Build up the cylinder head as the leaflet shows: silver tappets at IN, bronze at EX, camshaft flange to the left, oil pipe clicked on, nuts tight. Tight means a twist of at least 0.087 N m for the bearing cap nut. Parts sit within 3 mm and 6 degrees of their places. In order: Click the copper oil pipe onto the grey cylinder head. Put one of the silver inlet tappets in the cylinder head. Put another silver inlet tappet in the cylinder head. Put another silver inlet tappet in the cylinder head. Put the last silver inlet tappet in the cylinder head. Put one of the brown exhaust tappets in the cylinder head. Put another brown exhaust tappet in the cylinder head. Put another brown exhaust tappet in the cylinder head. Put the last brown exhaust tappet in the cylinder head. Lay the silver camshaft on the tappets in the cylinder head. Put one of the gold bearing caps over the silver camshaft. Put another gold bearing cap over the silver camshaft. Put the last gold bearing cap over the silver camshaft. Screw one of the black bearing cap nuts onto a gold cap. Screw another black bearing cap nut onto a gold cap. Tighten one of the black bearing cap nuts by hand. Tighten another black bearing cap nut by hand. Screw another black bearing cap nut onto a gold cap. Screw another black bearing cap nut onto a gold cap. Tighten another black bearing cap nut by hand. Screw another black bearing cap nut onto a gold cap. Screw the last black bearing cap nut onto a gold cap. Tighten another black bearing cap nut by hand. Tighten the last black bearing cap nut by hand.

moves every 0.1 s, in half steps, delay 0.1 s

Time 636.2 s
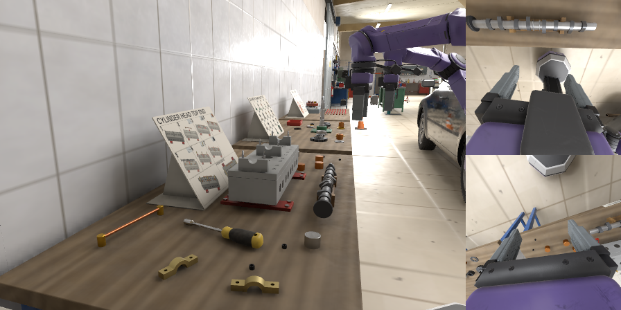C512 R653526576500600500453500412094e729485608 L596526501500600500547500588094e650473436

hold
E495509
E485530
E474552
E470560
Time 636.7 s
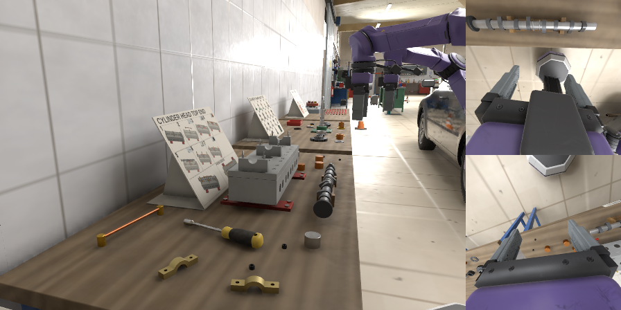C512 R653526576500600500453500412094e729485608 L596526501500600500547500588094e650473436

E476546
hold
hold
hold
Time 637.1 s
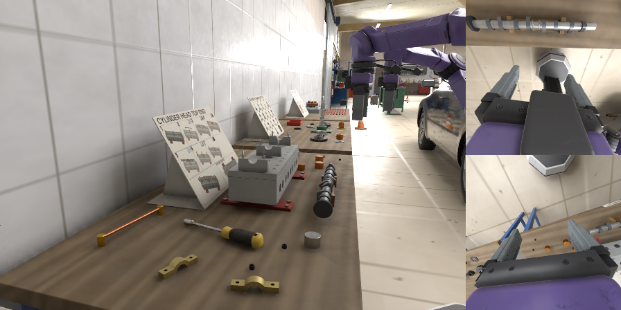C512 R653526576500600500453500412094e729485608 L596526501500600500547500588094e650473436

hold
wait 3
B502500505
B506500514
B511500527
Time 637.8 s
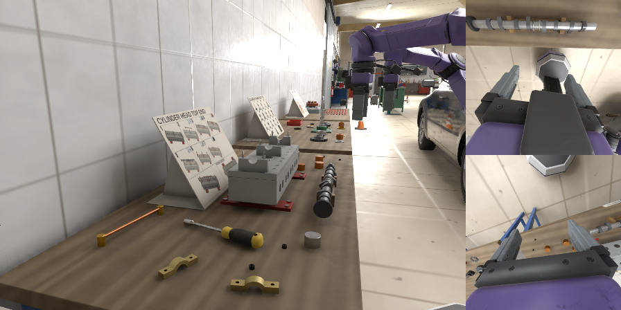C512 R653526575500600500453500412094e729485608 L596526501500600500547500588094e650473436

L496502497 B516501538
R495500498 B520501548
B524501557
B527502564
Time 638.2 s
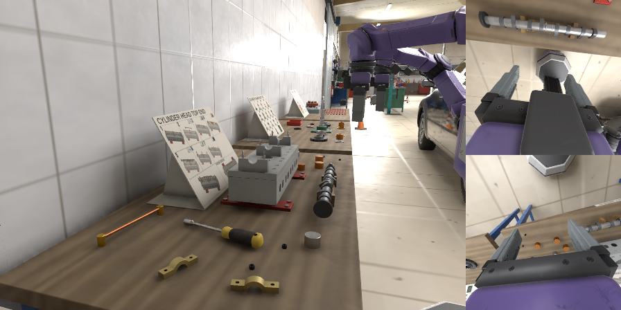C512 R642526572500600500460500408094e712485610 L592526492500600500540500592094e651473431

L499500498 B530502572
B532502576
B534502580
R500500498 B535503583
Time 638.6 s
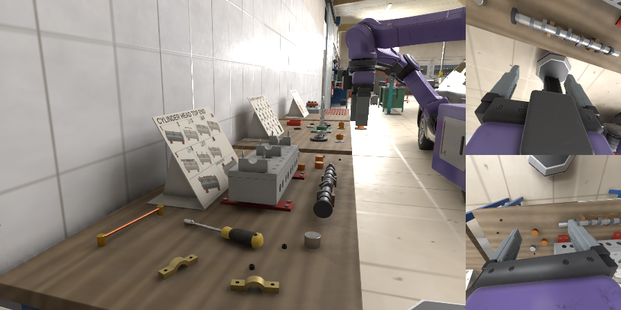C512 R615526557500600500481500402094e678485610 L584526469500600500519500598094e654473423

B535503583
B534503580
B532502576
R502500500 B530502572
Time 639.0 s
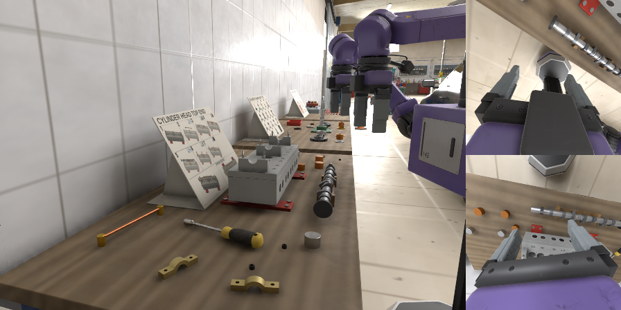C512 R590526534500600500505500400094e638485601 L580526441500600500495500600094e660473414

B528502566
B525502559
B521501549
B517501539
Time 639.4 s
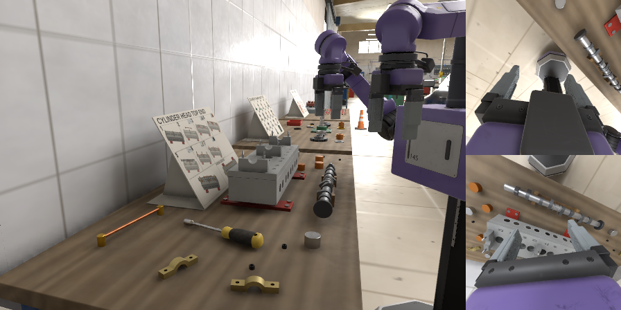C512 R574526512500600500525500403094e608485587 L583526419500600500475500597094e666473407

B512501529
L501498504 B507501518
R502498505 B503501505
B503501494
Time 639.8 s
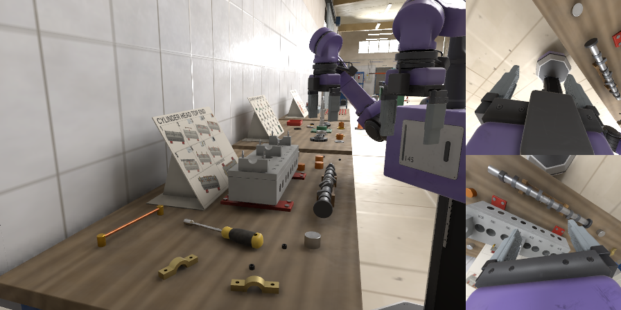C512 R568526501500600500533500406094e596485579 L585526409500600500467500594094e669473405

B506500483
L497500501 B511500471
R496502501 L494502500 B516500460
B520500450
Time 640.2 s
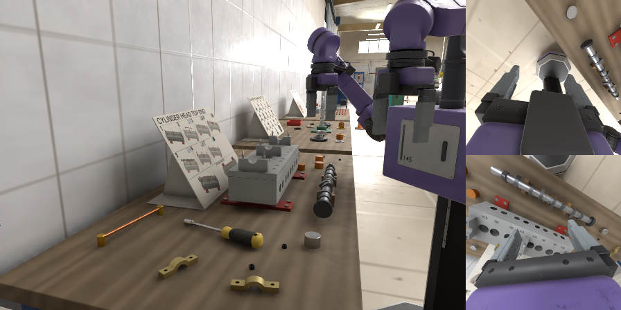C512 R566526505500600500530500404094e597485582 L580526412499600500470500596094e663473405

L497500503 B523499440
L499500504 B526499431
R499500504 B528498424
L498500502 B530498419
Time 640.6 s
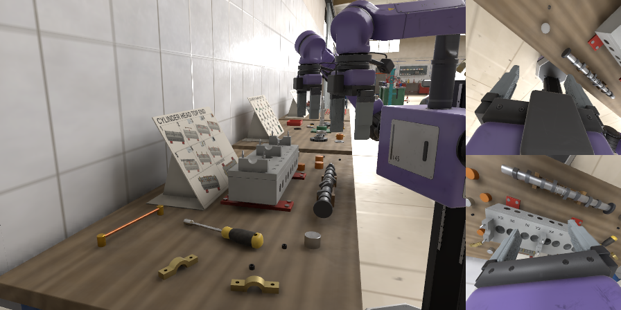C512 R559526519500600500514500401094e601485591 L558526426500600500486500599094e639473405

L498500502 B532498415
R502500502 B533497414
B533497412
R502500502 B533497415
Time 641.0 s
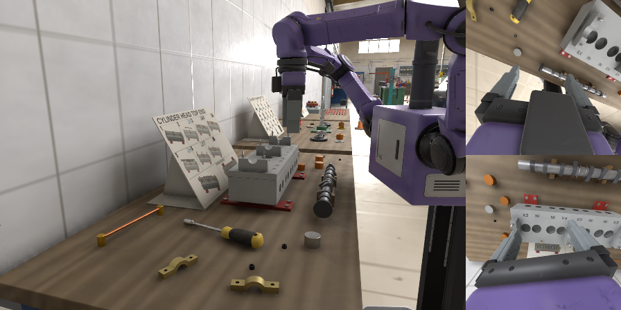C512 R554526542500600500491500400094e612485602 L531526451500600500509500600094e606473413

B532497419
B530497423
B527498430
B525498438
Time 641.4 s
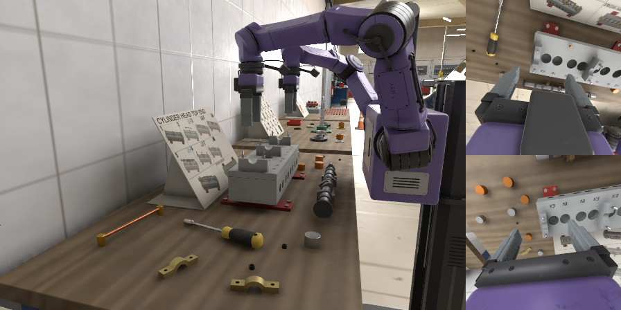C512 R554526563500600500471500404094e625485610 L513526479500600500529500596094e575473428

B522498446
B518499455
R499500498 L501500497 B513499467
B509499477
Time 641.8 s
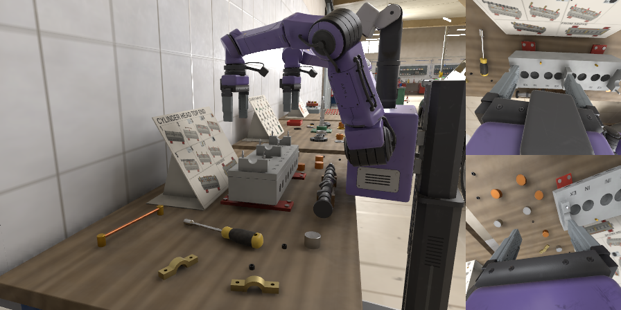C512 R558526581500600500454500411094e635485615 L502526506500600500546500589094e555473443

R500498496 B505499488
R500498496 L501498495
hold
hold
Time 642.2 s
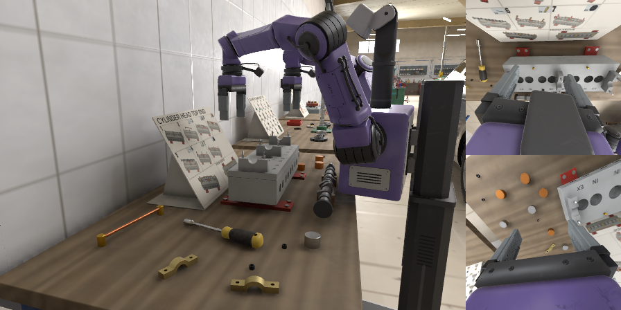C512 R559526586500600500449500414094e637485615 L500526514500600500551500586094e551473447

hold
hold
L485506483e486510485 B500500500
L468514461e467524464
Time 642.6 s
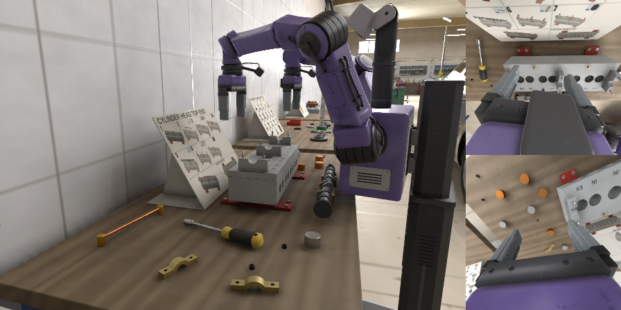C512 R559526586500600500449500414094e637485615 L500526514500600500551500586094e551473447

L447524436e443546438
L428530417500500500492e429568421
L415538402500504500500e425584414
L403544390500508500481e435586420
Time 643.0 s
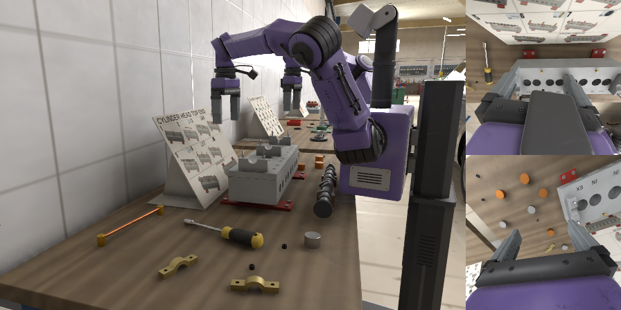C512 R560526586500600500449500414094e637485615 L495528508500600500551500586094e544478439

L399548383500528500500e447584429
L397552379498548501480e455582438
L397554379498568501500e458582448
L398558381498580501487e461580458
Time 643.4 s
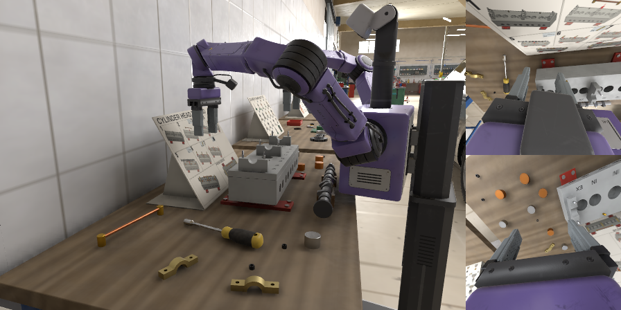C512 R559526586500600500449500414094e637485615 L478536488500600501561499580048e534492427

L398560381498588501500e464580466
L398562381498592501500
L399564383498596501500
L401568382498596501500
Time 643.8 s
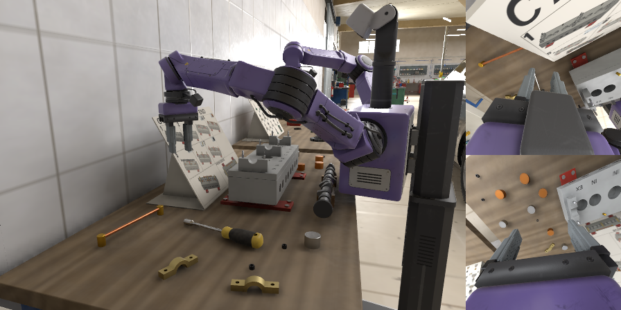C512 R559526586500600500449500414094e637485615 L462545470501600501589499545035e528505421

L403572385499596503500
L404576387501594502500
L407578392499588503500
L414580400499580503500
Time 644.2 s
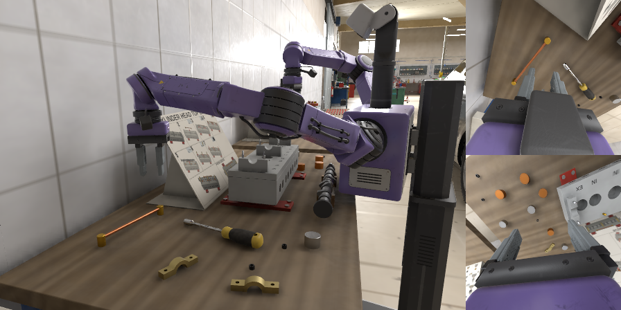C512 R559526586500600500449500414094e637485615 L446556451501600501600499495035e523514421

L428572420499566503500
L446560439499550503500
L465538465499532503500
L481520483
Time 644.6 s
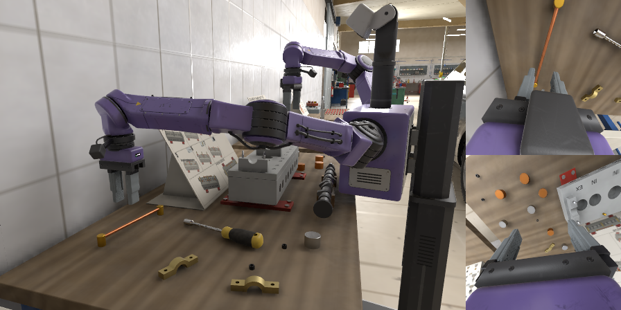C512 R559526586500600500449500414094e637485615 L434568437501600501591499458035e517520429

hold
hold
hold
hold
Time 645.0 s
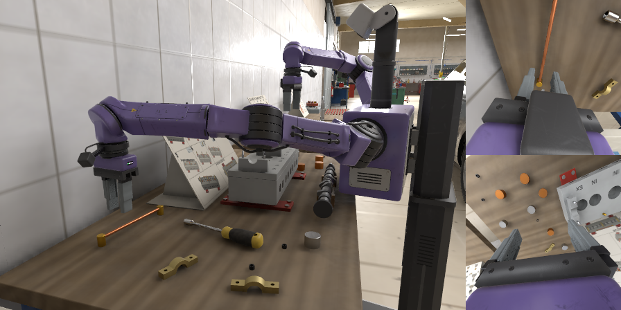C512 R559526586500600500449500414094e637485615 L432571435501600500588500452035e515522431

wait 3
L501514502
L501532506
L504554507500498500500
L502564508
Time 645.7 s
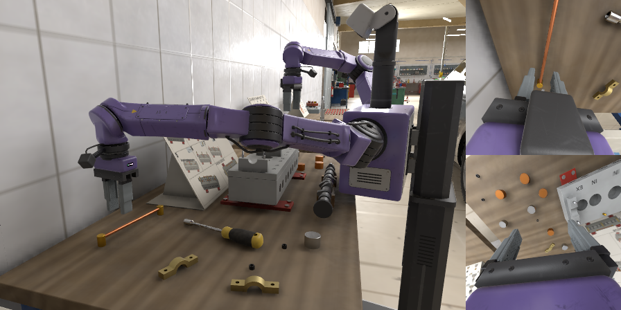C512 R559526586500600500449500414094e637485615 L432572435500600500587500451035e515522430

L502562503
L501552502
L500534500
hold
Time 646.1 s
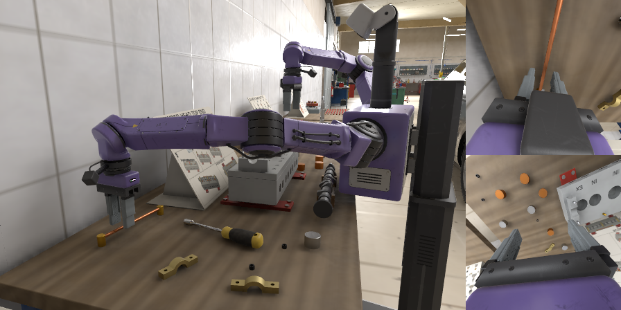C512 R559526586500600500449500414094e637485615 L432582436500600500588500452035e515525429

L501506502
Le501508495
hold
L500500500500500500465
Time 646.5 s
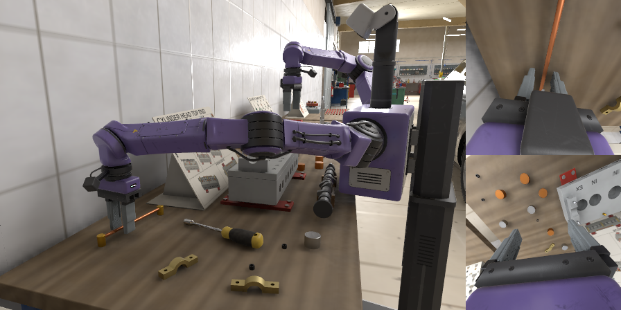C512 R559526586500600500449500414094e637485615 L432584436500600500588500452035e515526428

hold
hold
hold
L500496500
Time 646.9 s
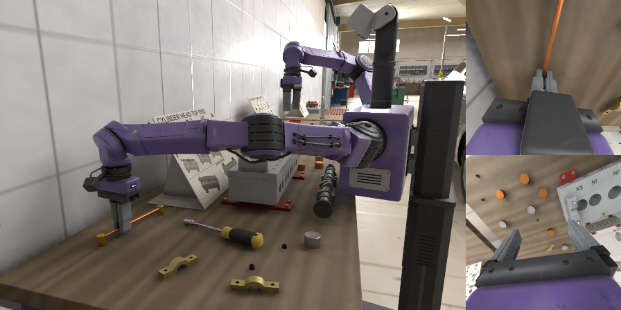C512 R559526586500600500449500414094e637485615 L432584436500600500588500452007e515527428

L500488500
L500476500
L500456500
L503440501
L501430502
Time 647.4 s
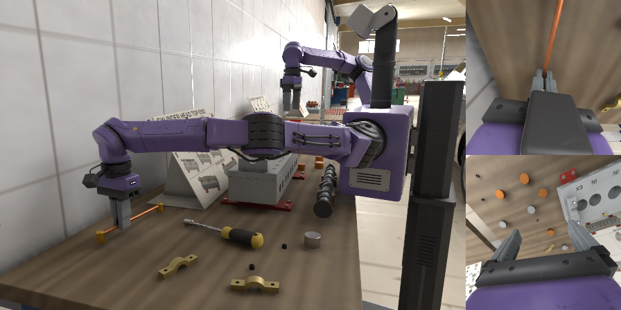C512 R559526586500600500449500414094e637485615 L432582436500600500588500452007e516526428

L501432502
L500452500
hold
L502490499
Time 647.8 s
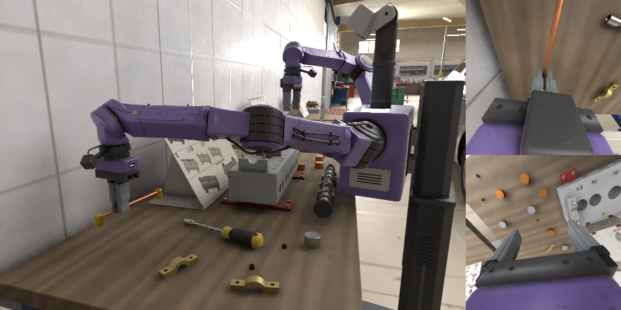C512 R559526586500600500449500414094e637485615 L432571436500600500588500452007e516522430

hold
hold
hold
hold
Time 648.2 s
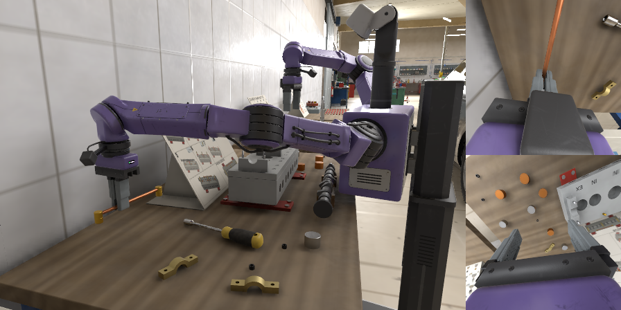C512 R559526586500600500449500414094e637485615 L432570436500600500588500452007e516522430

L503472501
L509440499500498500500
L518400503
L527374507500496500500
L540356516500496500500
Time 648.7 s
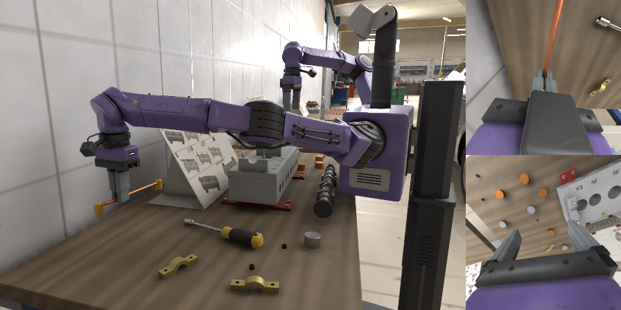C512 R559526586500600500449500414094e637485615 L433566436500600500588500453007e516519430

L552350525500494500500
L571358542e535446477
L587374558499494498500
L604406578501494497500
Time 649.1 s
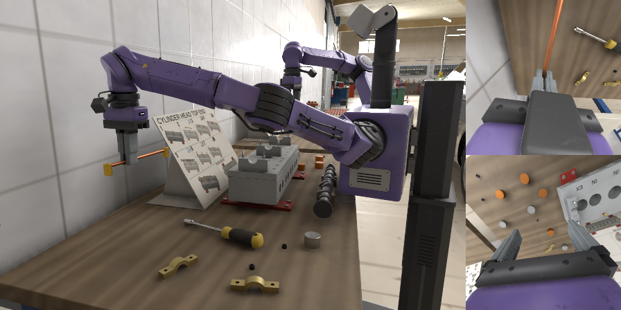C512 R559526586500600500449500414094e637485615 L440541439499600500589501455007e520510429

L615438595501494497500
L621474608501494497500
L622500614501494497500e540494453
L621522617501494497500e527502463
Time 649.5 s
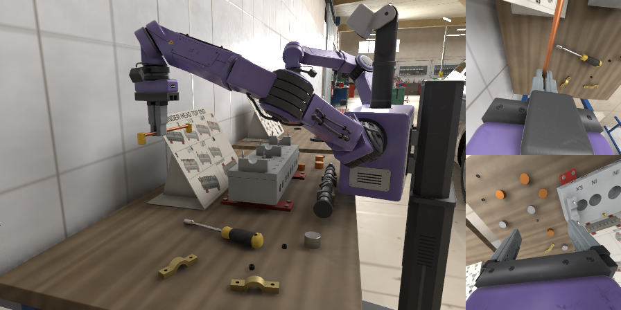C512 R559526586500600500449500414094e637485615 L454529451499600500591501458007e528504421

L619534620501494497500e518504476
L617542621501494497500
L616546622501494497500e500500500
L614548623501494497500e492500510
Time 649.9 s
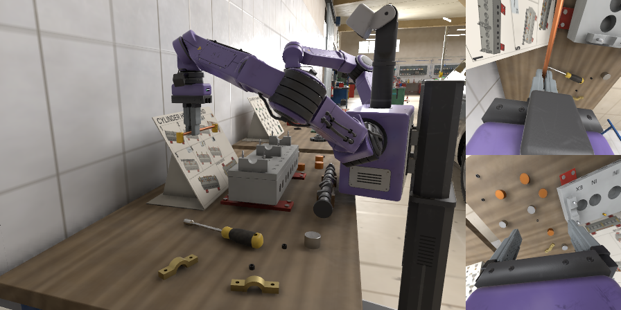C512 R559526586500600500449500414094e637485615 L475533471499600499592501461007e532505416

L610548626e485492522
L609546627503494498500
L609544627
L607538628502494499500
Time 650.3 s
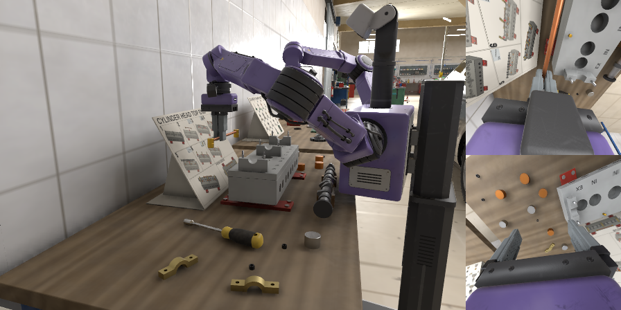C512 R559526586500600500449500414094e637485615 L492540491499600499593500464007e531503419

L601532622502496499500e487456570
L586524603
L565518580503498498500
L542512552
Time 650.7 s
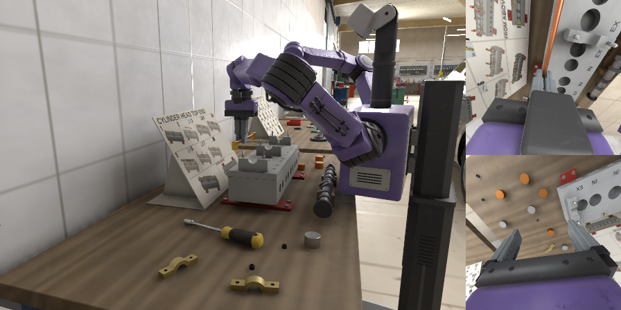C512 R559526586500600500449500414094e637485615 L508545510499600499594500467007e529496429

L524506530
hold
L506500506
hold
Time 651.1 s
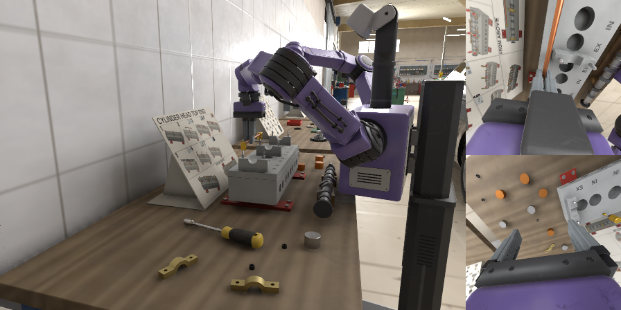C512 R559526586500600500449500414094e637485615 L513547516500600500594500467007e529494434

hold
hold
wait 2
L500512500
L499524498500498500500
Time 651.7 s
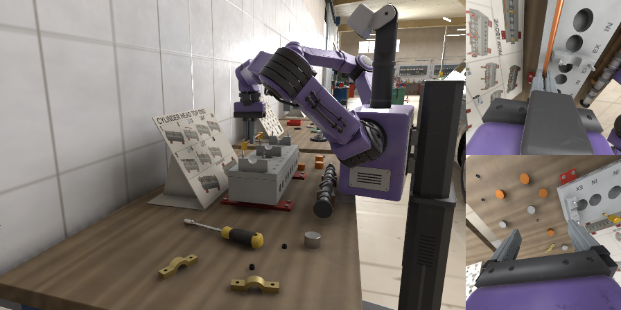C512 R559526586500600500449500414094e637485615 L514547517500600500594500467007e529493434

L499532498
L499534498
L500534500
L500534500
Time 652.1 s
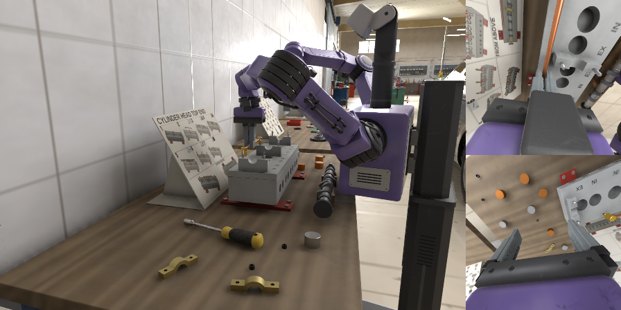C512 R559526586500600500449500414094e637485615 L513551516500600500595500468007e528495434

L500532500
L500528500
L500520500
L500514500
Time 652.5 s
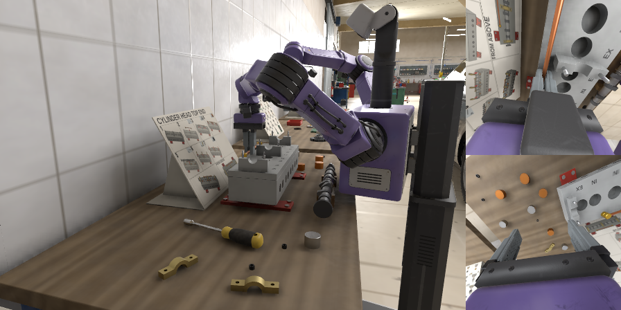C512 R559526586500600500449500414094e637485615 L513556516500600500595500468007e527496434

L500508500
L500502500e497504502
L500498500e497504502
L500494500
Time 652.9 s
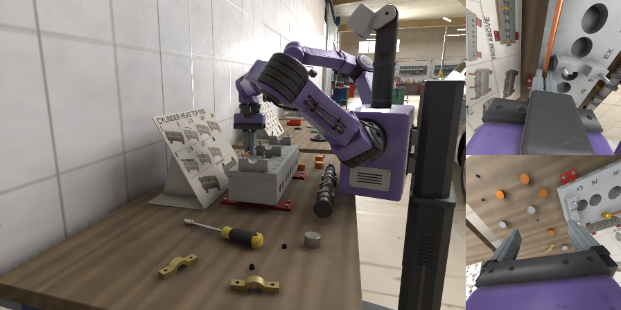C512 R560526586500600500449500414094e637485615 L513556516500600501595500468007e527496433

hold
hold
hold
L500494500498500501515
L500494500498500501513
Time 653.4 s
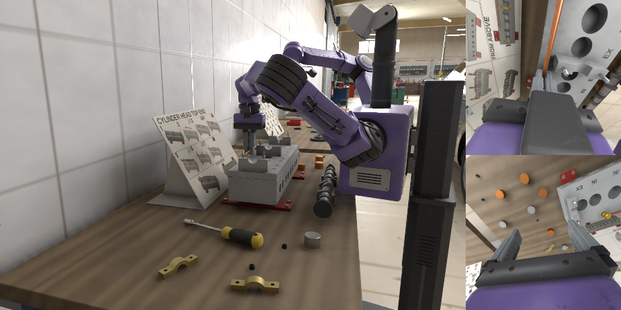C512 R559526586500600500449500414094e637485615 L513556516500600500595500468007e526497433

hold
hold
R498502501500504500500 L500500500
R493512511500530500500e490516515 L500486500
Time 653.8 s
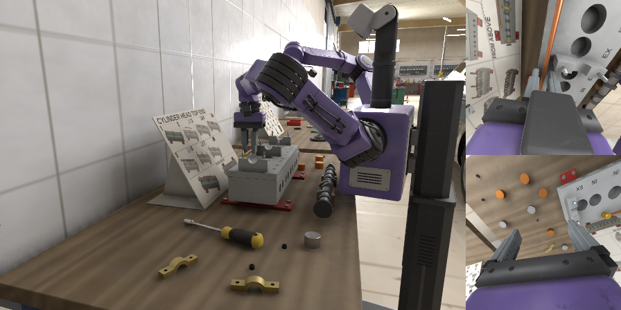C512 R559526586500600500449500414094e637485615 L513555516500600500595500468020e526496434

R487524521500560500500e487522521 L500466500
R481536532500588500500 L499442505500502500500
R479540535500602500497 L492424514498504501507
R478540534500608500500 L479418535495508503500
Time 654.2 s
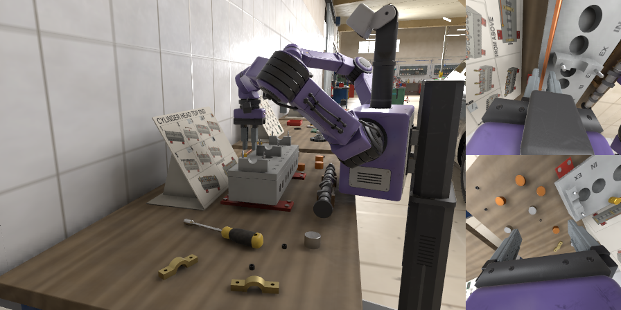C512 R558529588500600500430500429094e635488618 L513551516500600500595500468020e528495434

R480538533500610500494 L465422560491514505520
R480538533500612500500 L452436581488518507500e498466612
R480538533501612502492 L445452597487518505505e493480627
R481538532501612502500 L439468603487520505500
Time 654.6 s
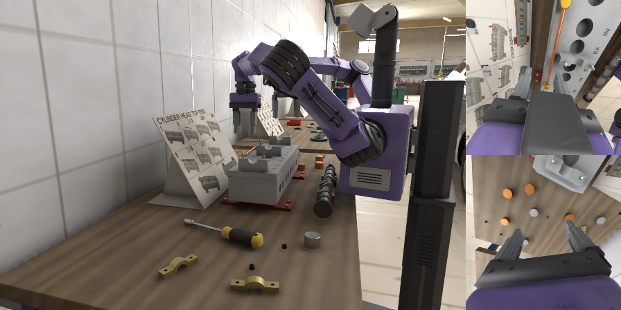C512 R554535594501600500402501481085e634490619 L509538524498600496593501462047e529488445

R482536529501610502492 L438478604488520507500
R482534529500610500500 L440490600488518507500
R482534529500610500492 L446498594490516506500
R482536529500612500500 L455506577491512505500
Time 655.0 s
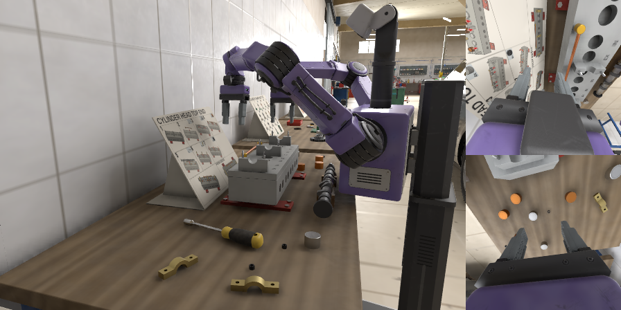C512 R551541599500600500409500541069e632492621 L499534540494599489588500453052e528487467

R483534526501612502494 L467510559496510505500
R483534526501612502500 L478510534498506504500
R484534523501610502500 L488506516
R483534526500610500500
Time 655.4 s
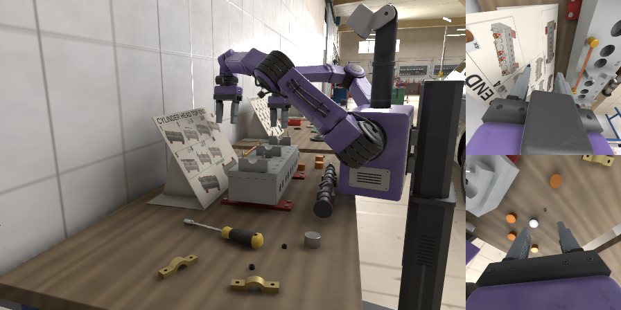C512 R549546603500600500443500582055e630494622 L494534550492599485585499448052e529491481

R483536526500610500497
R484536528500612500500
R483536526501612502500
R484536528501612502500
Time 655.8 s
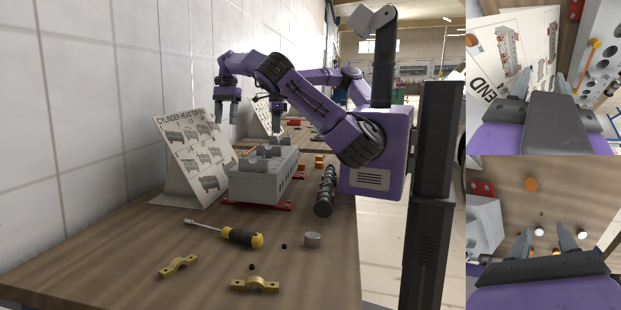C512 R546552607500600500507500600052e628496623 L492535551491598485585500447052e529492483

R482538529501612502500
R482540529500612500500
R481540527500612500500
R481542527500610500500
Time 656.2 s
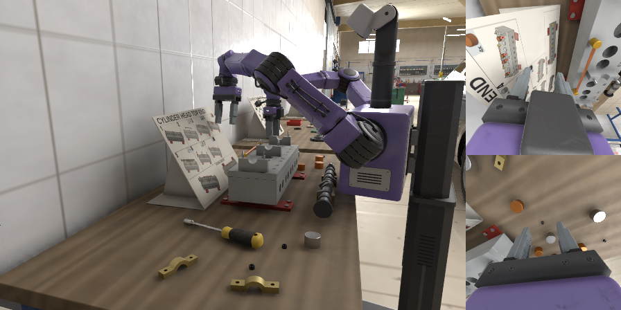C512 R544558611500600500558500582052e626498624 L493535551491598485585500447052e529492482

R482544529500610500500
R482546529500606500500
R484544528500598500500
R488532519500570500500
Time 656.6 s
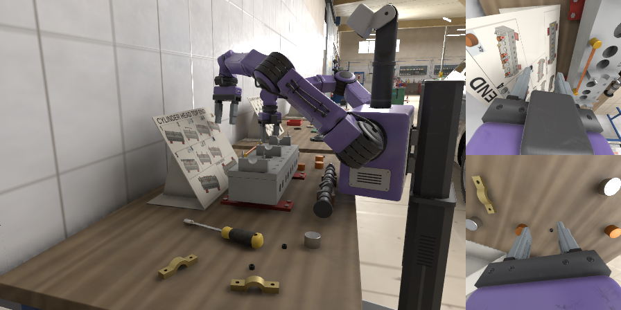C512 R540565616500600500596500527052e623501625 L493535551491598485585500447052e529492482

R493518511
hold
hold
hold
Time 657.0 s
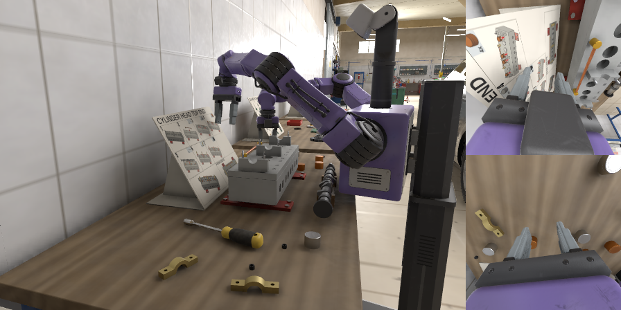C512 R539570619500600499600500497052e621503626 L492535551491598485585500447052e529492482

hold
B500500499
B500500495
B500500490
B500500486
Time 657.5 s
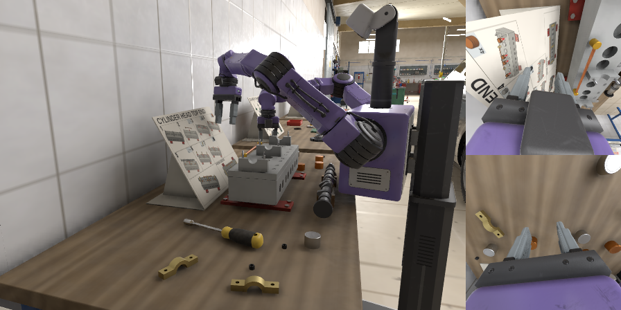C512 R539570620500600500600500496052e622503626 L493535552491598485584500446052e529492483

B500500485
B500500487
B500500490
B500500494
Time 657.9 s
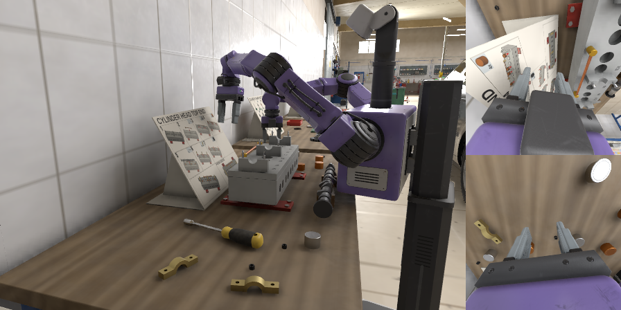C512 R544570623500600499600500492052e627503626 L495535558490598485582500443052e528492487

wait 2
B500500500
B500500499
B500500497
B500500496
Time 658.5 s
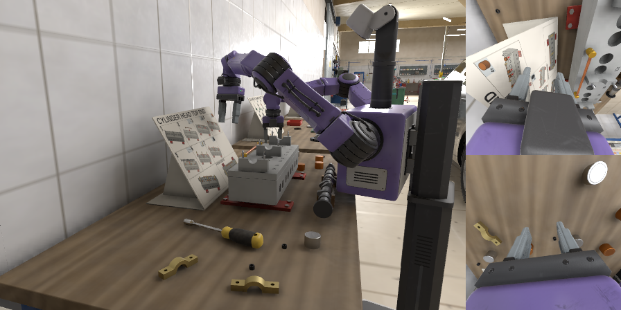C512 R545570624500600500600500492052e628503626 L495535558490598486582500443052e528492488

B500500496
B500500496
B500500495
B500500494
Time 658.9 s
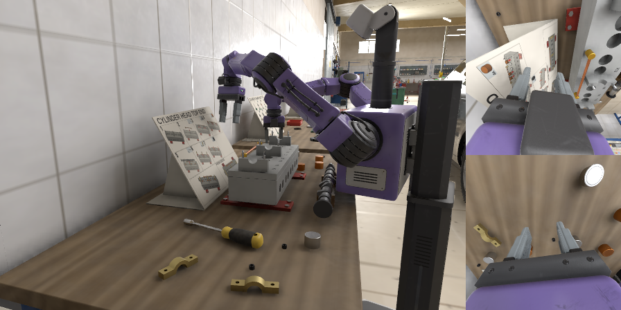C512 R546570624500600500600500491052e629503626 L496535560490598486581500442052e528492489

B500500494
B500500494
B500500493
B500500492
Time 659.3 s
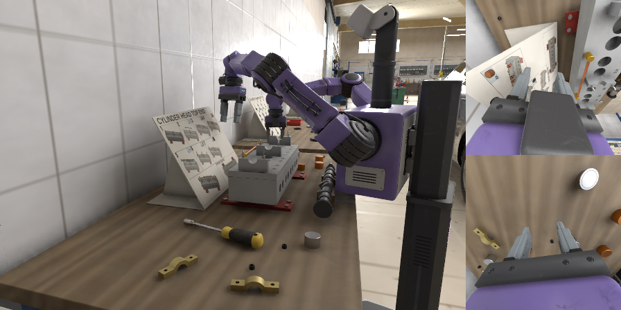C512 R548570626500600500599500489052e632503626 L497535562490598486580500440052e528492491

B500500492
B500500492
B500500492
B500500491
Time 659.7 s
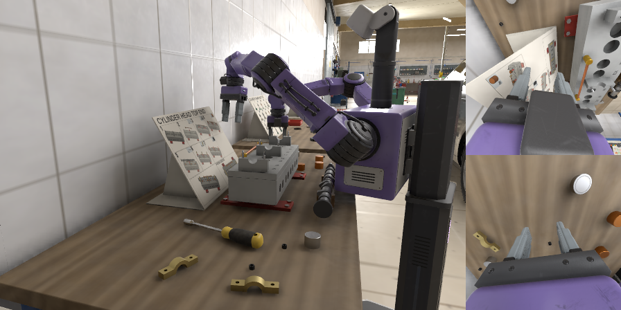C512 R551570628500600500599500486052e634503626 L498535565489598486579500438052e527492493

B500500491
B500500491
B500500491
B500500500
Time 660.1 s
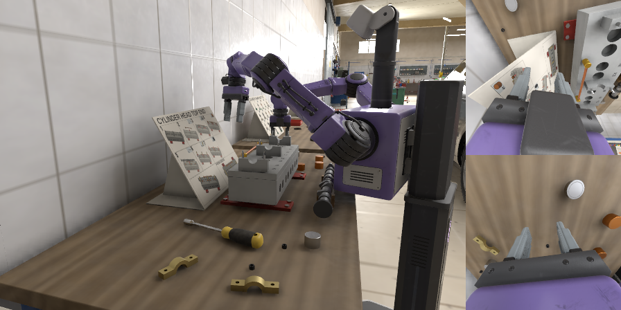C512 R554570630500600500599500484052e637503625 L500535568489598486577500436052e527492495

hold
hold
hold
hold
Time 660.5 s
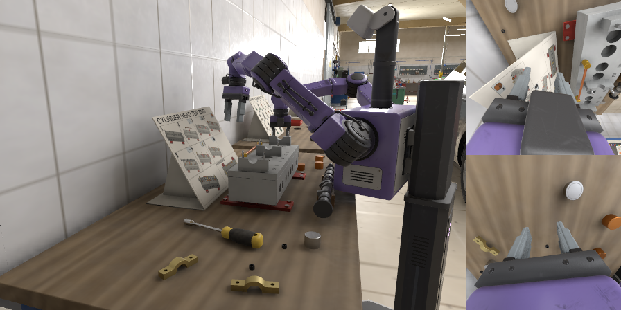C512 R555570630500600499599500484052e638503625 L500535569489598486577500436052e527492496

hold
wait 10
R500496500 L500496500
R500484500e500486500 L500484500e500486500
R500468500e500468500 L500468500e500468500
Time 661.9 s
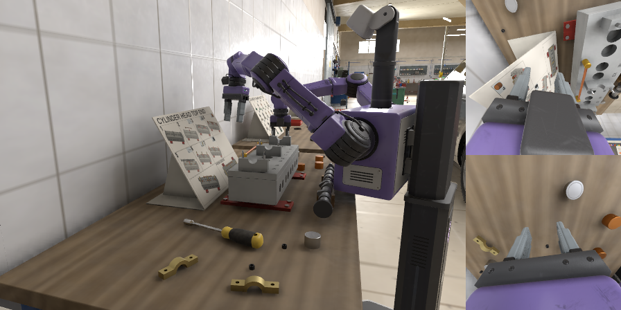C512 R554569629500600500599500484052e637503625 L500535568489598486577500436052e527492495

R500450500e500452500 L500450500e500452500
R500436500e500442497 L500436500e504442502
R500434500e500440497 L500434500e504442502
R500436500e500440497 L500436500e504442502
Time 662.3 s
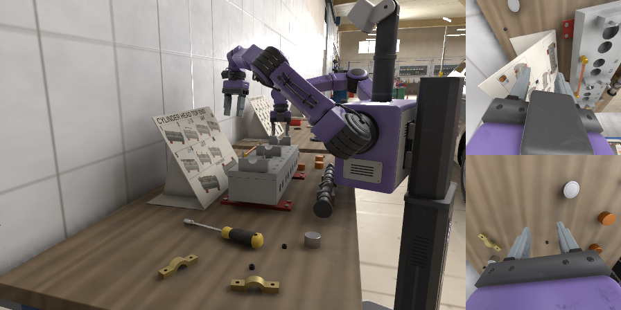C512 R554563630500600499599500484052e638497625 L500528568489598486577500436052e527486496

R500442500e500444500 L500442500e500444500
R500444500e500444500 L500444500e500444500
R500446500e500446500 L500446500e499444498
R500446500e500444500 L500446500e499444498
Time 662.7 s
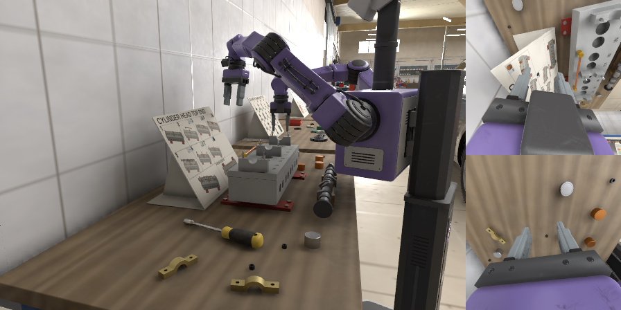C512 R554553630500600500599500484052e638488625 L500518568489598486577500436052e528477496

R502444499e500444500 L502444499e499442498
R502442499e500442500 L500444500e500442500
R500446500e500444500 L500446500e499444498
R500456500e500448503 L500456500e496448498
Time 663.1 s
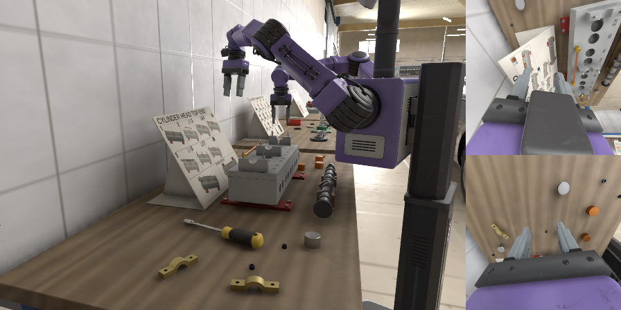C512 R555544630500600499599500484052e638479625 L500510568489598486577500436052e528468496

R500472500 L500472500e495464496
hold
hold
hold
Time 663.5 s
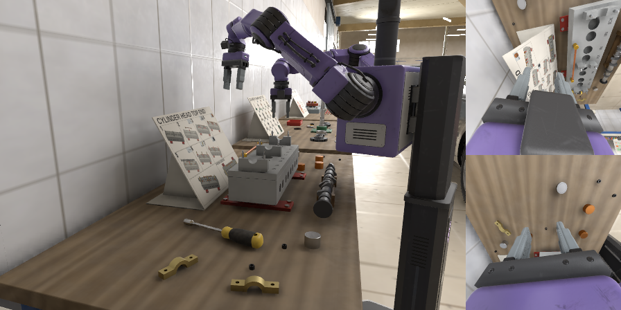C512 R555539630500600500599500484052e637472625 L500504568489598486577500436052e527461496

hold
hold
B500500493
B500500478
B500500459
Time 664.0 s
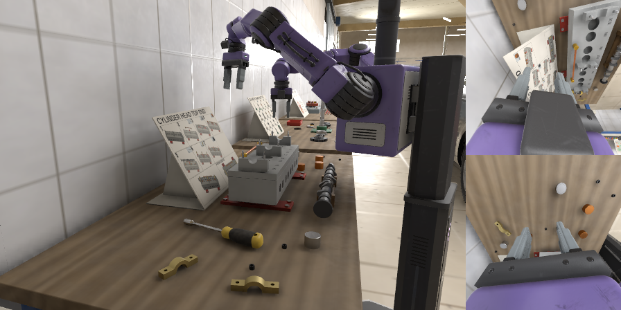C512 R555538630500600500599500484052e638472625 L500504569489598487577500436052e527461496

R505500503 L504500505 B500500444
L507498505 B500500435
L506498503 B500500434
B500500439
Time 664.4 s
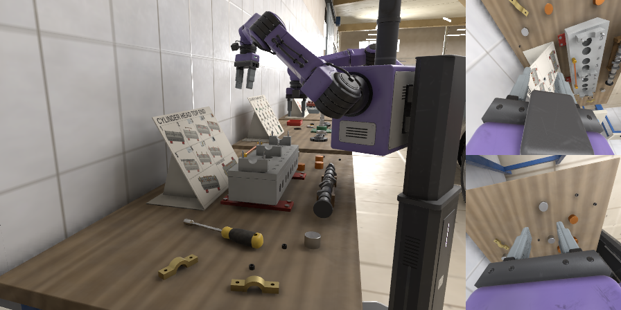C512 R574539639500600499595500469052e656472622 L511504587487598488567500426052e527461511

B500500451
L497500498 B500500467
R497500498 B500500485
R494500498 L495500497
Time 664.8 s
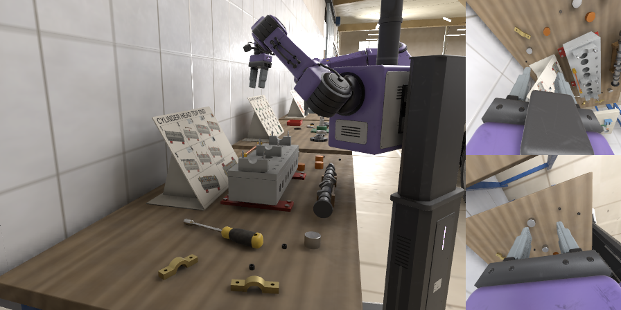C512 R596539645500600499589500455052e673472617 L526504603485598490555500416052e529461525

hold
hold
hold
hold
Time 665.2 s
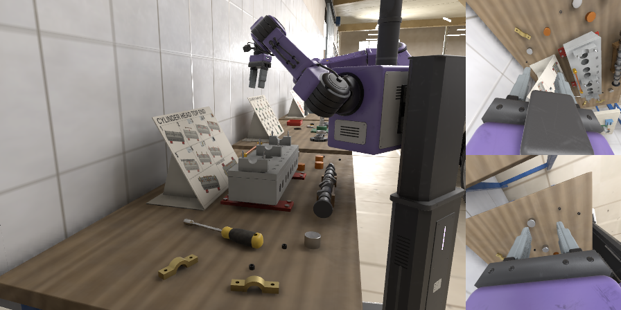C512 R595539645500600500589500455052e673472617 L525504603486598490555500416052e529461525

R492510487 L493522500
R482522470500498500500 L481546499500498500500
R466538447500496500500 L464580499500496500500
R453550431500494500500 L454606500500494500500
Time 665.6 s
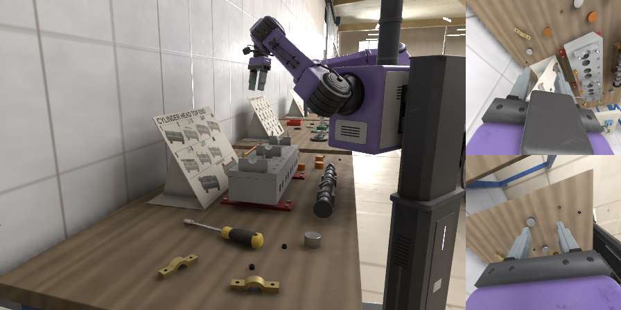C512 R594540643500600500590500456052e673472617 L524508603485598490555500417052e528461525

R445562415500492500500 L447628499500492500500e451550500
R439568406500492500500 L441638500500492500500e448558501
R436570399500490500500 L437644500500492500500e451564505
R436572397500490500500 L434646500500492500500e458566505
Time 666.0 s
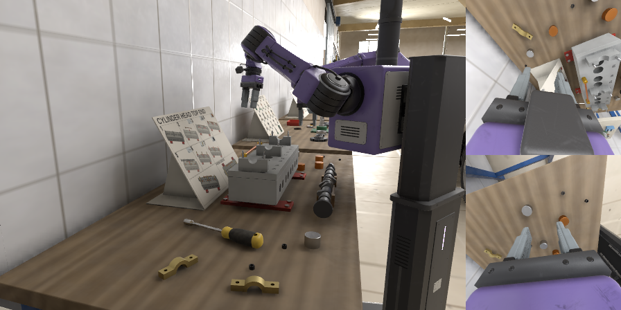C512 R585550630501600500591499459052e667474618 L515527603486598489559499419052e521468525

R434570395499490502500 L432648499502490501500e463570508
R436570397499492502500 L431648498502490501500
R436564399499492502500 L430642500502492501500
R440558404500492503500 L428634499502492501500
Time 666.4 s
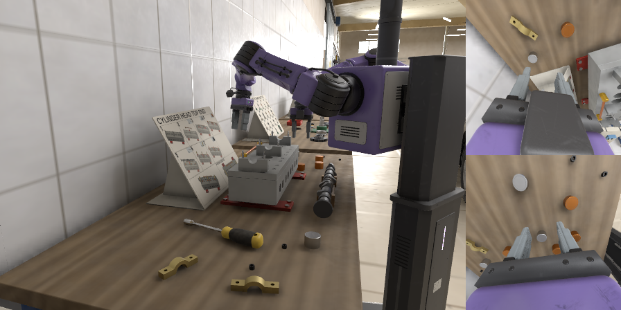C512 R576560615501600500593499464052e655477618 L506548603487598489562499422052e515479527

R450546419 L434610500
R460534435499496502500 L444582500502496501500
R476520461 L463548501
R489510480500498500500
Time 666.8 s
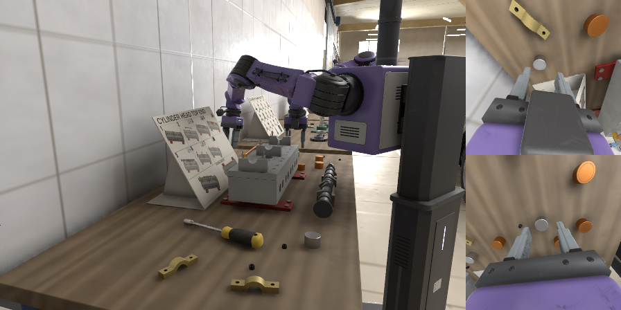C512 R567569601500600500594500467052e643481617 L494568603487598488565500424052e513490530

hold
hold
R500500500
hold
hold
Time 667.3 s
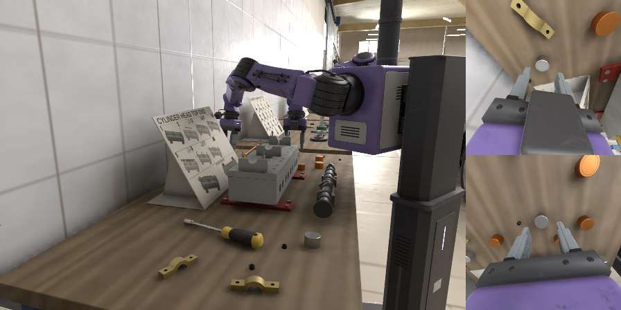C512 R566569599500600500595500468052e641482616 L493570603487598489565500424052e513492530

R497514500 L497514498
R494530501 L492530497
R493550500 L487550494e492534501
R493560500 L486560492
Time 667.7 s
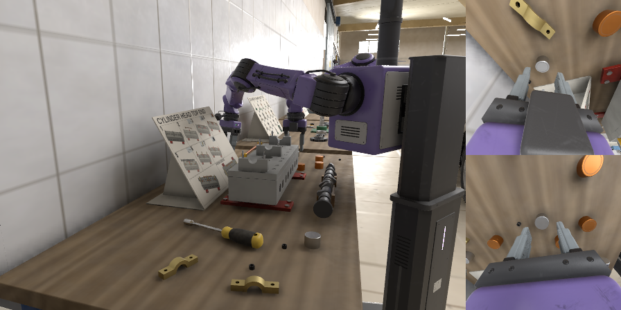C512 R565571599500600500595500468052e640483616 L492571603487598489565500424052e512493530

R494560501 L487558494501498498500
R497550500 L492548494
R500532500 L495530497
R501516498499500502460 L500516497500500500460
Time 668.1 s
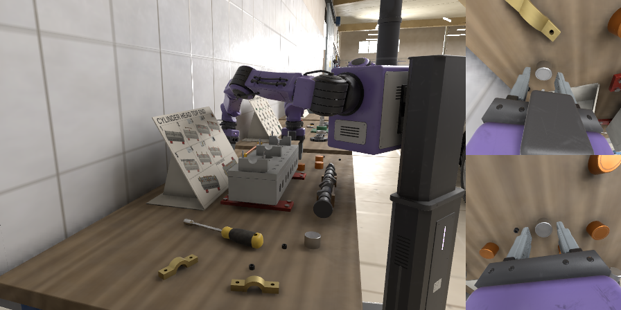C512 R564581600501600500595499468052e637488617 L490581602487599489566500425052e511498530

R501506498499500502460 L500506500500500500460
R500502500500500500460 L500500500500500500460
R500500500500500500490 L500500500500500500490
R500500500500500500490 L500500500500500500490
R500500500500500500490 L503496502500500500490
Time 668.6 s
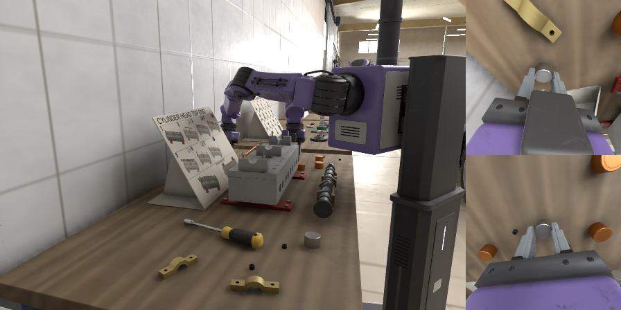C512 R564582600500600500595500468034e637489617 L490582602487599489566500425034e511499531

L507494507
L514494512
L517494517
L516500516
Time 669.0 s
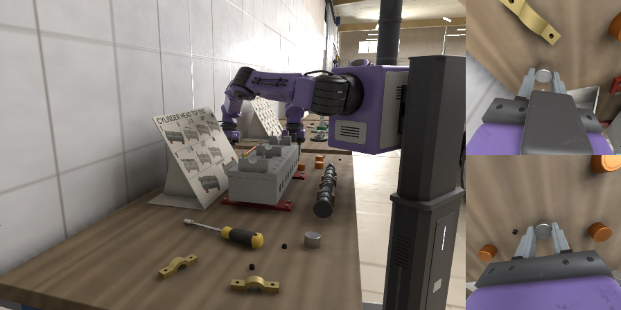C512 R564582600500600500595500468034e637489617 L491582603487599489566500425034e512499531

L514504512
hold
L503504502500500500514
L500502500500500500509
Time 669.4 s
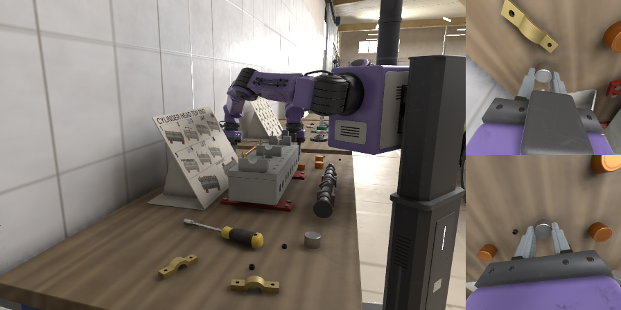C512 R564582600500600500595500468034e637489617 L493582605487599489566500425034e514500533

L500500500
hold
L502500501501500498500
L503500502513500485500
L505500503523500474500
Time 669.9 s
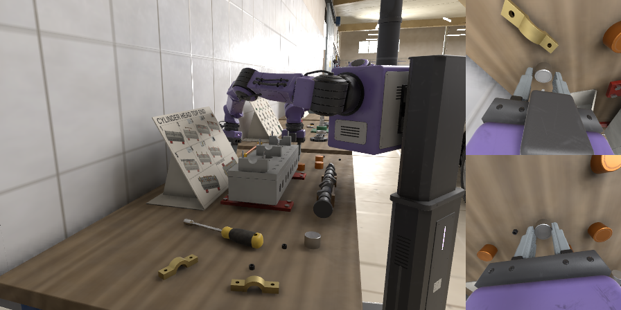C512 R564582600500600500595500468034e637489617 L493582605487599489566500425043e514500533

L503500502523500474500
L502498501516500484460
L502498501507500493460
L500500500502500497461
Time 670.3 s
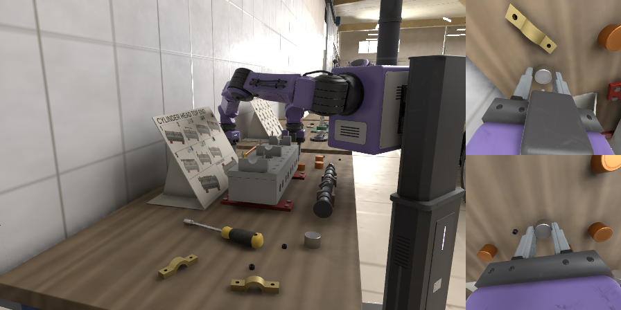C512 R564582600500600500595500468034e637489617 L494582605498600498566500425043e509500528

hold
L500498500
R500490500 L500490500
R500480500 L500478500
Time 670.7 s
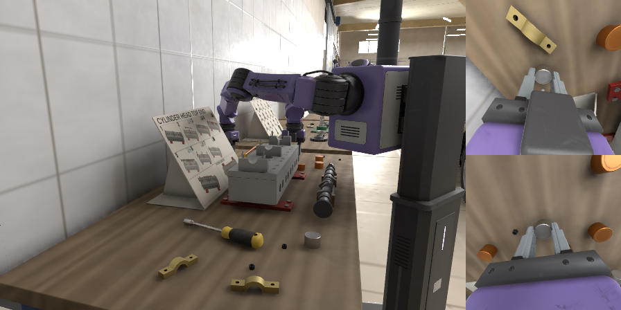C512 R564582600500600500595500468034e637489617 L494582605500600500566500425034e509500527

R500460500 L500460500
R501446498 L500444500
R501436498 L500436500e496474488
R501438498 L501438498
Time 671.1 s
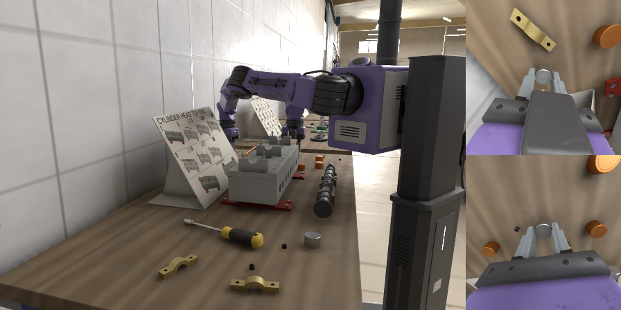C512 R564578600500600500595500468034e638486617 L494578606500600500566500425034e508497527

R500454500 L501456498
hold
L500490500
hold
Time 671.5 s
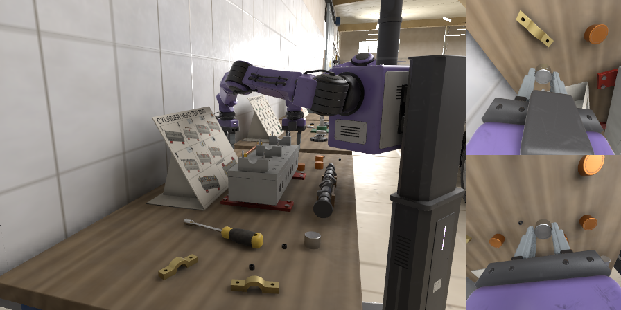C512 R564570599500600500595500468034e640482616 L494570605501600500566500425034e508494525

hold
hold
R497482508500506500500 L495482518
R495462518500512500500 L491462538500502500500
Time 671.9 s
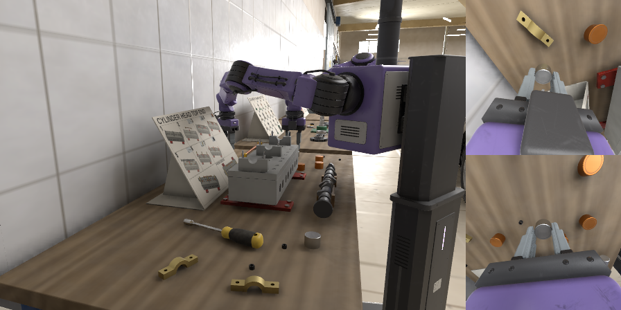C512 R564569600500600500595500468034e640482616 L494570605501600500566500425034e508494525

R490430535500522500500 L493426556
R486408549500532500500 L499394560500504500500
R483390559500540500500 L515366549502506501500
R480380564502546501500 L532352527502506501500
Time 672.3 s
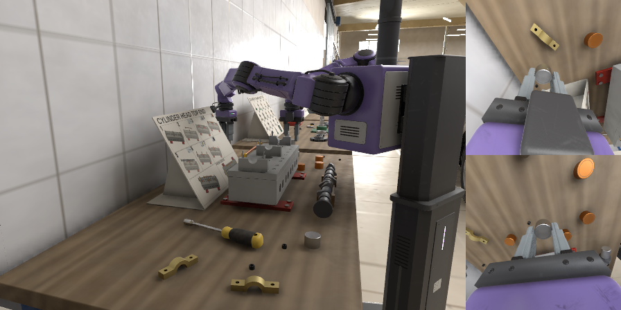C512 R563559605500600500590500456034e642479615 L492558614501600500565499424034e514494532

R478378567500550500500 L553354498502506501500e510430485
R477378572500550500500 L572364470500506500500
R475386575500548500500 L587392441500506500500
R475398578500544500500 L596420421498506499500
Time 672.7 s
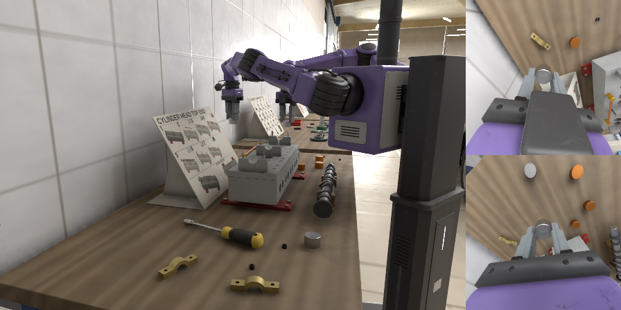C512 R560542615500600499577500436034e642473613 L499538615500600501563501422034e517484532

R478426570502534501500 L589454418
R480456560502524501500 L572480428497504498500e475460431
R487480540502514501500 L546496452e483482459
hold
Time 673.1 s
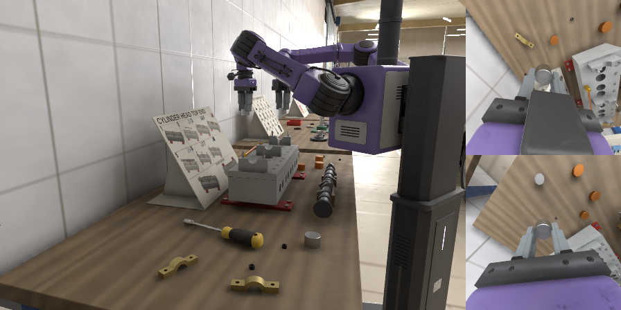C512 R556528627500600500562500421034e638471609 L514528602500600501560501420034e513472519

hold
L505502496500500500500
hold
hold
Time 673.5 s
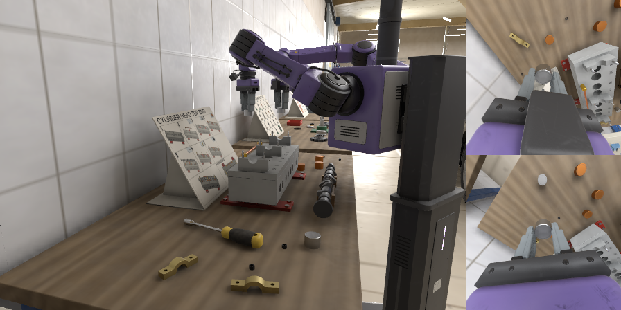C512 R555528629500600500560500420034e637471609 L516528600500600500560500420034e512472516

hold
B498500503
B493500512
B485500526
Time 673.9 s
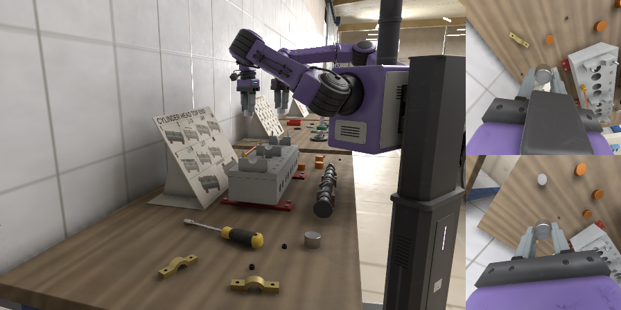C512 R555528628500600500560500420034e637471609 L516528599500600500560500420034e512472516

R499496494 L499496494 B476499541
B469499554
L500494490 B463498563
R500496494 L501496493 B459497570
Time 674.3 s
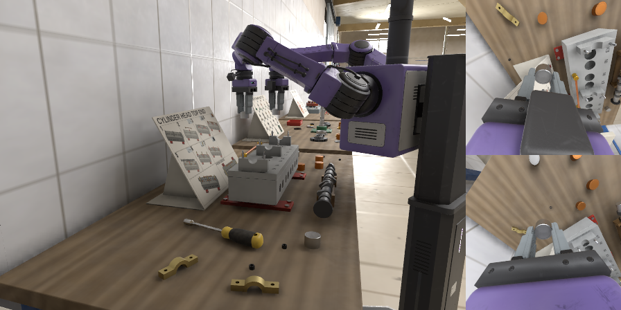C512 R546528610500600500570500428034e631471602 L511528576500600500570500428034e516472497

B455497576
B454497577
B454497576
B456497574
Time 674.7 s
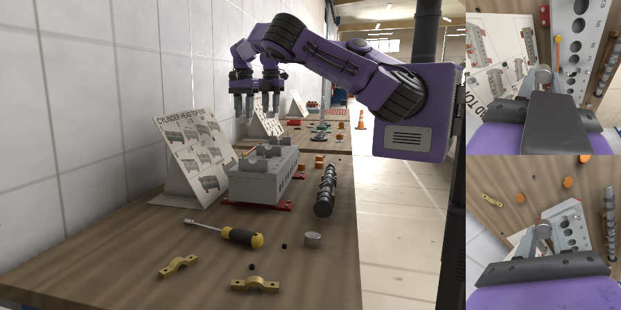C512 R537528580500600500582500443034e621471587 L510528540500600500582500443034e532471459

B460497568
B465498559
B471498547
B478499535
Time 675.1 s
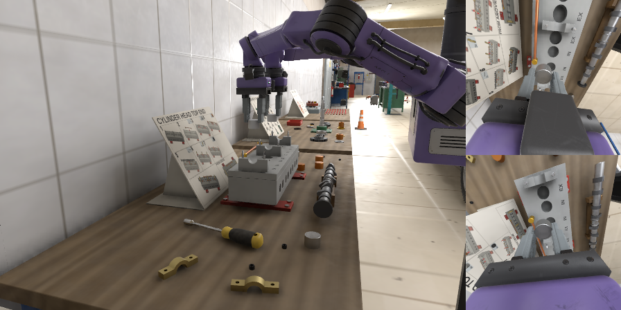C512 R535528545500600500593500462034e616471571 L517528500500600501592500462034e554471428

R501500506 L499500507 B487499522
B495499509
R498502507 L497502508
hold
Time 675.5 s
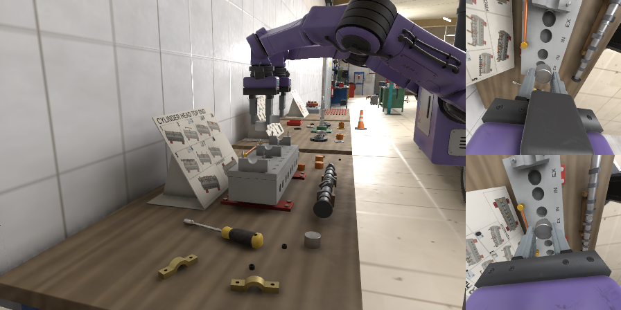C512 R536528536499600500595500467034e615471565 L520528490500600501594500467034e563471418

R501500502
hold
hold
hold
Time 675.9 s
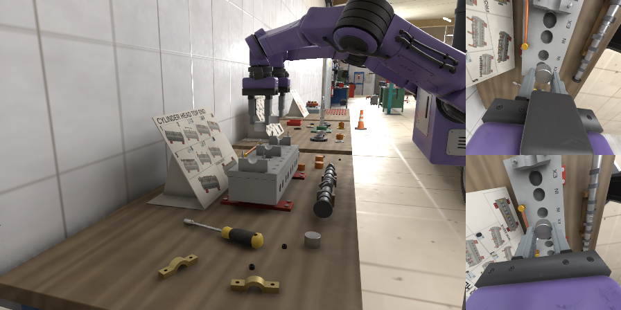C512 R536528537500600500594500467034e615471566 L520528491500600500594500467034e563471419

hold
R500530500 L501530502 B500500500
R500558500 L500558500
R500580500 L500580500
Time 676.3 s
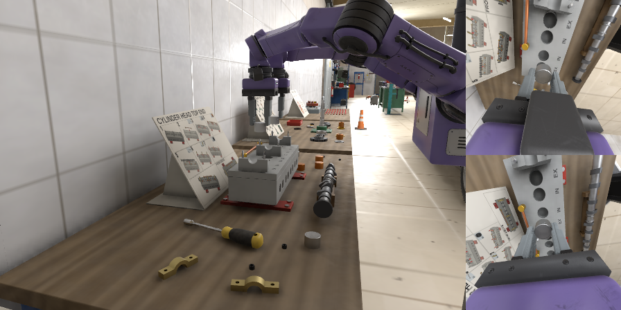C512 R536530537500600500595500467034e615471566 L520530491500600500594500467034e563472419

R498578501 L498580501
R498560501 L498560501
R500538500 L500538500
hold
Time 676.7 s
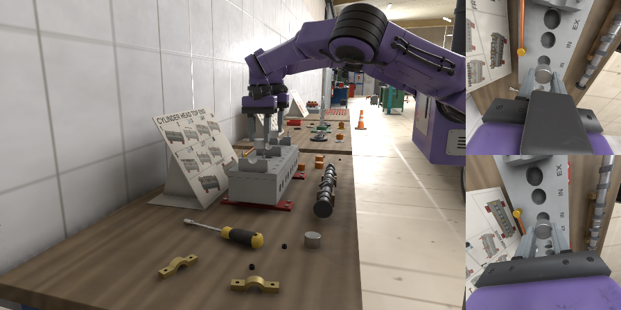C512 R535542537500600500595500467034e613476568 L519542491500600500594500467034e561476419

hold
hold
hold
hold
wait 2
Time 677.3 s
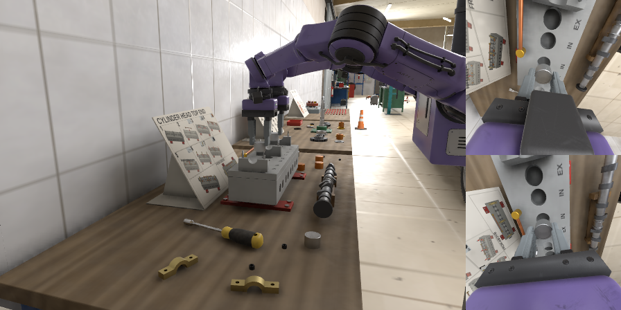C512 R536543537500600500595500467034e613477569 L520543491500600500594500467034e561476419

hold
R499512498 L500512500
R499524498 L502524499e493516498
R497538499 L502540499
R497544499 L502544499
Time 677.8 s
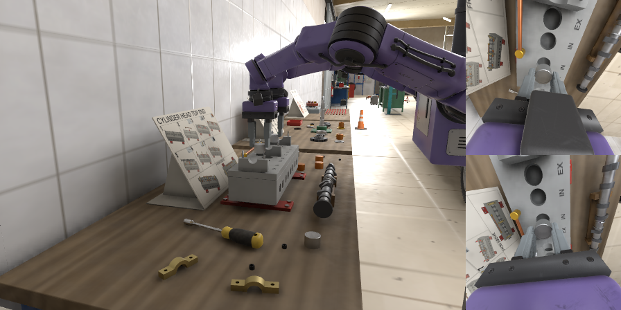C512 R536545536500600500594500467034e612478569 L520545491500600500594500467034e561477419

R497544499 L502544499
R499540498 L502540499
R502534499 L502536499
R502532499 L502532499
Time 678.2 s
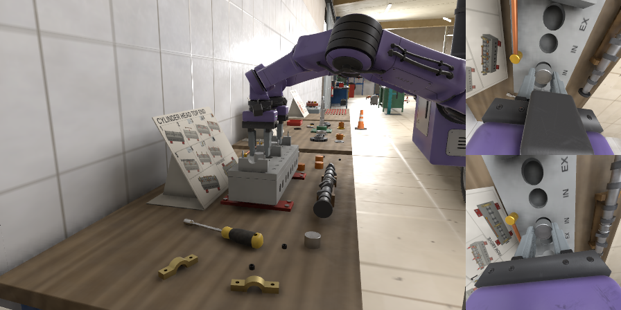C512 R535552536500600500595500467034e611481569 L520552491500600500594500467034e559480419

R502530499 L500530500
R500528500 L500528500
R500518500 L500520500
hold
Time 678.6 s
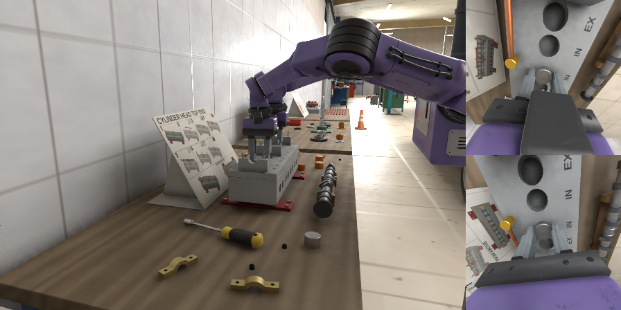C512 R535557536500600500595500467034e610484569 L520557491500600500594500467034e559482419

hold
R502500499
hold
hold
R500500500500498500514 L500500500500498500515
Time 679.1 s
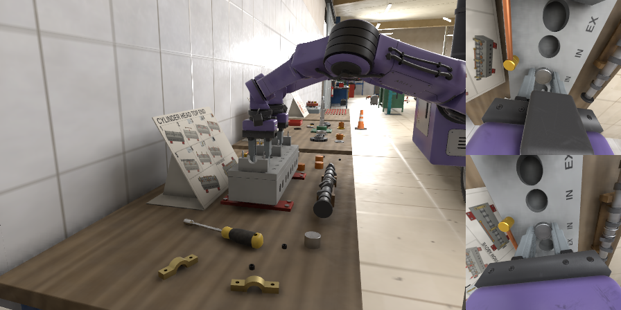C512 R535558536500600500594500467034e610484570 L520558491500600500594500467034e558483419

R500500500500498500512 L500500500500498500512
hold
hold
R500488500 L500490500
R500464500 L500474500
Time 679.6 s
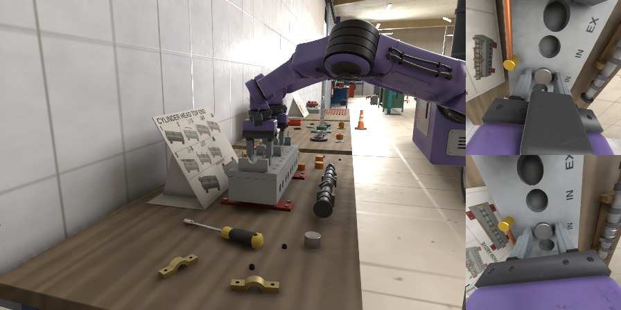C512 R535558536500600500595500468046e610484569 L520558491500600500595500468046e558483419

R500434500 L502452499e505484496
R502406499 L502432499e509478495
R509394518 L503414497e512470491
R522394552 L505402490e517462489
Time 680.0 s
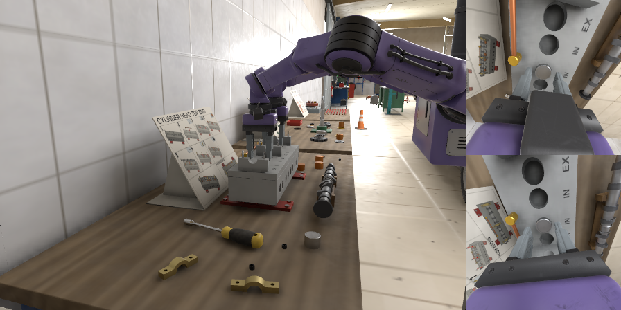C512 R535550536500600500595500468046e611481569 L520552491500600500595500468046e559480419

R535414591 L512406470e520460469
R549446623 L521422438e525464437
R556478641501502497505 L531450409498500501504e529476408
R559502649 L536480388e532492387
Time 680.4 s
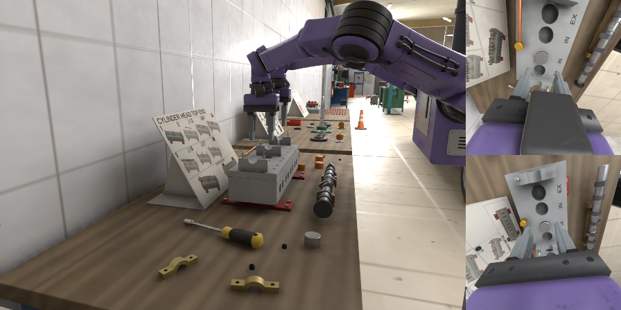C512 R539535547499600500595501468046e619473575 L521538487500600501595500468046e562475414

R560518651501500497504 L540506380499500498500
R560528651 L539524378
R560538651 L540536380
R559544649 L541544384
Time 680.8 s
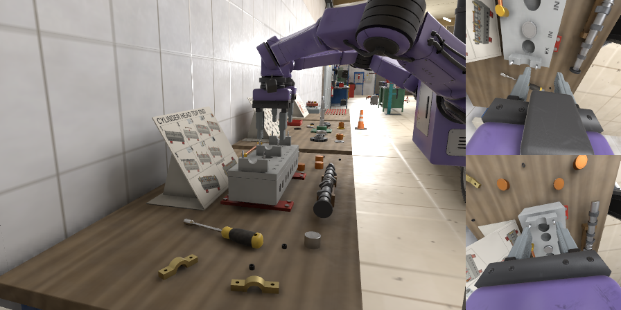C512 R547536568500600500595500468050e631474587 L526536471499600501595501468050e567474396

R559548649 L541552384
R558552645 L540560386499500498505e550566395
R557556643500500500505 L539564389e554578400
R556560641 L538568391497500499497
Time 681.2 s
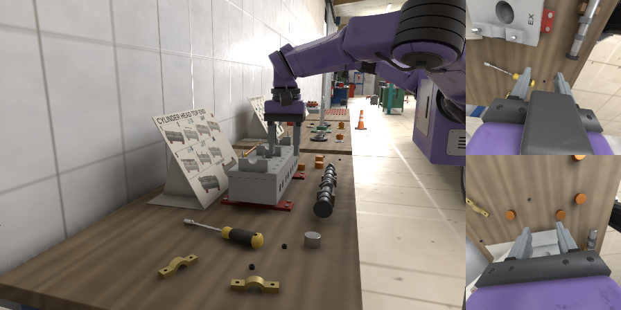C512 R558544594500600500595500468050e641478596 L533543451500600501595501468055e575481378

R556566641500500500497 L536574394
R556572639 L535578396
R554576636 L534582404
R551578628 L533582412
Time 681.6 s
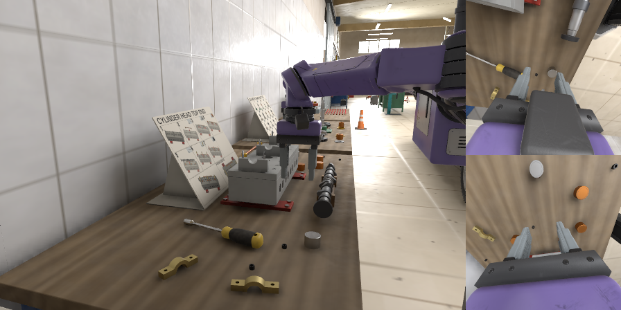C512 R567554617500600499595500468052e648484602 L538554434500600500595500468052e584495364

R546576613 L527576425
R537566591 L521564443
R526548563 L515546462
R513528534
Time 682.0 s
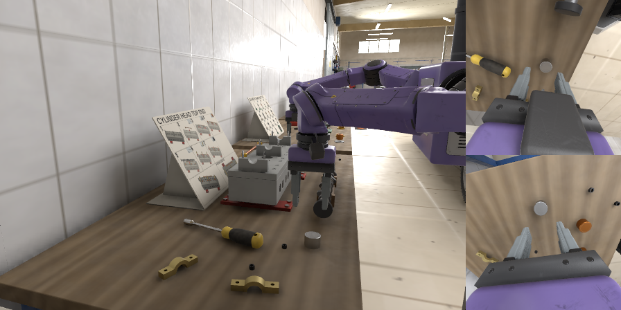C512 R574566635500600499595499468052e649491604 L542566421500600500595500468052e595509356

hold
hold
hold
R500500500
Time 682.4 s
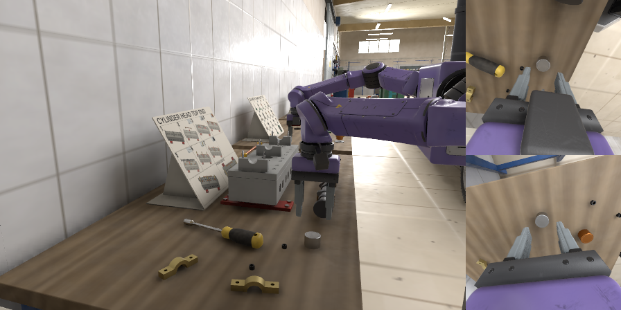C512 R576569640500600499595500468052e649493605 L543569419500600500595500468052e598512355

L500500500
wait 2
R498514501 L499516498
R496532501502502499500 L499532498
R494550502 L499552498502502499500
R494560502 L498560501
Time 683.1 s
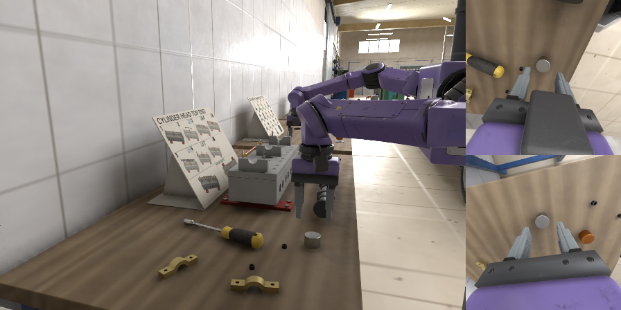C512 R576571640500600500595500468052e648494605 L543571419500600500595500468052e598512355

R496558501 L498558501
R500550500 L500550500
R500532500 L500532500
hold
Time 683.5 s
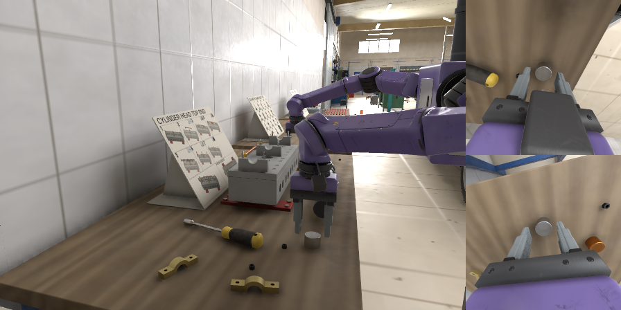C512 R575580640501600500595499467052e646498604 L543580419501600500595499467052e597511356

hold
hold
hold
R500500500500500500460 L500500500500500500460
R500500500500500500460 L500500500500500500460
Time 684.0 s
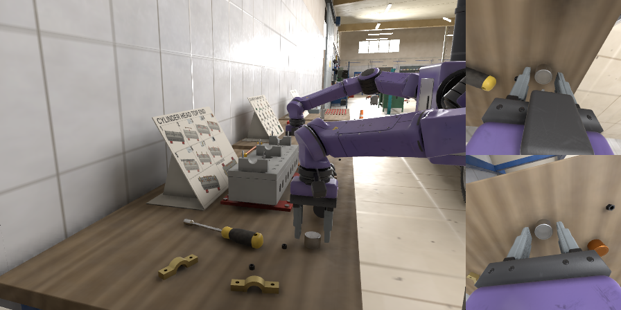C512 R575582640500600500595500467052e645499604 L543582419500600501594500467052e596511356

R500500500500500500460 L500500500500500500460
R500500500500500500490 L500500500500500500490
R500494500500500500490 L500494500500500500490
R500486500500500500490 L502486499500500500490
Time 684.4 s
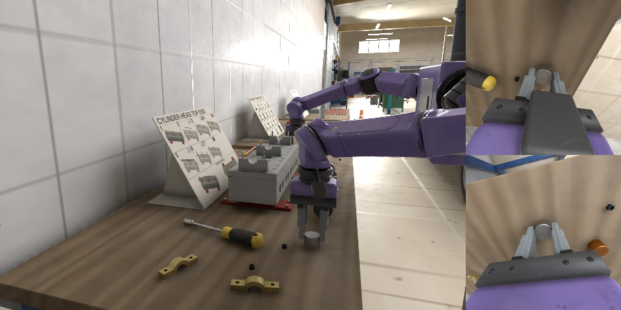C512 R575582640500600500595500467034e645499604 L543582419500600501594500467034e596511356

R500468500 L500470500
R502452499 L502452499
R502440499 L500440500
R502436499 L500436500
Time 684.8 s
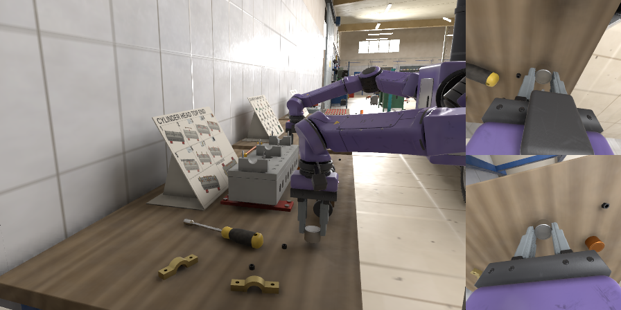C512 R575577640500600500595500467034e646497604 L543578419500600501594500467034e597512355

R500446500 L500446500
R500466500
hold
hold
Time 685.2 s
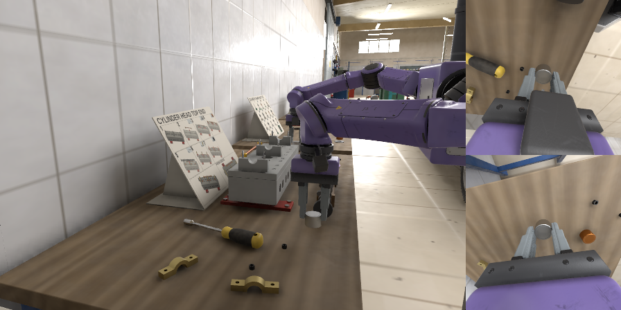C512 R575570640500600500595500467034e648494604 L543570419500600501595500467034e598512355

L500498500
hold
R499494496 L499496503
R493478481 L496486519
R485456461 L491470538
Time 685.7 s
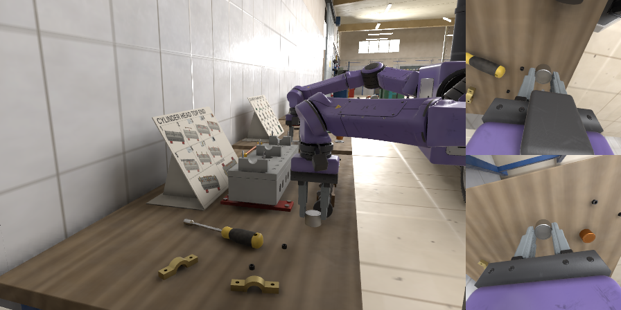C512 R575569640500600500595500467034e648493604 L543569419500600501594500467034e598512355

R473428431 L485450566
R464406407 L479432591
R456394386 L474422611
R454392374 L473418624
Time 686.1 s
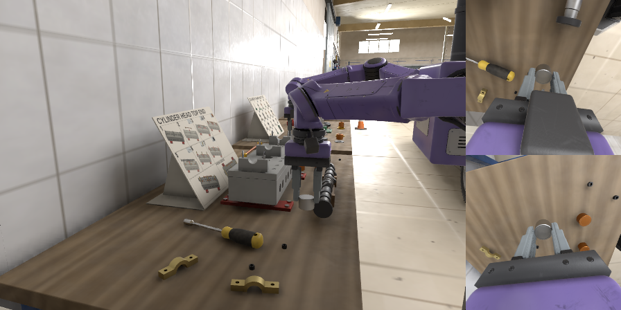C512 R571560631500600501594500467034e649488603 L541563427500600500594500467034e590503359

R450398365 L471420631e418396600
R447404357 L471422636e426406610
R445414352 L471428637e436420617
R441426347 L471434642e443428625
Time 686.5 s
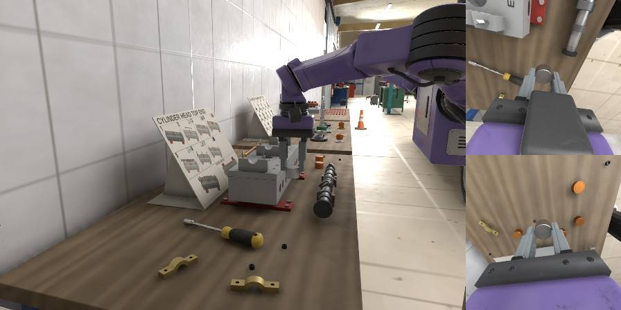C512 R562542608500600501595500467034e646480599 L536549449501600500594499467034e576485374

R442440342 L470442644e450442631
R438456339 L469450649e454454638
R437478336 L468464651e460468642
R437500336 L466476652e465484644
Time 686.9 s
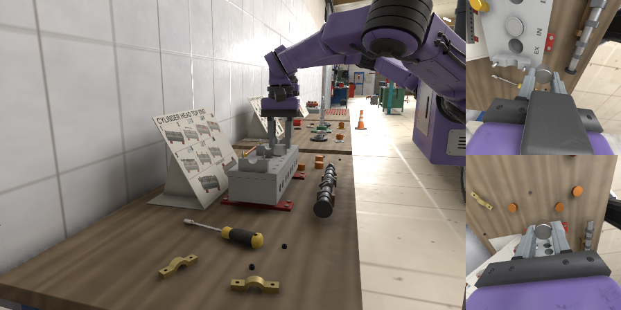C512 R554533587501600501594500467034e638473592 L532541469501600500594499467034e568475394

R440526339 L467496648e470500644
R444548350 L470512640e476516638
R456556380 L475522614
R466554412 L483526584
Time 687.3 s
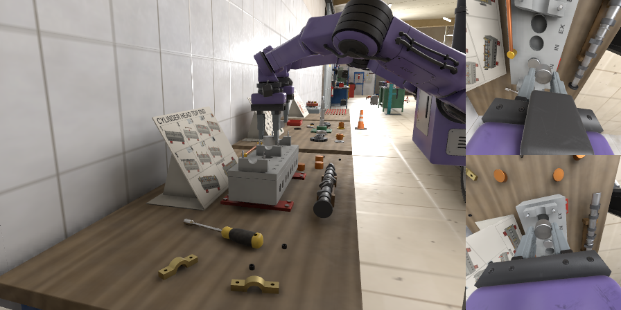C512 R543537559501600501594499467034e625473582 L526540495501600500594499467034e562473418

R480538448 L489520549
R489524472 L494512528
R497510486
L500502504
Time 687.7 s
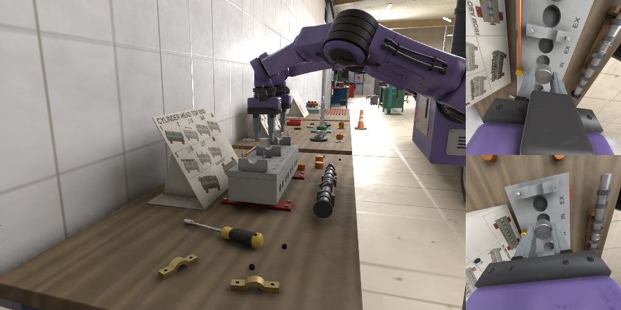C512 R540543550501600500594499467034e618476577 L524543503501600500594499467034e561476429

hold
hold
hold
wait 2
R501512502 L500512500
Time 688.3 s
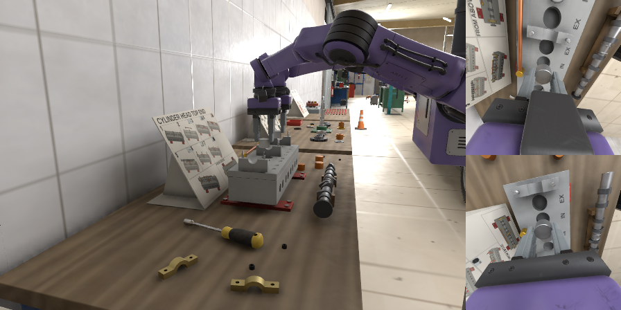C512 R540543549500600500595500467034e618477576 L524543504501600500594500467034e561477429

R501524502 L500524500
R501538502 L500540500498500501500
R498544501 L500546500
R498544501 L500546500
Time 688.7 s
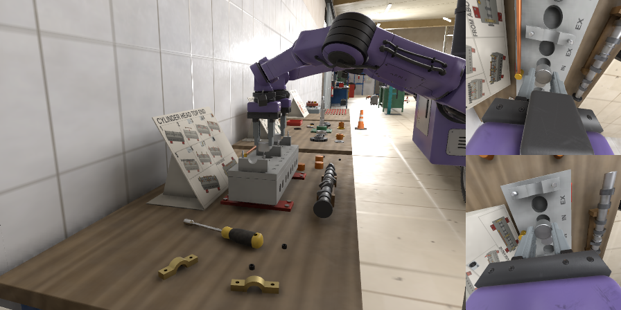C512 R540547550501600500594500467034e618478577 L524547504500600500594500467034e561478429

R500540500 L502540499501500502500
R500534500499500503500 L502534499
R502532499 L502532499e493518498
R502530499 L500532500e492520501
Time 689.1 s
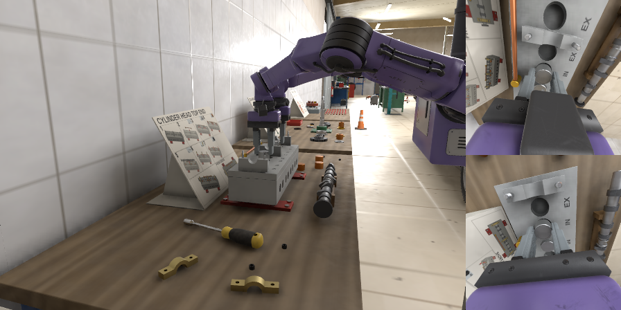C512 R539553550500600500595500467034e617481578 L524553504500600500595500467034e560480430

R500530500 L500530500
R500520500 L500520500
R500512500
hold
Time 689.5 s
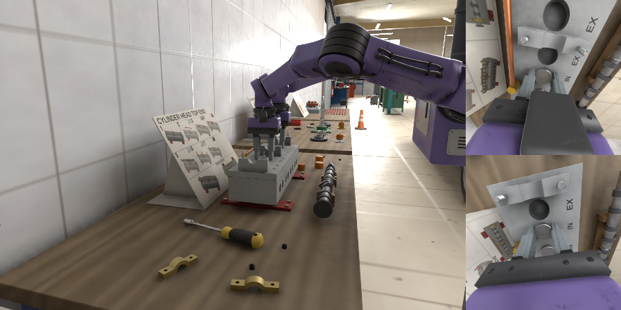C512 R540558550500600500595500467034e616483578 L524558504500600500595500467034e559482430

L500500500
hold
hold
R500502500502500499515 L500500500500500500515
R500502500502500499512 L500500500500500500512
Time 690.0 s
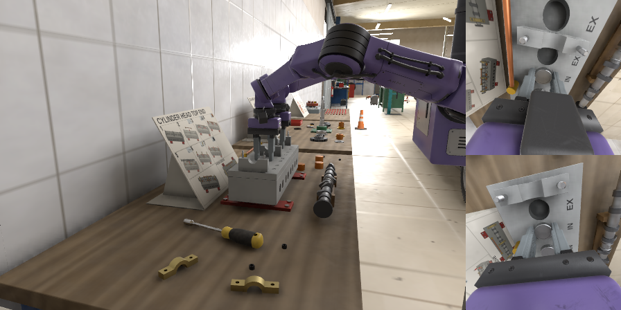C512 R540558550500600500595500467034e616484578 L524558504500600500595500467034e559483430

hold
R500498500500500500500
R500486500 L500494500
R500460500 L500482500
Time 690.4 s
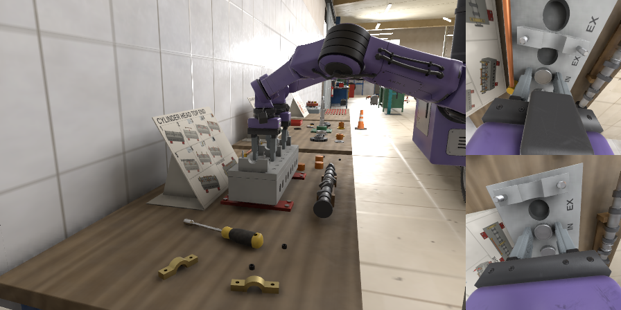C512 R540558550500600500595500467046e616484578 L524558504500600500595500467046e559483430

R502428499 L500464500
R504398499500498500500 L500446500
R531400503500490500504 L502434499500498500500
R577426511500480500500e568446538 L500426500
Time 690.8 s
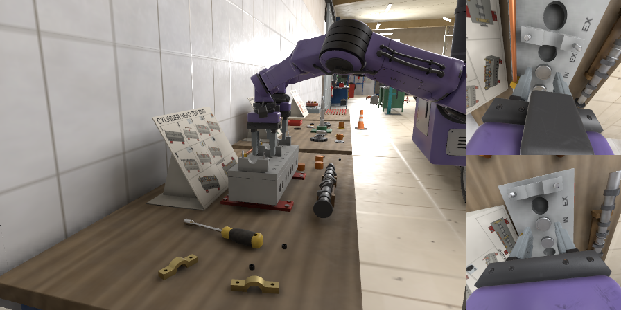C512 R540547550500600500595500468047e618480578 L524553504500600500595500467046e559481430

R620472518500470500500 L501430508500486500504
R648516522499464498500 L502440523500466500500
R655554524499458498500 L504456537500448500500e516480541
R650582522499456498500 L501472547500436500500e516488552
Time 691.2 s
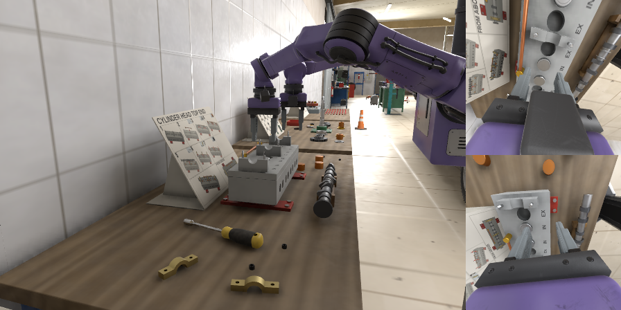C512 R557542552499600500599501483050e630473586 L524542505500600500597500477050e562476431

R638602520499456498505 L499484548500436500500
R626614516499458498500 L498494544500444500500
R608612512499464498500 L500498532500460500505
R582598507499472498497 L499500520
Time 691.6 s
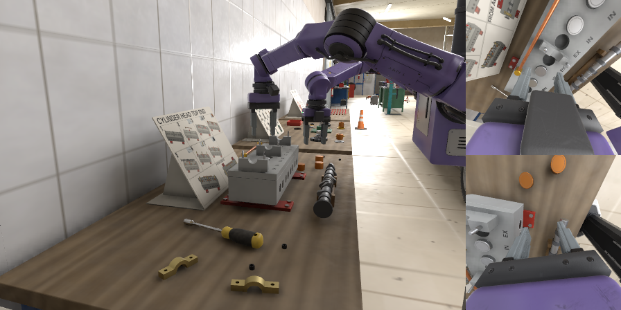C512 R579558556499600500600501506055e645477598 L524539513500600500599500510050e564474439

R555572503499482498500 L501500508500490500500
R528542500 L499500503500496500497
hold
R504506500502498499500
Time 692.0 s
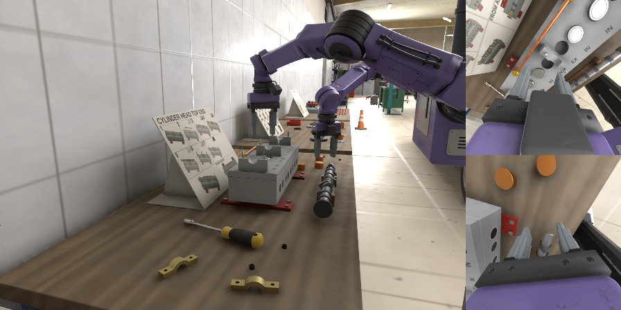C512 R587569556500600500599500516052e651483602 L524539514500600500598500517052e565474442

hold
hold
R500498500500500500500
hold
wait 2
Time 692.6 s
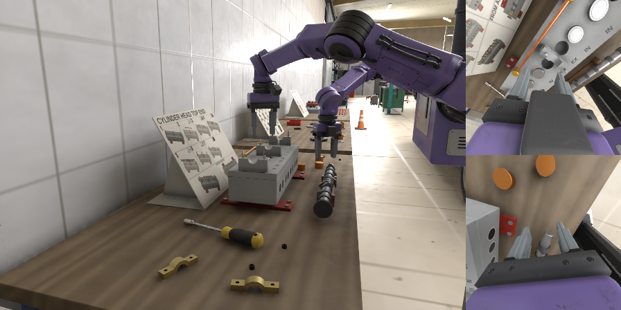C512 R588569557500600500599500517052e651483602 L524539515500600500598500517052e565474442

B501500499
B505500492
B513500479
L499502503 B522499463
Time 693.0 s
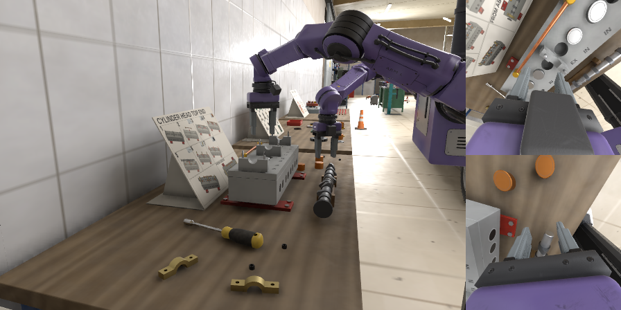C512 R588569558500600500599500516052e651483602 L524539517500600500599500516052e564474443

R498504505 B530499449
L497504508 B537498438
R502502504 L501502506500502500500 B542497430
L502500503 B545497425
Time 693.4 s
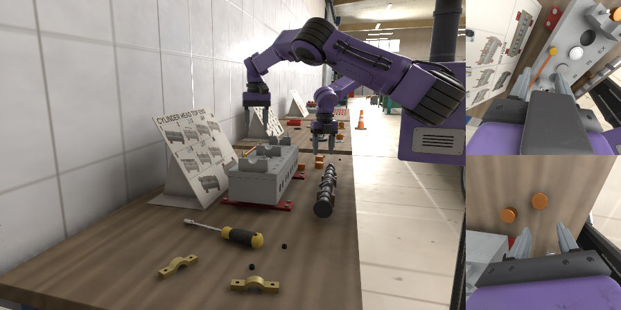C512 R590569575500600500600500500052e658483608 L520539544500600500600500500052e551474462

B546497426
B544497428
B540497433
B534498444
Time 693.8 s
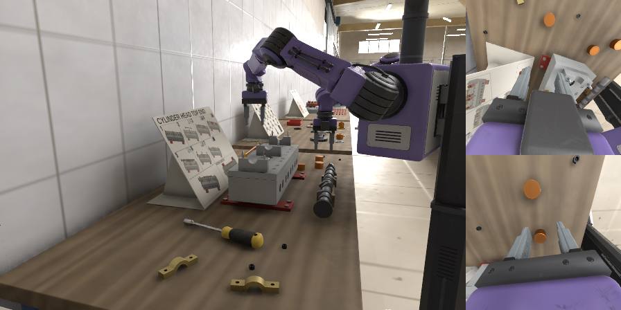C512 R597570597500600500598500479052e671483615 L522540582500600500598500478052e535474496

B527499457
B518499471
R498498496 L498498493 B509500485
R497498495
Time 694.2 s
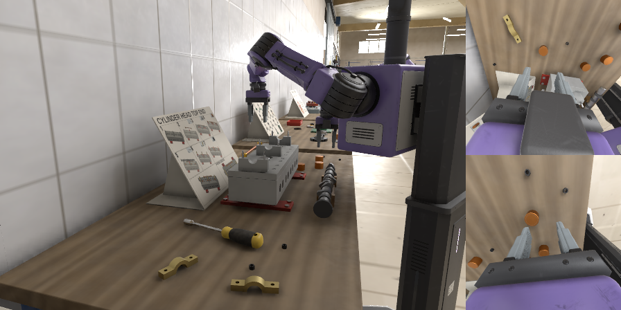C512 R603570609500600500595500468052e679483618 L527540603500600500594500467052e528474518

L498496493
L498498496500498500500
hold
hold
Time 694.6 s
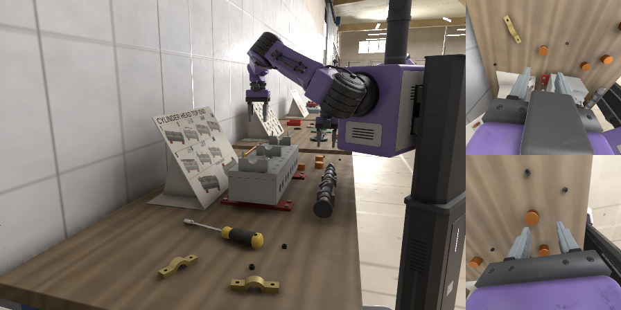C512 R602569608500600500595500468052e679483618 L526539602500600500594500467052e528474519

L502500501500500500500
hold
hold
hold
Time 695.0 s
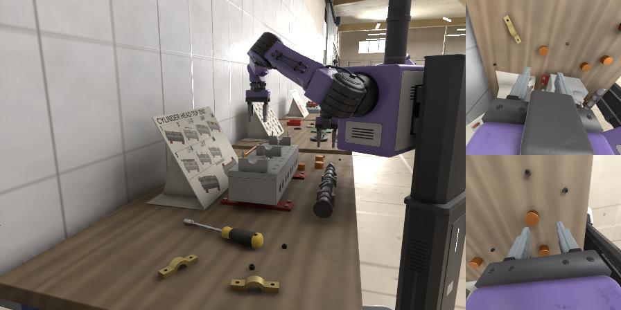C512 R602570608500600500595500467052e679483618 L526539602500600500595500468052e528474519

hold
R495500506 L500520500
R488498511 L500542500
R480498517 L498576499
R475498521 L497602500
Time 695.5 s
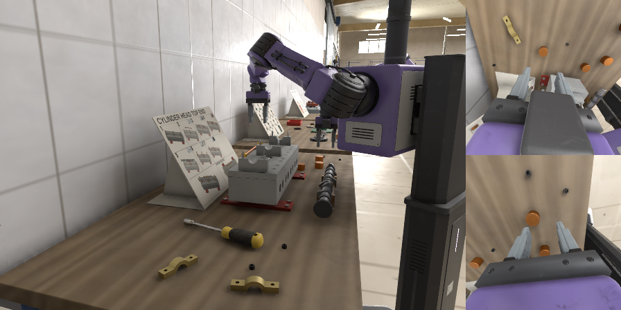C512 R602570609500600500595500467052e679483618 L527541602500600500595500468052e527475519

R476500522 L497620500
R480500517 L499622502e487554518
R488500511 L498606499e487552515
R493500505 L500582500
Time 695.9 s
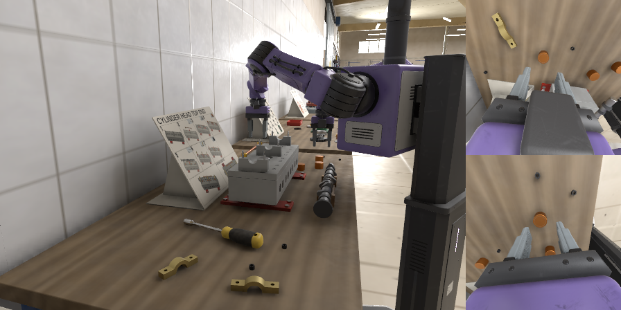C512 R598569612500600500595500467052e675482619 L526556602500600500595500468052e526481522

L500550500
L500524500
hold
hold
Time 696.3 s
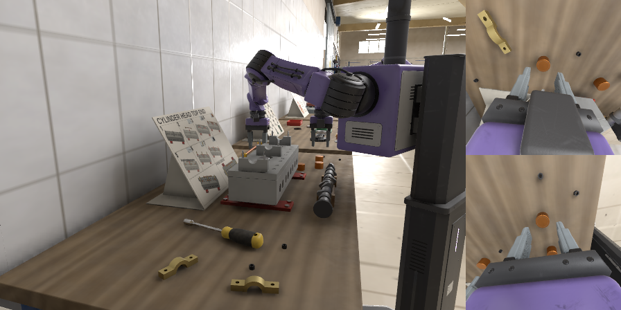C512 R597570613500600500595500467052e675482619 L526569602500600500595500468052e525487523

R500500500
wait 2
R499514502 L500514497
R497532500 L500532497
R497550500 L500552497
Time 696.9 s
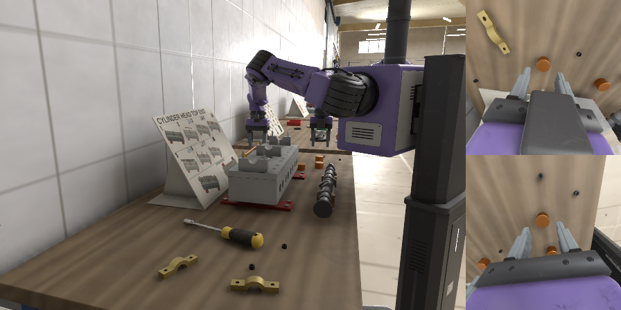C512 R597570613500600500595500467052e674483619 L526570602500600500595500468052e525487523

R497560500 L498560499
R499558502 L498558499
R500550500 L500548500
R500532500 L501532498
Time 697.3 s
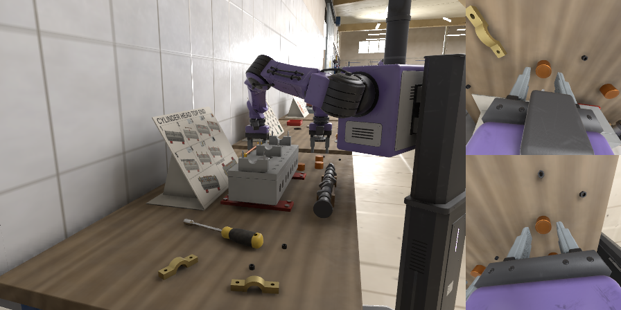C512 R597578613500600500595500467052e671486620 L526578602500600500595500468052e525491525

hold
hold
hold
hold
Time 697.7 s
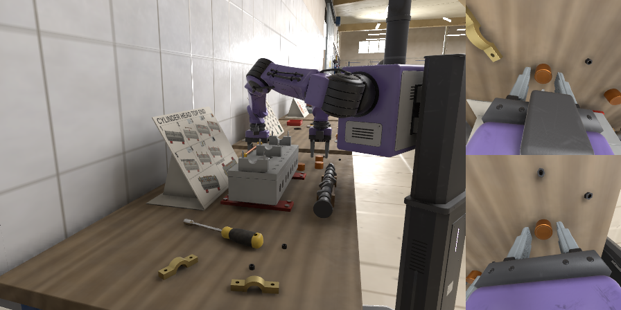C512 R597582613500600500595500467052e670488621 L526582602500600500595500468052e525493525

R500500500500500500460 L500500500500500500460
R500500500500500500460 L500500500500500500460
R500500500500500500466 L500500500500500500463
hold
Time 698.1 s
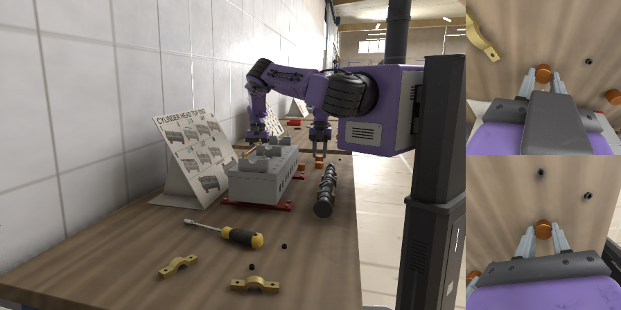C512 R597582613500600500595500467034e670488621 L526582602500600500595500468034e525493525

R500494500 L500494500
R500486500 L500486500
R500470500 L500470500
R500452497 L500452500
R500440497 L500438500
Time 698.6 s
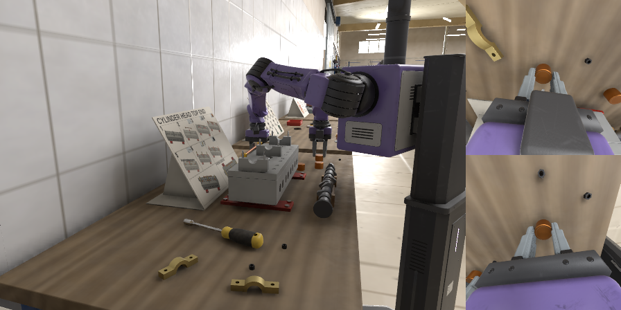C512 R597581613500600500595500467034e671487621 L526581602500600500595500468034e525492525

R500434497 L501434498e496472486
R500446500 L500444500
R500466500
R500484500 L500484500
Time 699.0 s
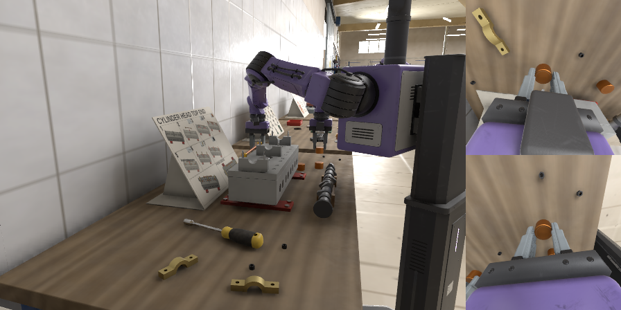C512 R597571613500600500595500467034e674483619 L526571602500600500595500468034e525487523

hold
hold
hold
R488482492 L500482482500502500500
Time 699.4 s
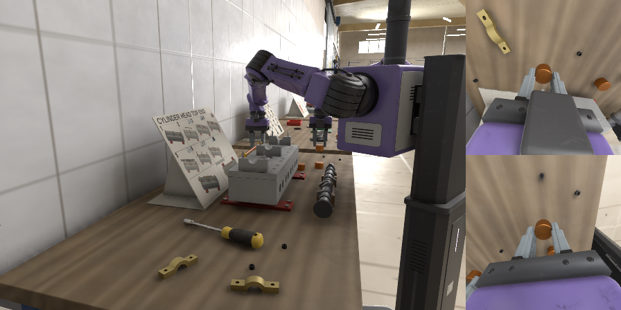C512 R597570613500600500595500468034e674483619 L526570602500600500595500468034e525487523

R473464482500502500500 L500464463
R452436470500506500500 L499436436500506500500
R433416459500510500500 L497414414500508500500
R419402450500512500500 L499400397498512499500
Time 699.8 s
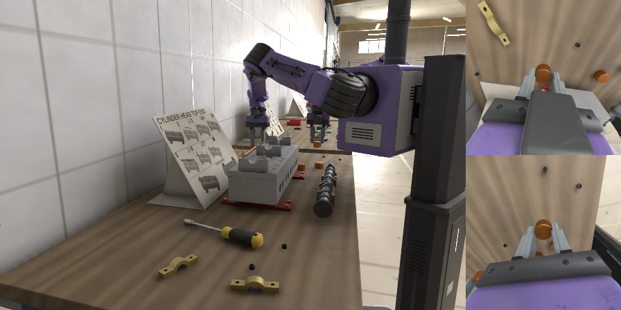C512 R593565611500600500594500466034e671481618 L526565598500600500594500466034e523482518

R410396445500512500500 L499394387498512499500e468424383
R406394441500512500500 L501394381498514499500e470434375
R403396441499512502500 L500394377498514499500e475444369
R400400439499514502500 L500398374498514499500e483454365
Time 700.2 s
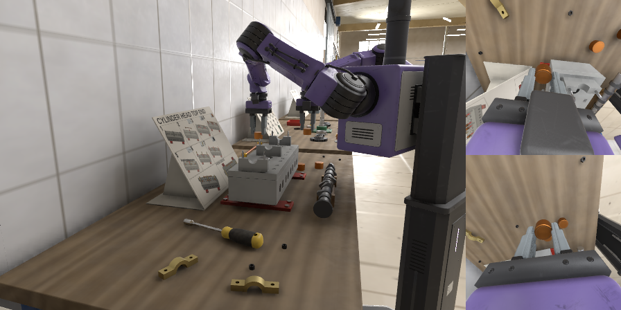C512 R578547602501600500591500459034e660473615 L525547579500600501591501460034e517469501

R398404437499514502500 L501404369498514499500e489464362
R395414435500512500500 L502416368497512500500e491478362
R397428436502512501500 L501428369497512500500
R409454444 L500452385497510500500
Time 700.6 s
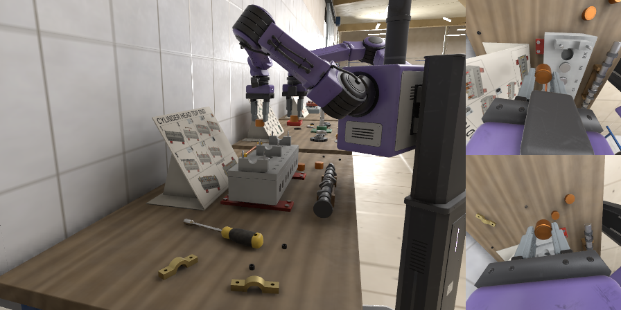C512 R562532593501600500588499453034e645467608 L525533559500600501588501453034e515463479

R427476456500506503500 L501474409
R454492474499504502500 L502490442
R478498489
L502500488497502500500
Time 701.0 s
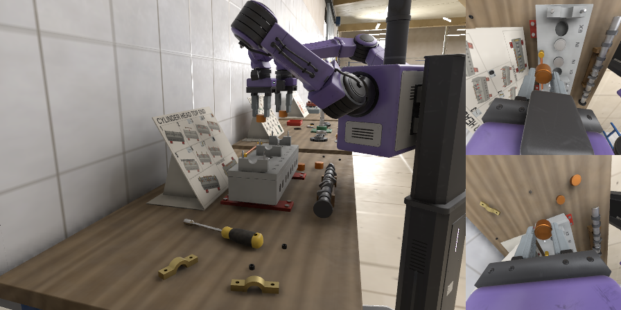C512 R550528586500600500587500450034e633466601 L525528544500600501587501450034e514464462

hold
L501500498
hold
B498500505
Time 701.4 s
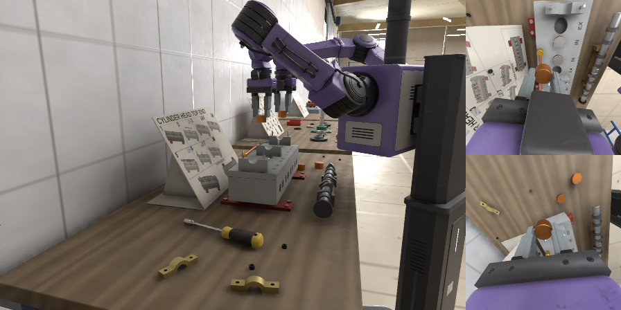C512 R550528586500600500586500449034e632466601 L525528544500600500586500449034e514464461

B492500519
R501498498 L501498498 B484499538
R501496493 L501496493 B477499554
B475499559
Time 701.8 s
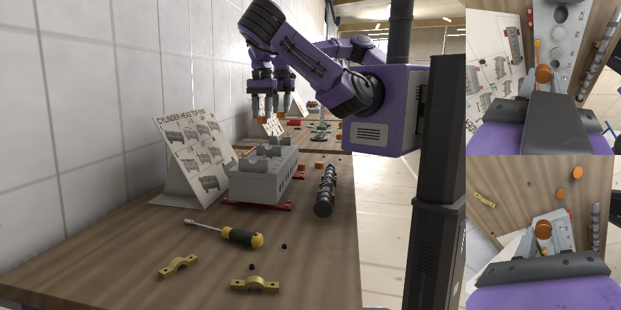C512 R547529578500600499590499456034e629466598 L525529534500600499590500455034e518464453

R500496492 B477499554
B484499540
R499502508 B492500519
hold
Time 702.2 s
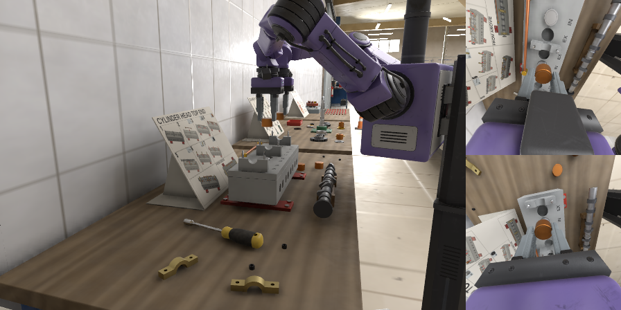C512 R543528557500600501595500468034e620466590 L527528511500600501595501468034e532464430

R500502510 L499502508499500498500
hold
R503498498
hold
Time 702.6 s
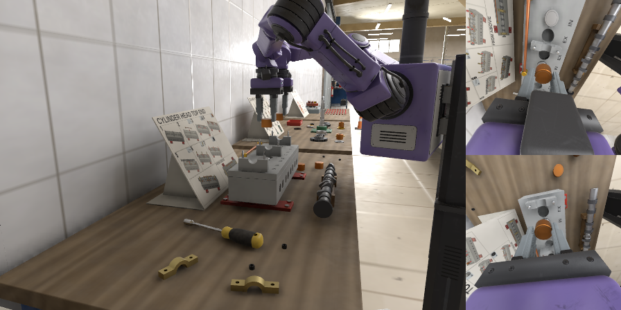C512 R543528559500600500595500468034e620466590 L527528513500600500595500468034e533464429

hold
hold
R500530503 L500530503
R502558503 L501558504
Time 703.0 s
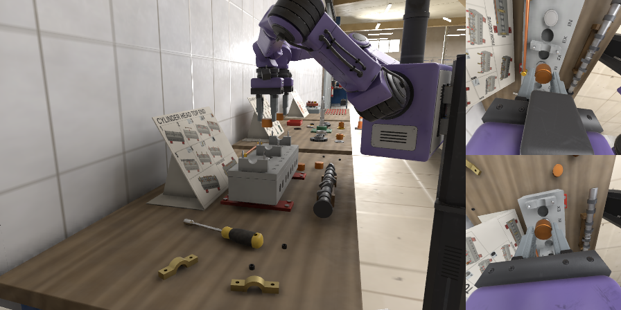C512 R543528559500600500595500468034e620466590 L527528513500600500595500468034e533464430

R502578503 L501578504
R502578506 L499578506
R501560504 L499560506
R502538503 L501538502
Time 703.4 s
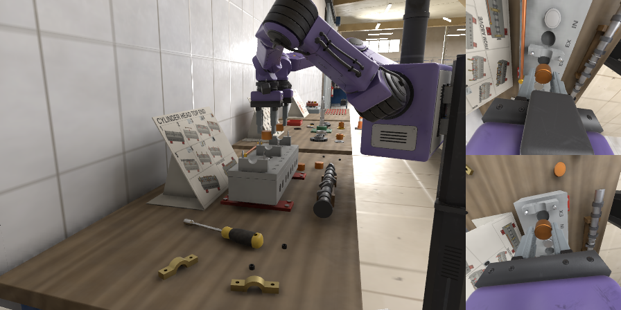C512 R543540559500600500595500468034e619470592 L527540514500600500595500468034e530466432

L503518500
R503506500500502500500
hold
hold
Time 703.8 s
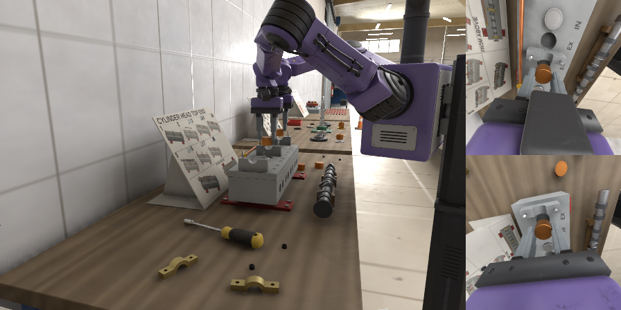C512 R543543559500600500595500468034e618472593 L527543514500600500595500468034e529468433

R500500500500500500500
hold
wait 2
R500510500 L502510499500502500500e494510499
R499524498 L502524499e490514500
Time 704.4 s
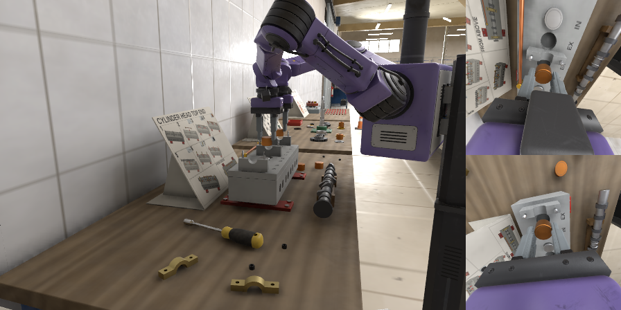C512 R543543559500600500595500468034e618472593 L527543514500600500595500468034e529468433

R499538498 L503538498e487518503
R499546498 L502544499
R499544498 L502544499
R500540500 L502540499
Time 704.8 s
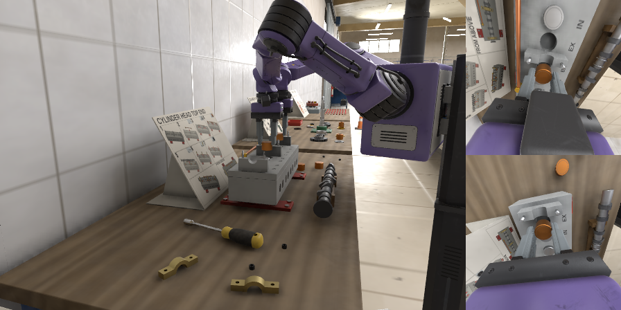C512 R543547559500600500595500468034e617474594 L527547514500600500594500467034e528470433

R500534500 L502536499
R500532500 L502532499
R500530500 L502530499
R502528499 L500528500
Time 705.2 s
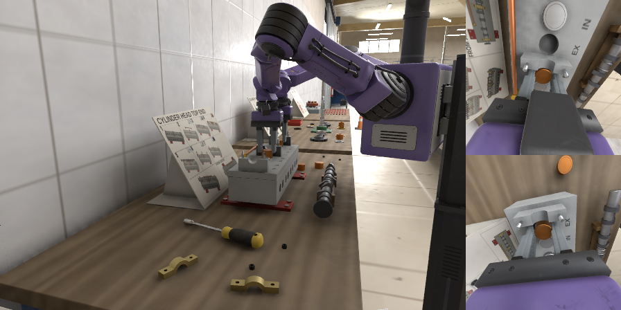C512 R543554559500600500595500468034e616477594 L528554513500600500594500467034e526472434

R500520500
L500510500
hold
hold
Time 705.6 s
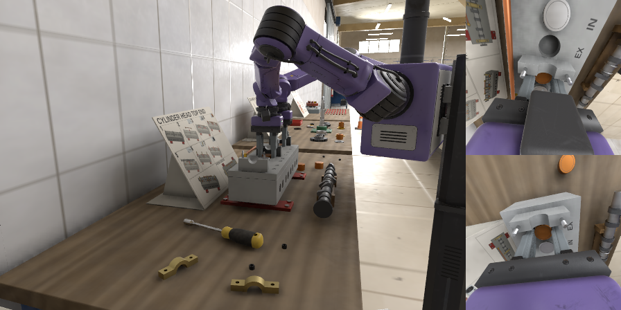C512 R543558559500600500595500468034e615479595 L527558514500600500594500467034e525473435

hold
R502500499500500500514 L500500500500500500514
R502500499500500500512 L500500500500500500512
hold
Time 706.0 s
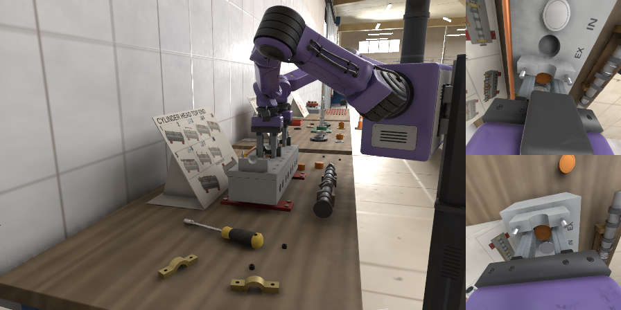C512 R543558559500600500595500468047e615479595 L528558513500600500594500467042e525473435

R500500500
R500488500 L500486500
R500466500 L500462500
R500436500 L504432499e516482482
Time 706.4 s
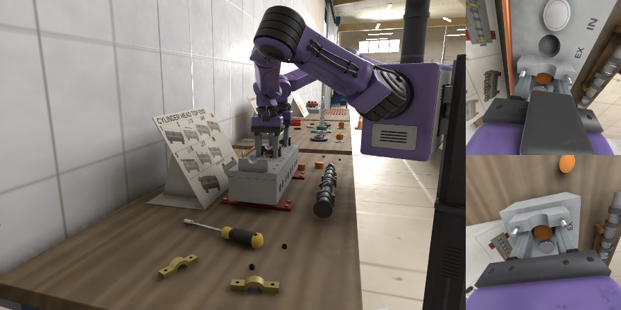C512 R543558559500600500595500468046e615479595 L528558513500600500594500467046e525473435

R501410502 L512406499e523474477
R514396515 L541402504
R536394540 L582412514
R564406569 L616434539500500500504
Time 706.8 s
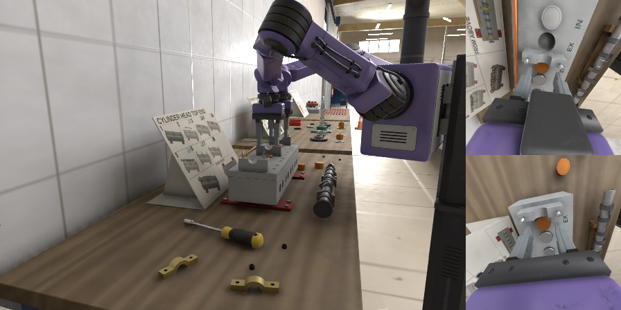C512 R543546560500600500595500468046e618474594 L529546513500600501595500467046e529469432

R587424595 L633456566e534434583
R599442608 L634476593e533438617
R604456614 L626492612e533450644
R605466616 L614508627499500498506e536466660
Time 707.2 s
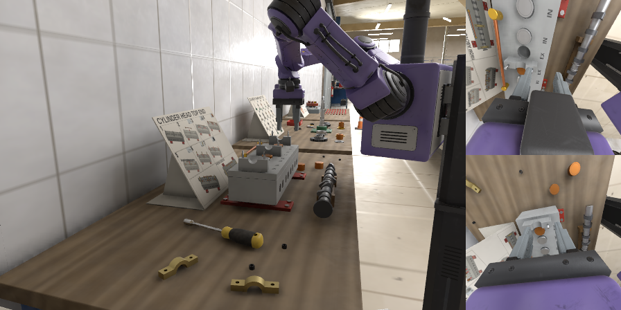C512 R554533572499600500595501468046e633467601 L548537522499600500595501467046e534459442

R607472617 L603522635e538486666
R609478618 L591538642
R609482618 L579554647
R609486618 L563570646
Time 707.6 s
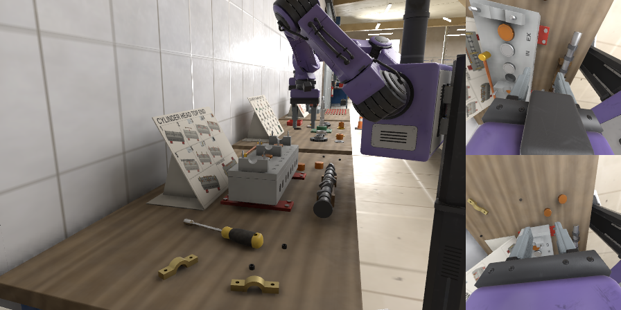C512 R571527590499600500595501468046e653467608 L564539542499600499595500468052e540454468

R608490619 L545586642e539566647
R607496617 L524602631e529584632
R605502616 L503616617
R594508601 L485614595
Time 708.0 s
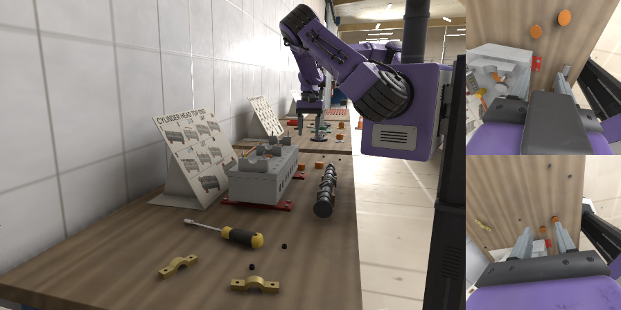C512 R588525609499600500595501468046e672472611 L572551564500600498595500468052e547463492

R578510584 L479602570
R554510557 L478574543
R530506532 L484544522
R514504515 L489520509
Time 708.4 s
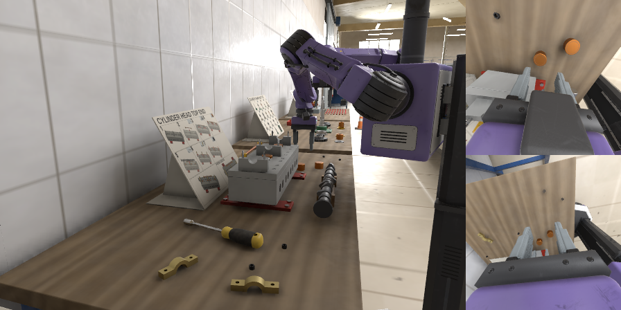C512 R601526623499600499595501468046e684478611 L570567577500600498595499467052e549476505

hold
hold
hold
hold
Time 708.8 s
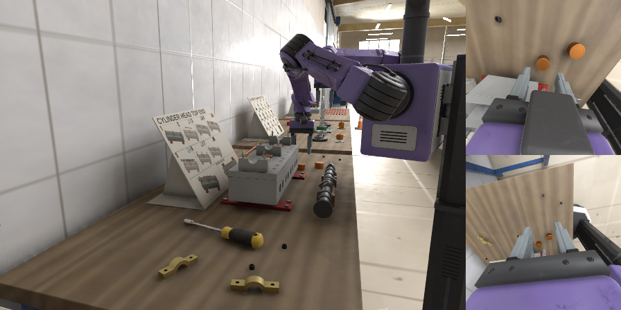C512 R603527625500600500595500468046e686479611 L569569578500600500595500467052e549478505

L500500500
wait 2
L500516500
L498532501
L498552501
L498560501502500499500e495534514
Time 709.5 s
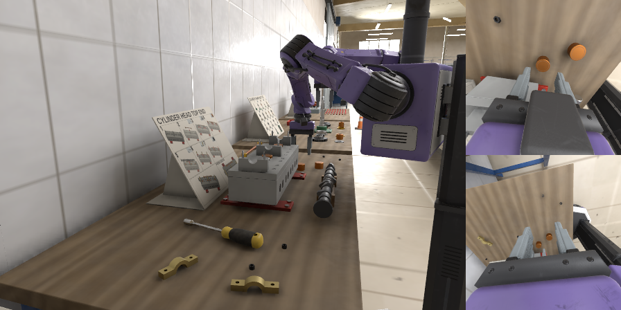C512 R603527625500600500595500468046e685479611 L569570578500600500595500468052e549479506

L498558501e494536512
L500550500e495530509
L500532500e498520507
hold
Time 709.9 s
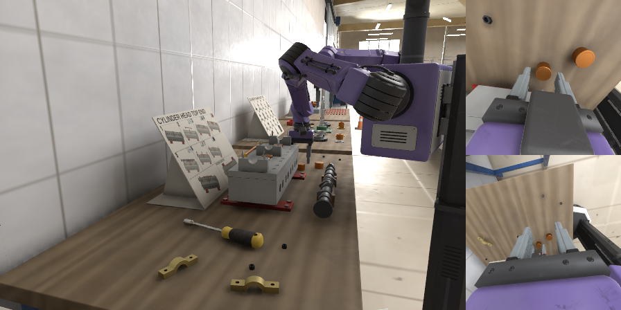C512 R603527625500600500595500468046e685479611 L569580578501600500595499468052e549484508

hold
hold
hold
L500500500500500500460
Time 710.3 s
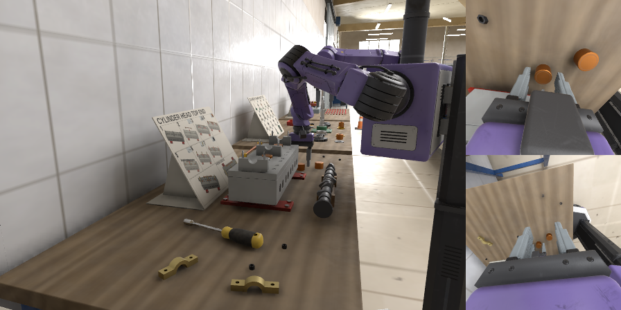C512 R603527625500600500595500468046e685479611 L569582578501600500595500468052e549485509

L500500500500500500460
L500500500500500500466
hold
L500494500
L500486500
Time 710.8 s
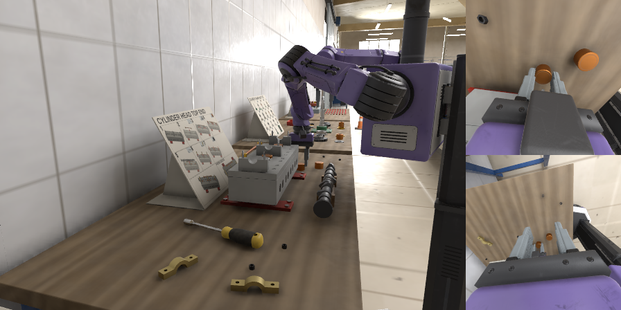C512 R603527625500600500595500468046e685479611 L569582578501600500595500468034e549485509

L500470500
L500452500
L500440500
L502436499
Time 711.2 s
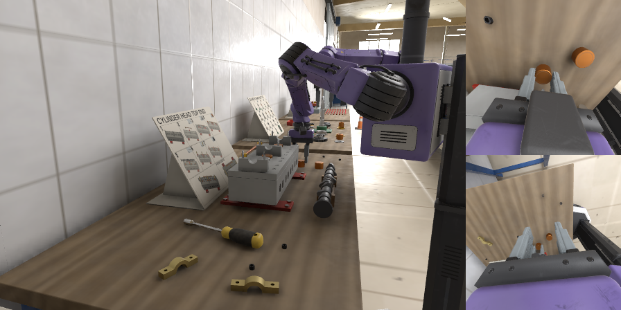C512 R603527625500600500595500468046e685479611 L569578579501600500595500468034e549483508

L502446499
L499466498
hold
L500494500
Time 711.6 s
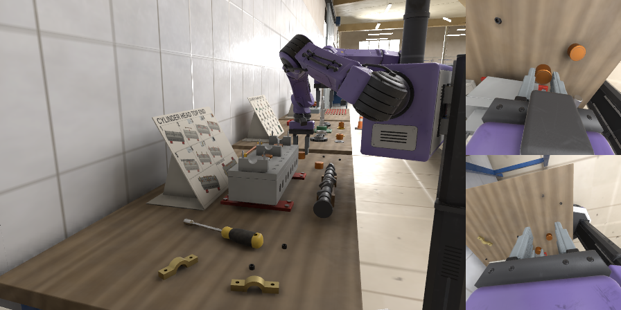C512 R603527625500600500595500468046e685479611 L569570578501600500595500468034e549478506

hold
hold
R502514499500502500500 L514480489
R503532498500506500504 L526460475e498466478
R505558496500514500500 L527430443e490438452
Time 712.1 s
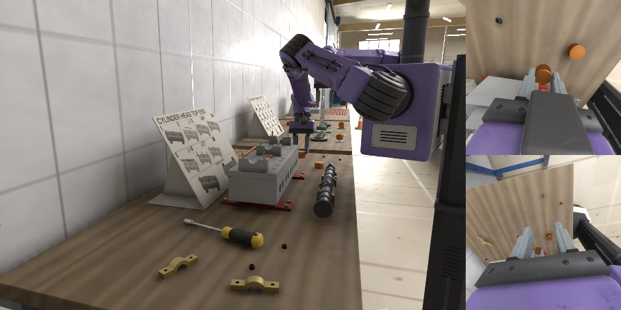C512 R603527625500600500595500467046e686479611 L569569578501600500595499468034e549477505

R508580497500522500504 L516410414e481420424
R508598497500528500500 L494400388e469414395
R506610495500532500500 L470402374e460420374
R506616495501534502500 L445412368e453434359
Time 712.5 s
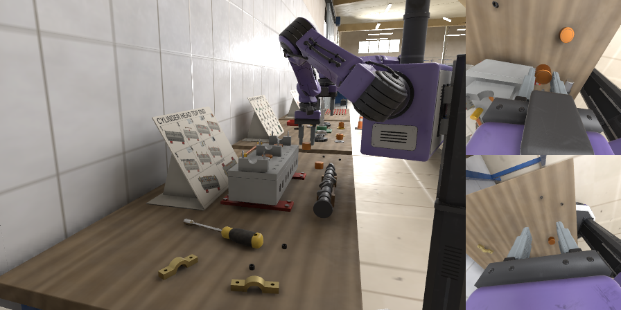C512 R604538625500600500591500458051e687484613 L572557567500600501595500468034e547466495

R508618494501534502500 L428420366e454452350
R509612495501532502500 L417428367e457468344
R508602497500528500500 L409434368e461484340
R505584496500522500500 L402440371e466500339
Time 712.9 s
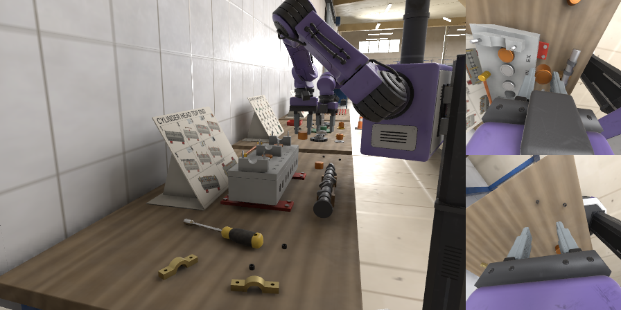C512 R605555625500600500583500444051e688490615 L564545550500600501595500467034e539457472

R503564498500516500500 L395446372e473514341
R502538499 L390452375e479528346
R502518499 L384456377e487538353
L379462381e493548364
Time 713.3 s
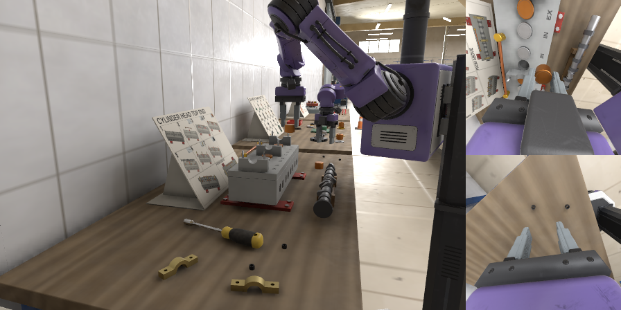C512 R606569624501600500575500434051e686493616 L546534527501600501595500467034e534458446

L375466385e496556378
L370474391e499562394
L365478395e500564412
L361486403e499560430
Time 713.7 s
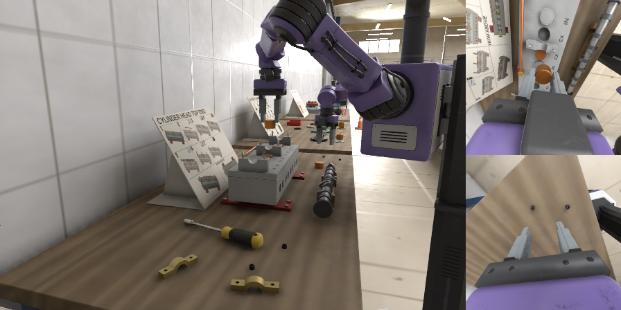C512 R606569624500600500575500434051e687493616 L527529509501600501595500467034e533466425

R500500500 L363492412e496552450
L379500429
L403504447
L436506466
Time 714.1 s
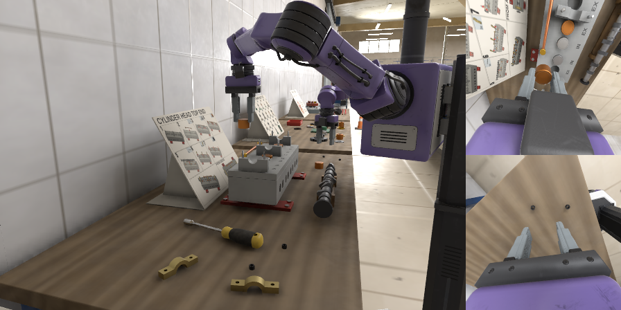C512 R606569624500600500575500434051e687493616 L506527495501600501594500467034e533475416

hold
hold
hold
hold
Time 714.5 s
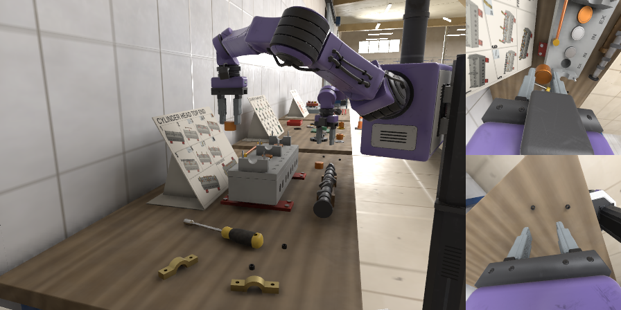C512 R606569624500600500575500434051e687493616 L498527491501600501595500467034e532477415

B499500501
B494500509
B485500524
L504498495 B474499542
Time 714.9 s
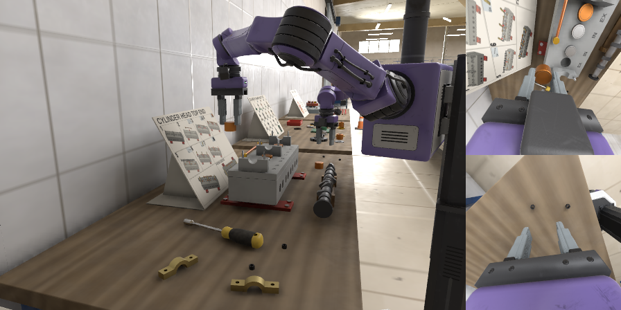C512 R605570624500600500575500434051e687493615 L498528490501600500595500468034e533477414

R502496493 L506496491 B464498558
B457497568
R500496496 L505496492 B454497573
B454497573
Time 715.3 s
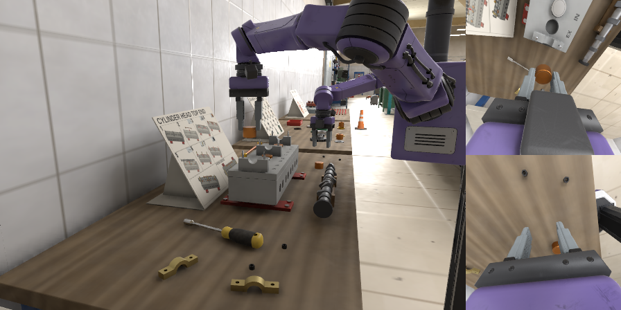C512 R596569606500600500585500448051e679493613 L513528456500600501599500485034e557477391

L501498502 B456497568
B462497559
B471498545
R499502503 L497500503 B481499528
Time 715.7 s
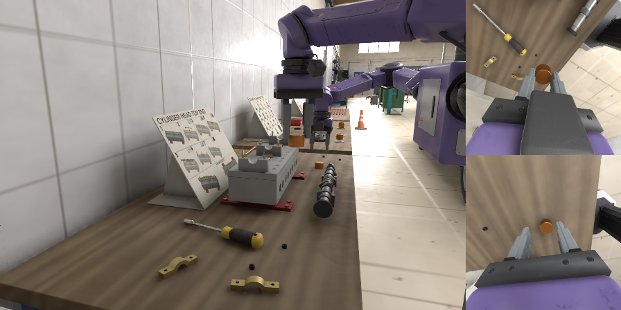C512 R590569589500600500593500463051e668493609 L534527427500600501600500502034e593477367

R497504505 L494502508
R500504506
hold
hold
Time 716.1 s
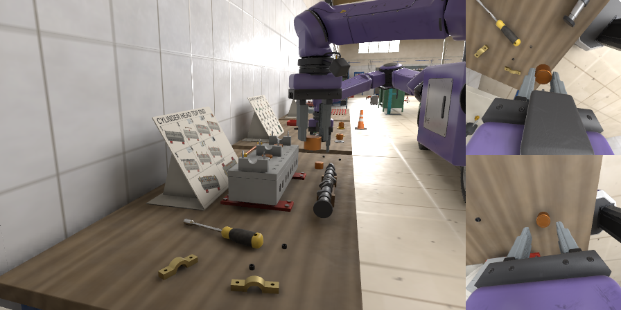C512 R589569584500600500595500468051e666493607 L541528419500600500600500507034e603477362

hold
hold
hold
R499502502
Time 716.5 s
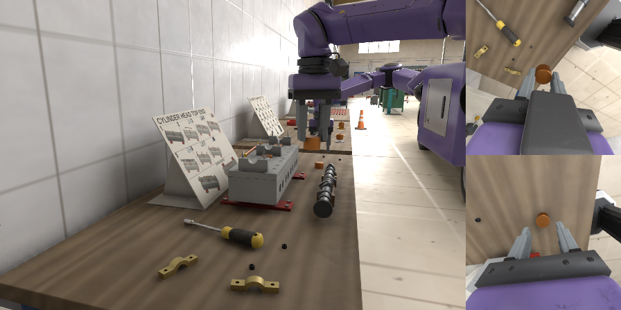C512 R589569584500600500595500468051e667493607 L541527419500600501600500506034e602477362

hold
L500498500
hold
hold
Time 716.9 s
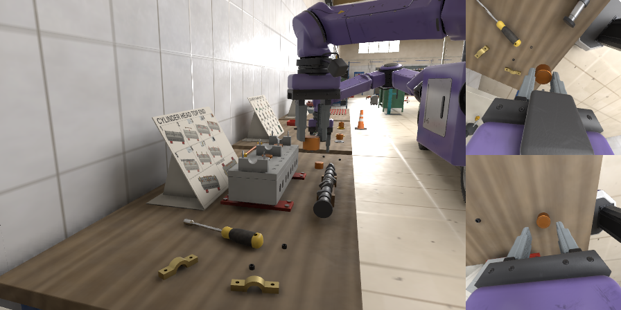C512 R589569584500600500595500468051e667493607 L541527420500600501600500506034e602477362

hold
hold
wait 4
R500516500
R499532498
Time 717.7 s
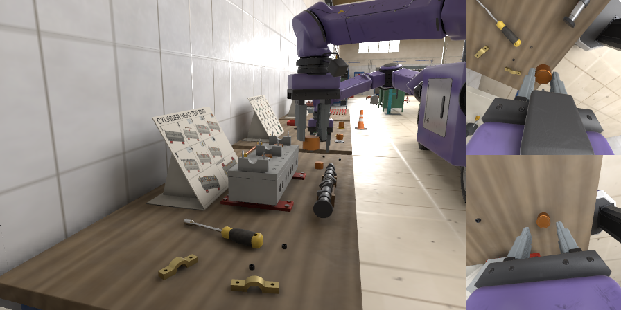C512 R589569584500600500595500468051e667493607 L541527420500600501600500506034e602477362

R499550498
R499560496
R499558498
R501550498
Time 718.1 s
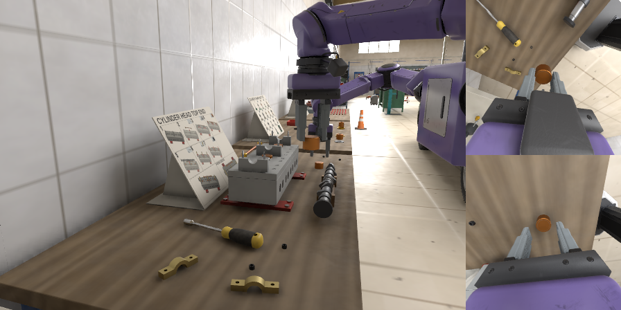C512 R589576584500600500595500468051e665494607 L541527420500600501600500506034e602477362

R502532499
hold
hold
hold
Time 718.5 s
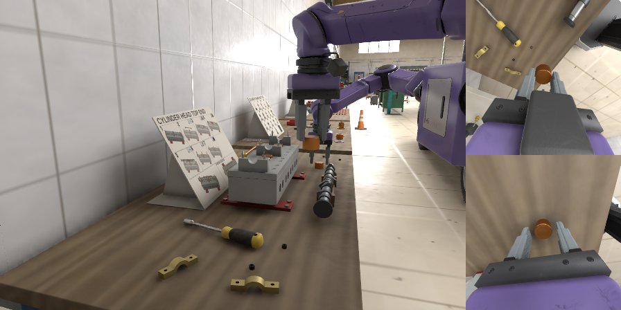C512 R589582583500600500595500468051e663495607 L541527420500600501600500506034e602477362

hold
R500500500500500500460
R500500500500500500460
R500500500500500500460
R500500500500500500490
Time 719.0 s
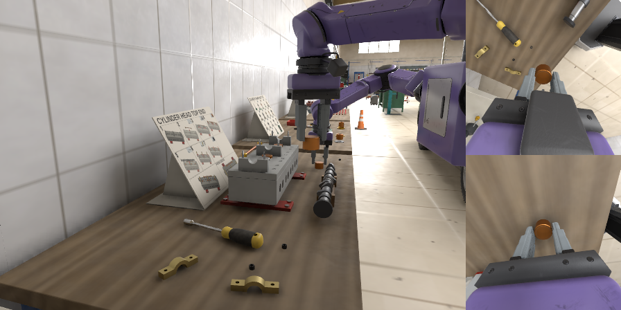C512 R589582584500600500595500468034e663495607 L541527420500600501600500506034e602477362

R500494500500500500490
R500486500500500500490
R500470500
R500452500
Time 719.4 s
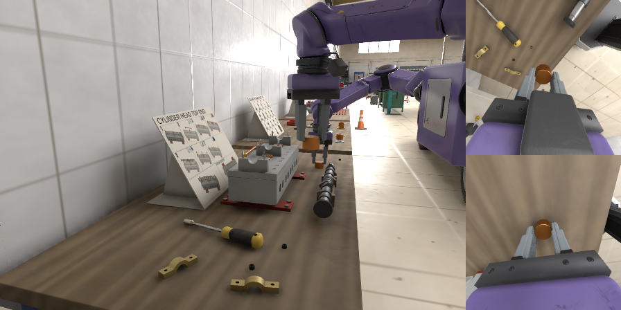C512 R589581584500600500595500468034e663495607 L541527420500600501600500506034e602477362

R500440500
R500434500
R500446500
R500466500
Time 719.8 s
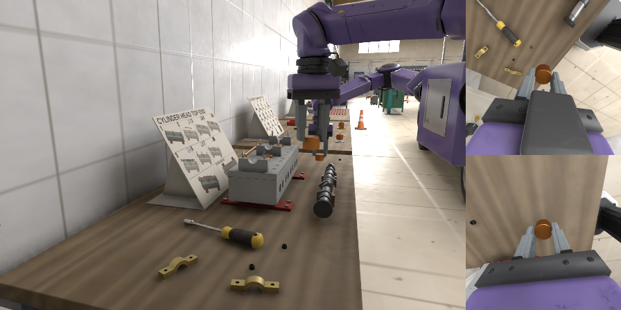C512 R589572584500600500595500468034e666494607 L541527420500600501600500506034e602477362

hold
hold
hold
hold
R491482490 L494482516500502500500
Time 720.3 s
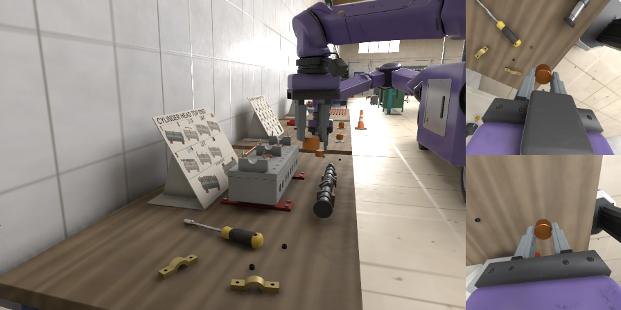C512 R589570584500600500595500468034e666493607 L541527420500600501600500506034e602477362

R480464479 L487462535500504500500
R463440462 L474436563500508500500
R449424450 L465420586500512500500
R434414433 L457410609501516502500
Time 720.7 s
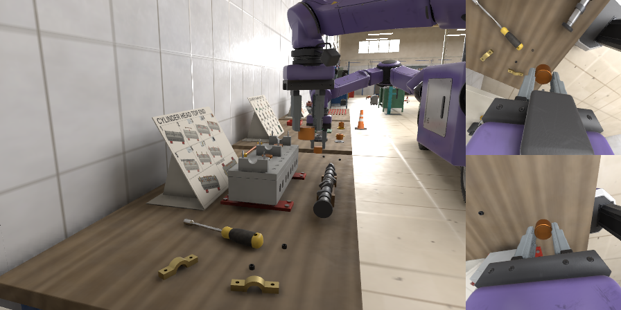C512 R585564580500600500595500468034e664490607 L538521425501600500600499504034e600472367

R425412423 L454410622501518502500
R417418415 L449418632502520501500e448452628
R411426408 L447434639502520501500e444470637
R405438403 L444460644502520501500e441490642
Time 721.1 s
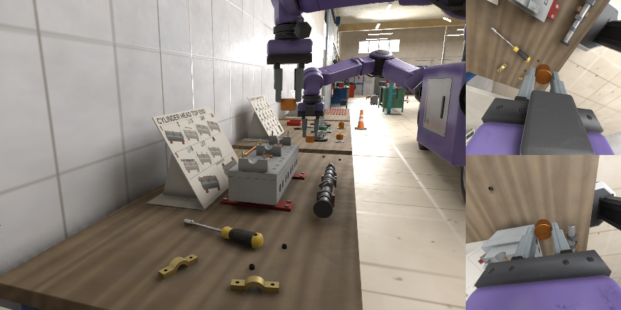C512 R575552570501600501595499468034e651481601 L532509441500600500600500496034e593461385

R402448400 L444492646501520502500e443508642
R400460399 L448536636501522502500
R399470397 L453576623501522502500
R399484395 L460612598502520501500
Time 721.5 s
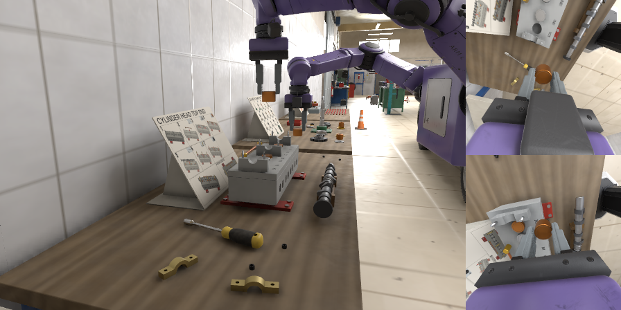C512 R558542553501600500595499468034e635474590 L522507466501600500599499483034e584461407

R396492393 L469632577502518501500
R399502395 L479642551502518501500
R405510402 L485638535501516502500e467558517
R423514422 L491618521501512502500e471552508
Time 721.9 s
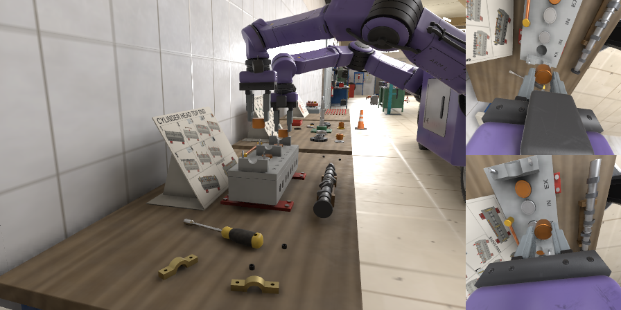C512 R544541539501600500595499468034e618475574 L518524478501600500597499474034e577470419

R443512443 L495594514501510502500
R464508466 L498562507
R481504482 L499536504
L501516502
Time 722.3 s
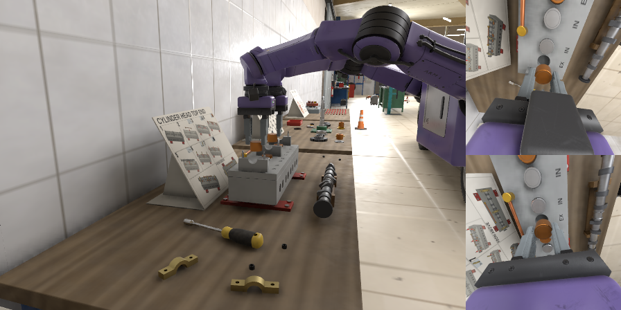C512 R533543527501600500595499468034e609479561 L516541481500600500595500468034e573477420

hold
hold
hold
hold
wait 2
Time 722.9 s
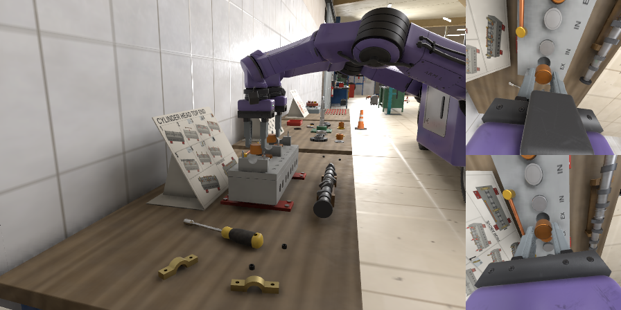C512 R532543527500600500595500468034e608480560 L516543481500600500595500468034e573478420

R500512500 L502512499
R498526501 L502526499
R498540501 L502540499
R499544502 L501546498
R501544502 L502544499
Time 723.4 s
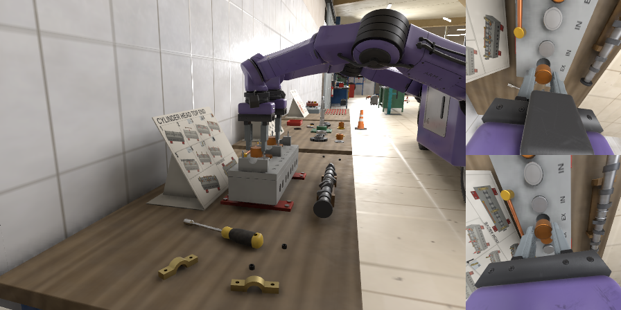C512 R532546527500600500595500468034e608481560 L516546481500600500595500468034e572479420

R500540500 L502540499
R500534500501500502500 L502534499500500500500
R500532500 L502534499
R500530500 L500532500
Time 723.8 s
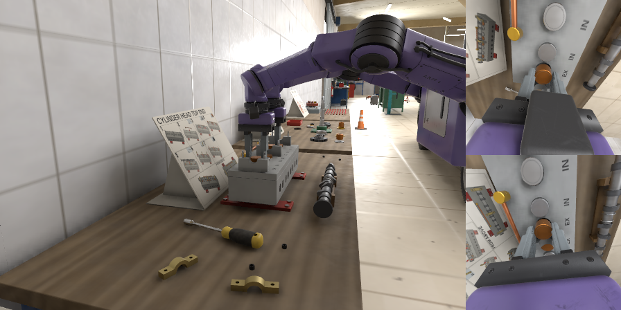C512 R532552527501600500595500468034e607484561 L516552481500600500595500468034e571481420

R500530500 L500530500
R500520500 L500520500
hold
hold
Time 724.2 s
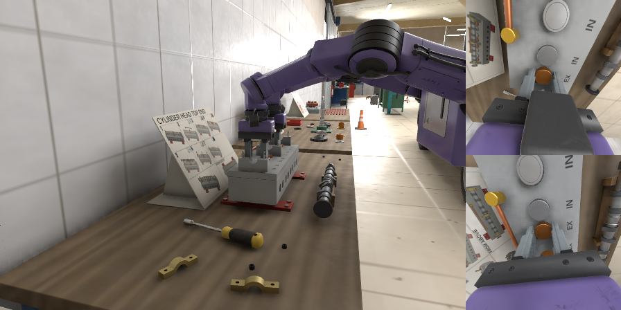C512 R532557527500600500595500468034e606487562 L516557481500600500595500468034e571483420

R500500500
hold
hold
R500500500500500500515 L500502500500500500515
R500500500500500500512 L500502500500500500512
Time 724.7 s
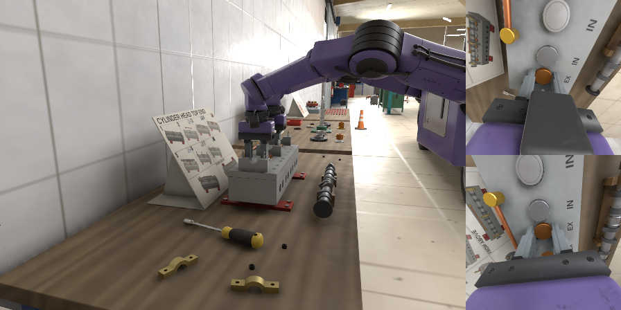C512 R532558527500600500595500468034e606487562 L516558481500600500595500468034e571483420

hold
hold
R500486500 L500486500
R500460500 L500462500
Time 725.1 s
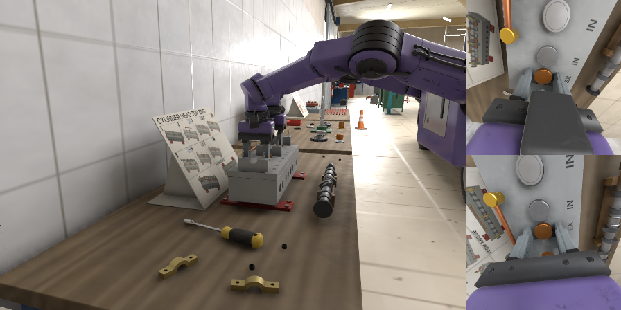C512 R532558527500600500595500468046e606487562 L516558481500600500595500468046e570483420

R502426501 L502430499e509474494
R509398502 L504400499e513464494
R538406508500500500504 L528396488500500500504e520452474
R584448521 L569414471e531438440
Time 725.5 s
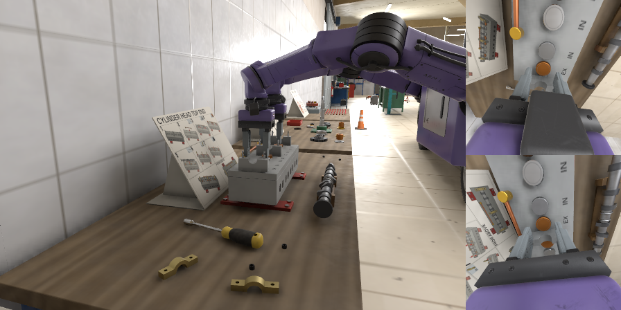C512 R532547527500600500595500468046e608482561 L517548481500600501595500468046e572480419

R626502530500500500503 L607456452499500498503e539438407
R651542536 L636498442e543448391
R659566536499500498503 L645538438498500499503e539470392
R657580536 L643568440
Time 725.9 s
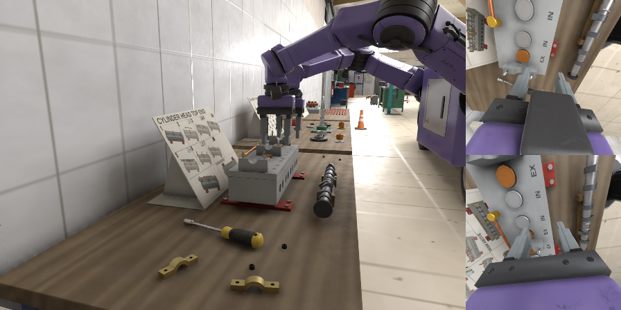C512 R550546532499600500595501468056e618476574 L532541474500600501595501468056e577470408

R655584535 L632592443499500498500
R653584535 L621606448
R641576530 L602606458e506522453
R619562526 L580594468e496526470
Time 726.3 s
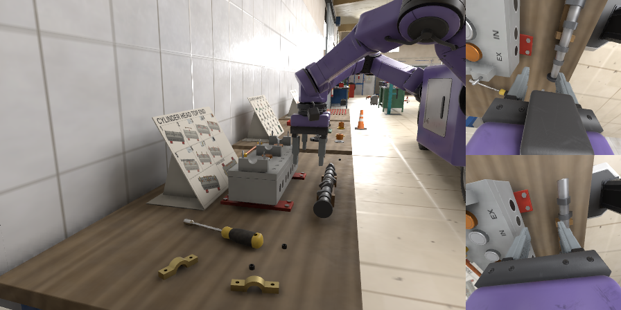C512 R571557537499600500595501468056e632478590 L550552466499600500595501468056e582469394

R585542516 L552570480
R548524510 L528542488
hold
hold
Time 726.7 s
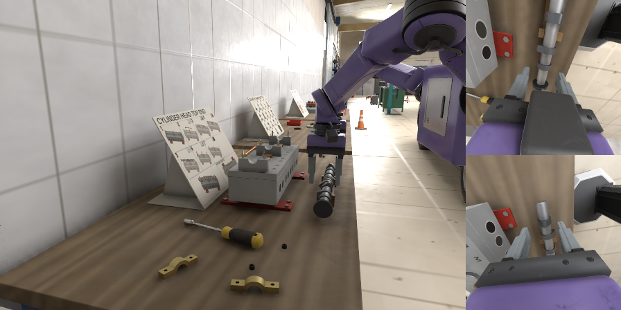C512 R587565540499600500595501468056e641481597 L561565462500600500595500468056e581472390

hold
R502500499
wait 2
R500520500 L500520500
R500540500 L500542500
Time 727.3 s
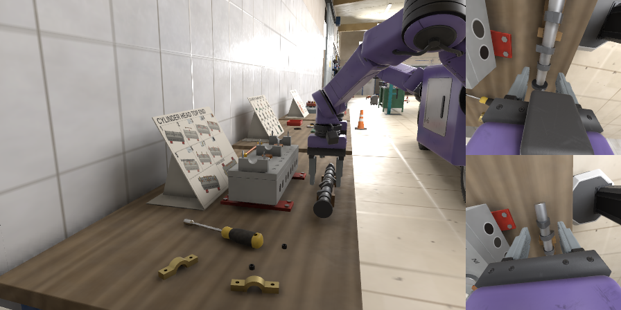C512 R588566540500600500595500468056e642481597 L561566462500600500595500468056e581473390

R500562500 L502564499
R500574500 L500574500
R502572499 L502572499e478532516
R502562499 L502562499e480530518
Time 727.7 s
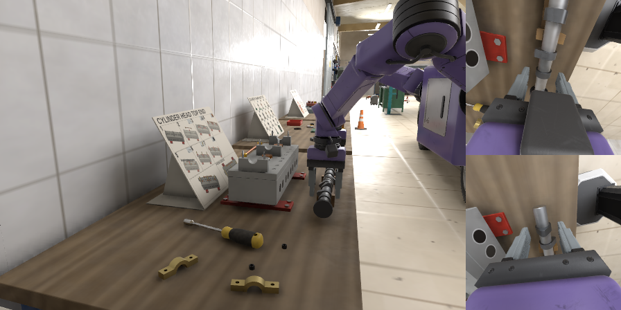C512 R588575540500600500595500468056e639484597 L561575462501600500595499468056e578475392

R500540500 L500540500e487522512
L500522500e493512506
Le498506499
hold
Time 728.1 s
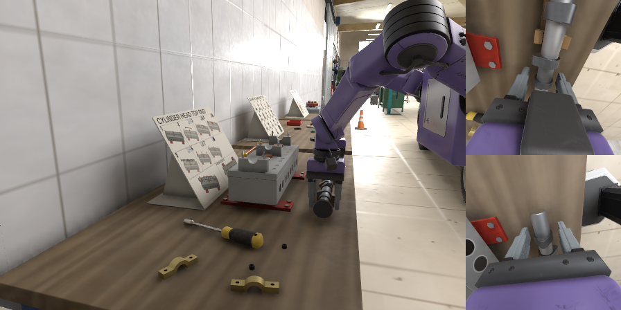C512 R588582540500600500595500468056e636488597 L561582462501600500595500468056e576479394

R502500499
R502500499500500500460 L500498500500500500460
R502500499500500500460 L500498500500500500460
R500500500500500500460 L500500500500500500461
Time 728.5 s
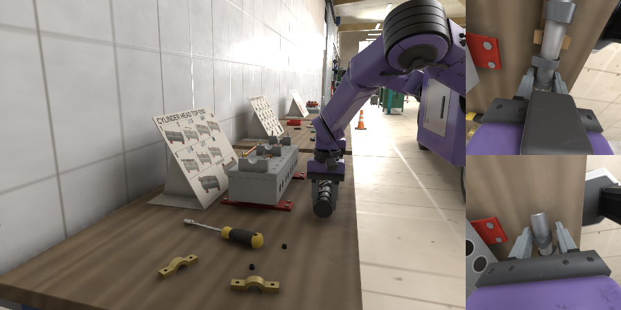C512 R588582540500600500595500468035e636488597 L561582462500600500595500468034e576480394

R502500499500500500490
R502498499500500500490 L500498500
R502494499500500500490 L500494500
R502490499 L500488500
R502480499 L500480500
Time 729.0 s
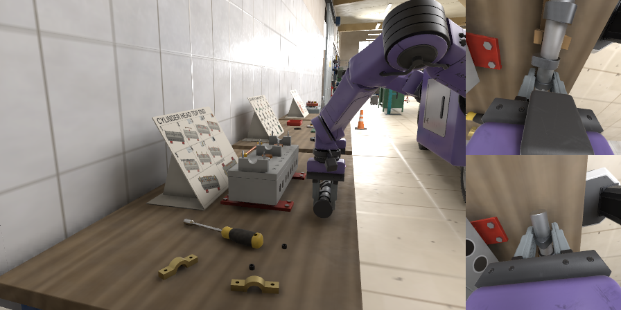C512 R588582540500600500595500468034e636488597 L561582462501600500595500468034e576480394

R502470499 L500470500
R502460499 L502460499
R504456499 L502454499
R502450499 L502448499
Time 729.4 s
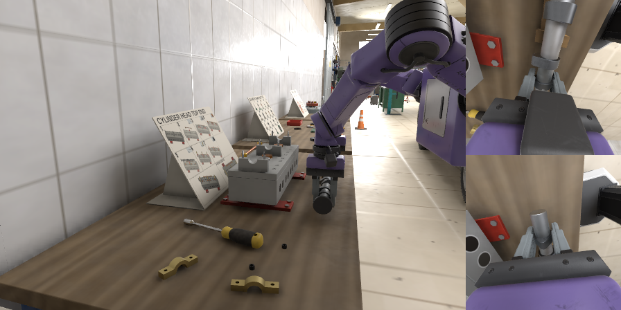C512 R588578540500600500595500468034e637487597 L561579462501600500595499468034e577478393

R502452499 L500450500
R502458499 L502456499
R502466499 L502466499
L502476499
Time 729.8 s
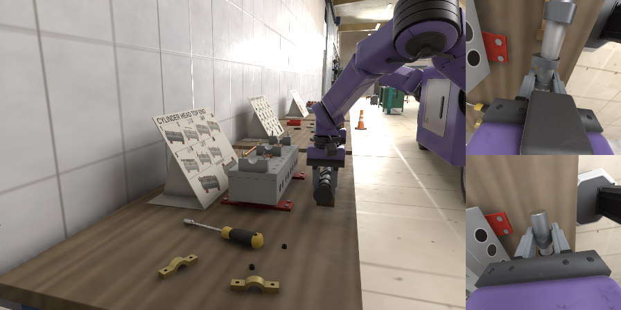C512 R588572540500600500595500468034e640484597 L561572462501600500595499468034e579475392

L502484499
hold
hold
hold
R504492499
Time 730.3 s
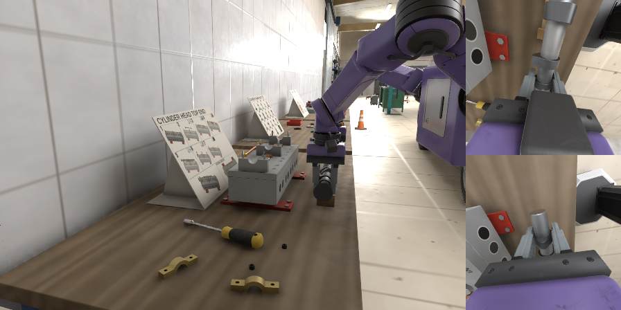C512 R588571540500600500595500468034e640483597 L561571462501600500595499468034e580474392

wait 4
R506492498 L504490499
L506490498
Le499504498
hold
hold
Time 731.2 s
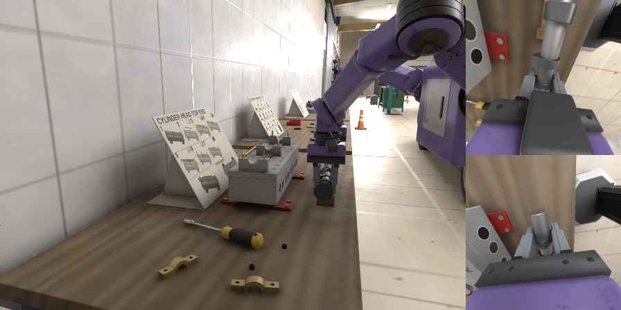C512 R588571540500600500595500468034e640483598 L561571462501600500595499468034e580474391

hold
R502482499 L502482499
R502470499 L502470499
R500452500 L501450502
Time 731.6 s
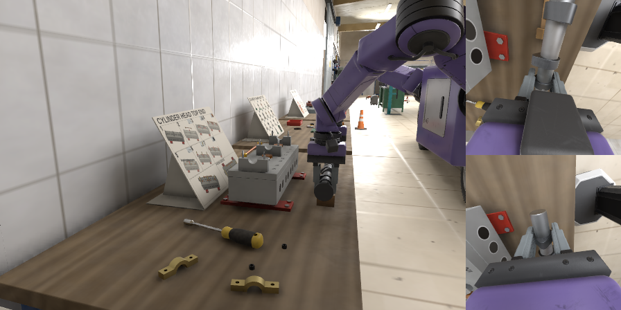C512 R588570540500600500595500468034e641483598 L562571462501600500595499468034e580474391

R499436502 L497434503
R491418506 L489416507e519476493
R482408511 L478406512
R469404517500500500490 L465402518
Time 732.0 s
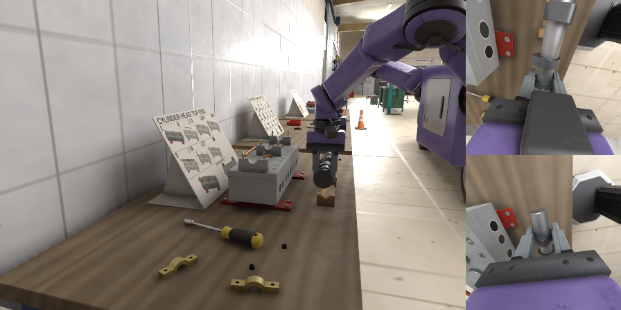C512 R587560541500600500595500468036e643480598 L560561463500600500595499468033e582471390

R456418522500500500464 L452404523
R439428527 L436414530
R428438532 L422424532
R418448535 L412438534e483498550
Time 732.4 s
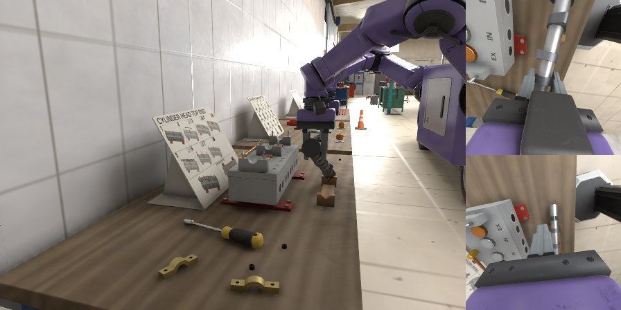C512 R580547545500600500595500468000e645476596 L554548467502600500594498466035e584467392

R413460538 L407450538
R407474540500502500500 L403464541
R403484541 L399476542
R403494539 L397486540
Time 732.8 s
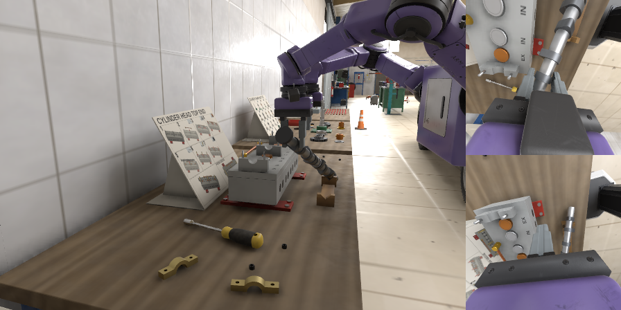C512 R566541551500600500595500467000e639473592 L540541473503600499594497465037e580468401

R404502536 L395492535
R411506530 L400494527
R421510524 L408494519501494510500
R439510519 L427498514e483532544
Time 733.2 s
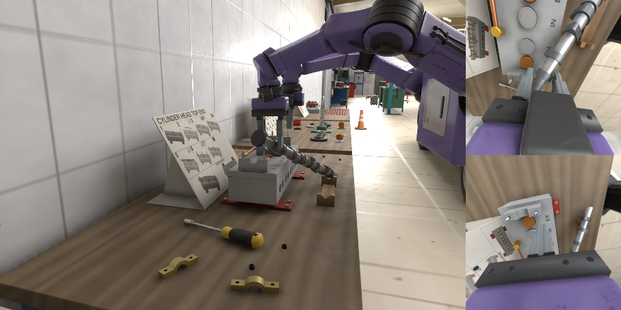C512 R553541557500600499594499467000e630474586 L527542479504600499594496465041e575473413

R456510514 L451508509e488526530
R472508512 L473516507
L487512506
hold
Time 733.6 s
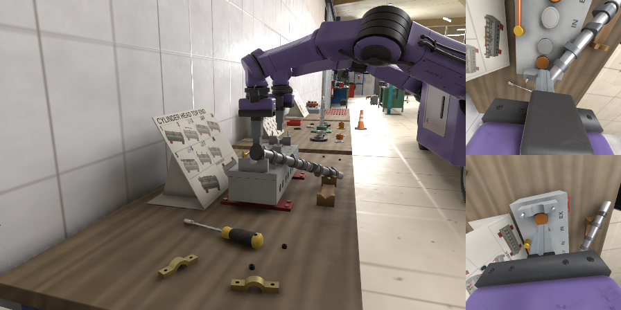C512 R544542559500600500594500467000e624477582 L517542481500600500594500467000e573477419

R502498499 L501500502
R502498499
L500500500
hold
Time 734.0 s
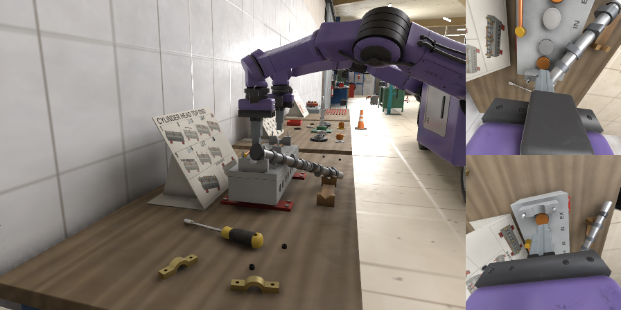C512 R544542559500600500594500467000e624477582 L517543481500600500594500467000e573477420

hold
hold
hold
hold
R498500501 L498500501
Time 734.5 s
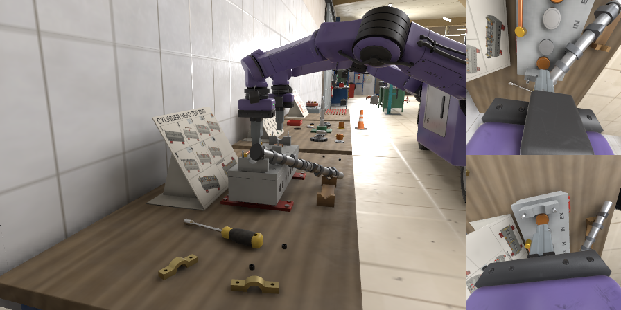C512 R544542559500600500594500467000e624477582 L517543481500600500594500467000e573477420

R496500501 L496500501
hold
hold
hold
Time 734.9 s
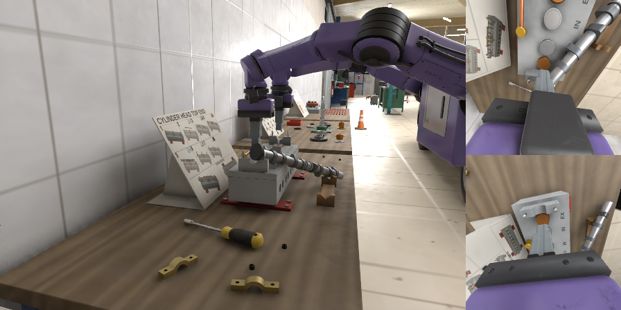C512 R543542559500600500594500467000e624477582 L516543481500600500594500467000e573477420

hold
R518494491 L502490501
R539490483498502501500 L504482505500502500514
R564488468491506498500 L511474509492510500506
R583492455483514498514 L518472514484518502516
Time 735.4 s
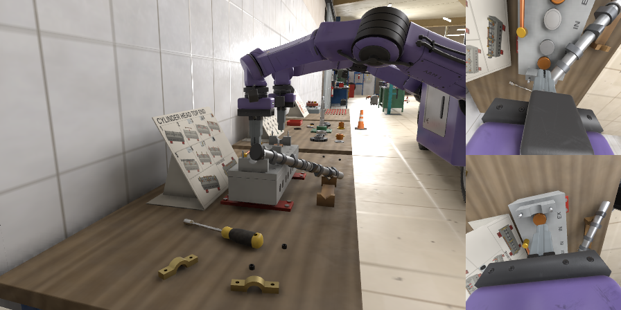C512 R546542558500600500594500466000e625476583 L516541482500600500594500467011e573477420

R591506440472522495511 L525478514478526502500
R593520429465528493529 L526486512474530503519
R586536421460534490500 L527494509471532502500
R579550416458536489526 L526498505469534500510
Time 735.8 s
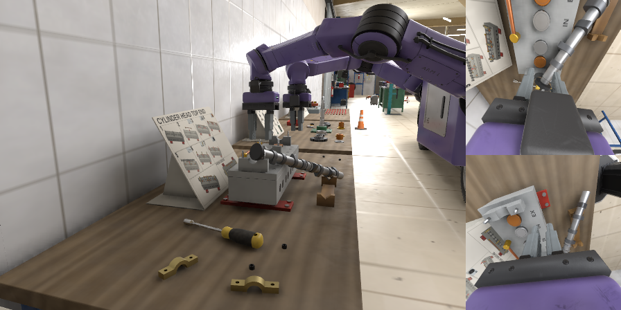C512 R558542550500599488591495458016e634477591 L519538484498599490590497456037e574475425

R568560413457536485500 L526502505468534498500
R560568415454536483500 L526504503468534498500
R550572416458534482500 L526510503470532496500
R539576423460530484500 L525514501470532496500
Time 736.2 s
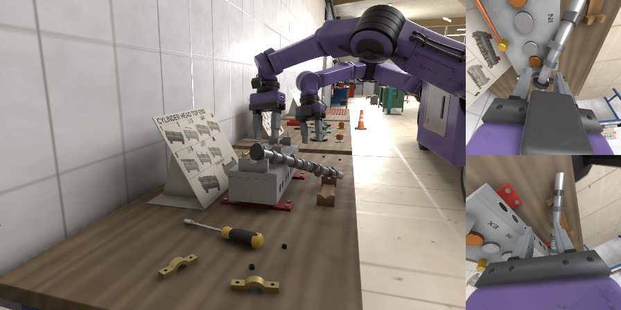C512 R571552535502593463579476443042e639485598 L524538485495596472579487440047e576474432

R528568434469522486500 L521518501474528495500
R517558448477516490500 L516518500478522496500
R508538467486510493500 L510514499484514496500
hold
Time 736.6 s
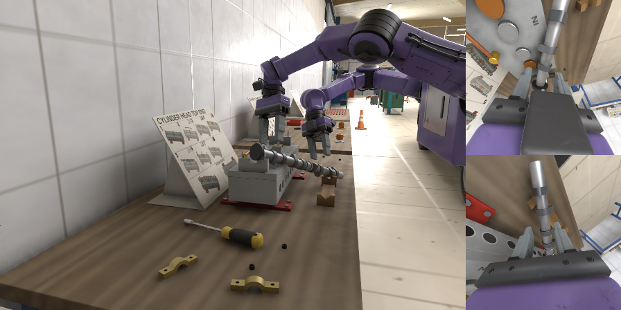C512 R575563525504586448569461439042e640494600 L527541485492591460569476432047e577475437

R502508493
hold
hold
hold
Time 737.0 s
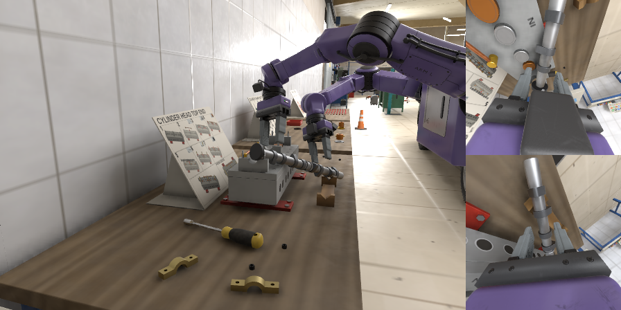C512 R575564524503584446568459439042e639496600 L528542485492590458567474431047e577476439

hold
R500508494 L500510494
R501518487502500501500 L499520490502500501500e491506482
R501530481 L500532484e487510475
R502538477503500503500 L499538480503502503500
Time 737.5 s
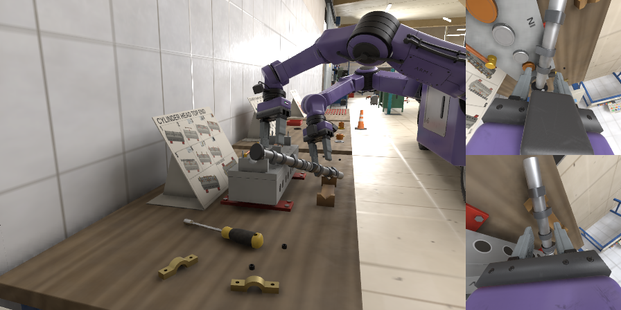C512 R575566523503585447568459439042e639496600 L528543484492590458567474431047e577476438

R501542475 L496542478
R501542475 L496542478
R502536477 L497540482
R501530481500502500500 L498534484
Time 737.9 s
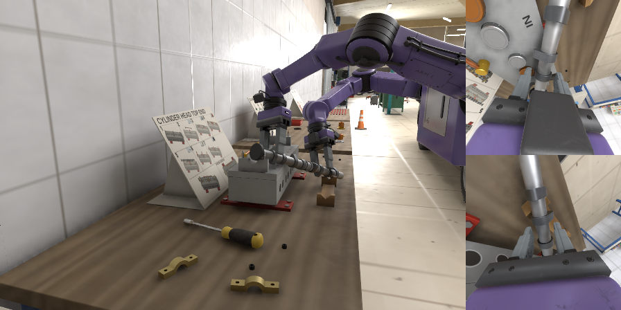C512 R575573519502585448568460439042e635497599 L527550481490591459567476430047e575477434

R500520485 L497522490
hold
hold
hold
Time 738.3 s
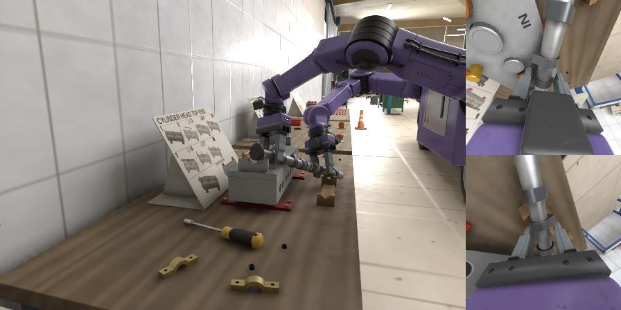C512 R575576517502585448568460438042e633499597 L527554479490591459567476430047e574479433

hold
R500500500500500500460 L500500500500500500460
R500500500500500500460 L500500500500500500460
R500500500500500500460 L500500500500500500466
hold
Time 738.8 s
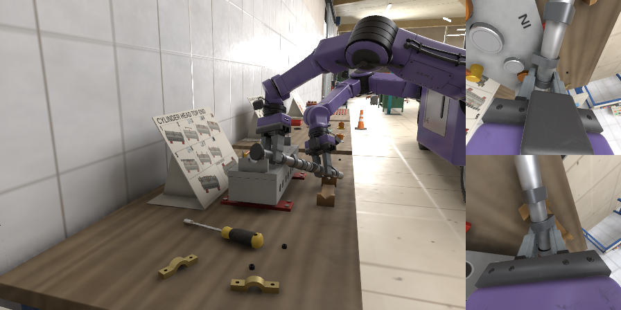C512 R575576517502585448568460438026e633499597 L527554479490591459567476430034e574479433

R500496500 L500498500
R500494500 L500494500
R500486500 L500488500
R500478500 L500478500
R501470502 L500470500
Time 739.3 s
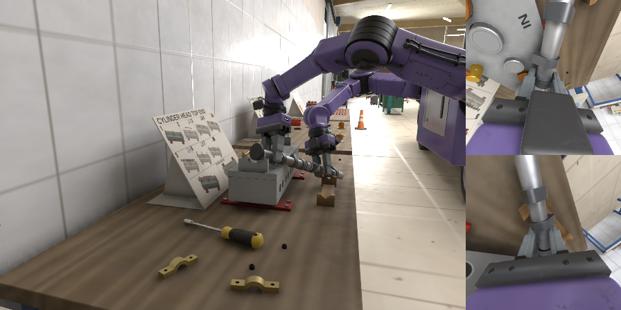C512 R575576517502585448568460438026e633499598 L527554479490591459567476430034e574479433

R500462500 L502462499
R502464501 L504462501
R502466501 L502462501
R503468503 L502470501
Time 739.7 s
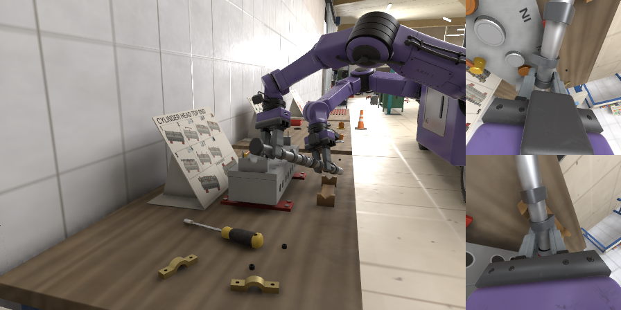C512 R575572517502585448568461438026e634497598 L526549479490591459567476430034e575477433

L502478501
hold
hold
hold
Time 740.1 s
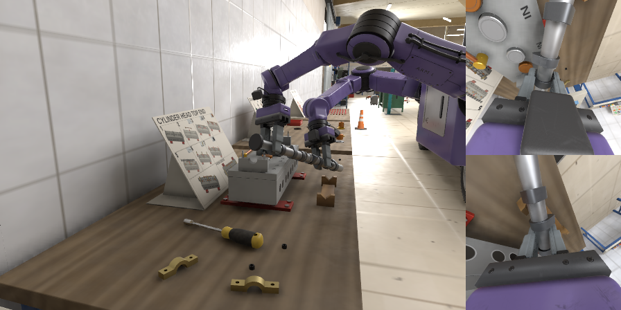C512 R575569517502585448568460438026e635496598 L526547479490591459567476430034e575476433

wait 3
R502482499 L502486499502500499500
R502470501502500499500 L502478499
R503454503505500496500 L498470501507500496500
R504440507511500495500 L498466501513502494500
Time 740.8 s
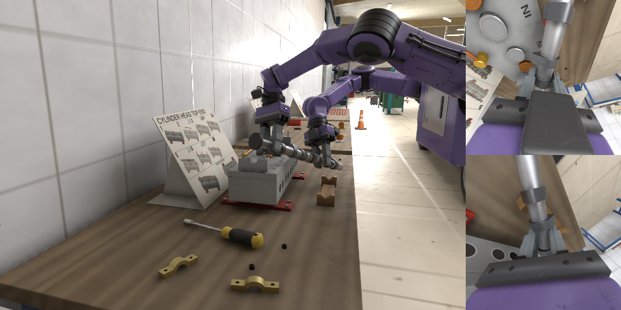C512 R575567517503586449567461438026e635495598 L526546479491591460567476430034e575475433

R503426512519502493500 L496466501519502493500e495500466
R500418516525500493500 L494468502527500493500
R492416525529496494500 L494472502531496494500
R484418531532492495500 L492476502532490495500
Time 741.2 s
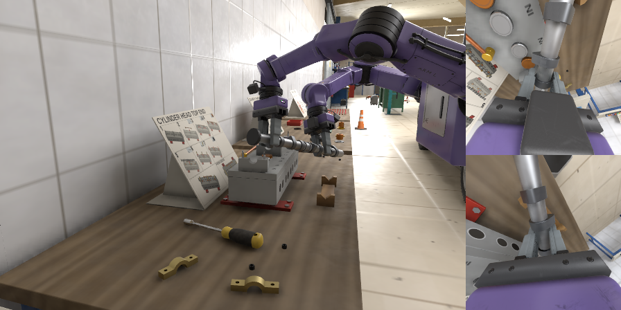C512 R575559519506590456566464434026e634489596 L525542480494595468566479427034e575475428

R473422538532486497500 L492480502532486497500
R463428545532482502500 L491482505533480499500
R453436548530476504500 L490486503532476502500
R445444550529474507500 L490488503528472505500
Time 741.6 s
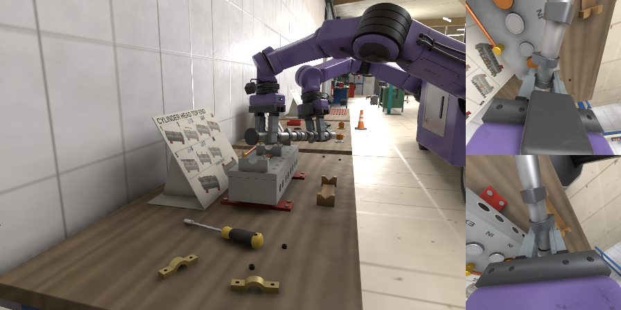C512 R571548525511596473569474433026e631479590 L523540480498599486570491429034e574475421

R438452548525470510500 L490490501527470507500
R434460547523468510500 L490490503523468510500
R428470547520468513500 L488492501520468513500
R425480543517466516500 L488494501514466515500
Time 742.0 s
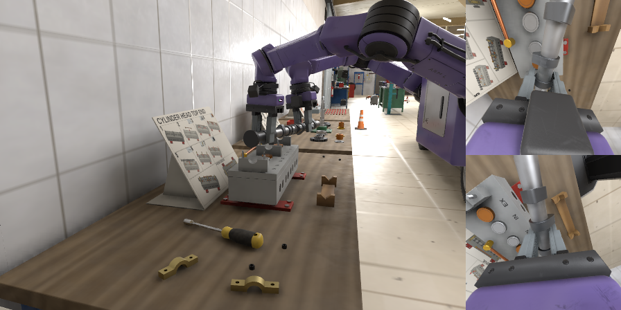C512 R560540534510599491581487442026e627473582 L521539481495600502581505442034e574475414

R422490540513466517500 L486496502510468514500
R421496536509466516500 L485498500508468512500e502496493
R425500531506470513500 L485500500505472509500
R432504525505474509500 L487504499504476505500
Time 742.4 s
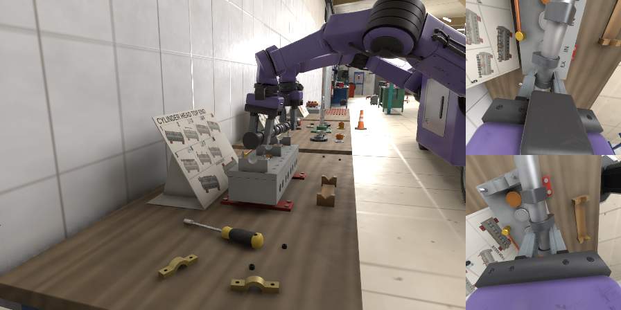C512 R547540540503600498590496457026e622473577 L518540481486599506589515458034e575473411

R446504517502480508500 L487504499503482503500
R461504511502486506500 L490504501502488501500
R479500506501490504500
R490496503 L502496499
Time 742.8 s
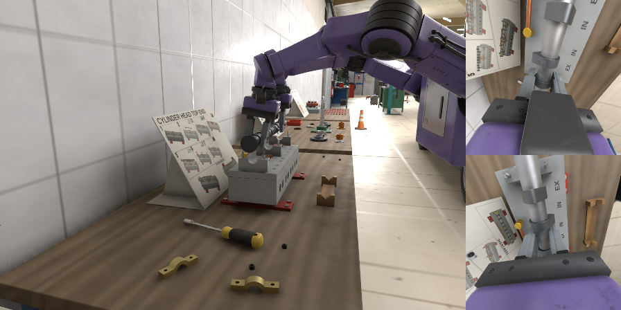C512 R539542543501600500594499465026e617476573 L515542481484599506593517467034e574474412

R498492501501496502500
hold
R504490499
hold
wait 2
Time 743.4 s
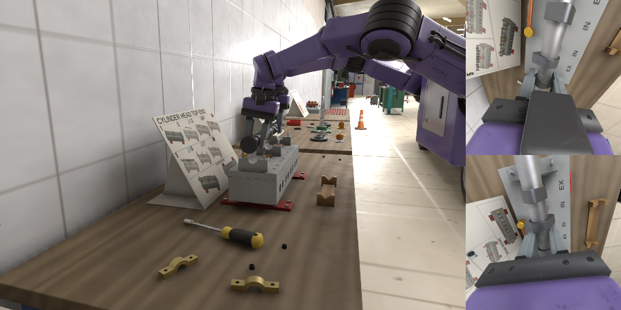C512 R537543543501600500594499467026e616477572 L515542482484599506593517468034e574474412

hold
R508488498 L508488498
R508486498 L510488499
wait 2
L508490498
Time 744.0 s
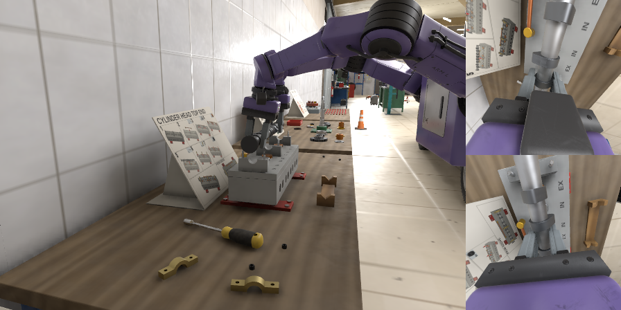C512 R538542543500600500595499467026e616476572 L515542482484599506593517468034e574474412

hold
hold
R505504496500498500500 L508504498499500498500
R505516496499496498500 L508518498499500496500
R505528496 L508530498
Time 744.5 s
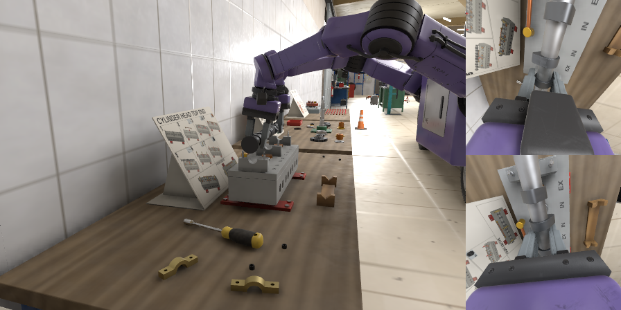C512 R538543543501600499595499468026e616477572 L516543481484599506593517468034e574474412

R503530497 L506532498
R503530497 L506530498
R505528496 L508526498
R506524498 L506524498
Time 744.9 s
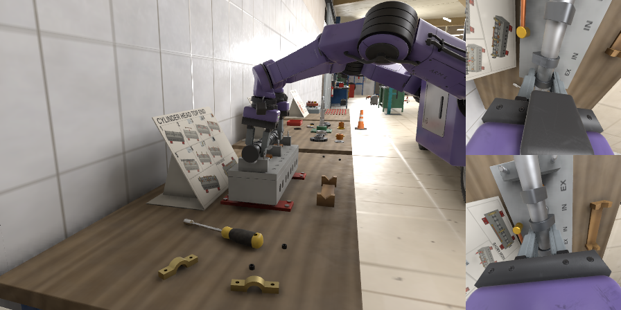C512 R537550543502600499595498468026e615479572 L516549481486599505594515469034e573476412

R506520498 L506522500
R504512499
L506504498
hold
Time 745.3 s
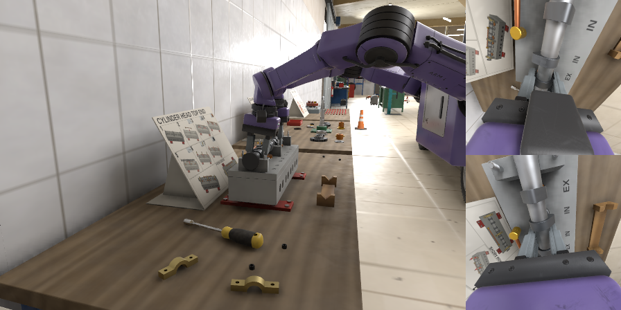C512 R537554543502600499595498468026e614482573 L516554481486599505594515469034e573478413

R505492496
L506494498
hold
R505498496499500498516 L506500498500500500514
hold
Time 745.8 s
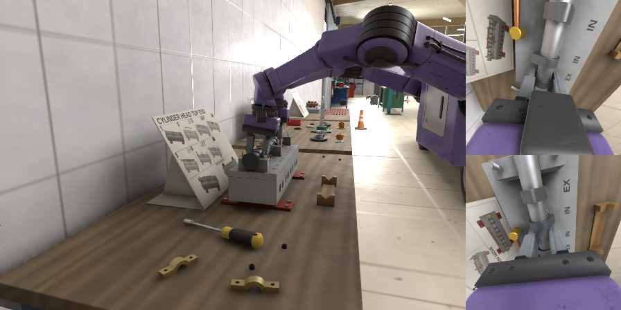C512 R537554543501600499595498468026e614482573 L516554481486599505594515469034e573478413

hold
hold
L498496501
L502484499
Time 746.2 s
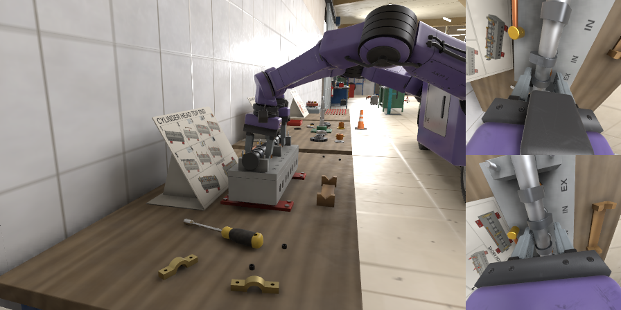C512 R538554542502600499595498468042e614482573 L517554481485599505594516469048e573478413

R502492499 L504464499e504492493
R502474499 L504444499
R500454500 L502430483
R500434500 L496420455499496498500
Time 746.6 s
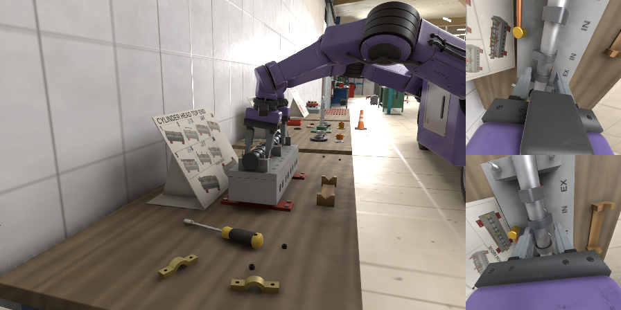C512 R538553543502600499595498468042e614482573 L517549481485599505594516469048e573477412

R500420500 L493430415499494496505
R502408499 L491458376500490494500e525488410
R501412498 L490490347500488494509e525506394
R499426498 L488514333500486492500e527520387
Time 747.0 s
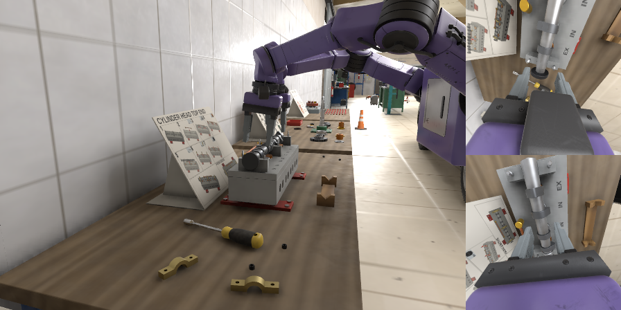C512 R538540543502600499595498468042e615477571 L516538468487599505595514472062e576472404

R499448498 L489528331498486492517e529526393
L489538331497486490500e531532400
L490544335498486492512e533536408
R501496502 L490550335498484492500e533542416
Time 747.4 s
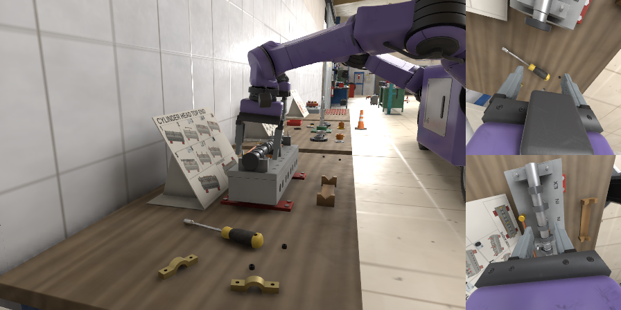C512 R538532542502600499595498468042e617473570 L514542441490599504597510479090e581476386

L491556337498484492503e532542427
L489562337497484490500e530546436
L489566339497486490500
L490572343496486493500
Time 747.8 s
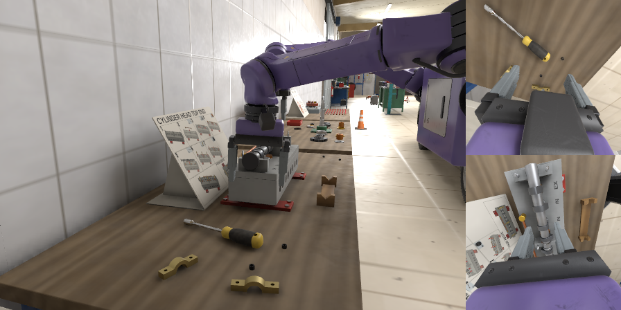C512 R538531543502600499595498468042e617473570 L512550419494600503599506487094e586483374

L492576349496486493500
L492582355496486495500
L493580374496488495500
L493572398497492497500
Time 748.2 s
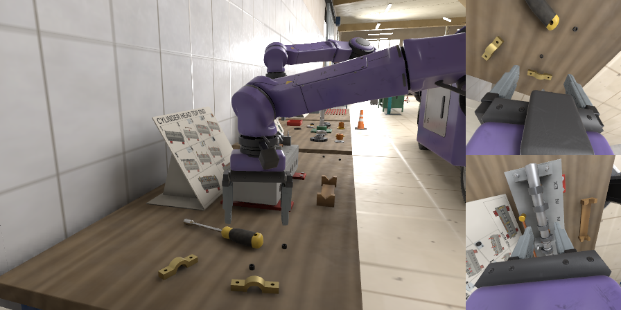C512 R538531543502600499595498468042e617473570 L510563392499600501600501495094e589490367

L496552431498494499500
L498530461
hold
hold
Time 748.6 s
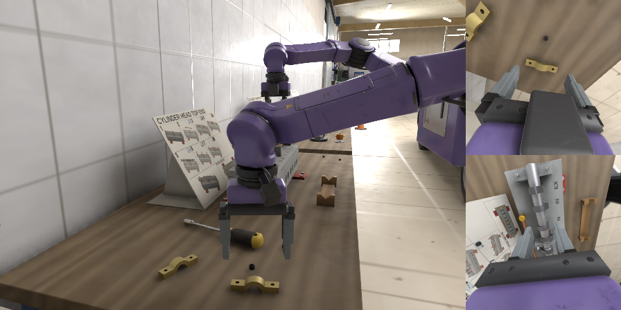C512 R538532543502600499595498468042e617473570 L509572381500600500600500498094e589494366

hold
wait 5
R498502501 L496502501
R496502501 L494502502
hold
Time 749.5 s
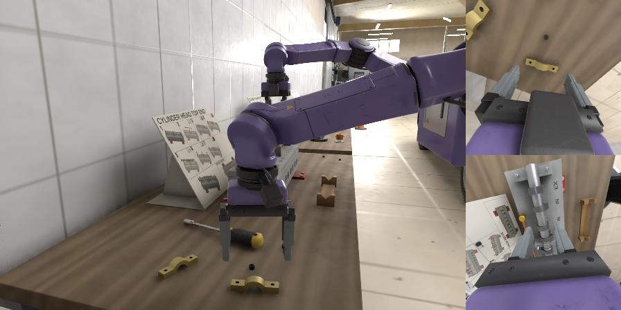C512 R538531543502600499595498468042e617473569 L509572380500600500600500498094e589494366

R499502502
hold
hold
hold
L499518498500506500500
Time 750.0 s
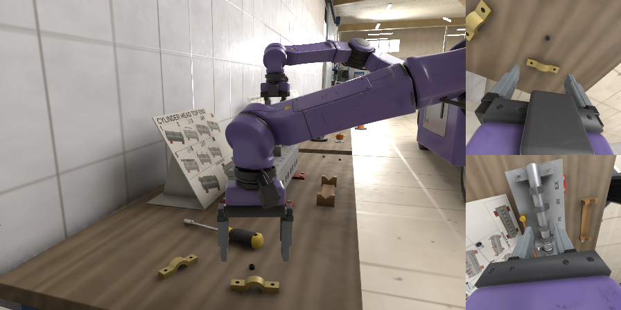C512 R538532543502600499595498468042e616473569 L509572380500600500600500498094e588494367

L499536498500512500500e494518502
L501556496499518498500e489526505
L501566496502518499500
L501564496500514500500
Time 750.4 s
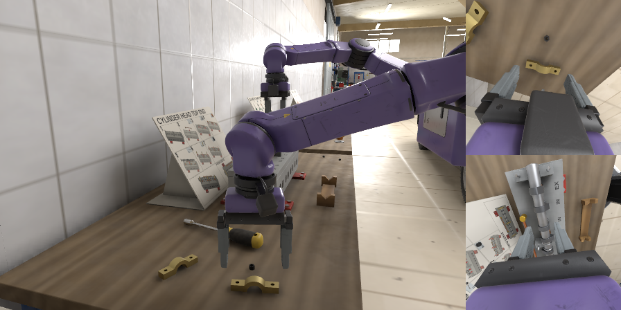C512 R538532543502600499595498468042e616473569 L509576380500600500600500493094e587496367

L499554498
L500536500
L500518500
hold
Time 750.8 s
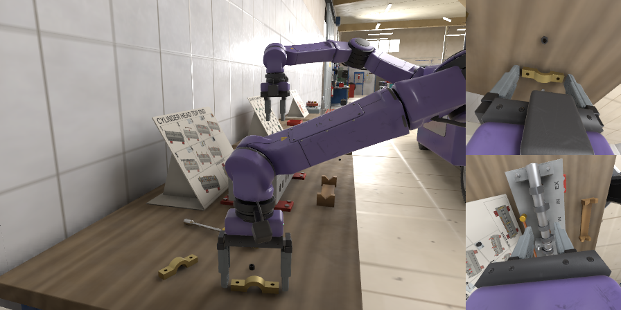C512 R538532543502600499595498468042e616473569 L509586380500600500599500487094e586499369

hold
hold
L500500500500500500460
L500500500500500500460
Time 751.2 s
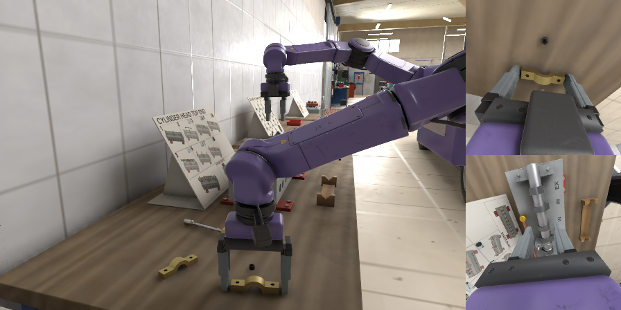C512 R538532543502600499595498468042e616473569 L509586380500600500599500487092e585500369

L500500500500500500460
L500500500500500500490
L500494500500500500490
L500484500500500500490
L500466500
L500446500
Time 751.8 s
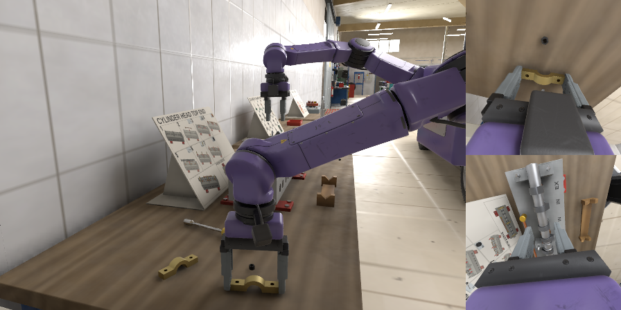C512 R538532543502600499595498468042e616473569 L508586380500600500599500487083e586499369

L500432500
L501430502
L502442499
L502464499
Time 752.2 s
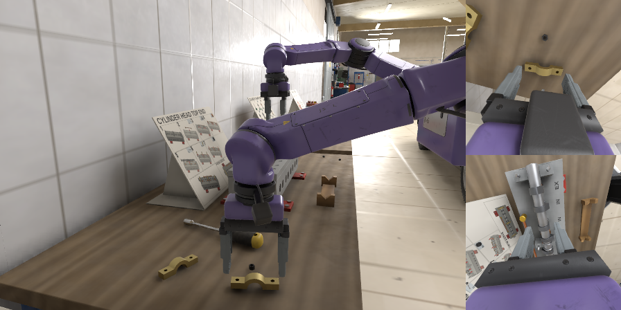C512 R538532543502600499595498468042e616473569 L508577380500600500599500487084e588496367

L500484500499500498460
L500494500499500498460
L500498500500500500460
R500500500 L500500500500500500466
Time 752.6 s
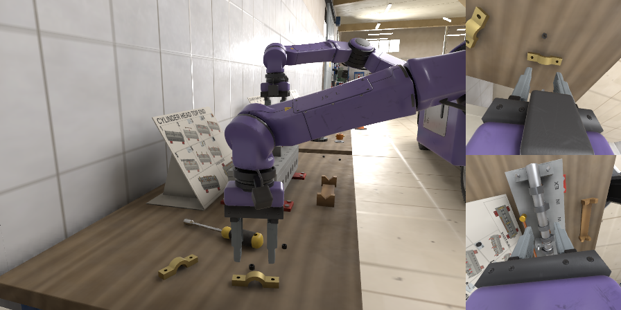C512 R538532543502600499595498468042e616473569 L509572380500600500599500487047e588495367

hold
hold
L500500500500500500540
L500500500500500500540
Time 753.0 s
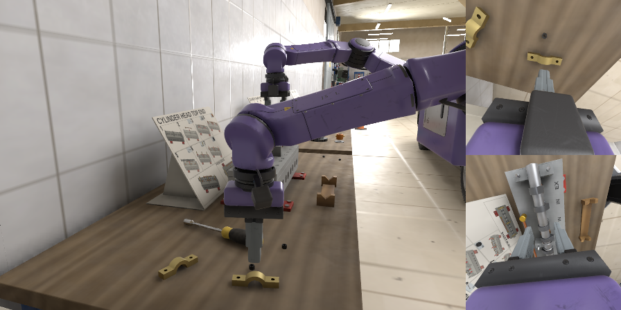C512 R538532543502600499595498468042e616473569 L509572380500600500599500487000e588495367

L500500500500500500540
L500500500500500500540
L500500500500500500540
L500500500500500500525
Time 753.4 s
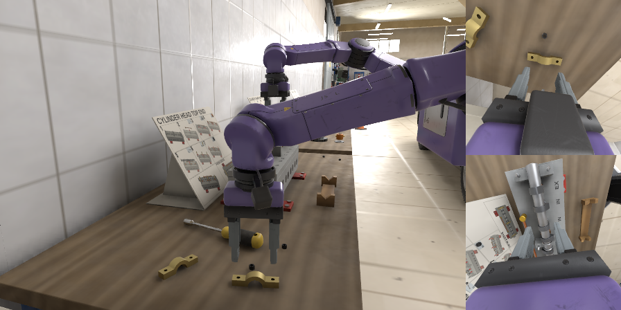C512 R538532543502600499595498468042e616473569 L508572380500600500599500487054e588495367

hold
hold
L501502502
L503514512500498500500
L504530522
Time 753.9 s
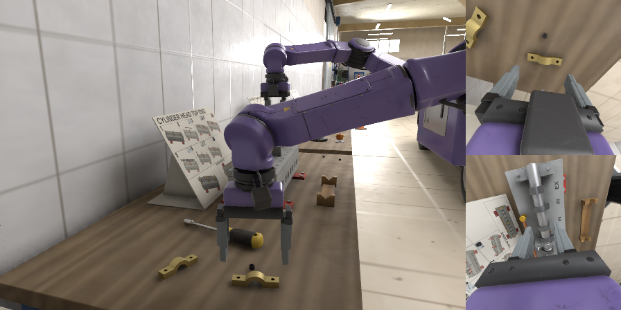C512 R538532543502600499595498468042e616473569 L508572380500600500599500487094e588495367

L504550524
L503562520e489524507
L503564512e488526508
L502558506
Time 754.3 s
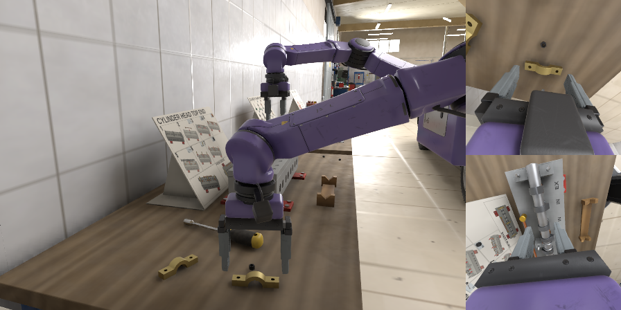C512 R538532543502600499595498468042e616473569 L509579383501600500599499488094e587496368

L501538502
hold
hold
hold
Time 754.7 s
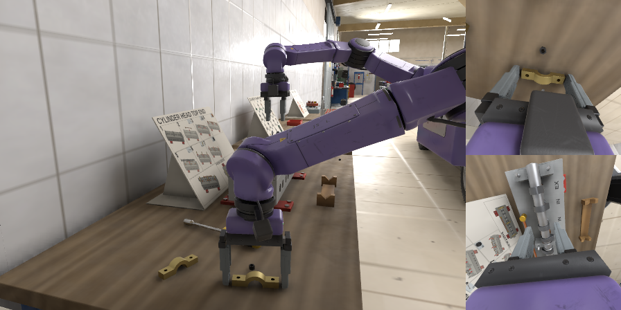C512 R538532543502600499595498468042e616473569 L509586383500600500599500488094e585499369

hold
L500500500500498500460
L500500500500498500460
L500500500500500500460
L500500500500500500490
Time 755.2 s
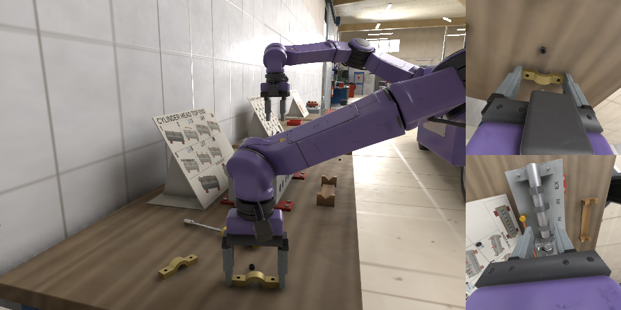C512 R538532543502600499595498468042e616473569 L509586383500600500599500489083e585499369

L500494500500500500490
L500484500500500500490
L500466500
L500448500
L500434500
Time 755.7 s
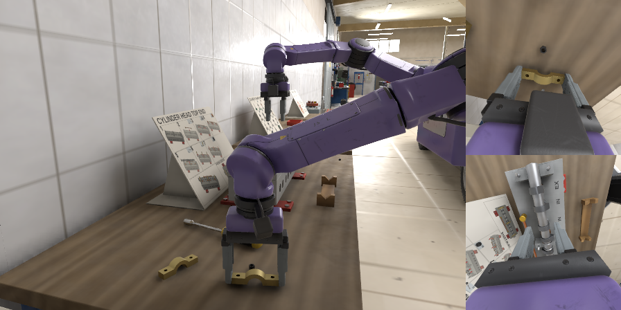C512 R538532543502600499595498468042e616473569 L509584383500600500599500489083e586498369

L501430502
L501440502
hold
hold
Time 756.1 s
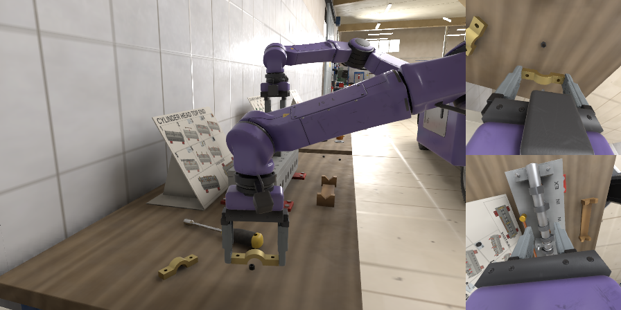C512 R538532543502600499595498468042e616473569 L509575383500600500599500488083e588495367

hold
L500498500
hold
L501496502
L501486518
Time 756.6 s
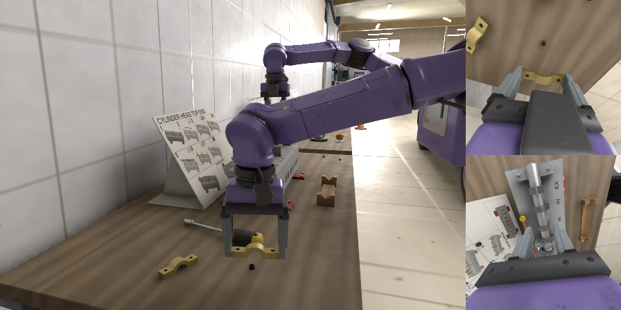C512 R538532543502600499595498468042e616473569 L509572383500600500599500488083e588494367

L503470543500502500500
L504450576500504500500
L506432604500508500500e491472519
L507422625500510500500e485466529
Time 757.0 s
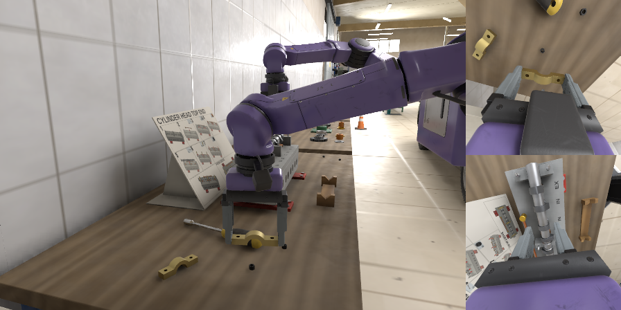C512 R538532543502600499595498468042e616473569 L509567390500600500599500487083e588492368

L507418633502510499500e479460539
L507418639502510499500e476454550
L507420641502510499500
L508424645500512500500
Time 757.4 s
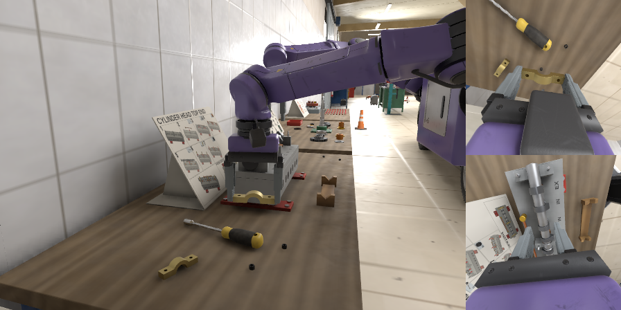C512 R538532543502600499595498468042e616473569 L510555411500600500598500482083e585486373

L508428645500512500500
L509432647500512500500
L508438651500510500500e472466588
L508446653500510500500
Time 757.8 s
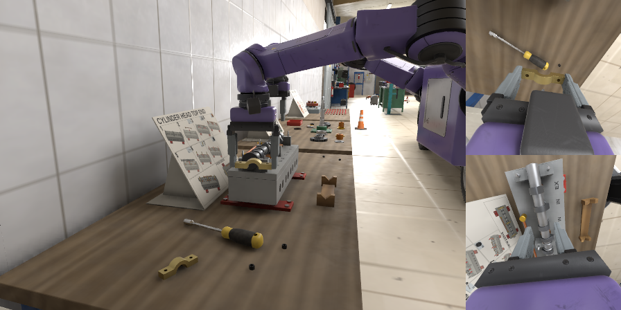C512 R538532543502600499595498468042e616473569 L512543434500600500597500476083e580478385

L509456655502510499500
L509472655502510499500
L509488649502508499500
L509502624501508502500
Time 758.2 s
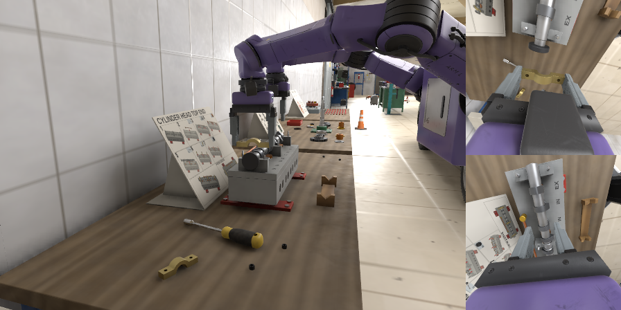C512 R538532543502600499595498468042e616473569 L513537456501600500596499471083e576474402

L506512592
L503514555
L502510529e493514519
L499506513e496510507
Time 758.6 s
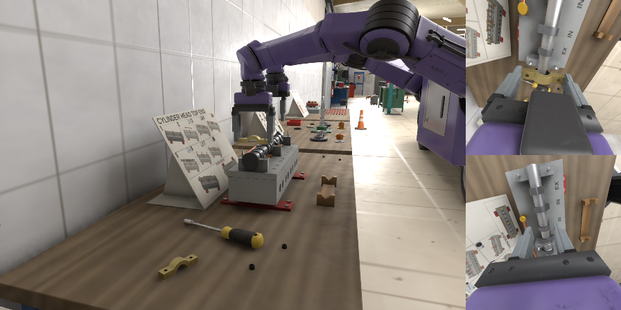C512 R538532543502600499595498468042e616473569 L514538473500600500595500468083e574475415

hold
L501500502
hold
hold
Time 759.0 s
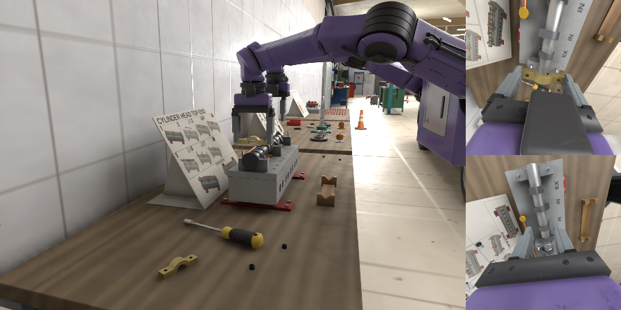C512 R538532543502600499595498468042e616473569 L514539474500600500595500468083e573476416

hold
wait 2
L499510496
L500520494
L500530494
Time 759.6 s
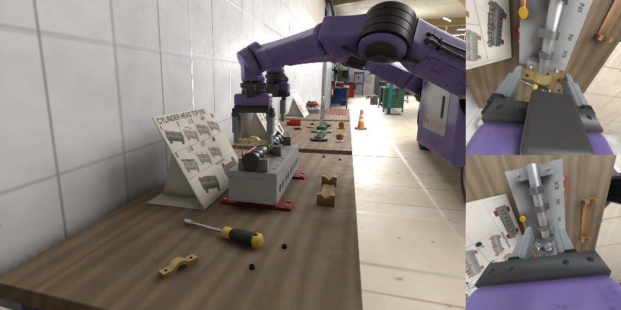C512 R538532543502600499595498468042e616473569 L514539474500600500595500468083e573476416

L501532496
L499532498
L500532500
L500532500
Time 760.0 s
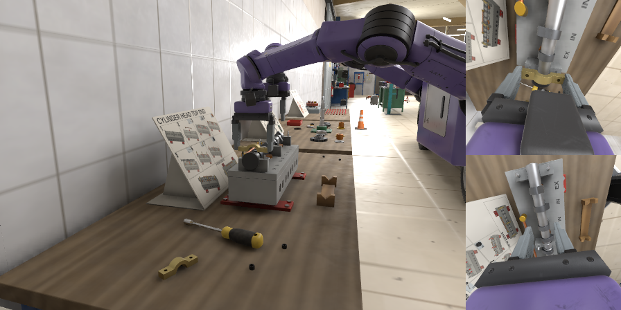C512 R538532543502600499595498468042e616473569 L514544473500600500595500468083e573477415

L500528500
L500520500
hold
hold
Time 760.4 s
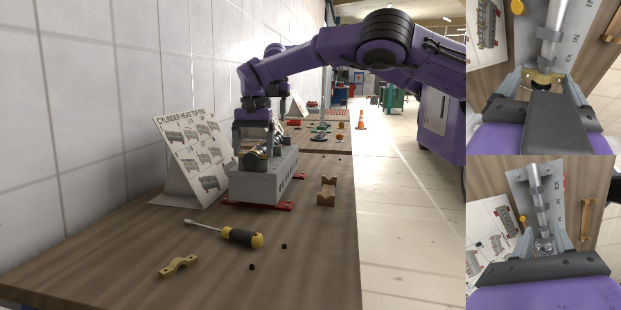C512 R538532543502600499595498468042e616473569 L514548474500600500595500468083e572479415

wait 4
L499502498
hold
hold
L499502498500502500514
hold
hold
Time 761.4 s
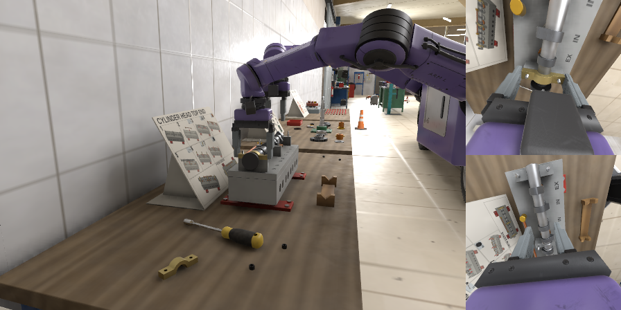C512 R538532543502600499595498468042e616473569 L514549473500600500595500468083e572479415

hold
R500500506501504502500 L500486500
R497500519501510502500 L500462500
R494502539502524501511 L506446478500492500500
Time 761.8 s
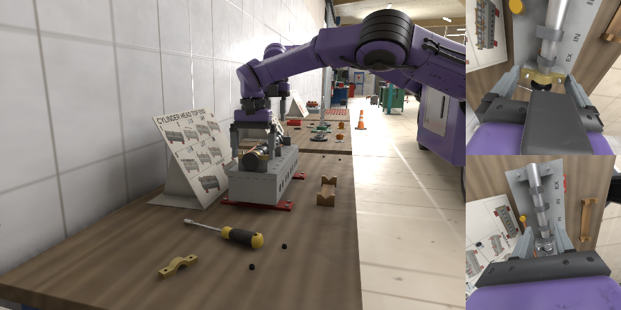C512 R538532543502600499595498468042e616473569 L514549473500600500594500467094e572479415

R491504558502538499500 L518446437500482500500e522468436
R489506573502552499531 L529462395500470500500
R487506580501562502500 L537484363500464500500
R486508585502568501512 L542506348499458498500
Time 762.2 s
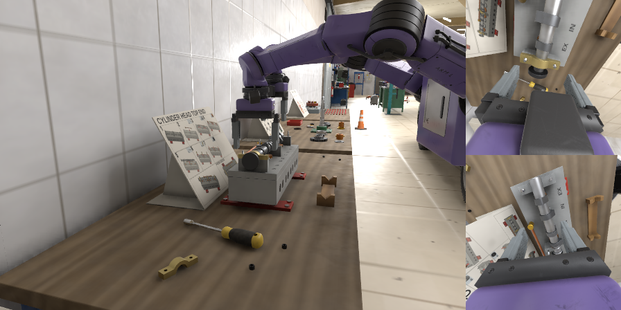C512 R537533549502600499590498456067e617474571 L515542468500600500596500472094e575475407

R485510589502572501500 L542520343499454498500e556496369
R485514589502570501500 L545528345499452498500e559510372
R484516587501566502500 L543534345499450498500
R487514574501554502500 L545538345499450498500
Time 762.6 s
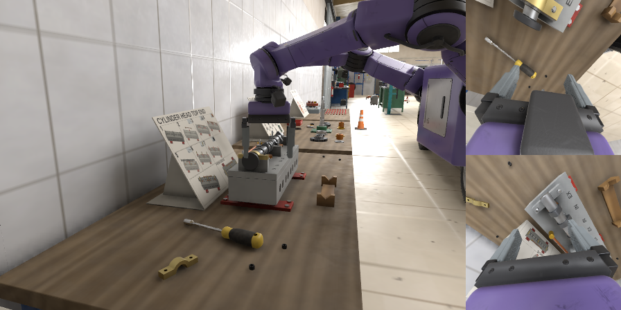C512 R534534565501600500564499423094e617477573 L522543442499600500600501498094e583473386

R492514560501542502500 L544540343499448498500
R495510541501528502500 L545542345499448498500e578554392
R496506524 L545544345499446498500e580570397
L543546345499446498500e585590402
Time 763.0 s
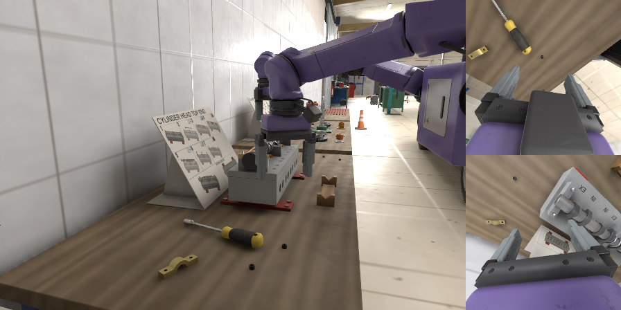C512 R532536575500600500541500409094e616480575 L528548417499600501597500526094e595478368

L543548347499446498500e585628410
R500500500 L543552352499448496500e585664423
L543554352497450497500e584680444
L542556350497450497500e584666467
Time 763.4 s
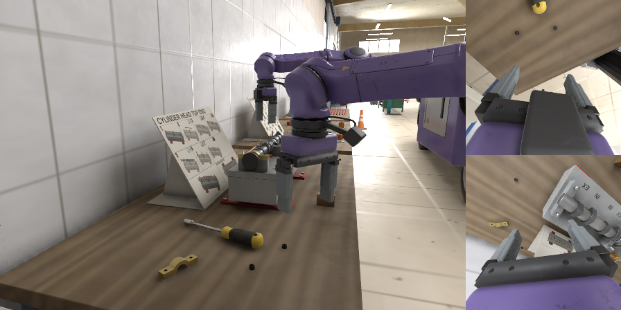C512 R532537576500600500539500408094e616480575 L535555393499600502585500553094e609496352

L543556345496450499500e581644486
L545556345496452499500
L544556349498456499500
L540554367497462497500
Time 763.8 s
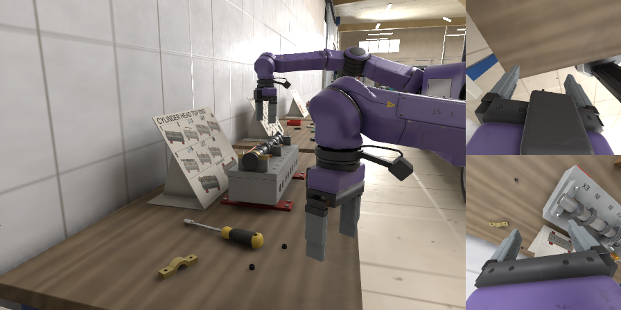C512 R532537576500600500539500408094e616480575 L541564370499600502568499573094e621521348

L532546390497470497500
L523534423498478499500
L513520455
hold
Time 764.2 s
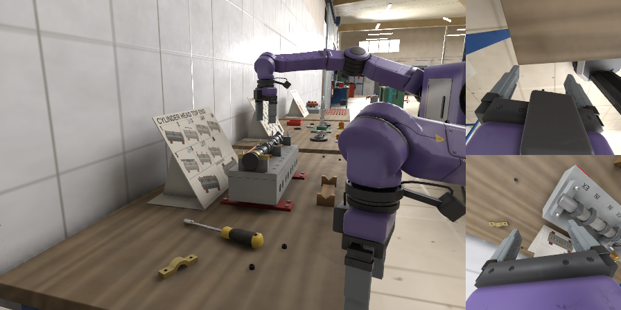C512 R532537576500600500539500408094e616480575 L546571351500600501554499584094e629530349

hold
L501500498
hold
B501500499
B507500496
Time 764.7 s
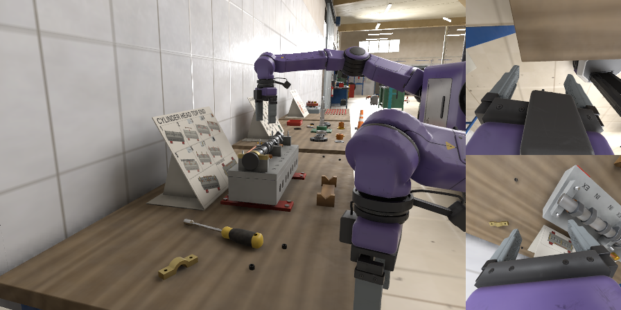C512 R532537576500600500539500408094e616480575 L547572349500600501552499585094e629531349

B519500491
B533500487
B546500486
B555500482
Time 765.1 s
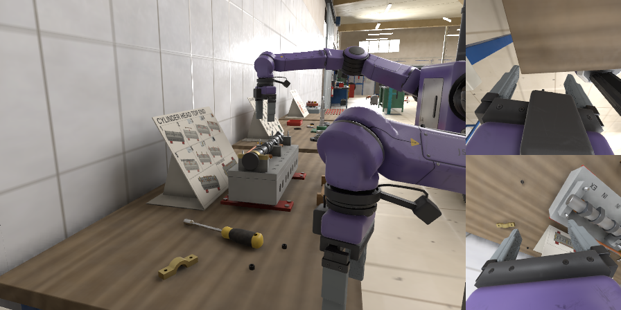C512 R530536584499600500535500406094e613480579 L536572356499600501555500583094e618531353

B562500476
R501500502 L499500503 B564500473
B564500472
B559500473
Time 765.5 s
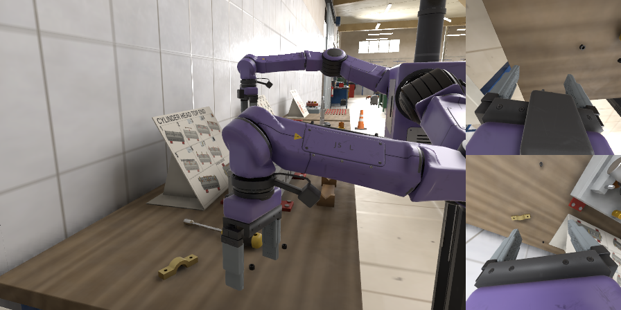C512 R516537599500600500529500404094e598480591 L508573371500600501561499580094e586531365

B552500475
B541500479
B529501485
L506496495 B515501492
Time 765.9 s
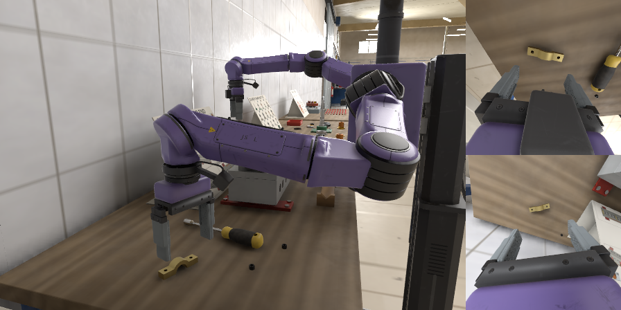C512 R503537620500600500521500402094e586480603 L475573394501600500567499574094e557530378

L506498495
hold
hold
hold
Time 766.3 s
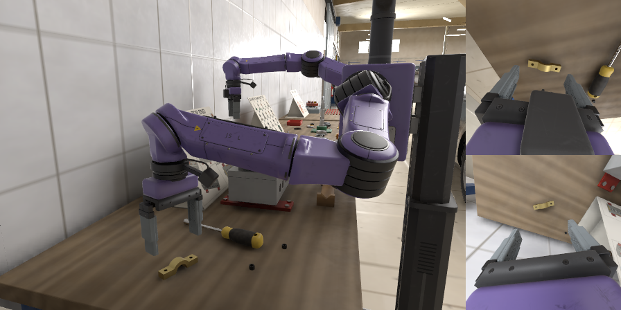C512 R501537622500600500520500402094e583480605 L471572396500600501568499574094e553531381

R496504502
hold
hold
R504520498 L507498496 B500500500
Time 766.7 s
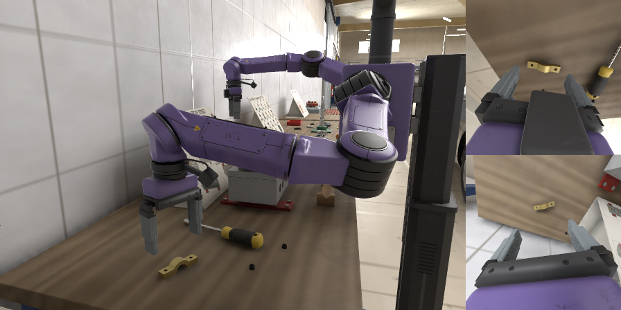C512 R501537623500600500520500402094e584480605 L471573397500600500568500573094e552531381

R504550498 L512496496
R504590500
R506618499 L506498499
R506638499
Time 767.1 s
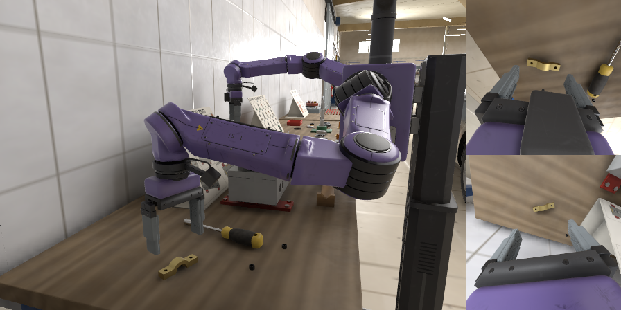C512 R502543622500600500520500402094e584482606 L472572396500600501568500573094e553531381

R505640497
R505622497
R504596498
R504558498
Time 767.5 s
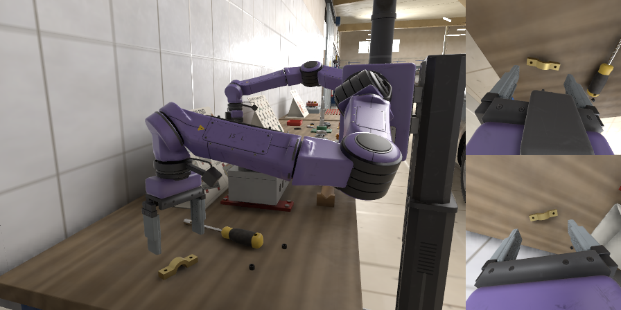C512 R503562622500600500520500402094e584491609 L473572396500600501568500573094e554531381

L502500499
R502510499
hold
hold
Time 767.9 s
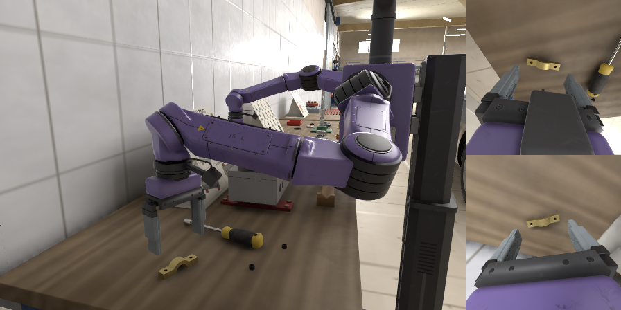C512 R503572622500600500520500402094e583495610 L473572396500600501568500573094e554531381

hold
hold
R498516501500498500500 L500516500
R498534501500496500500 L498534501
R496556502500494500500 L499556503500502500500
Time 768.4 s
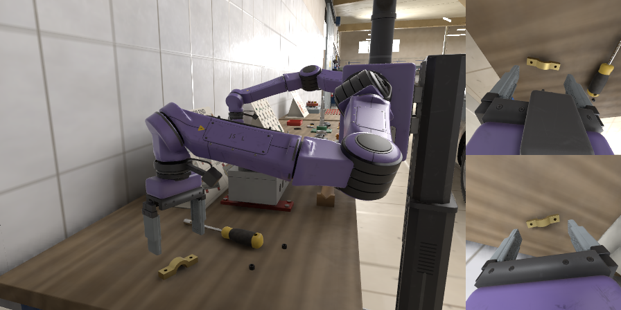C512 R503572622500600500520500402094e583495610 L473572396500600500568500573094e554532381

R496566502500494500500 L497566504e504526509
R496566502 L499564503e505528511
R498556501 L500554500e504524509
R500536500 L500534500e503514505
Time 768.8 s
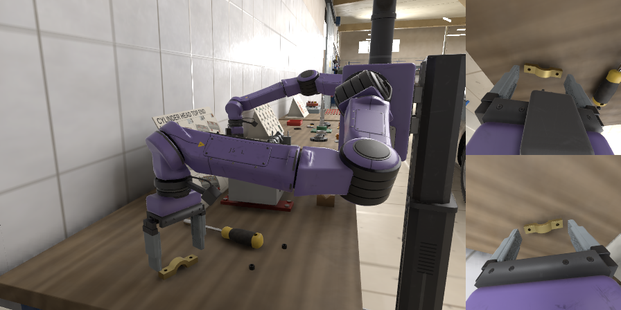C512 R503582622500600500523500403094e581500609 L472582397500600501568499573094e554535382

Le502508504
hold
L500502500
hold
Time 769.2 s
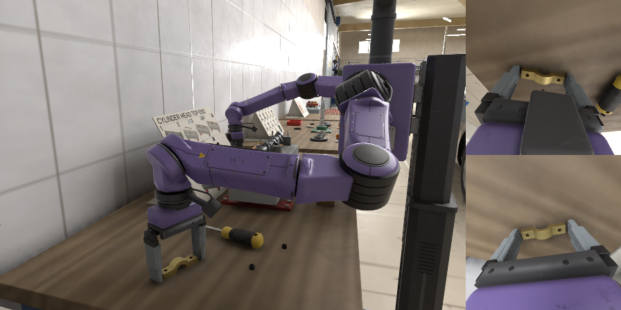C512 R503586622500600500523500403094e581503609 L472586397500600501569499573094e555536383

R501500502500500500460 L500500500498500501460
R500500500500500500460 L500500500498500501460
R500500500500500500460 L500500500500500500460
R500500500500500500490 L500500500500500500490
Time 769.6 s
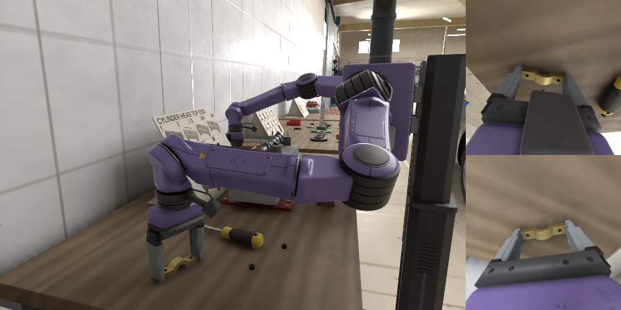C512 R503586622500600500523500403084e581503609 L472586397500600500569500573084e555537383

R500498500500498500490 L500498500500500500490
R500488500500498500490 L500488500500500500490
R500476500 L500476500
R501456502 L502456499
R502440499 L503440501e494480492
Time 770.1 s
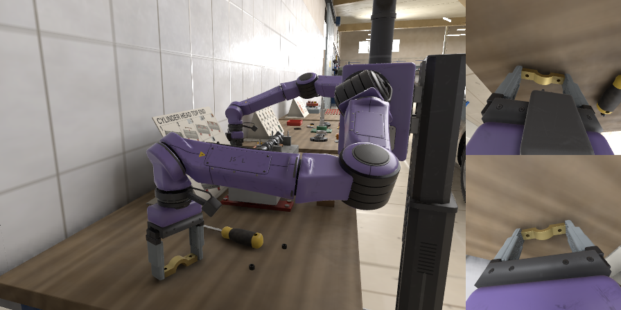C512 R502585622500600500524500403084e581502609 L472585396500600500568500573083e555536382

R500430500 L500430500e492478493
R502432499 L500432500
R500452500 L500452500
hold
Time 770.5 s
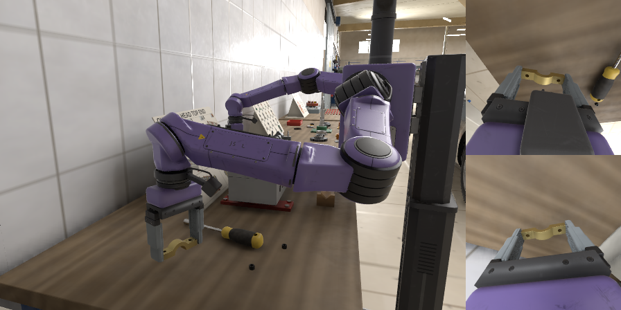C512 R502576622500600500524500403084e582497610 L472577396500600500568500573083e554533381

hold
hold
hold
hold
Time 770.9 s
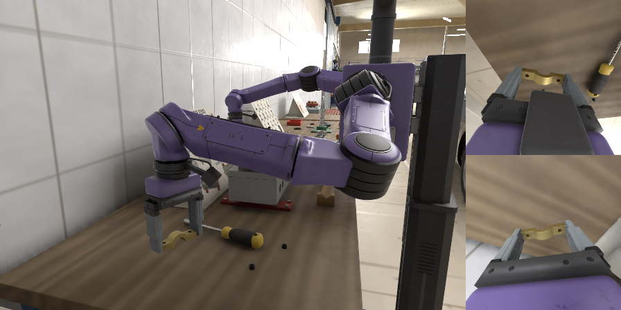C512 R502572622500600500524500403084e583495610 L472572397500600500569500573083e553531381

R507488492500496500500 L500484522500504500500
R515476481500492500500 L499468547500510500500
R528460466500484500500 L500446585500518500500
R538448452500476500500 L504430614500526500500
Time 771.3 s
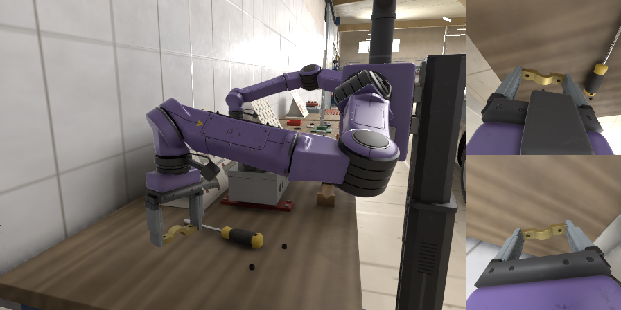C512 R504570621500600500526500404084e584494610 L472570400500600500571500571083e553530380

R548436440499468498500 L508422637500530500500
R555430430499462498500 L514422649500534500500
R558430424499458498500 L522426655502536499500
R561430420499454498500 L528430658502540499500
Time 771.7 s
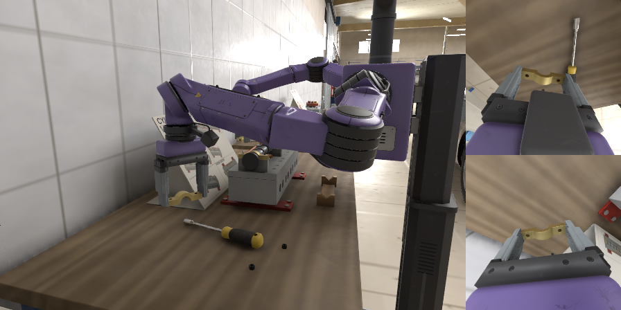C512 R511560611500600501542501409084e591486613 L473558421500600499581501559083e546520380

R563432419499452498500 L535434659502540499500
R564436419499452498500 L542440660502542499500
R565440416499452498500 L550446658502542499500
R566444413499452498500 L557452659502544499500
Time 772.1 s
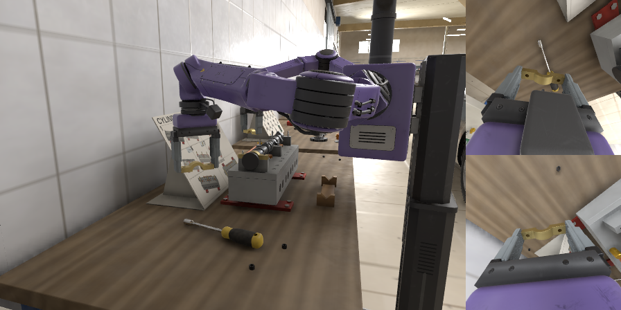C512 R519551600500600501561501421084e600478615 L478549443500600499591500542083e536505385

R568448412499452498500 L564458658502544499500
R569452410499452498500 L570462657502544499500
R571458409499454498500 L576468656503542501500
R572466408499456498500 L583474653504542500500
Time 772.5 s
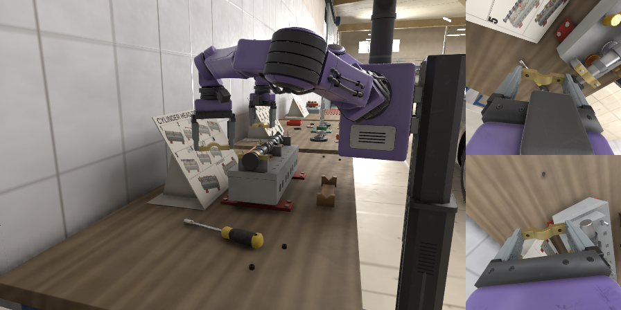C512 R531542585500600501582501442084e607473616 L488541471500600499599500516083e527489395

R570478411499460498500 L591478651504542500500
R564488419499464498500 L598484646504542498500
R551498432497472499500 L605490642502540499500e469438616
R539502449498480501500 L611496637502538499500e473450621
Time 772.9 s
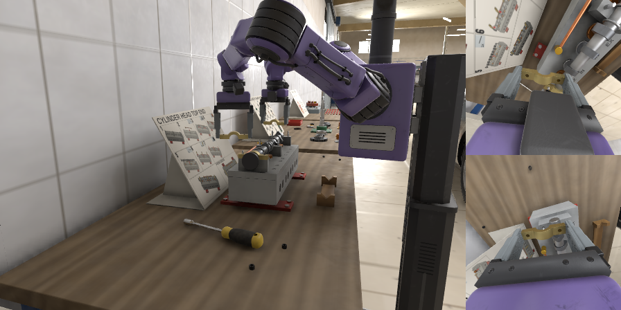C512 R542538571500600501592500461084e611470615 L503537494500600499600500494083e520475411

R524504468 L617502627502536499500e481458619
R512502483500494500500 L620504614504532498500e488464615
L606506590504526498500e495474597
L584506565502520499500
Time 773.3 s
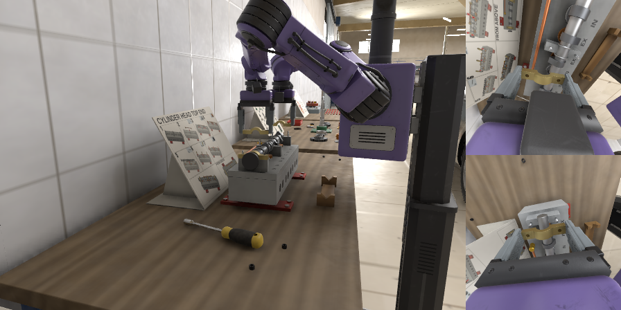C512 R545539566500600500595500467084e612469615 L521538514500600499597500475083e517467430

L554506540
L531502522502508499500
L514500511
hold
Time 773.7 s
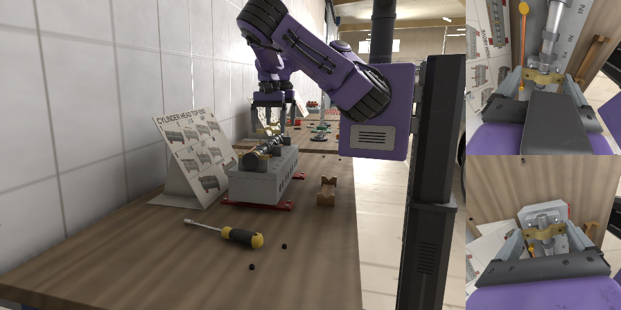C512 R545539566500600500595500468084e612469615 L529539520500600499595500468083e517464440

hold
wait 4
R502510504 L499510498
R502520508 L497520495
R502528508 L499530494
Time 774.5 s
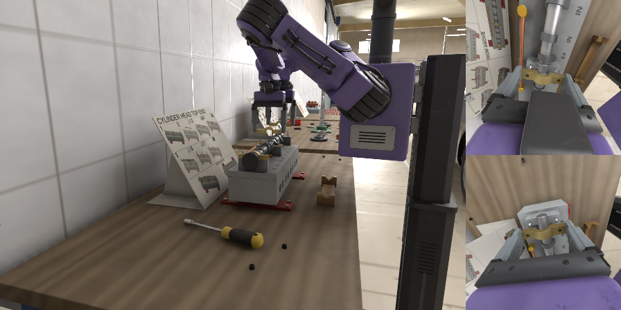C512 R545539566500600500595500468084e612469615 L530539521500600500595500468083e517464441

R501530506 L498532496
R501532502 L499534498
R500532500500502500500 L500534500
R500532500 L502532499
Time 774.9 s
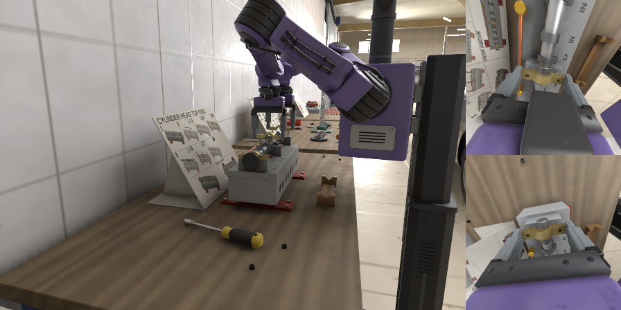C512 R546544567500600500595500468084e611471616 L530544520500600500595500468083e516466441

R500530500 L502528499e489516505
L500520500
hold
hold
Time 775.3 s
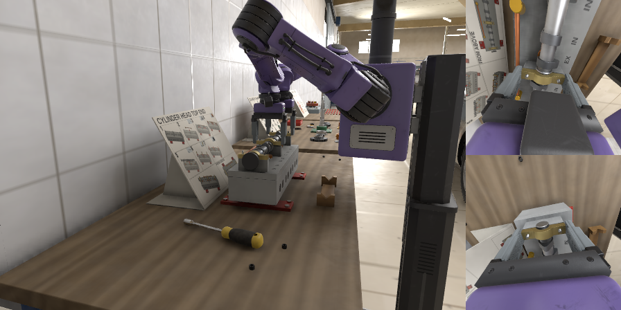C512 R546548567500600500594500467084e610473617 L530548520500600500595500468083e514468442

hold
R500502500500500500514 L500500500500500500514
hold
hold
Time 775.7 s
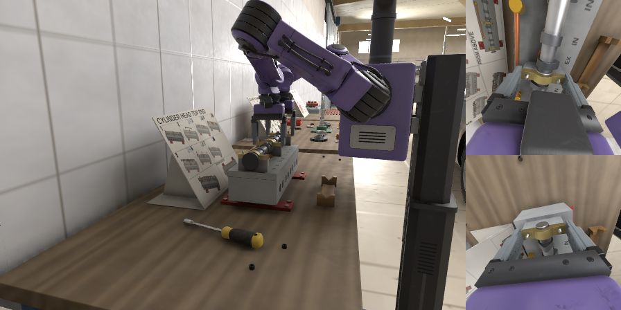C512 R546549567500600500594500467094e610473617 L530549520500600500595500468094e514468442

hold
R500496500 L500496500
R500476500 L498474501500498500500
R504454504 L488448499500492500500
R528450533 L453426492501470502500
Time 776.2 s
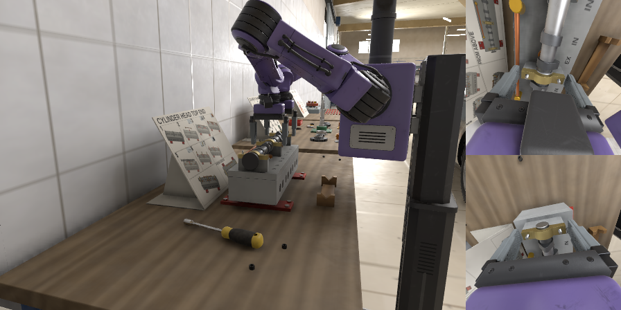C512 R546548567500600500594500467094e610473617 L530548520500600500595500468094e514468442

R553464565500500500494 L415420478500444500496e523476453
R577494596 L387438445500422500500e522488428
R590520612500494500479 L377464412500408500485e522500406
R594540616499470498500 L385494381500398500500e525512389
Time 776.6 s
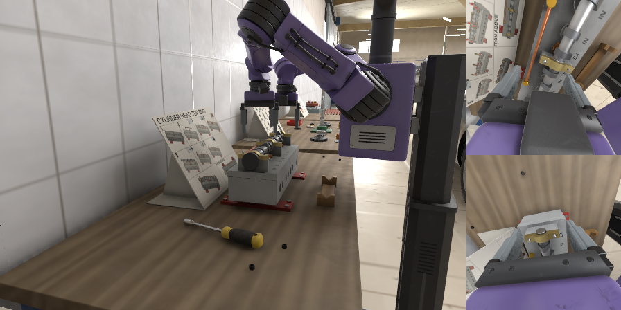C512 R552542575500600500594500467088e622473620 L519537517500600500600500491090e517464435

R593550614501440497480 L394514361498392501478e529522385
R590554607501414497500 L409530349498388501500e535532382
R584554601502400499484 L418540344498386501481e538540385
R581554594502394499500 L427548344498384501500e542550387
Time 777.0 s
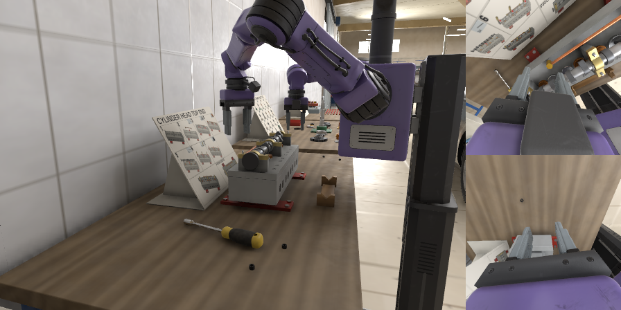C512 R566548594499600499600501491047e644488625 L502537498500600501589499546053e522467417

R576552589502392499494e591666472 L436554344497382499491e544564391
R572552587502390499500 L444560343497382499500e542602387
R572550587503392496500 L450564342497382499500e542648387
R573548589504392498500 L456572341497384499500e546694396
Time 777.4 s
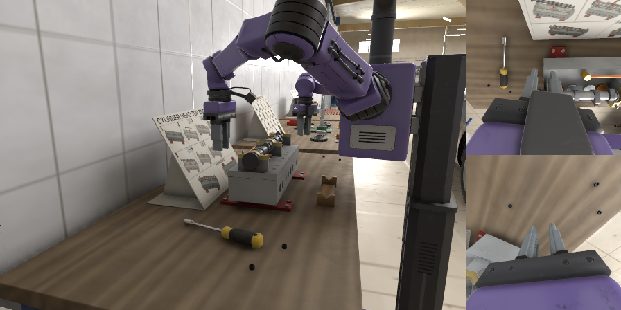C512 R578556608499600499588502547025e661515622 L490544473500600501544499590025e528477399

R576546589504392498500 L461576343497384499500e559708417
R577548591504392498500 L469582339496386500500e575698440
R579548595504392498500 L478584339496388500500e590668457
R581548600504392498500 L489586340496396500500e596638472
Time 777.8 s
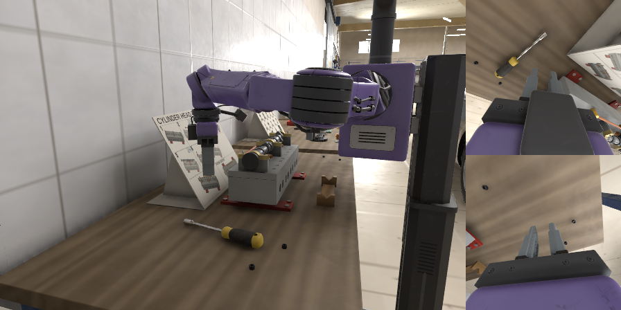C512 R589564622499600499547502588025e672525613 L483555449500600502482498598025e537508384

R581544600504396498500 L497586347496404500500e597612483
R573536591502412499500 L505576368496420500500e583584492
R559528573502432499500 L509564397496438500500e565558496
R539518547502458499500 L510542435496462500500e542536499
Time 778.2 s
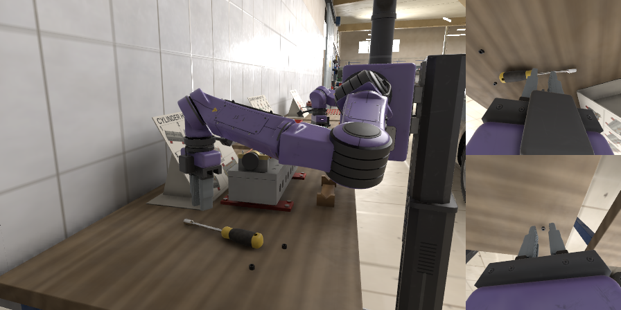C512 R601571637499600499493501600025e679525607 L482568425500600502435499576025e551528380

R522510527
hold
hold
hold
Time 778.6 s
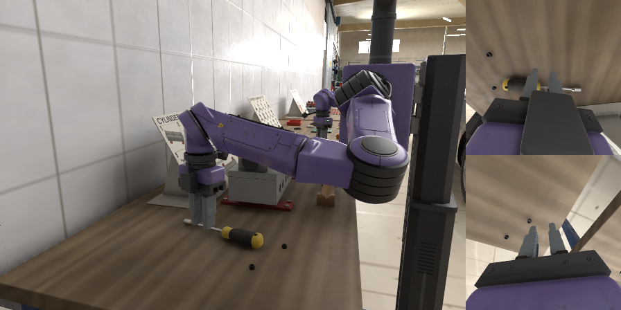C512 R606573643500600500475500597025e681525605 L483573417500600500423500564025e557533380

hold
hold
hold
R497500499
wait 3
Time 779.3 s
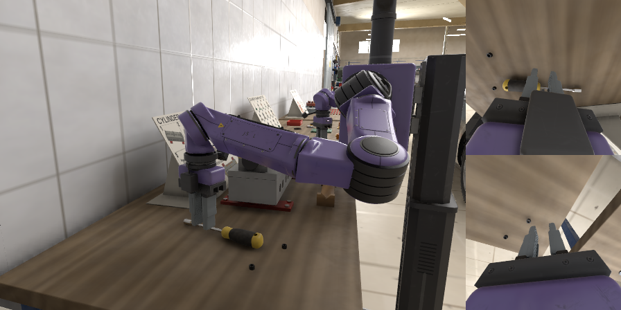C512 R606573643500600500475500597025e681525605 L483573417500600500423500564025e557533380

hold
B496500503
B483500513
B467499525
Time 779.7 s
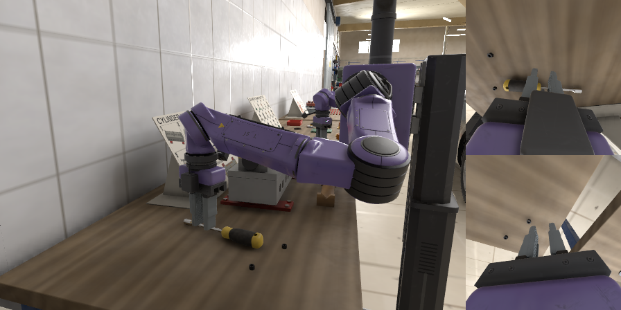C512 R606573643500600500474500597025e681525605 L483574417500600500423500564025e558533380

R505496496 L508496494 B458499533
L509496491 B459499531
B469499522
R493504505499498498500 L493502505 B485500511
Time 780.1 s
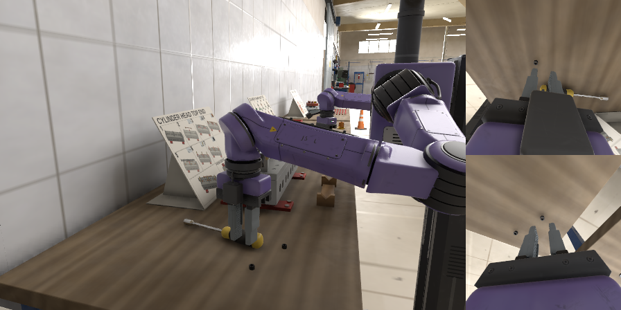C512 R609572634499600500467500594025e685524604 L504573399500600500418500557025e580533369

R493506505
R495504504499500498500
hold
hold
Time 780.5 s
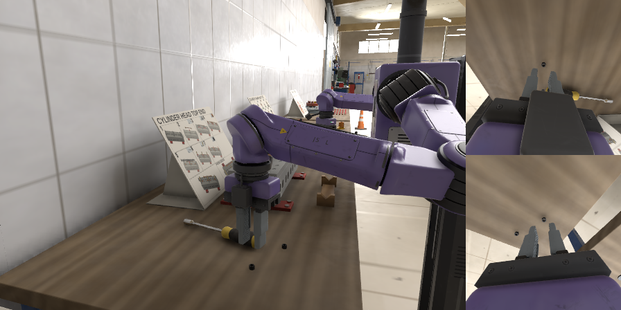C512 R608573633500600500464500593025e687524603 L508574396500600500417500556025e586533367

hold
hold
hold
hold
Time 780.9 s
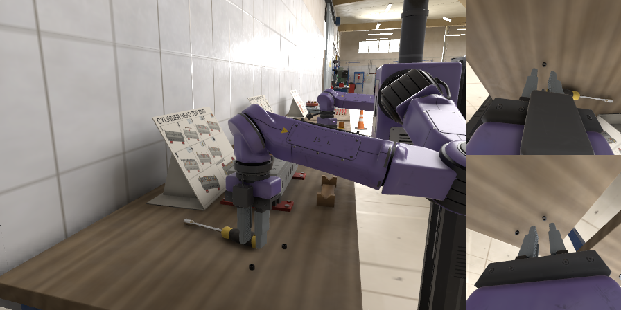C512 R609573633500600500465500594025e687524603 L509573396500600500417500556025e586533367

L500500500
hold
hold
hold
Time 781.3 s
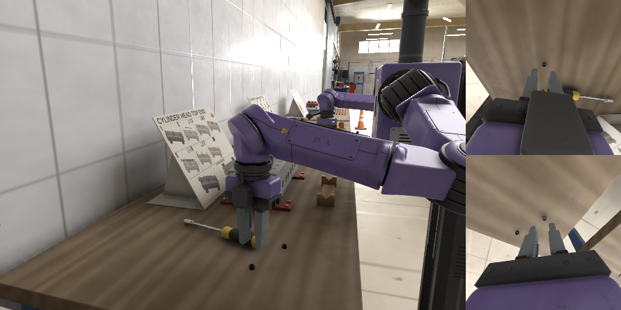C512 R609573633500600500465500594025e687524603 L509573396500600500417500556025e586533367

hold
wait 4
R498514501 L500514500500510500500
R494532502500498500500 L499532498500520500500
R492550501 L497550499500526500500
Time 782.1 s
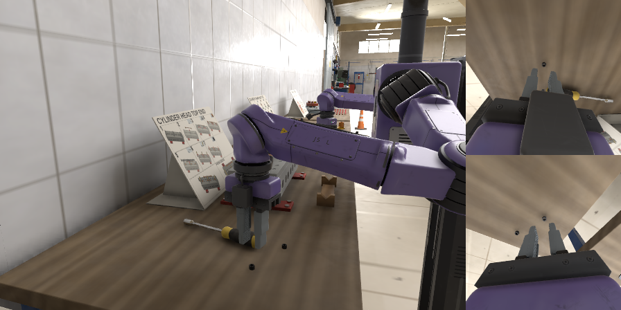C512 R609573633500600500465500594025e687524603 L509574396500600500417500556025e586533367

R492558501 L498558501500528500500e507532512
R494556500 L498556501500520500500e507532512
R498548501 L500548500e507528512
R498532501 L500532500
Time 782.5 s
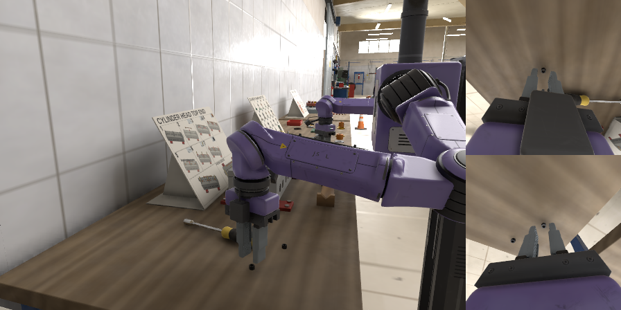C512 R607582633500600500464500593025e686526604 L508582396500600500426500568025e587537368

hold
hold
hold
hold
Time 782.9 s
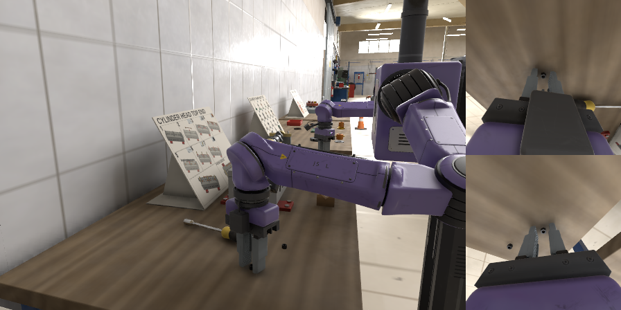C512 R607586633500600500464500593025e685526604 L508586396500600500427500569025e587539369

R502500499500500500475 L500500500500500500475
hold
hold
R500500500
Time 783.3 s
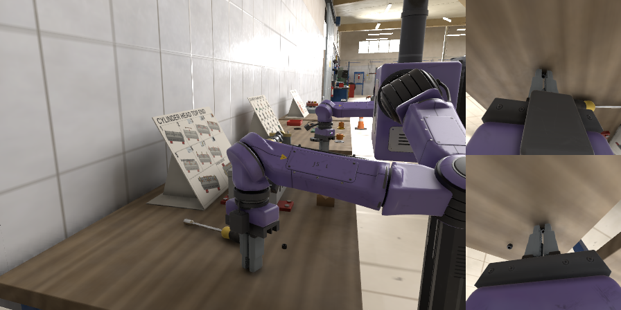C512 R607586633500600500464500593009e685526604 L508586396500600500427500569009e587539369

R500494500 L500494500
R500486500 L500484500
R500470500 L500470500
R500454500 L500454500
R500444500 L500444500e492476490
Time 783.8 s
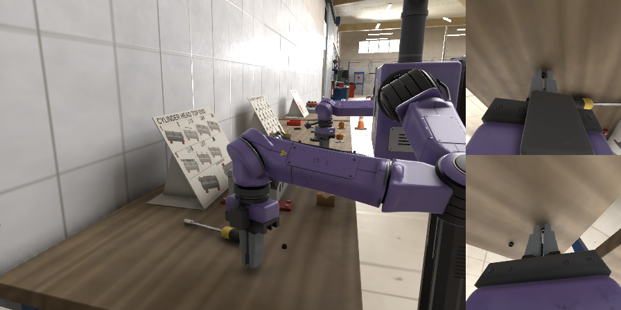C512 R607583633500600500464500593009e686526604 L508583396500600500427500569009e587538369

R500438500 L500438500e490476491
R500448500 L500448500
L500466500
hold
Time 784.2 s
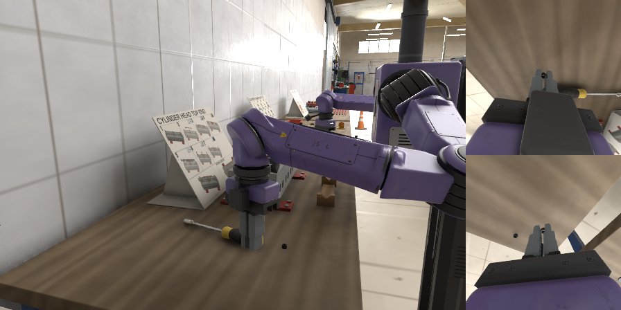C512 R607574633500600500464500593009e686524604 L508574396500600500427500569009e586534368

hold
hold
hold
R488492479500492500500 L499492509500506500500
R473484457500484500500 L500482522500514500500
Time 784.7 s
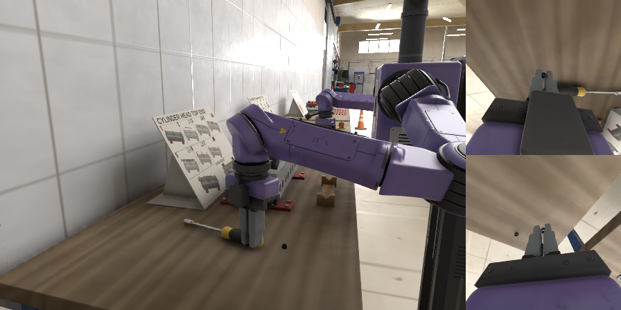C512 R607573633500600500464500593009e686524604 L508573396500600500427500569009e585533367

R452472424500472500500 L499468541500524500500
R438462399500462500500 L497458555502534499500
R427452382500454500500 L497448570502544499500
R422444374498448501500 L496442581502554499500
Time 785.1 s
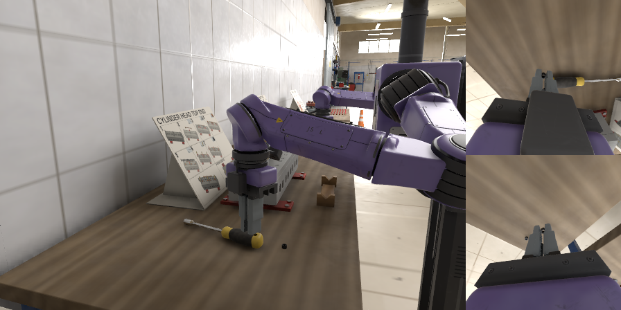C512 R600569622500600501450500587009e683522607 L508568402500600500437500578009e583530366

R420440370498444501500 L497438589500560500500e443444502
R420438368498440501500 L497438593500564500500
R422438367498438501500 L497438593500566500500
R422436369498436501500 L497442593502568499500
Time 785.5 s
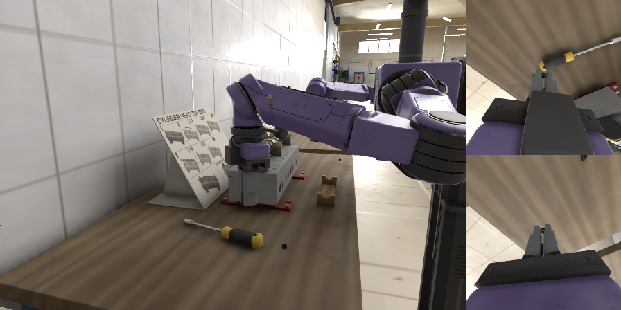C512 R587559602500600501426500568009e671514615 L508559416500600499466501594009e574521366

R422436369498434501500 L498444595502570499500
R420436370498434501500 L497446598502572499500
R419438366498434501500 L495448600502572499500e443392537
R417440367498434501500 L495450600502572499500
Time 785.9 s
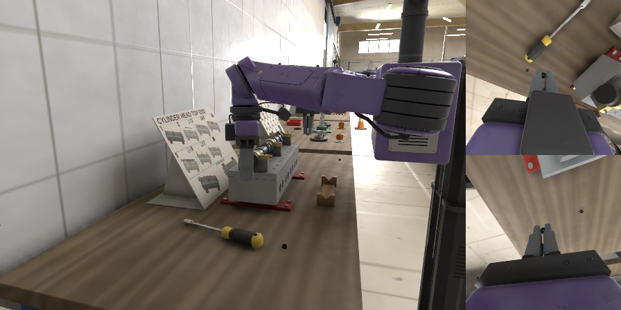C512 R576551584501600501409500542009e651498621 L507551429500600499499501600009e564505369

R418442364496434501500 L496454602502572499500
R418446362496434501500 L495456605502572499500
R417452360496436501500 L496460607502570499500
R414458359496438501500e358450426 L496464608503568501500
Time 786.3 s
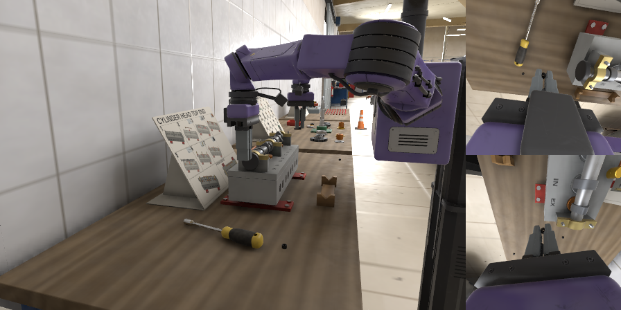C512 R562540560501600501400501503009e627483616 L506543447500600499542501591009e555489378

R414466357498440501500 L495470611504566500500
R414476357496442501500 L497478610504562500500
R414490359498444501500 L497486604502556499500
R419502366496448501500 L497494593502548499500
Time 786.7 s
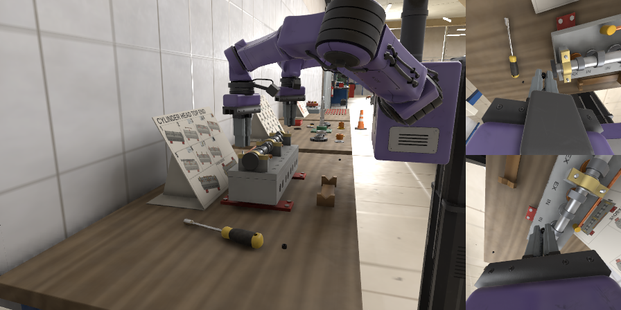C512 R548535539501600501404501470009e605475603 L506538464500600499571500571009e547479390

R432512389498458501500 L497500576502538499500
R448516415496470501500 L497502555503526501500
R467514446499482503500 L498502535503516501500
R482510470499490503500
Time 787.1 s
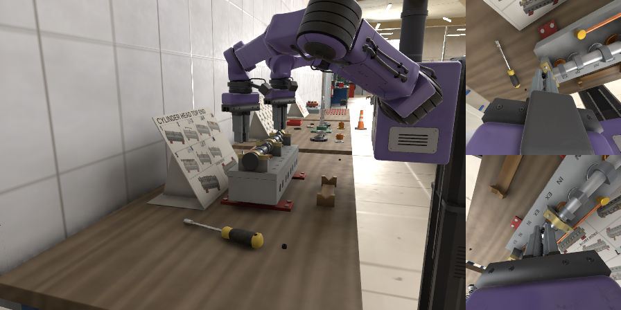C512 R538537522501600501413501450009e590474588 L506538476500600499584500555009e542475400

R491504486
L500500504
hold
hold
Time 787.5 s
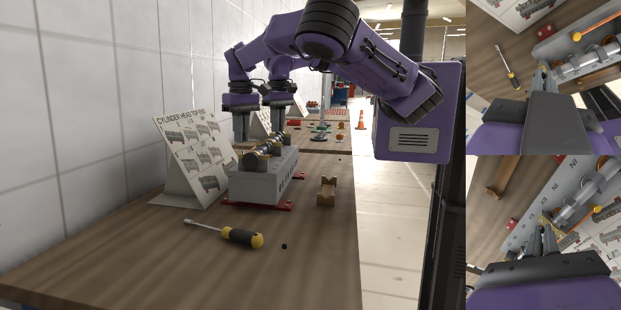C512 R536538519500600500415500447009e587475585 L506538477500600500585500553009e541475402

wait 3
R504508494 L505508496500502500500
R505516492 L508516493
R507522491 L509520490
R504522494 L505520492
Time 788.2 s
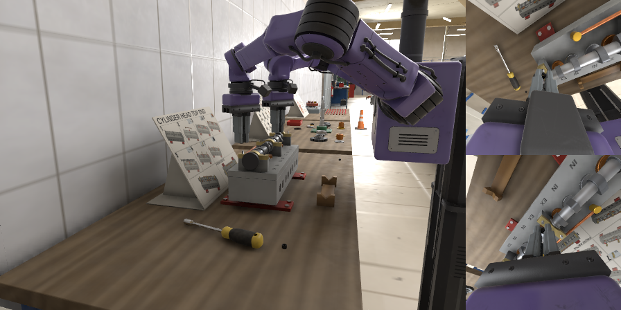C512 R536539518500600500415500447009e587475585 L506539477500600500585500552009e541475401

R503520497 L503520497
R501518497 L502520499
R502518499 L500518500
R500518500 L500518500
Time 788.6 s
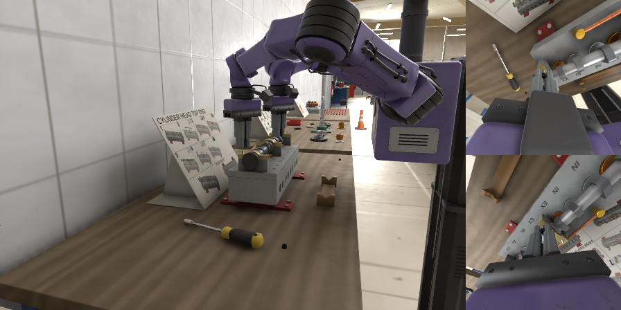C512 R537542518500600500415500447009e586477585 L507542476500600500585500552009e541476400

hold
hold
R500502500 L500502500
hold
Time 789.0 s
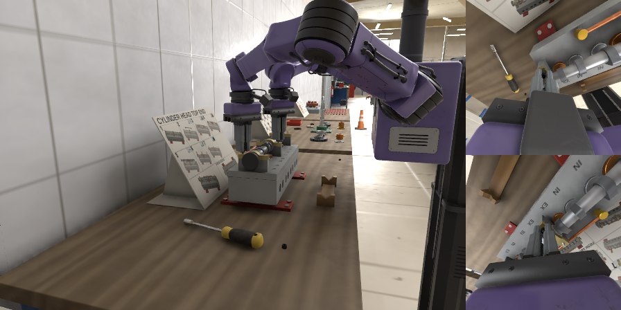C512 R537544517500600500415500447009e586478585 L507545476500600500585500552009e540477400

hold
R500502500498548501500 L500500500500550500500e493520494
R500502500498598501500 L500500500500598500500
R500502500500640500500 L500500500500640500500e488542490
R500502500500658500500 L500500500500656500500
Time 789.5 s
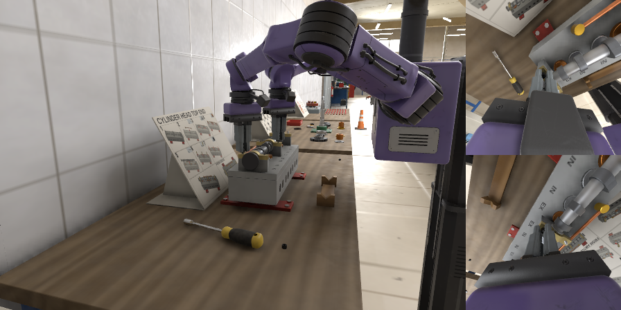C512 R537544517500600500406500465009e585478585 L507545476500600500594500534009e540479400

R500502500500662500500 L500500500500660500500
R500502500500664500500 L500500500500662500500e489540494
R500502500500664500500 L500500500500662500500
R502502499500664500500 L500500500499664498500
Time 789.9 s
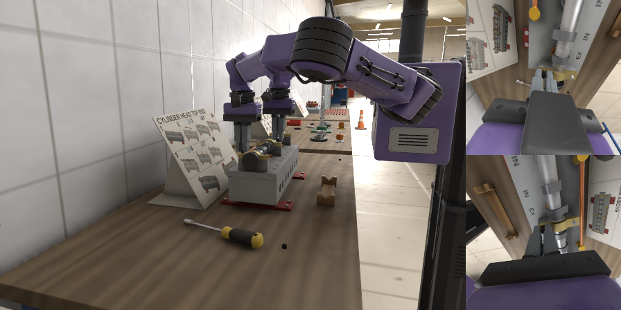C512 R537544517500600500412500548009e585479585 L506545476500600500587500451009e538485399

R502502499500664500500 L500500500499664498500e490536497
R502502499500666500500 L500500500501662497500
R502502499500666500500 L501500502502662499500
R502502499500666500500 L501500502502662499500e493536498
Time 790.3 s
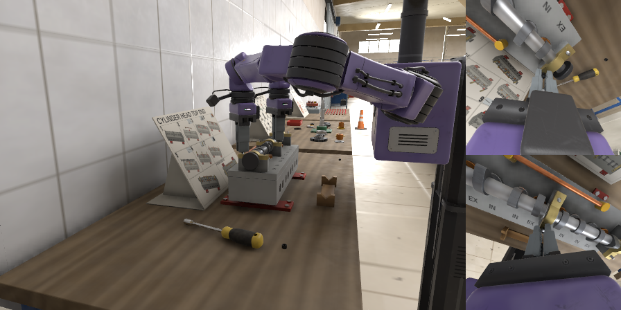C512 R537544518500600500482500598009e585481586 L506545476500600499516499401009e537491398

R502502499500664500500 L501500502502664499500
R502502499500664500500 L501500502502664499500
R502502499500664500500 L503500501502664499500e494536500
R501502497498664501500 L503500501502662499500
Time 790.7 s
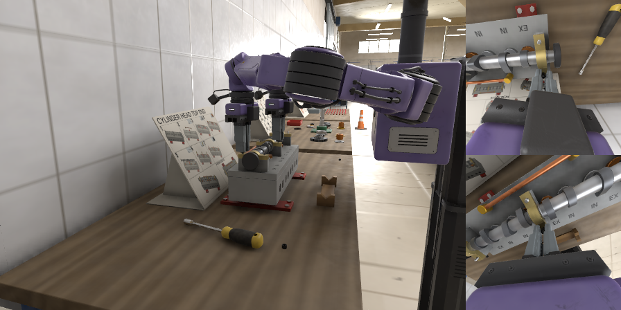C512 R537544518500600500566500575009e584483587 L506545476500600500433500425009e536496398

R501502497498664501500e494526507 L502500499500662500500
R501502497498656501500 L502500499500654500500
R501502497500614500500 L500500500500614500500
R501502497499558498514 L500500500500558500514
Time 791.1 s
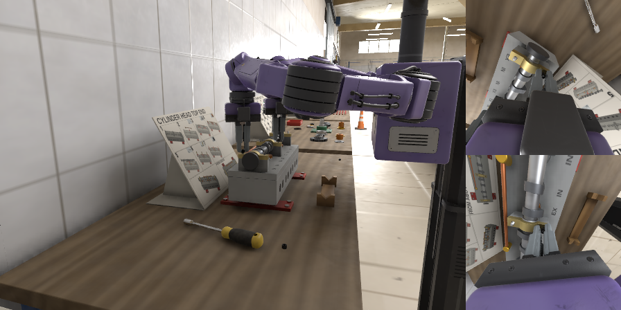C512 R537544518500600500600500496009e584486587 L507545476500600500400500504009e535501398

R501500497499478498508 L501498502500478500508
R501498497499412498500 L501498502500410500500e501484502
R501496497498366501500 L499498503500364500500
R503498497498346501500 L497498503500344500500
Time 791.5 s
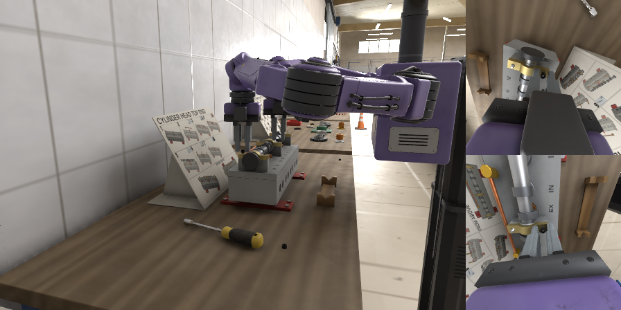C512 R537545517501600500599499488017e583487587 L507545476500600500401500512017e535501398

R505498496498340501500 L494498502500340500500e503468503
R507500497500336500500 L494500500500338500500
R507500502500336500500 L493500498500336500500
R508500503500336500500 L492500497501336502500e506470500
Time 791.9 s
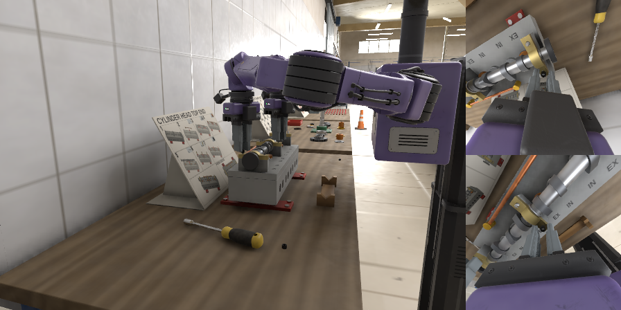C512 R538544517500600500574500567017e584484587 L506545477500600500426500433017e535496399

R507500506498336501500 L495498493501336502500
R503498507498336501500 L497498493500336500500
R499500509500336500500 L501498491500336500500e511470496
R497500508500336500500 L503500492500336500500e511470496
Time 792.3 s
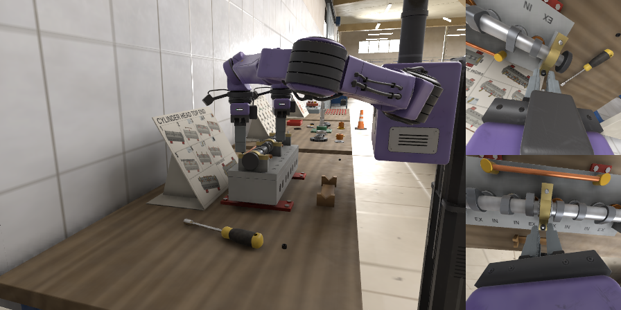C512 R539544518500600500494500600017e585481587 L505545476500600500506500400017e536491398

R495502508500336500500 L506502493498336501500
R494504507500344500500 L506504493498344501500e510472498
R495504504500386500500 L505502496500386500500
R497502503498434501500 L504502499500434500500
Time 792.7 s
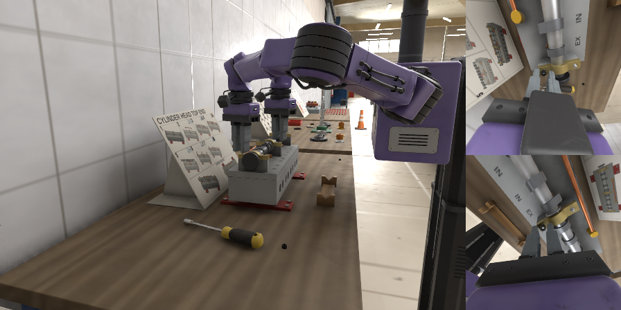C512 R538545519500600500425500566017e586480587 L505545475500600500575500434017e538486398

hold
hold
hold
hold
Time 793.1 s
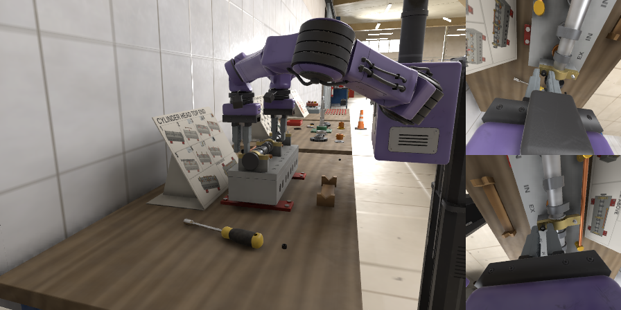C512 R537545519500600500405500532017e586479587 L506545474500600500595500468017e539485398

R503500497500550500483 L498500501500550500483
R505500496502600499500 L496500501500600500500
R506500493502642499500 L493500505500642500500e489532500
R508500493500658500500 L494500507500658500500
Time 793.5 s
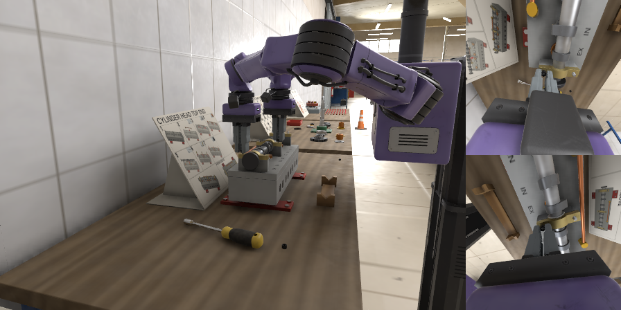C512 R538545519500600500409500542010e586480587 L506545475500600500591500457010e538486398

R505500492500662500500 L497500508500662500500
R503500490500664500500 L497500510500664500500
R500498489500664500500 L500500511500664500500e488534507
R500498489500664500500 L502500510500664500500e489536504
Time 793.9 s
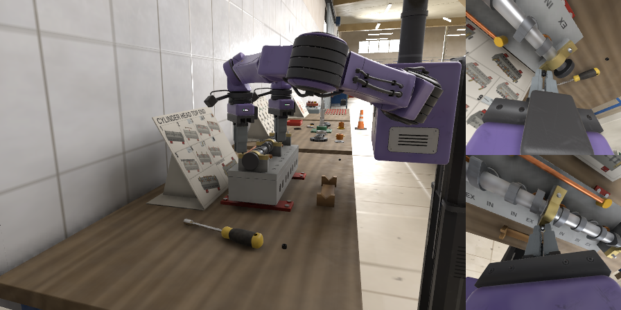C512 R539545518500600500482500598009e585481587 L505545476500600500517500401009e537490398

R496498491500664500500 L504500509501664497500e489540504
R495498491500664500500 L505500509501662497500
R493498492500664500500 L507500508502662499500
R493498494500664500500 L508500505502664499500
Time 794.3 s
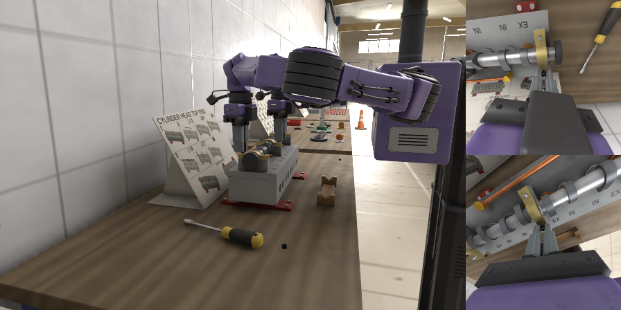C512 R538545517500600500566500575009e584483586 L505545477500600499434500425009e535496399

R492498497500664500500 L510500503502664499500e496536500
R492498497500654500500e492524501 L510500503502656499500e498536501
R493498498500614500500 L509500501502614499500
R497498499500558500514 L504498500500558500515
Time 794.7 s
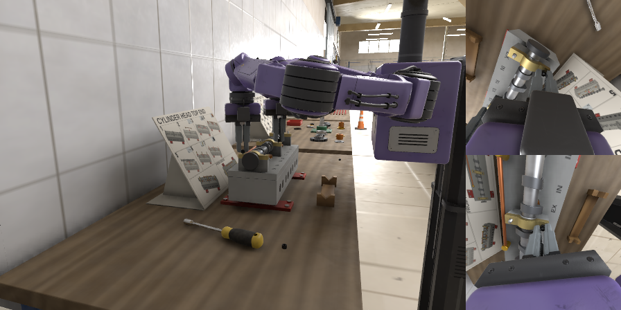C512 R537545516500600500600500496009e583486586 L507545478500600500400500504009e534501399

R502496499498478501508 L501498502500476500508
R506494498498410501500 L496496501500410500500
R509498501500364500500 L493496498500364500500e504470499
R510498503500344500500 L492496497500344500500
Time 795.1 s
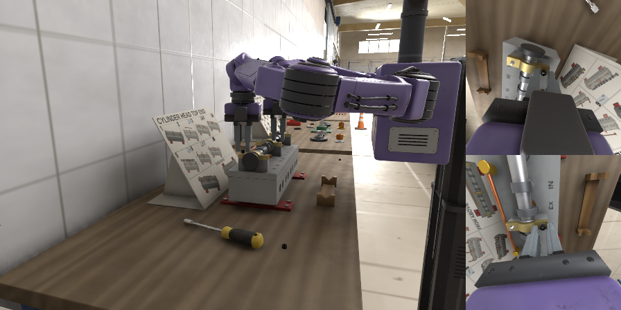C512 R537545516500600500599500487017e583487586 L507545478500600500401500513017e534501399

R510500505500338500500 L492498497500338500500e506470498
R508500505500336500500 L492500495500336500500
R507500506500336500500 L493500494500336500500
R504500509500336500500 L495500491501336502500e509472495
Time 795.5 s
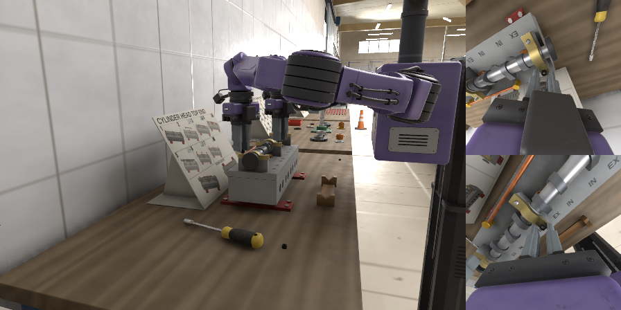C512 R538544516500600500581500559017e584484587 L506544477500600500419500442017e535496399

R504498509500336500500 L498498490501336502500e511472494
R500498511500336500500 L500500489501336502500e511474494
R499500509500336500500 L503498490500336500500e511470496
R497500508500336500500 L503500492500336500500e511470496
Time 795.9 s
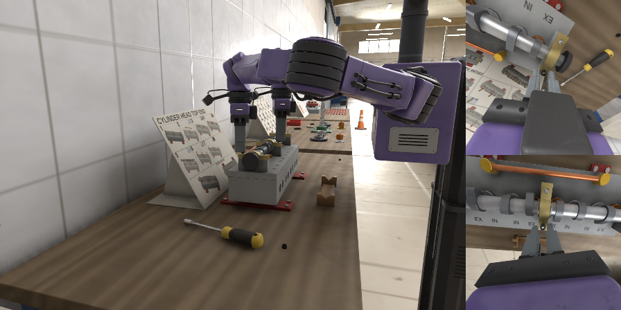C512 R539544518500600500505500600017e585481587 L505545476500600500495500400017e536491398

R494502507500336500500 L506500493500336500500
R494504507500346500500 L506502493500346500500
R495504504500386500500 L505502496500386500500
R496502501500442500483 L503502497500444500483
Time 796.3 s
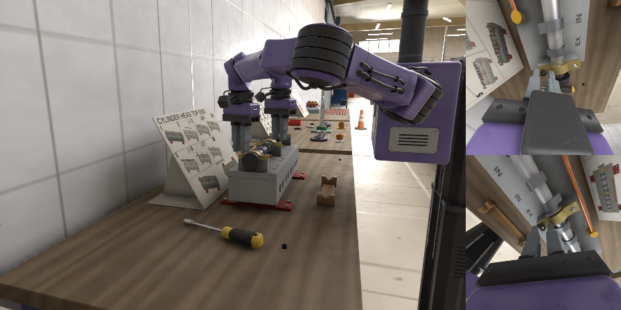C512 R538545519500600500425500566017e586480587 L506545475500600500575500434017e538486397

R502500499500522500500 L500502500499524498500e496508501
R505500496500590500500 L497500503499590498500
R507500495500636500500 L496500506499636498500e486534503
R508500493500656500500 L495500508500656500500
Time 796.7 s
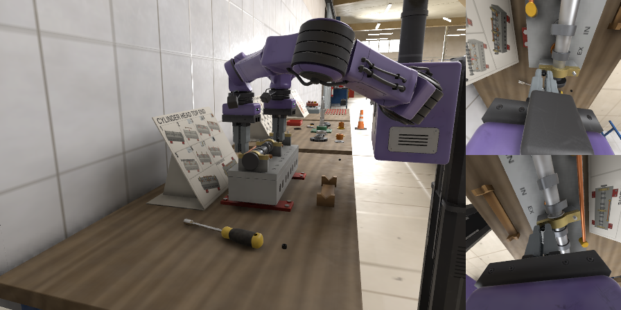C512 R538545519500600500410500544009e586480587 L506545475500600500590500456009e539485398

R505500492500662500500 L497500508500662500500
R505500490500662500500 L499500509500664500500e489532504
R502500489500664500500 L502500510502664499500e489536504
R500500489500664500500 L504500509502664499500e489538504
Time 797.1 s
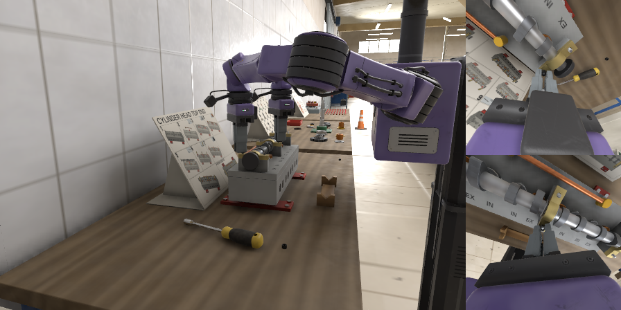C512 R539545518500600500482500598009e585481587 L505545476500600499517499402009e536490398

R498500490500664500500 L505500509502664499500e491534504
R496500491500664500500 L507500508502664499500e493532503
R495500491500664500500 L509500507502664499500e493530505
R493498494500664500500 L510500505501664497500e494532502
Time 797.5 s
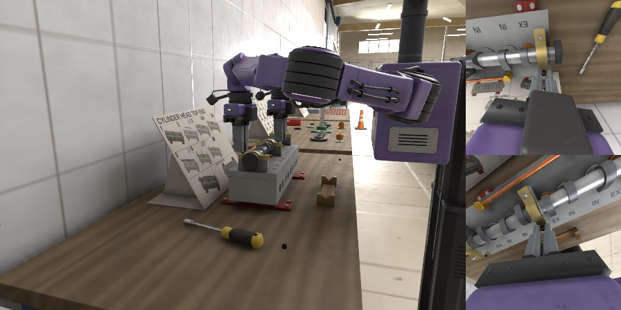C512 R538545517500600500566500575009e584483586 L505545477500600499434499425009e535496399

R492498497500664500500 L510500503501664497500e494534502
R492498497500656500500 L511500500501654497500e496534500
R493498498498614501500e494518502 L509500501502614499500
hold
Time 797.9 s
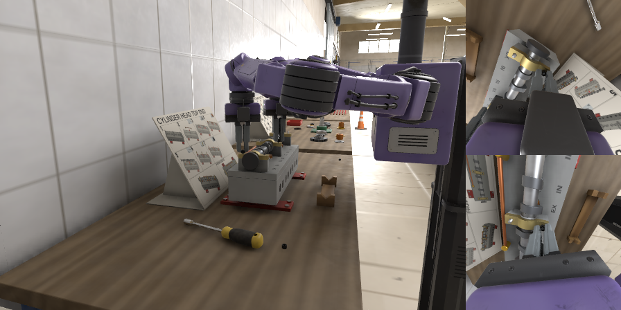C512 R537545516501600500600499496009e583486586 L507545478500600500400500505009e534501399

R499498498498526501500
L503500501500508500500
hold
R499498498500500500500
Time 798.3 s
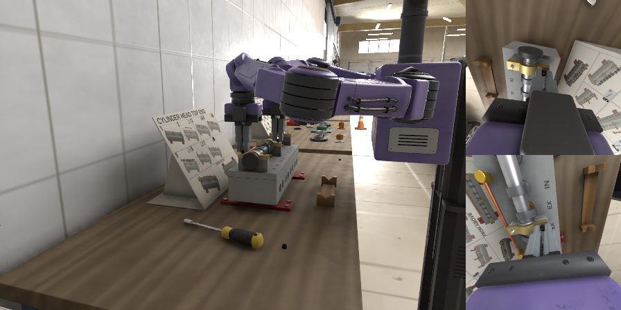C512 R536545516500600500595500468009e582487586 L507545478500600500405500532009e534503399

hold
hold
hold
R503496497498448501514 L498498501500448500514
R506496498498398501508 L496496501500398500508
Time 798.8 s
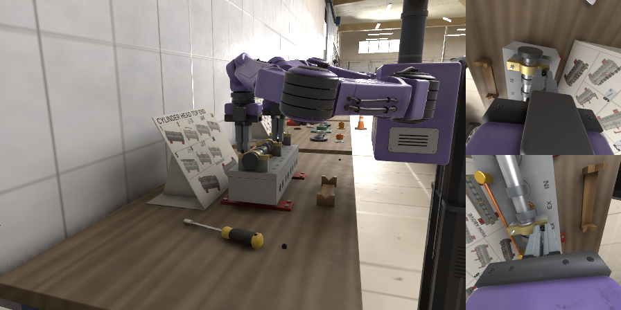C512 R536545516501600500594500467009e582487586 L507545478500600500406500533009e534503399

R508496499498358501500 L494496500500358500500
R510498503500342500500 L493498498500342500500e505470496
R510498505500338500500 L492498495500338500500
R508498505500336500500 L492498495501336502500
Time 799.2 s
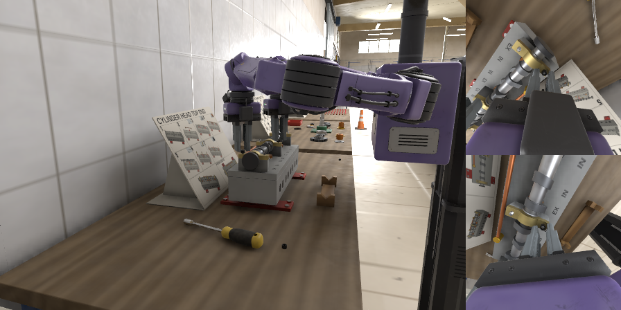C512 R537545516500600500596500529017e583485586 L506545478500600500404500472017e534498399

R507500508500336500500 L493500492501336502500
R505500509500336500500 L495500491501336502500e511468494
R504500509500336500500 L498498490500336500500e511472494
R502500510500336500500 L501498491500336500500e511472494
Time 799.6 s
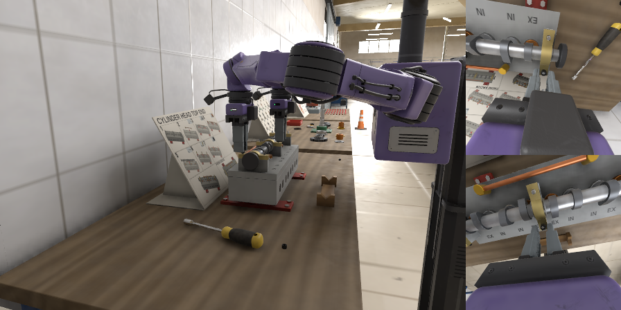C512 R539545517500600500537500593017e584482587 L505545477500600500462500407017e536493399

R499500509500336500500 L501498491500336500500e511470496
R495500508498336501500 L503500492500336500500e512466498
R495502508498336501500 L506502493500336500500
R494502507500346500500 L508502493498344501500e512470498
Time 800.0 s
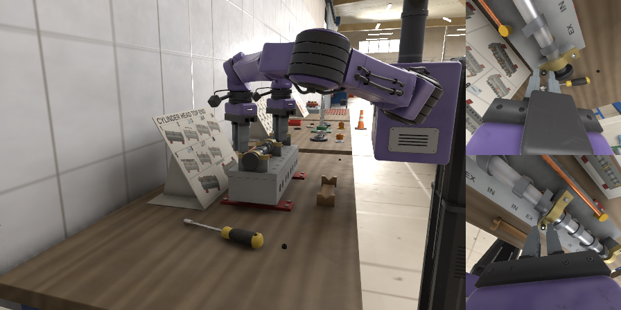C512 R538545518500600500441500581017e586480587 L505545475500600500558500419017e537489398

R495502504500386500500 L505502496498386501500e508478499
R496502501500442500483 L503502497500442500483
R502500499500522500500 L498502501500524500500
R505500496500590500500 L495500504500590500500
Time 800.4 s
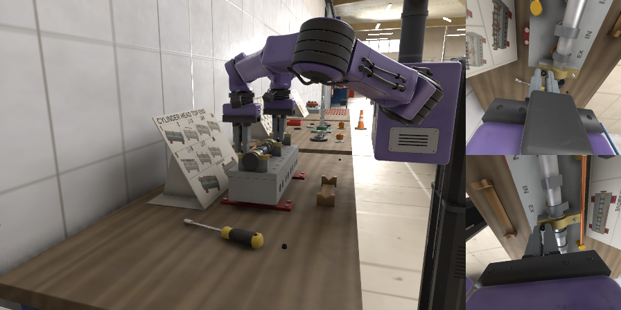C512 R538545519500600500407500536009e586479587 L506545474500600500593500464010e539485398

R507500495500636500500 L496500506499636498500e488530502
R506500493500656500500 L495500508500656500500
R505500492500662500500 L497500508500662500500
R503500490500664500500 L499500509502664499500e489532504
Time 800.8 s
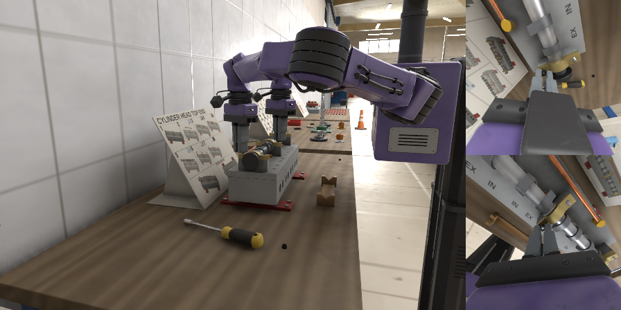C512 R538545518500600500451500587009e586480587 L505545475500600500549500413009e537488398

R502500489500664500500 L502500510502664499500e489534504
R500500489500664500500 L504500509502664499500e489536504
R498500490500664500500 L505500509502664499500e490534506
R496500491500664500500 L507500508502662499500e491532505
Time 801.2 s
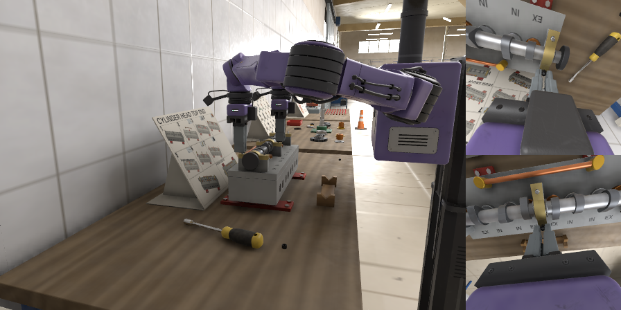C512 R538545517500600500538500593009e585482587 L505545477500600500462500408009e536493399

R493500492500664500500 L509500507500662500500e493534503
R493500494500664500500 L510500505500664500500e493532505
R492500497500662500500 L510500503500664500500e494534502
R492500497500654500500e492526501 L511500500501656497500e496534500
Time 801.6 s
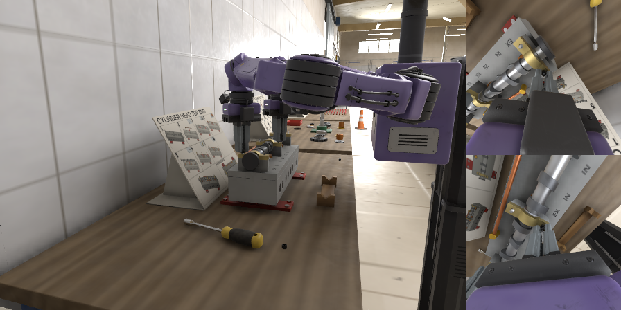C512 R538545516500600500592499539009e583484586 L506545478500600500408499461009e534498399

R493500498498614501500 L509500501501614497500
R497500499498558501514 L504500500501558497515
R501498497498478501508 L500498500500476500508
R506496498500410500500 L496496500500410500500
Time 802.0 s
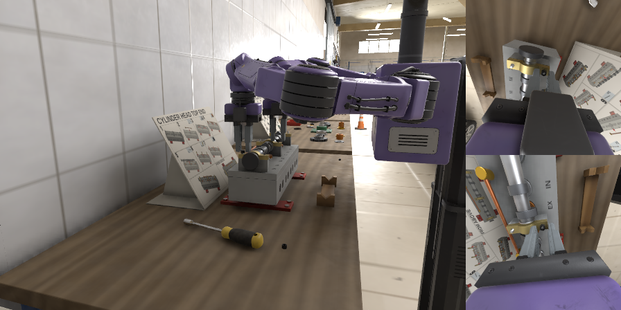C512 R537545516500600500596500471023e582487586 L507545478500600500404500529019e534502399

R509498501500364500500 L493496498500364500500e503470501
R510498503500344500500 L491498499500344500500
R510498505500338500500 L492498497500338500500
R507500506500338500500 L492498495498336501500e507472495
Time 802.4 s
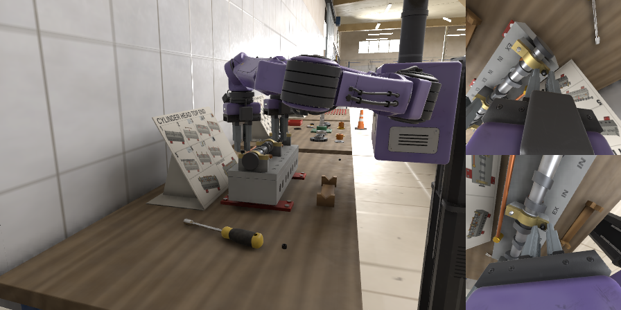C512 R538545516500600500592500539017e583485586 L506545478500600500408500461017e534498399

R505500509500336500500 L493498492500336500500
R504500509500336500500 L495500491500336500500
R504498509500336500500 L496500491501336502500
R502498510500336500500 L501500491498336501500e511466496
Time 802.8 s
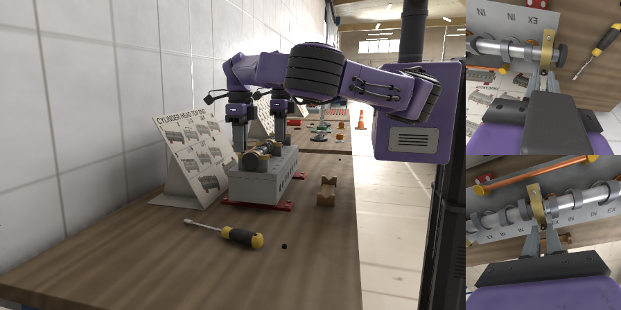C512 R538545517500600500527500596017e584482587 L505545476500600500473500404017e535494399

R499500509500336500500 L503498490498336501500e511470496
R497500508500336500500 L505500492498336501500e511470496
R494502507500336500500 L505502492500336500500e513470495
R494504507499344498500 L506504493500344500500e512470498
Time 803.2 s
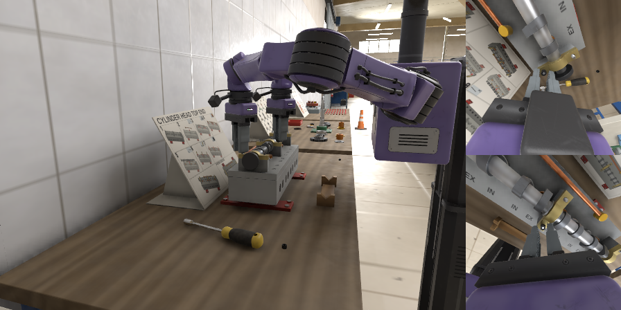C512 R538545518500600500441500581017e586480587 L505545475500600500559500419017e537488398

R495504504499386498500 L505502496500386500500
R497502503500434500500
hold
hold
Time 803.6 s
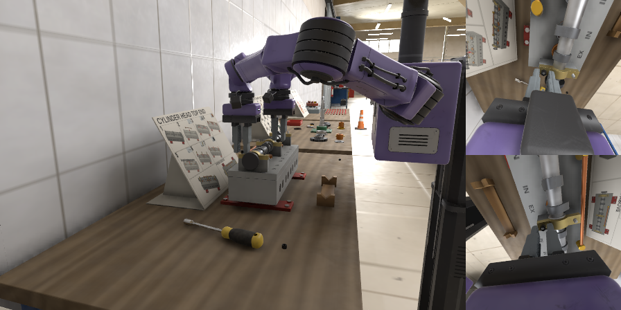C512 R538545519500600500406500534017e586479587 L506545474500600500594500466017e539485397

L500500500500498500500
hold
hold
R504500499500550500483 L498500501500550500483
R505500496500600500500 L497500503500600500500
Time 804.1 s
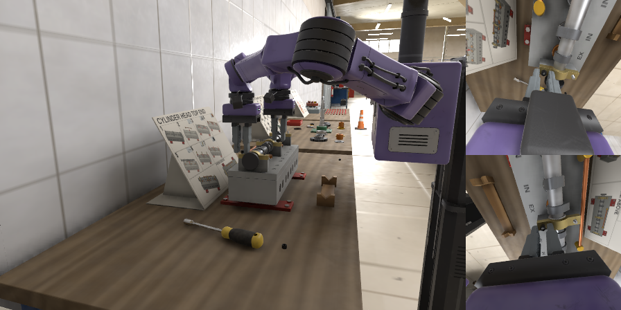C512 R538545519500600500405500533017e586479587 L506545474500600500594500467016e539484398

R508500493500642500500 L495500504500642500500e488530502
R507500491500658500500 L494500507500656500500
R505500492500662500500 L497500508500662500500e486538503
R503500490500664500500 L499500509500664500500
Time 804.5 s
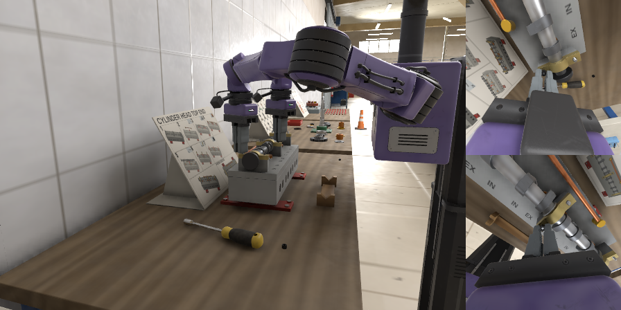C512 R538545519500600500442500581009e586480587 L505545475500600500558500419009e538488398

R500500489500664500500 L500500511502664499500
R498500490500664500500 L502500510502664499500e490532506
R496498491500664500500 L505500509502664499500e491536504
R495498491500664500500 L507500508502664499500e491538504
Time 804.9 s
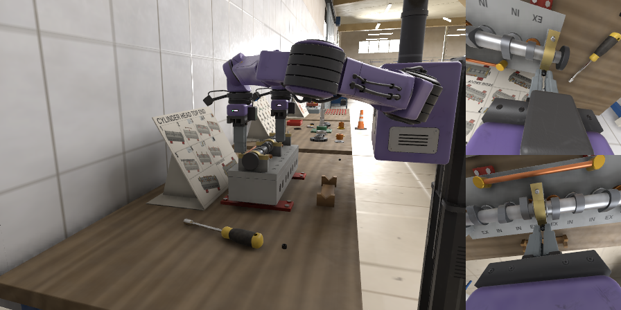C512 R539545517500600500527500596009e585482587 L505545477500600500473500404009e536493399

R493498492500664500500 L509500507502662499500e493534503
R492498495500664500500 L510500505500662500500e494530502
R492498497500664500500 L510500503500664500500e495530504
R491498499501654502500 L511500500499656498500e495532504
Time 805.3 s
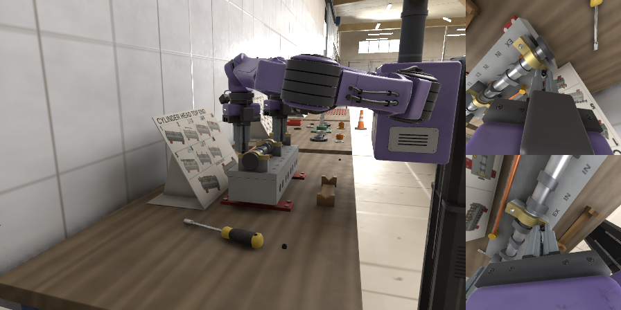C512 R538545516501600500592499539009e583484586 L506545478500600500408500461009e534498399

R493498498500614500500 L509500501499614498500
R497498499500558500515 L504498500501556497515
R502496499500478500508 L500498500502476499508
R504496500501410502500 L498498501501410497500
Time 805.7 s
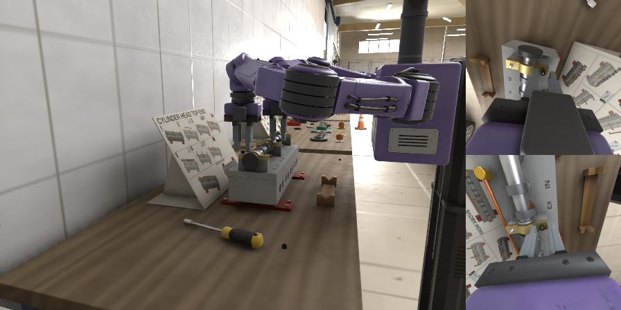C512 R537545516501600500596499472023e582487586 L507545478499600500404499528021e534502399

R507498502500364500500 L493498498500364500500e504470499
R510498503500344500500 L491498499500344500500
R508500505500338500500 L492498497498338501500e504468500
R508500505498336501500 L493498494498338501500
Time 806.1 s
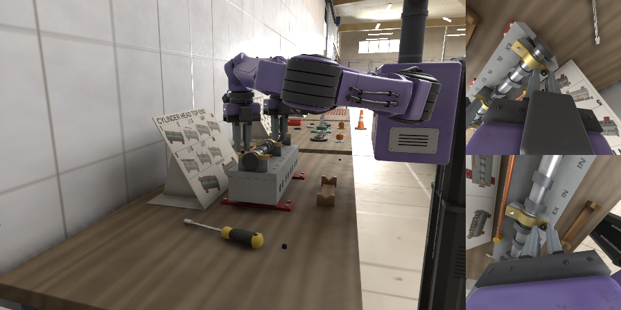C512 R538545516500600500592500539017e583484586 L506545478500600500408500461017e534498399

R507500506500336500500 L495498491500336500500e507472497
R505498507500336500500 L495500491501336502500e509474495
R504500509500336500500 L496500491501336502500
R502500510500336500500 L498500490500336500500
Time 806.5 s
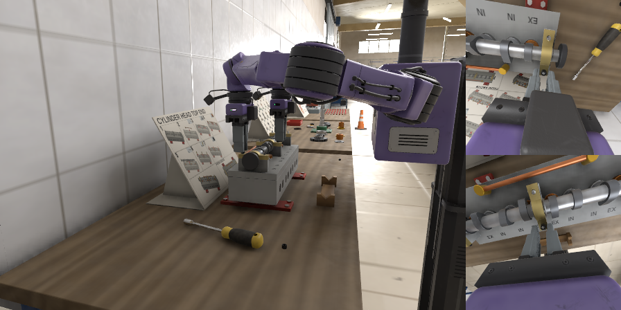C512 R539545517500600500527500596017e585482586 L505545477500600500473500404017e536493399

R499500509500336500500 L503498490500336500500
R497500510500336500500 L505498492500336500500e512468498
R495502508500336500500 L506500493498336501500e511472496
R494504507499344498500 L506504493498344501500
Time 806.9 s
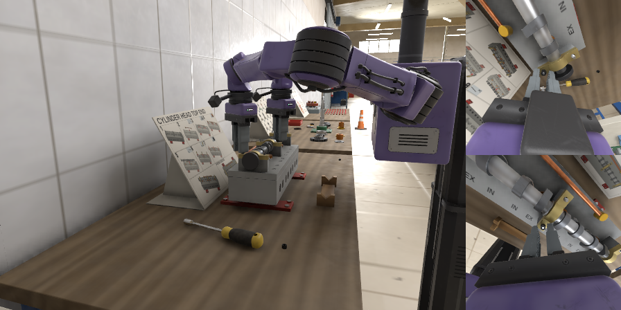C512 R538545518500600500441500581017e586480587 L505545475500600500558500419017e538488398

R493502505500386500500 L505504496500386500500
R496502501500442500483 L504502499500444500483
R502500499500524500500 L501502502500524500500
R505500496500590500500 L497500503499590498500
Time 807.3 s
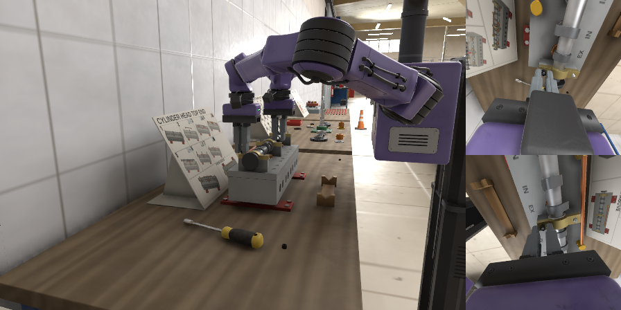C512 R538545519500600500407500536016e586479587 L506545474500600500593500464010e539484397

R507500495500636500500 L496500506499636498500e488530502
R506500493500654500500 L494500507499656498500
R505500492500662500500 L497500508500662500500
R503500490500664500500e492518501 L497500510502664499500e488536502
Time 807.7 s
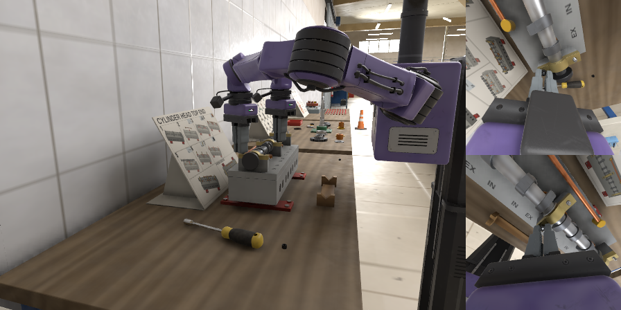C512 R538545519500600500442500581009e586480587 L505545475500600500558499419009e537488398

R502500489500664500500e491520499 L502500510502664499500e488536502
R500500489500664500500 L504500509502664499500e489536504
R498500490500664500500 L505500509502664499500e491534504
R496500491500664500500 L507500508502664499500e493532503
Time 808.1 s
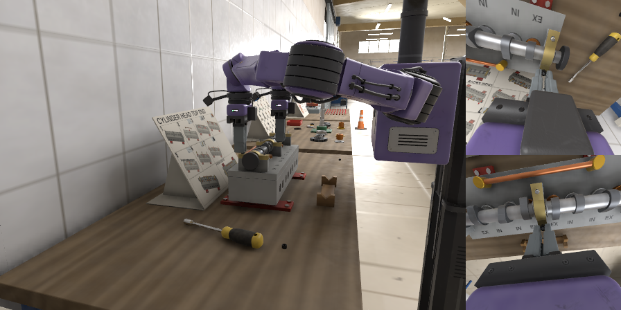C512 R538545517500600500538500593009e585482587 L505545477500600499462500408009e536493399

R495500491500664500500 L509500507502664499500e493534503
R493500494500664500500 L510500505502662499500e494532502
R492500497500664500500 L510500503502662499500e496534500
R492498497500656500500 L511500500501656497500e496532501
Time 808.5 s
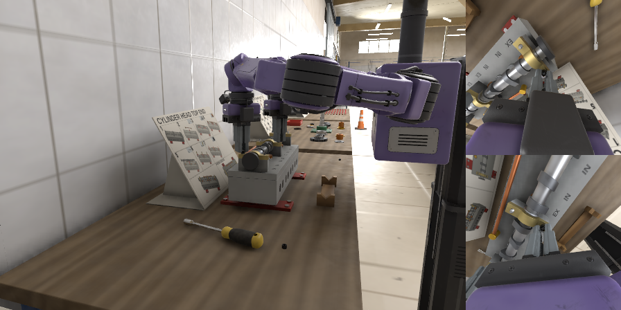C512 R538545516500600500592500539009e583485586 L506545478500600500408500461009e534498399

R493498498500614500500 L509500501499614498500e497526499
L504500500500566500500
hold
hold
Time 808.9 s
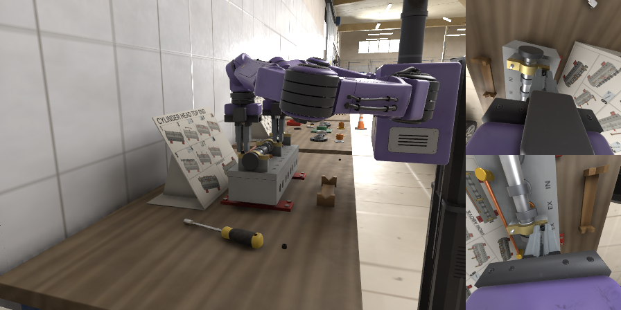C512 R536545516501600500595500469009e582487586 L507545478500600500405500531009e534502399

R499498498498502501500
hold
hold
hold
R503496497500448500515 L498498501500450500515
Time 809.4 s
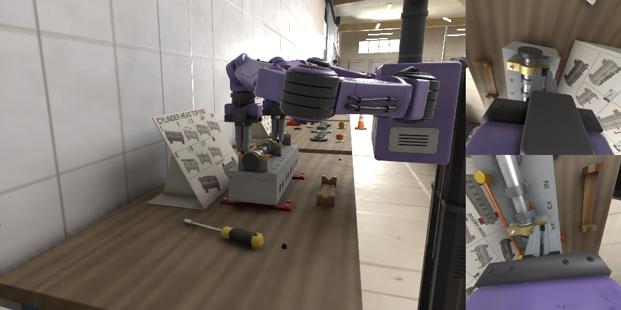C512 R536545516500600500594500467009e582487586 L507545478500600500406500533009e534503399

R506496498500398500508 L496496501500400500508
R508496499500358500500 L494496500500358500500
R511498502500342500500 L497498499502340499500e504468500
R510498505498338501500 L492498497500336500500
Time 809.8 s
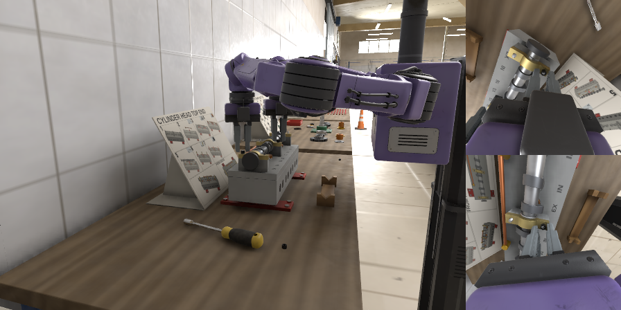C512 R537545516500600500600500507017e583486586 L506545478500600500400500494017e534499399

R508498505498336501500 L492500495500336500500
R505500509500336500500 L493500492500336500500e509470495
R504500509500336500500 L495500491501336502500e509474495
R504500509500336500500 L498498490499336503500e510470494
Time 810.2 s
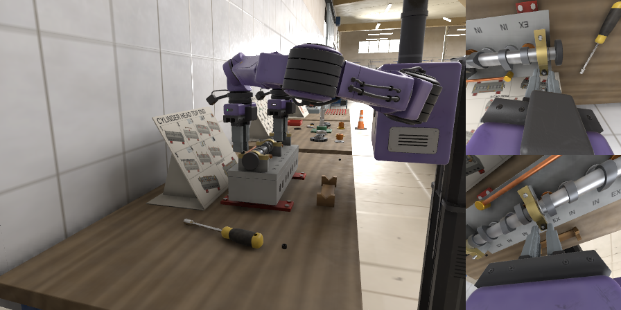C512 R538545516500600500557500582017e584483587 L505545477501600500443500418017e535494399

R502500510500336500500 L500498489498336501500e511470494
R499500509500336500500 L501498491500336500500e511468496
R497500508500336500500 L503500490500336500500e513468495
R494502507500336500500 L505502492500336500500e513470495
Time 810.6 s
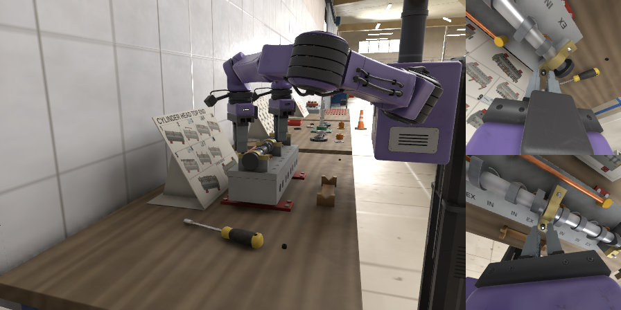C512 R539545518500600500461500592017e586481587 L505545475500600500539500408017e537490398

R494502507500344500500 L508504493500344500500
R495502504500386500500 L507502495500386500500
R497502503500442500483 L504502499500442500483
R502502499500524500500 L499502503500524500500
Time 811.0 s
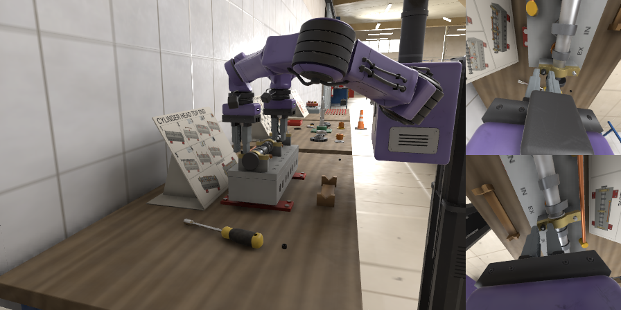C512 R538545519500600500408500538017e586479587 L506545474500600501592500462017e539485397

R506500498500590500500 L498502505497592499500e491520504
R507500495500636500500 L496502506499636498500
R508500493500654500500 L497502508500656500500
R505500492500662500500 L497502510500664500500e486536503
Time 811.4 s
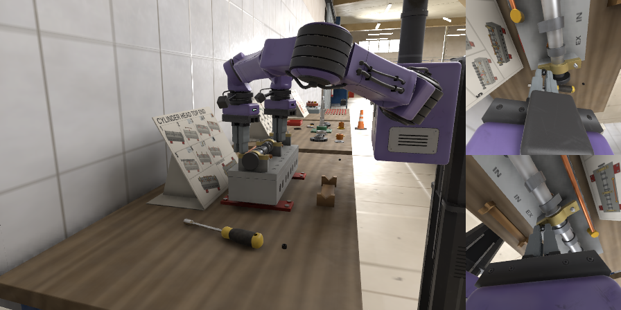C512 R538545519500600500433500574009e586480587 L505545475500600500567500426009e538486398

R505500490500664500500 L500502511500666500500e487534505
R503500490500664500500 L502502510500666500500e487538505
R500500489500664500500 L504502511501666497500e489536504
R498500490500664500500 L506502510501666497500e490538502
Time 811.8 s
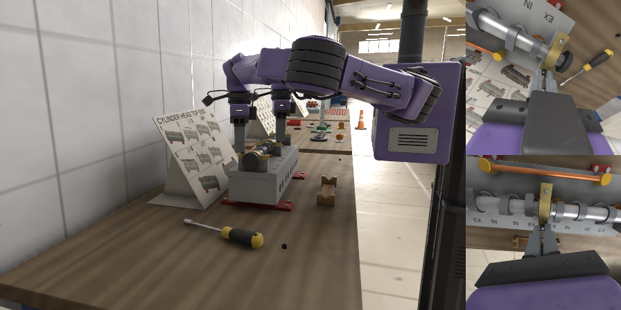C512 R538545517500600500516500599009e585481587 L505545476500600499485499401009e536491399

R496500491500664500500 L509502507501666497500
R495500491500664500500 L511502506502666499500
R493500494500664500500 L510502505502666499500
R492500497500664500500 L511502502502666499500e496538500
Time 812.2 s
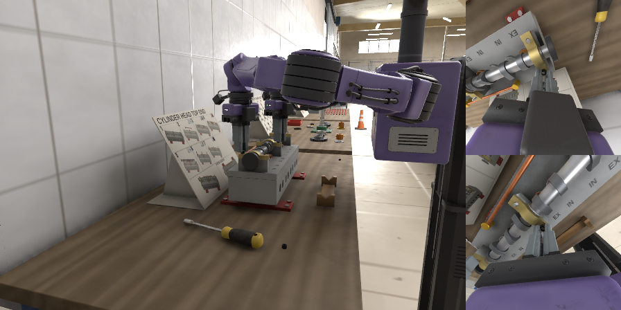C512 R538545516500600500587500549009e584483586 L506545478500600500413500450009e535496399

R492500497500656500500 L511502500499658498500e496538500
R493500498498614501500 L508502499499616498500
R497498499498558501515 L506500498499560498514
R501498497498476501508 L499500498500480500508
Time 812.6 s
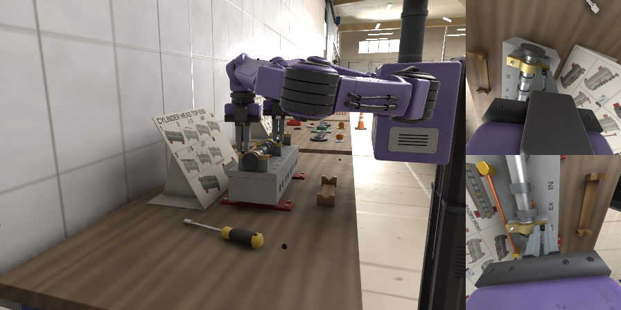C512 R537545516500600500597500474009e583486586 L507545478500600500403500525009e534501399

R506496498500410500500 L496498500502412499500
R504496500500364500500 L493498498500366500500e504472499
R507498502500344500500 L493498498500344500500
R508498505500338500500 L493498498500338500500
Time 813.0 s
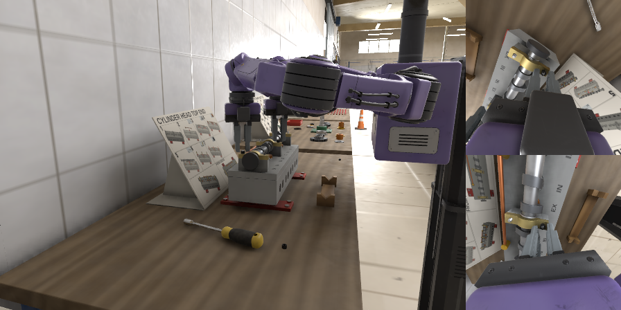C512 R537545516500600500598500518017e583485586 L506545477500600500402500482017e534499399

R509500507498336501500 L492498497500336500500e507468497
R507500508498336501500 L493498492501336502500
R505500507500336500500 L494500489500336500500e509474495
R502500510500336500500 L496500491498336501500e510474492
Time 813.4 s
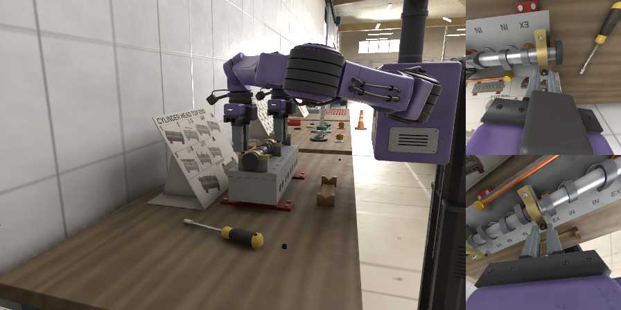C512 R538545517500600500548500588017e584483586 L505545477500600500452500412017e535494399

R502500510500336500500 L501500491500336500500
R499500509500336500500 L503500490498336501500
R497500510500336500500 L503500492498336501500
R494502507500336500500 L505500492498336501500e512468498
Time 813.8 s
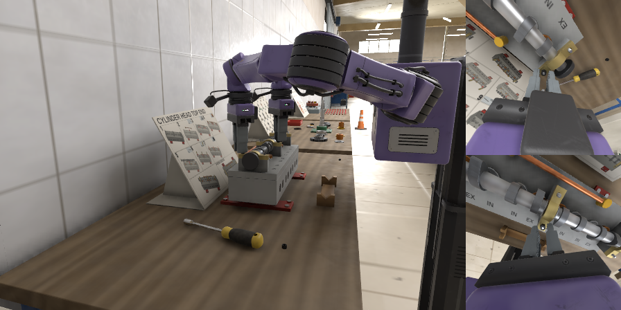C512 R539545518500600500461500592017e586480587 L505545475500600500539500408017e537490398

R493502505500344500500 L506502493500344500500
R495502504500386500500 L505502496500386500500
hold
R499500503500474500500 L503502501500474500500
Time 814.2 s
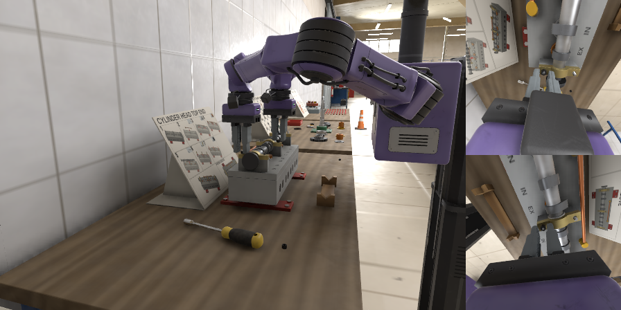C512 R538545519500600500408500538017e586479586 L506545474500600500592500462017e539485398

hold
hold
hold
hold
R504500499500548500483 L498500501500548500483
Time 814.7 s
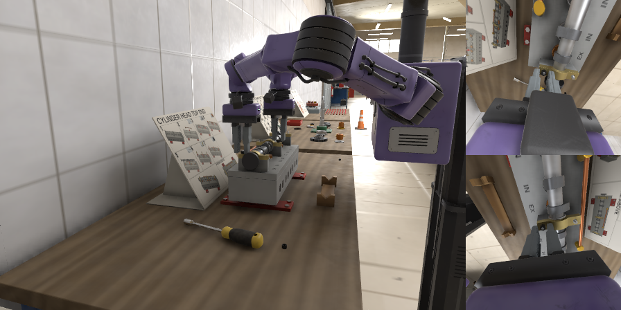C512 R538545519500600500405500532017e586479587 L506545475500600500595500468017e539484398

R505500496500596500500 L497500503500598500500e492520501
R506500493500638500500 L493500505500638500500
R506500493500652500500 L494500507500654500500e486536503
R505500492500658500500 L497500508500658500500e486538503
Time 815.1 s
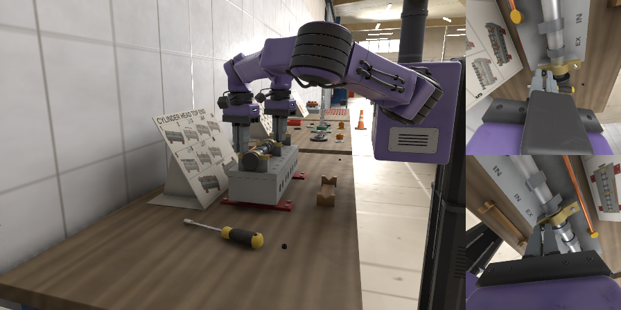C512 R538545519500600500432500573009e586479587 L505545475500600500568500426009e538486398

R503500490500658500500e493520503 L497500510500658500500
R503500490500660500500 L499500509502658499500
R500500489500660500500 L502500510502658499500
R498500490500660500500 L504500509502658499500
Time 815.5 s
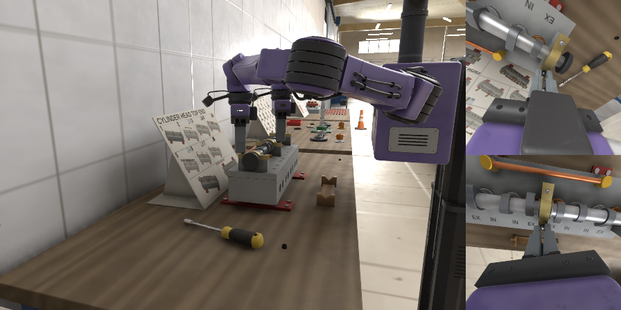C512 R539545517500600500512500599009e585482587 L505545476500600499488499401009e536492399

R496500491500658500500 L505500509502660499500e493530503
R495500491500658500500 L507500508502660499500e493534503
R493500494500652500500 L508500505502652499500e494536500
R494500496500612500500 L506500504502610499500
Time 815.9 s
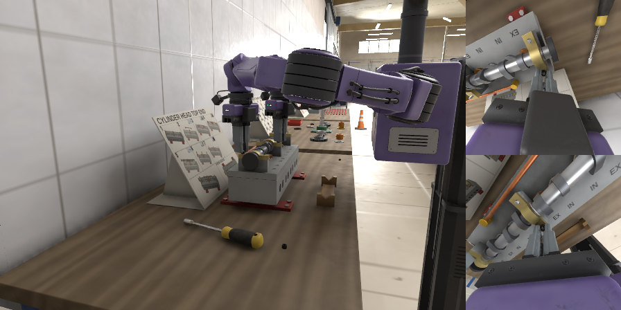C512 R538545516500600500577500564009e584484586 L506545477500600499422500437009e535496399

L503500503502564499500
R499500498
hold
hold
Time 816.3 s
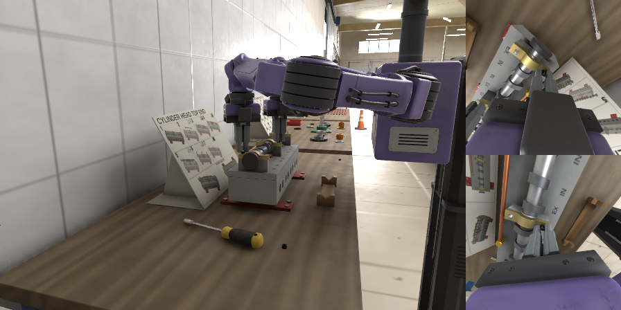C512 R537545516500600500598500520009e583485586 L506545478500600500402500480009e534499399

hold
R499500498500530500500 L503500501500528500500
R497500499500558500500 L504500500500558500500
R496500500500582500500 L507500502500582500500
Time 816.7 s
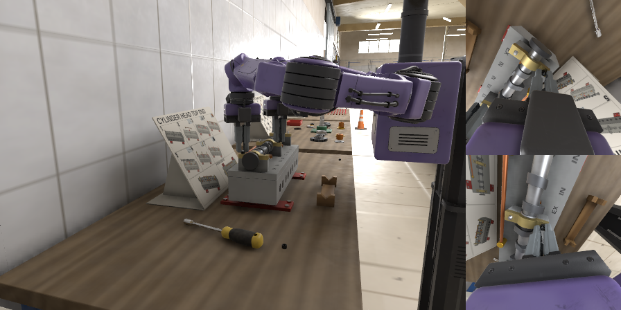C512 R537545516500600500599500513009e583486586 L506545478500600500401500487009e534499399

R496500500498588501500 L506500500500586500500
R496500501500566500500 L504500500500566500500
R498500501500540500500
hold
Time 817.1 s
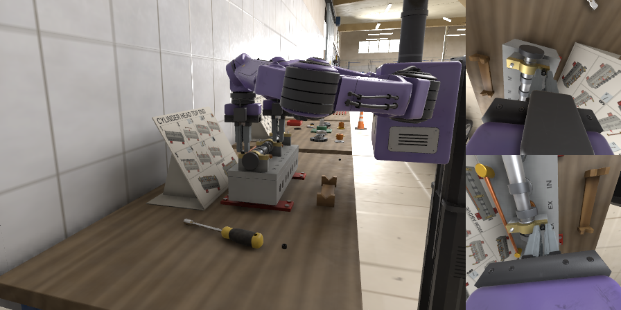C512 R536545516500600500596500472010e582487586 L507545478500600500404500529010e534501399

hold
hold
hold
R500500500500500500514 L500500500500500500514
R500500500500500500507 L500500500500500500507
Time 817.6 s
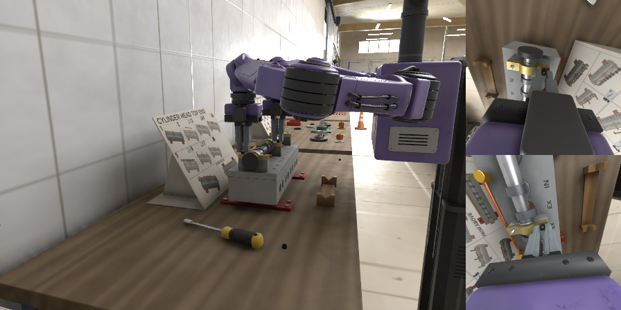C512 R536545516500600500595500468010e582487586 L507545478500600500405500532010e534501399

hold
hold
R500492500 L502488499500494500500
R502478499500498500500 L501468497500482500500e501488502
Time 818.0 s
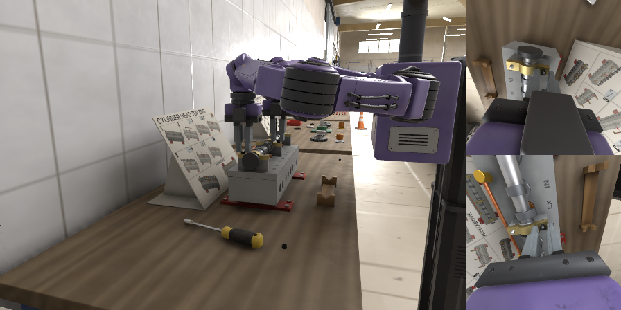C512 R536545516500600500595500467017e582487586 L507545478500600500405500532017e534501399

R505460507500490500500 L502450493500458500500e504476499
R512444521500476500500 L499440485500430500500
R525440544500462500500 L498446473500406500500
R538452567500448500500 L498458460500394500500
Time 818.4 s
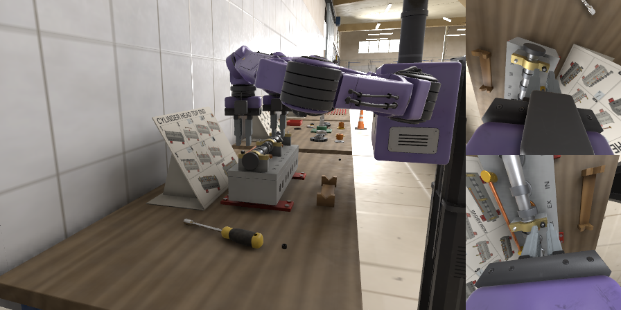C512 R537541517500600500596500472017e583485587 L507539477500600500401500515017e535498399

R550468586500438500500 L498476449500388500500
R556484596500432500500 L496492446500386500500
R557498600499428498500 L496506444500386500504e531496458
R558506602500424500500 L496514446500386500500e530502461
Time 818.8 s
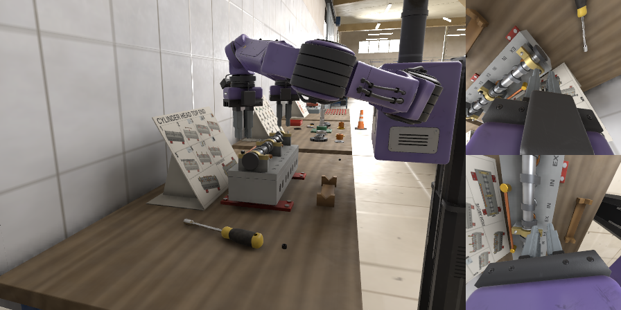C512 R544534528500600500600500502017e593481597 L507534470500600500410500457017e539493394

R557514600502422499505 L497518448500386500500e530506461
R557518598502422499500 L498522449500386500500e528506466
R556522596502422499503 L499524451498386501500e527508468
R555524595501422497500 L497526454500386500500
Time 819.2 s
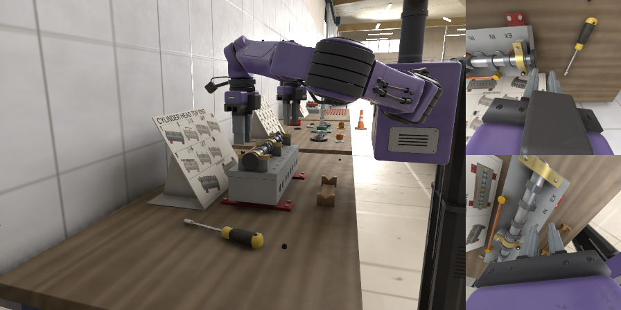C512 R551535542499600499593501538022e607482608 L506536462500600500446500416021e544493387

R555526595501422497500 L496528455500386500500
R555528595501422497500 L496528456500386500500
R555530595500422500500 L496530456499386498504
R556534596500422500500 L499530458497386499500
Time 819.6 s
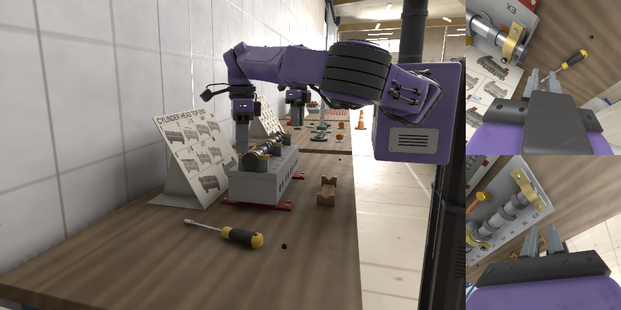C512 R561539559500600500565500576020e623486616 L505541454500600501513501401021e548495382

R556536596500424500503 L500532460500386500500
R556538596502424499500 L498532460498386501500
R556538596502426499500 L498534460500386500500
R556540596502430499500 L498534460500386500500
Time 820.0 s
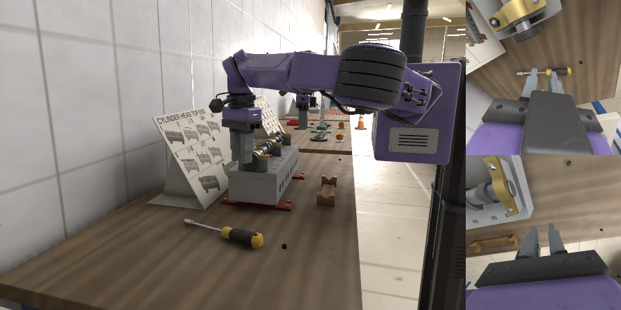C512 R570545574500600499528501596023e640493620 L505546448500600500569500428025e552497378

R556542596502436499500 L498534462500386500503
R555546594502444499500 L498536462498386501500
R555548595502458499500 L497536463498386501496
R553548595 L497538463498386501500
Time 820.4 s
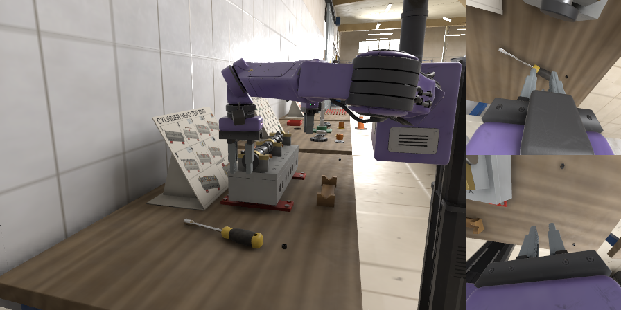C512 R578551590500600499492501600023e657503620 L505552441500600500598500482028e556499375

R553550595 L496540461500386500500
R553552593 L498542462500386500500
R555556593 L498544462500386500500
R554558591501500497500e556532468 L498544462500386500500
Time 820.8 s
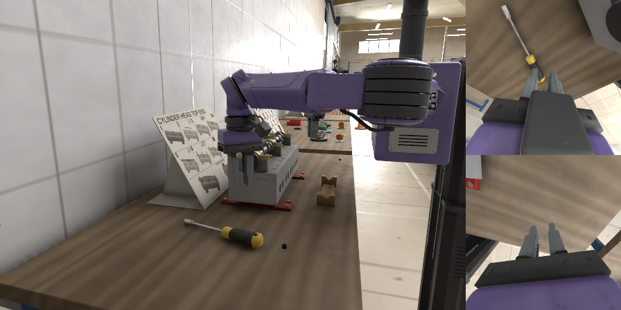C512 R585558602499600499481501598023e669514616 L504557436500600500593500536024e559502372

R550558586e547522471 L498546462500386500500
R545554579e540512476 L498550462500386500500
R538548567e531514480 L499554464498388501500
R531540553e524510484 L497554465498392501500
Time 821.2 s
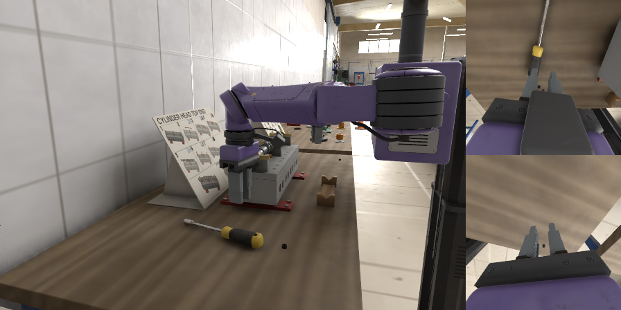C512 R594567618500600499481501598023e678518611 L504565430500600500547500588024e563506370

R522530536 L498544473500414500500
L499530481500446500500
L499514492500474500500
R501502504
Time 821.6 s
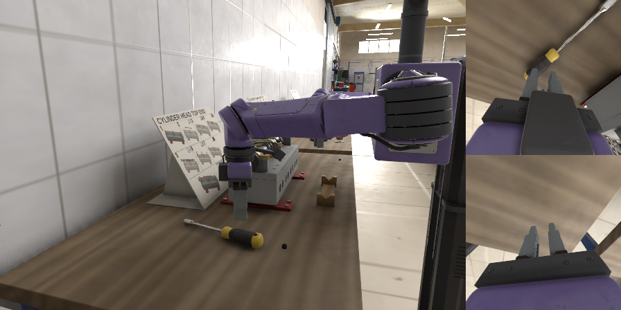C512 R598573624500600499481501598023e681520609 L503572425500600500502500600024e565508369

L500500500
hold
B499500500
B490500500
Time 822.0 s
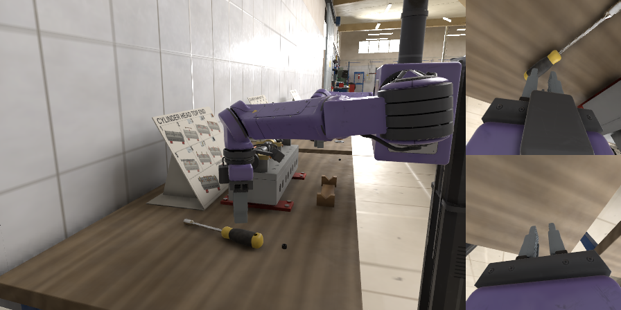C512 R599573625500600500481500598023e681520609 L503573425500600500495500600024e565508369

B475500500
B460500500
B452500502
B452500502
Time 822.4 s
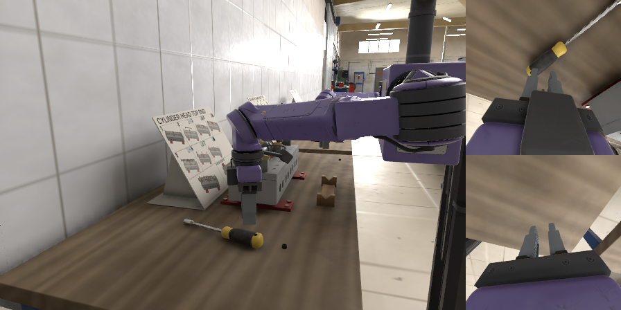C512 R607574623501600500482501598023e690520606 L511574422501600500495500600024e573508366

B462500502
B478500501
hold
hold
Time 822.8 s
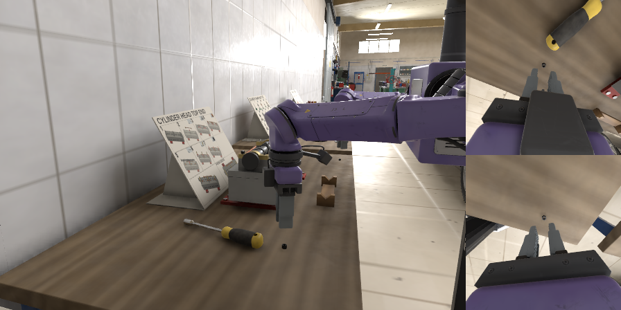C512 R623573616500600500482500598023e704520600 L527573415500600500495500600024e588508360

hold
hold
hold
hold
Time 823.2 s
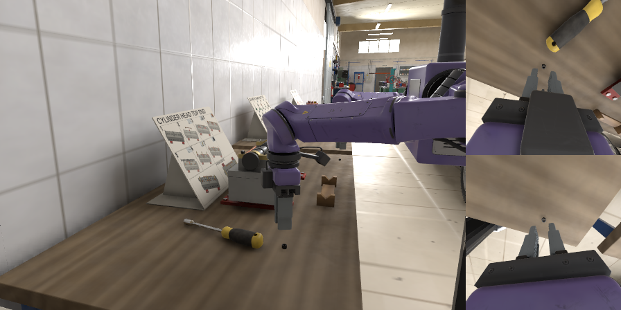C512 R622573616500600500481500598023e704520600 L526573416500600500495500600024e588508360

hold
hold
hold
hold
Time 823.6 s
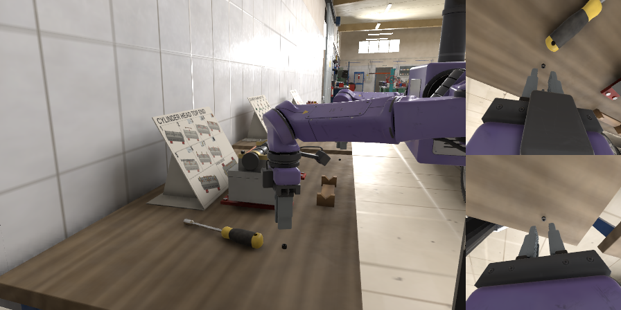C512 R622573616500600500482500598023e704520600 L526573416500600500495500600024e588508360

hold
hold
hold
hold
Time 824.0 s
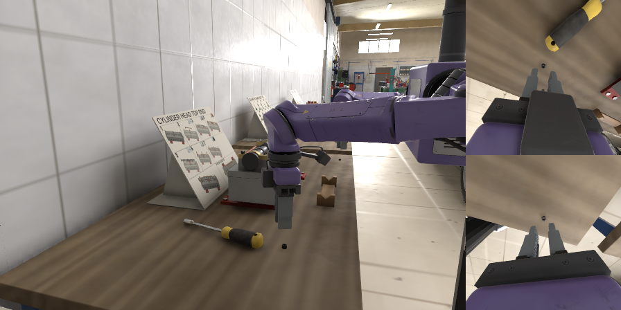C512 R622573616500600500482500598023e704520600 L526573416500600500495500600024e588508360

hold
R498514501 L502516499500496500500
R494532500500498500500 L504532500500494500500
R492550501 L506550500500492500500
R492558501 L507558502500492500500
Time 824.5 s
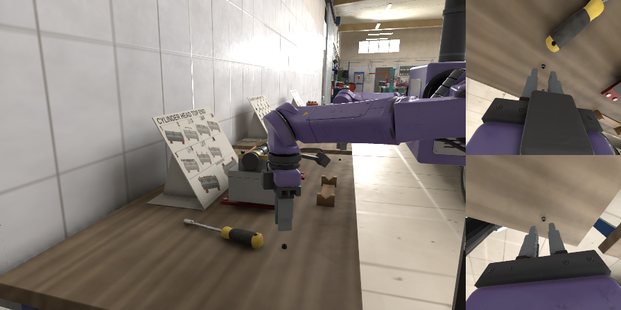C512 R622574616500600500482500598023e704520600 L526574416500600500494500600024e588508360

R494556502 L504558500
R498548501 L502548499
R500532500 L502532499501498502500
L500516500
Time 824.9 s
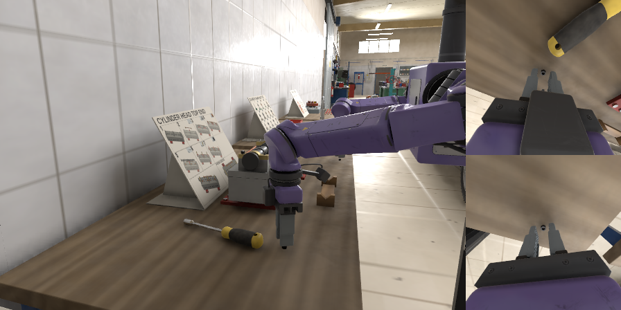C512 R621584617501600500481500598023e703520601 L527584416501600500490500600024e587508361

hold
hold
hold
R500500500500500500477 L500500500500500500476
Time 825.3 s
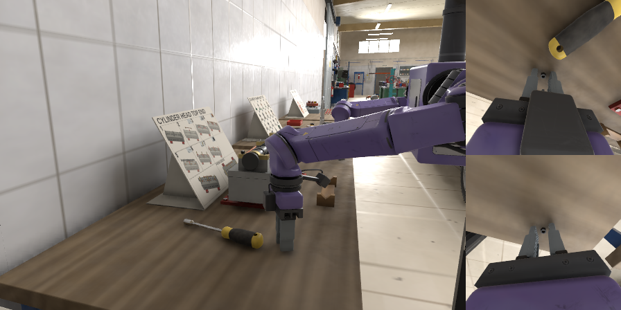C512 R621586617500600500481500598023e702520601 L527586416500600500490500599024e586508361

hold
hold
hold
R500498500 L500498500
R500490500 L500490500
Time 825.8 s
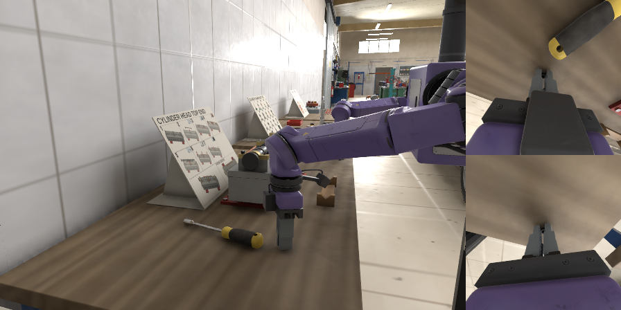C512 R621586617500600500481500598009e702520601 L527586416500600500490500599009e586508361

R500480500 L500480500
R500462500 L500462500
R500448500 L500448500
R500440500 L500440500
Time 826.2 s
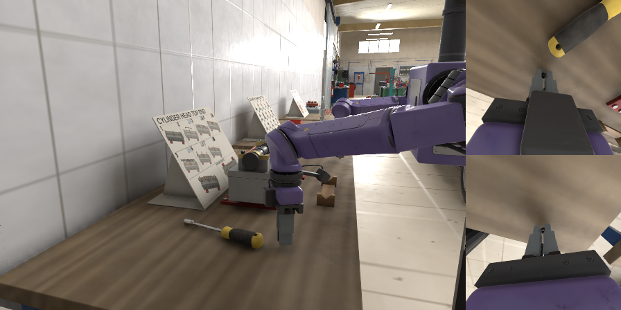C512 R621582617500600500481500598009e703520601 L527582416500600500490500599009e587509361

R500440500 L500440500
R500456500 L500458500
L500476500
hold
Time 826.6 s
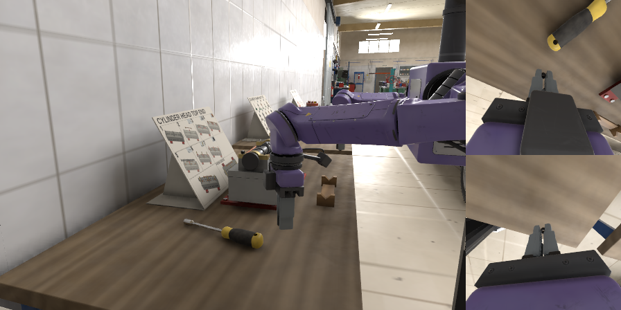C512 R621574617500600500481500598009e703519601 L527574416499600500490500599009e589509360

hold
hold
R481488490500488500500 L499490509500496500500
R459474477500476500500 L497480520500490500500
R427456460500456500500 L495464538500480500500
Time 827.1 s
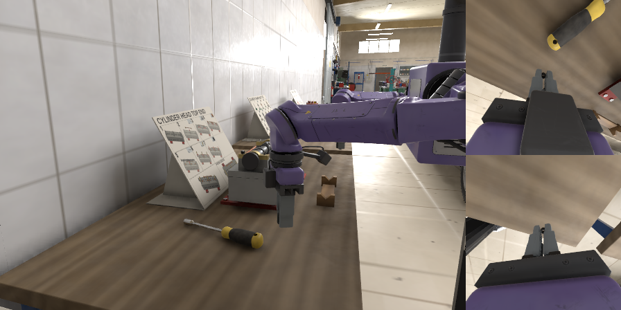C512 R621573616500600500480500598009e703519601 L527573416500600500489500599009e589509360

R402442446500440500500 L492452552500472500500
R383432436500424500500 L492438567500464500500
R375428430499416503500 L489430577500458500500
R371428427499408503500 L489426583502454499500
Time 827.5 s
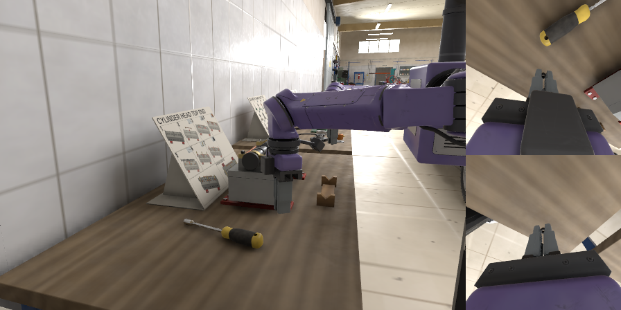C512 R607565609501600500453500588009e691511608 L526566423500600500476500597009e584504363

R371428426499406503500 L490426585502450499500
R368430424498402501500 L489428588502448499500
R368432424498400501500 L489430588500446500500
R365436423498400501500 L488432590500446500500e454434565
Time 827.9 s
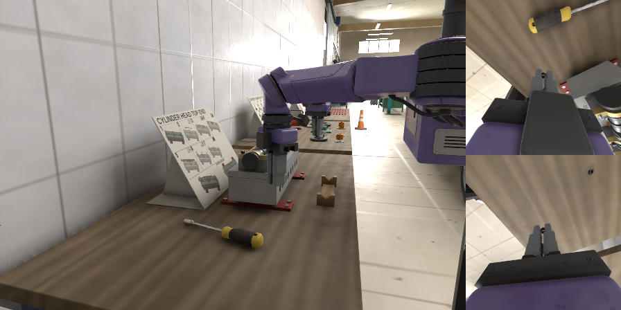C512 R589555599501600500420500560009e669498612 L525556435500600500455500589009e575494370

R364440424499400503500 L488434592500446500500e458436570
R363444422499402503500 L487438595501448502500e460438575
R360448421499406503500 L488444597501450502500e466438579
R362458420499412503500 L487454595503456501500e469446581
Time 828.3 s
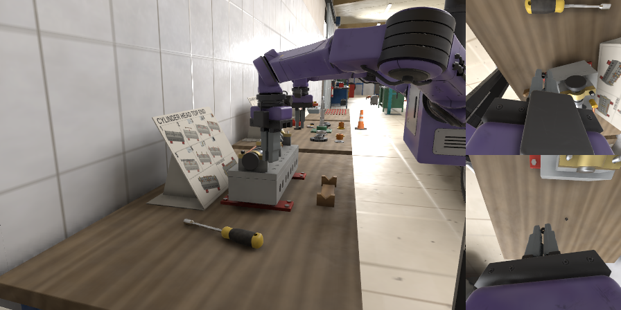C512 R566544586501600500400501503009e646486607 L523544451500600499428501570009e568484381

R365468423499420503500 L489466588502462499500e474456577
R388480436499436503500 L491482570502472499500
R415492451499452503500 L494494552500480500500
R447498469501470502500 L498500533
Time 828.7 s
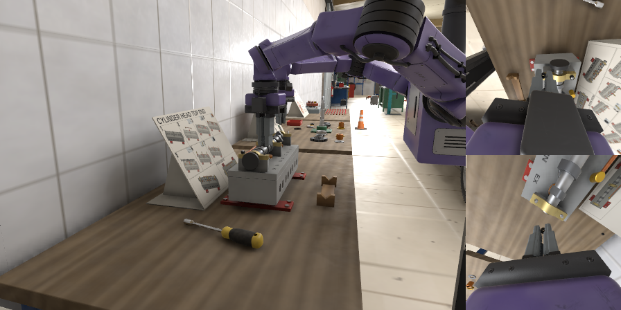C512 R545538575501600500409501459009e626481595 L521538465501600500414501552009e563476394

R470500484501484502500 L498500518501494502500
hold
hold
R497500499
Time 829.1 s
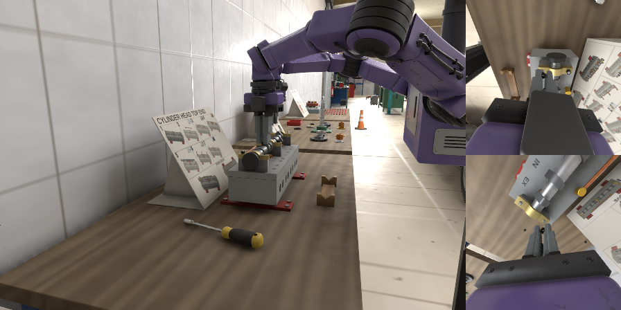C512 R538538571500600500415500448009e619481590 L520538470500600500412500547009e562474397

hold
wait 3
R502508495 L505508507
R505516492500498500500 L506516510
R505522490 L509522512
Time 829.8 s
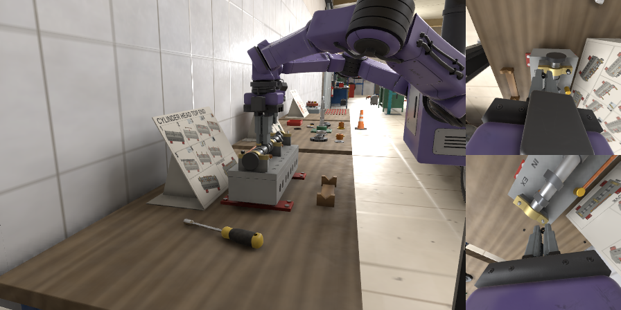C512 R537538570500600500415500448009e619481590 L520538470500600500412500547009e562474397

R504522494 L505522509
R503522497 L503520503
R501518497 L500518500
R500518500 L500518500
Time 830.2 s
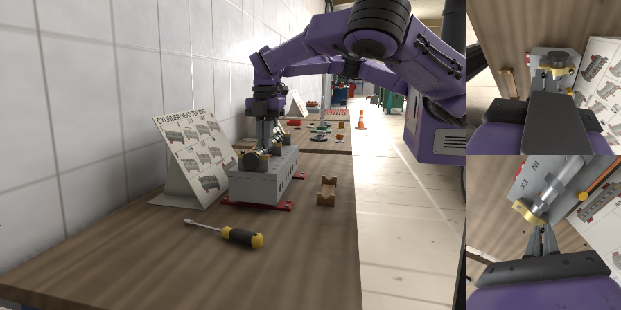C512 R538542569500600500415500447009e619483591 L521542471500600500412500547009e561475398

R500516500 L500518500
R500512500
hold
hold
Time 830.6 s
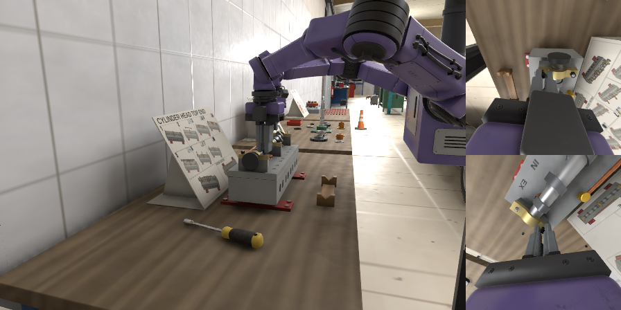C512 R538544569500600500415500447009e619484591 L521544471500600500412500547009e561476398

hold
R500502500500550500500 L503500501500550500500e493520494
R500502500500600500500 L503500501500600500500
R500502500500642500500 L503502501499640498500e485544489
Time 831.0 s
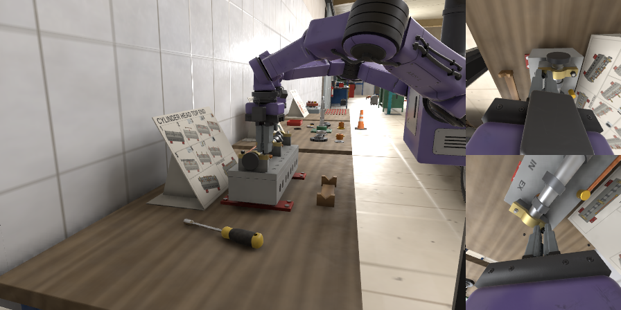C512 R538544569500600500410500457009e619484591 L521545471500600500418500557009e561476398

R500502500500656500500 L503502501499656498500
R500502500500662500500e500516506 L503502501499662498500e486546491
R502502499500664500500 L503502501501664497500
R502502499500664500500 L503502501501664497500e488544492
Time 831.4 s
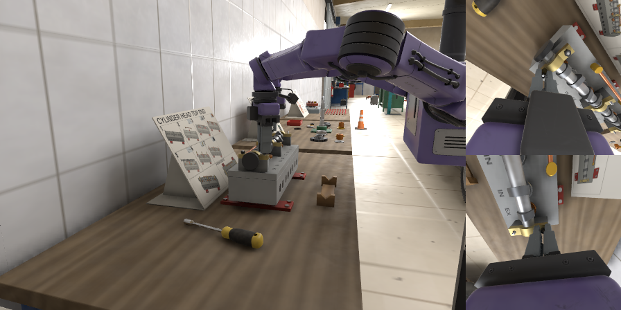C512 R538544569500600500407500538009e619485591 L521545471499600500487500599009e559483396

R502502499500664500500 L503502501501664497500
R502502499500664500500 L503502501500666500500e490542495
R502502499500664500500 L503502501500666500500
R502502499500664500500 L503502503500666500500e490544497
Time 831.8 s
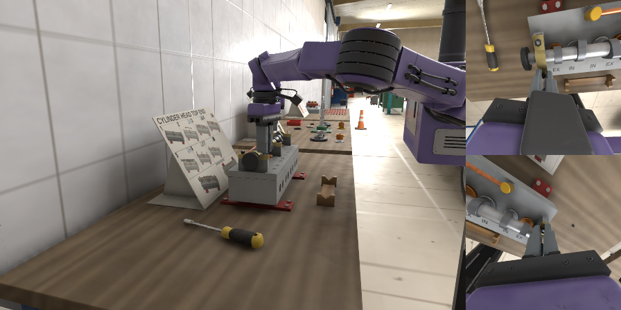C512 R538544569501600500461500592009e618487592 L521545471500600500560500580009e557489395

R502502499500664500500 L503502503499664498500
R502502499500664500500 L503502503499664498500
R502502499500664500500 L503502503501664497500e494536500
R501502497500664500500 L503502503501664497500
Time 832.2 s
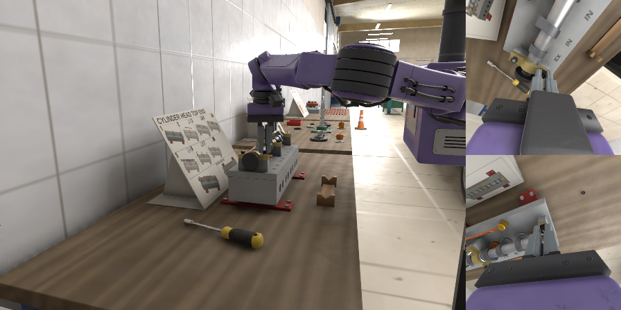C512 R538545569500600500547500588009e618489593 L521545471500600499600500503009e556495395

R501502497500664500500 L503502503501666497500e494544500
R501502497500664500500 L503502503502666499500
R501502497500656500500 L503502503502658499500
R501502497500616500500 L503502501502616499500e496532501
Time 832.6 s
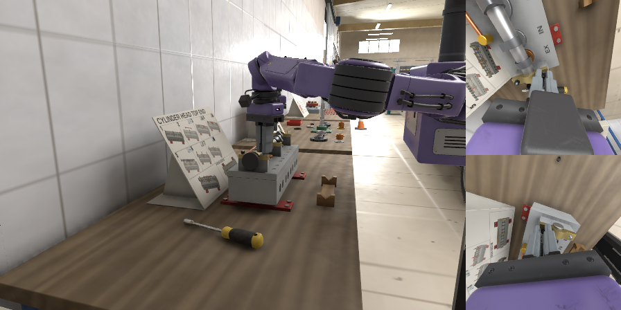C512 R538545569500600500600500507009e618491593 L521545471500600500556500417009e555500395

R501502497500562500514e499514503 L503502501501558497515
R501500497498494501508 L503500501501482497508
R500498500498440501500 L502498499500418500500
R499496503500406500500 L499496498500374500500
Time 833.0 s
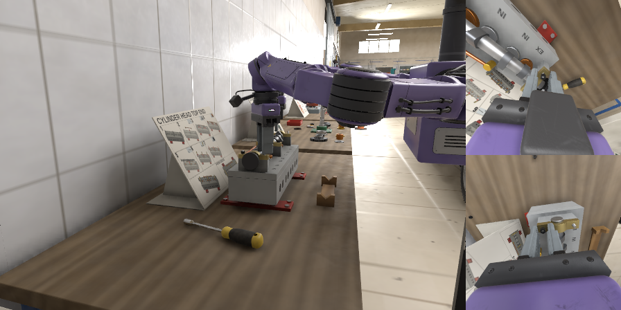C512 R538545569500600500596500473019e618493594 L522545471500600500526500403024e554504395

R499498503500392500500 L499498496500354500500e505466496
R499498503500388500500 L499498496500348500500
R497500503500386500500 L500498496500348500500
R497500503500386500500 L502498495498348501500e507466497
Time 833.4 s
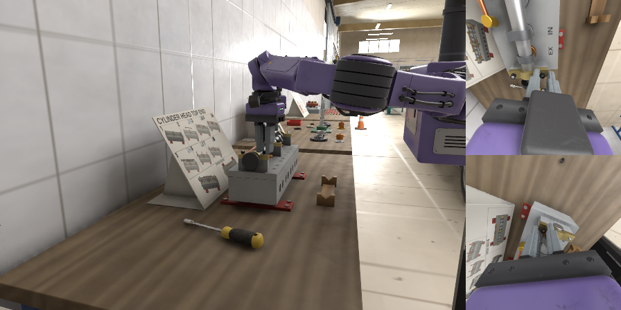C512 R538544569500600500594500533017e618491593 L521544471500600500589500454017e555499395

R496500501500386500500 L505500496500348500500
R496500500500386500500 L505500496500348500500e507472497
R493500498500384500500 L506500498500346500500
R494500496500384500500 L506500500500346500500
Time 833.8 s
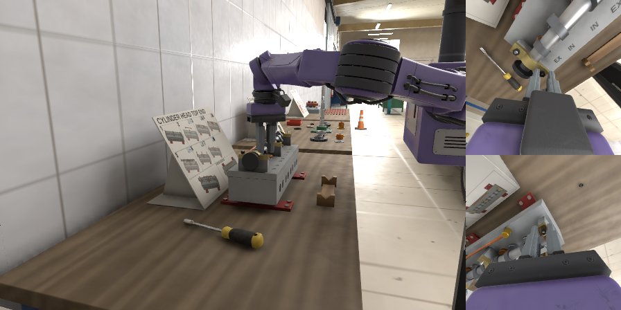C512 R537544570500600500557500582017e618490593 L522544470500600500594500534017e556493394

R496500495500386500500 L507500502500348500500e508466503
R498500494498386501500 L507498506500348500500
R498500494498386501500 L505498507500348500500e506468510
R500500494500386500500 L503498507500348500500e507464512
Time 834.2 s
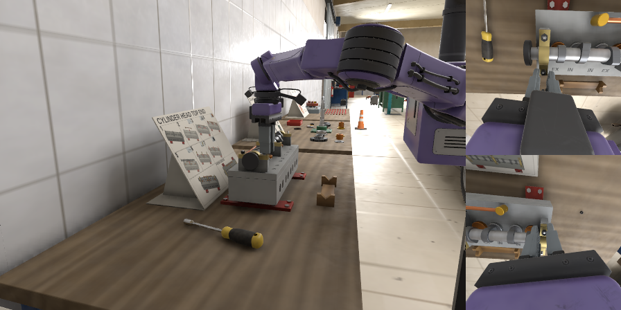C512 R537545569500600500497500600017e617488592 L523544471500600500537500593017e558488394

R502500493500386500500 L499500509500346500500e506464515
R504500494500386500500 L497500508500346500500e507460519
R505500496500386500500 L497500508498346501500
R505502496500386500500 L496502506498348501500e510458520
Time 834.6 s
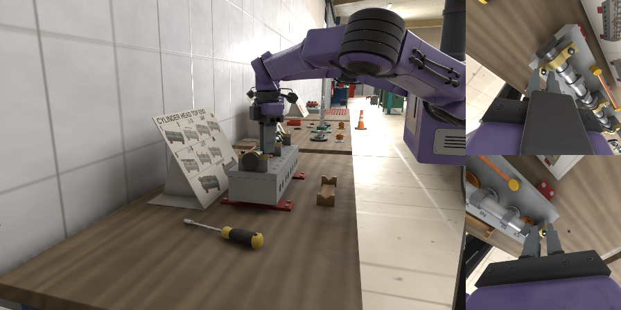C512 R537545568500600500439500579017e617487591 L523545472501600500456500590017e559482396

R505502496500392500500 L494502507499356503500e516448524
R505502496500420500500 L495502504501394502500e514456520
hold
hold
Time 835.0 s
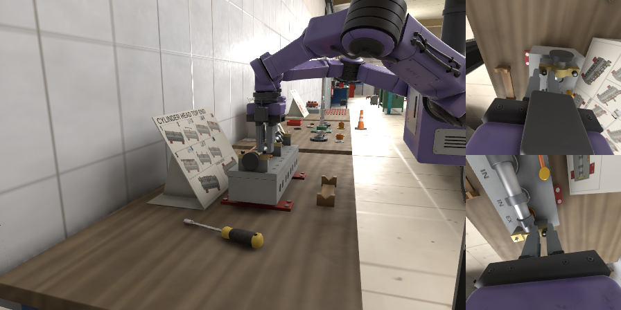C512 R537545567500600500407500536017e618486591 L522545473500600500408500538017e561474400

L499500498500492500500
R500500500 L500500500500498500500
L500500500
hold
R499500503500526500483 L502500499500528500483
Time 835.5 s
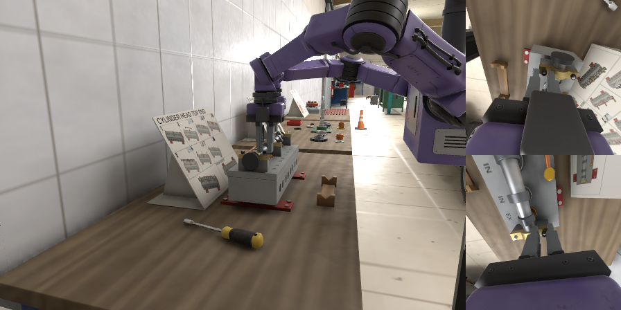C512 R538545567500600500405500532017e618486591 L522545473500600500405500532017e561472401

R497500503500574500500 L506500498500576500500e493522488
R495500504500620500500 L507500495499620498500
R496500506500648500500 L508500493499648498500e488546475
R497500508500658500500 L507500491499658498500e488548475
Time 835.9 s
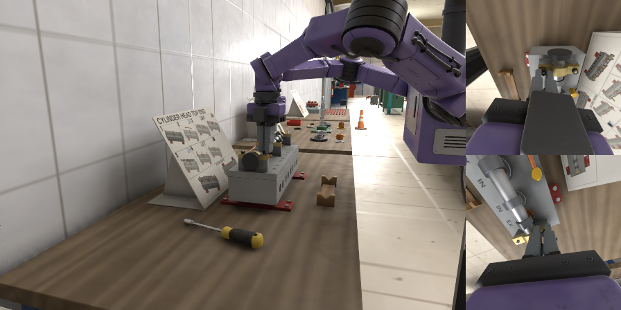C512 R537545568500600500419500559009e618486591 L522545473500600500419500559009e561475400

R499500509500662500500 L505500492502662499500e489550476
R501500508500664500500 L503500490502664499500e490546480
R504500509500664500500 L501500491500664500500e491544482
R505500509500664500500 L497500493500664500500e491542487
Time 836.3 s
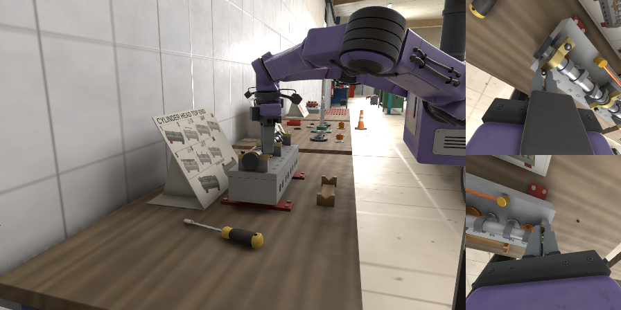C512 R536545569500600500493500600009e617488591 L523545471500600500494500600009e559482396

R507500506500664500500 L495500493500664500500e490542491
R508500505499664498500 L494500496499664498500e491540493
R510500503499664498500 L492500497499664498500
R511500502499664498500e506520510 L493500498502664499500
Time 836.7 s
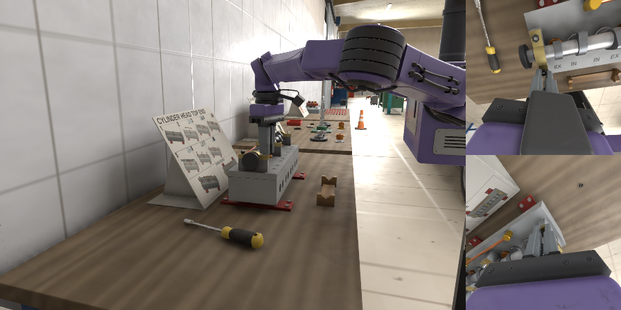C512 R537545571500600500574500567009e618490593 L523545470500600500574500567009e558489394

R511500500500664500500 L493500503502664499500
R510500498500636500500 L495500504502636499500e492536501
R507500497500588500500 L497500503502590499500
R501498497498516501514 L501498504502516499514
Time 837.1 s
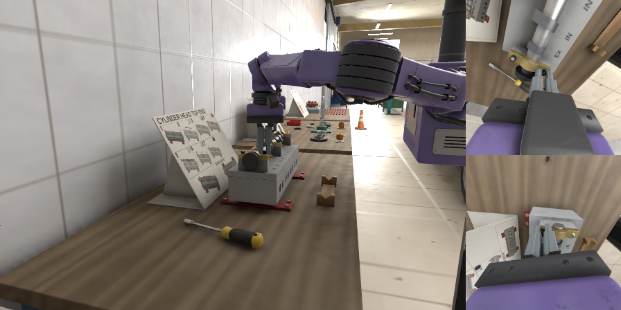C512 R538545571500600500600500495009e619493594 L521545469500600500600500495009e556494394

R497496499498442501508 L508496503500442500508
R493496498498384501500 L510496503500384500500e506472500
R491498499500352500500 L508498503500352500500e507466502
R490498497500340500500 L508500503500340500500
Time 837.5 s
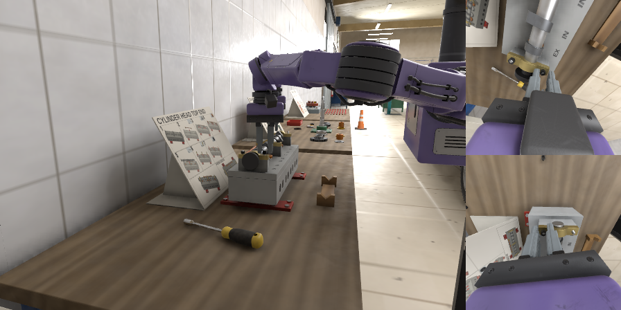C512 R538545571500600500600500497017e619492594 L522544470500600500600500497017e556493394

R492498497500338500500 L508500503500336500500e508460505
R495498493500336500500 L508498505501336502500
R495500493500336500500 L507498508501336502500e508462510
R497500493500336500500 L504498509500336500500e507464512
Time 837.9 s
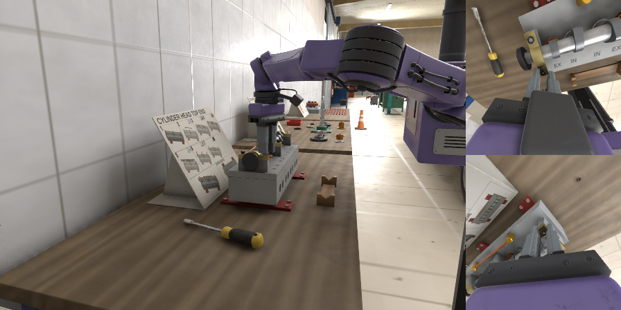C512 R537545570500600500566500575017e618490592 L523545470500600500566500575017e558487394

R498500490500336500500 L501500508500336500500e508460516
R500500489500336500500 L499500509500336500500e509458518
R503500490498336501500 L497500508500336500500e510456522
R505500492498336501500 L495500508500336500500
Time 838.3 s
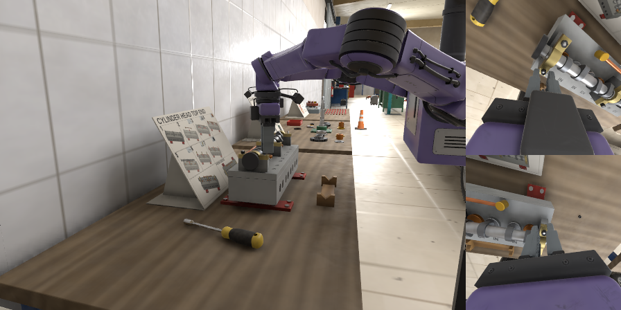C512 R536545569501600500482500598017e617488591 L523545472500600500482500598017e559481396

R507502495498336501500 L494502507500336500500e514452525
R507504495500364500500 L493502505499364503500e514454525
R506502498500410500500 L496502501501412502500e511468517
R502500499500484500483 L500500500501484502483
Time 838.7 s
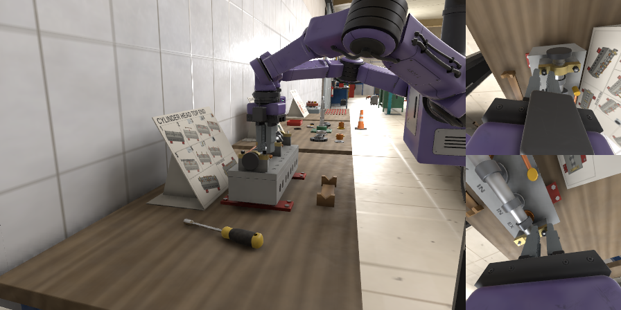C512 R537545568500600500413500549017e618486591 L522545473501600500413501550017e561473400

R496500501500560500500 L504500499500560500500e496516489
R494500502500616500500 L505500496500616500500
R495500504500648500500 L508500493500648500500e485548473
R496500506500658500500 L505500492499658498500e485550473
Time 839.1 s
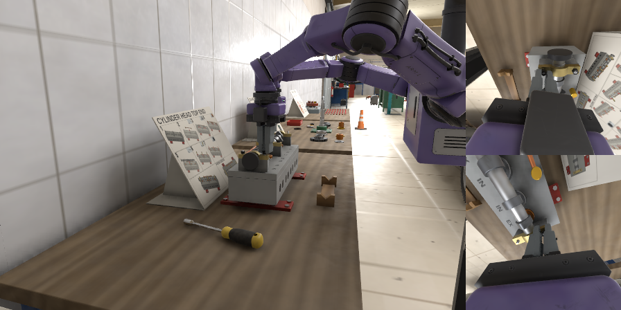C512 R537545568500600500419500559009e618486591 L522545473500600500419500559009e561474400

R497500508500662500500 L505500492499662498500e487550477
R499500509500664500500 L503500490499664498500e488546481
R501500508500664500500 L501500491501664497500e491544482
R503500507500664500500 L497500493501664497500e492542484
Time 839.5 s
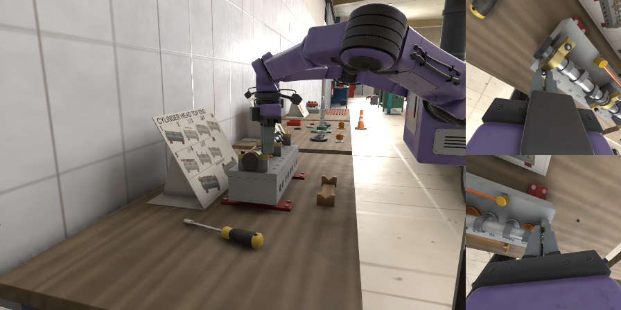C512 R536545569500600500482500598009e617488591 L523545471500600500482500598009e559481396

R505500507500664500500 L495500493502664499500e491542488
R507500506500664500500 L494500496502664499500e492540490
R508500505500664500500 L492500497500664500500
R510498503500664500500 L493500498500664500500e490540497
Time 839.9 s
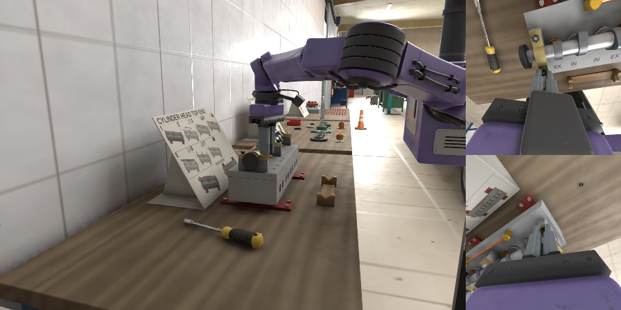C512 R537545570500600500574500567009e618490593 L523545470500600500574500567009e558488394

R511498500500664500500 L492500501500664500500
R508498499500636500500e503516507 L494500502502636499500
R506498500500590500500e502514506 L497498503502590499500
hold
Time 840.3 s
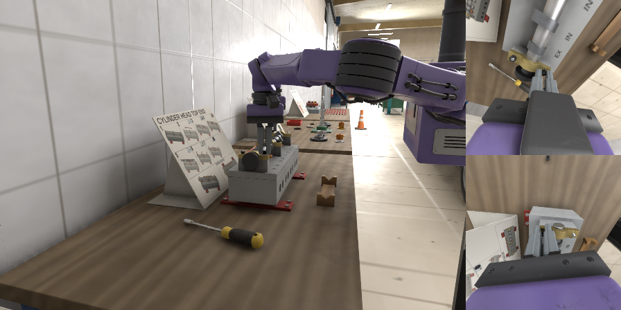C512 R538545571500600500599500486009e619492594 L521545469500600499599500486009e557493394

R502498499
hold
hold
hold
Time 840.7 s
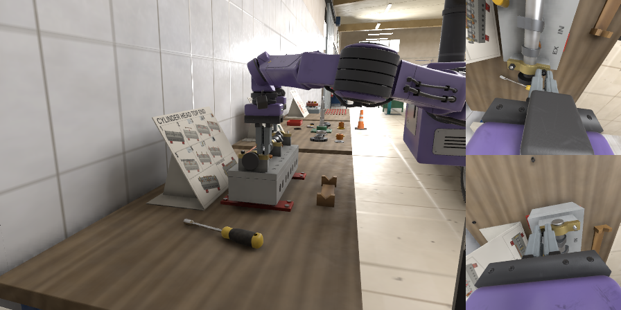C512 R539545571500600500595500468009e619493595 L521545469500600500595500468009e556495394

hold
hold
R502498499
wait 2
R500494500500450500514 L505496502500448500514
R497494499500400500508 L510496503500398500508e504478500
R496494500499358498500 L510496503500358500500e506472500
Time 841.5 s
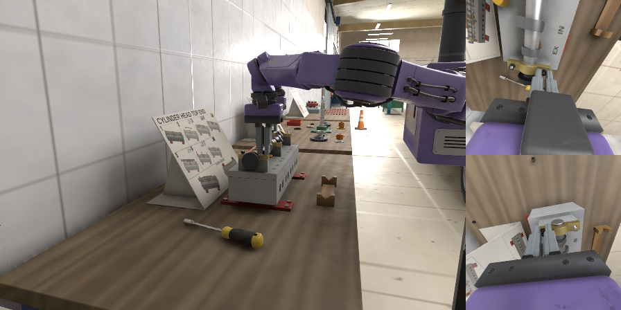C512 R538545571500600500596500472022e619493595 L521545469500600500596500471019e556494394

R494500500499342498500 L508498503500342500500e507468502
R490500497500338500500 L508500503500338500500
R492500495498336501500 L508500505500336500500e509460507
R495500491500336500500 L507500506500336500500e510460509
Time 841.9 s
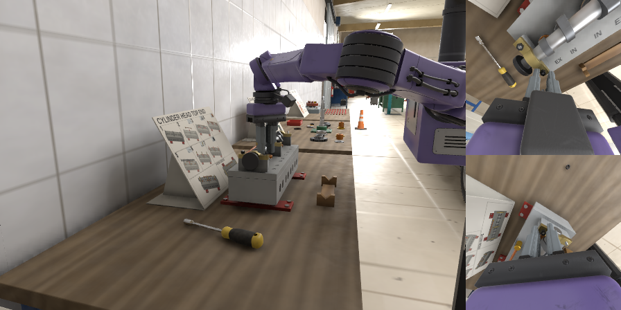C512 R538544571501600500587500549017e618490593 L522545470500600500587500549017e557489394

R496498491500336500500 L505498509500336500500e509460512
R497498493500336500500 L502498510498336501500e508458516
R499500492498336501500 L499498509498336501500e509456518
R502500493498336501500 L499500509499336503500e510456520
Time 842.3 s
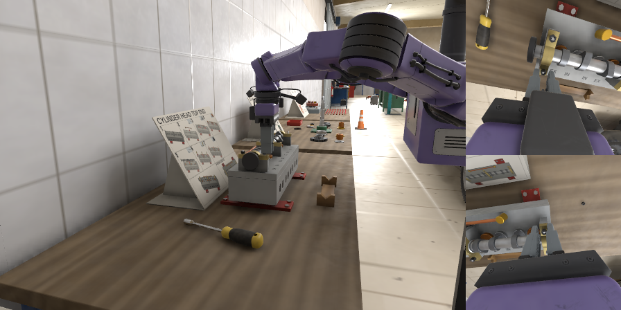C512 R537544569500600500527500596017e617488592 L523545471500600500527500596017e559483396

R505500492500336500500 L497500508501336502500e512454521
R506500493500336500500 L494500507501336502500
R508504493500344500500 L494502507501344502500
R505502496500386500500 L494502502500386500500
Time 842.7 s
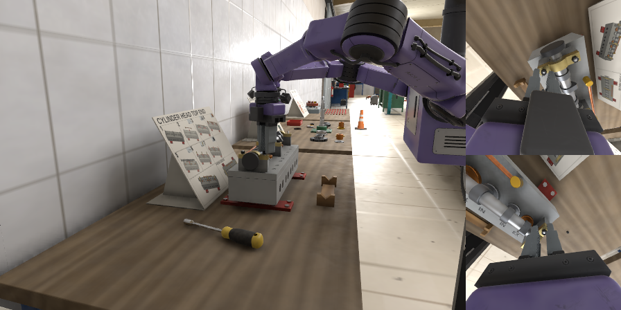C512 R537545568500600500432500574017e618486591 L523545472500600500433500574017e561475399

R504502499500444500483 L498502501500442500483
R498500501500524500500 L501500497500524500500
R498500501499590498500 L507500495500590500500
R496500501500636500500 L509500495500636500500e489536476
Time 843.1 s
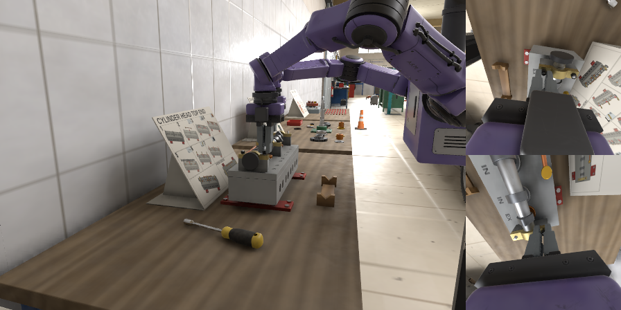C512 R537545568500600500408500538009e618486591 L522545473500600500408500538009e562470402

R495500504500656500500 L508500493500656500500e487546473
R498500505500664500500 L505500492499662498500e485550473
R498500507500666500500 L503500490501664497500e486550475
R501500508500666500500 L501500491501664497500e488546479
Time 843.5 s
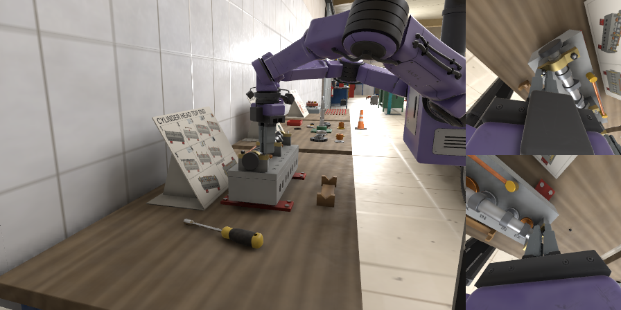C512 R537545569500600500460500592009e617487591 L523545472500600500461500592009e561476398

R503500507500666500500 L499500492502664499500e488548481
R505500507500666500500 L497500493500664500500e490544485
R507500506500666500500 L495500493500662500500e491542488
R508500505500666500500 L494500496500664500500e491540493
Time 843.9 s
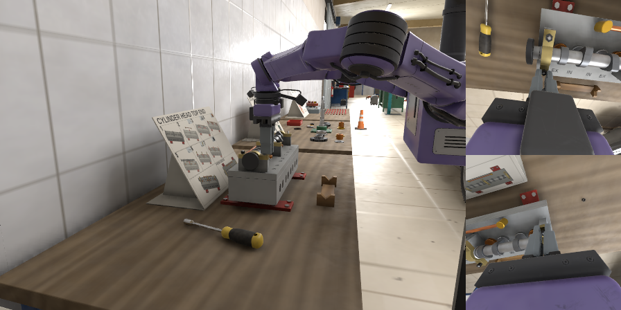C512 R537545570500600500547500588009e618489592 L523545470500600500548500588009e559484395

R510500505500666500500 L493500498500664500500
R511500502500666500500 L492500501502664499500e489536500
R511500500500656500500e504520511 L493500503502656499500e490536502
R508500499500614500500 L495500504502614499500e492528501
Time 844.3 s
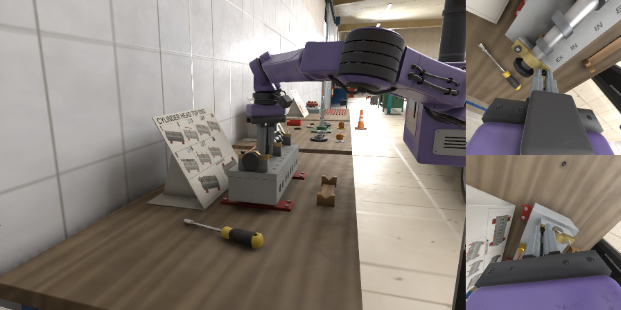C512 R538545571500600500596500529009e619491594 L522545469500600500596500528009e558489394

R506500500499558498514 L499500503500558500514
R502498499497478499508 L505498502500476500508
R498496501497410499500 L507496502500410500500e504482500
R492498501500364500500 L506498504501364502500
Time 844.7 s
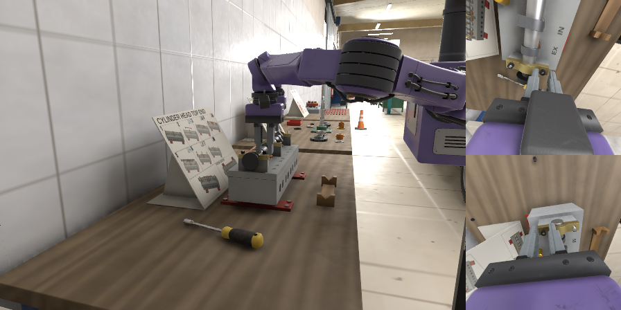C512 R539545571500600500596500472023e619493594 L521545469500600500596499471021e557492394

R489498500500344500500 L508498503501344502500
R490498497500338500500 L510498503500338500500e510462505
R493498494500336500500 L508498503500336500500e509462507
R495500493500336500500 L507498506500336500500
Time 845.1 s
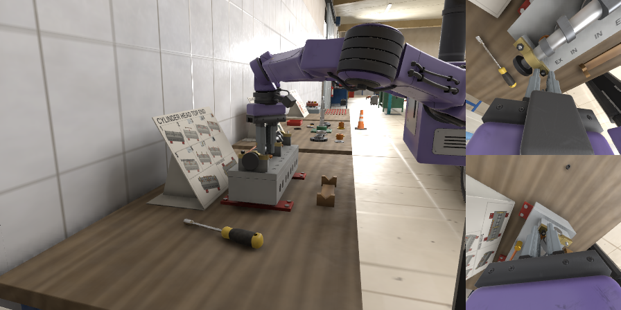C512 R538544571501600500587500549017e618490593 L522545470500600500587500549017e558487394

R495500491498336501500 L504500509500336500500e509460513
R497500493498336501500 L502500510500336500500e510458515
R500500489498336501500 L502500510500336500500e510458520
R503498490500336500500 L498498507500336500500e511454524
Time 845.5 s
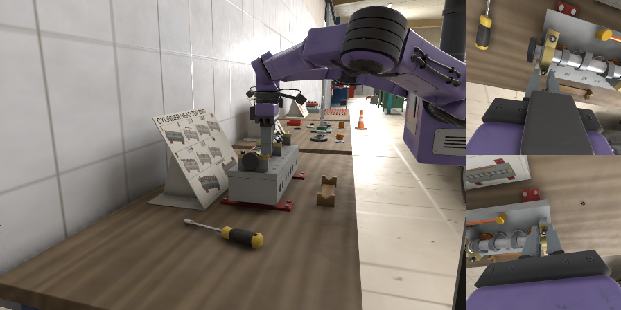C512 R537545569501600500516500599017e617488592 L523545471500600500516500599017e559481396

R505498490500336500500 L497498508501336502500
R506502493500336500500 L494500507501336502500e515452528
R506504493500344500500 L493502505499346503500e517448534
R505504496498386501500 L495502504500386500500e515460528
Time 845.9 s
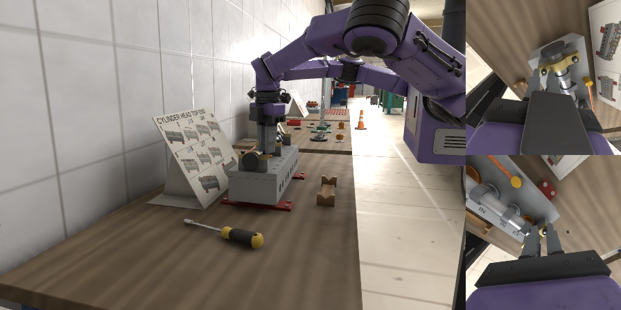C512 R537545568500600500432500574017e618486591 L523545472500600500433500574017e562473400

hold
R502500499500474500500 L498500501500474500500
hold
R500500500
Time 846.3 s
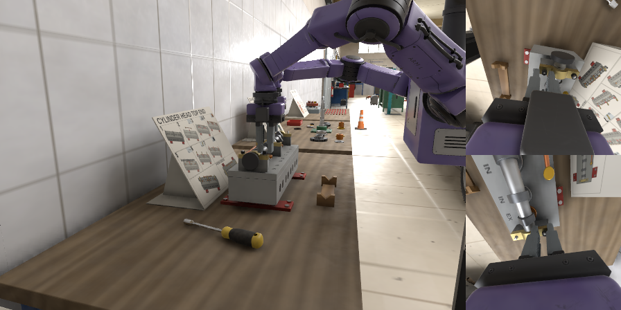C512 R538545567500600500406500534017e618486591 L522545473500600500406500534017e564468404

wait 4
R500500500
R500502500
hold
hold
R496500501500550500483 L504500499500550500483
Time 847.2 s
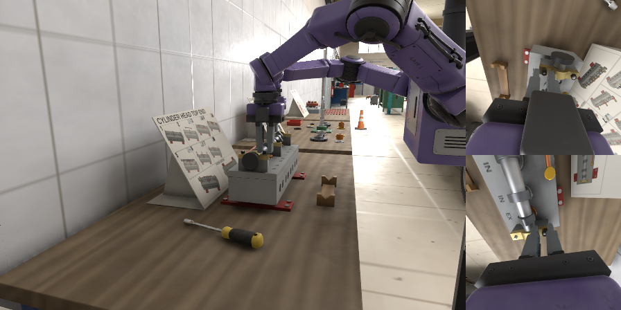C512 R538545567500600500405500532017e618486591 L522545473500600500405500532017e564468404

R495500504500600500500 L505500496500600500500e487532477
R495500504499642498500 L507500495500640500500
R496500506500658500500 L508500493502656499500e483552466
R497500508500662500500 L505500492501660497500e484554470
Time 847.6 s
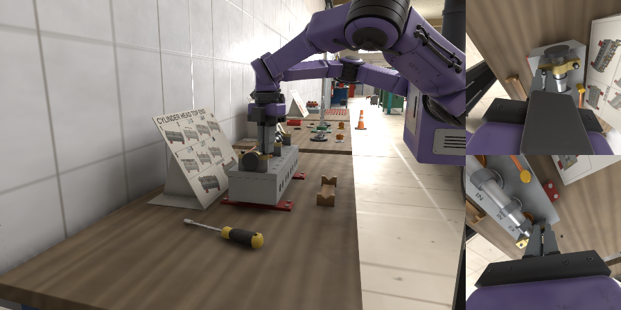C512 R537545568500600500425500566009e618486591 L523545473500600500426500567009e562471401

R499500509500662500500 L503500490499662498500e485554472
R501500508500664500500 L501500491500664500500e487550477
R504500509500664500500 L499500492500664500500e488546481
R505500509500664500500 L497500493502664499500e489546483
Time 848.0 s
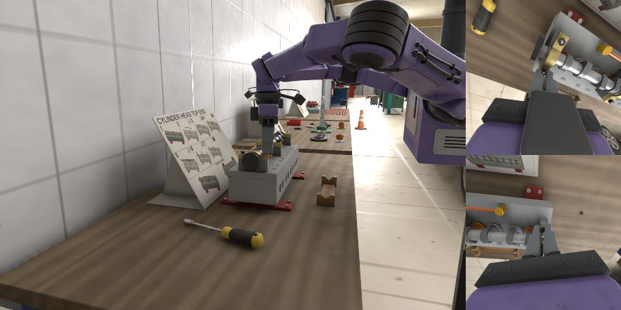C512 R536545569500600500516500599009e617488591 L523545471500600500516500599009e560479397

R507500506500664500500 L495500493499664498500e489544487
R508500505500664500500 L494500496500664500500e490540491
R510500505500664500500 L493500498500664500500
R511500502500664500500 L492500501502664499500e490538497
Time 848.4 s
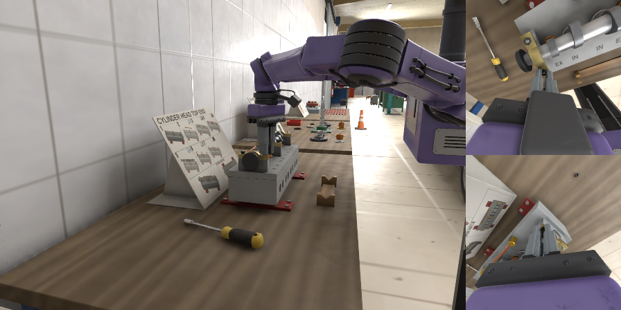C512 R537545571500600500587500549009e618490593 L522545469500600500587500549009e558486394

R511500500500656500500 L493500503501656497500e489538500
R508500499499614498500e502514506 L495500504502614499500
R506500500499558498514e501512504 L500500504502558499514
R500498500499476498508 L503498503500478500508
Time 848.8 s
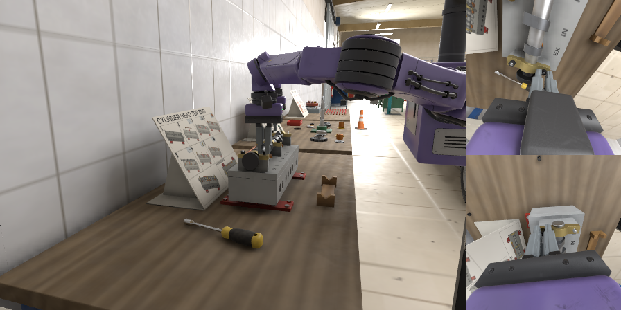C512 R538545571500600500597500474009e619492594 L521545469500600500597500474011e557492394

R497496499500410500500 L505498502501410502500
R493496498499364498500 L505498502501364502500e509466501
R493496498500344500500 L510498503501344502500
R492498497500338500500 L510498503500336500500e508464505
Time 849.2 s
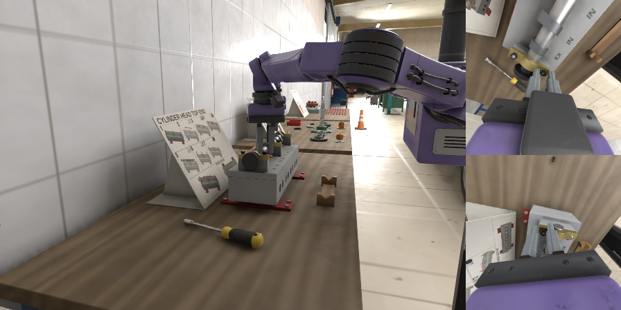C512 R538545571500600500598500518017e619492594 L522545470500600500598500517017e557489394

R492500495498336501500 L508498505500336500500e510460509
R493500494498336501500 L507500508500336500500e509462512
R495500493500336500500 L505500509500336500500e510458515
R499498492500336500500 L503500507500336500500e512454519
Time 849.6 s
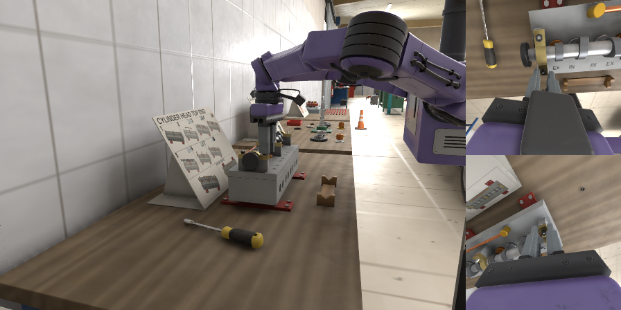C512 R537545570500600500548500588017e618489592 L523545471500600500548500588017e559483395

R500500489500336500500 L501498508500336500500e512454521
R503500490500336500500 L497498508500336500500e514452525
R503500490498336501500 L495498508500336500500e515452527
R506502493498336501500 L494500507499336503500e516452530
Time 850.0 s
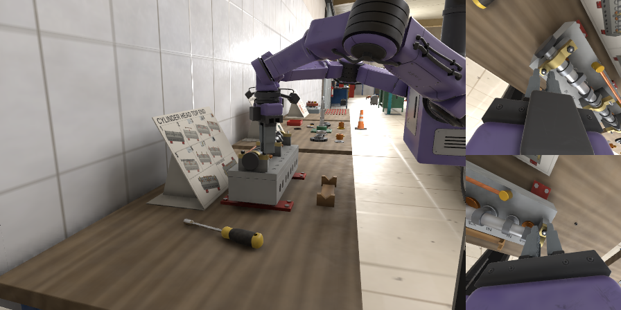C512 R537545568500600500461500592017e617487591 L523545472501600500461500592017e561476398

R506504493500344500500 L494502507499344503500e518448536
R507502495500386500500 L495504504499386503500e516456530
R504502499500442500483 L496502501500442500483
R499502503500524500500 L500500500500524500500
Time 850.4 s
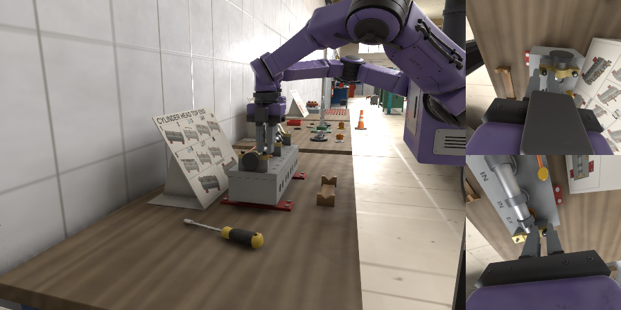C512 R538545567500600500408500538016e618486591 L522545473500600500408500538017e563468403

R497502503499590498500 L506500498502590499500e490528478
R496502506500636500500 L509500495502636499500
R497502508500656500500 L508500493502656499500e483552466
R499502509500664500500 L505500492499662498500e483554468
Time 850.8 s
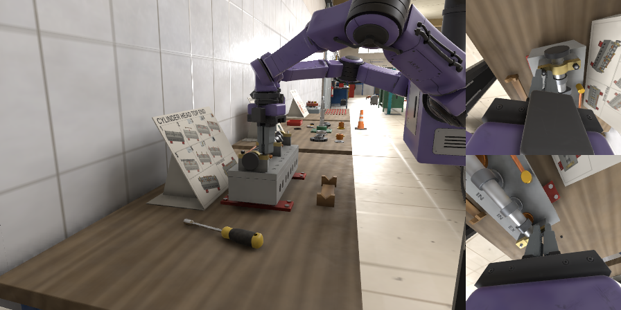C512 R537545568500600500432500573009e617486591 L523545472500600500433500574009e563470402

R501502508500666500500 L505500492499664498500e485554472
R504502509500668500500 L501500491499664498500e486550475
R505502509500668500500 L499500492500664500500e488548479
R507502508499666498500 L497500493502664499500e488546481
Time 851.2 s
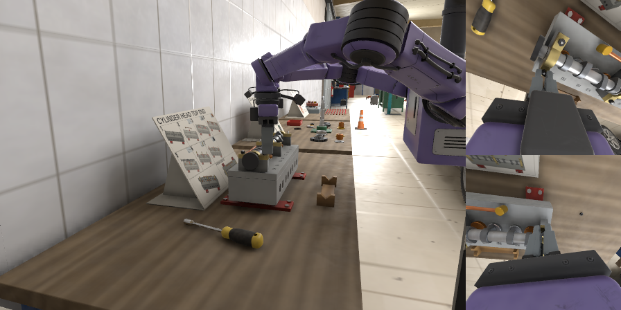C512 R536545570500600500515500599009e617488592 L523545471500600500516500599009e560478397

R509502507499666498500 L495500493500664500500e490544485
R510502505499666498500 L494500496502664499500e489542489
R511502502499666498500 L493500498500664500500
R513502501500666500500 L494500500502662499500e490540495
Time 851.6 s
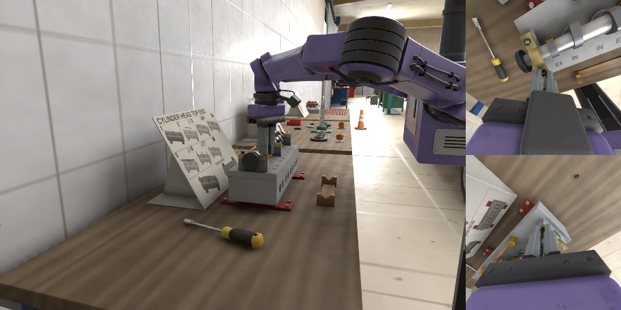C512 R537545571500600500586500550009e618490593 L522545469500600500587500549009e559485394

R513502499500658500500 L494500502500654500500
R510502498500618500500 L497500503502614499500
L499500503502566499500
R504502499497530499500
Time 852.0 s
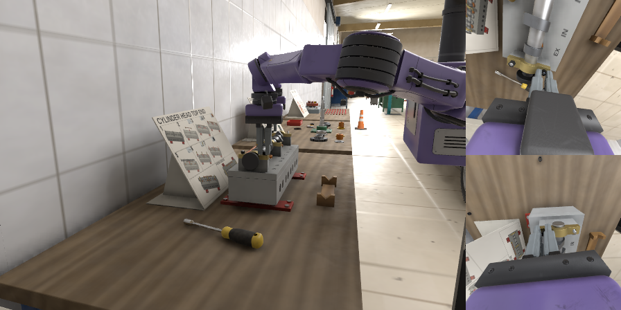C512 R539545571500600501597500475009e619492594 L521545469500600500597500474009e557490394

hold
L503500503500502500500
hold
R499500498500474500514 L505498502500474500515
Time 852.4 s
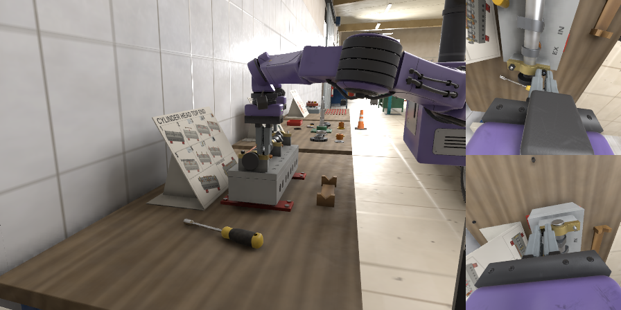C512 R539545571500600500595500468009e619492595 L521545469500600500595500468009e557491394

R497498499500426500508 L507496502500426500508e503488501
R495498498500380500500 L507496502500378500500
R491500499500352500500 L505500502500350500500
R489500500500342500500 L508500503500340500500e510462505
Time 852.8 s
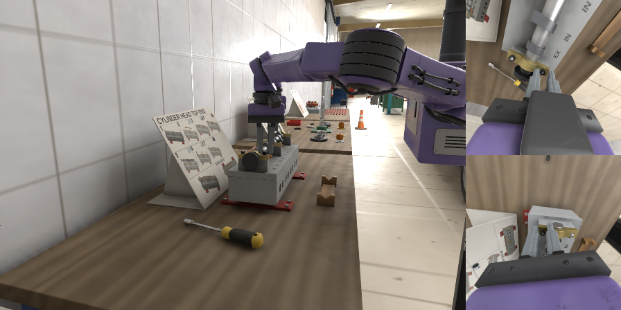C512 R538545571500600500600500508017e619491594 L522545469500600500600500507017e557489394

R492498497500338500500 L508498505500336500500
R493498494500336500500 L509498507500336500500e509462512
R495498491500336500500 L505498507500336500500e509460513
R496500491500336500500 L503500507500336500500e511458517
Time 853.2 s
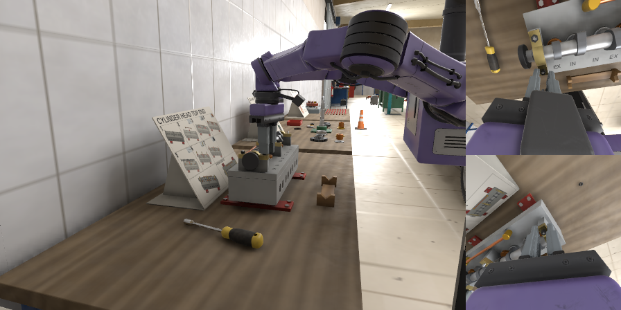C512 R537545570500600500557500582017e618489592 L523545470500600500557500582017e559483395

R499500492500336500500 L501500508500336500500e512454521
R501500491498336501500 L499498509498336501500e514452525
R503500492498336501500 L497498510501336502500e515452527
R505500492498336501500 L495500508499336503500e516450530
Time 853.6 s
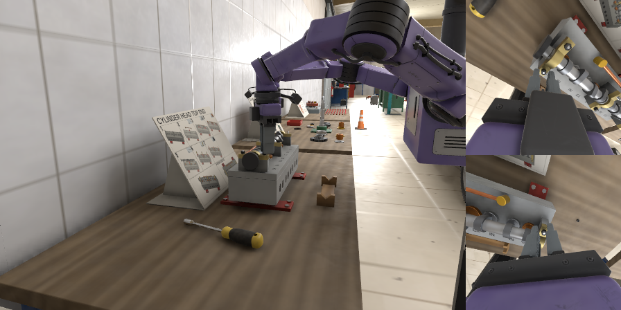C512 R537545569500600500471500596017e617487591 L523545472501600500472500596017e561476398

R506502493500336500500 L494502507501336502500e517448534
R507502495500364500500 L493502505500364500500e521448537
R505504496500410500500 L496502501500410500500e518458530
R500504500500484500483 L497502499500484500483
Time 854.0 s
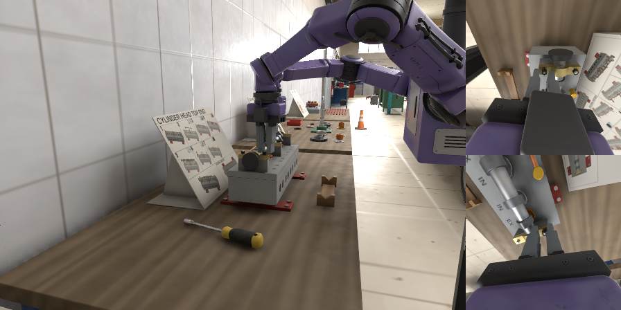C512 R537545568500600500413500549017e618486591 L523545473500600500413500550017e563468403

R497504503500560500500 L501500497500560500500
R497502503499616498500 L507500495500616500500e487534473
R496502506500648500500 L508500493500648500500e482548464
R497502508500660500500e497518503 L507500491500660500500e481554462
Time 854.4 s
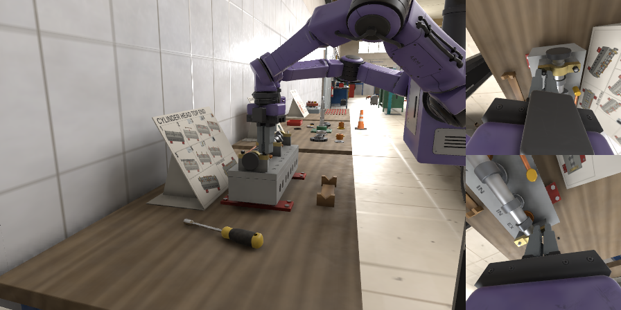C512 R537545568500600500425500566009e618486591 L523545473500600500425500567009e564467404

R499502509500666500500 L505500492502664499500e483554466
R502502510500666500500 L503500490501664497500e485550472
R504502509500668500500 L501500491499662498500e486548475
R505502509499668498500 L499500492500662500500e486548480
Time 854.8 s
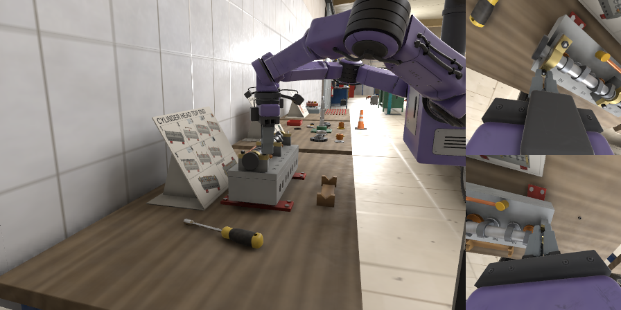C512 R536545569500600500492500600009e617488592 L523545471500600500494500600009e561475398

R507502508499668498500 L497500493500664500500e486548482
R508502505499666498500 L496500495500664500500e488546485
R510502505500666500500 L494500496499664498500
R511502502500666500500 L493500498499664498500
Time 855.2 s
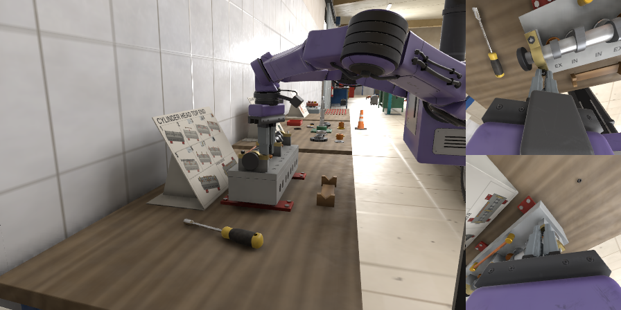C512 R537545571500600500573500568009e618490593 L522545470500600500574500567009e559483395

R513502499500666500500 L492500501501664497500e490538495
R510502498499640498500 L494500502502638499500e490536497
R507502497499592498500 L497500503502590499500
R504500499499520498514 L501498504502518499514
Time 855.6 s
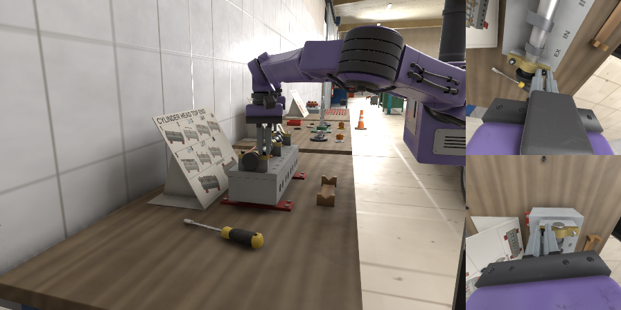C512 R538545571500600500598500480009e619492594 L521545469500600500598500479009e558488394

R499498498500444500508 L507498502500442500508
R496498500498386501500 L509496501500384500500e507474502
R494500500499354498500 L505498502501350502500e508470503
R491500499499342498500 L508498505501340502500
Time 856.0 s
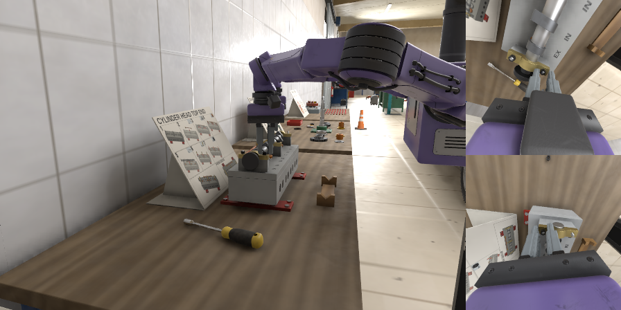C512 R538545570500600500600500498017e619492594 L522545469500600500600500496017e558487394

R492500497500338500500 L508498505501336502500
R493498492498336501500 L507498506500336500500e512454515
R495498491498336501500 L505498507500336500500e511456517
R496498491498336501500 L504500509500336500500e511458522
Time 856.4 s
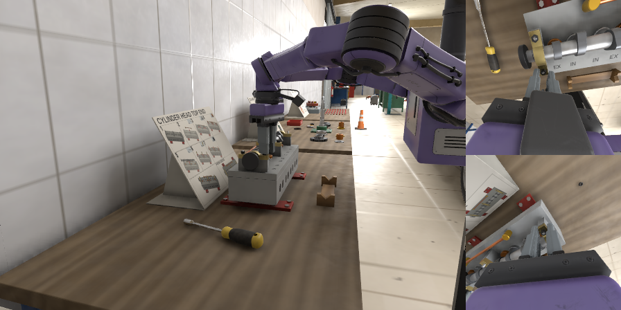C512 R537545570501600500557500582017e618489592 L523545470500600500557500582017e560481395

R497500493500336500500 L501500508500336500500e513454523
R501500491500336500500 L499500509500336500500e515452527
R503500490500336500500 L498498507500336500500e516450530
R505502492498336501500 L497500508500336500500
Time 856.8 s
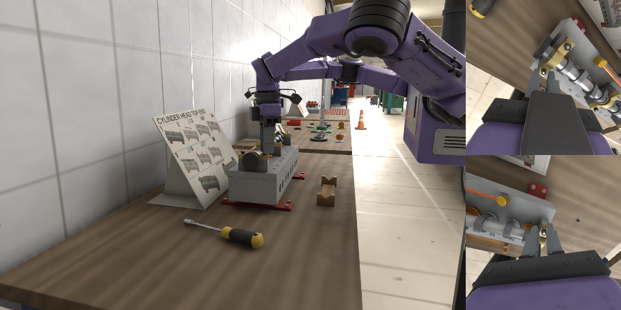C512 R537545569501600500472500596017e617487591 L523545472500600500472500596017e562474399

R508504493498336501500 L494502507501336502500e519448538
R507504495498362501500 L493502505501364502500e517458534
R506504498500410500500 L494502502501410502500e510474522
R503504501
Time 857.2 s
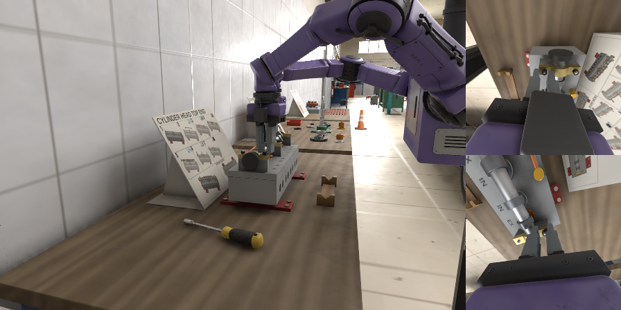C512 R538545567500600500410500543017e618486591 L522545473500600500410500543017e564466405

hold
hold
hold
R498504505500548500483 L502500499499550498483
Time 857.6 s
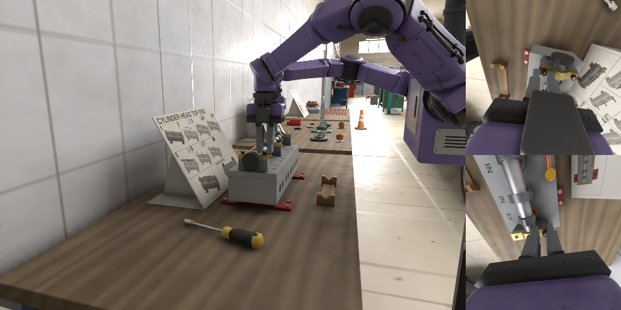C512 R538545567500600500405500532017e618485591 L522545473500600500405500532017e565464406

R496504506500598500500 L506500498499598498500e486534475
R496502506500638500500 L509500496499638498500
R497502508502656499500 L509500495500652500500e479554463
R499502509500660500500 L506500493500658500500e480554465
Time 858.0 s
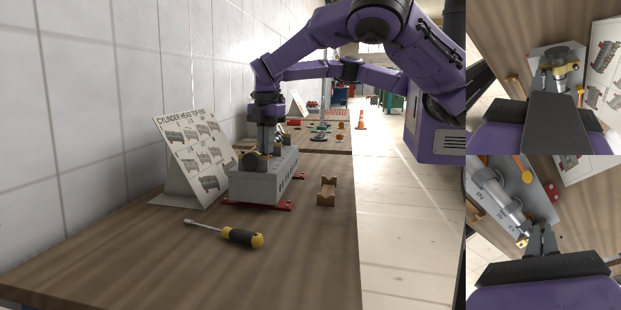C512 R537545568500600500431500572009e618486591 L523545472500600500432500573009e564468403

R499502509500662500500 L505500492500660500500e483554466
R504502509500662500500 L503500492499660498500e485550472
R505502509499662498500 L501500491499660498500
R507502508499662498500e503518507 L499500492499660498500e488546479
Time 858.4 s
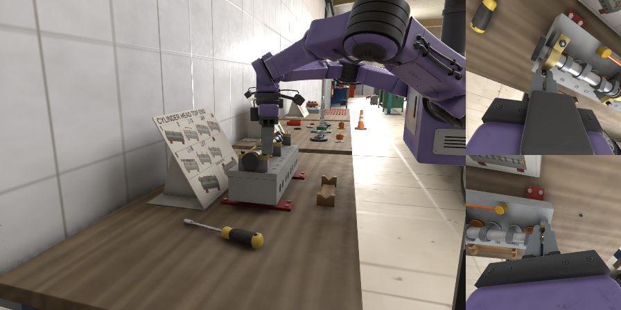C512 R536545569500600500511500599009e617488591 L523545471500600500512500599009e561476398

R509502507499662498500e504520509 L498500494502660499500e489546483
R510502505499662498500 L496500495502660499500
R510502505500654500500 L494500496502650499500e489542489
R509502501500614500500 L497500499500610500500
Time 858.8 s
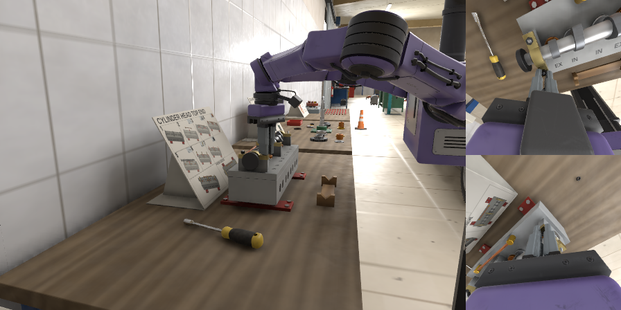C512 R537545571500600500583500556009e618490593 L522545470500600500584500555009e559483395

L500500500500564500500
R504502499499530498500
L503500501
hold
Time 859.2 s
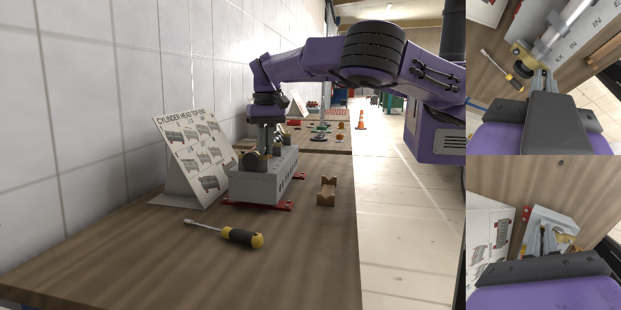C512 R538545571500600500598500521009e619491594 L522545469500600500598500520009e558486394

hold
R504502499500532500500 L501500502499530498500
R506502498500560500500 L498500501499558498500
R508502499500584500500 L498500501499584498500
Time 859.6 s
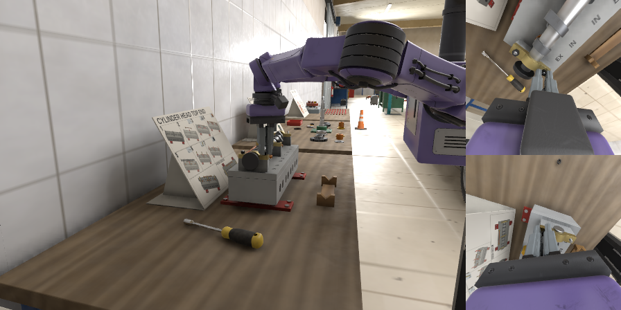C512 R538545571500600500599500514009e619491594 L521545469500600500599500513009e558487394

R508502499499588498500 L496500501500588500500e494522500
R506502500499568498500 L498500501500566500500
L501500502500538500500
R504500500500518500500
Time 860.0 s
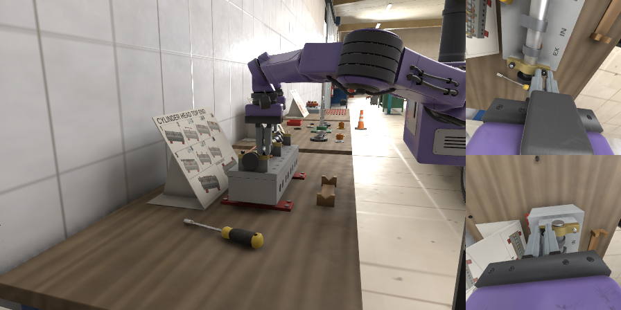C512 R538545571500600500597500476010e619492594 L521545469500600500597500474010e557489394

hold
R502500499
hold
hold
R502500499500500500515 L503500501500500500514
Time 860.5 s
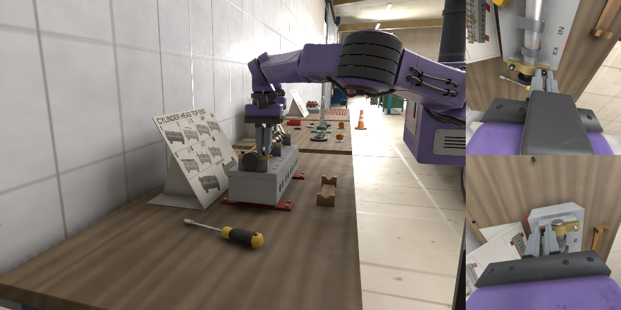C512 R539545571500600500595500468010e619492595 L521545469500600500595500468010e557490394

R502500499500500500507 L503500501502500499507
hold
R503502501
R503494501 L499488503
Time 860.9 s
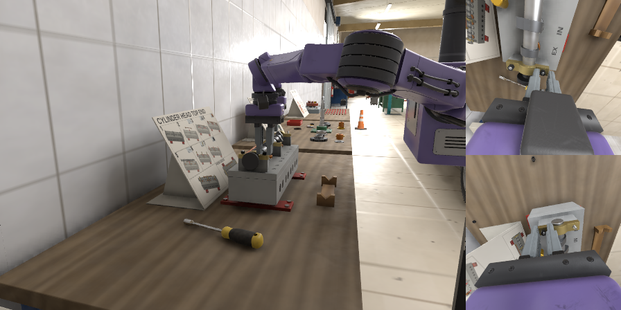C512 R539545571500600500595500468017e619493594 L521545470500600500595500468017e557490394

R503480501 L502466506500498500500
R511458506 L511444528498490501500
R524438512 L527432565500480500500e492456550
R544430524 L541438602500472500505e486448580
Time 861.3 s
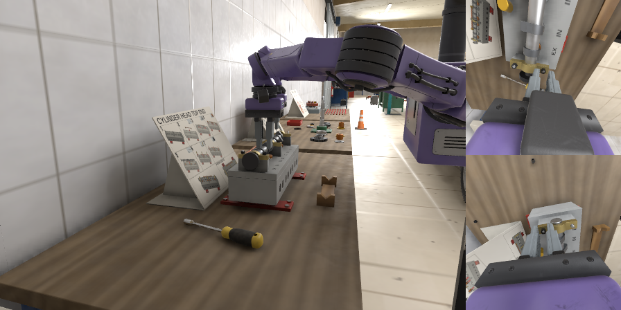C512 R539542571500600500595500468017e620491594 L522540472500600500595500470017e557488395

R566432537 L552450630500466500500e486448602
R583442549 L558464645500460500500e490448618
R596450555 L560476650500458500500e495454626
R601460555 L563482652500456500500e504458632
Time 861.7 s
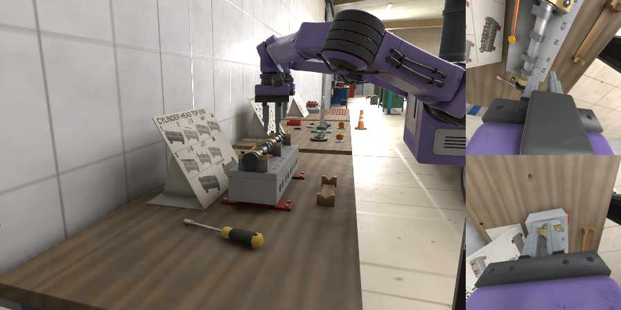C512 R549531577500600500595501468017e628486599 L529532491500600500599500489022e555480409

R603468557 L563490652500456500500e512466637
R605478556 L563496652501454502505e520474640
R606484558 L561500652503456501500e529484641
R606492558 L560506650503458501497e538494642
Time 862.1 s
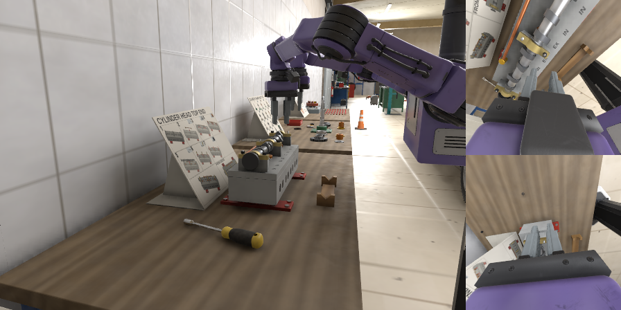C512 R565526585499600500595501468017e644486606 L539530515500600499599500513027e557473431

R600498554 L559510649503460501500e546506641
R586504546 L553514632503466501500e547514628
R565508535 L544514608503474501500e542518604
R544510524 L531512574503482501500e532516571
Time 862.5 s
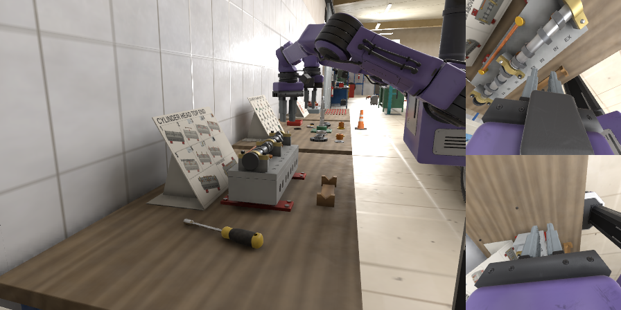C512 R581526594499600500595501468017e660489610 L548532538500600499594500534024e563473454

R524506512 L516508541
hold
hold
hold
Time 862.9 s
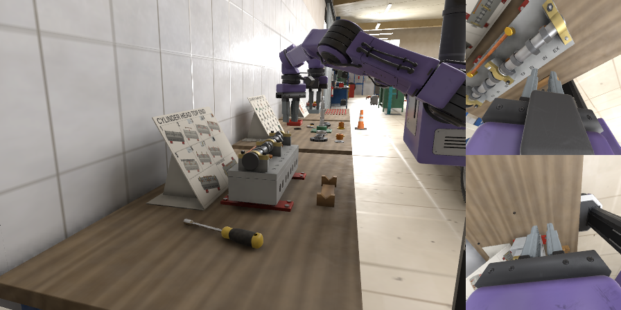C512 R585527596500600500595500468017e665492611 L551533545500600500592500539024e567475463

hold
B501500499
B507500491
B518500476
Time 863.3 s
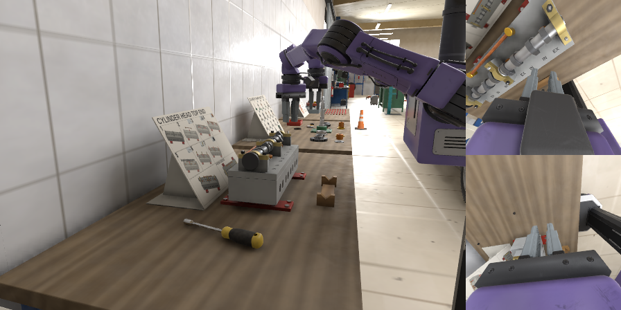C512 R585527596500600500595500468017e665492611 L551533545500600500592500539024e567475463

L497502503 B531499459
R496506506 B541498444
R497506508497502499500 B549497434
L501502506 B553497429
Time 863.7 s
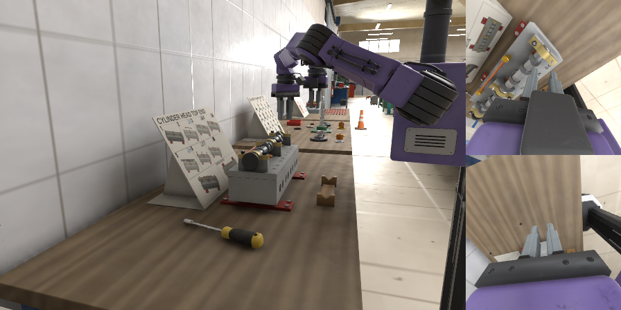C512 R588527610500600500590500456017e669492614 L548533564500600500596500527024e556475477

B554497430
R502500499500500500500 B551497433
B544497442
B534498455
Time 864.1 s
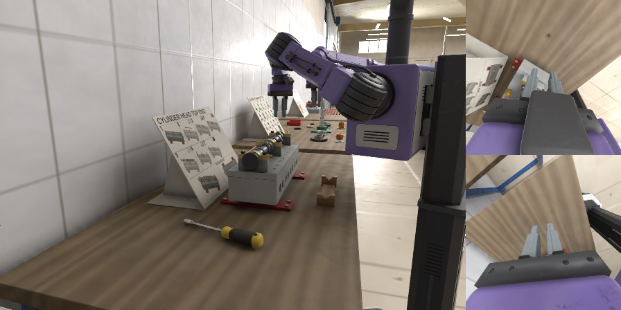C512 R597527632500600499579499439017e677492619 L549533595500600500600500507024e539476508

B522499473
R502496493 L502496493 B509499489
R497494491 L499496490
hold
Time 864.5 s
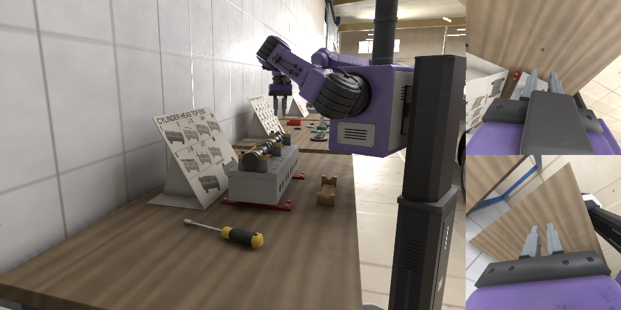C512 R601527639500600499575499433017e681492621 L550534606500600500600500500024e533476523

hold
hold
hold
hold
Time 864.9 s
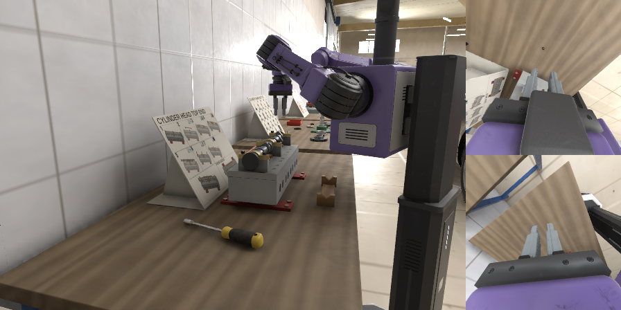C512 R601527639500600500575500433017e681492621 L550533605500600500600500500024e533475522

hold
L500526497 B500500500
L499558499
L497602500
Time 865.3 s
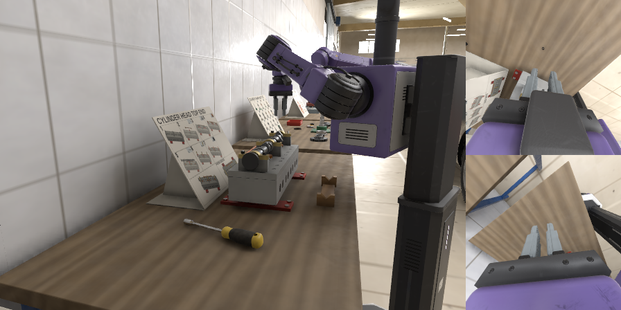C512 R601527638500600500575500433017e681492621 L550535604500600500600500500024e533476522

L496632501e480554514
L497654500e480568517
L499658499e483576519
L499640499
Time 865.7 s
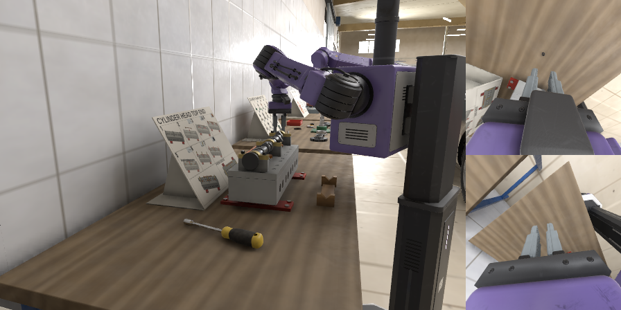C512 R601527638500600500575500433017e681492621 L549555605500600500600500500024e530483524

L499612499
L499570499
hold
hold
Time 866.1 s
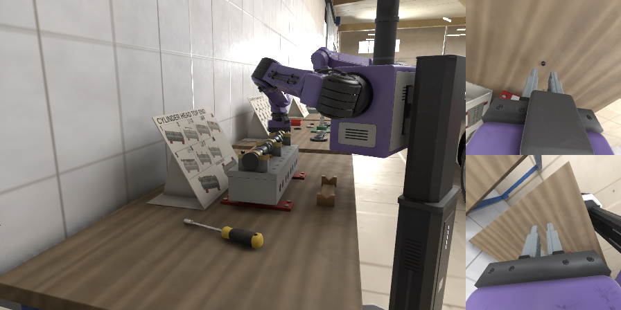C512 R601527639500600500575500433017e681492621 L549572605500600500600500500024e529492527

hold
L500500500
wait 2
L500514500
L500530500
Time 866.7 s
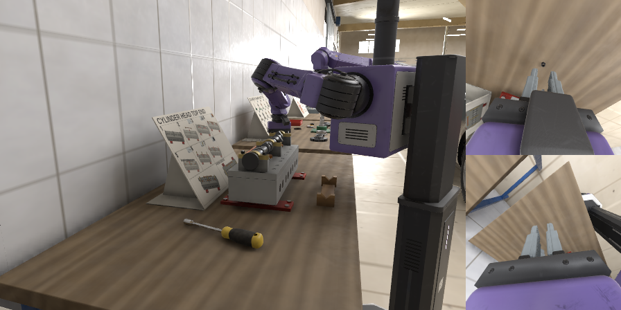C512 R601527639500600500575500433017e681492621 L549573604500600500600500500024e529493527

L500550500500498500500
L500560500
L500558500
L500550500
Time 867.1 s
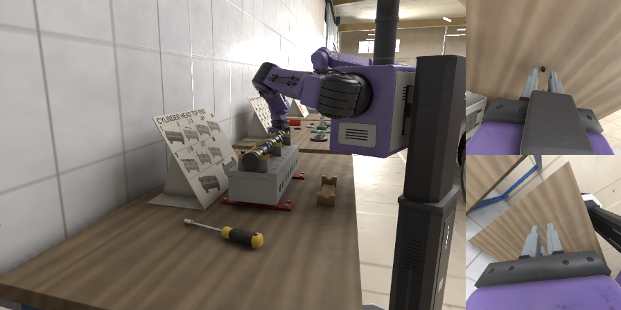C512 R601527639500600500575500433017e681492621 L549581605500600500600500501024e530496528

L499532499
hold
hold
hold
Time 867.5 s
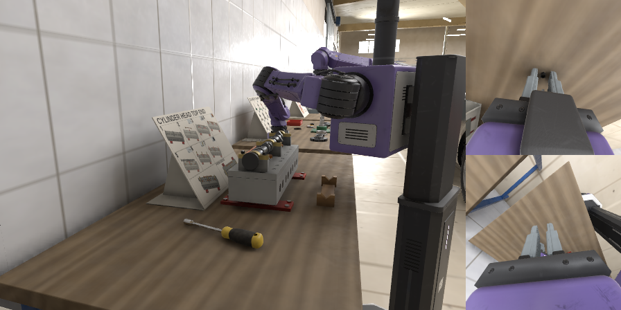C512 R601527639500600500575500433017e681492621 L549586605500600500600500501024e531499529

hold
L500500500500500500476
hold
hold
hold
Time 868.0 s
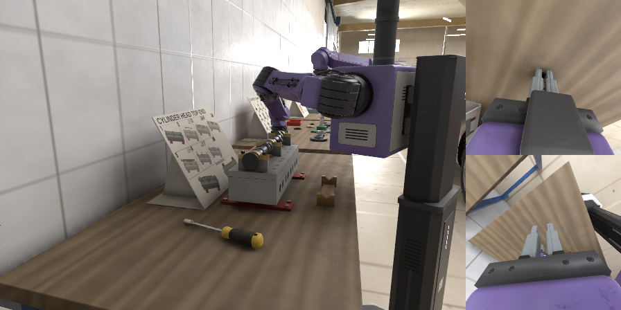C512 R601527639500600500575500433017e681492621 L549586604500600500600500501009e531499529

L500498500
L500490500e494502497
L500478500
L500462500
L500446500
L500438500
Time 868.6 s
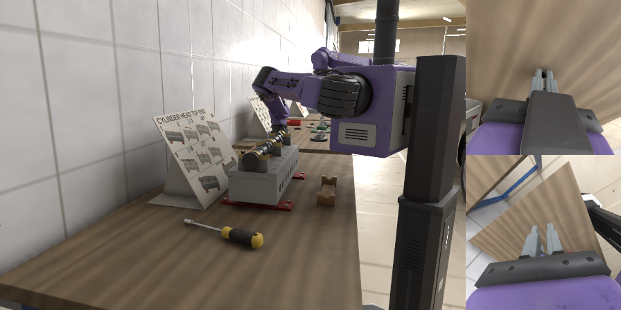C512 R601527639500600500575500433017e681491621 L549583605500600500600500501009e530498529

L500440500
L501456499
hold
L499492499
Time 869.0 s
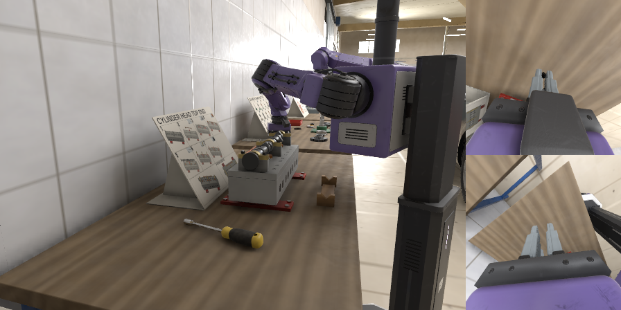C512 R601527638500600500575500433017e681491621 L549574605500600500600500501009e530493527

hold
hold
hold
R500510508503490503500 L494474491
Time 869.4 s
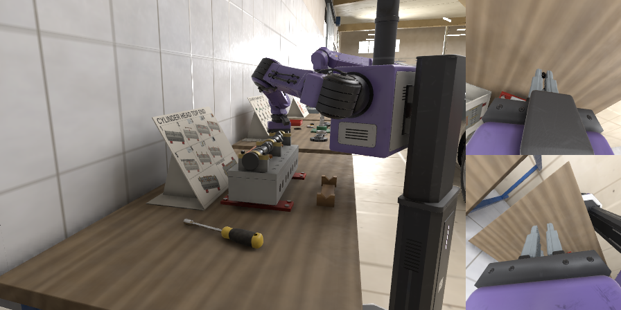C512 R601527639500600500575500433017e681491621 L549573605500600500600500501009e530492527

R500522520504476507500 L486448480e481466477
R499540534507458510500 L465416456e456444448
R498550544511444514504 L448402428e439430422
R496556551515434516500 L427396404e427424398
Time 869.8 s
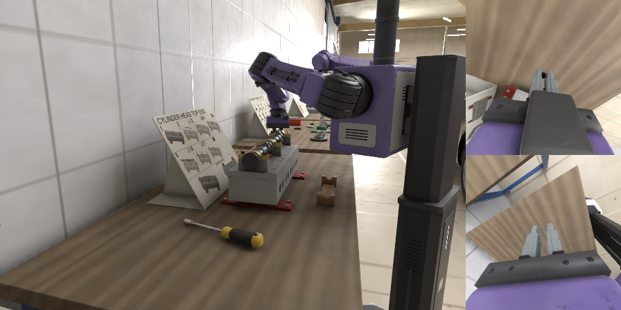C512 R601530641497600501581503441017e682493621 L547567602500600501600500501009e527488524

R496556551518430516500 L416400387e427428381
R496556551521428516500 L410408378e430438370
R496554548522428515500 L408414372e437450363
R496554548524428513500 L406422371e446462358
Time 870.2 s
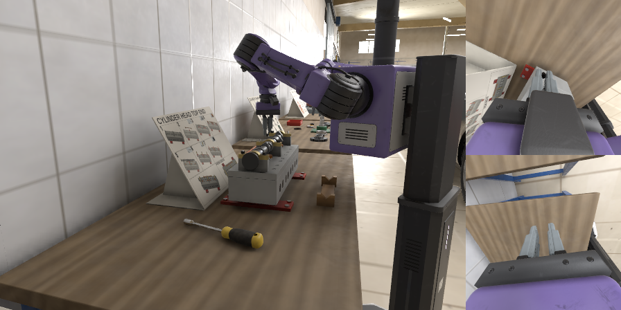C512 R600540650486599507597515480021e686498620 L533550584500600501600500501009e515476507

R498554547527428513500 L403428368e455474355
R498554547528428512506 L401436365e463484352
R498552547531430512500 L399440364e472494352
R498552547534430509500 L399444361e479506354
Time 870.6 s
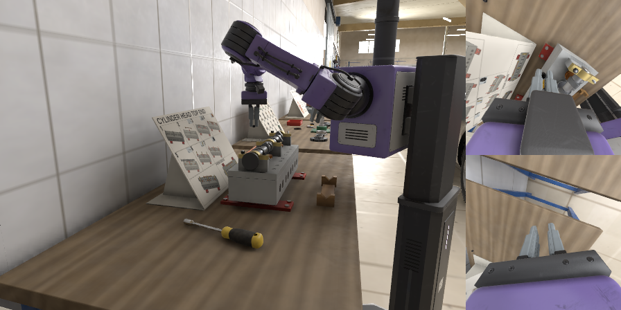C512 R600548658476596513595521521027e690502618 L518538563500600501600500501009e507471483

R496554545535430508497 L399450361e487518357
R496556545537432506500 L398456360e494528361
R498558547538432508500 L396462361e501538368
R498560547539436506500 L396470361e507546377
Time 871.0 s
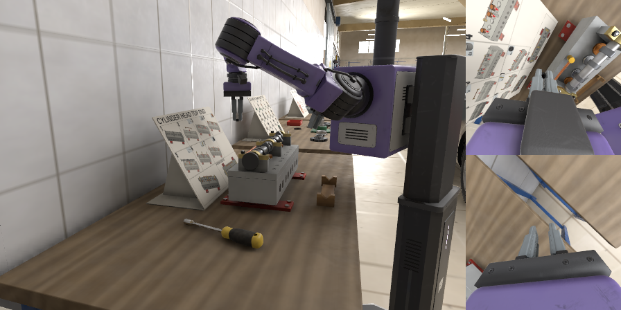C512 R599557665465592519579517559024e693505617 L502530542500600501600500501009e504473460

R499560545538438505500 L399480364e509554388
R499554540534450503500 L414490382e510552410
R499544531527460502500 L432500407
R500528520518476502500 L457504441
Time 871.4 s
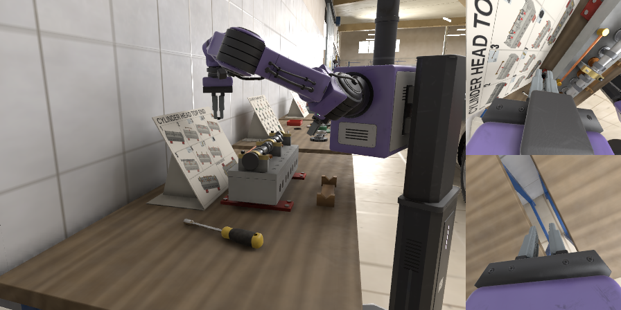C512 R599565671457587524558506581024e694507616 L488527524500600501600500501009e505481441

R500516511 L477504470497500500500
hold
hold
hold
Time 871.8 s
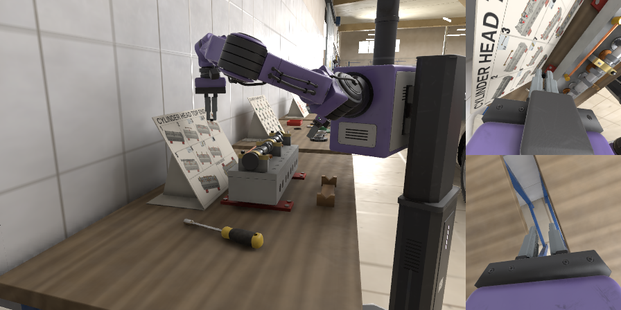C512 R599569674454585526549500587024e694507616 L483527516500600500600500501009e506485436

hold
B500500503
B500500510
B500500522
L500500497 B500500534
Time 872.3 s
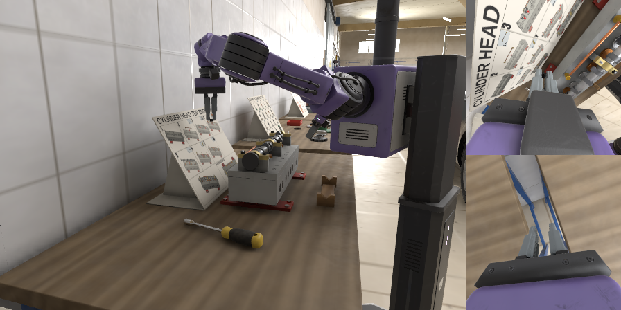C512 R596569673453585525548500588024e693507616 L482527514500600500600500503009e506485435

R496498498 B500500545
L499500496 B500500554
B500500563
L500500497 B500500570
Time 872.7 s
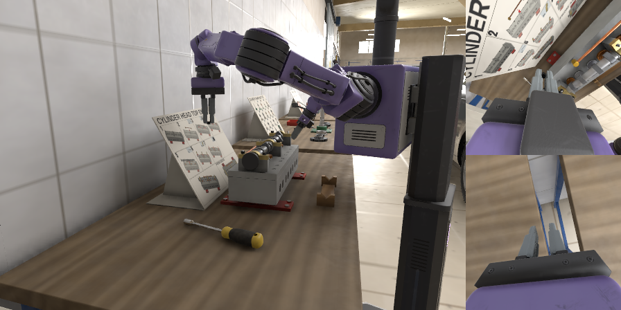C512 R572569668450585519535500594024e678507624 L482527494500600500599500516009e515485422

R499500498 L501500497500498500500 B500500575
B500500579
R499498498500498500500 B500500582
B500500582
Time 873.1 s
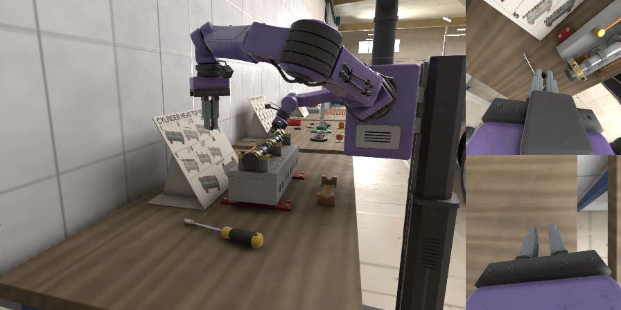C512 R536569653447585507514500599024e651507633 L486527463500600500592500538009e534485400

B500500581
R500500500 B500500578
B500500573
B500500566
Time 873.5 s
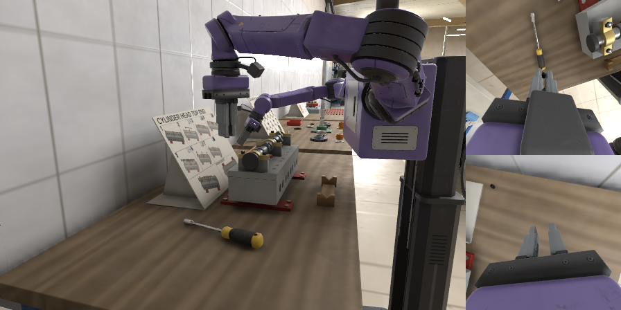C512 R507569632447585496493500600024e618507636 L497527436500600500583500556009e560485382

B500500558
R502500502 B500500549
L500498502 B500500539
B500500528
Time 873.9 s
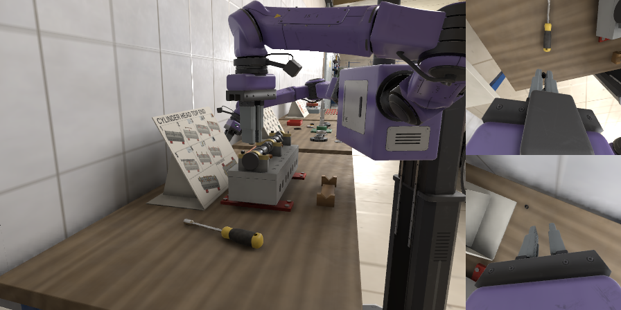C512 R486569609449585487475500597024e595507633 L509527415500600500572500570009e581485373

R502500504500502500500 B500500516
L498500504500502500500
R502500504
hold
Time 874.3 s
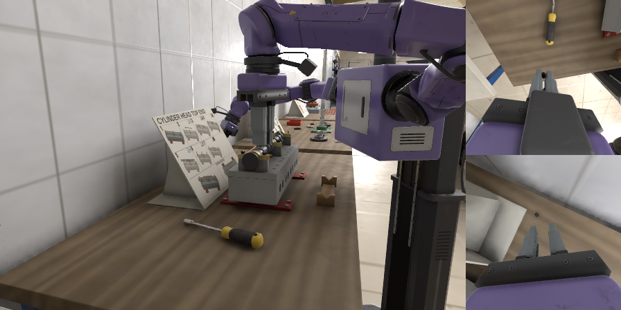C512 R480569602449585485471500596024e588507631 L514527409500600500568500573009e588485371

hold
hold
R491510486
R481520473
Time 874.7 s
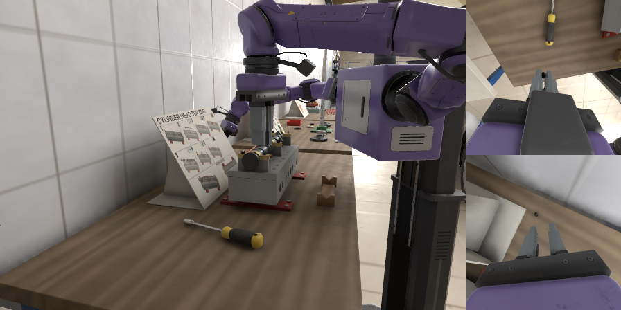C512 R480569602449585485471500596024e588507631 L514527409500600500568500573009e588485371

R472528461500502500500
R470528459
R479522469
hold
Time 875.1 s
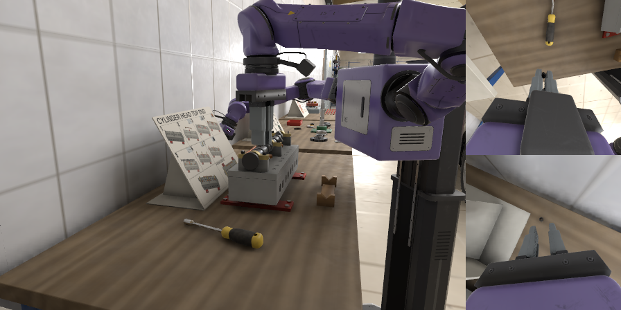C512 R476573597449585485472500596024e582506630 L514527409500600500568500573009e587485371

hold
hold
hold
hold
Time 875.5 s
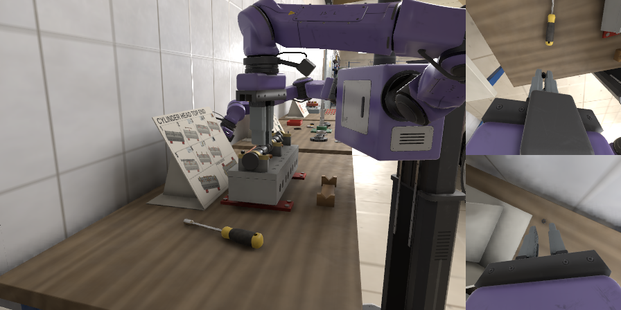C512 R475574595449585485472500596024e580506629 L514527410500600500568500573009e587485371

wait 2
R482520495500502500500
R464542491500504500500
R454560488
R456562488
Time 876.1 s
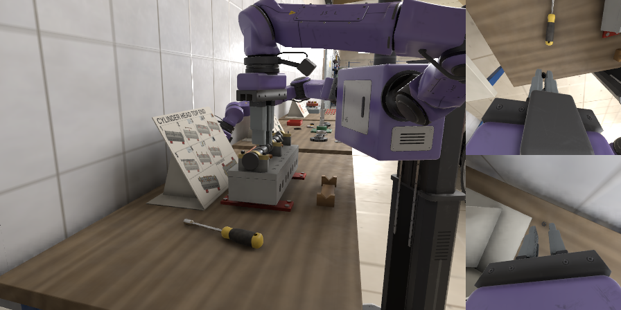C512 R472578595449585486473500596024e577506628 L514527410500600500568500573009e587485371

R472546491
R486524495500500500476
hold
hold
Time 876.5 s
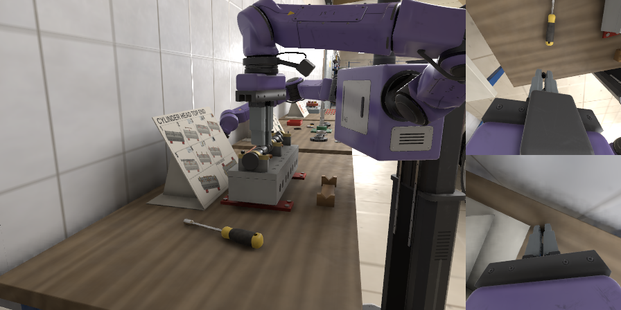C512 R468585593449585486473500596009e570506625 L514527409500600500568500573009e587485371

R500502500
hold
R508500502
R516498503
R530496505
R540494508
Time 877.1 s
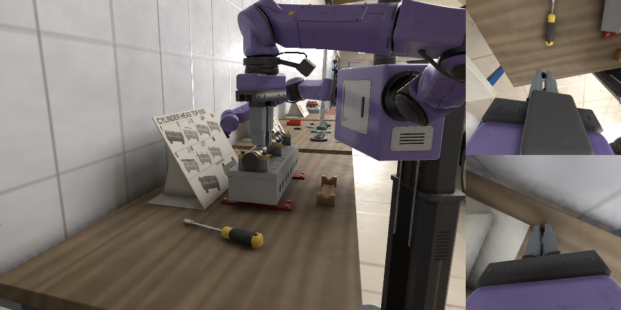C512 R468585593449585486473500596009e571506625 L514527409500600500568500573009e587485371

R548494508
R552496510
R554498510
R556500510
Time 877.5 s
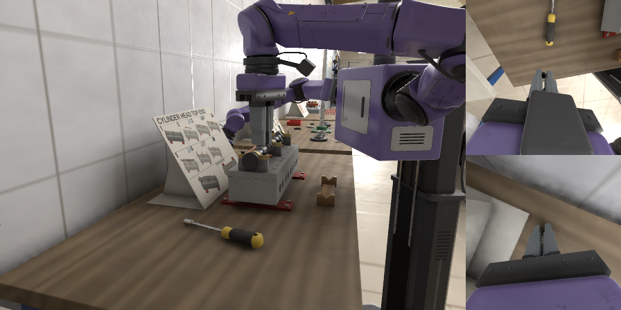C512 R475584595449585486473500596009e577507628 L514527409500600500568500573009e587485371

R554500508
R552504508
R542506506
R530508505
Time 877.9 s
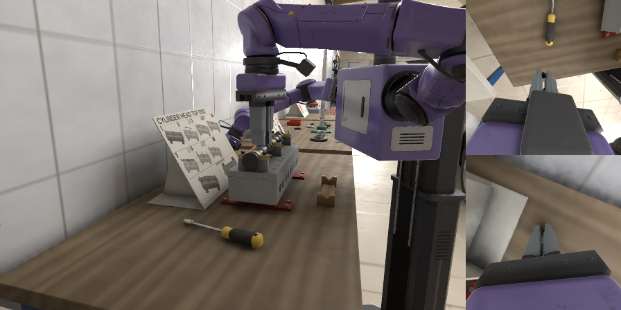C512 R483584596449585486473500596009e586508631 L514527410500600500568500573009e587485371

R518506503
R508502502500500500514
R504502502500500500509
hold
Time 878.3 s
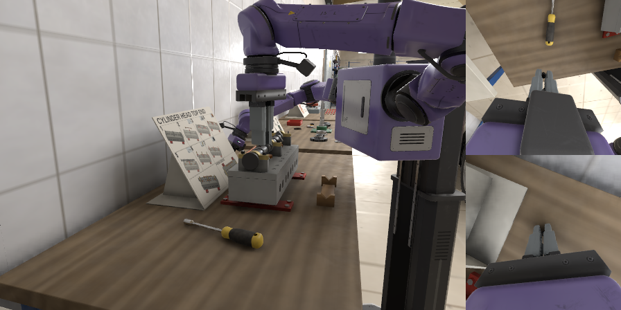C512 R488585597449585486473500596009e590509632 L514527409500600500568500573009e587485371

R500500500
R500500500502500496500
R502504502509500470500
R504506502516500441500
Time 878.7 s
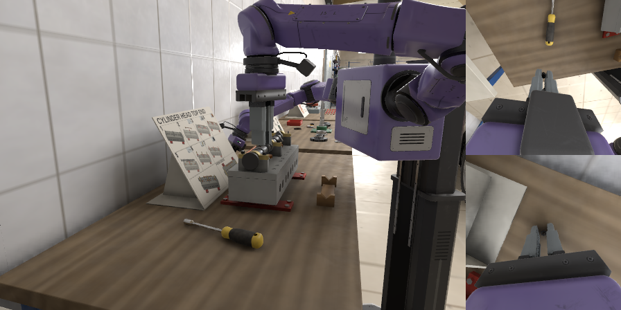C512 R488585597449585486473500596018e590509632 L514527410500600500568500573009e587485371

R506506502523500417500
R508502498524500411500
R506496496519500433500
R504494496512502460482
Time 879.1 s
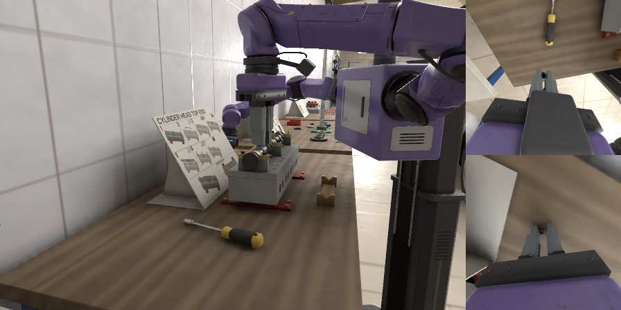C512 R489586598489599497473500596018e573504626 L514527409500600500568500573009e588485371

hold
hold
R502500500500500498500
R500498500
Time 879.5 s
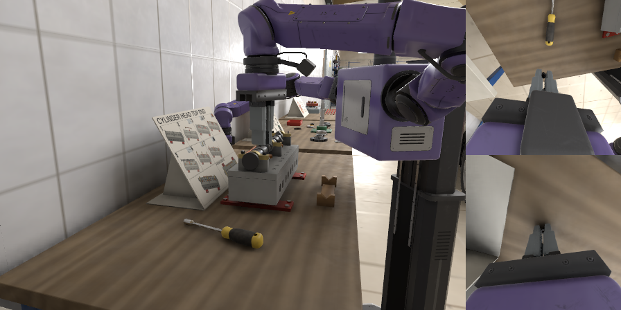C512 R489586598500600500474500597009e564502621 L514527409500600500568500573009e587485371

R500490498
R500478500
R500462500
R500448500
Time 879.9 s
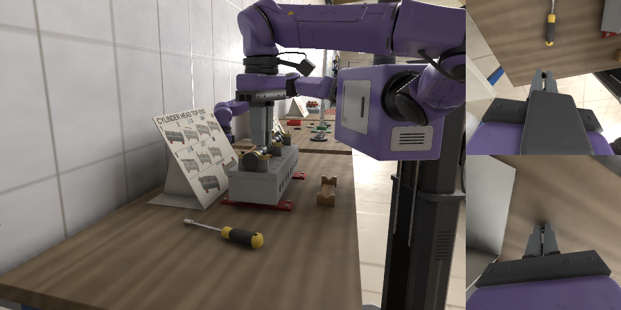C512 R489584597500600500474500597009e565501621 L514527409500600500568500573009e587485371

R500440500
R500442500
R502458500
R500476500
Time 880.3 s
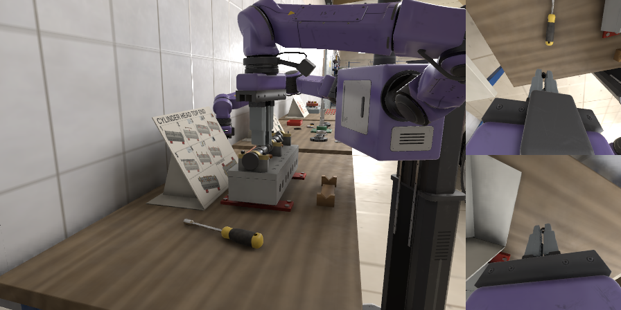C512 R489575597500600500474500596009e566499622 L514527409500600500568500573009e587485371

hold
hold
hold
hold
R500472510500482500500 L496500512
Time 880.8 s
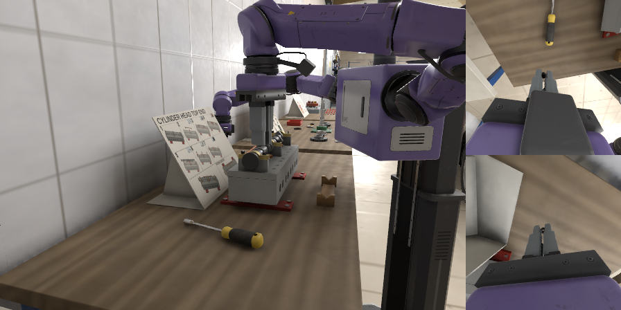C512 R489573597500600500474500596009e567498622 L514527409500600500568500573009e587485371

R499442522500462500500e514492507 L491500526
R499402534500436500500 L484500545500498500500
R500378540500416500500 L479500561500496500500
R502360538500400500500 L473502577
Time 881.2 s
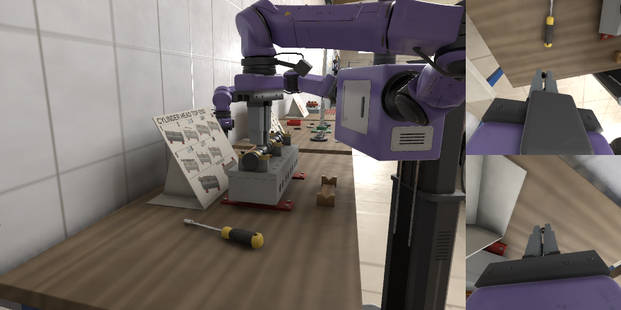C512 R489566600500600500459500591009e569497623 L513527413500600500568500573009e585483372

R505354530500390498500 L468504587500496500500
R507354514500384498500 L464504597502494502500
R510358496500382498500 L464504601502494502500e438468553
R513372465500382498500 L462506603502494502500e436472557
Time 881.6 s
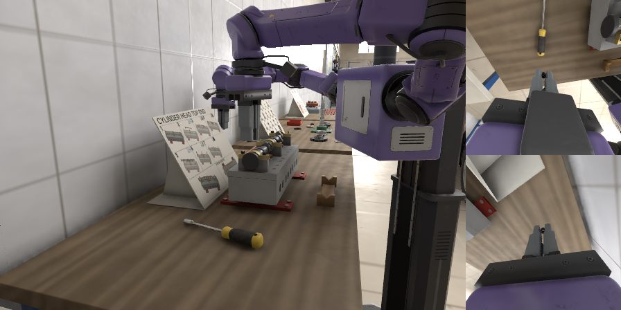C512 R490544605500600500416500554009e572490623 L508528425500600500566500575009e577476379

R519392431500384498500 L464506603500494500500e435476561
R522424397500384498500 L462508602500494500500
R525454373500384500500 L462508602502492502500
R526482357500382500500 L462508602502492502500
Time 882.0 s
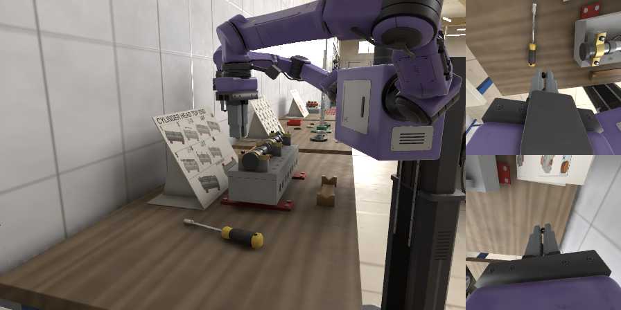C512 R492526597500600500400500493009e572482621 L502529441501600499564500577009e567472389

R526502347500384500500 L464508603
R527518337500396498500 L464510603502494502500e445494580
R525526331498412498500 L464512601e447500580
R523532327498442498500 L464514593500494500500e453506576
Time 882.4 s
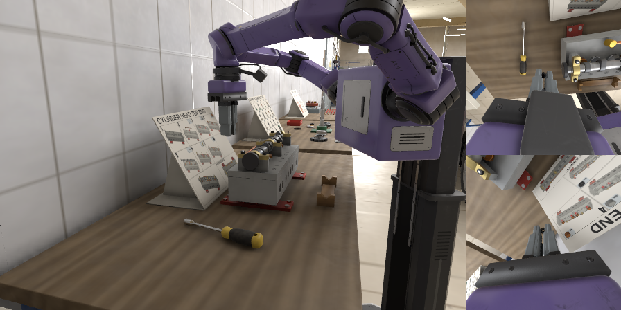C512 R496524574500600501423501436009e568477616 L496530458500600500561500579009e558469401

R523536327 L469514581
R521536329 L475512565
R521532335 L482510549502498502500
R518526357 L491506532502498502500
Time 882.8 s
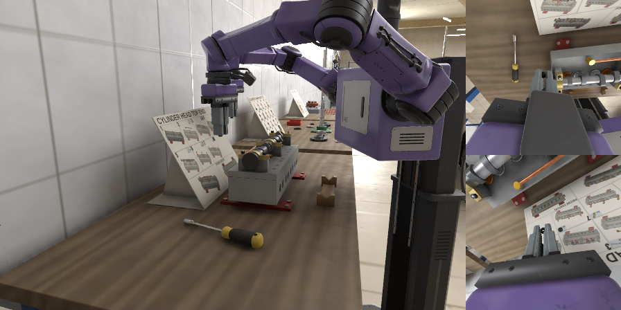C512 R499528550501600501442502419009e558474606 L492532470501600499559500581009e551470413

R515518385 L495504516
R509512426
hold
R501504486
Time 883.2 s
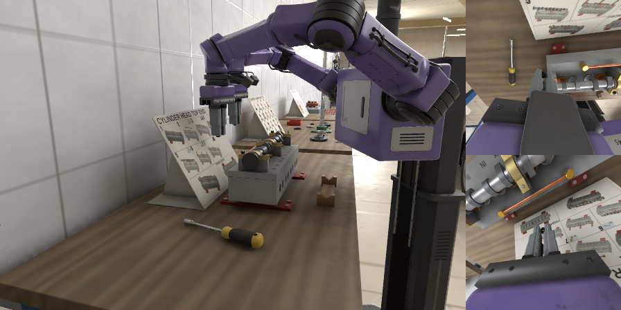C512 R502532527501600501442501418009e549473595 L490533475500600500558500581009e549470416

hold
hold
hold
hold
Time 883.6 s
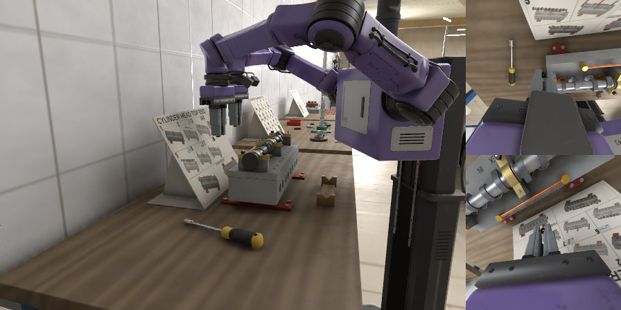C512 R502533525501600500442501419009e549473594 L490533475500600500558500581009e549470416

hold
L500498498
hold
hold
B498500497
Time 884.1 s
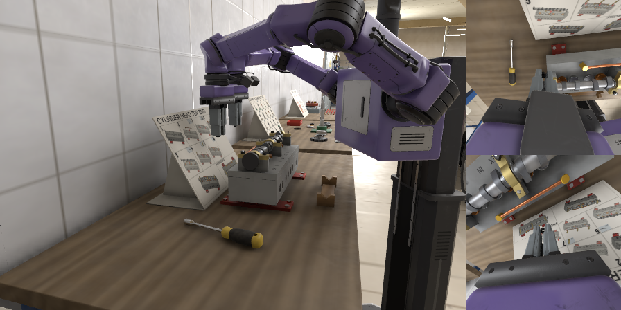C512 R502533525501600500442501419009e549473594 L490533475500600500558500581009e549470416

B492500485
B483500468
R506496504 B475501452
L508496508 B468502439
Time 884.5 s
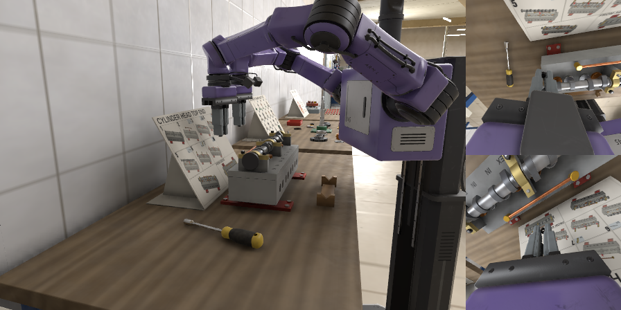C512 R507533532501600501437501422009e556473597 L492533482500600501563499578009e549470419

R506496506 B464502431
B462503429
B462502430
L500500498 B465502435
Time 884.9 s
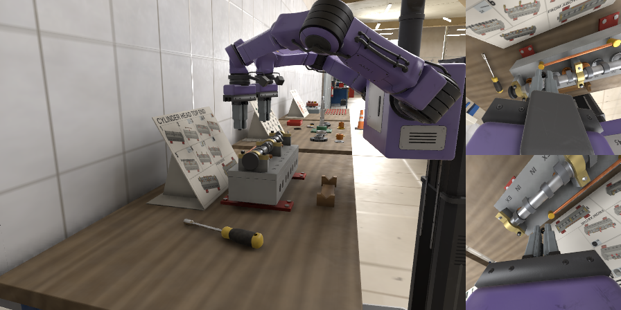C512 R532533554501600500423500436009e590473608 L508533509500600500577500564009e550470434

B470502445
B477501457
L496502499 B486501475
R494502496 L494502496
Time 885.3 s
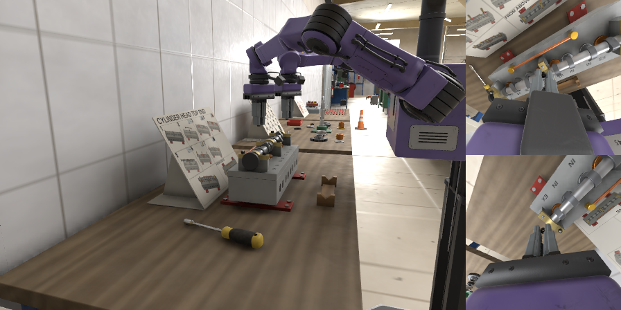C512 R553532567500600500414500448009e621474611 L523533525500600500585500552009e553470447

L492502495
L494502496
L499500498
hold
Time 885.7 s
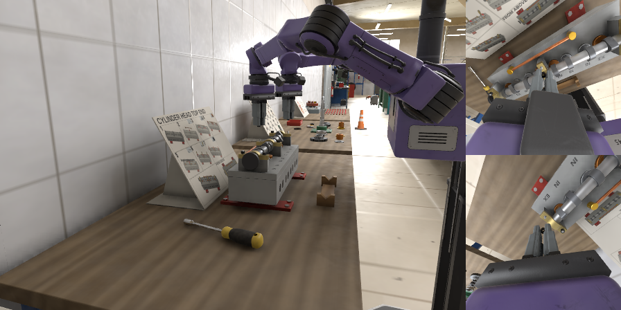C512 R553533567501600500414501449009e624473611 L522533525500600500586500551009e553470448

hold
hold
hold
R493520494500498500500 L497512497
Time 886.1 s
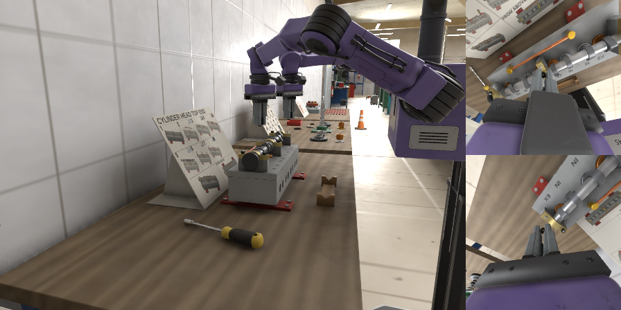C512 R553533567501600500414500449009e624473611 L522533525500600500586500551009e553470448

R492536490 L498520494500498500500
R492536490 L497528493
R493524494500498500500 L493528492
L493522494
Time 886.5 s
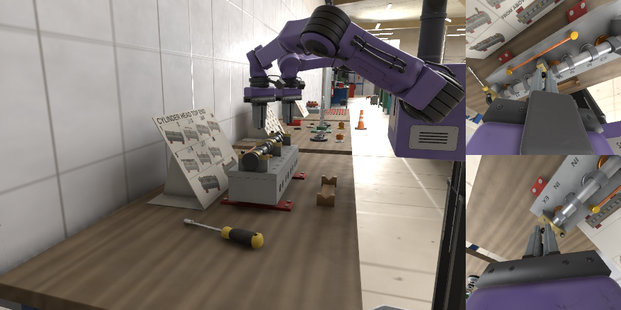C512 R552537566501600500415501448009e622475611 L522536525500600500585500552009e553470447

hold
L501504497
hold
L499500498
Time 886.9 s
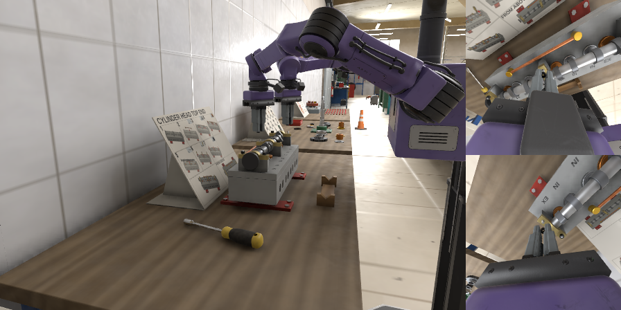C512 R552538565501600500415501448009e622475611 L521538524500600500585500552009e552471447

hold
hold
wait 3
R502508495 L505508496500498500500
R505516492 L510516492
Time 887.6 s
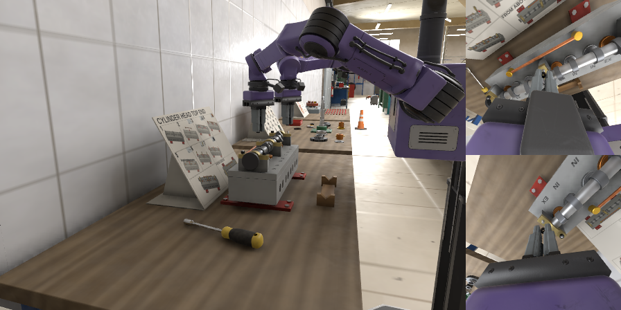C512 R552538565501600500415501448009e622475611 L521538524500600500585500552009e552471447

R505522492 L510522492
R504522494 L506522493
R503520497 L503520497
R502518499 L502520499
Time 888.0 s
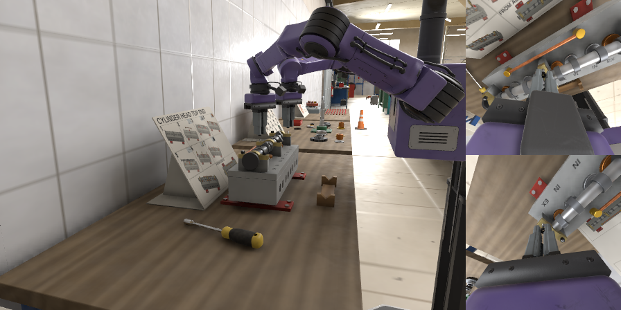C512 R553541564501600500415501447009e621476611 L522541523500600500585500553009e552472445

R500518500 L500518500
R500516500 L500518500
R500512500
hold
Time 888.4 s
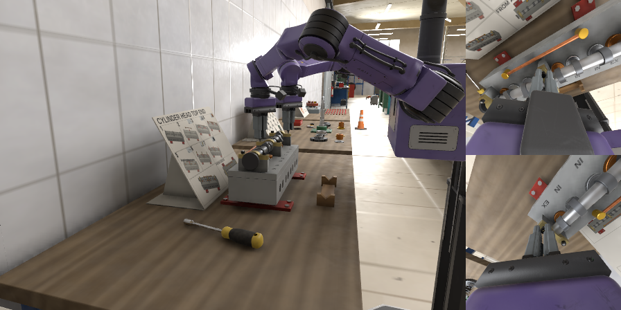C512 R553543564501600500415501447009e621478611 L522543523500600500585500553009e551473445

hold
R500502500
hold
hold
R500500500501550502500 L500502500500550500500e488522492
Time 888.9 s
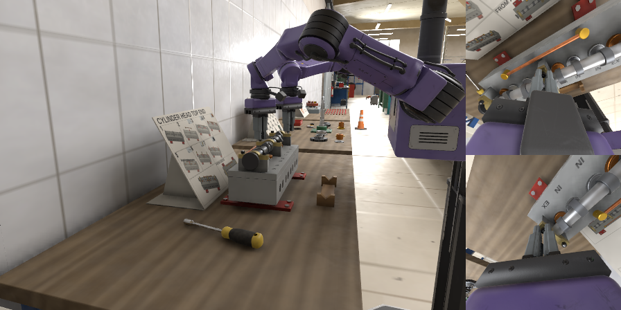C512 R553544564501600500415501448009e621478612 L522544523500600500585500553009e551473446

R500500500501600502500 L500502500500600500500
R500500500500640500500 L500502500500640500500e476552482
R500500500500656500500 L500502500500656500500
R500502500500660500500 L500502500500662500500e476558488
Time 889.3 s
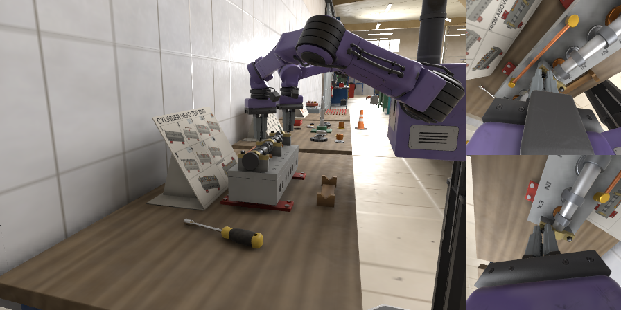C512 R553544564500600500401500485009e621478612 L522544522500600500599500516009e549477444

R500502500500662500500 L500502500500664500500
R500500500500662500500 L503502501500664500500e481556490
R502500499500664500500 L503502501499664498500
R502500499500664500500 L503502501499664498500e485556495
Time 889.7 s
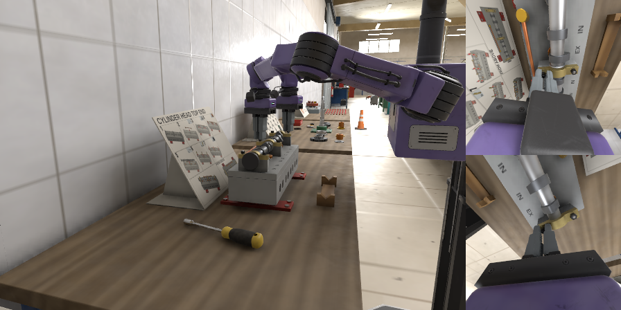C512 R553544564500600500419500558009e621479612 L522544523500600500582500443009e546485442

R502500499500664500500 L503504501499666498500
R502500499500662500500 L503502501501666497500e487558501
R502502499500662500500 L503502501501666497500
R502502499500664500500 L502502499501664497500e492556501
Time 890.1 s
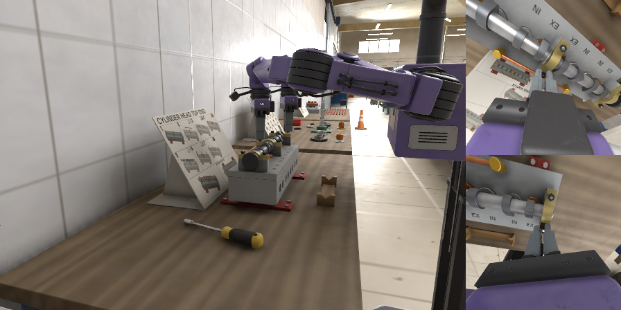C512 R553544564500600500506500600009e621481613 L522544523500600500495500400009e544493442

R502502499502664499500 L504504499502664499500
R502502499500664500500 L504504499502664499500e494556502
R502502499500664500500 L504504499500664500500
R501502497500662500500e499506503 L502504499499664498500e497558510
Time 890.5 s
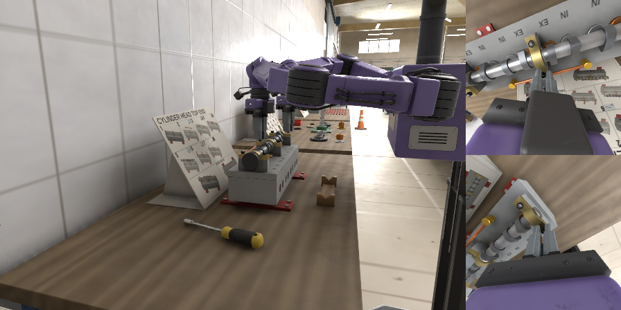C512 R553544564500600500581500558009e621482613 L522544523500600500419500441009e543501442

R501500497500654500500e496520506 L502504499499658498500
R501500497500614500500 L502504499499616498500
R501500497499558498514 L502502499499560498515
R501500497499478498508 L502502499500478500508
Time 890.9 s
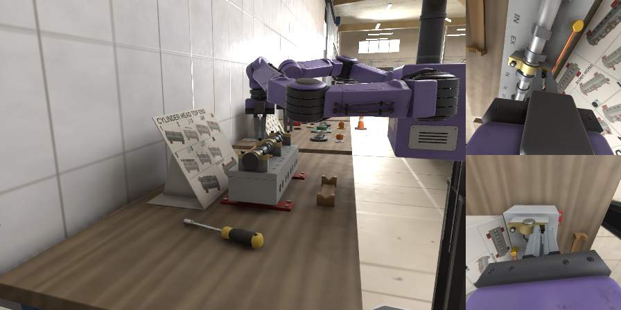C512 R553545564500600501598500479009e620484614 L522544523500600500402500520009e542509444

R501498497500410500500e499498498 L500498500500412500500e500470494
R501496497498364501500 L498498501500366500500
R503498497498344501500 L497498503500346500500e501452497
R506500498500338500500 L495498504500338500500
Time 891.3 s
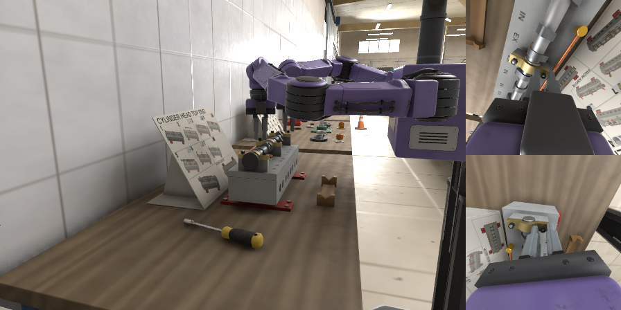C512 R553544564500600500600500507017e620484614 L522545523500600500400500493017e543506443

R506500500500338500500 L493498503501336502500e505450496
R506500500500336500500 L491498499501336502500e506452493
R507500502500336500500 L492500495501336502500e507452495
R507500506500336500500 L495500491500336500500e508454493
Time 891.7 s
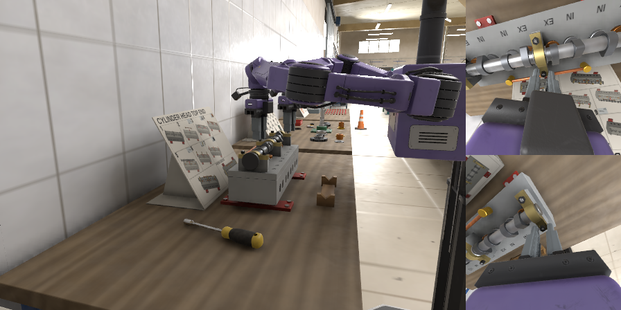C512 R554544564500600500557500582017e621483614 L522544523500600500443500418017e543498443

R504500509500336500500 L498500490500336500500e510452492
R499500509500336500500 L501498491500336500500e512452491
R497500508500336500500 L503498492500336500500e513450495
R494502507500336500500 L505500492500336500500
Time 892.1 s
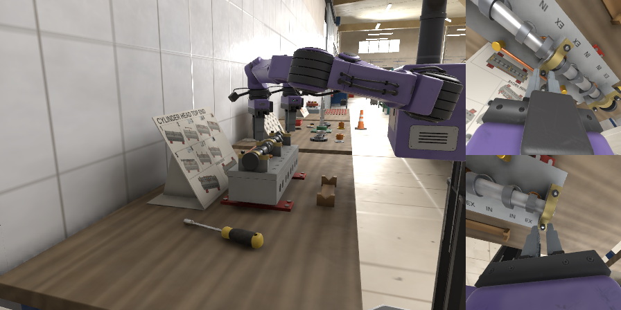C512 R554544565500600500471500596017e622481614 L521545522500600500529500404017e544491442

R494502507500344500500 L506504493500344500500e515450501
R495502504500386500500 L505504496500386500500e511464502
hold
R498502501500474500500 L502502499500474500500
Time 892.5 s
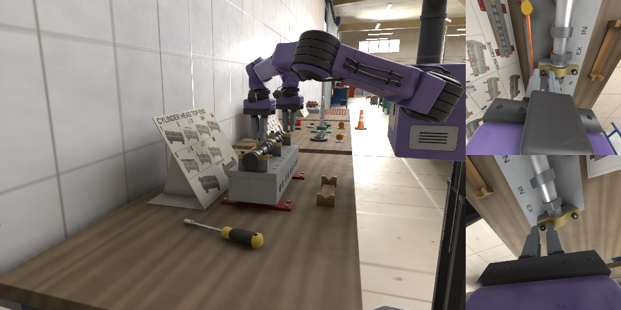C512 R554545566500600500410500543017e622480613 L522545521500600500591500457017e547483441

hold
hold
hold
hold
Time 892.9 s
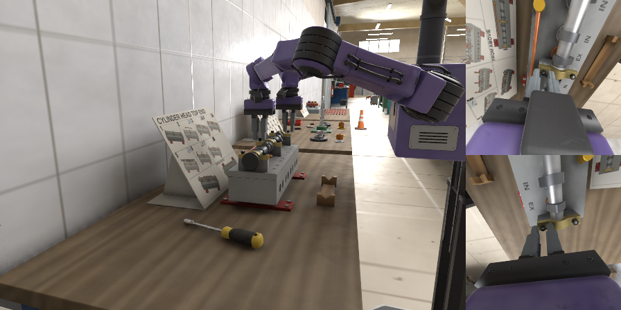C512 R553545566500600500405500532017e622480613 L522545521500600500595500468017e547482441

R504500499500550500483 L497500503500550500483
R506500498500600500500 L495500504500602500500e487536501
R507500495500642500500 L496500506500642500500
R508500493500656500500 L497500508500660500500e484556502
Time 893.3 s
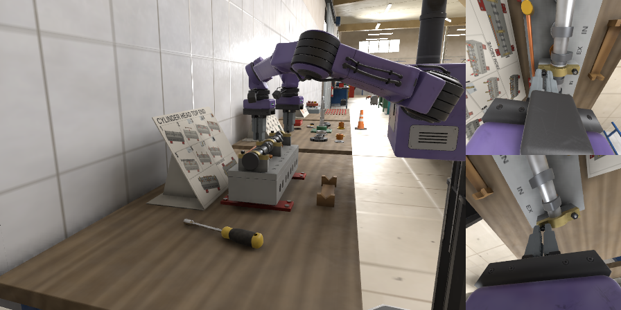C512 R554545566500600500419500559009e622480613 L521545521500600500582500442009e547483441

R505500492500662500500 L497500510500664500500
R505500490500664500500 L500500511500666500500e487558505
R503500490500664500500 L502500510500666500500e488554509
R500500489500664500500 L504500509502666499500e490556506
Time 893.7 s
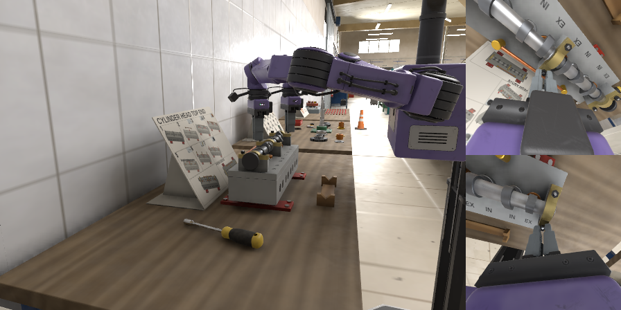C512 R554545564500600500494500600009e622481614 L520545523500600499508500400009e544491442

R498500490500664500500 L507500508501666497500e492552507
R496498491500664500500 L509500507501666497500e494552507
R495498491500664500500 L510500505499666498500e495552510
R493498494500664500500 L512500504501666497500e496552512
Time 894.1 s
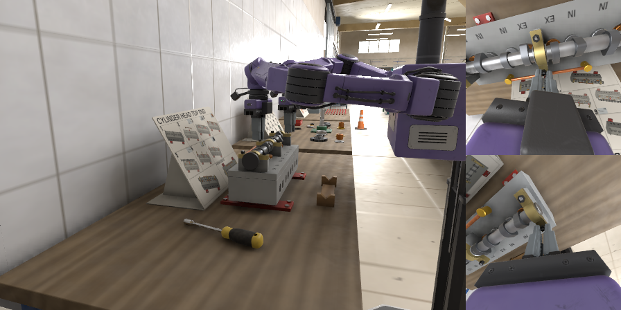C512 R554545563500600500566500575009e621482614 L521545524500600500435500424009e543499443

R492498497500664500500 L511500502501666497500e497552508
R492498497501656502500e494510500 L513500499501658497500e498552507
R495498498501614502500 L508500499502618499500
R497498499500556500515 L506500498500560500514
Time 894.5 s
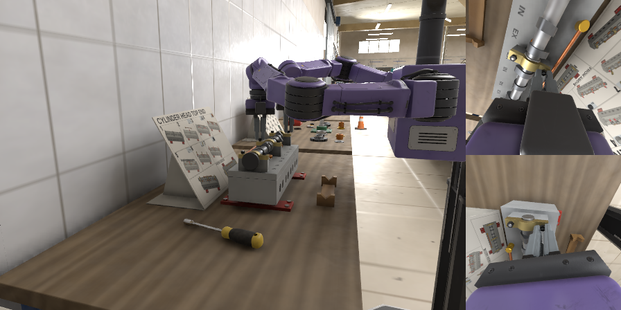C512 R553545563500600500599500486009e619485613 L522545524500600500401500512009e542507445

R501496497500476500508 L499498498500480500508
R506496498500410500500e501492497 L497498499499412498500e500470496
R509498501500366500500 L493498498500366500500
R510498503500346500500 L491500499500344500500e502456493
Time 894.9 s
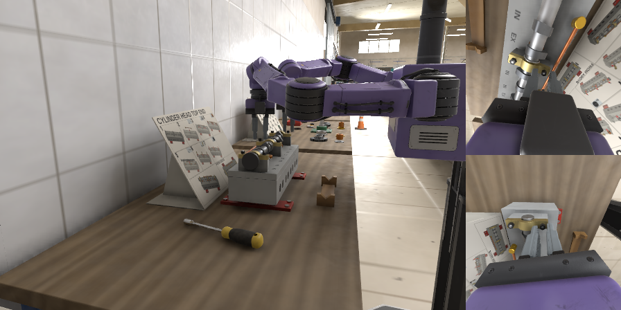C512 R553544562500600500600500497017e619484613 L523544524500600500400500503023e543508445

R509500507500338500500 L490500497501338502500e503450490
R507500506500336500500 L492500495501336502500e505452485
R507500506500336500500 L495498491501336502500e506450487
R505498507500336500500 L496498489500336500500e507450491
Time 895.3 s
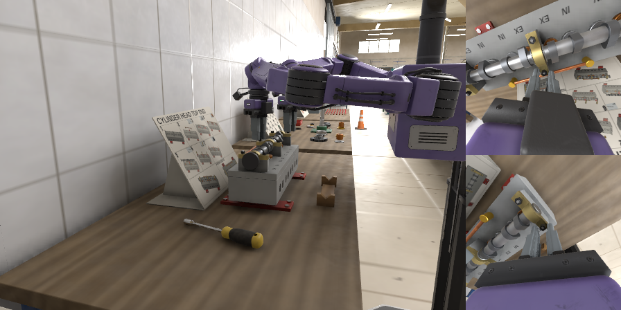C512 R554545563500600500566500575017e620482613 L521545524500600500434500425017e543500444

R504500509500336500500 L498498490500336500500e509450490
R502500510500336500500 L498498490500336500500e510450492
R497500510500336500500 L501498491500336500500e512450491
R497500510500336500500 L503500490500336500500e513448495
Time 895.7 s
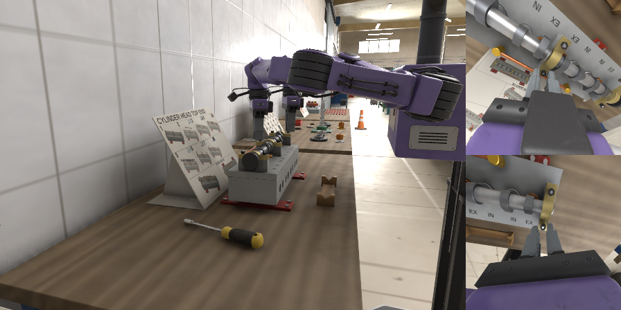C512 R554545564500600500483500598017e622481614 L521545522500600500518500402017e544492442

R494502507500336500500 L505502492500338500500e516448496
R493504505500344500500 L506502493500346500500e515452501
R495504504500386500500 L505502496500386500500
R497502503500442500483 L504502499500442500483
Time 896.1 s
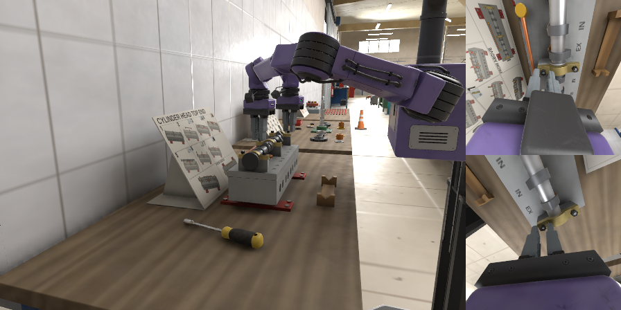C512 R554545565500600500413500550017e622480613 L522545521500600500587500450017e546484441

R500500500500524500500 L499502503500522500500
R505500496499590498500 L497502503500590500500e489532500
R507500495500636500500 L496502506500636500500
R508500493500654500500 L497502508500658500500e484554502
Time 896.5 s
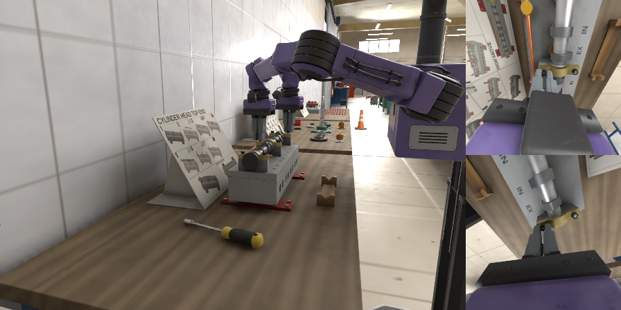C512 R554545566500600500419500559009e622480613 L521545521500600500582500442009e547483441

R505500492500662500500 L497502508500664500500
R505500490500662500500 L499502509500666500500e486556508
R503498490500664500500 L502502510500666500500e488556507
R500498489500664500500 L504502509499666498500e490556508
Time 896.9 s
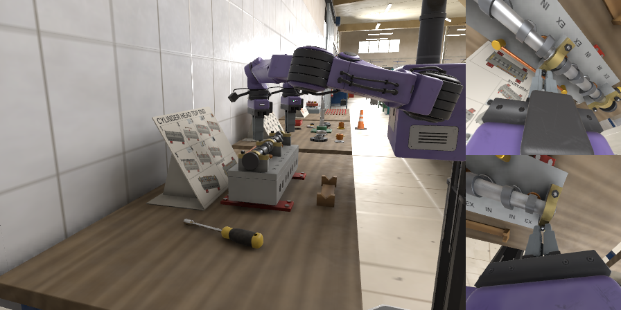C512 R554545565500600500483500598009e622481614 L521545522500600500519500402009e544491442

R498498490500664500500 L505502509499666498500e492552512
R496498491500664500500 L507502508501666497500e494554507
R495498491500664500500 L508500505502668499500e494554511
R493498494500664500500 L510500505502668499500e495554510
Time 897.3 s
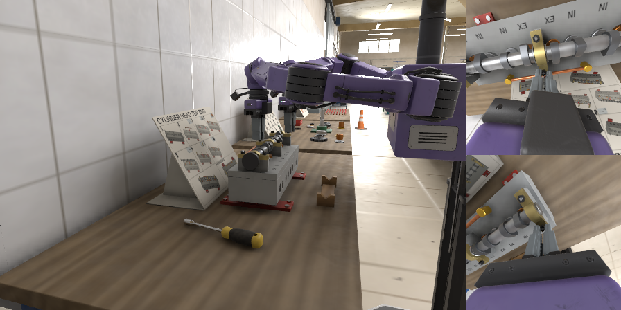C512 R554545563500600500574500567009e621482614 L521545524500600499427500432009e543499444

R492498497500664500500 L511500502502668499500e497554508
R492498497500656500500e496512501 L511500500501658497500e498552507
R493498498500614500500 L508500499501616497500
R497498499500566500500 L506500498500566500500
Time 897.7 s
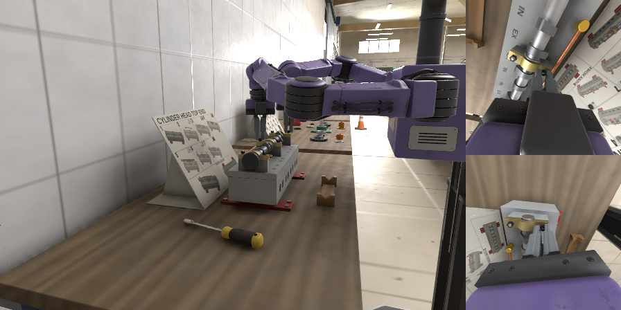C512 R553545563500600500599500486009e619484613 L522545524500600500401500513009e542507445

L504500499500528500500
hold
hold
hold
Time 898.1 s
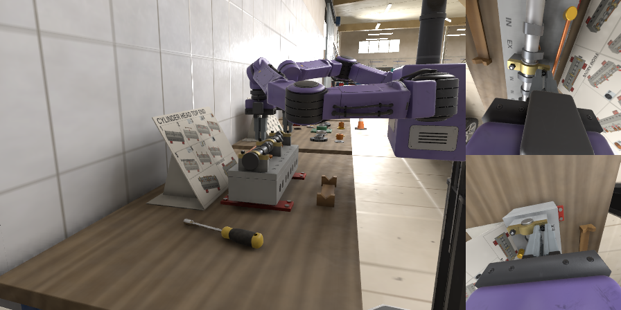C512 R552545563500600500595500467009e619484613 L523545524500600500405500532009e543510445

hold
R503496497500450500515 L497498499500450500514
R506494498500400500508e502494499 L496498500500400500508e500468496
R508496499500358500500 L493496498500358500500
R510500503500342500500 L490500497500342500500e502452493
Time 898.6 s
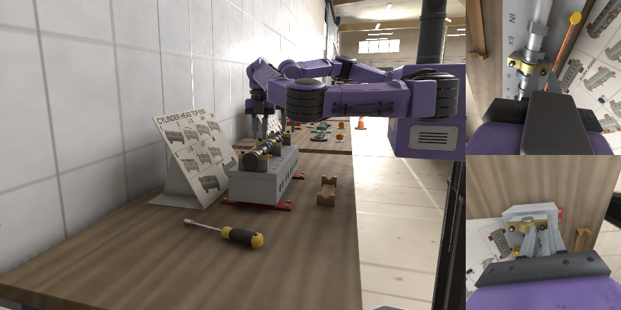C512 R553545562500600500599500487018e619484613 L523545524500600500401500513017e542508445

R508500505500338500500 L490500497500336500500e503454490
R507500508500336500500 L492498495501336502500e503454492
R507498506500336500500 L493498492501336502500e506454487
R505500507500336500500 L496498489501336502500e506452489
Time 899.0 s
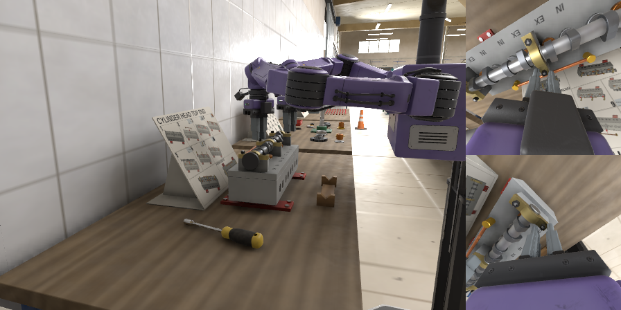C512 R554545563500600500574500567017e620482613 L521545524500600500426500433017e543500444

R504500509500336500500 L496498491500336500500e509448490
R500500511500336500500 L499498492500336500500e511450489
R498500511500336500500 L501498491500336500500e512446493
R497500510500336500500 L503500490500336500500e514448492
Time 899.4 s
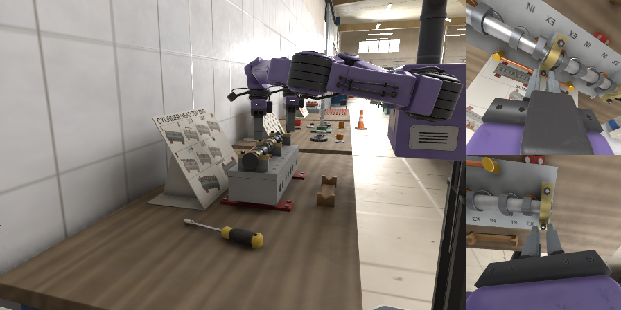C512 R554545564500600500493500600017e622481614 L521545523500600500507500400017e544492442

R494500507499336498500 L505502492500336500500e516448496
R493504505499344498500 L506502493500346500500e515452501
R495504504500386500500 L507502495500386500500
R497502503500444500483 L504502499500444500483
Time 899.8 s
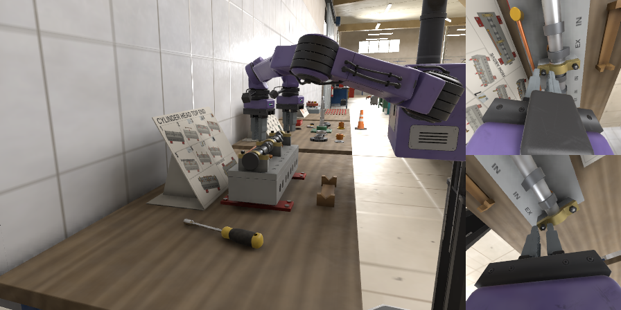C512 R554545565500600500418500558017e622479613 L521545521500600500582500443017e546484441

R502500499500524500500 L501502502500524500500
R506500498500590500500 L497502503500590500500e489532500
R507500495500636500500 L496502506500636500500
R506500493500654500500 L497502508500656500500e483556505
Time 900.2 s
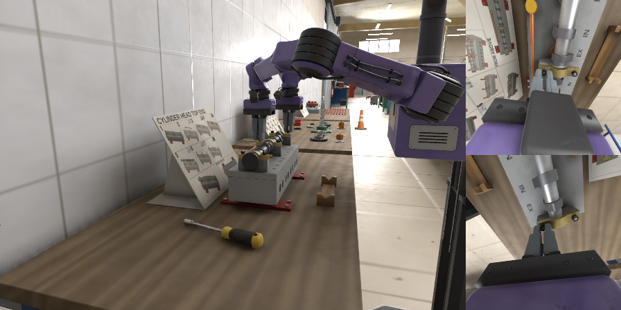C512 R554545566500600500414500551009e622479613 L521545521500600500586500450009e547483441

R505500492500662500500 L497502510500664500500
R505500490500662500500 L499502509500666500500e486556508
R503500490500664500500 L502502510500668500500e488558507
R500500489500664500500 L504502509499668498500e490556508
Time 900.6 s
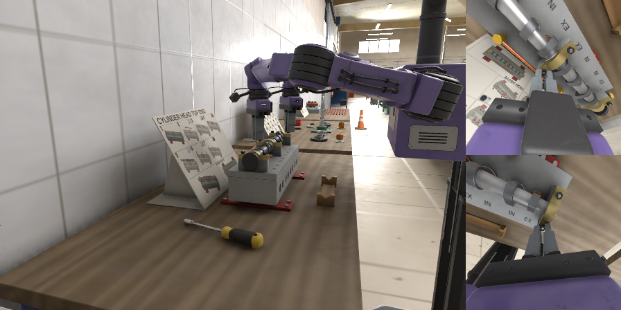C512 R554545565500600500472500596009e622481614 L521545522500600500530500405009e544491442

R498500490500664500500 L507502508499666498500e492554507
R496500491500664500500 L509502507499666498500e494550511
R495500491500664500500 L510502505502666499500e494552511
R493500494500664500500 L512502504501668497500e495554510
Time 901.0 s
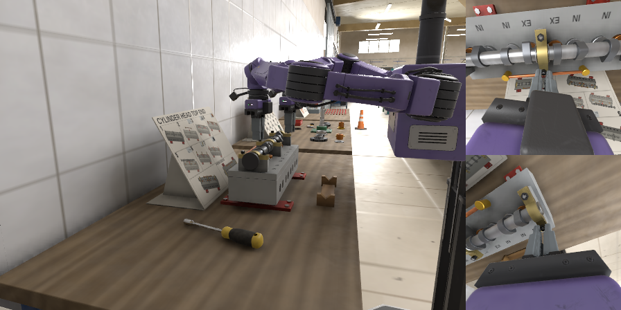C512 R554545563500600500557500582009e621482613 L521545524500600500444499417009e543499444

R492500497500664500500 L511502502501668497500e496554506
R492500497500656500500e494510500 L513502499501658497500e498552507
R495500498500614500500 L510502498501616497500e501540502
R497498499500558500514e496510500 L506502498499560498514e503522501
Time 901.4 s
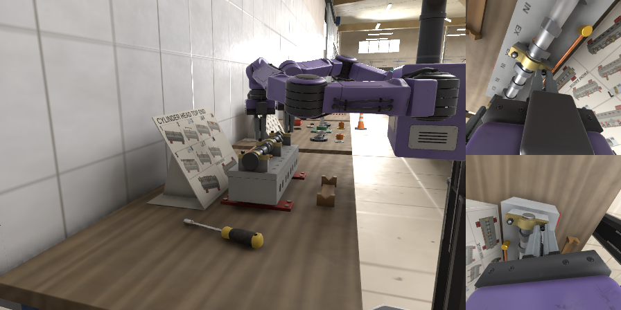C512 R553545563500600500600500496009e619484613 L522545525500600500400500503009e542507445

R501496497500476500508 L499500498500480500508
R504496499500410500500e500502500 L495498498500412500500e500472496
R512496498500364500500 L497498497500366500500
R511498502500344500500 L495496498500346500500e503452490
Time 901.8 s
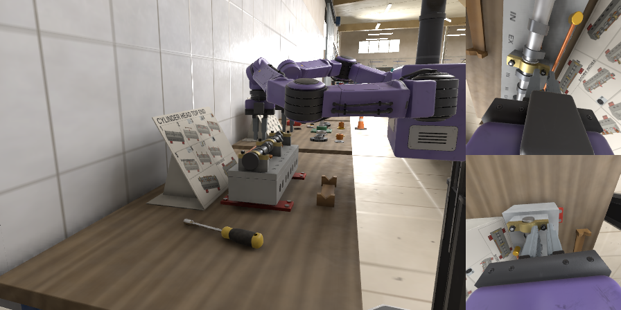C512 R552545563500600500599500487017e619484613 L522545524500600500401500512016e542508445

R510500505500338500500 L495498498500338500500
R507500508500336500500 L492500495500336500500e505454490
R505500509500336500500 L491498493500336500500e506452489
R505498507500336500500 L494498490500336500500e507454491
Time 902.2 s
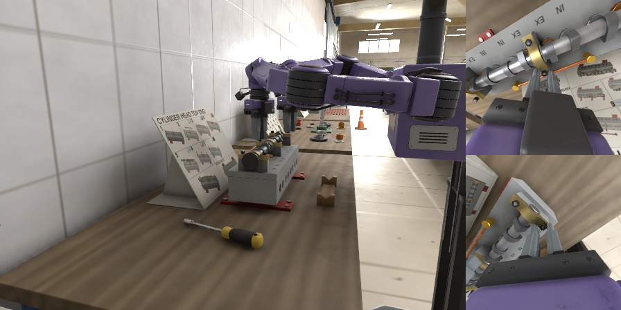C512 R554545563500600500574500567017e620483613 L522545524500600500426500432017e543500444

R503498507500336500500 L496498491501336502500e509452490
R502500510500336500500 L501500491501336502500e510450492
R499500509500336500500 L501500491500338500500e512450491
R497500510500336500500 L503500490500338500500e513448495
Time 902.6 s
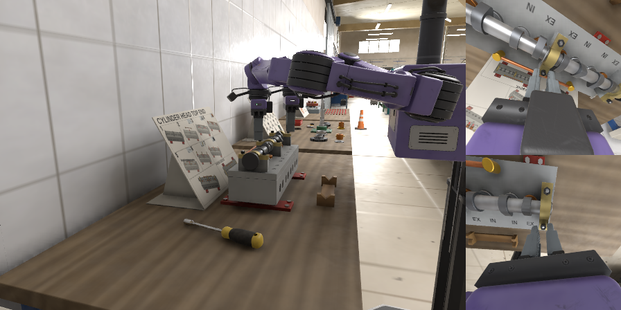C512 R554545564500600500494500600017e622481614 L521545523500600500507500400017e544492442

R494502507500336500500 L505500492500336500500e516448496
R493502505499344498500 L506502493500344500500e515452501
R495504504499386498500 L507502495500386500500
R497502503500434500500 L504504499500434500500
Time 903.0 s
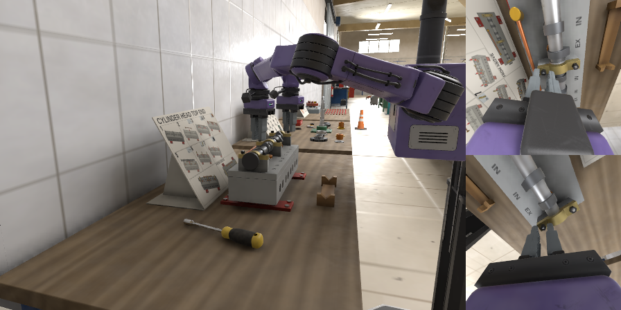C512 R554545565500600500418500558017e622480613 L521545521500600500582500442017e546484441

hold
hold
hold
hold
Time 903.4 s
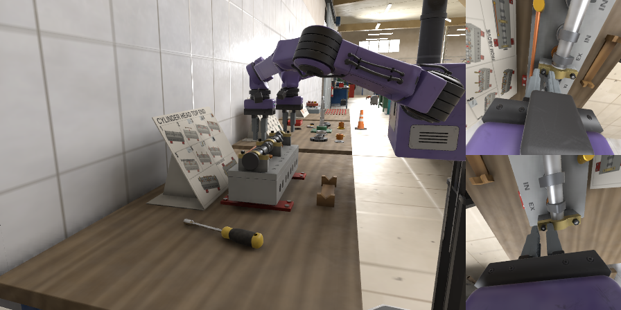C512 R553545566500600500405500532017e622479613 L522545521500600500595500468017e547481441

R502500499500550500483 L497502503500552500483
R504500499500600500500 L496502506500602500500e487536501
R507500495500642500500 L496502506500642500500
R508500493500658500500 L497502508500658500500e484554502
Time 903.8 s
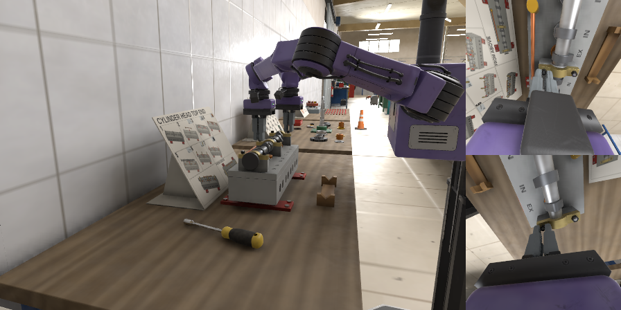C512 R553545566500600500409500542009e622480613 L521545521500600500591500458009e547483441

R505500492500662500500 L497502510500664500500
R505500492500664500500 L500502511499666498500e487556505
R503500490500664500500 L504502509499668498500e488558507
R501500491500664500500 L506502510501668497500e488560509
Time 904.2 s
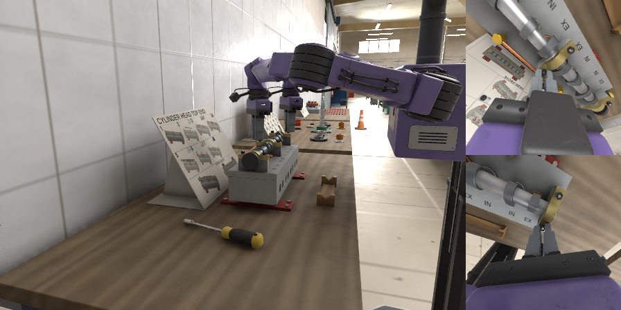C512 R554545565500600500483500598009e622481614 L520545522500600500519500402009e544490442

R498500490500664500500 L507502508502668499500e490556508
R496500491500664500500 L509502507501666497500e493556509
R495500491500664500500 L510502505501666497500
R493500494500664500500 L512502504499666498500
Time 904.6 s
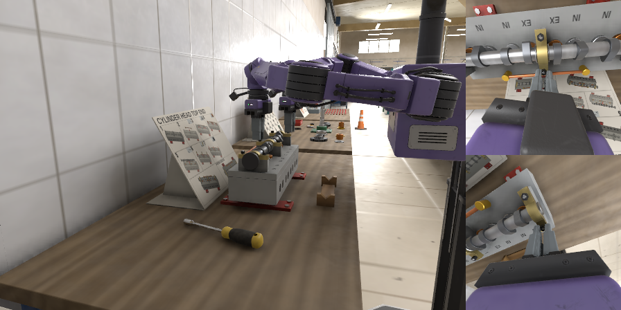C512 R554545563500600500566500575009e621482614 L521545524500600500435500424009e543499443

R492500497500664500500 L513502501501666497500e496552506
R492500497500656500500e493508498 L513502499502658499500e498554507
R495500498501614502500 L510502498501618497500
R497500499501556502515 L506502498500560500514
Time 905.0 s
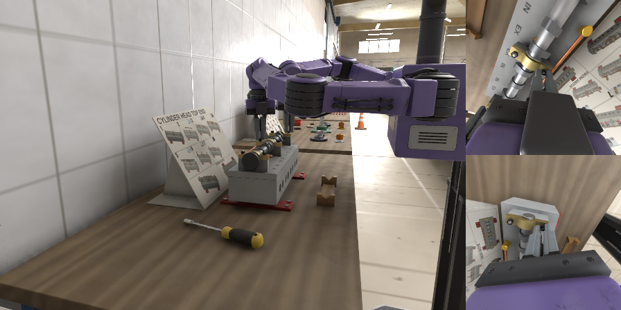C512 R553545563501600500600499506009e619484613 L522545525500600500400500492009e542507445

R501498497500476500508 L501500497500480500508
R506496498500410500500e499498498 L495498498500412500500e500472496
R508498499500364500500 L492500497499366498500
R508498503500344500500 L489500498500346500500e503454490
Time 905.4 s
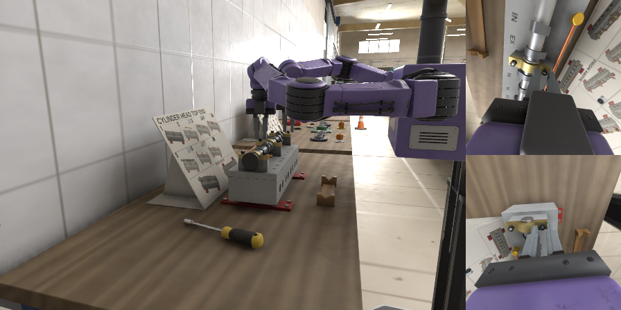C512 R553545562500600500598500479017e619484613 L523545524499600500402499520017e543507445

R508500505500338500500 L489500498500338500500e503450492
R508500505500336500500 L492500495501336502500e505452490
R507500506500336500500 L493498492501336502500e506450489
R505498507500336500500 L496498489501336502500e507450491
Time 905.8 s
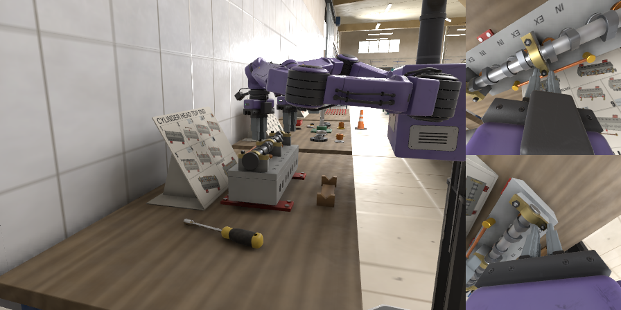C512 R554545563500600500574500567017e620482613 L521545524500600500426500433017e543500444

R504500509500336500500 L498498490500336500500e509452490
R502500510500336500500 L499500492500336500500e510454492
R498500511500336500500 L501500491500336500500e512450493
R495500510500336500500 L503500490500336500500e513450495
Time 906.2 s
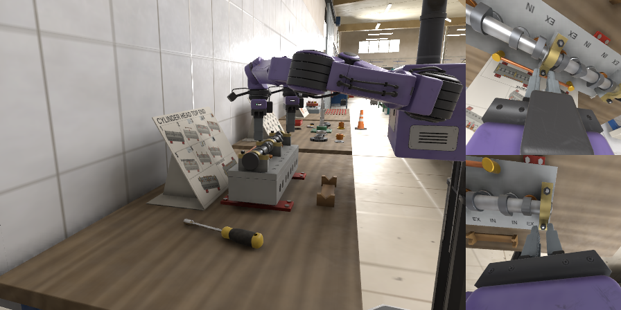C512 R555545564500600500505500600017e622481614 L521545523500600500495500400017e544492442

R494500507500336500500 L505500492500336500500e516446498
R493504505500344500500 L506502493500344500500e515452501
R495504504500386500500 L507502497500386500500
R497502503500442500483 L504504499500444500483
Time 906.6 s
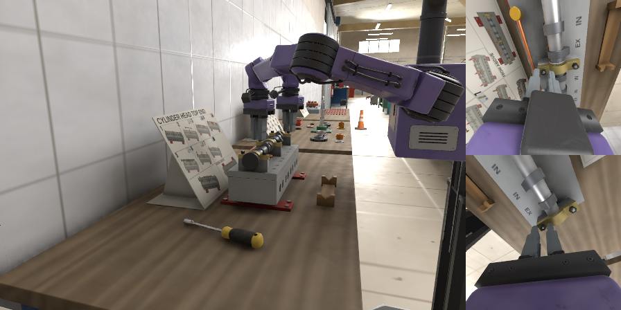C512 R554545565500600500418500558017e622480613 L521545521500600500582500443017e546484441

R500500500500524500500 L499504503500524500500
R506500498499590498500 L497504503499590498500e489532500
R507500495500636500500 L496504506500636500500
R508500493500654500500 L497504508500656500500e484554502
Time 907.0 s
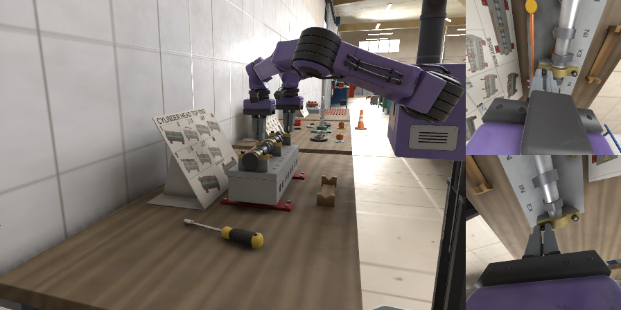C512 R554545566500600500414500551009e622479613 L521545521500600500587500450009e547483441

R505500492500662500500 L497504510500664500500
R505500490500662500500 L500504511500666500500e485560506
R503500490500664500500 L502504510500668500500e487558510
R500500489500664500500 L504504509500668500500e488558509
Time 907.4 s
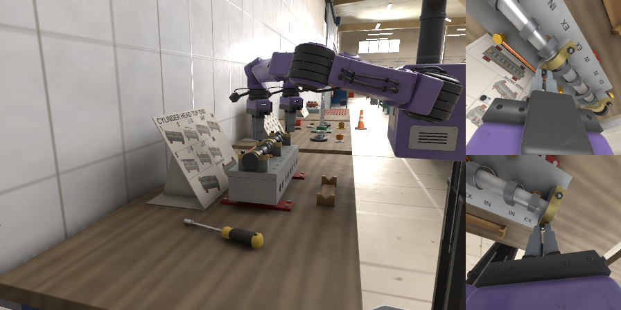C512 R554545565500600500483500598009e622481614 L520545522500600500519500402009e545490442

R498500490500664500500 L507504508499668498500e492552507
R496500491500664500500 L509502507501666497500e493552509
R495500491500664500500 L510502505501666497500e494554511
R493500494500664500500 L512502504501666497500e496556506
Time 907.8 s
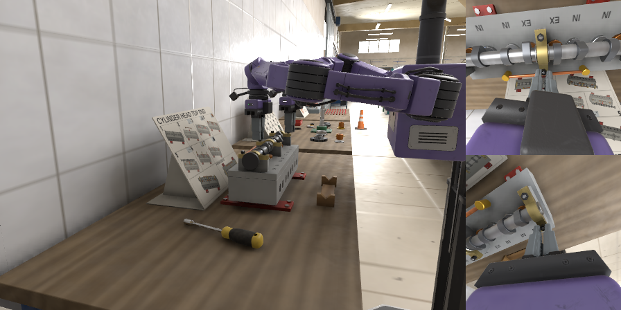C512 R554545563500600500566500575009e621482613 L521545524500600500435499424009e543498444

R492500497500664500500 L513502501501666497500e496556506
R493500498500656500500e494510500 L513502499501658497500e498552507
R493500498500614500500 L510502498500618500500
R497500499500566500500 L506502498
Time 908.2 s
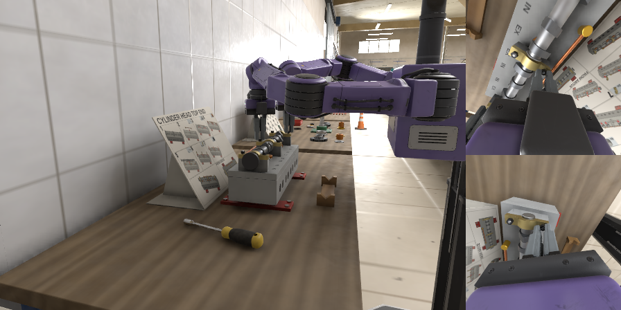C512 R553545563500600500600500496009e619484613 L522545525500600500400500503009e542507445

L504502499500530500500
hold
hold
hold
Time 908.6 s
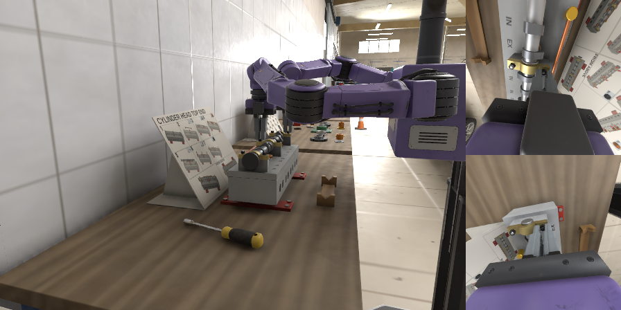C512 R552545563500600500595500468009e619484613 L523545524499600500405499531009e543509445

R503498497500450500514 L499500498499452498514
R506496498500400500508e502494499 L495500498499402498508e500470496
R508496499500358500500 L492498497500360500500
R507498502498342501500 L492500497502344499500e502454489
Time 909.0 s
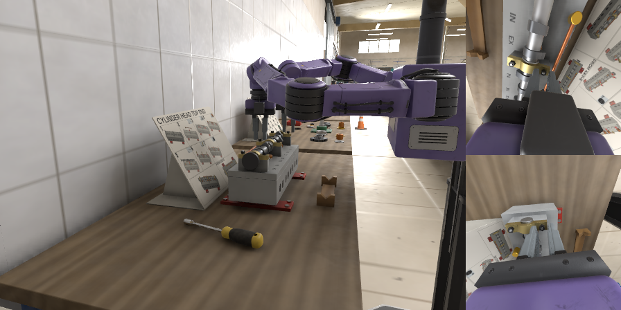C512 R553545563500600500599500486019e619484613 L523545524499600500401500513016e542507445

R508500505498338501500 L490500497500338500500
R507500508498336501500 L490500495500336500500e505456490
R505500509500336500500 L492500495500336500500e506454489
R505500509500336500500 L495498491501336502500e507454491
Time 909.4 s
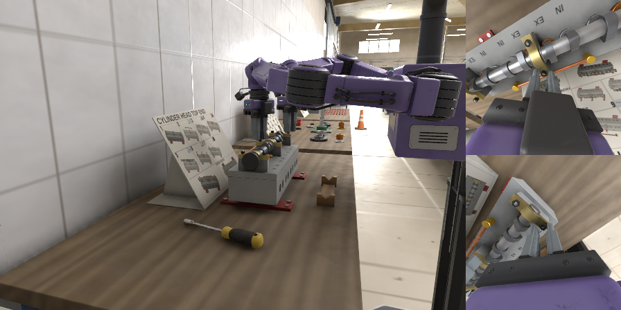C512 R554545563500600500581500558017e620482613 L522545524500600500419500442017e543499443

R503498507500336500500 L496498491501336502500e509450490
R501500508500336500500 L500498489498336501500e510450494
R497500510500336500500 L503500490500336500500e512450493
R495500510500336500500 L503500490500336500500e514448497
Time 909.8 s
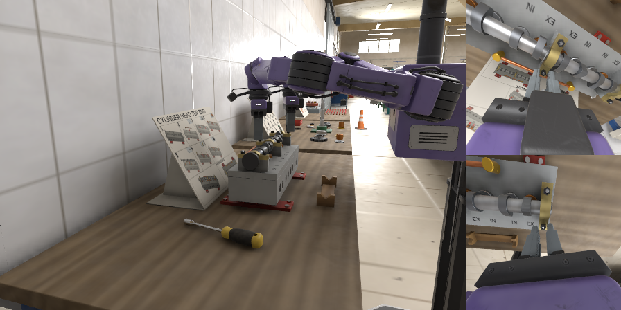C512 R555545564500600500494500600017e622481614 L521545522500600500506500400017e544492442

R494500507500336500500 L505502492500336500500e516446498
R494502507500344500500 L506502493500344500500e516450502
R495504504500386500500 L507504495500386500500e511466502
R497502503500442500483 L504504500500442500483
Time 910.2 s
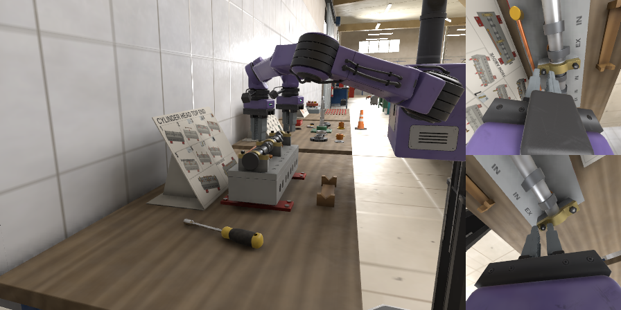C512 R554545565500600500425500566017e622479613 L521545521500600500575500434017e547483441

R501502502500524500500 L500504504500524500500
R504500499500590500500 L498504505499590498500e489532500
R507500495500636500500 L497504508500636500500
R508500493500656500500 L497504510499658498500e484556502
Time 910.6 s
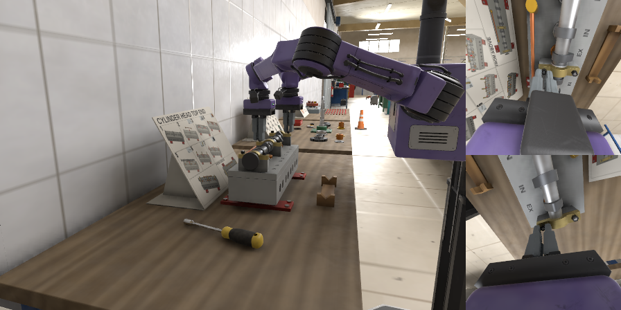C512 R554545566500600500414500551009e622479613 L521545521500600500587500450009e547483441

R505500492500662500500 L500504511500666500500e484556504
R505500490500662500500 L502504510500666500500e485558506
R503500490500664500500 L504504511502666499500e487556505
R500500489501664502500 L506504510501666497500e490554506
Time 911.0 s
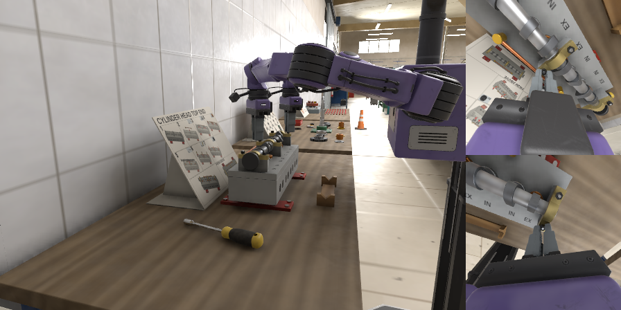C512 R554545565500600500483500598009e622480613 L520545522500600500519500402009e544491442

R498500490501664502500 L508504510499668498500e491554510
R496500491500664500500 L511504506499668498500e493552509
R495500493500664500500 L513504506499668498500e495554508
R493500494500664500500 L512502504501666497500e496556506
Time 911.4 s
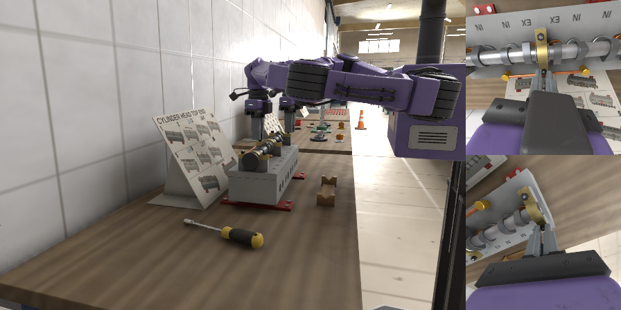C512 R554545563500600500566500575009e621482613 L521545524499600500435499424009e543498444

R492500497500664500500 L513502499501666497500e496558506
R492500497500656500500e494508500 L512502497501658497500e498554505
R495500498500614500500e494514502 L509502496499616498500
R497500499501558502514 L505502496499560498515
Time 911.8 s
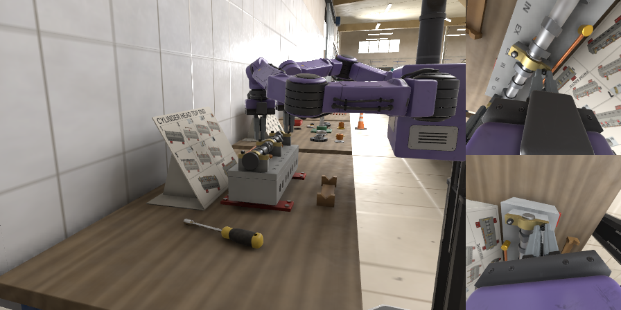C512 R553545563501600500600499496009e619484613 L522545525500600500400500503009e542507445

R501498497500476500508 L501500497500480500508
R506496498500410500500e500500500 L497498497500414500500e500472496
R508496499500364500500 L496500495500366500500
R511498500498344501500 L494498496499346498500e503454490
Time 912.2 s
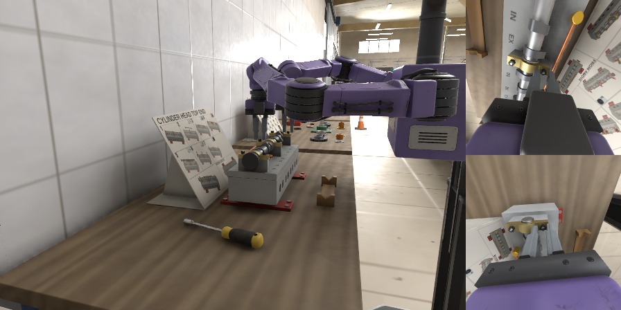C512 R552545563500600500598500480017e619484613 L523545525500600500402500519016e542507445

R510500505498338501500 L495500498500338500500
R509500507500336500500 L492500497500336500500e505450492
R505500509500336500500 L492500495500336500500
R503500507500336500500 L492500490500336500500e507456491
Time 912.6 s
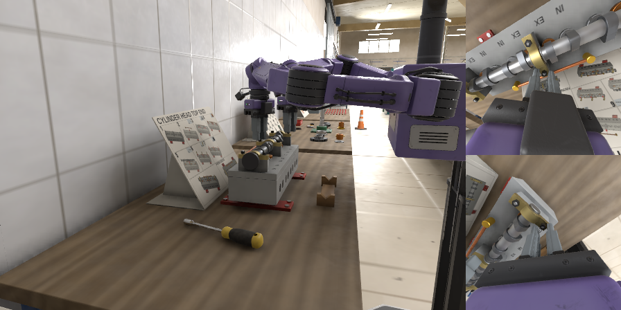C512 R554545563500600500574500567017e620483614 L522545524500600500426500433017e543499443

R503498507500336500500 L496498489500336500500e509454490
R502500510500336500500 L500498489501336502500e510454492
R500500511500336500500 L503498490501336502500e512448493
R497500510500336500500 L503500492500336500500e514448497
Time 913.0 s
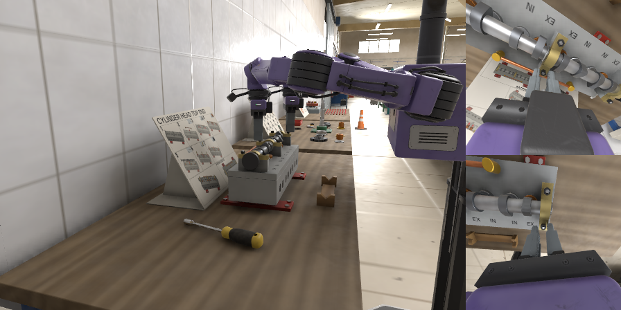C512 R554545564500600500494500600017e622481614 L521545522500600500507500400017e544492442

R495502508500336500500 L505502492500336500500
R493502505500344500500 L506502493500344500500e516452502
R495504504500386500500 L507504495500386500500
hold
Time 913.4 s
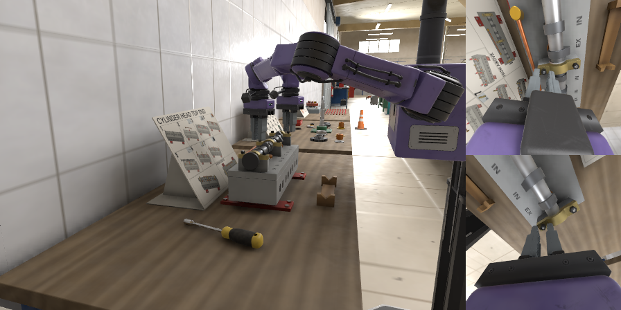C512 R554545565500600500418500558017e622480613 L521545521500600500582500443017e547483441

R499502503500474500500
hold
R498500501
hold
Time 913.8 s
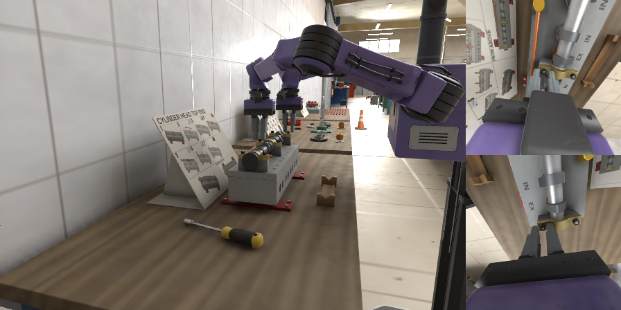C512 R553545566500600500405500532017e622480613 L522545521500600500595500468017e548481441

L501504502500500500500
hold
R502500499500526500483 L499504503500526500483
R504500499500572500500 L497504503500572500500
R506500498500616500500 L496504506500618500500e485540499
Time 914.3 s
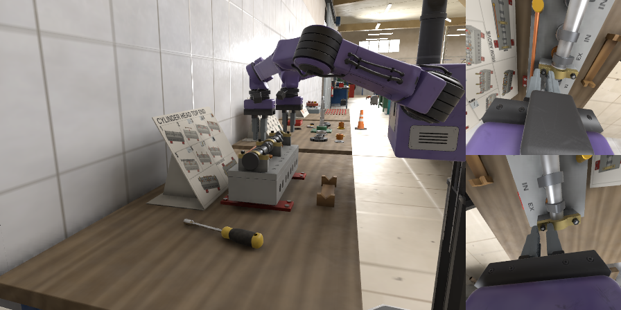C512 R553545566500600500408500538010e622480613 L522545521500600500593500463010e548481442

R509500495500644500500 L496502506500646500500
R508500493500654500500 L497502508500658500500e482558503
R505500492500658500500 L499502509500660500500
R503500490500660500500 L502502510500662500500
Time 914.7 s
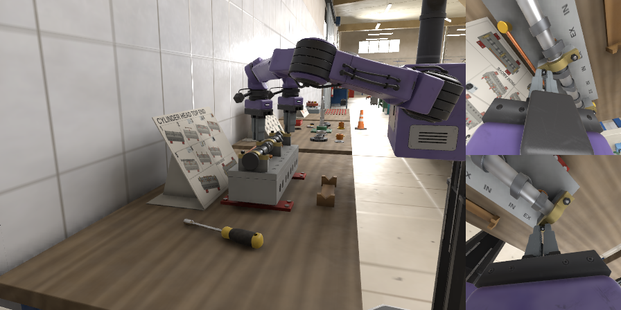C512 R554545565500600500449500586009e622480614 L521545522500600500552500415009e545487442

R503500490500660500500 L504502509500662500500e488554509
R500500489500660500500 L505502509499662498500e490554508
R498500490500660500500 L507502508499662498500e491556510
R496500491500658500500 L509502507501662497500e493552509
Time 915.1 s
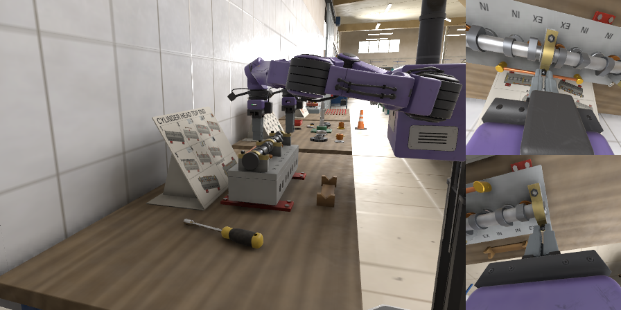C512 R554545564500600500544500590009e621482614 L521545523500600500458499409009e544495443

R495500493501658502500 L510502505501662497500e495554504
R495498493501632502500 L510502503501636497500e497546503
R497498497500588500500 L507502502502590499500
hold
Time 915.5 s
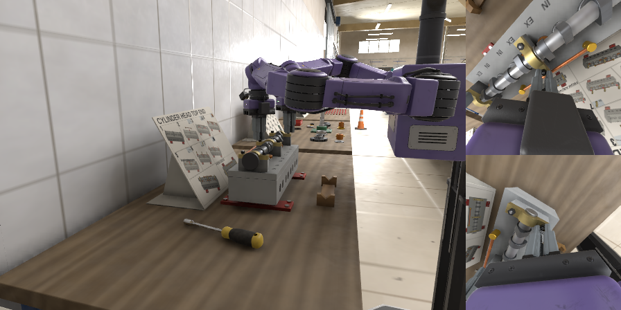C512 R553545563500600501595500531009e620483613 L522545524500600500405500468009e543502444

hold
hold
hold
R499498498500530500500 L504502499499532498500
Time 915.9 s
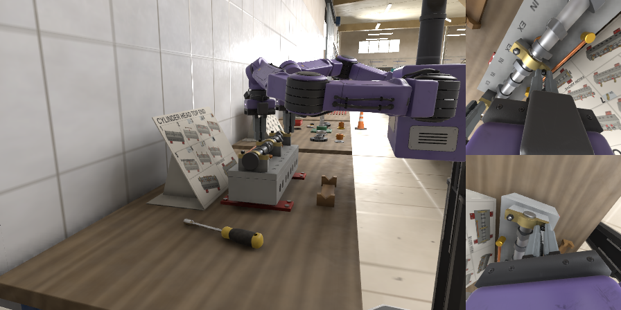C512 R553545563500600500598499520009e619484613 L522545524500600500402500479009e543504444

R497498497500558500500 L506502498499560498500
R495498498500582500500 L508502499499584498500
R495498498501588502500e496504500 L508502499500590500500e500532504
R496498500501566502500 L506502500500568500500
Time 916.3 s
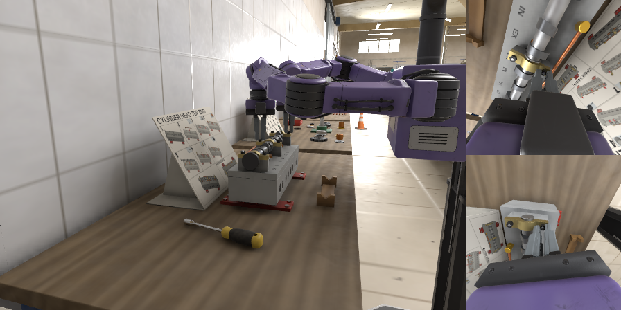C512 R553545562501600500600499490010e619484613 L522545524500600500400500508010e543506444

L504502500500542500500
R500500500500516500500
hold
hold
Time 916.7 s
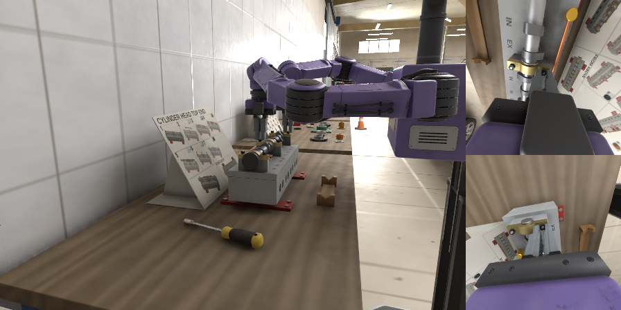C512 R552545562500600500595500468010e619485613 L523545524499600500405499531010e543509445

hold
R500500500500500500515 L502502499499502498514
R500500500500500500507 L502502499499502498507
hold
R500500500
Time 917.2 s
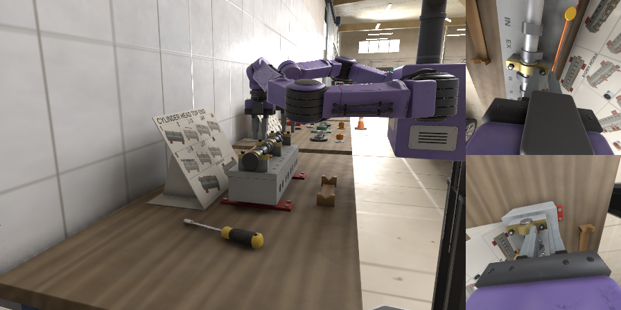C512 R552545562500600500595500468017e619485613 L523545525500600500405500532017e542509445

R502490499 L503490497502498499500
R502474499 L502468493500492500500
R508454510 L500444472500474500506
R517434528 L496424439500446500500
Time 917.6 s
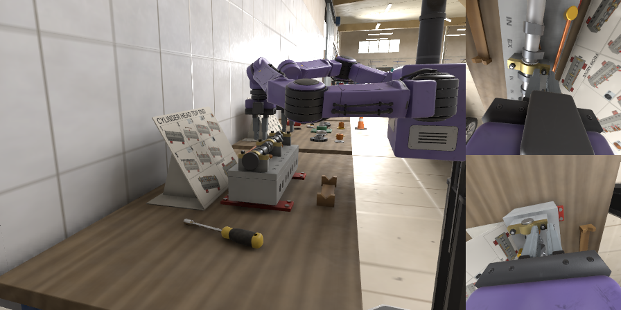C512 R552544563500600500595500468017e619484613 L523544524500600500405500531017e542508445

R530428555500500500520 L493426406500422500521e511434412
R541432578 L491434383500406500500e519438394
R552444594500500500540 L491450373500398500531e528448384
R558454604500500500536 L492460370499396498500e535458386
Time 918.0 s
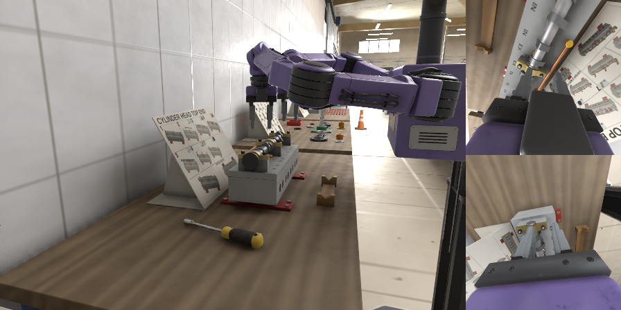C512 R556534569500600500595500468037e626480616 L522533512499600500400499496044e544498434

R560464610500500500535 L492470370499394498520e542466387
R563472613 L492476370499394498500e548474391
R561478613 L492482368499394498500e552482396
R564486615 L491486366499394498500e558488400
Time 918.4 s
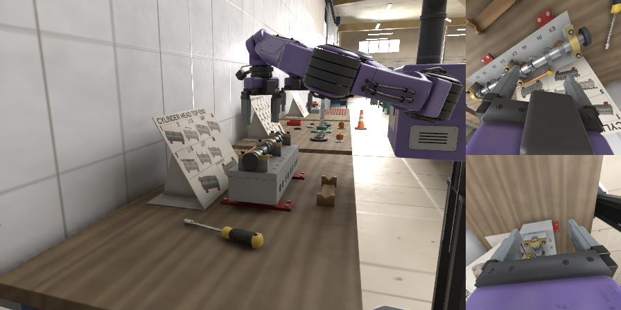C512 R565527586499600500595501468094e641480622 L521527492500600500418500442093e550492416

R561492613 L492492364499396498500e561500403
R559500608 L490498360498398501500e566510406
R552506594 L492504370498408501500e559518421
R542510574501500497500 L491508390497426499500
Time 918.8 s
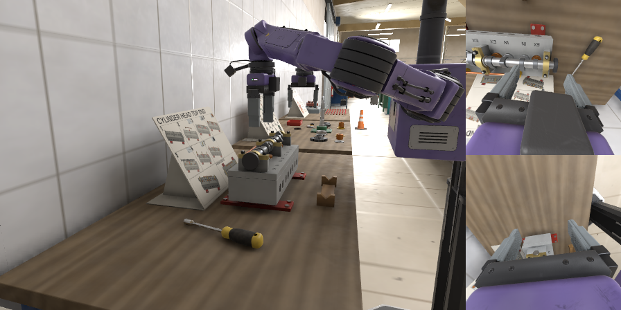C512 R575525604499600500595501468094e655484627 L519526471500600501463501407093e559492400

R529510551 L495510420499450498500
hold
L498504479498488501500
hold
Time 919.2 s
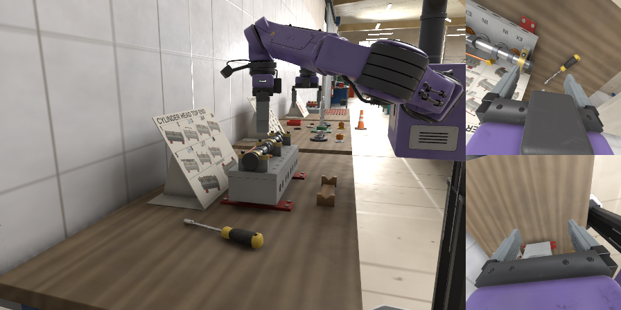C512 R580527613500600500595500468094e661488628 L518527457500600501495501400093e566494391

L499500498
hold
hold
hold
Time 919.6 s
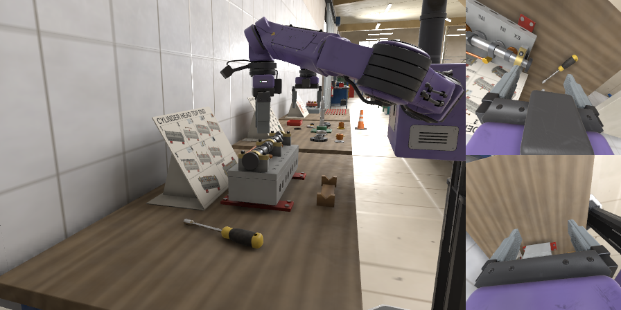C512 R580527614500600500595500468094e661488628 L518527456500600500497500400093e566495391

hold
hold
hold
hold
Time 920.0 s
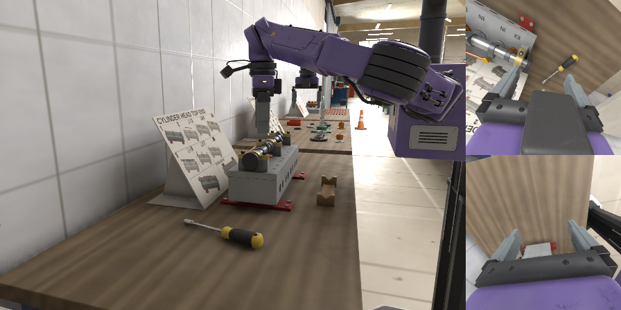C512 R580527614500600500595500468094e661488628 L518527456500600500497500400093e566495391

hold
hold
hold
hold
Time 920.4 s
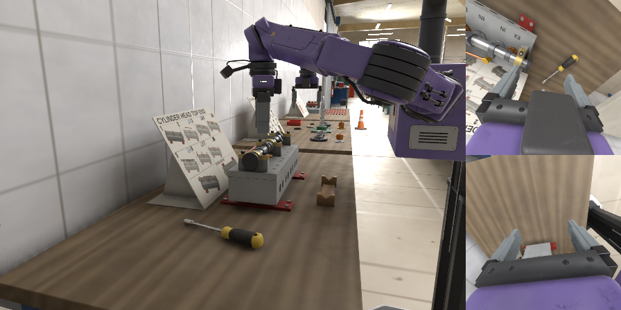C512 R580527614500600500595500468094e661488628 L518527456500600500497500400093e566495391

done
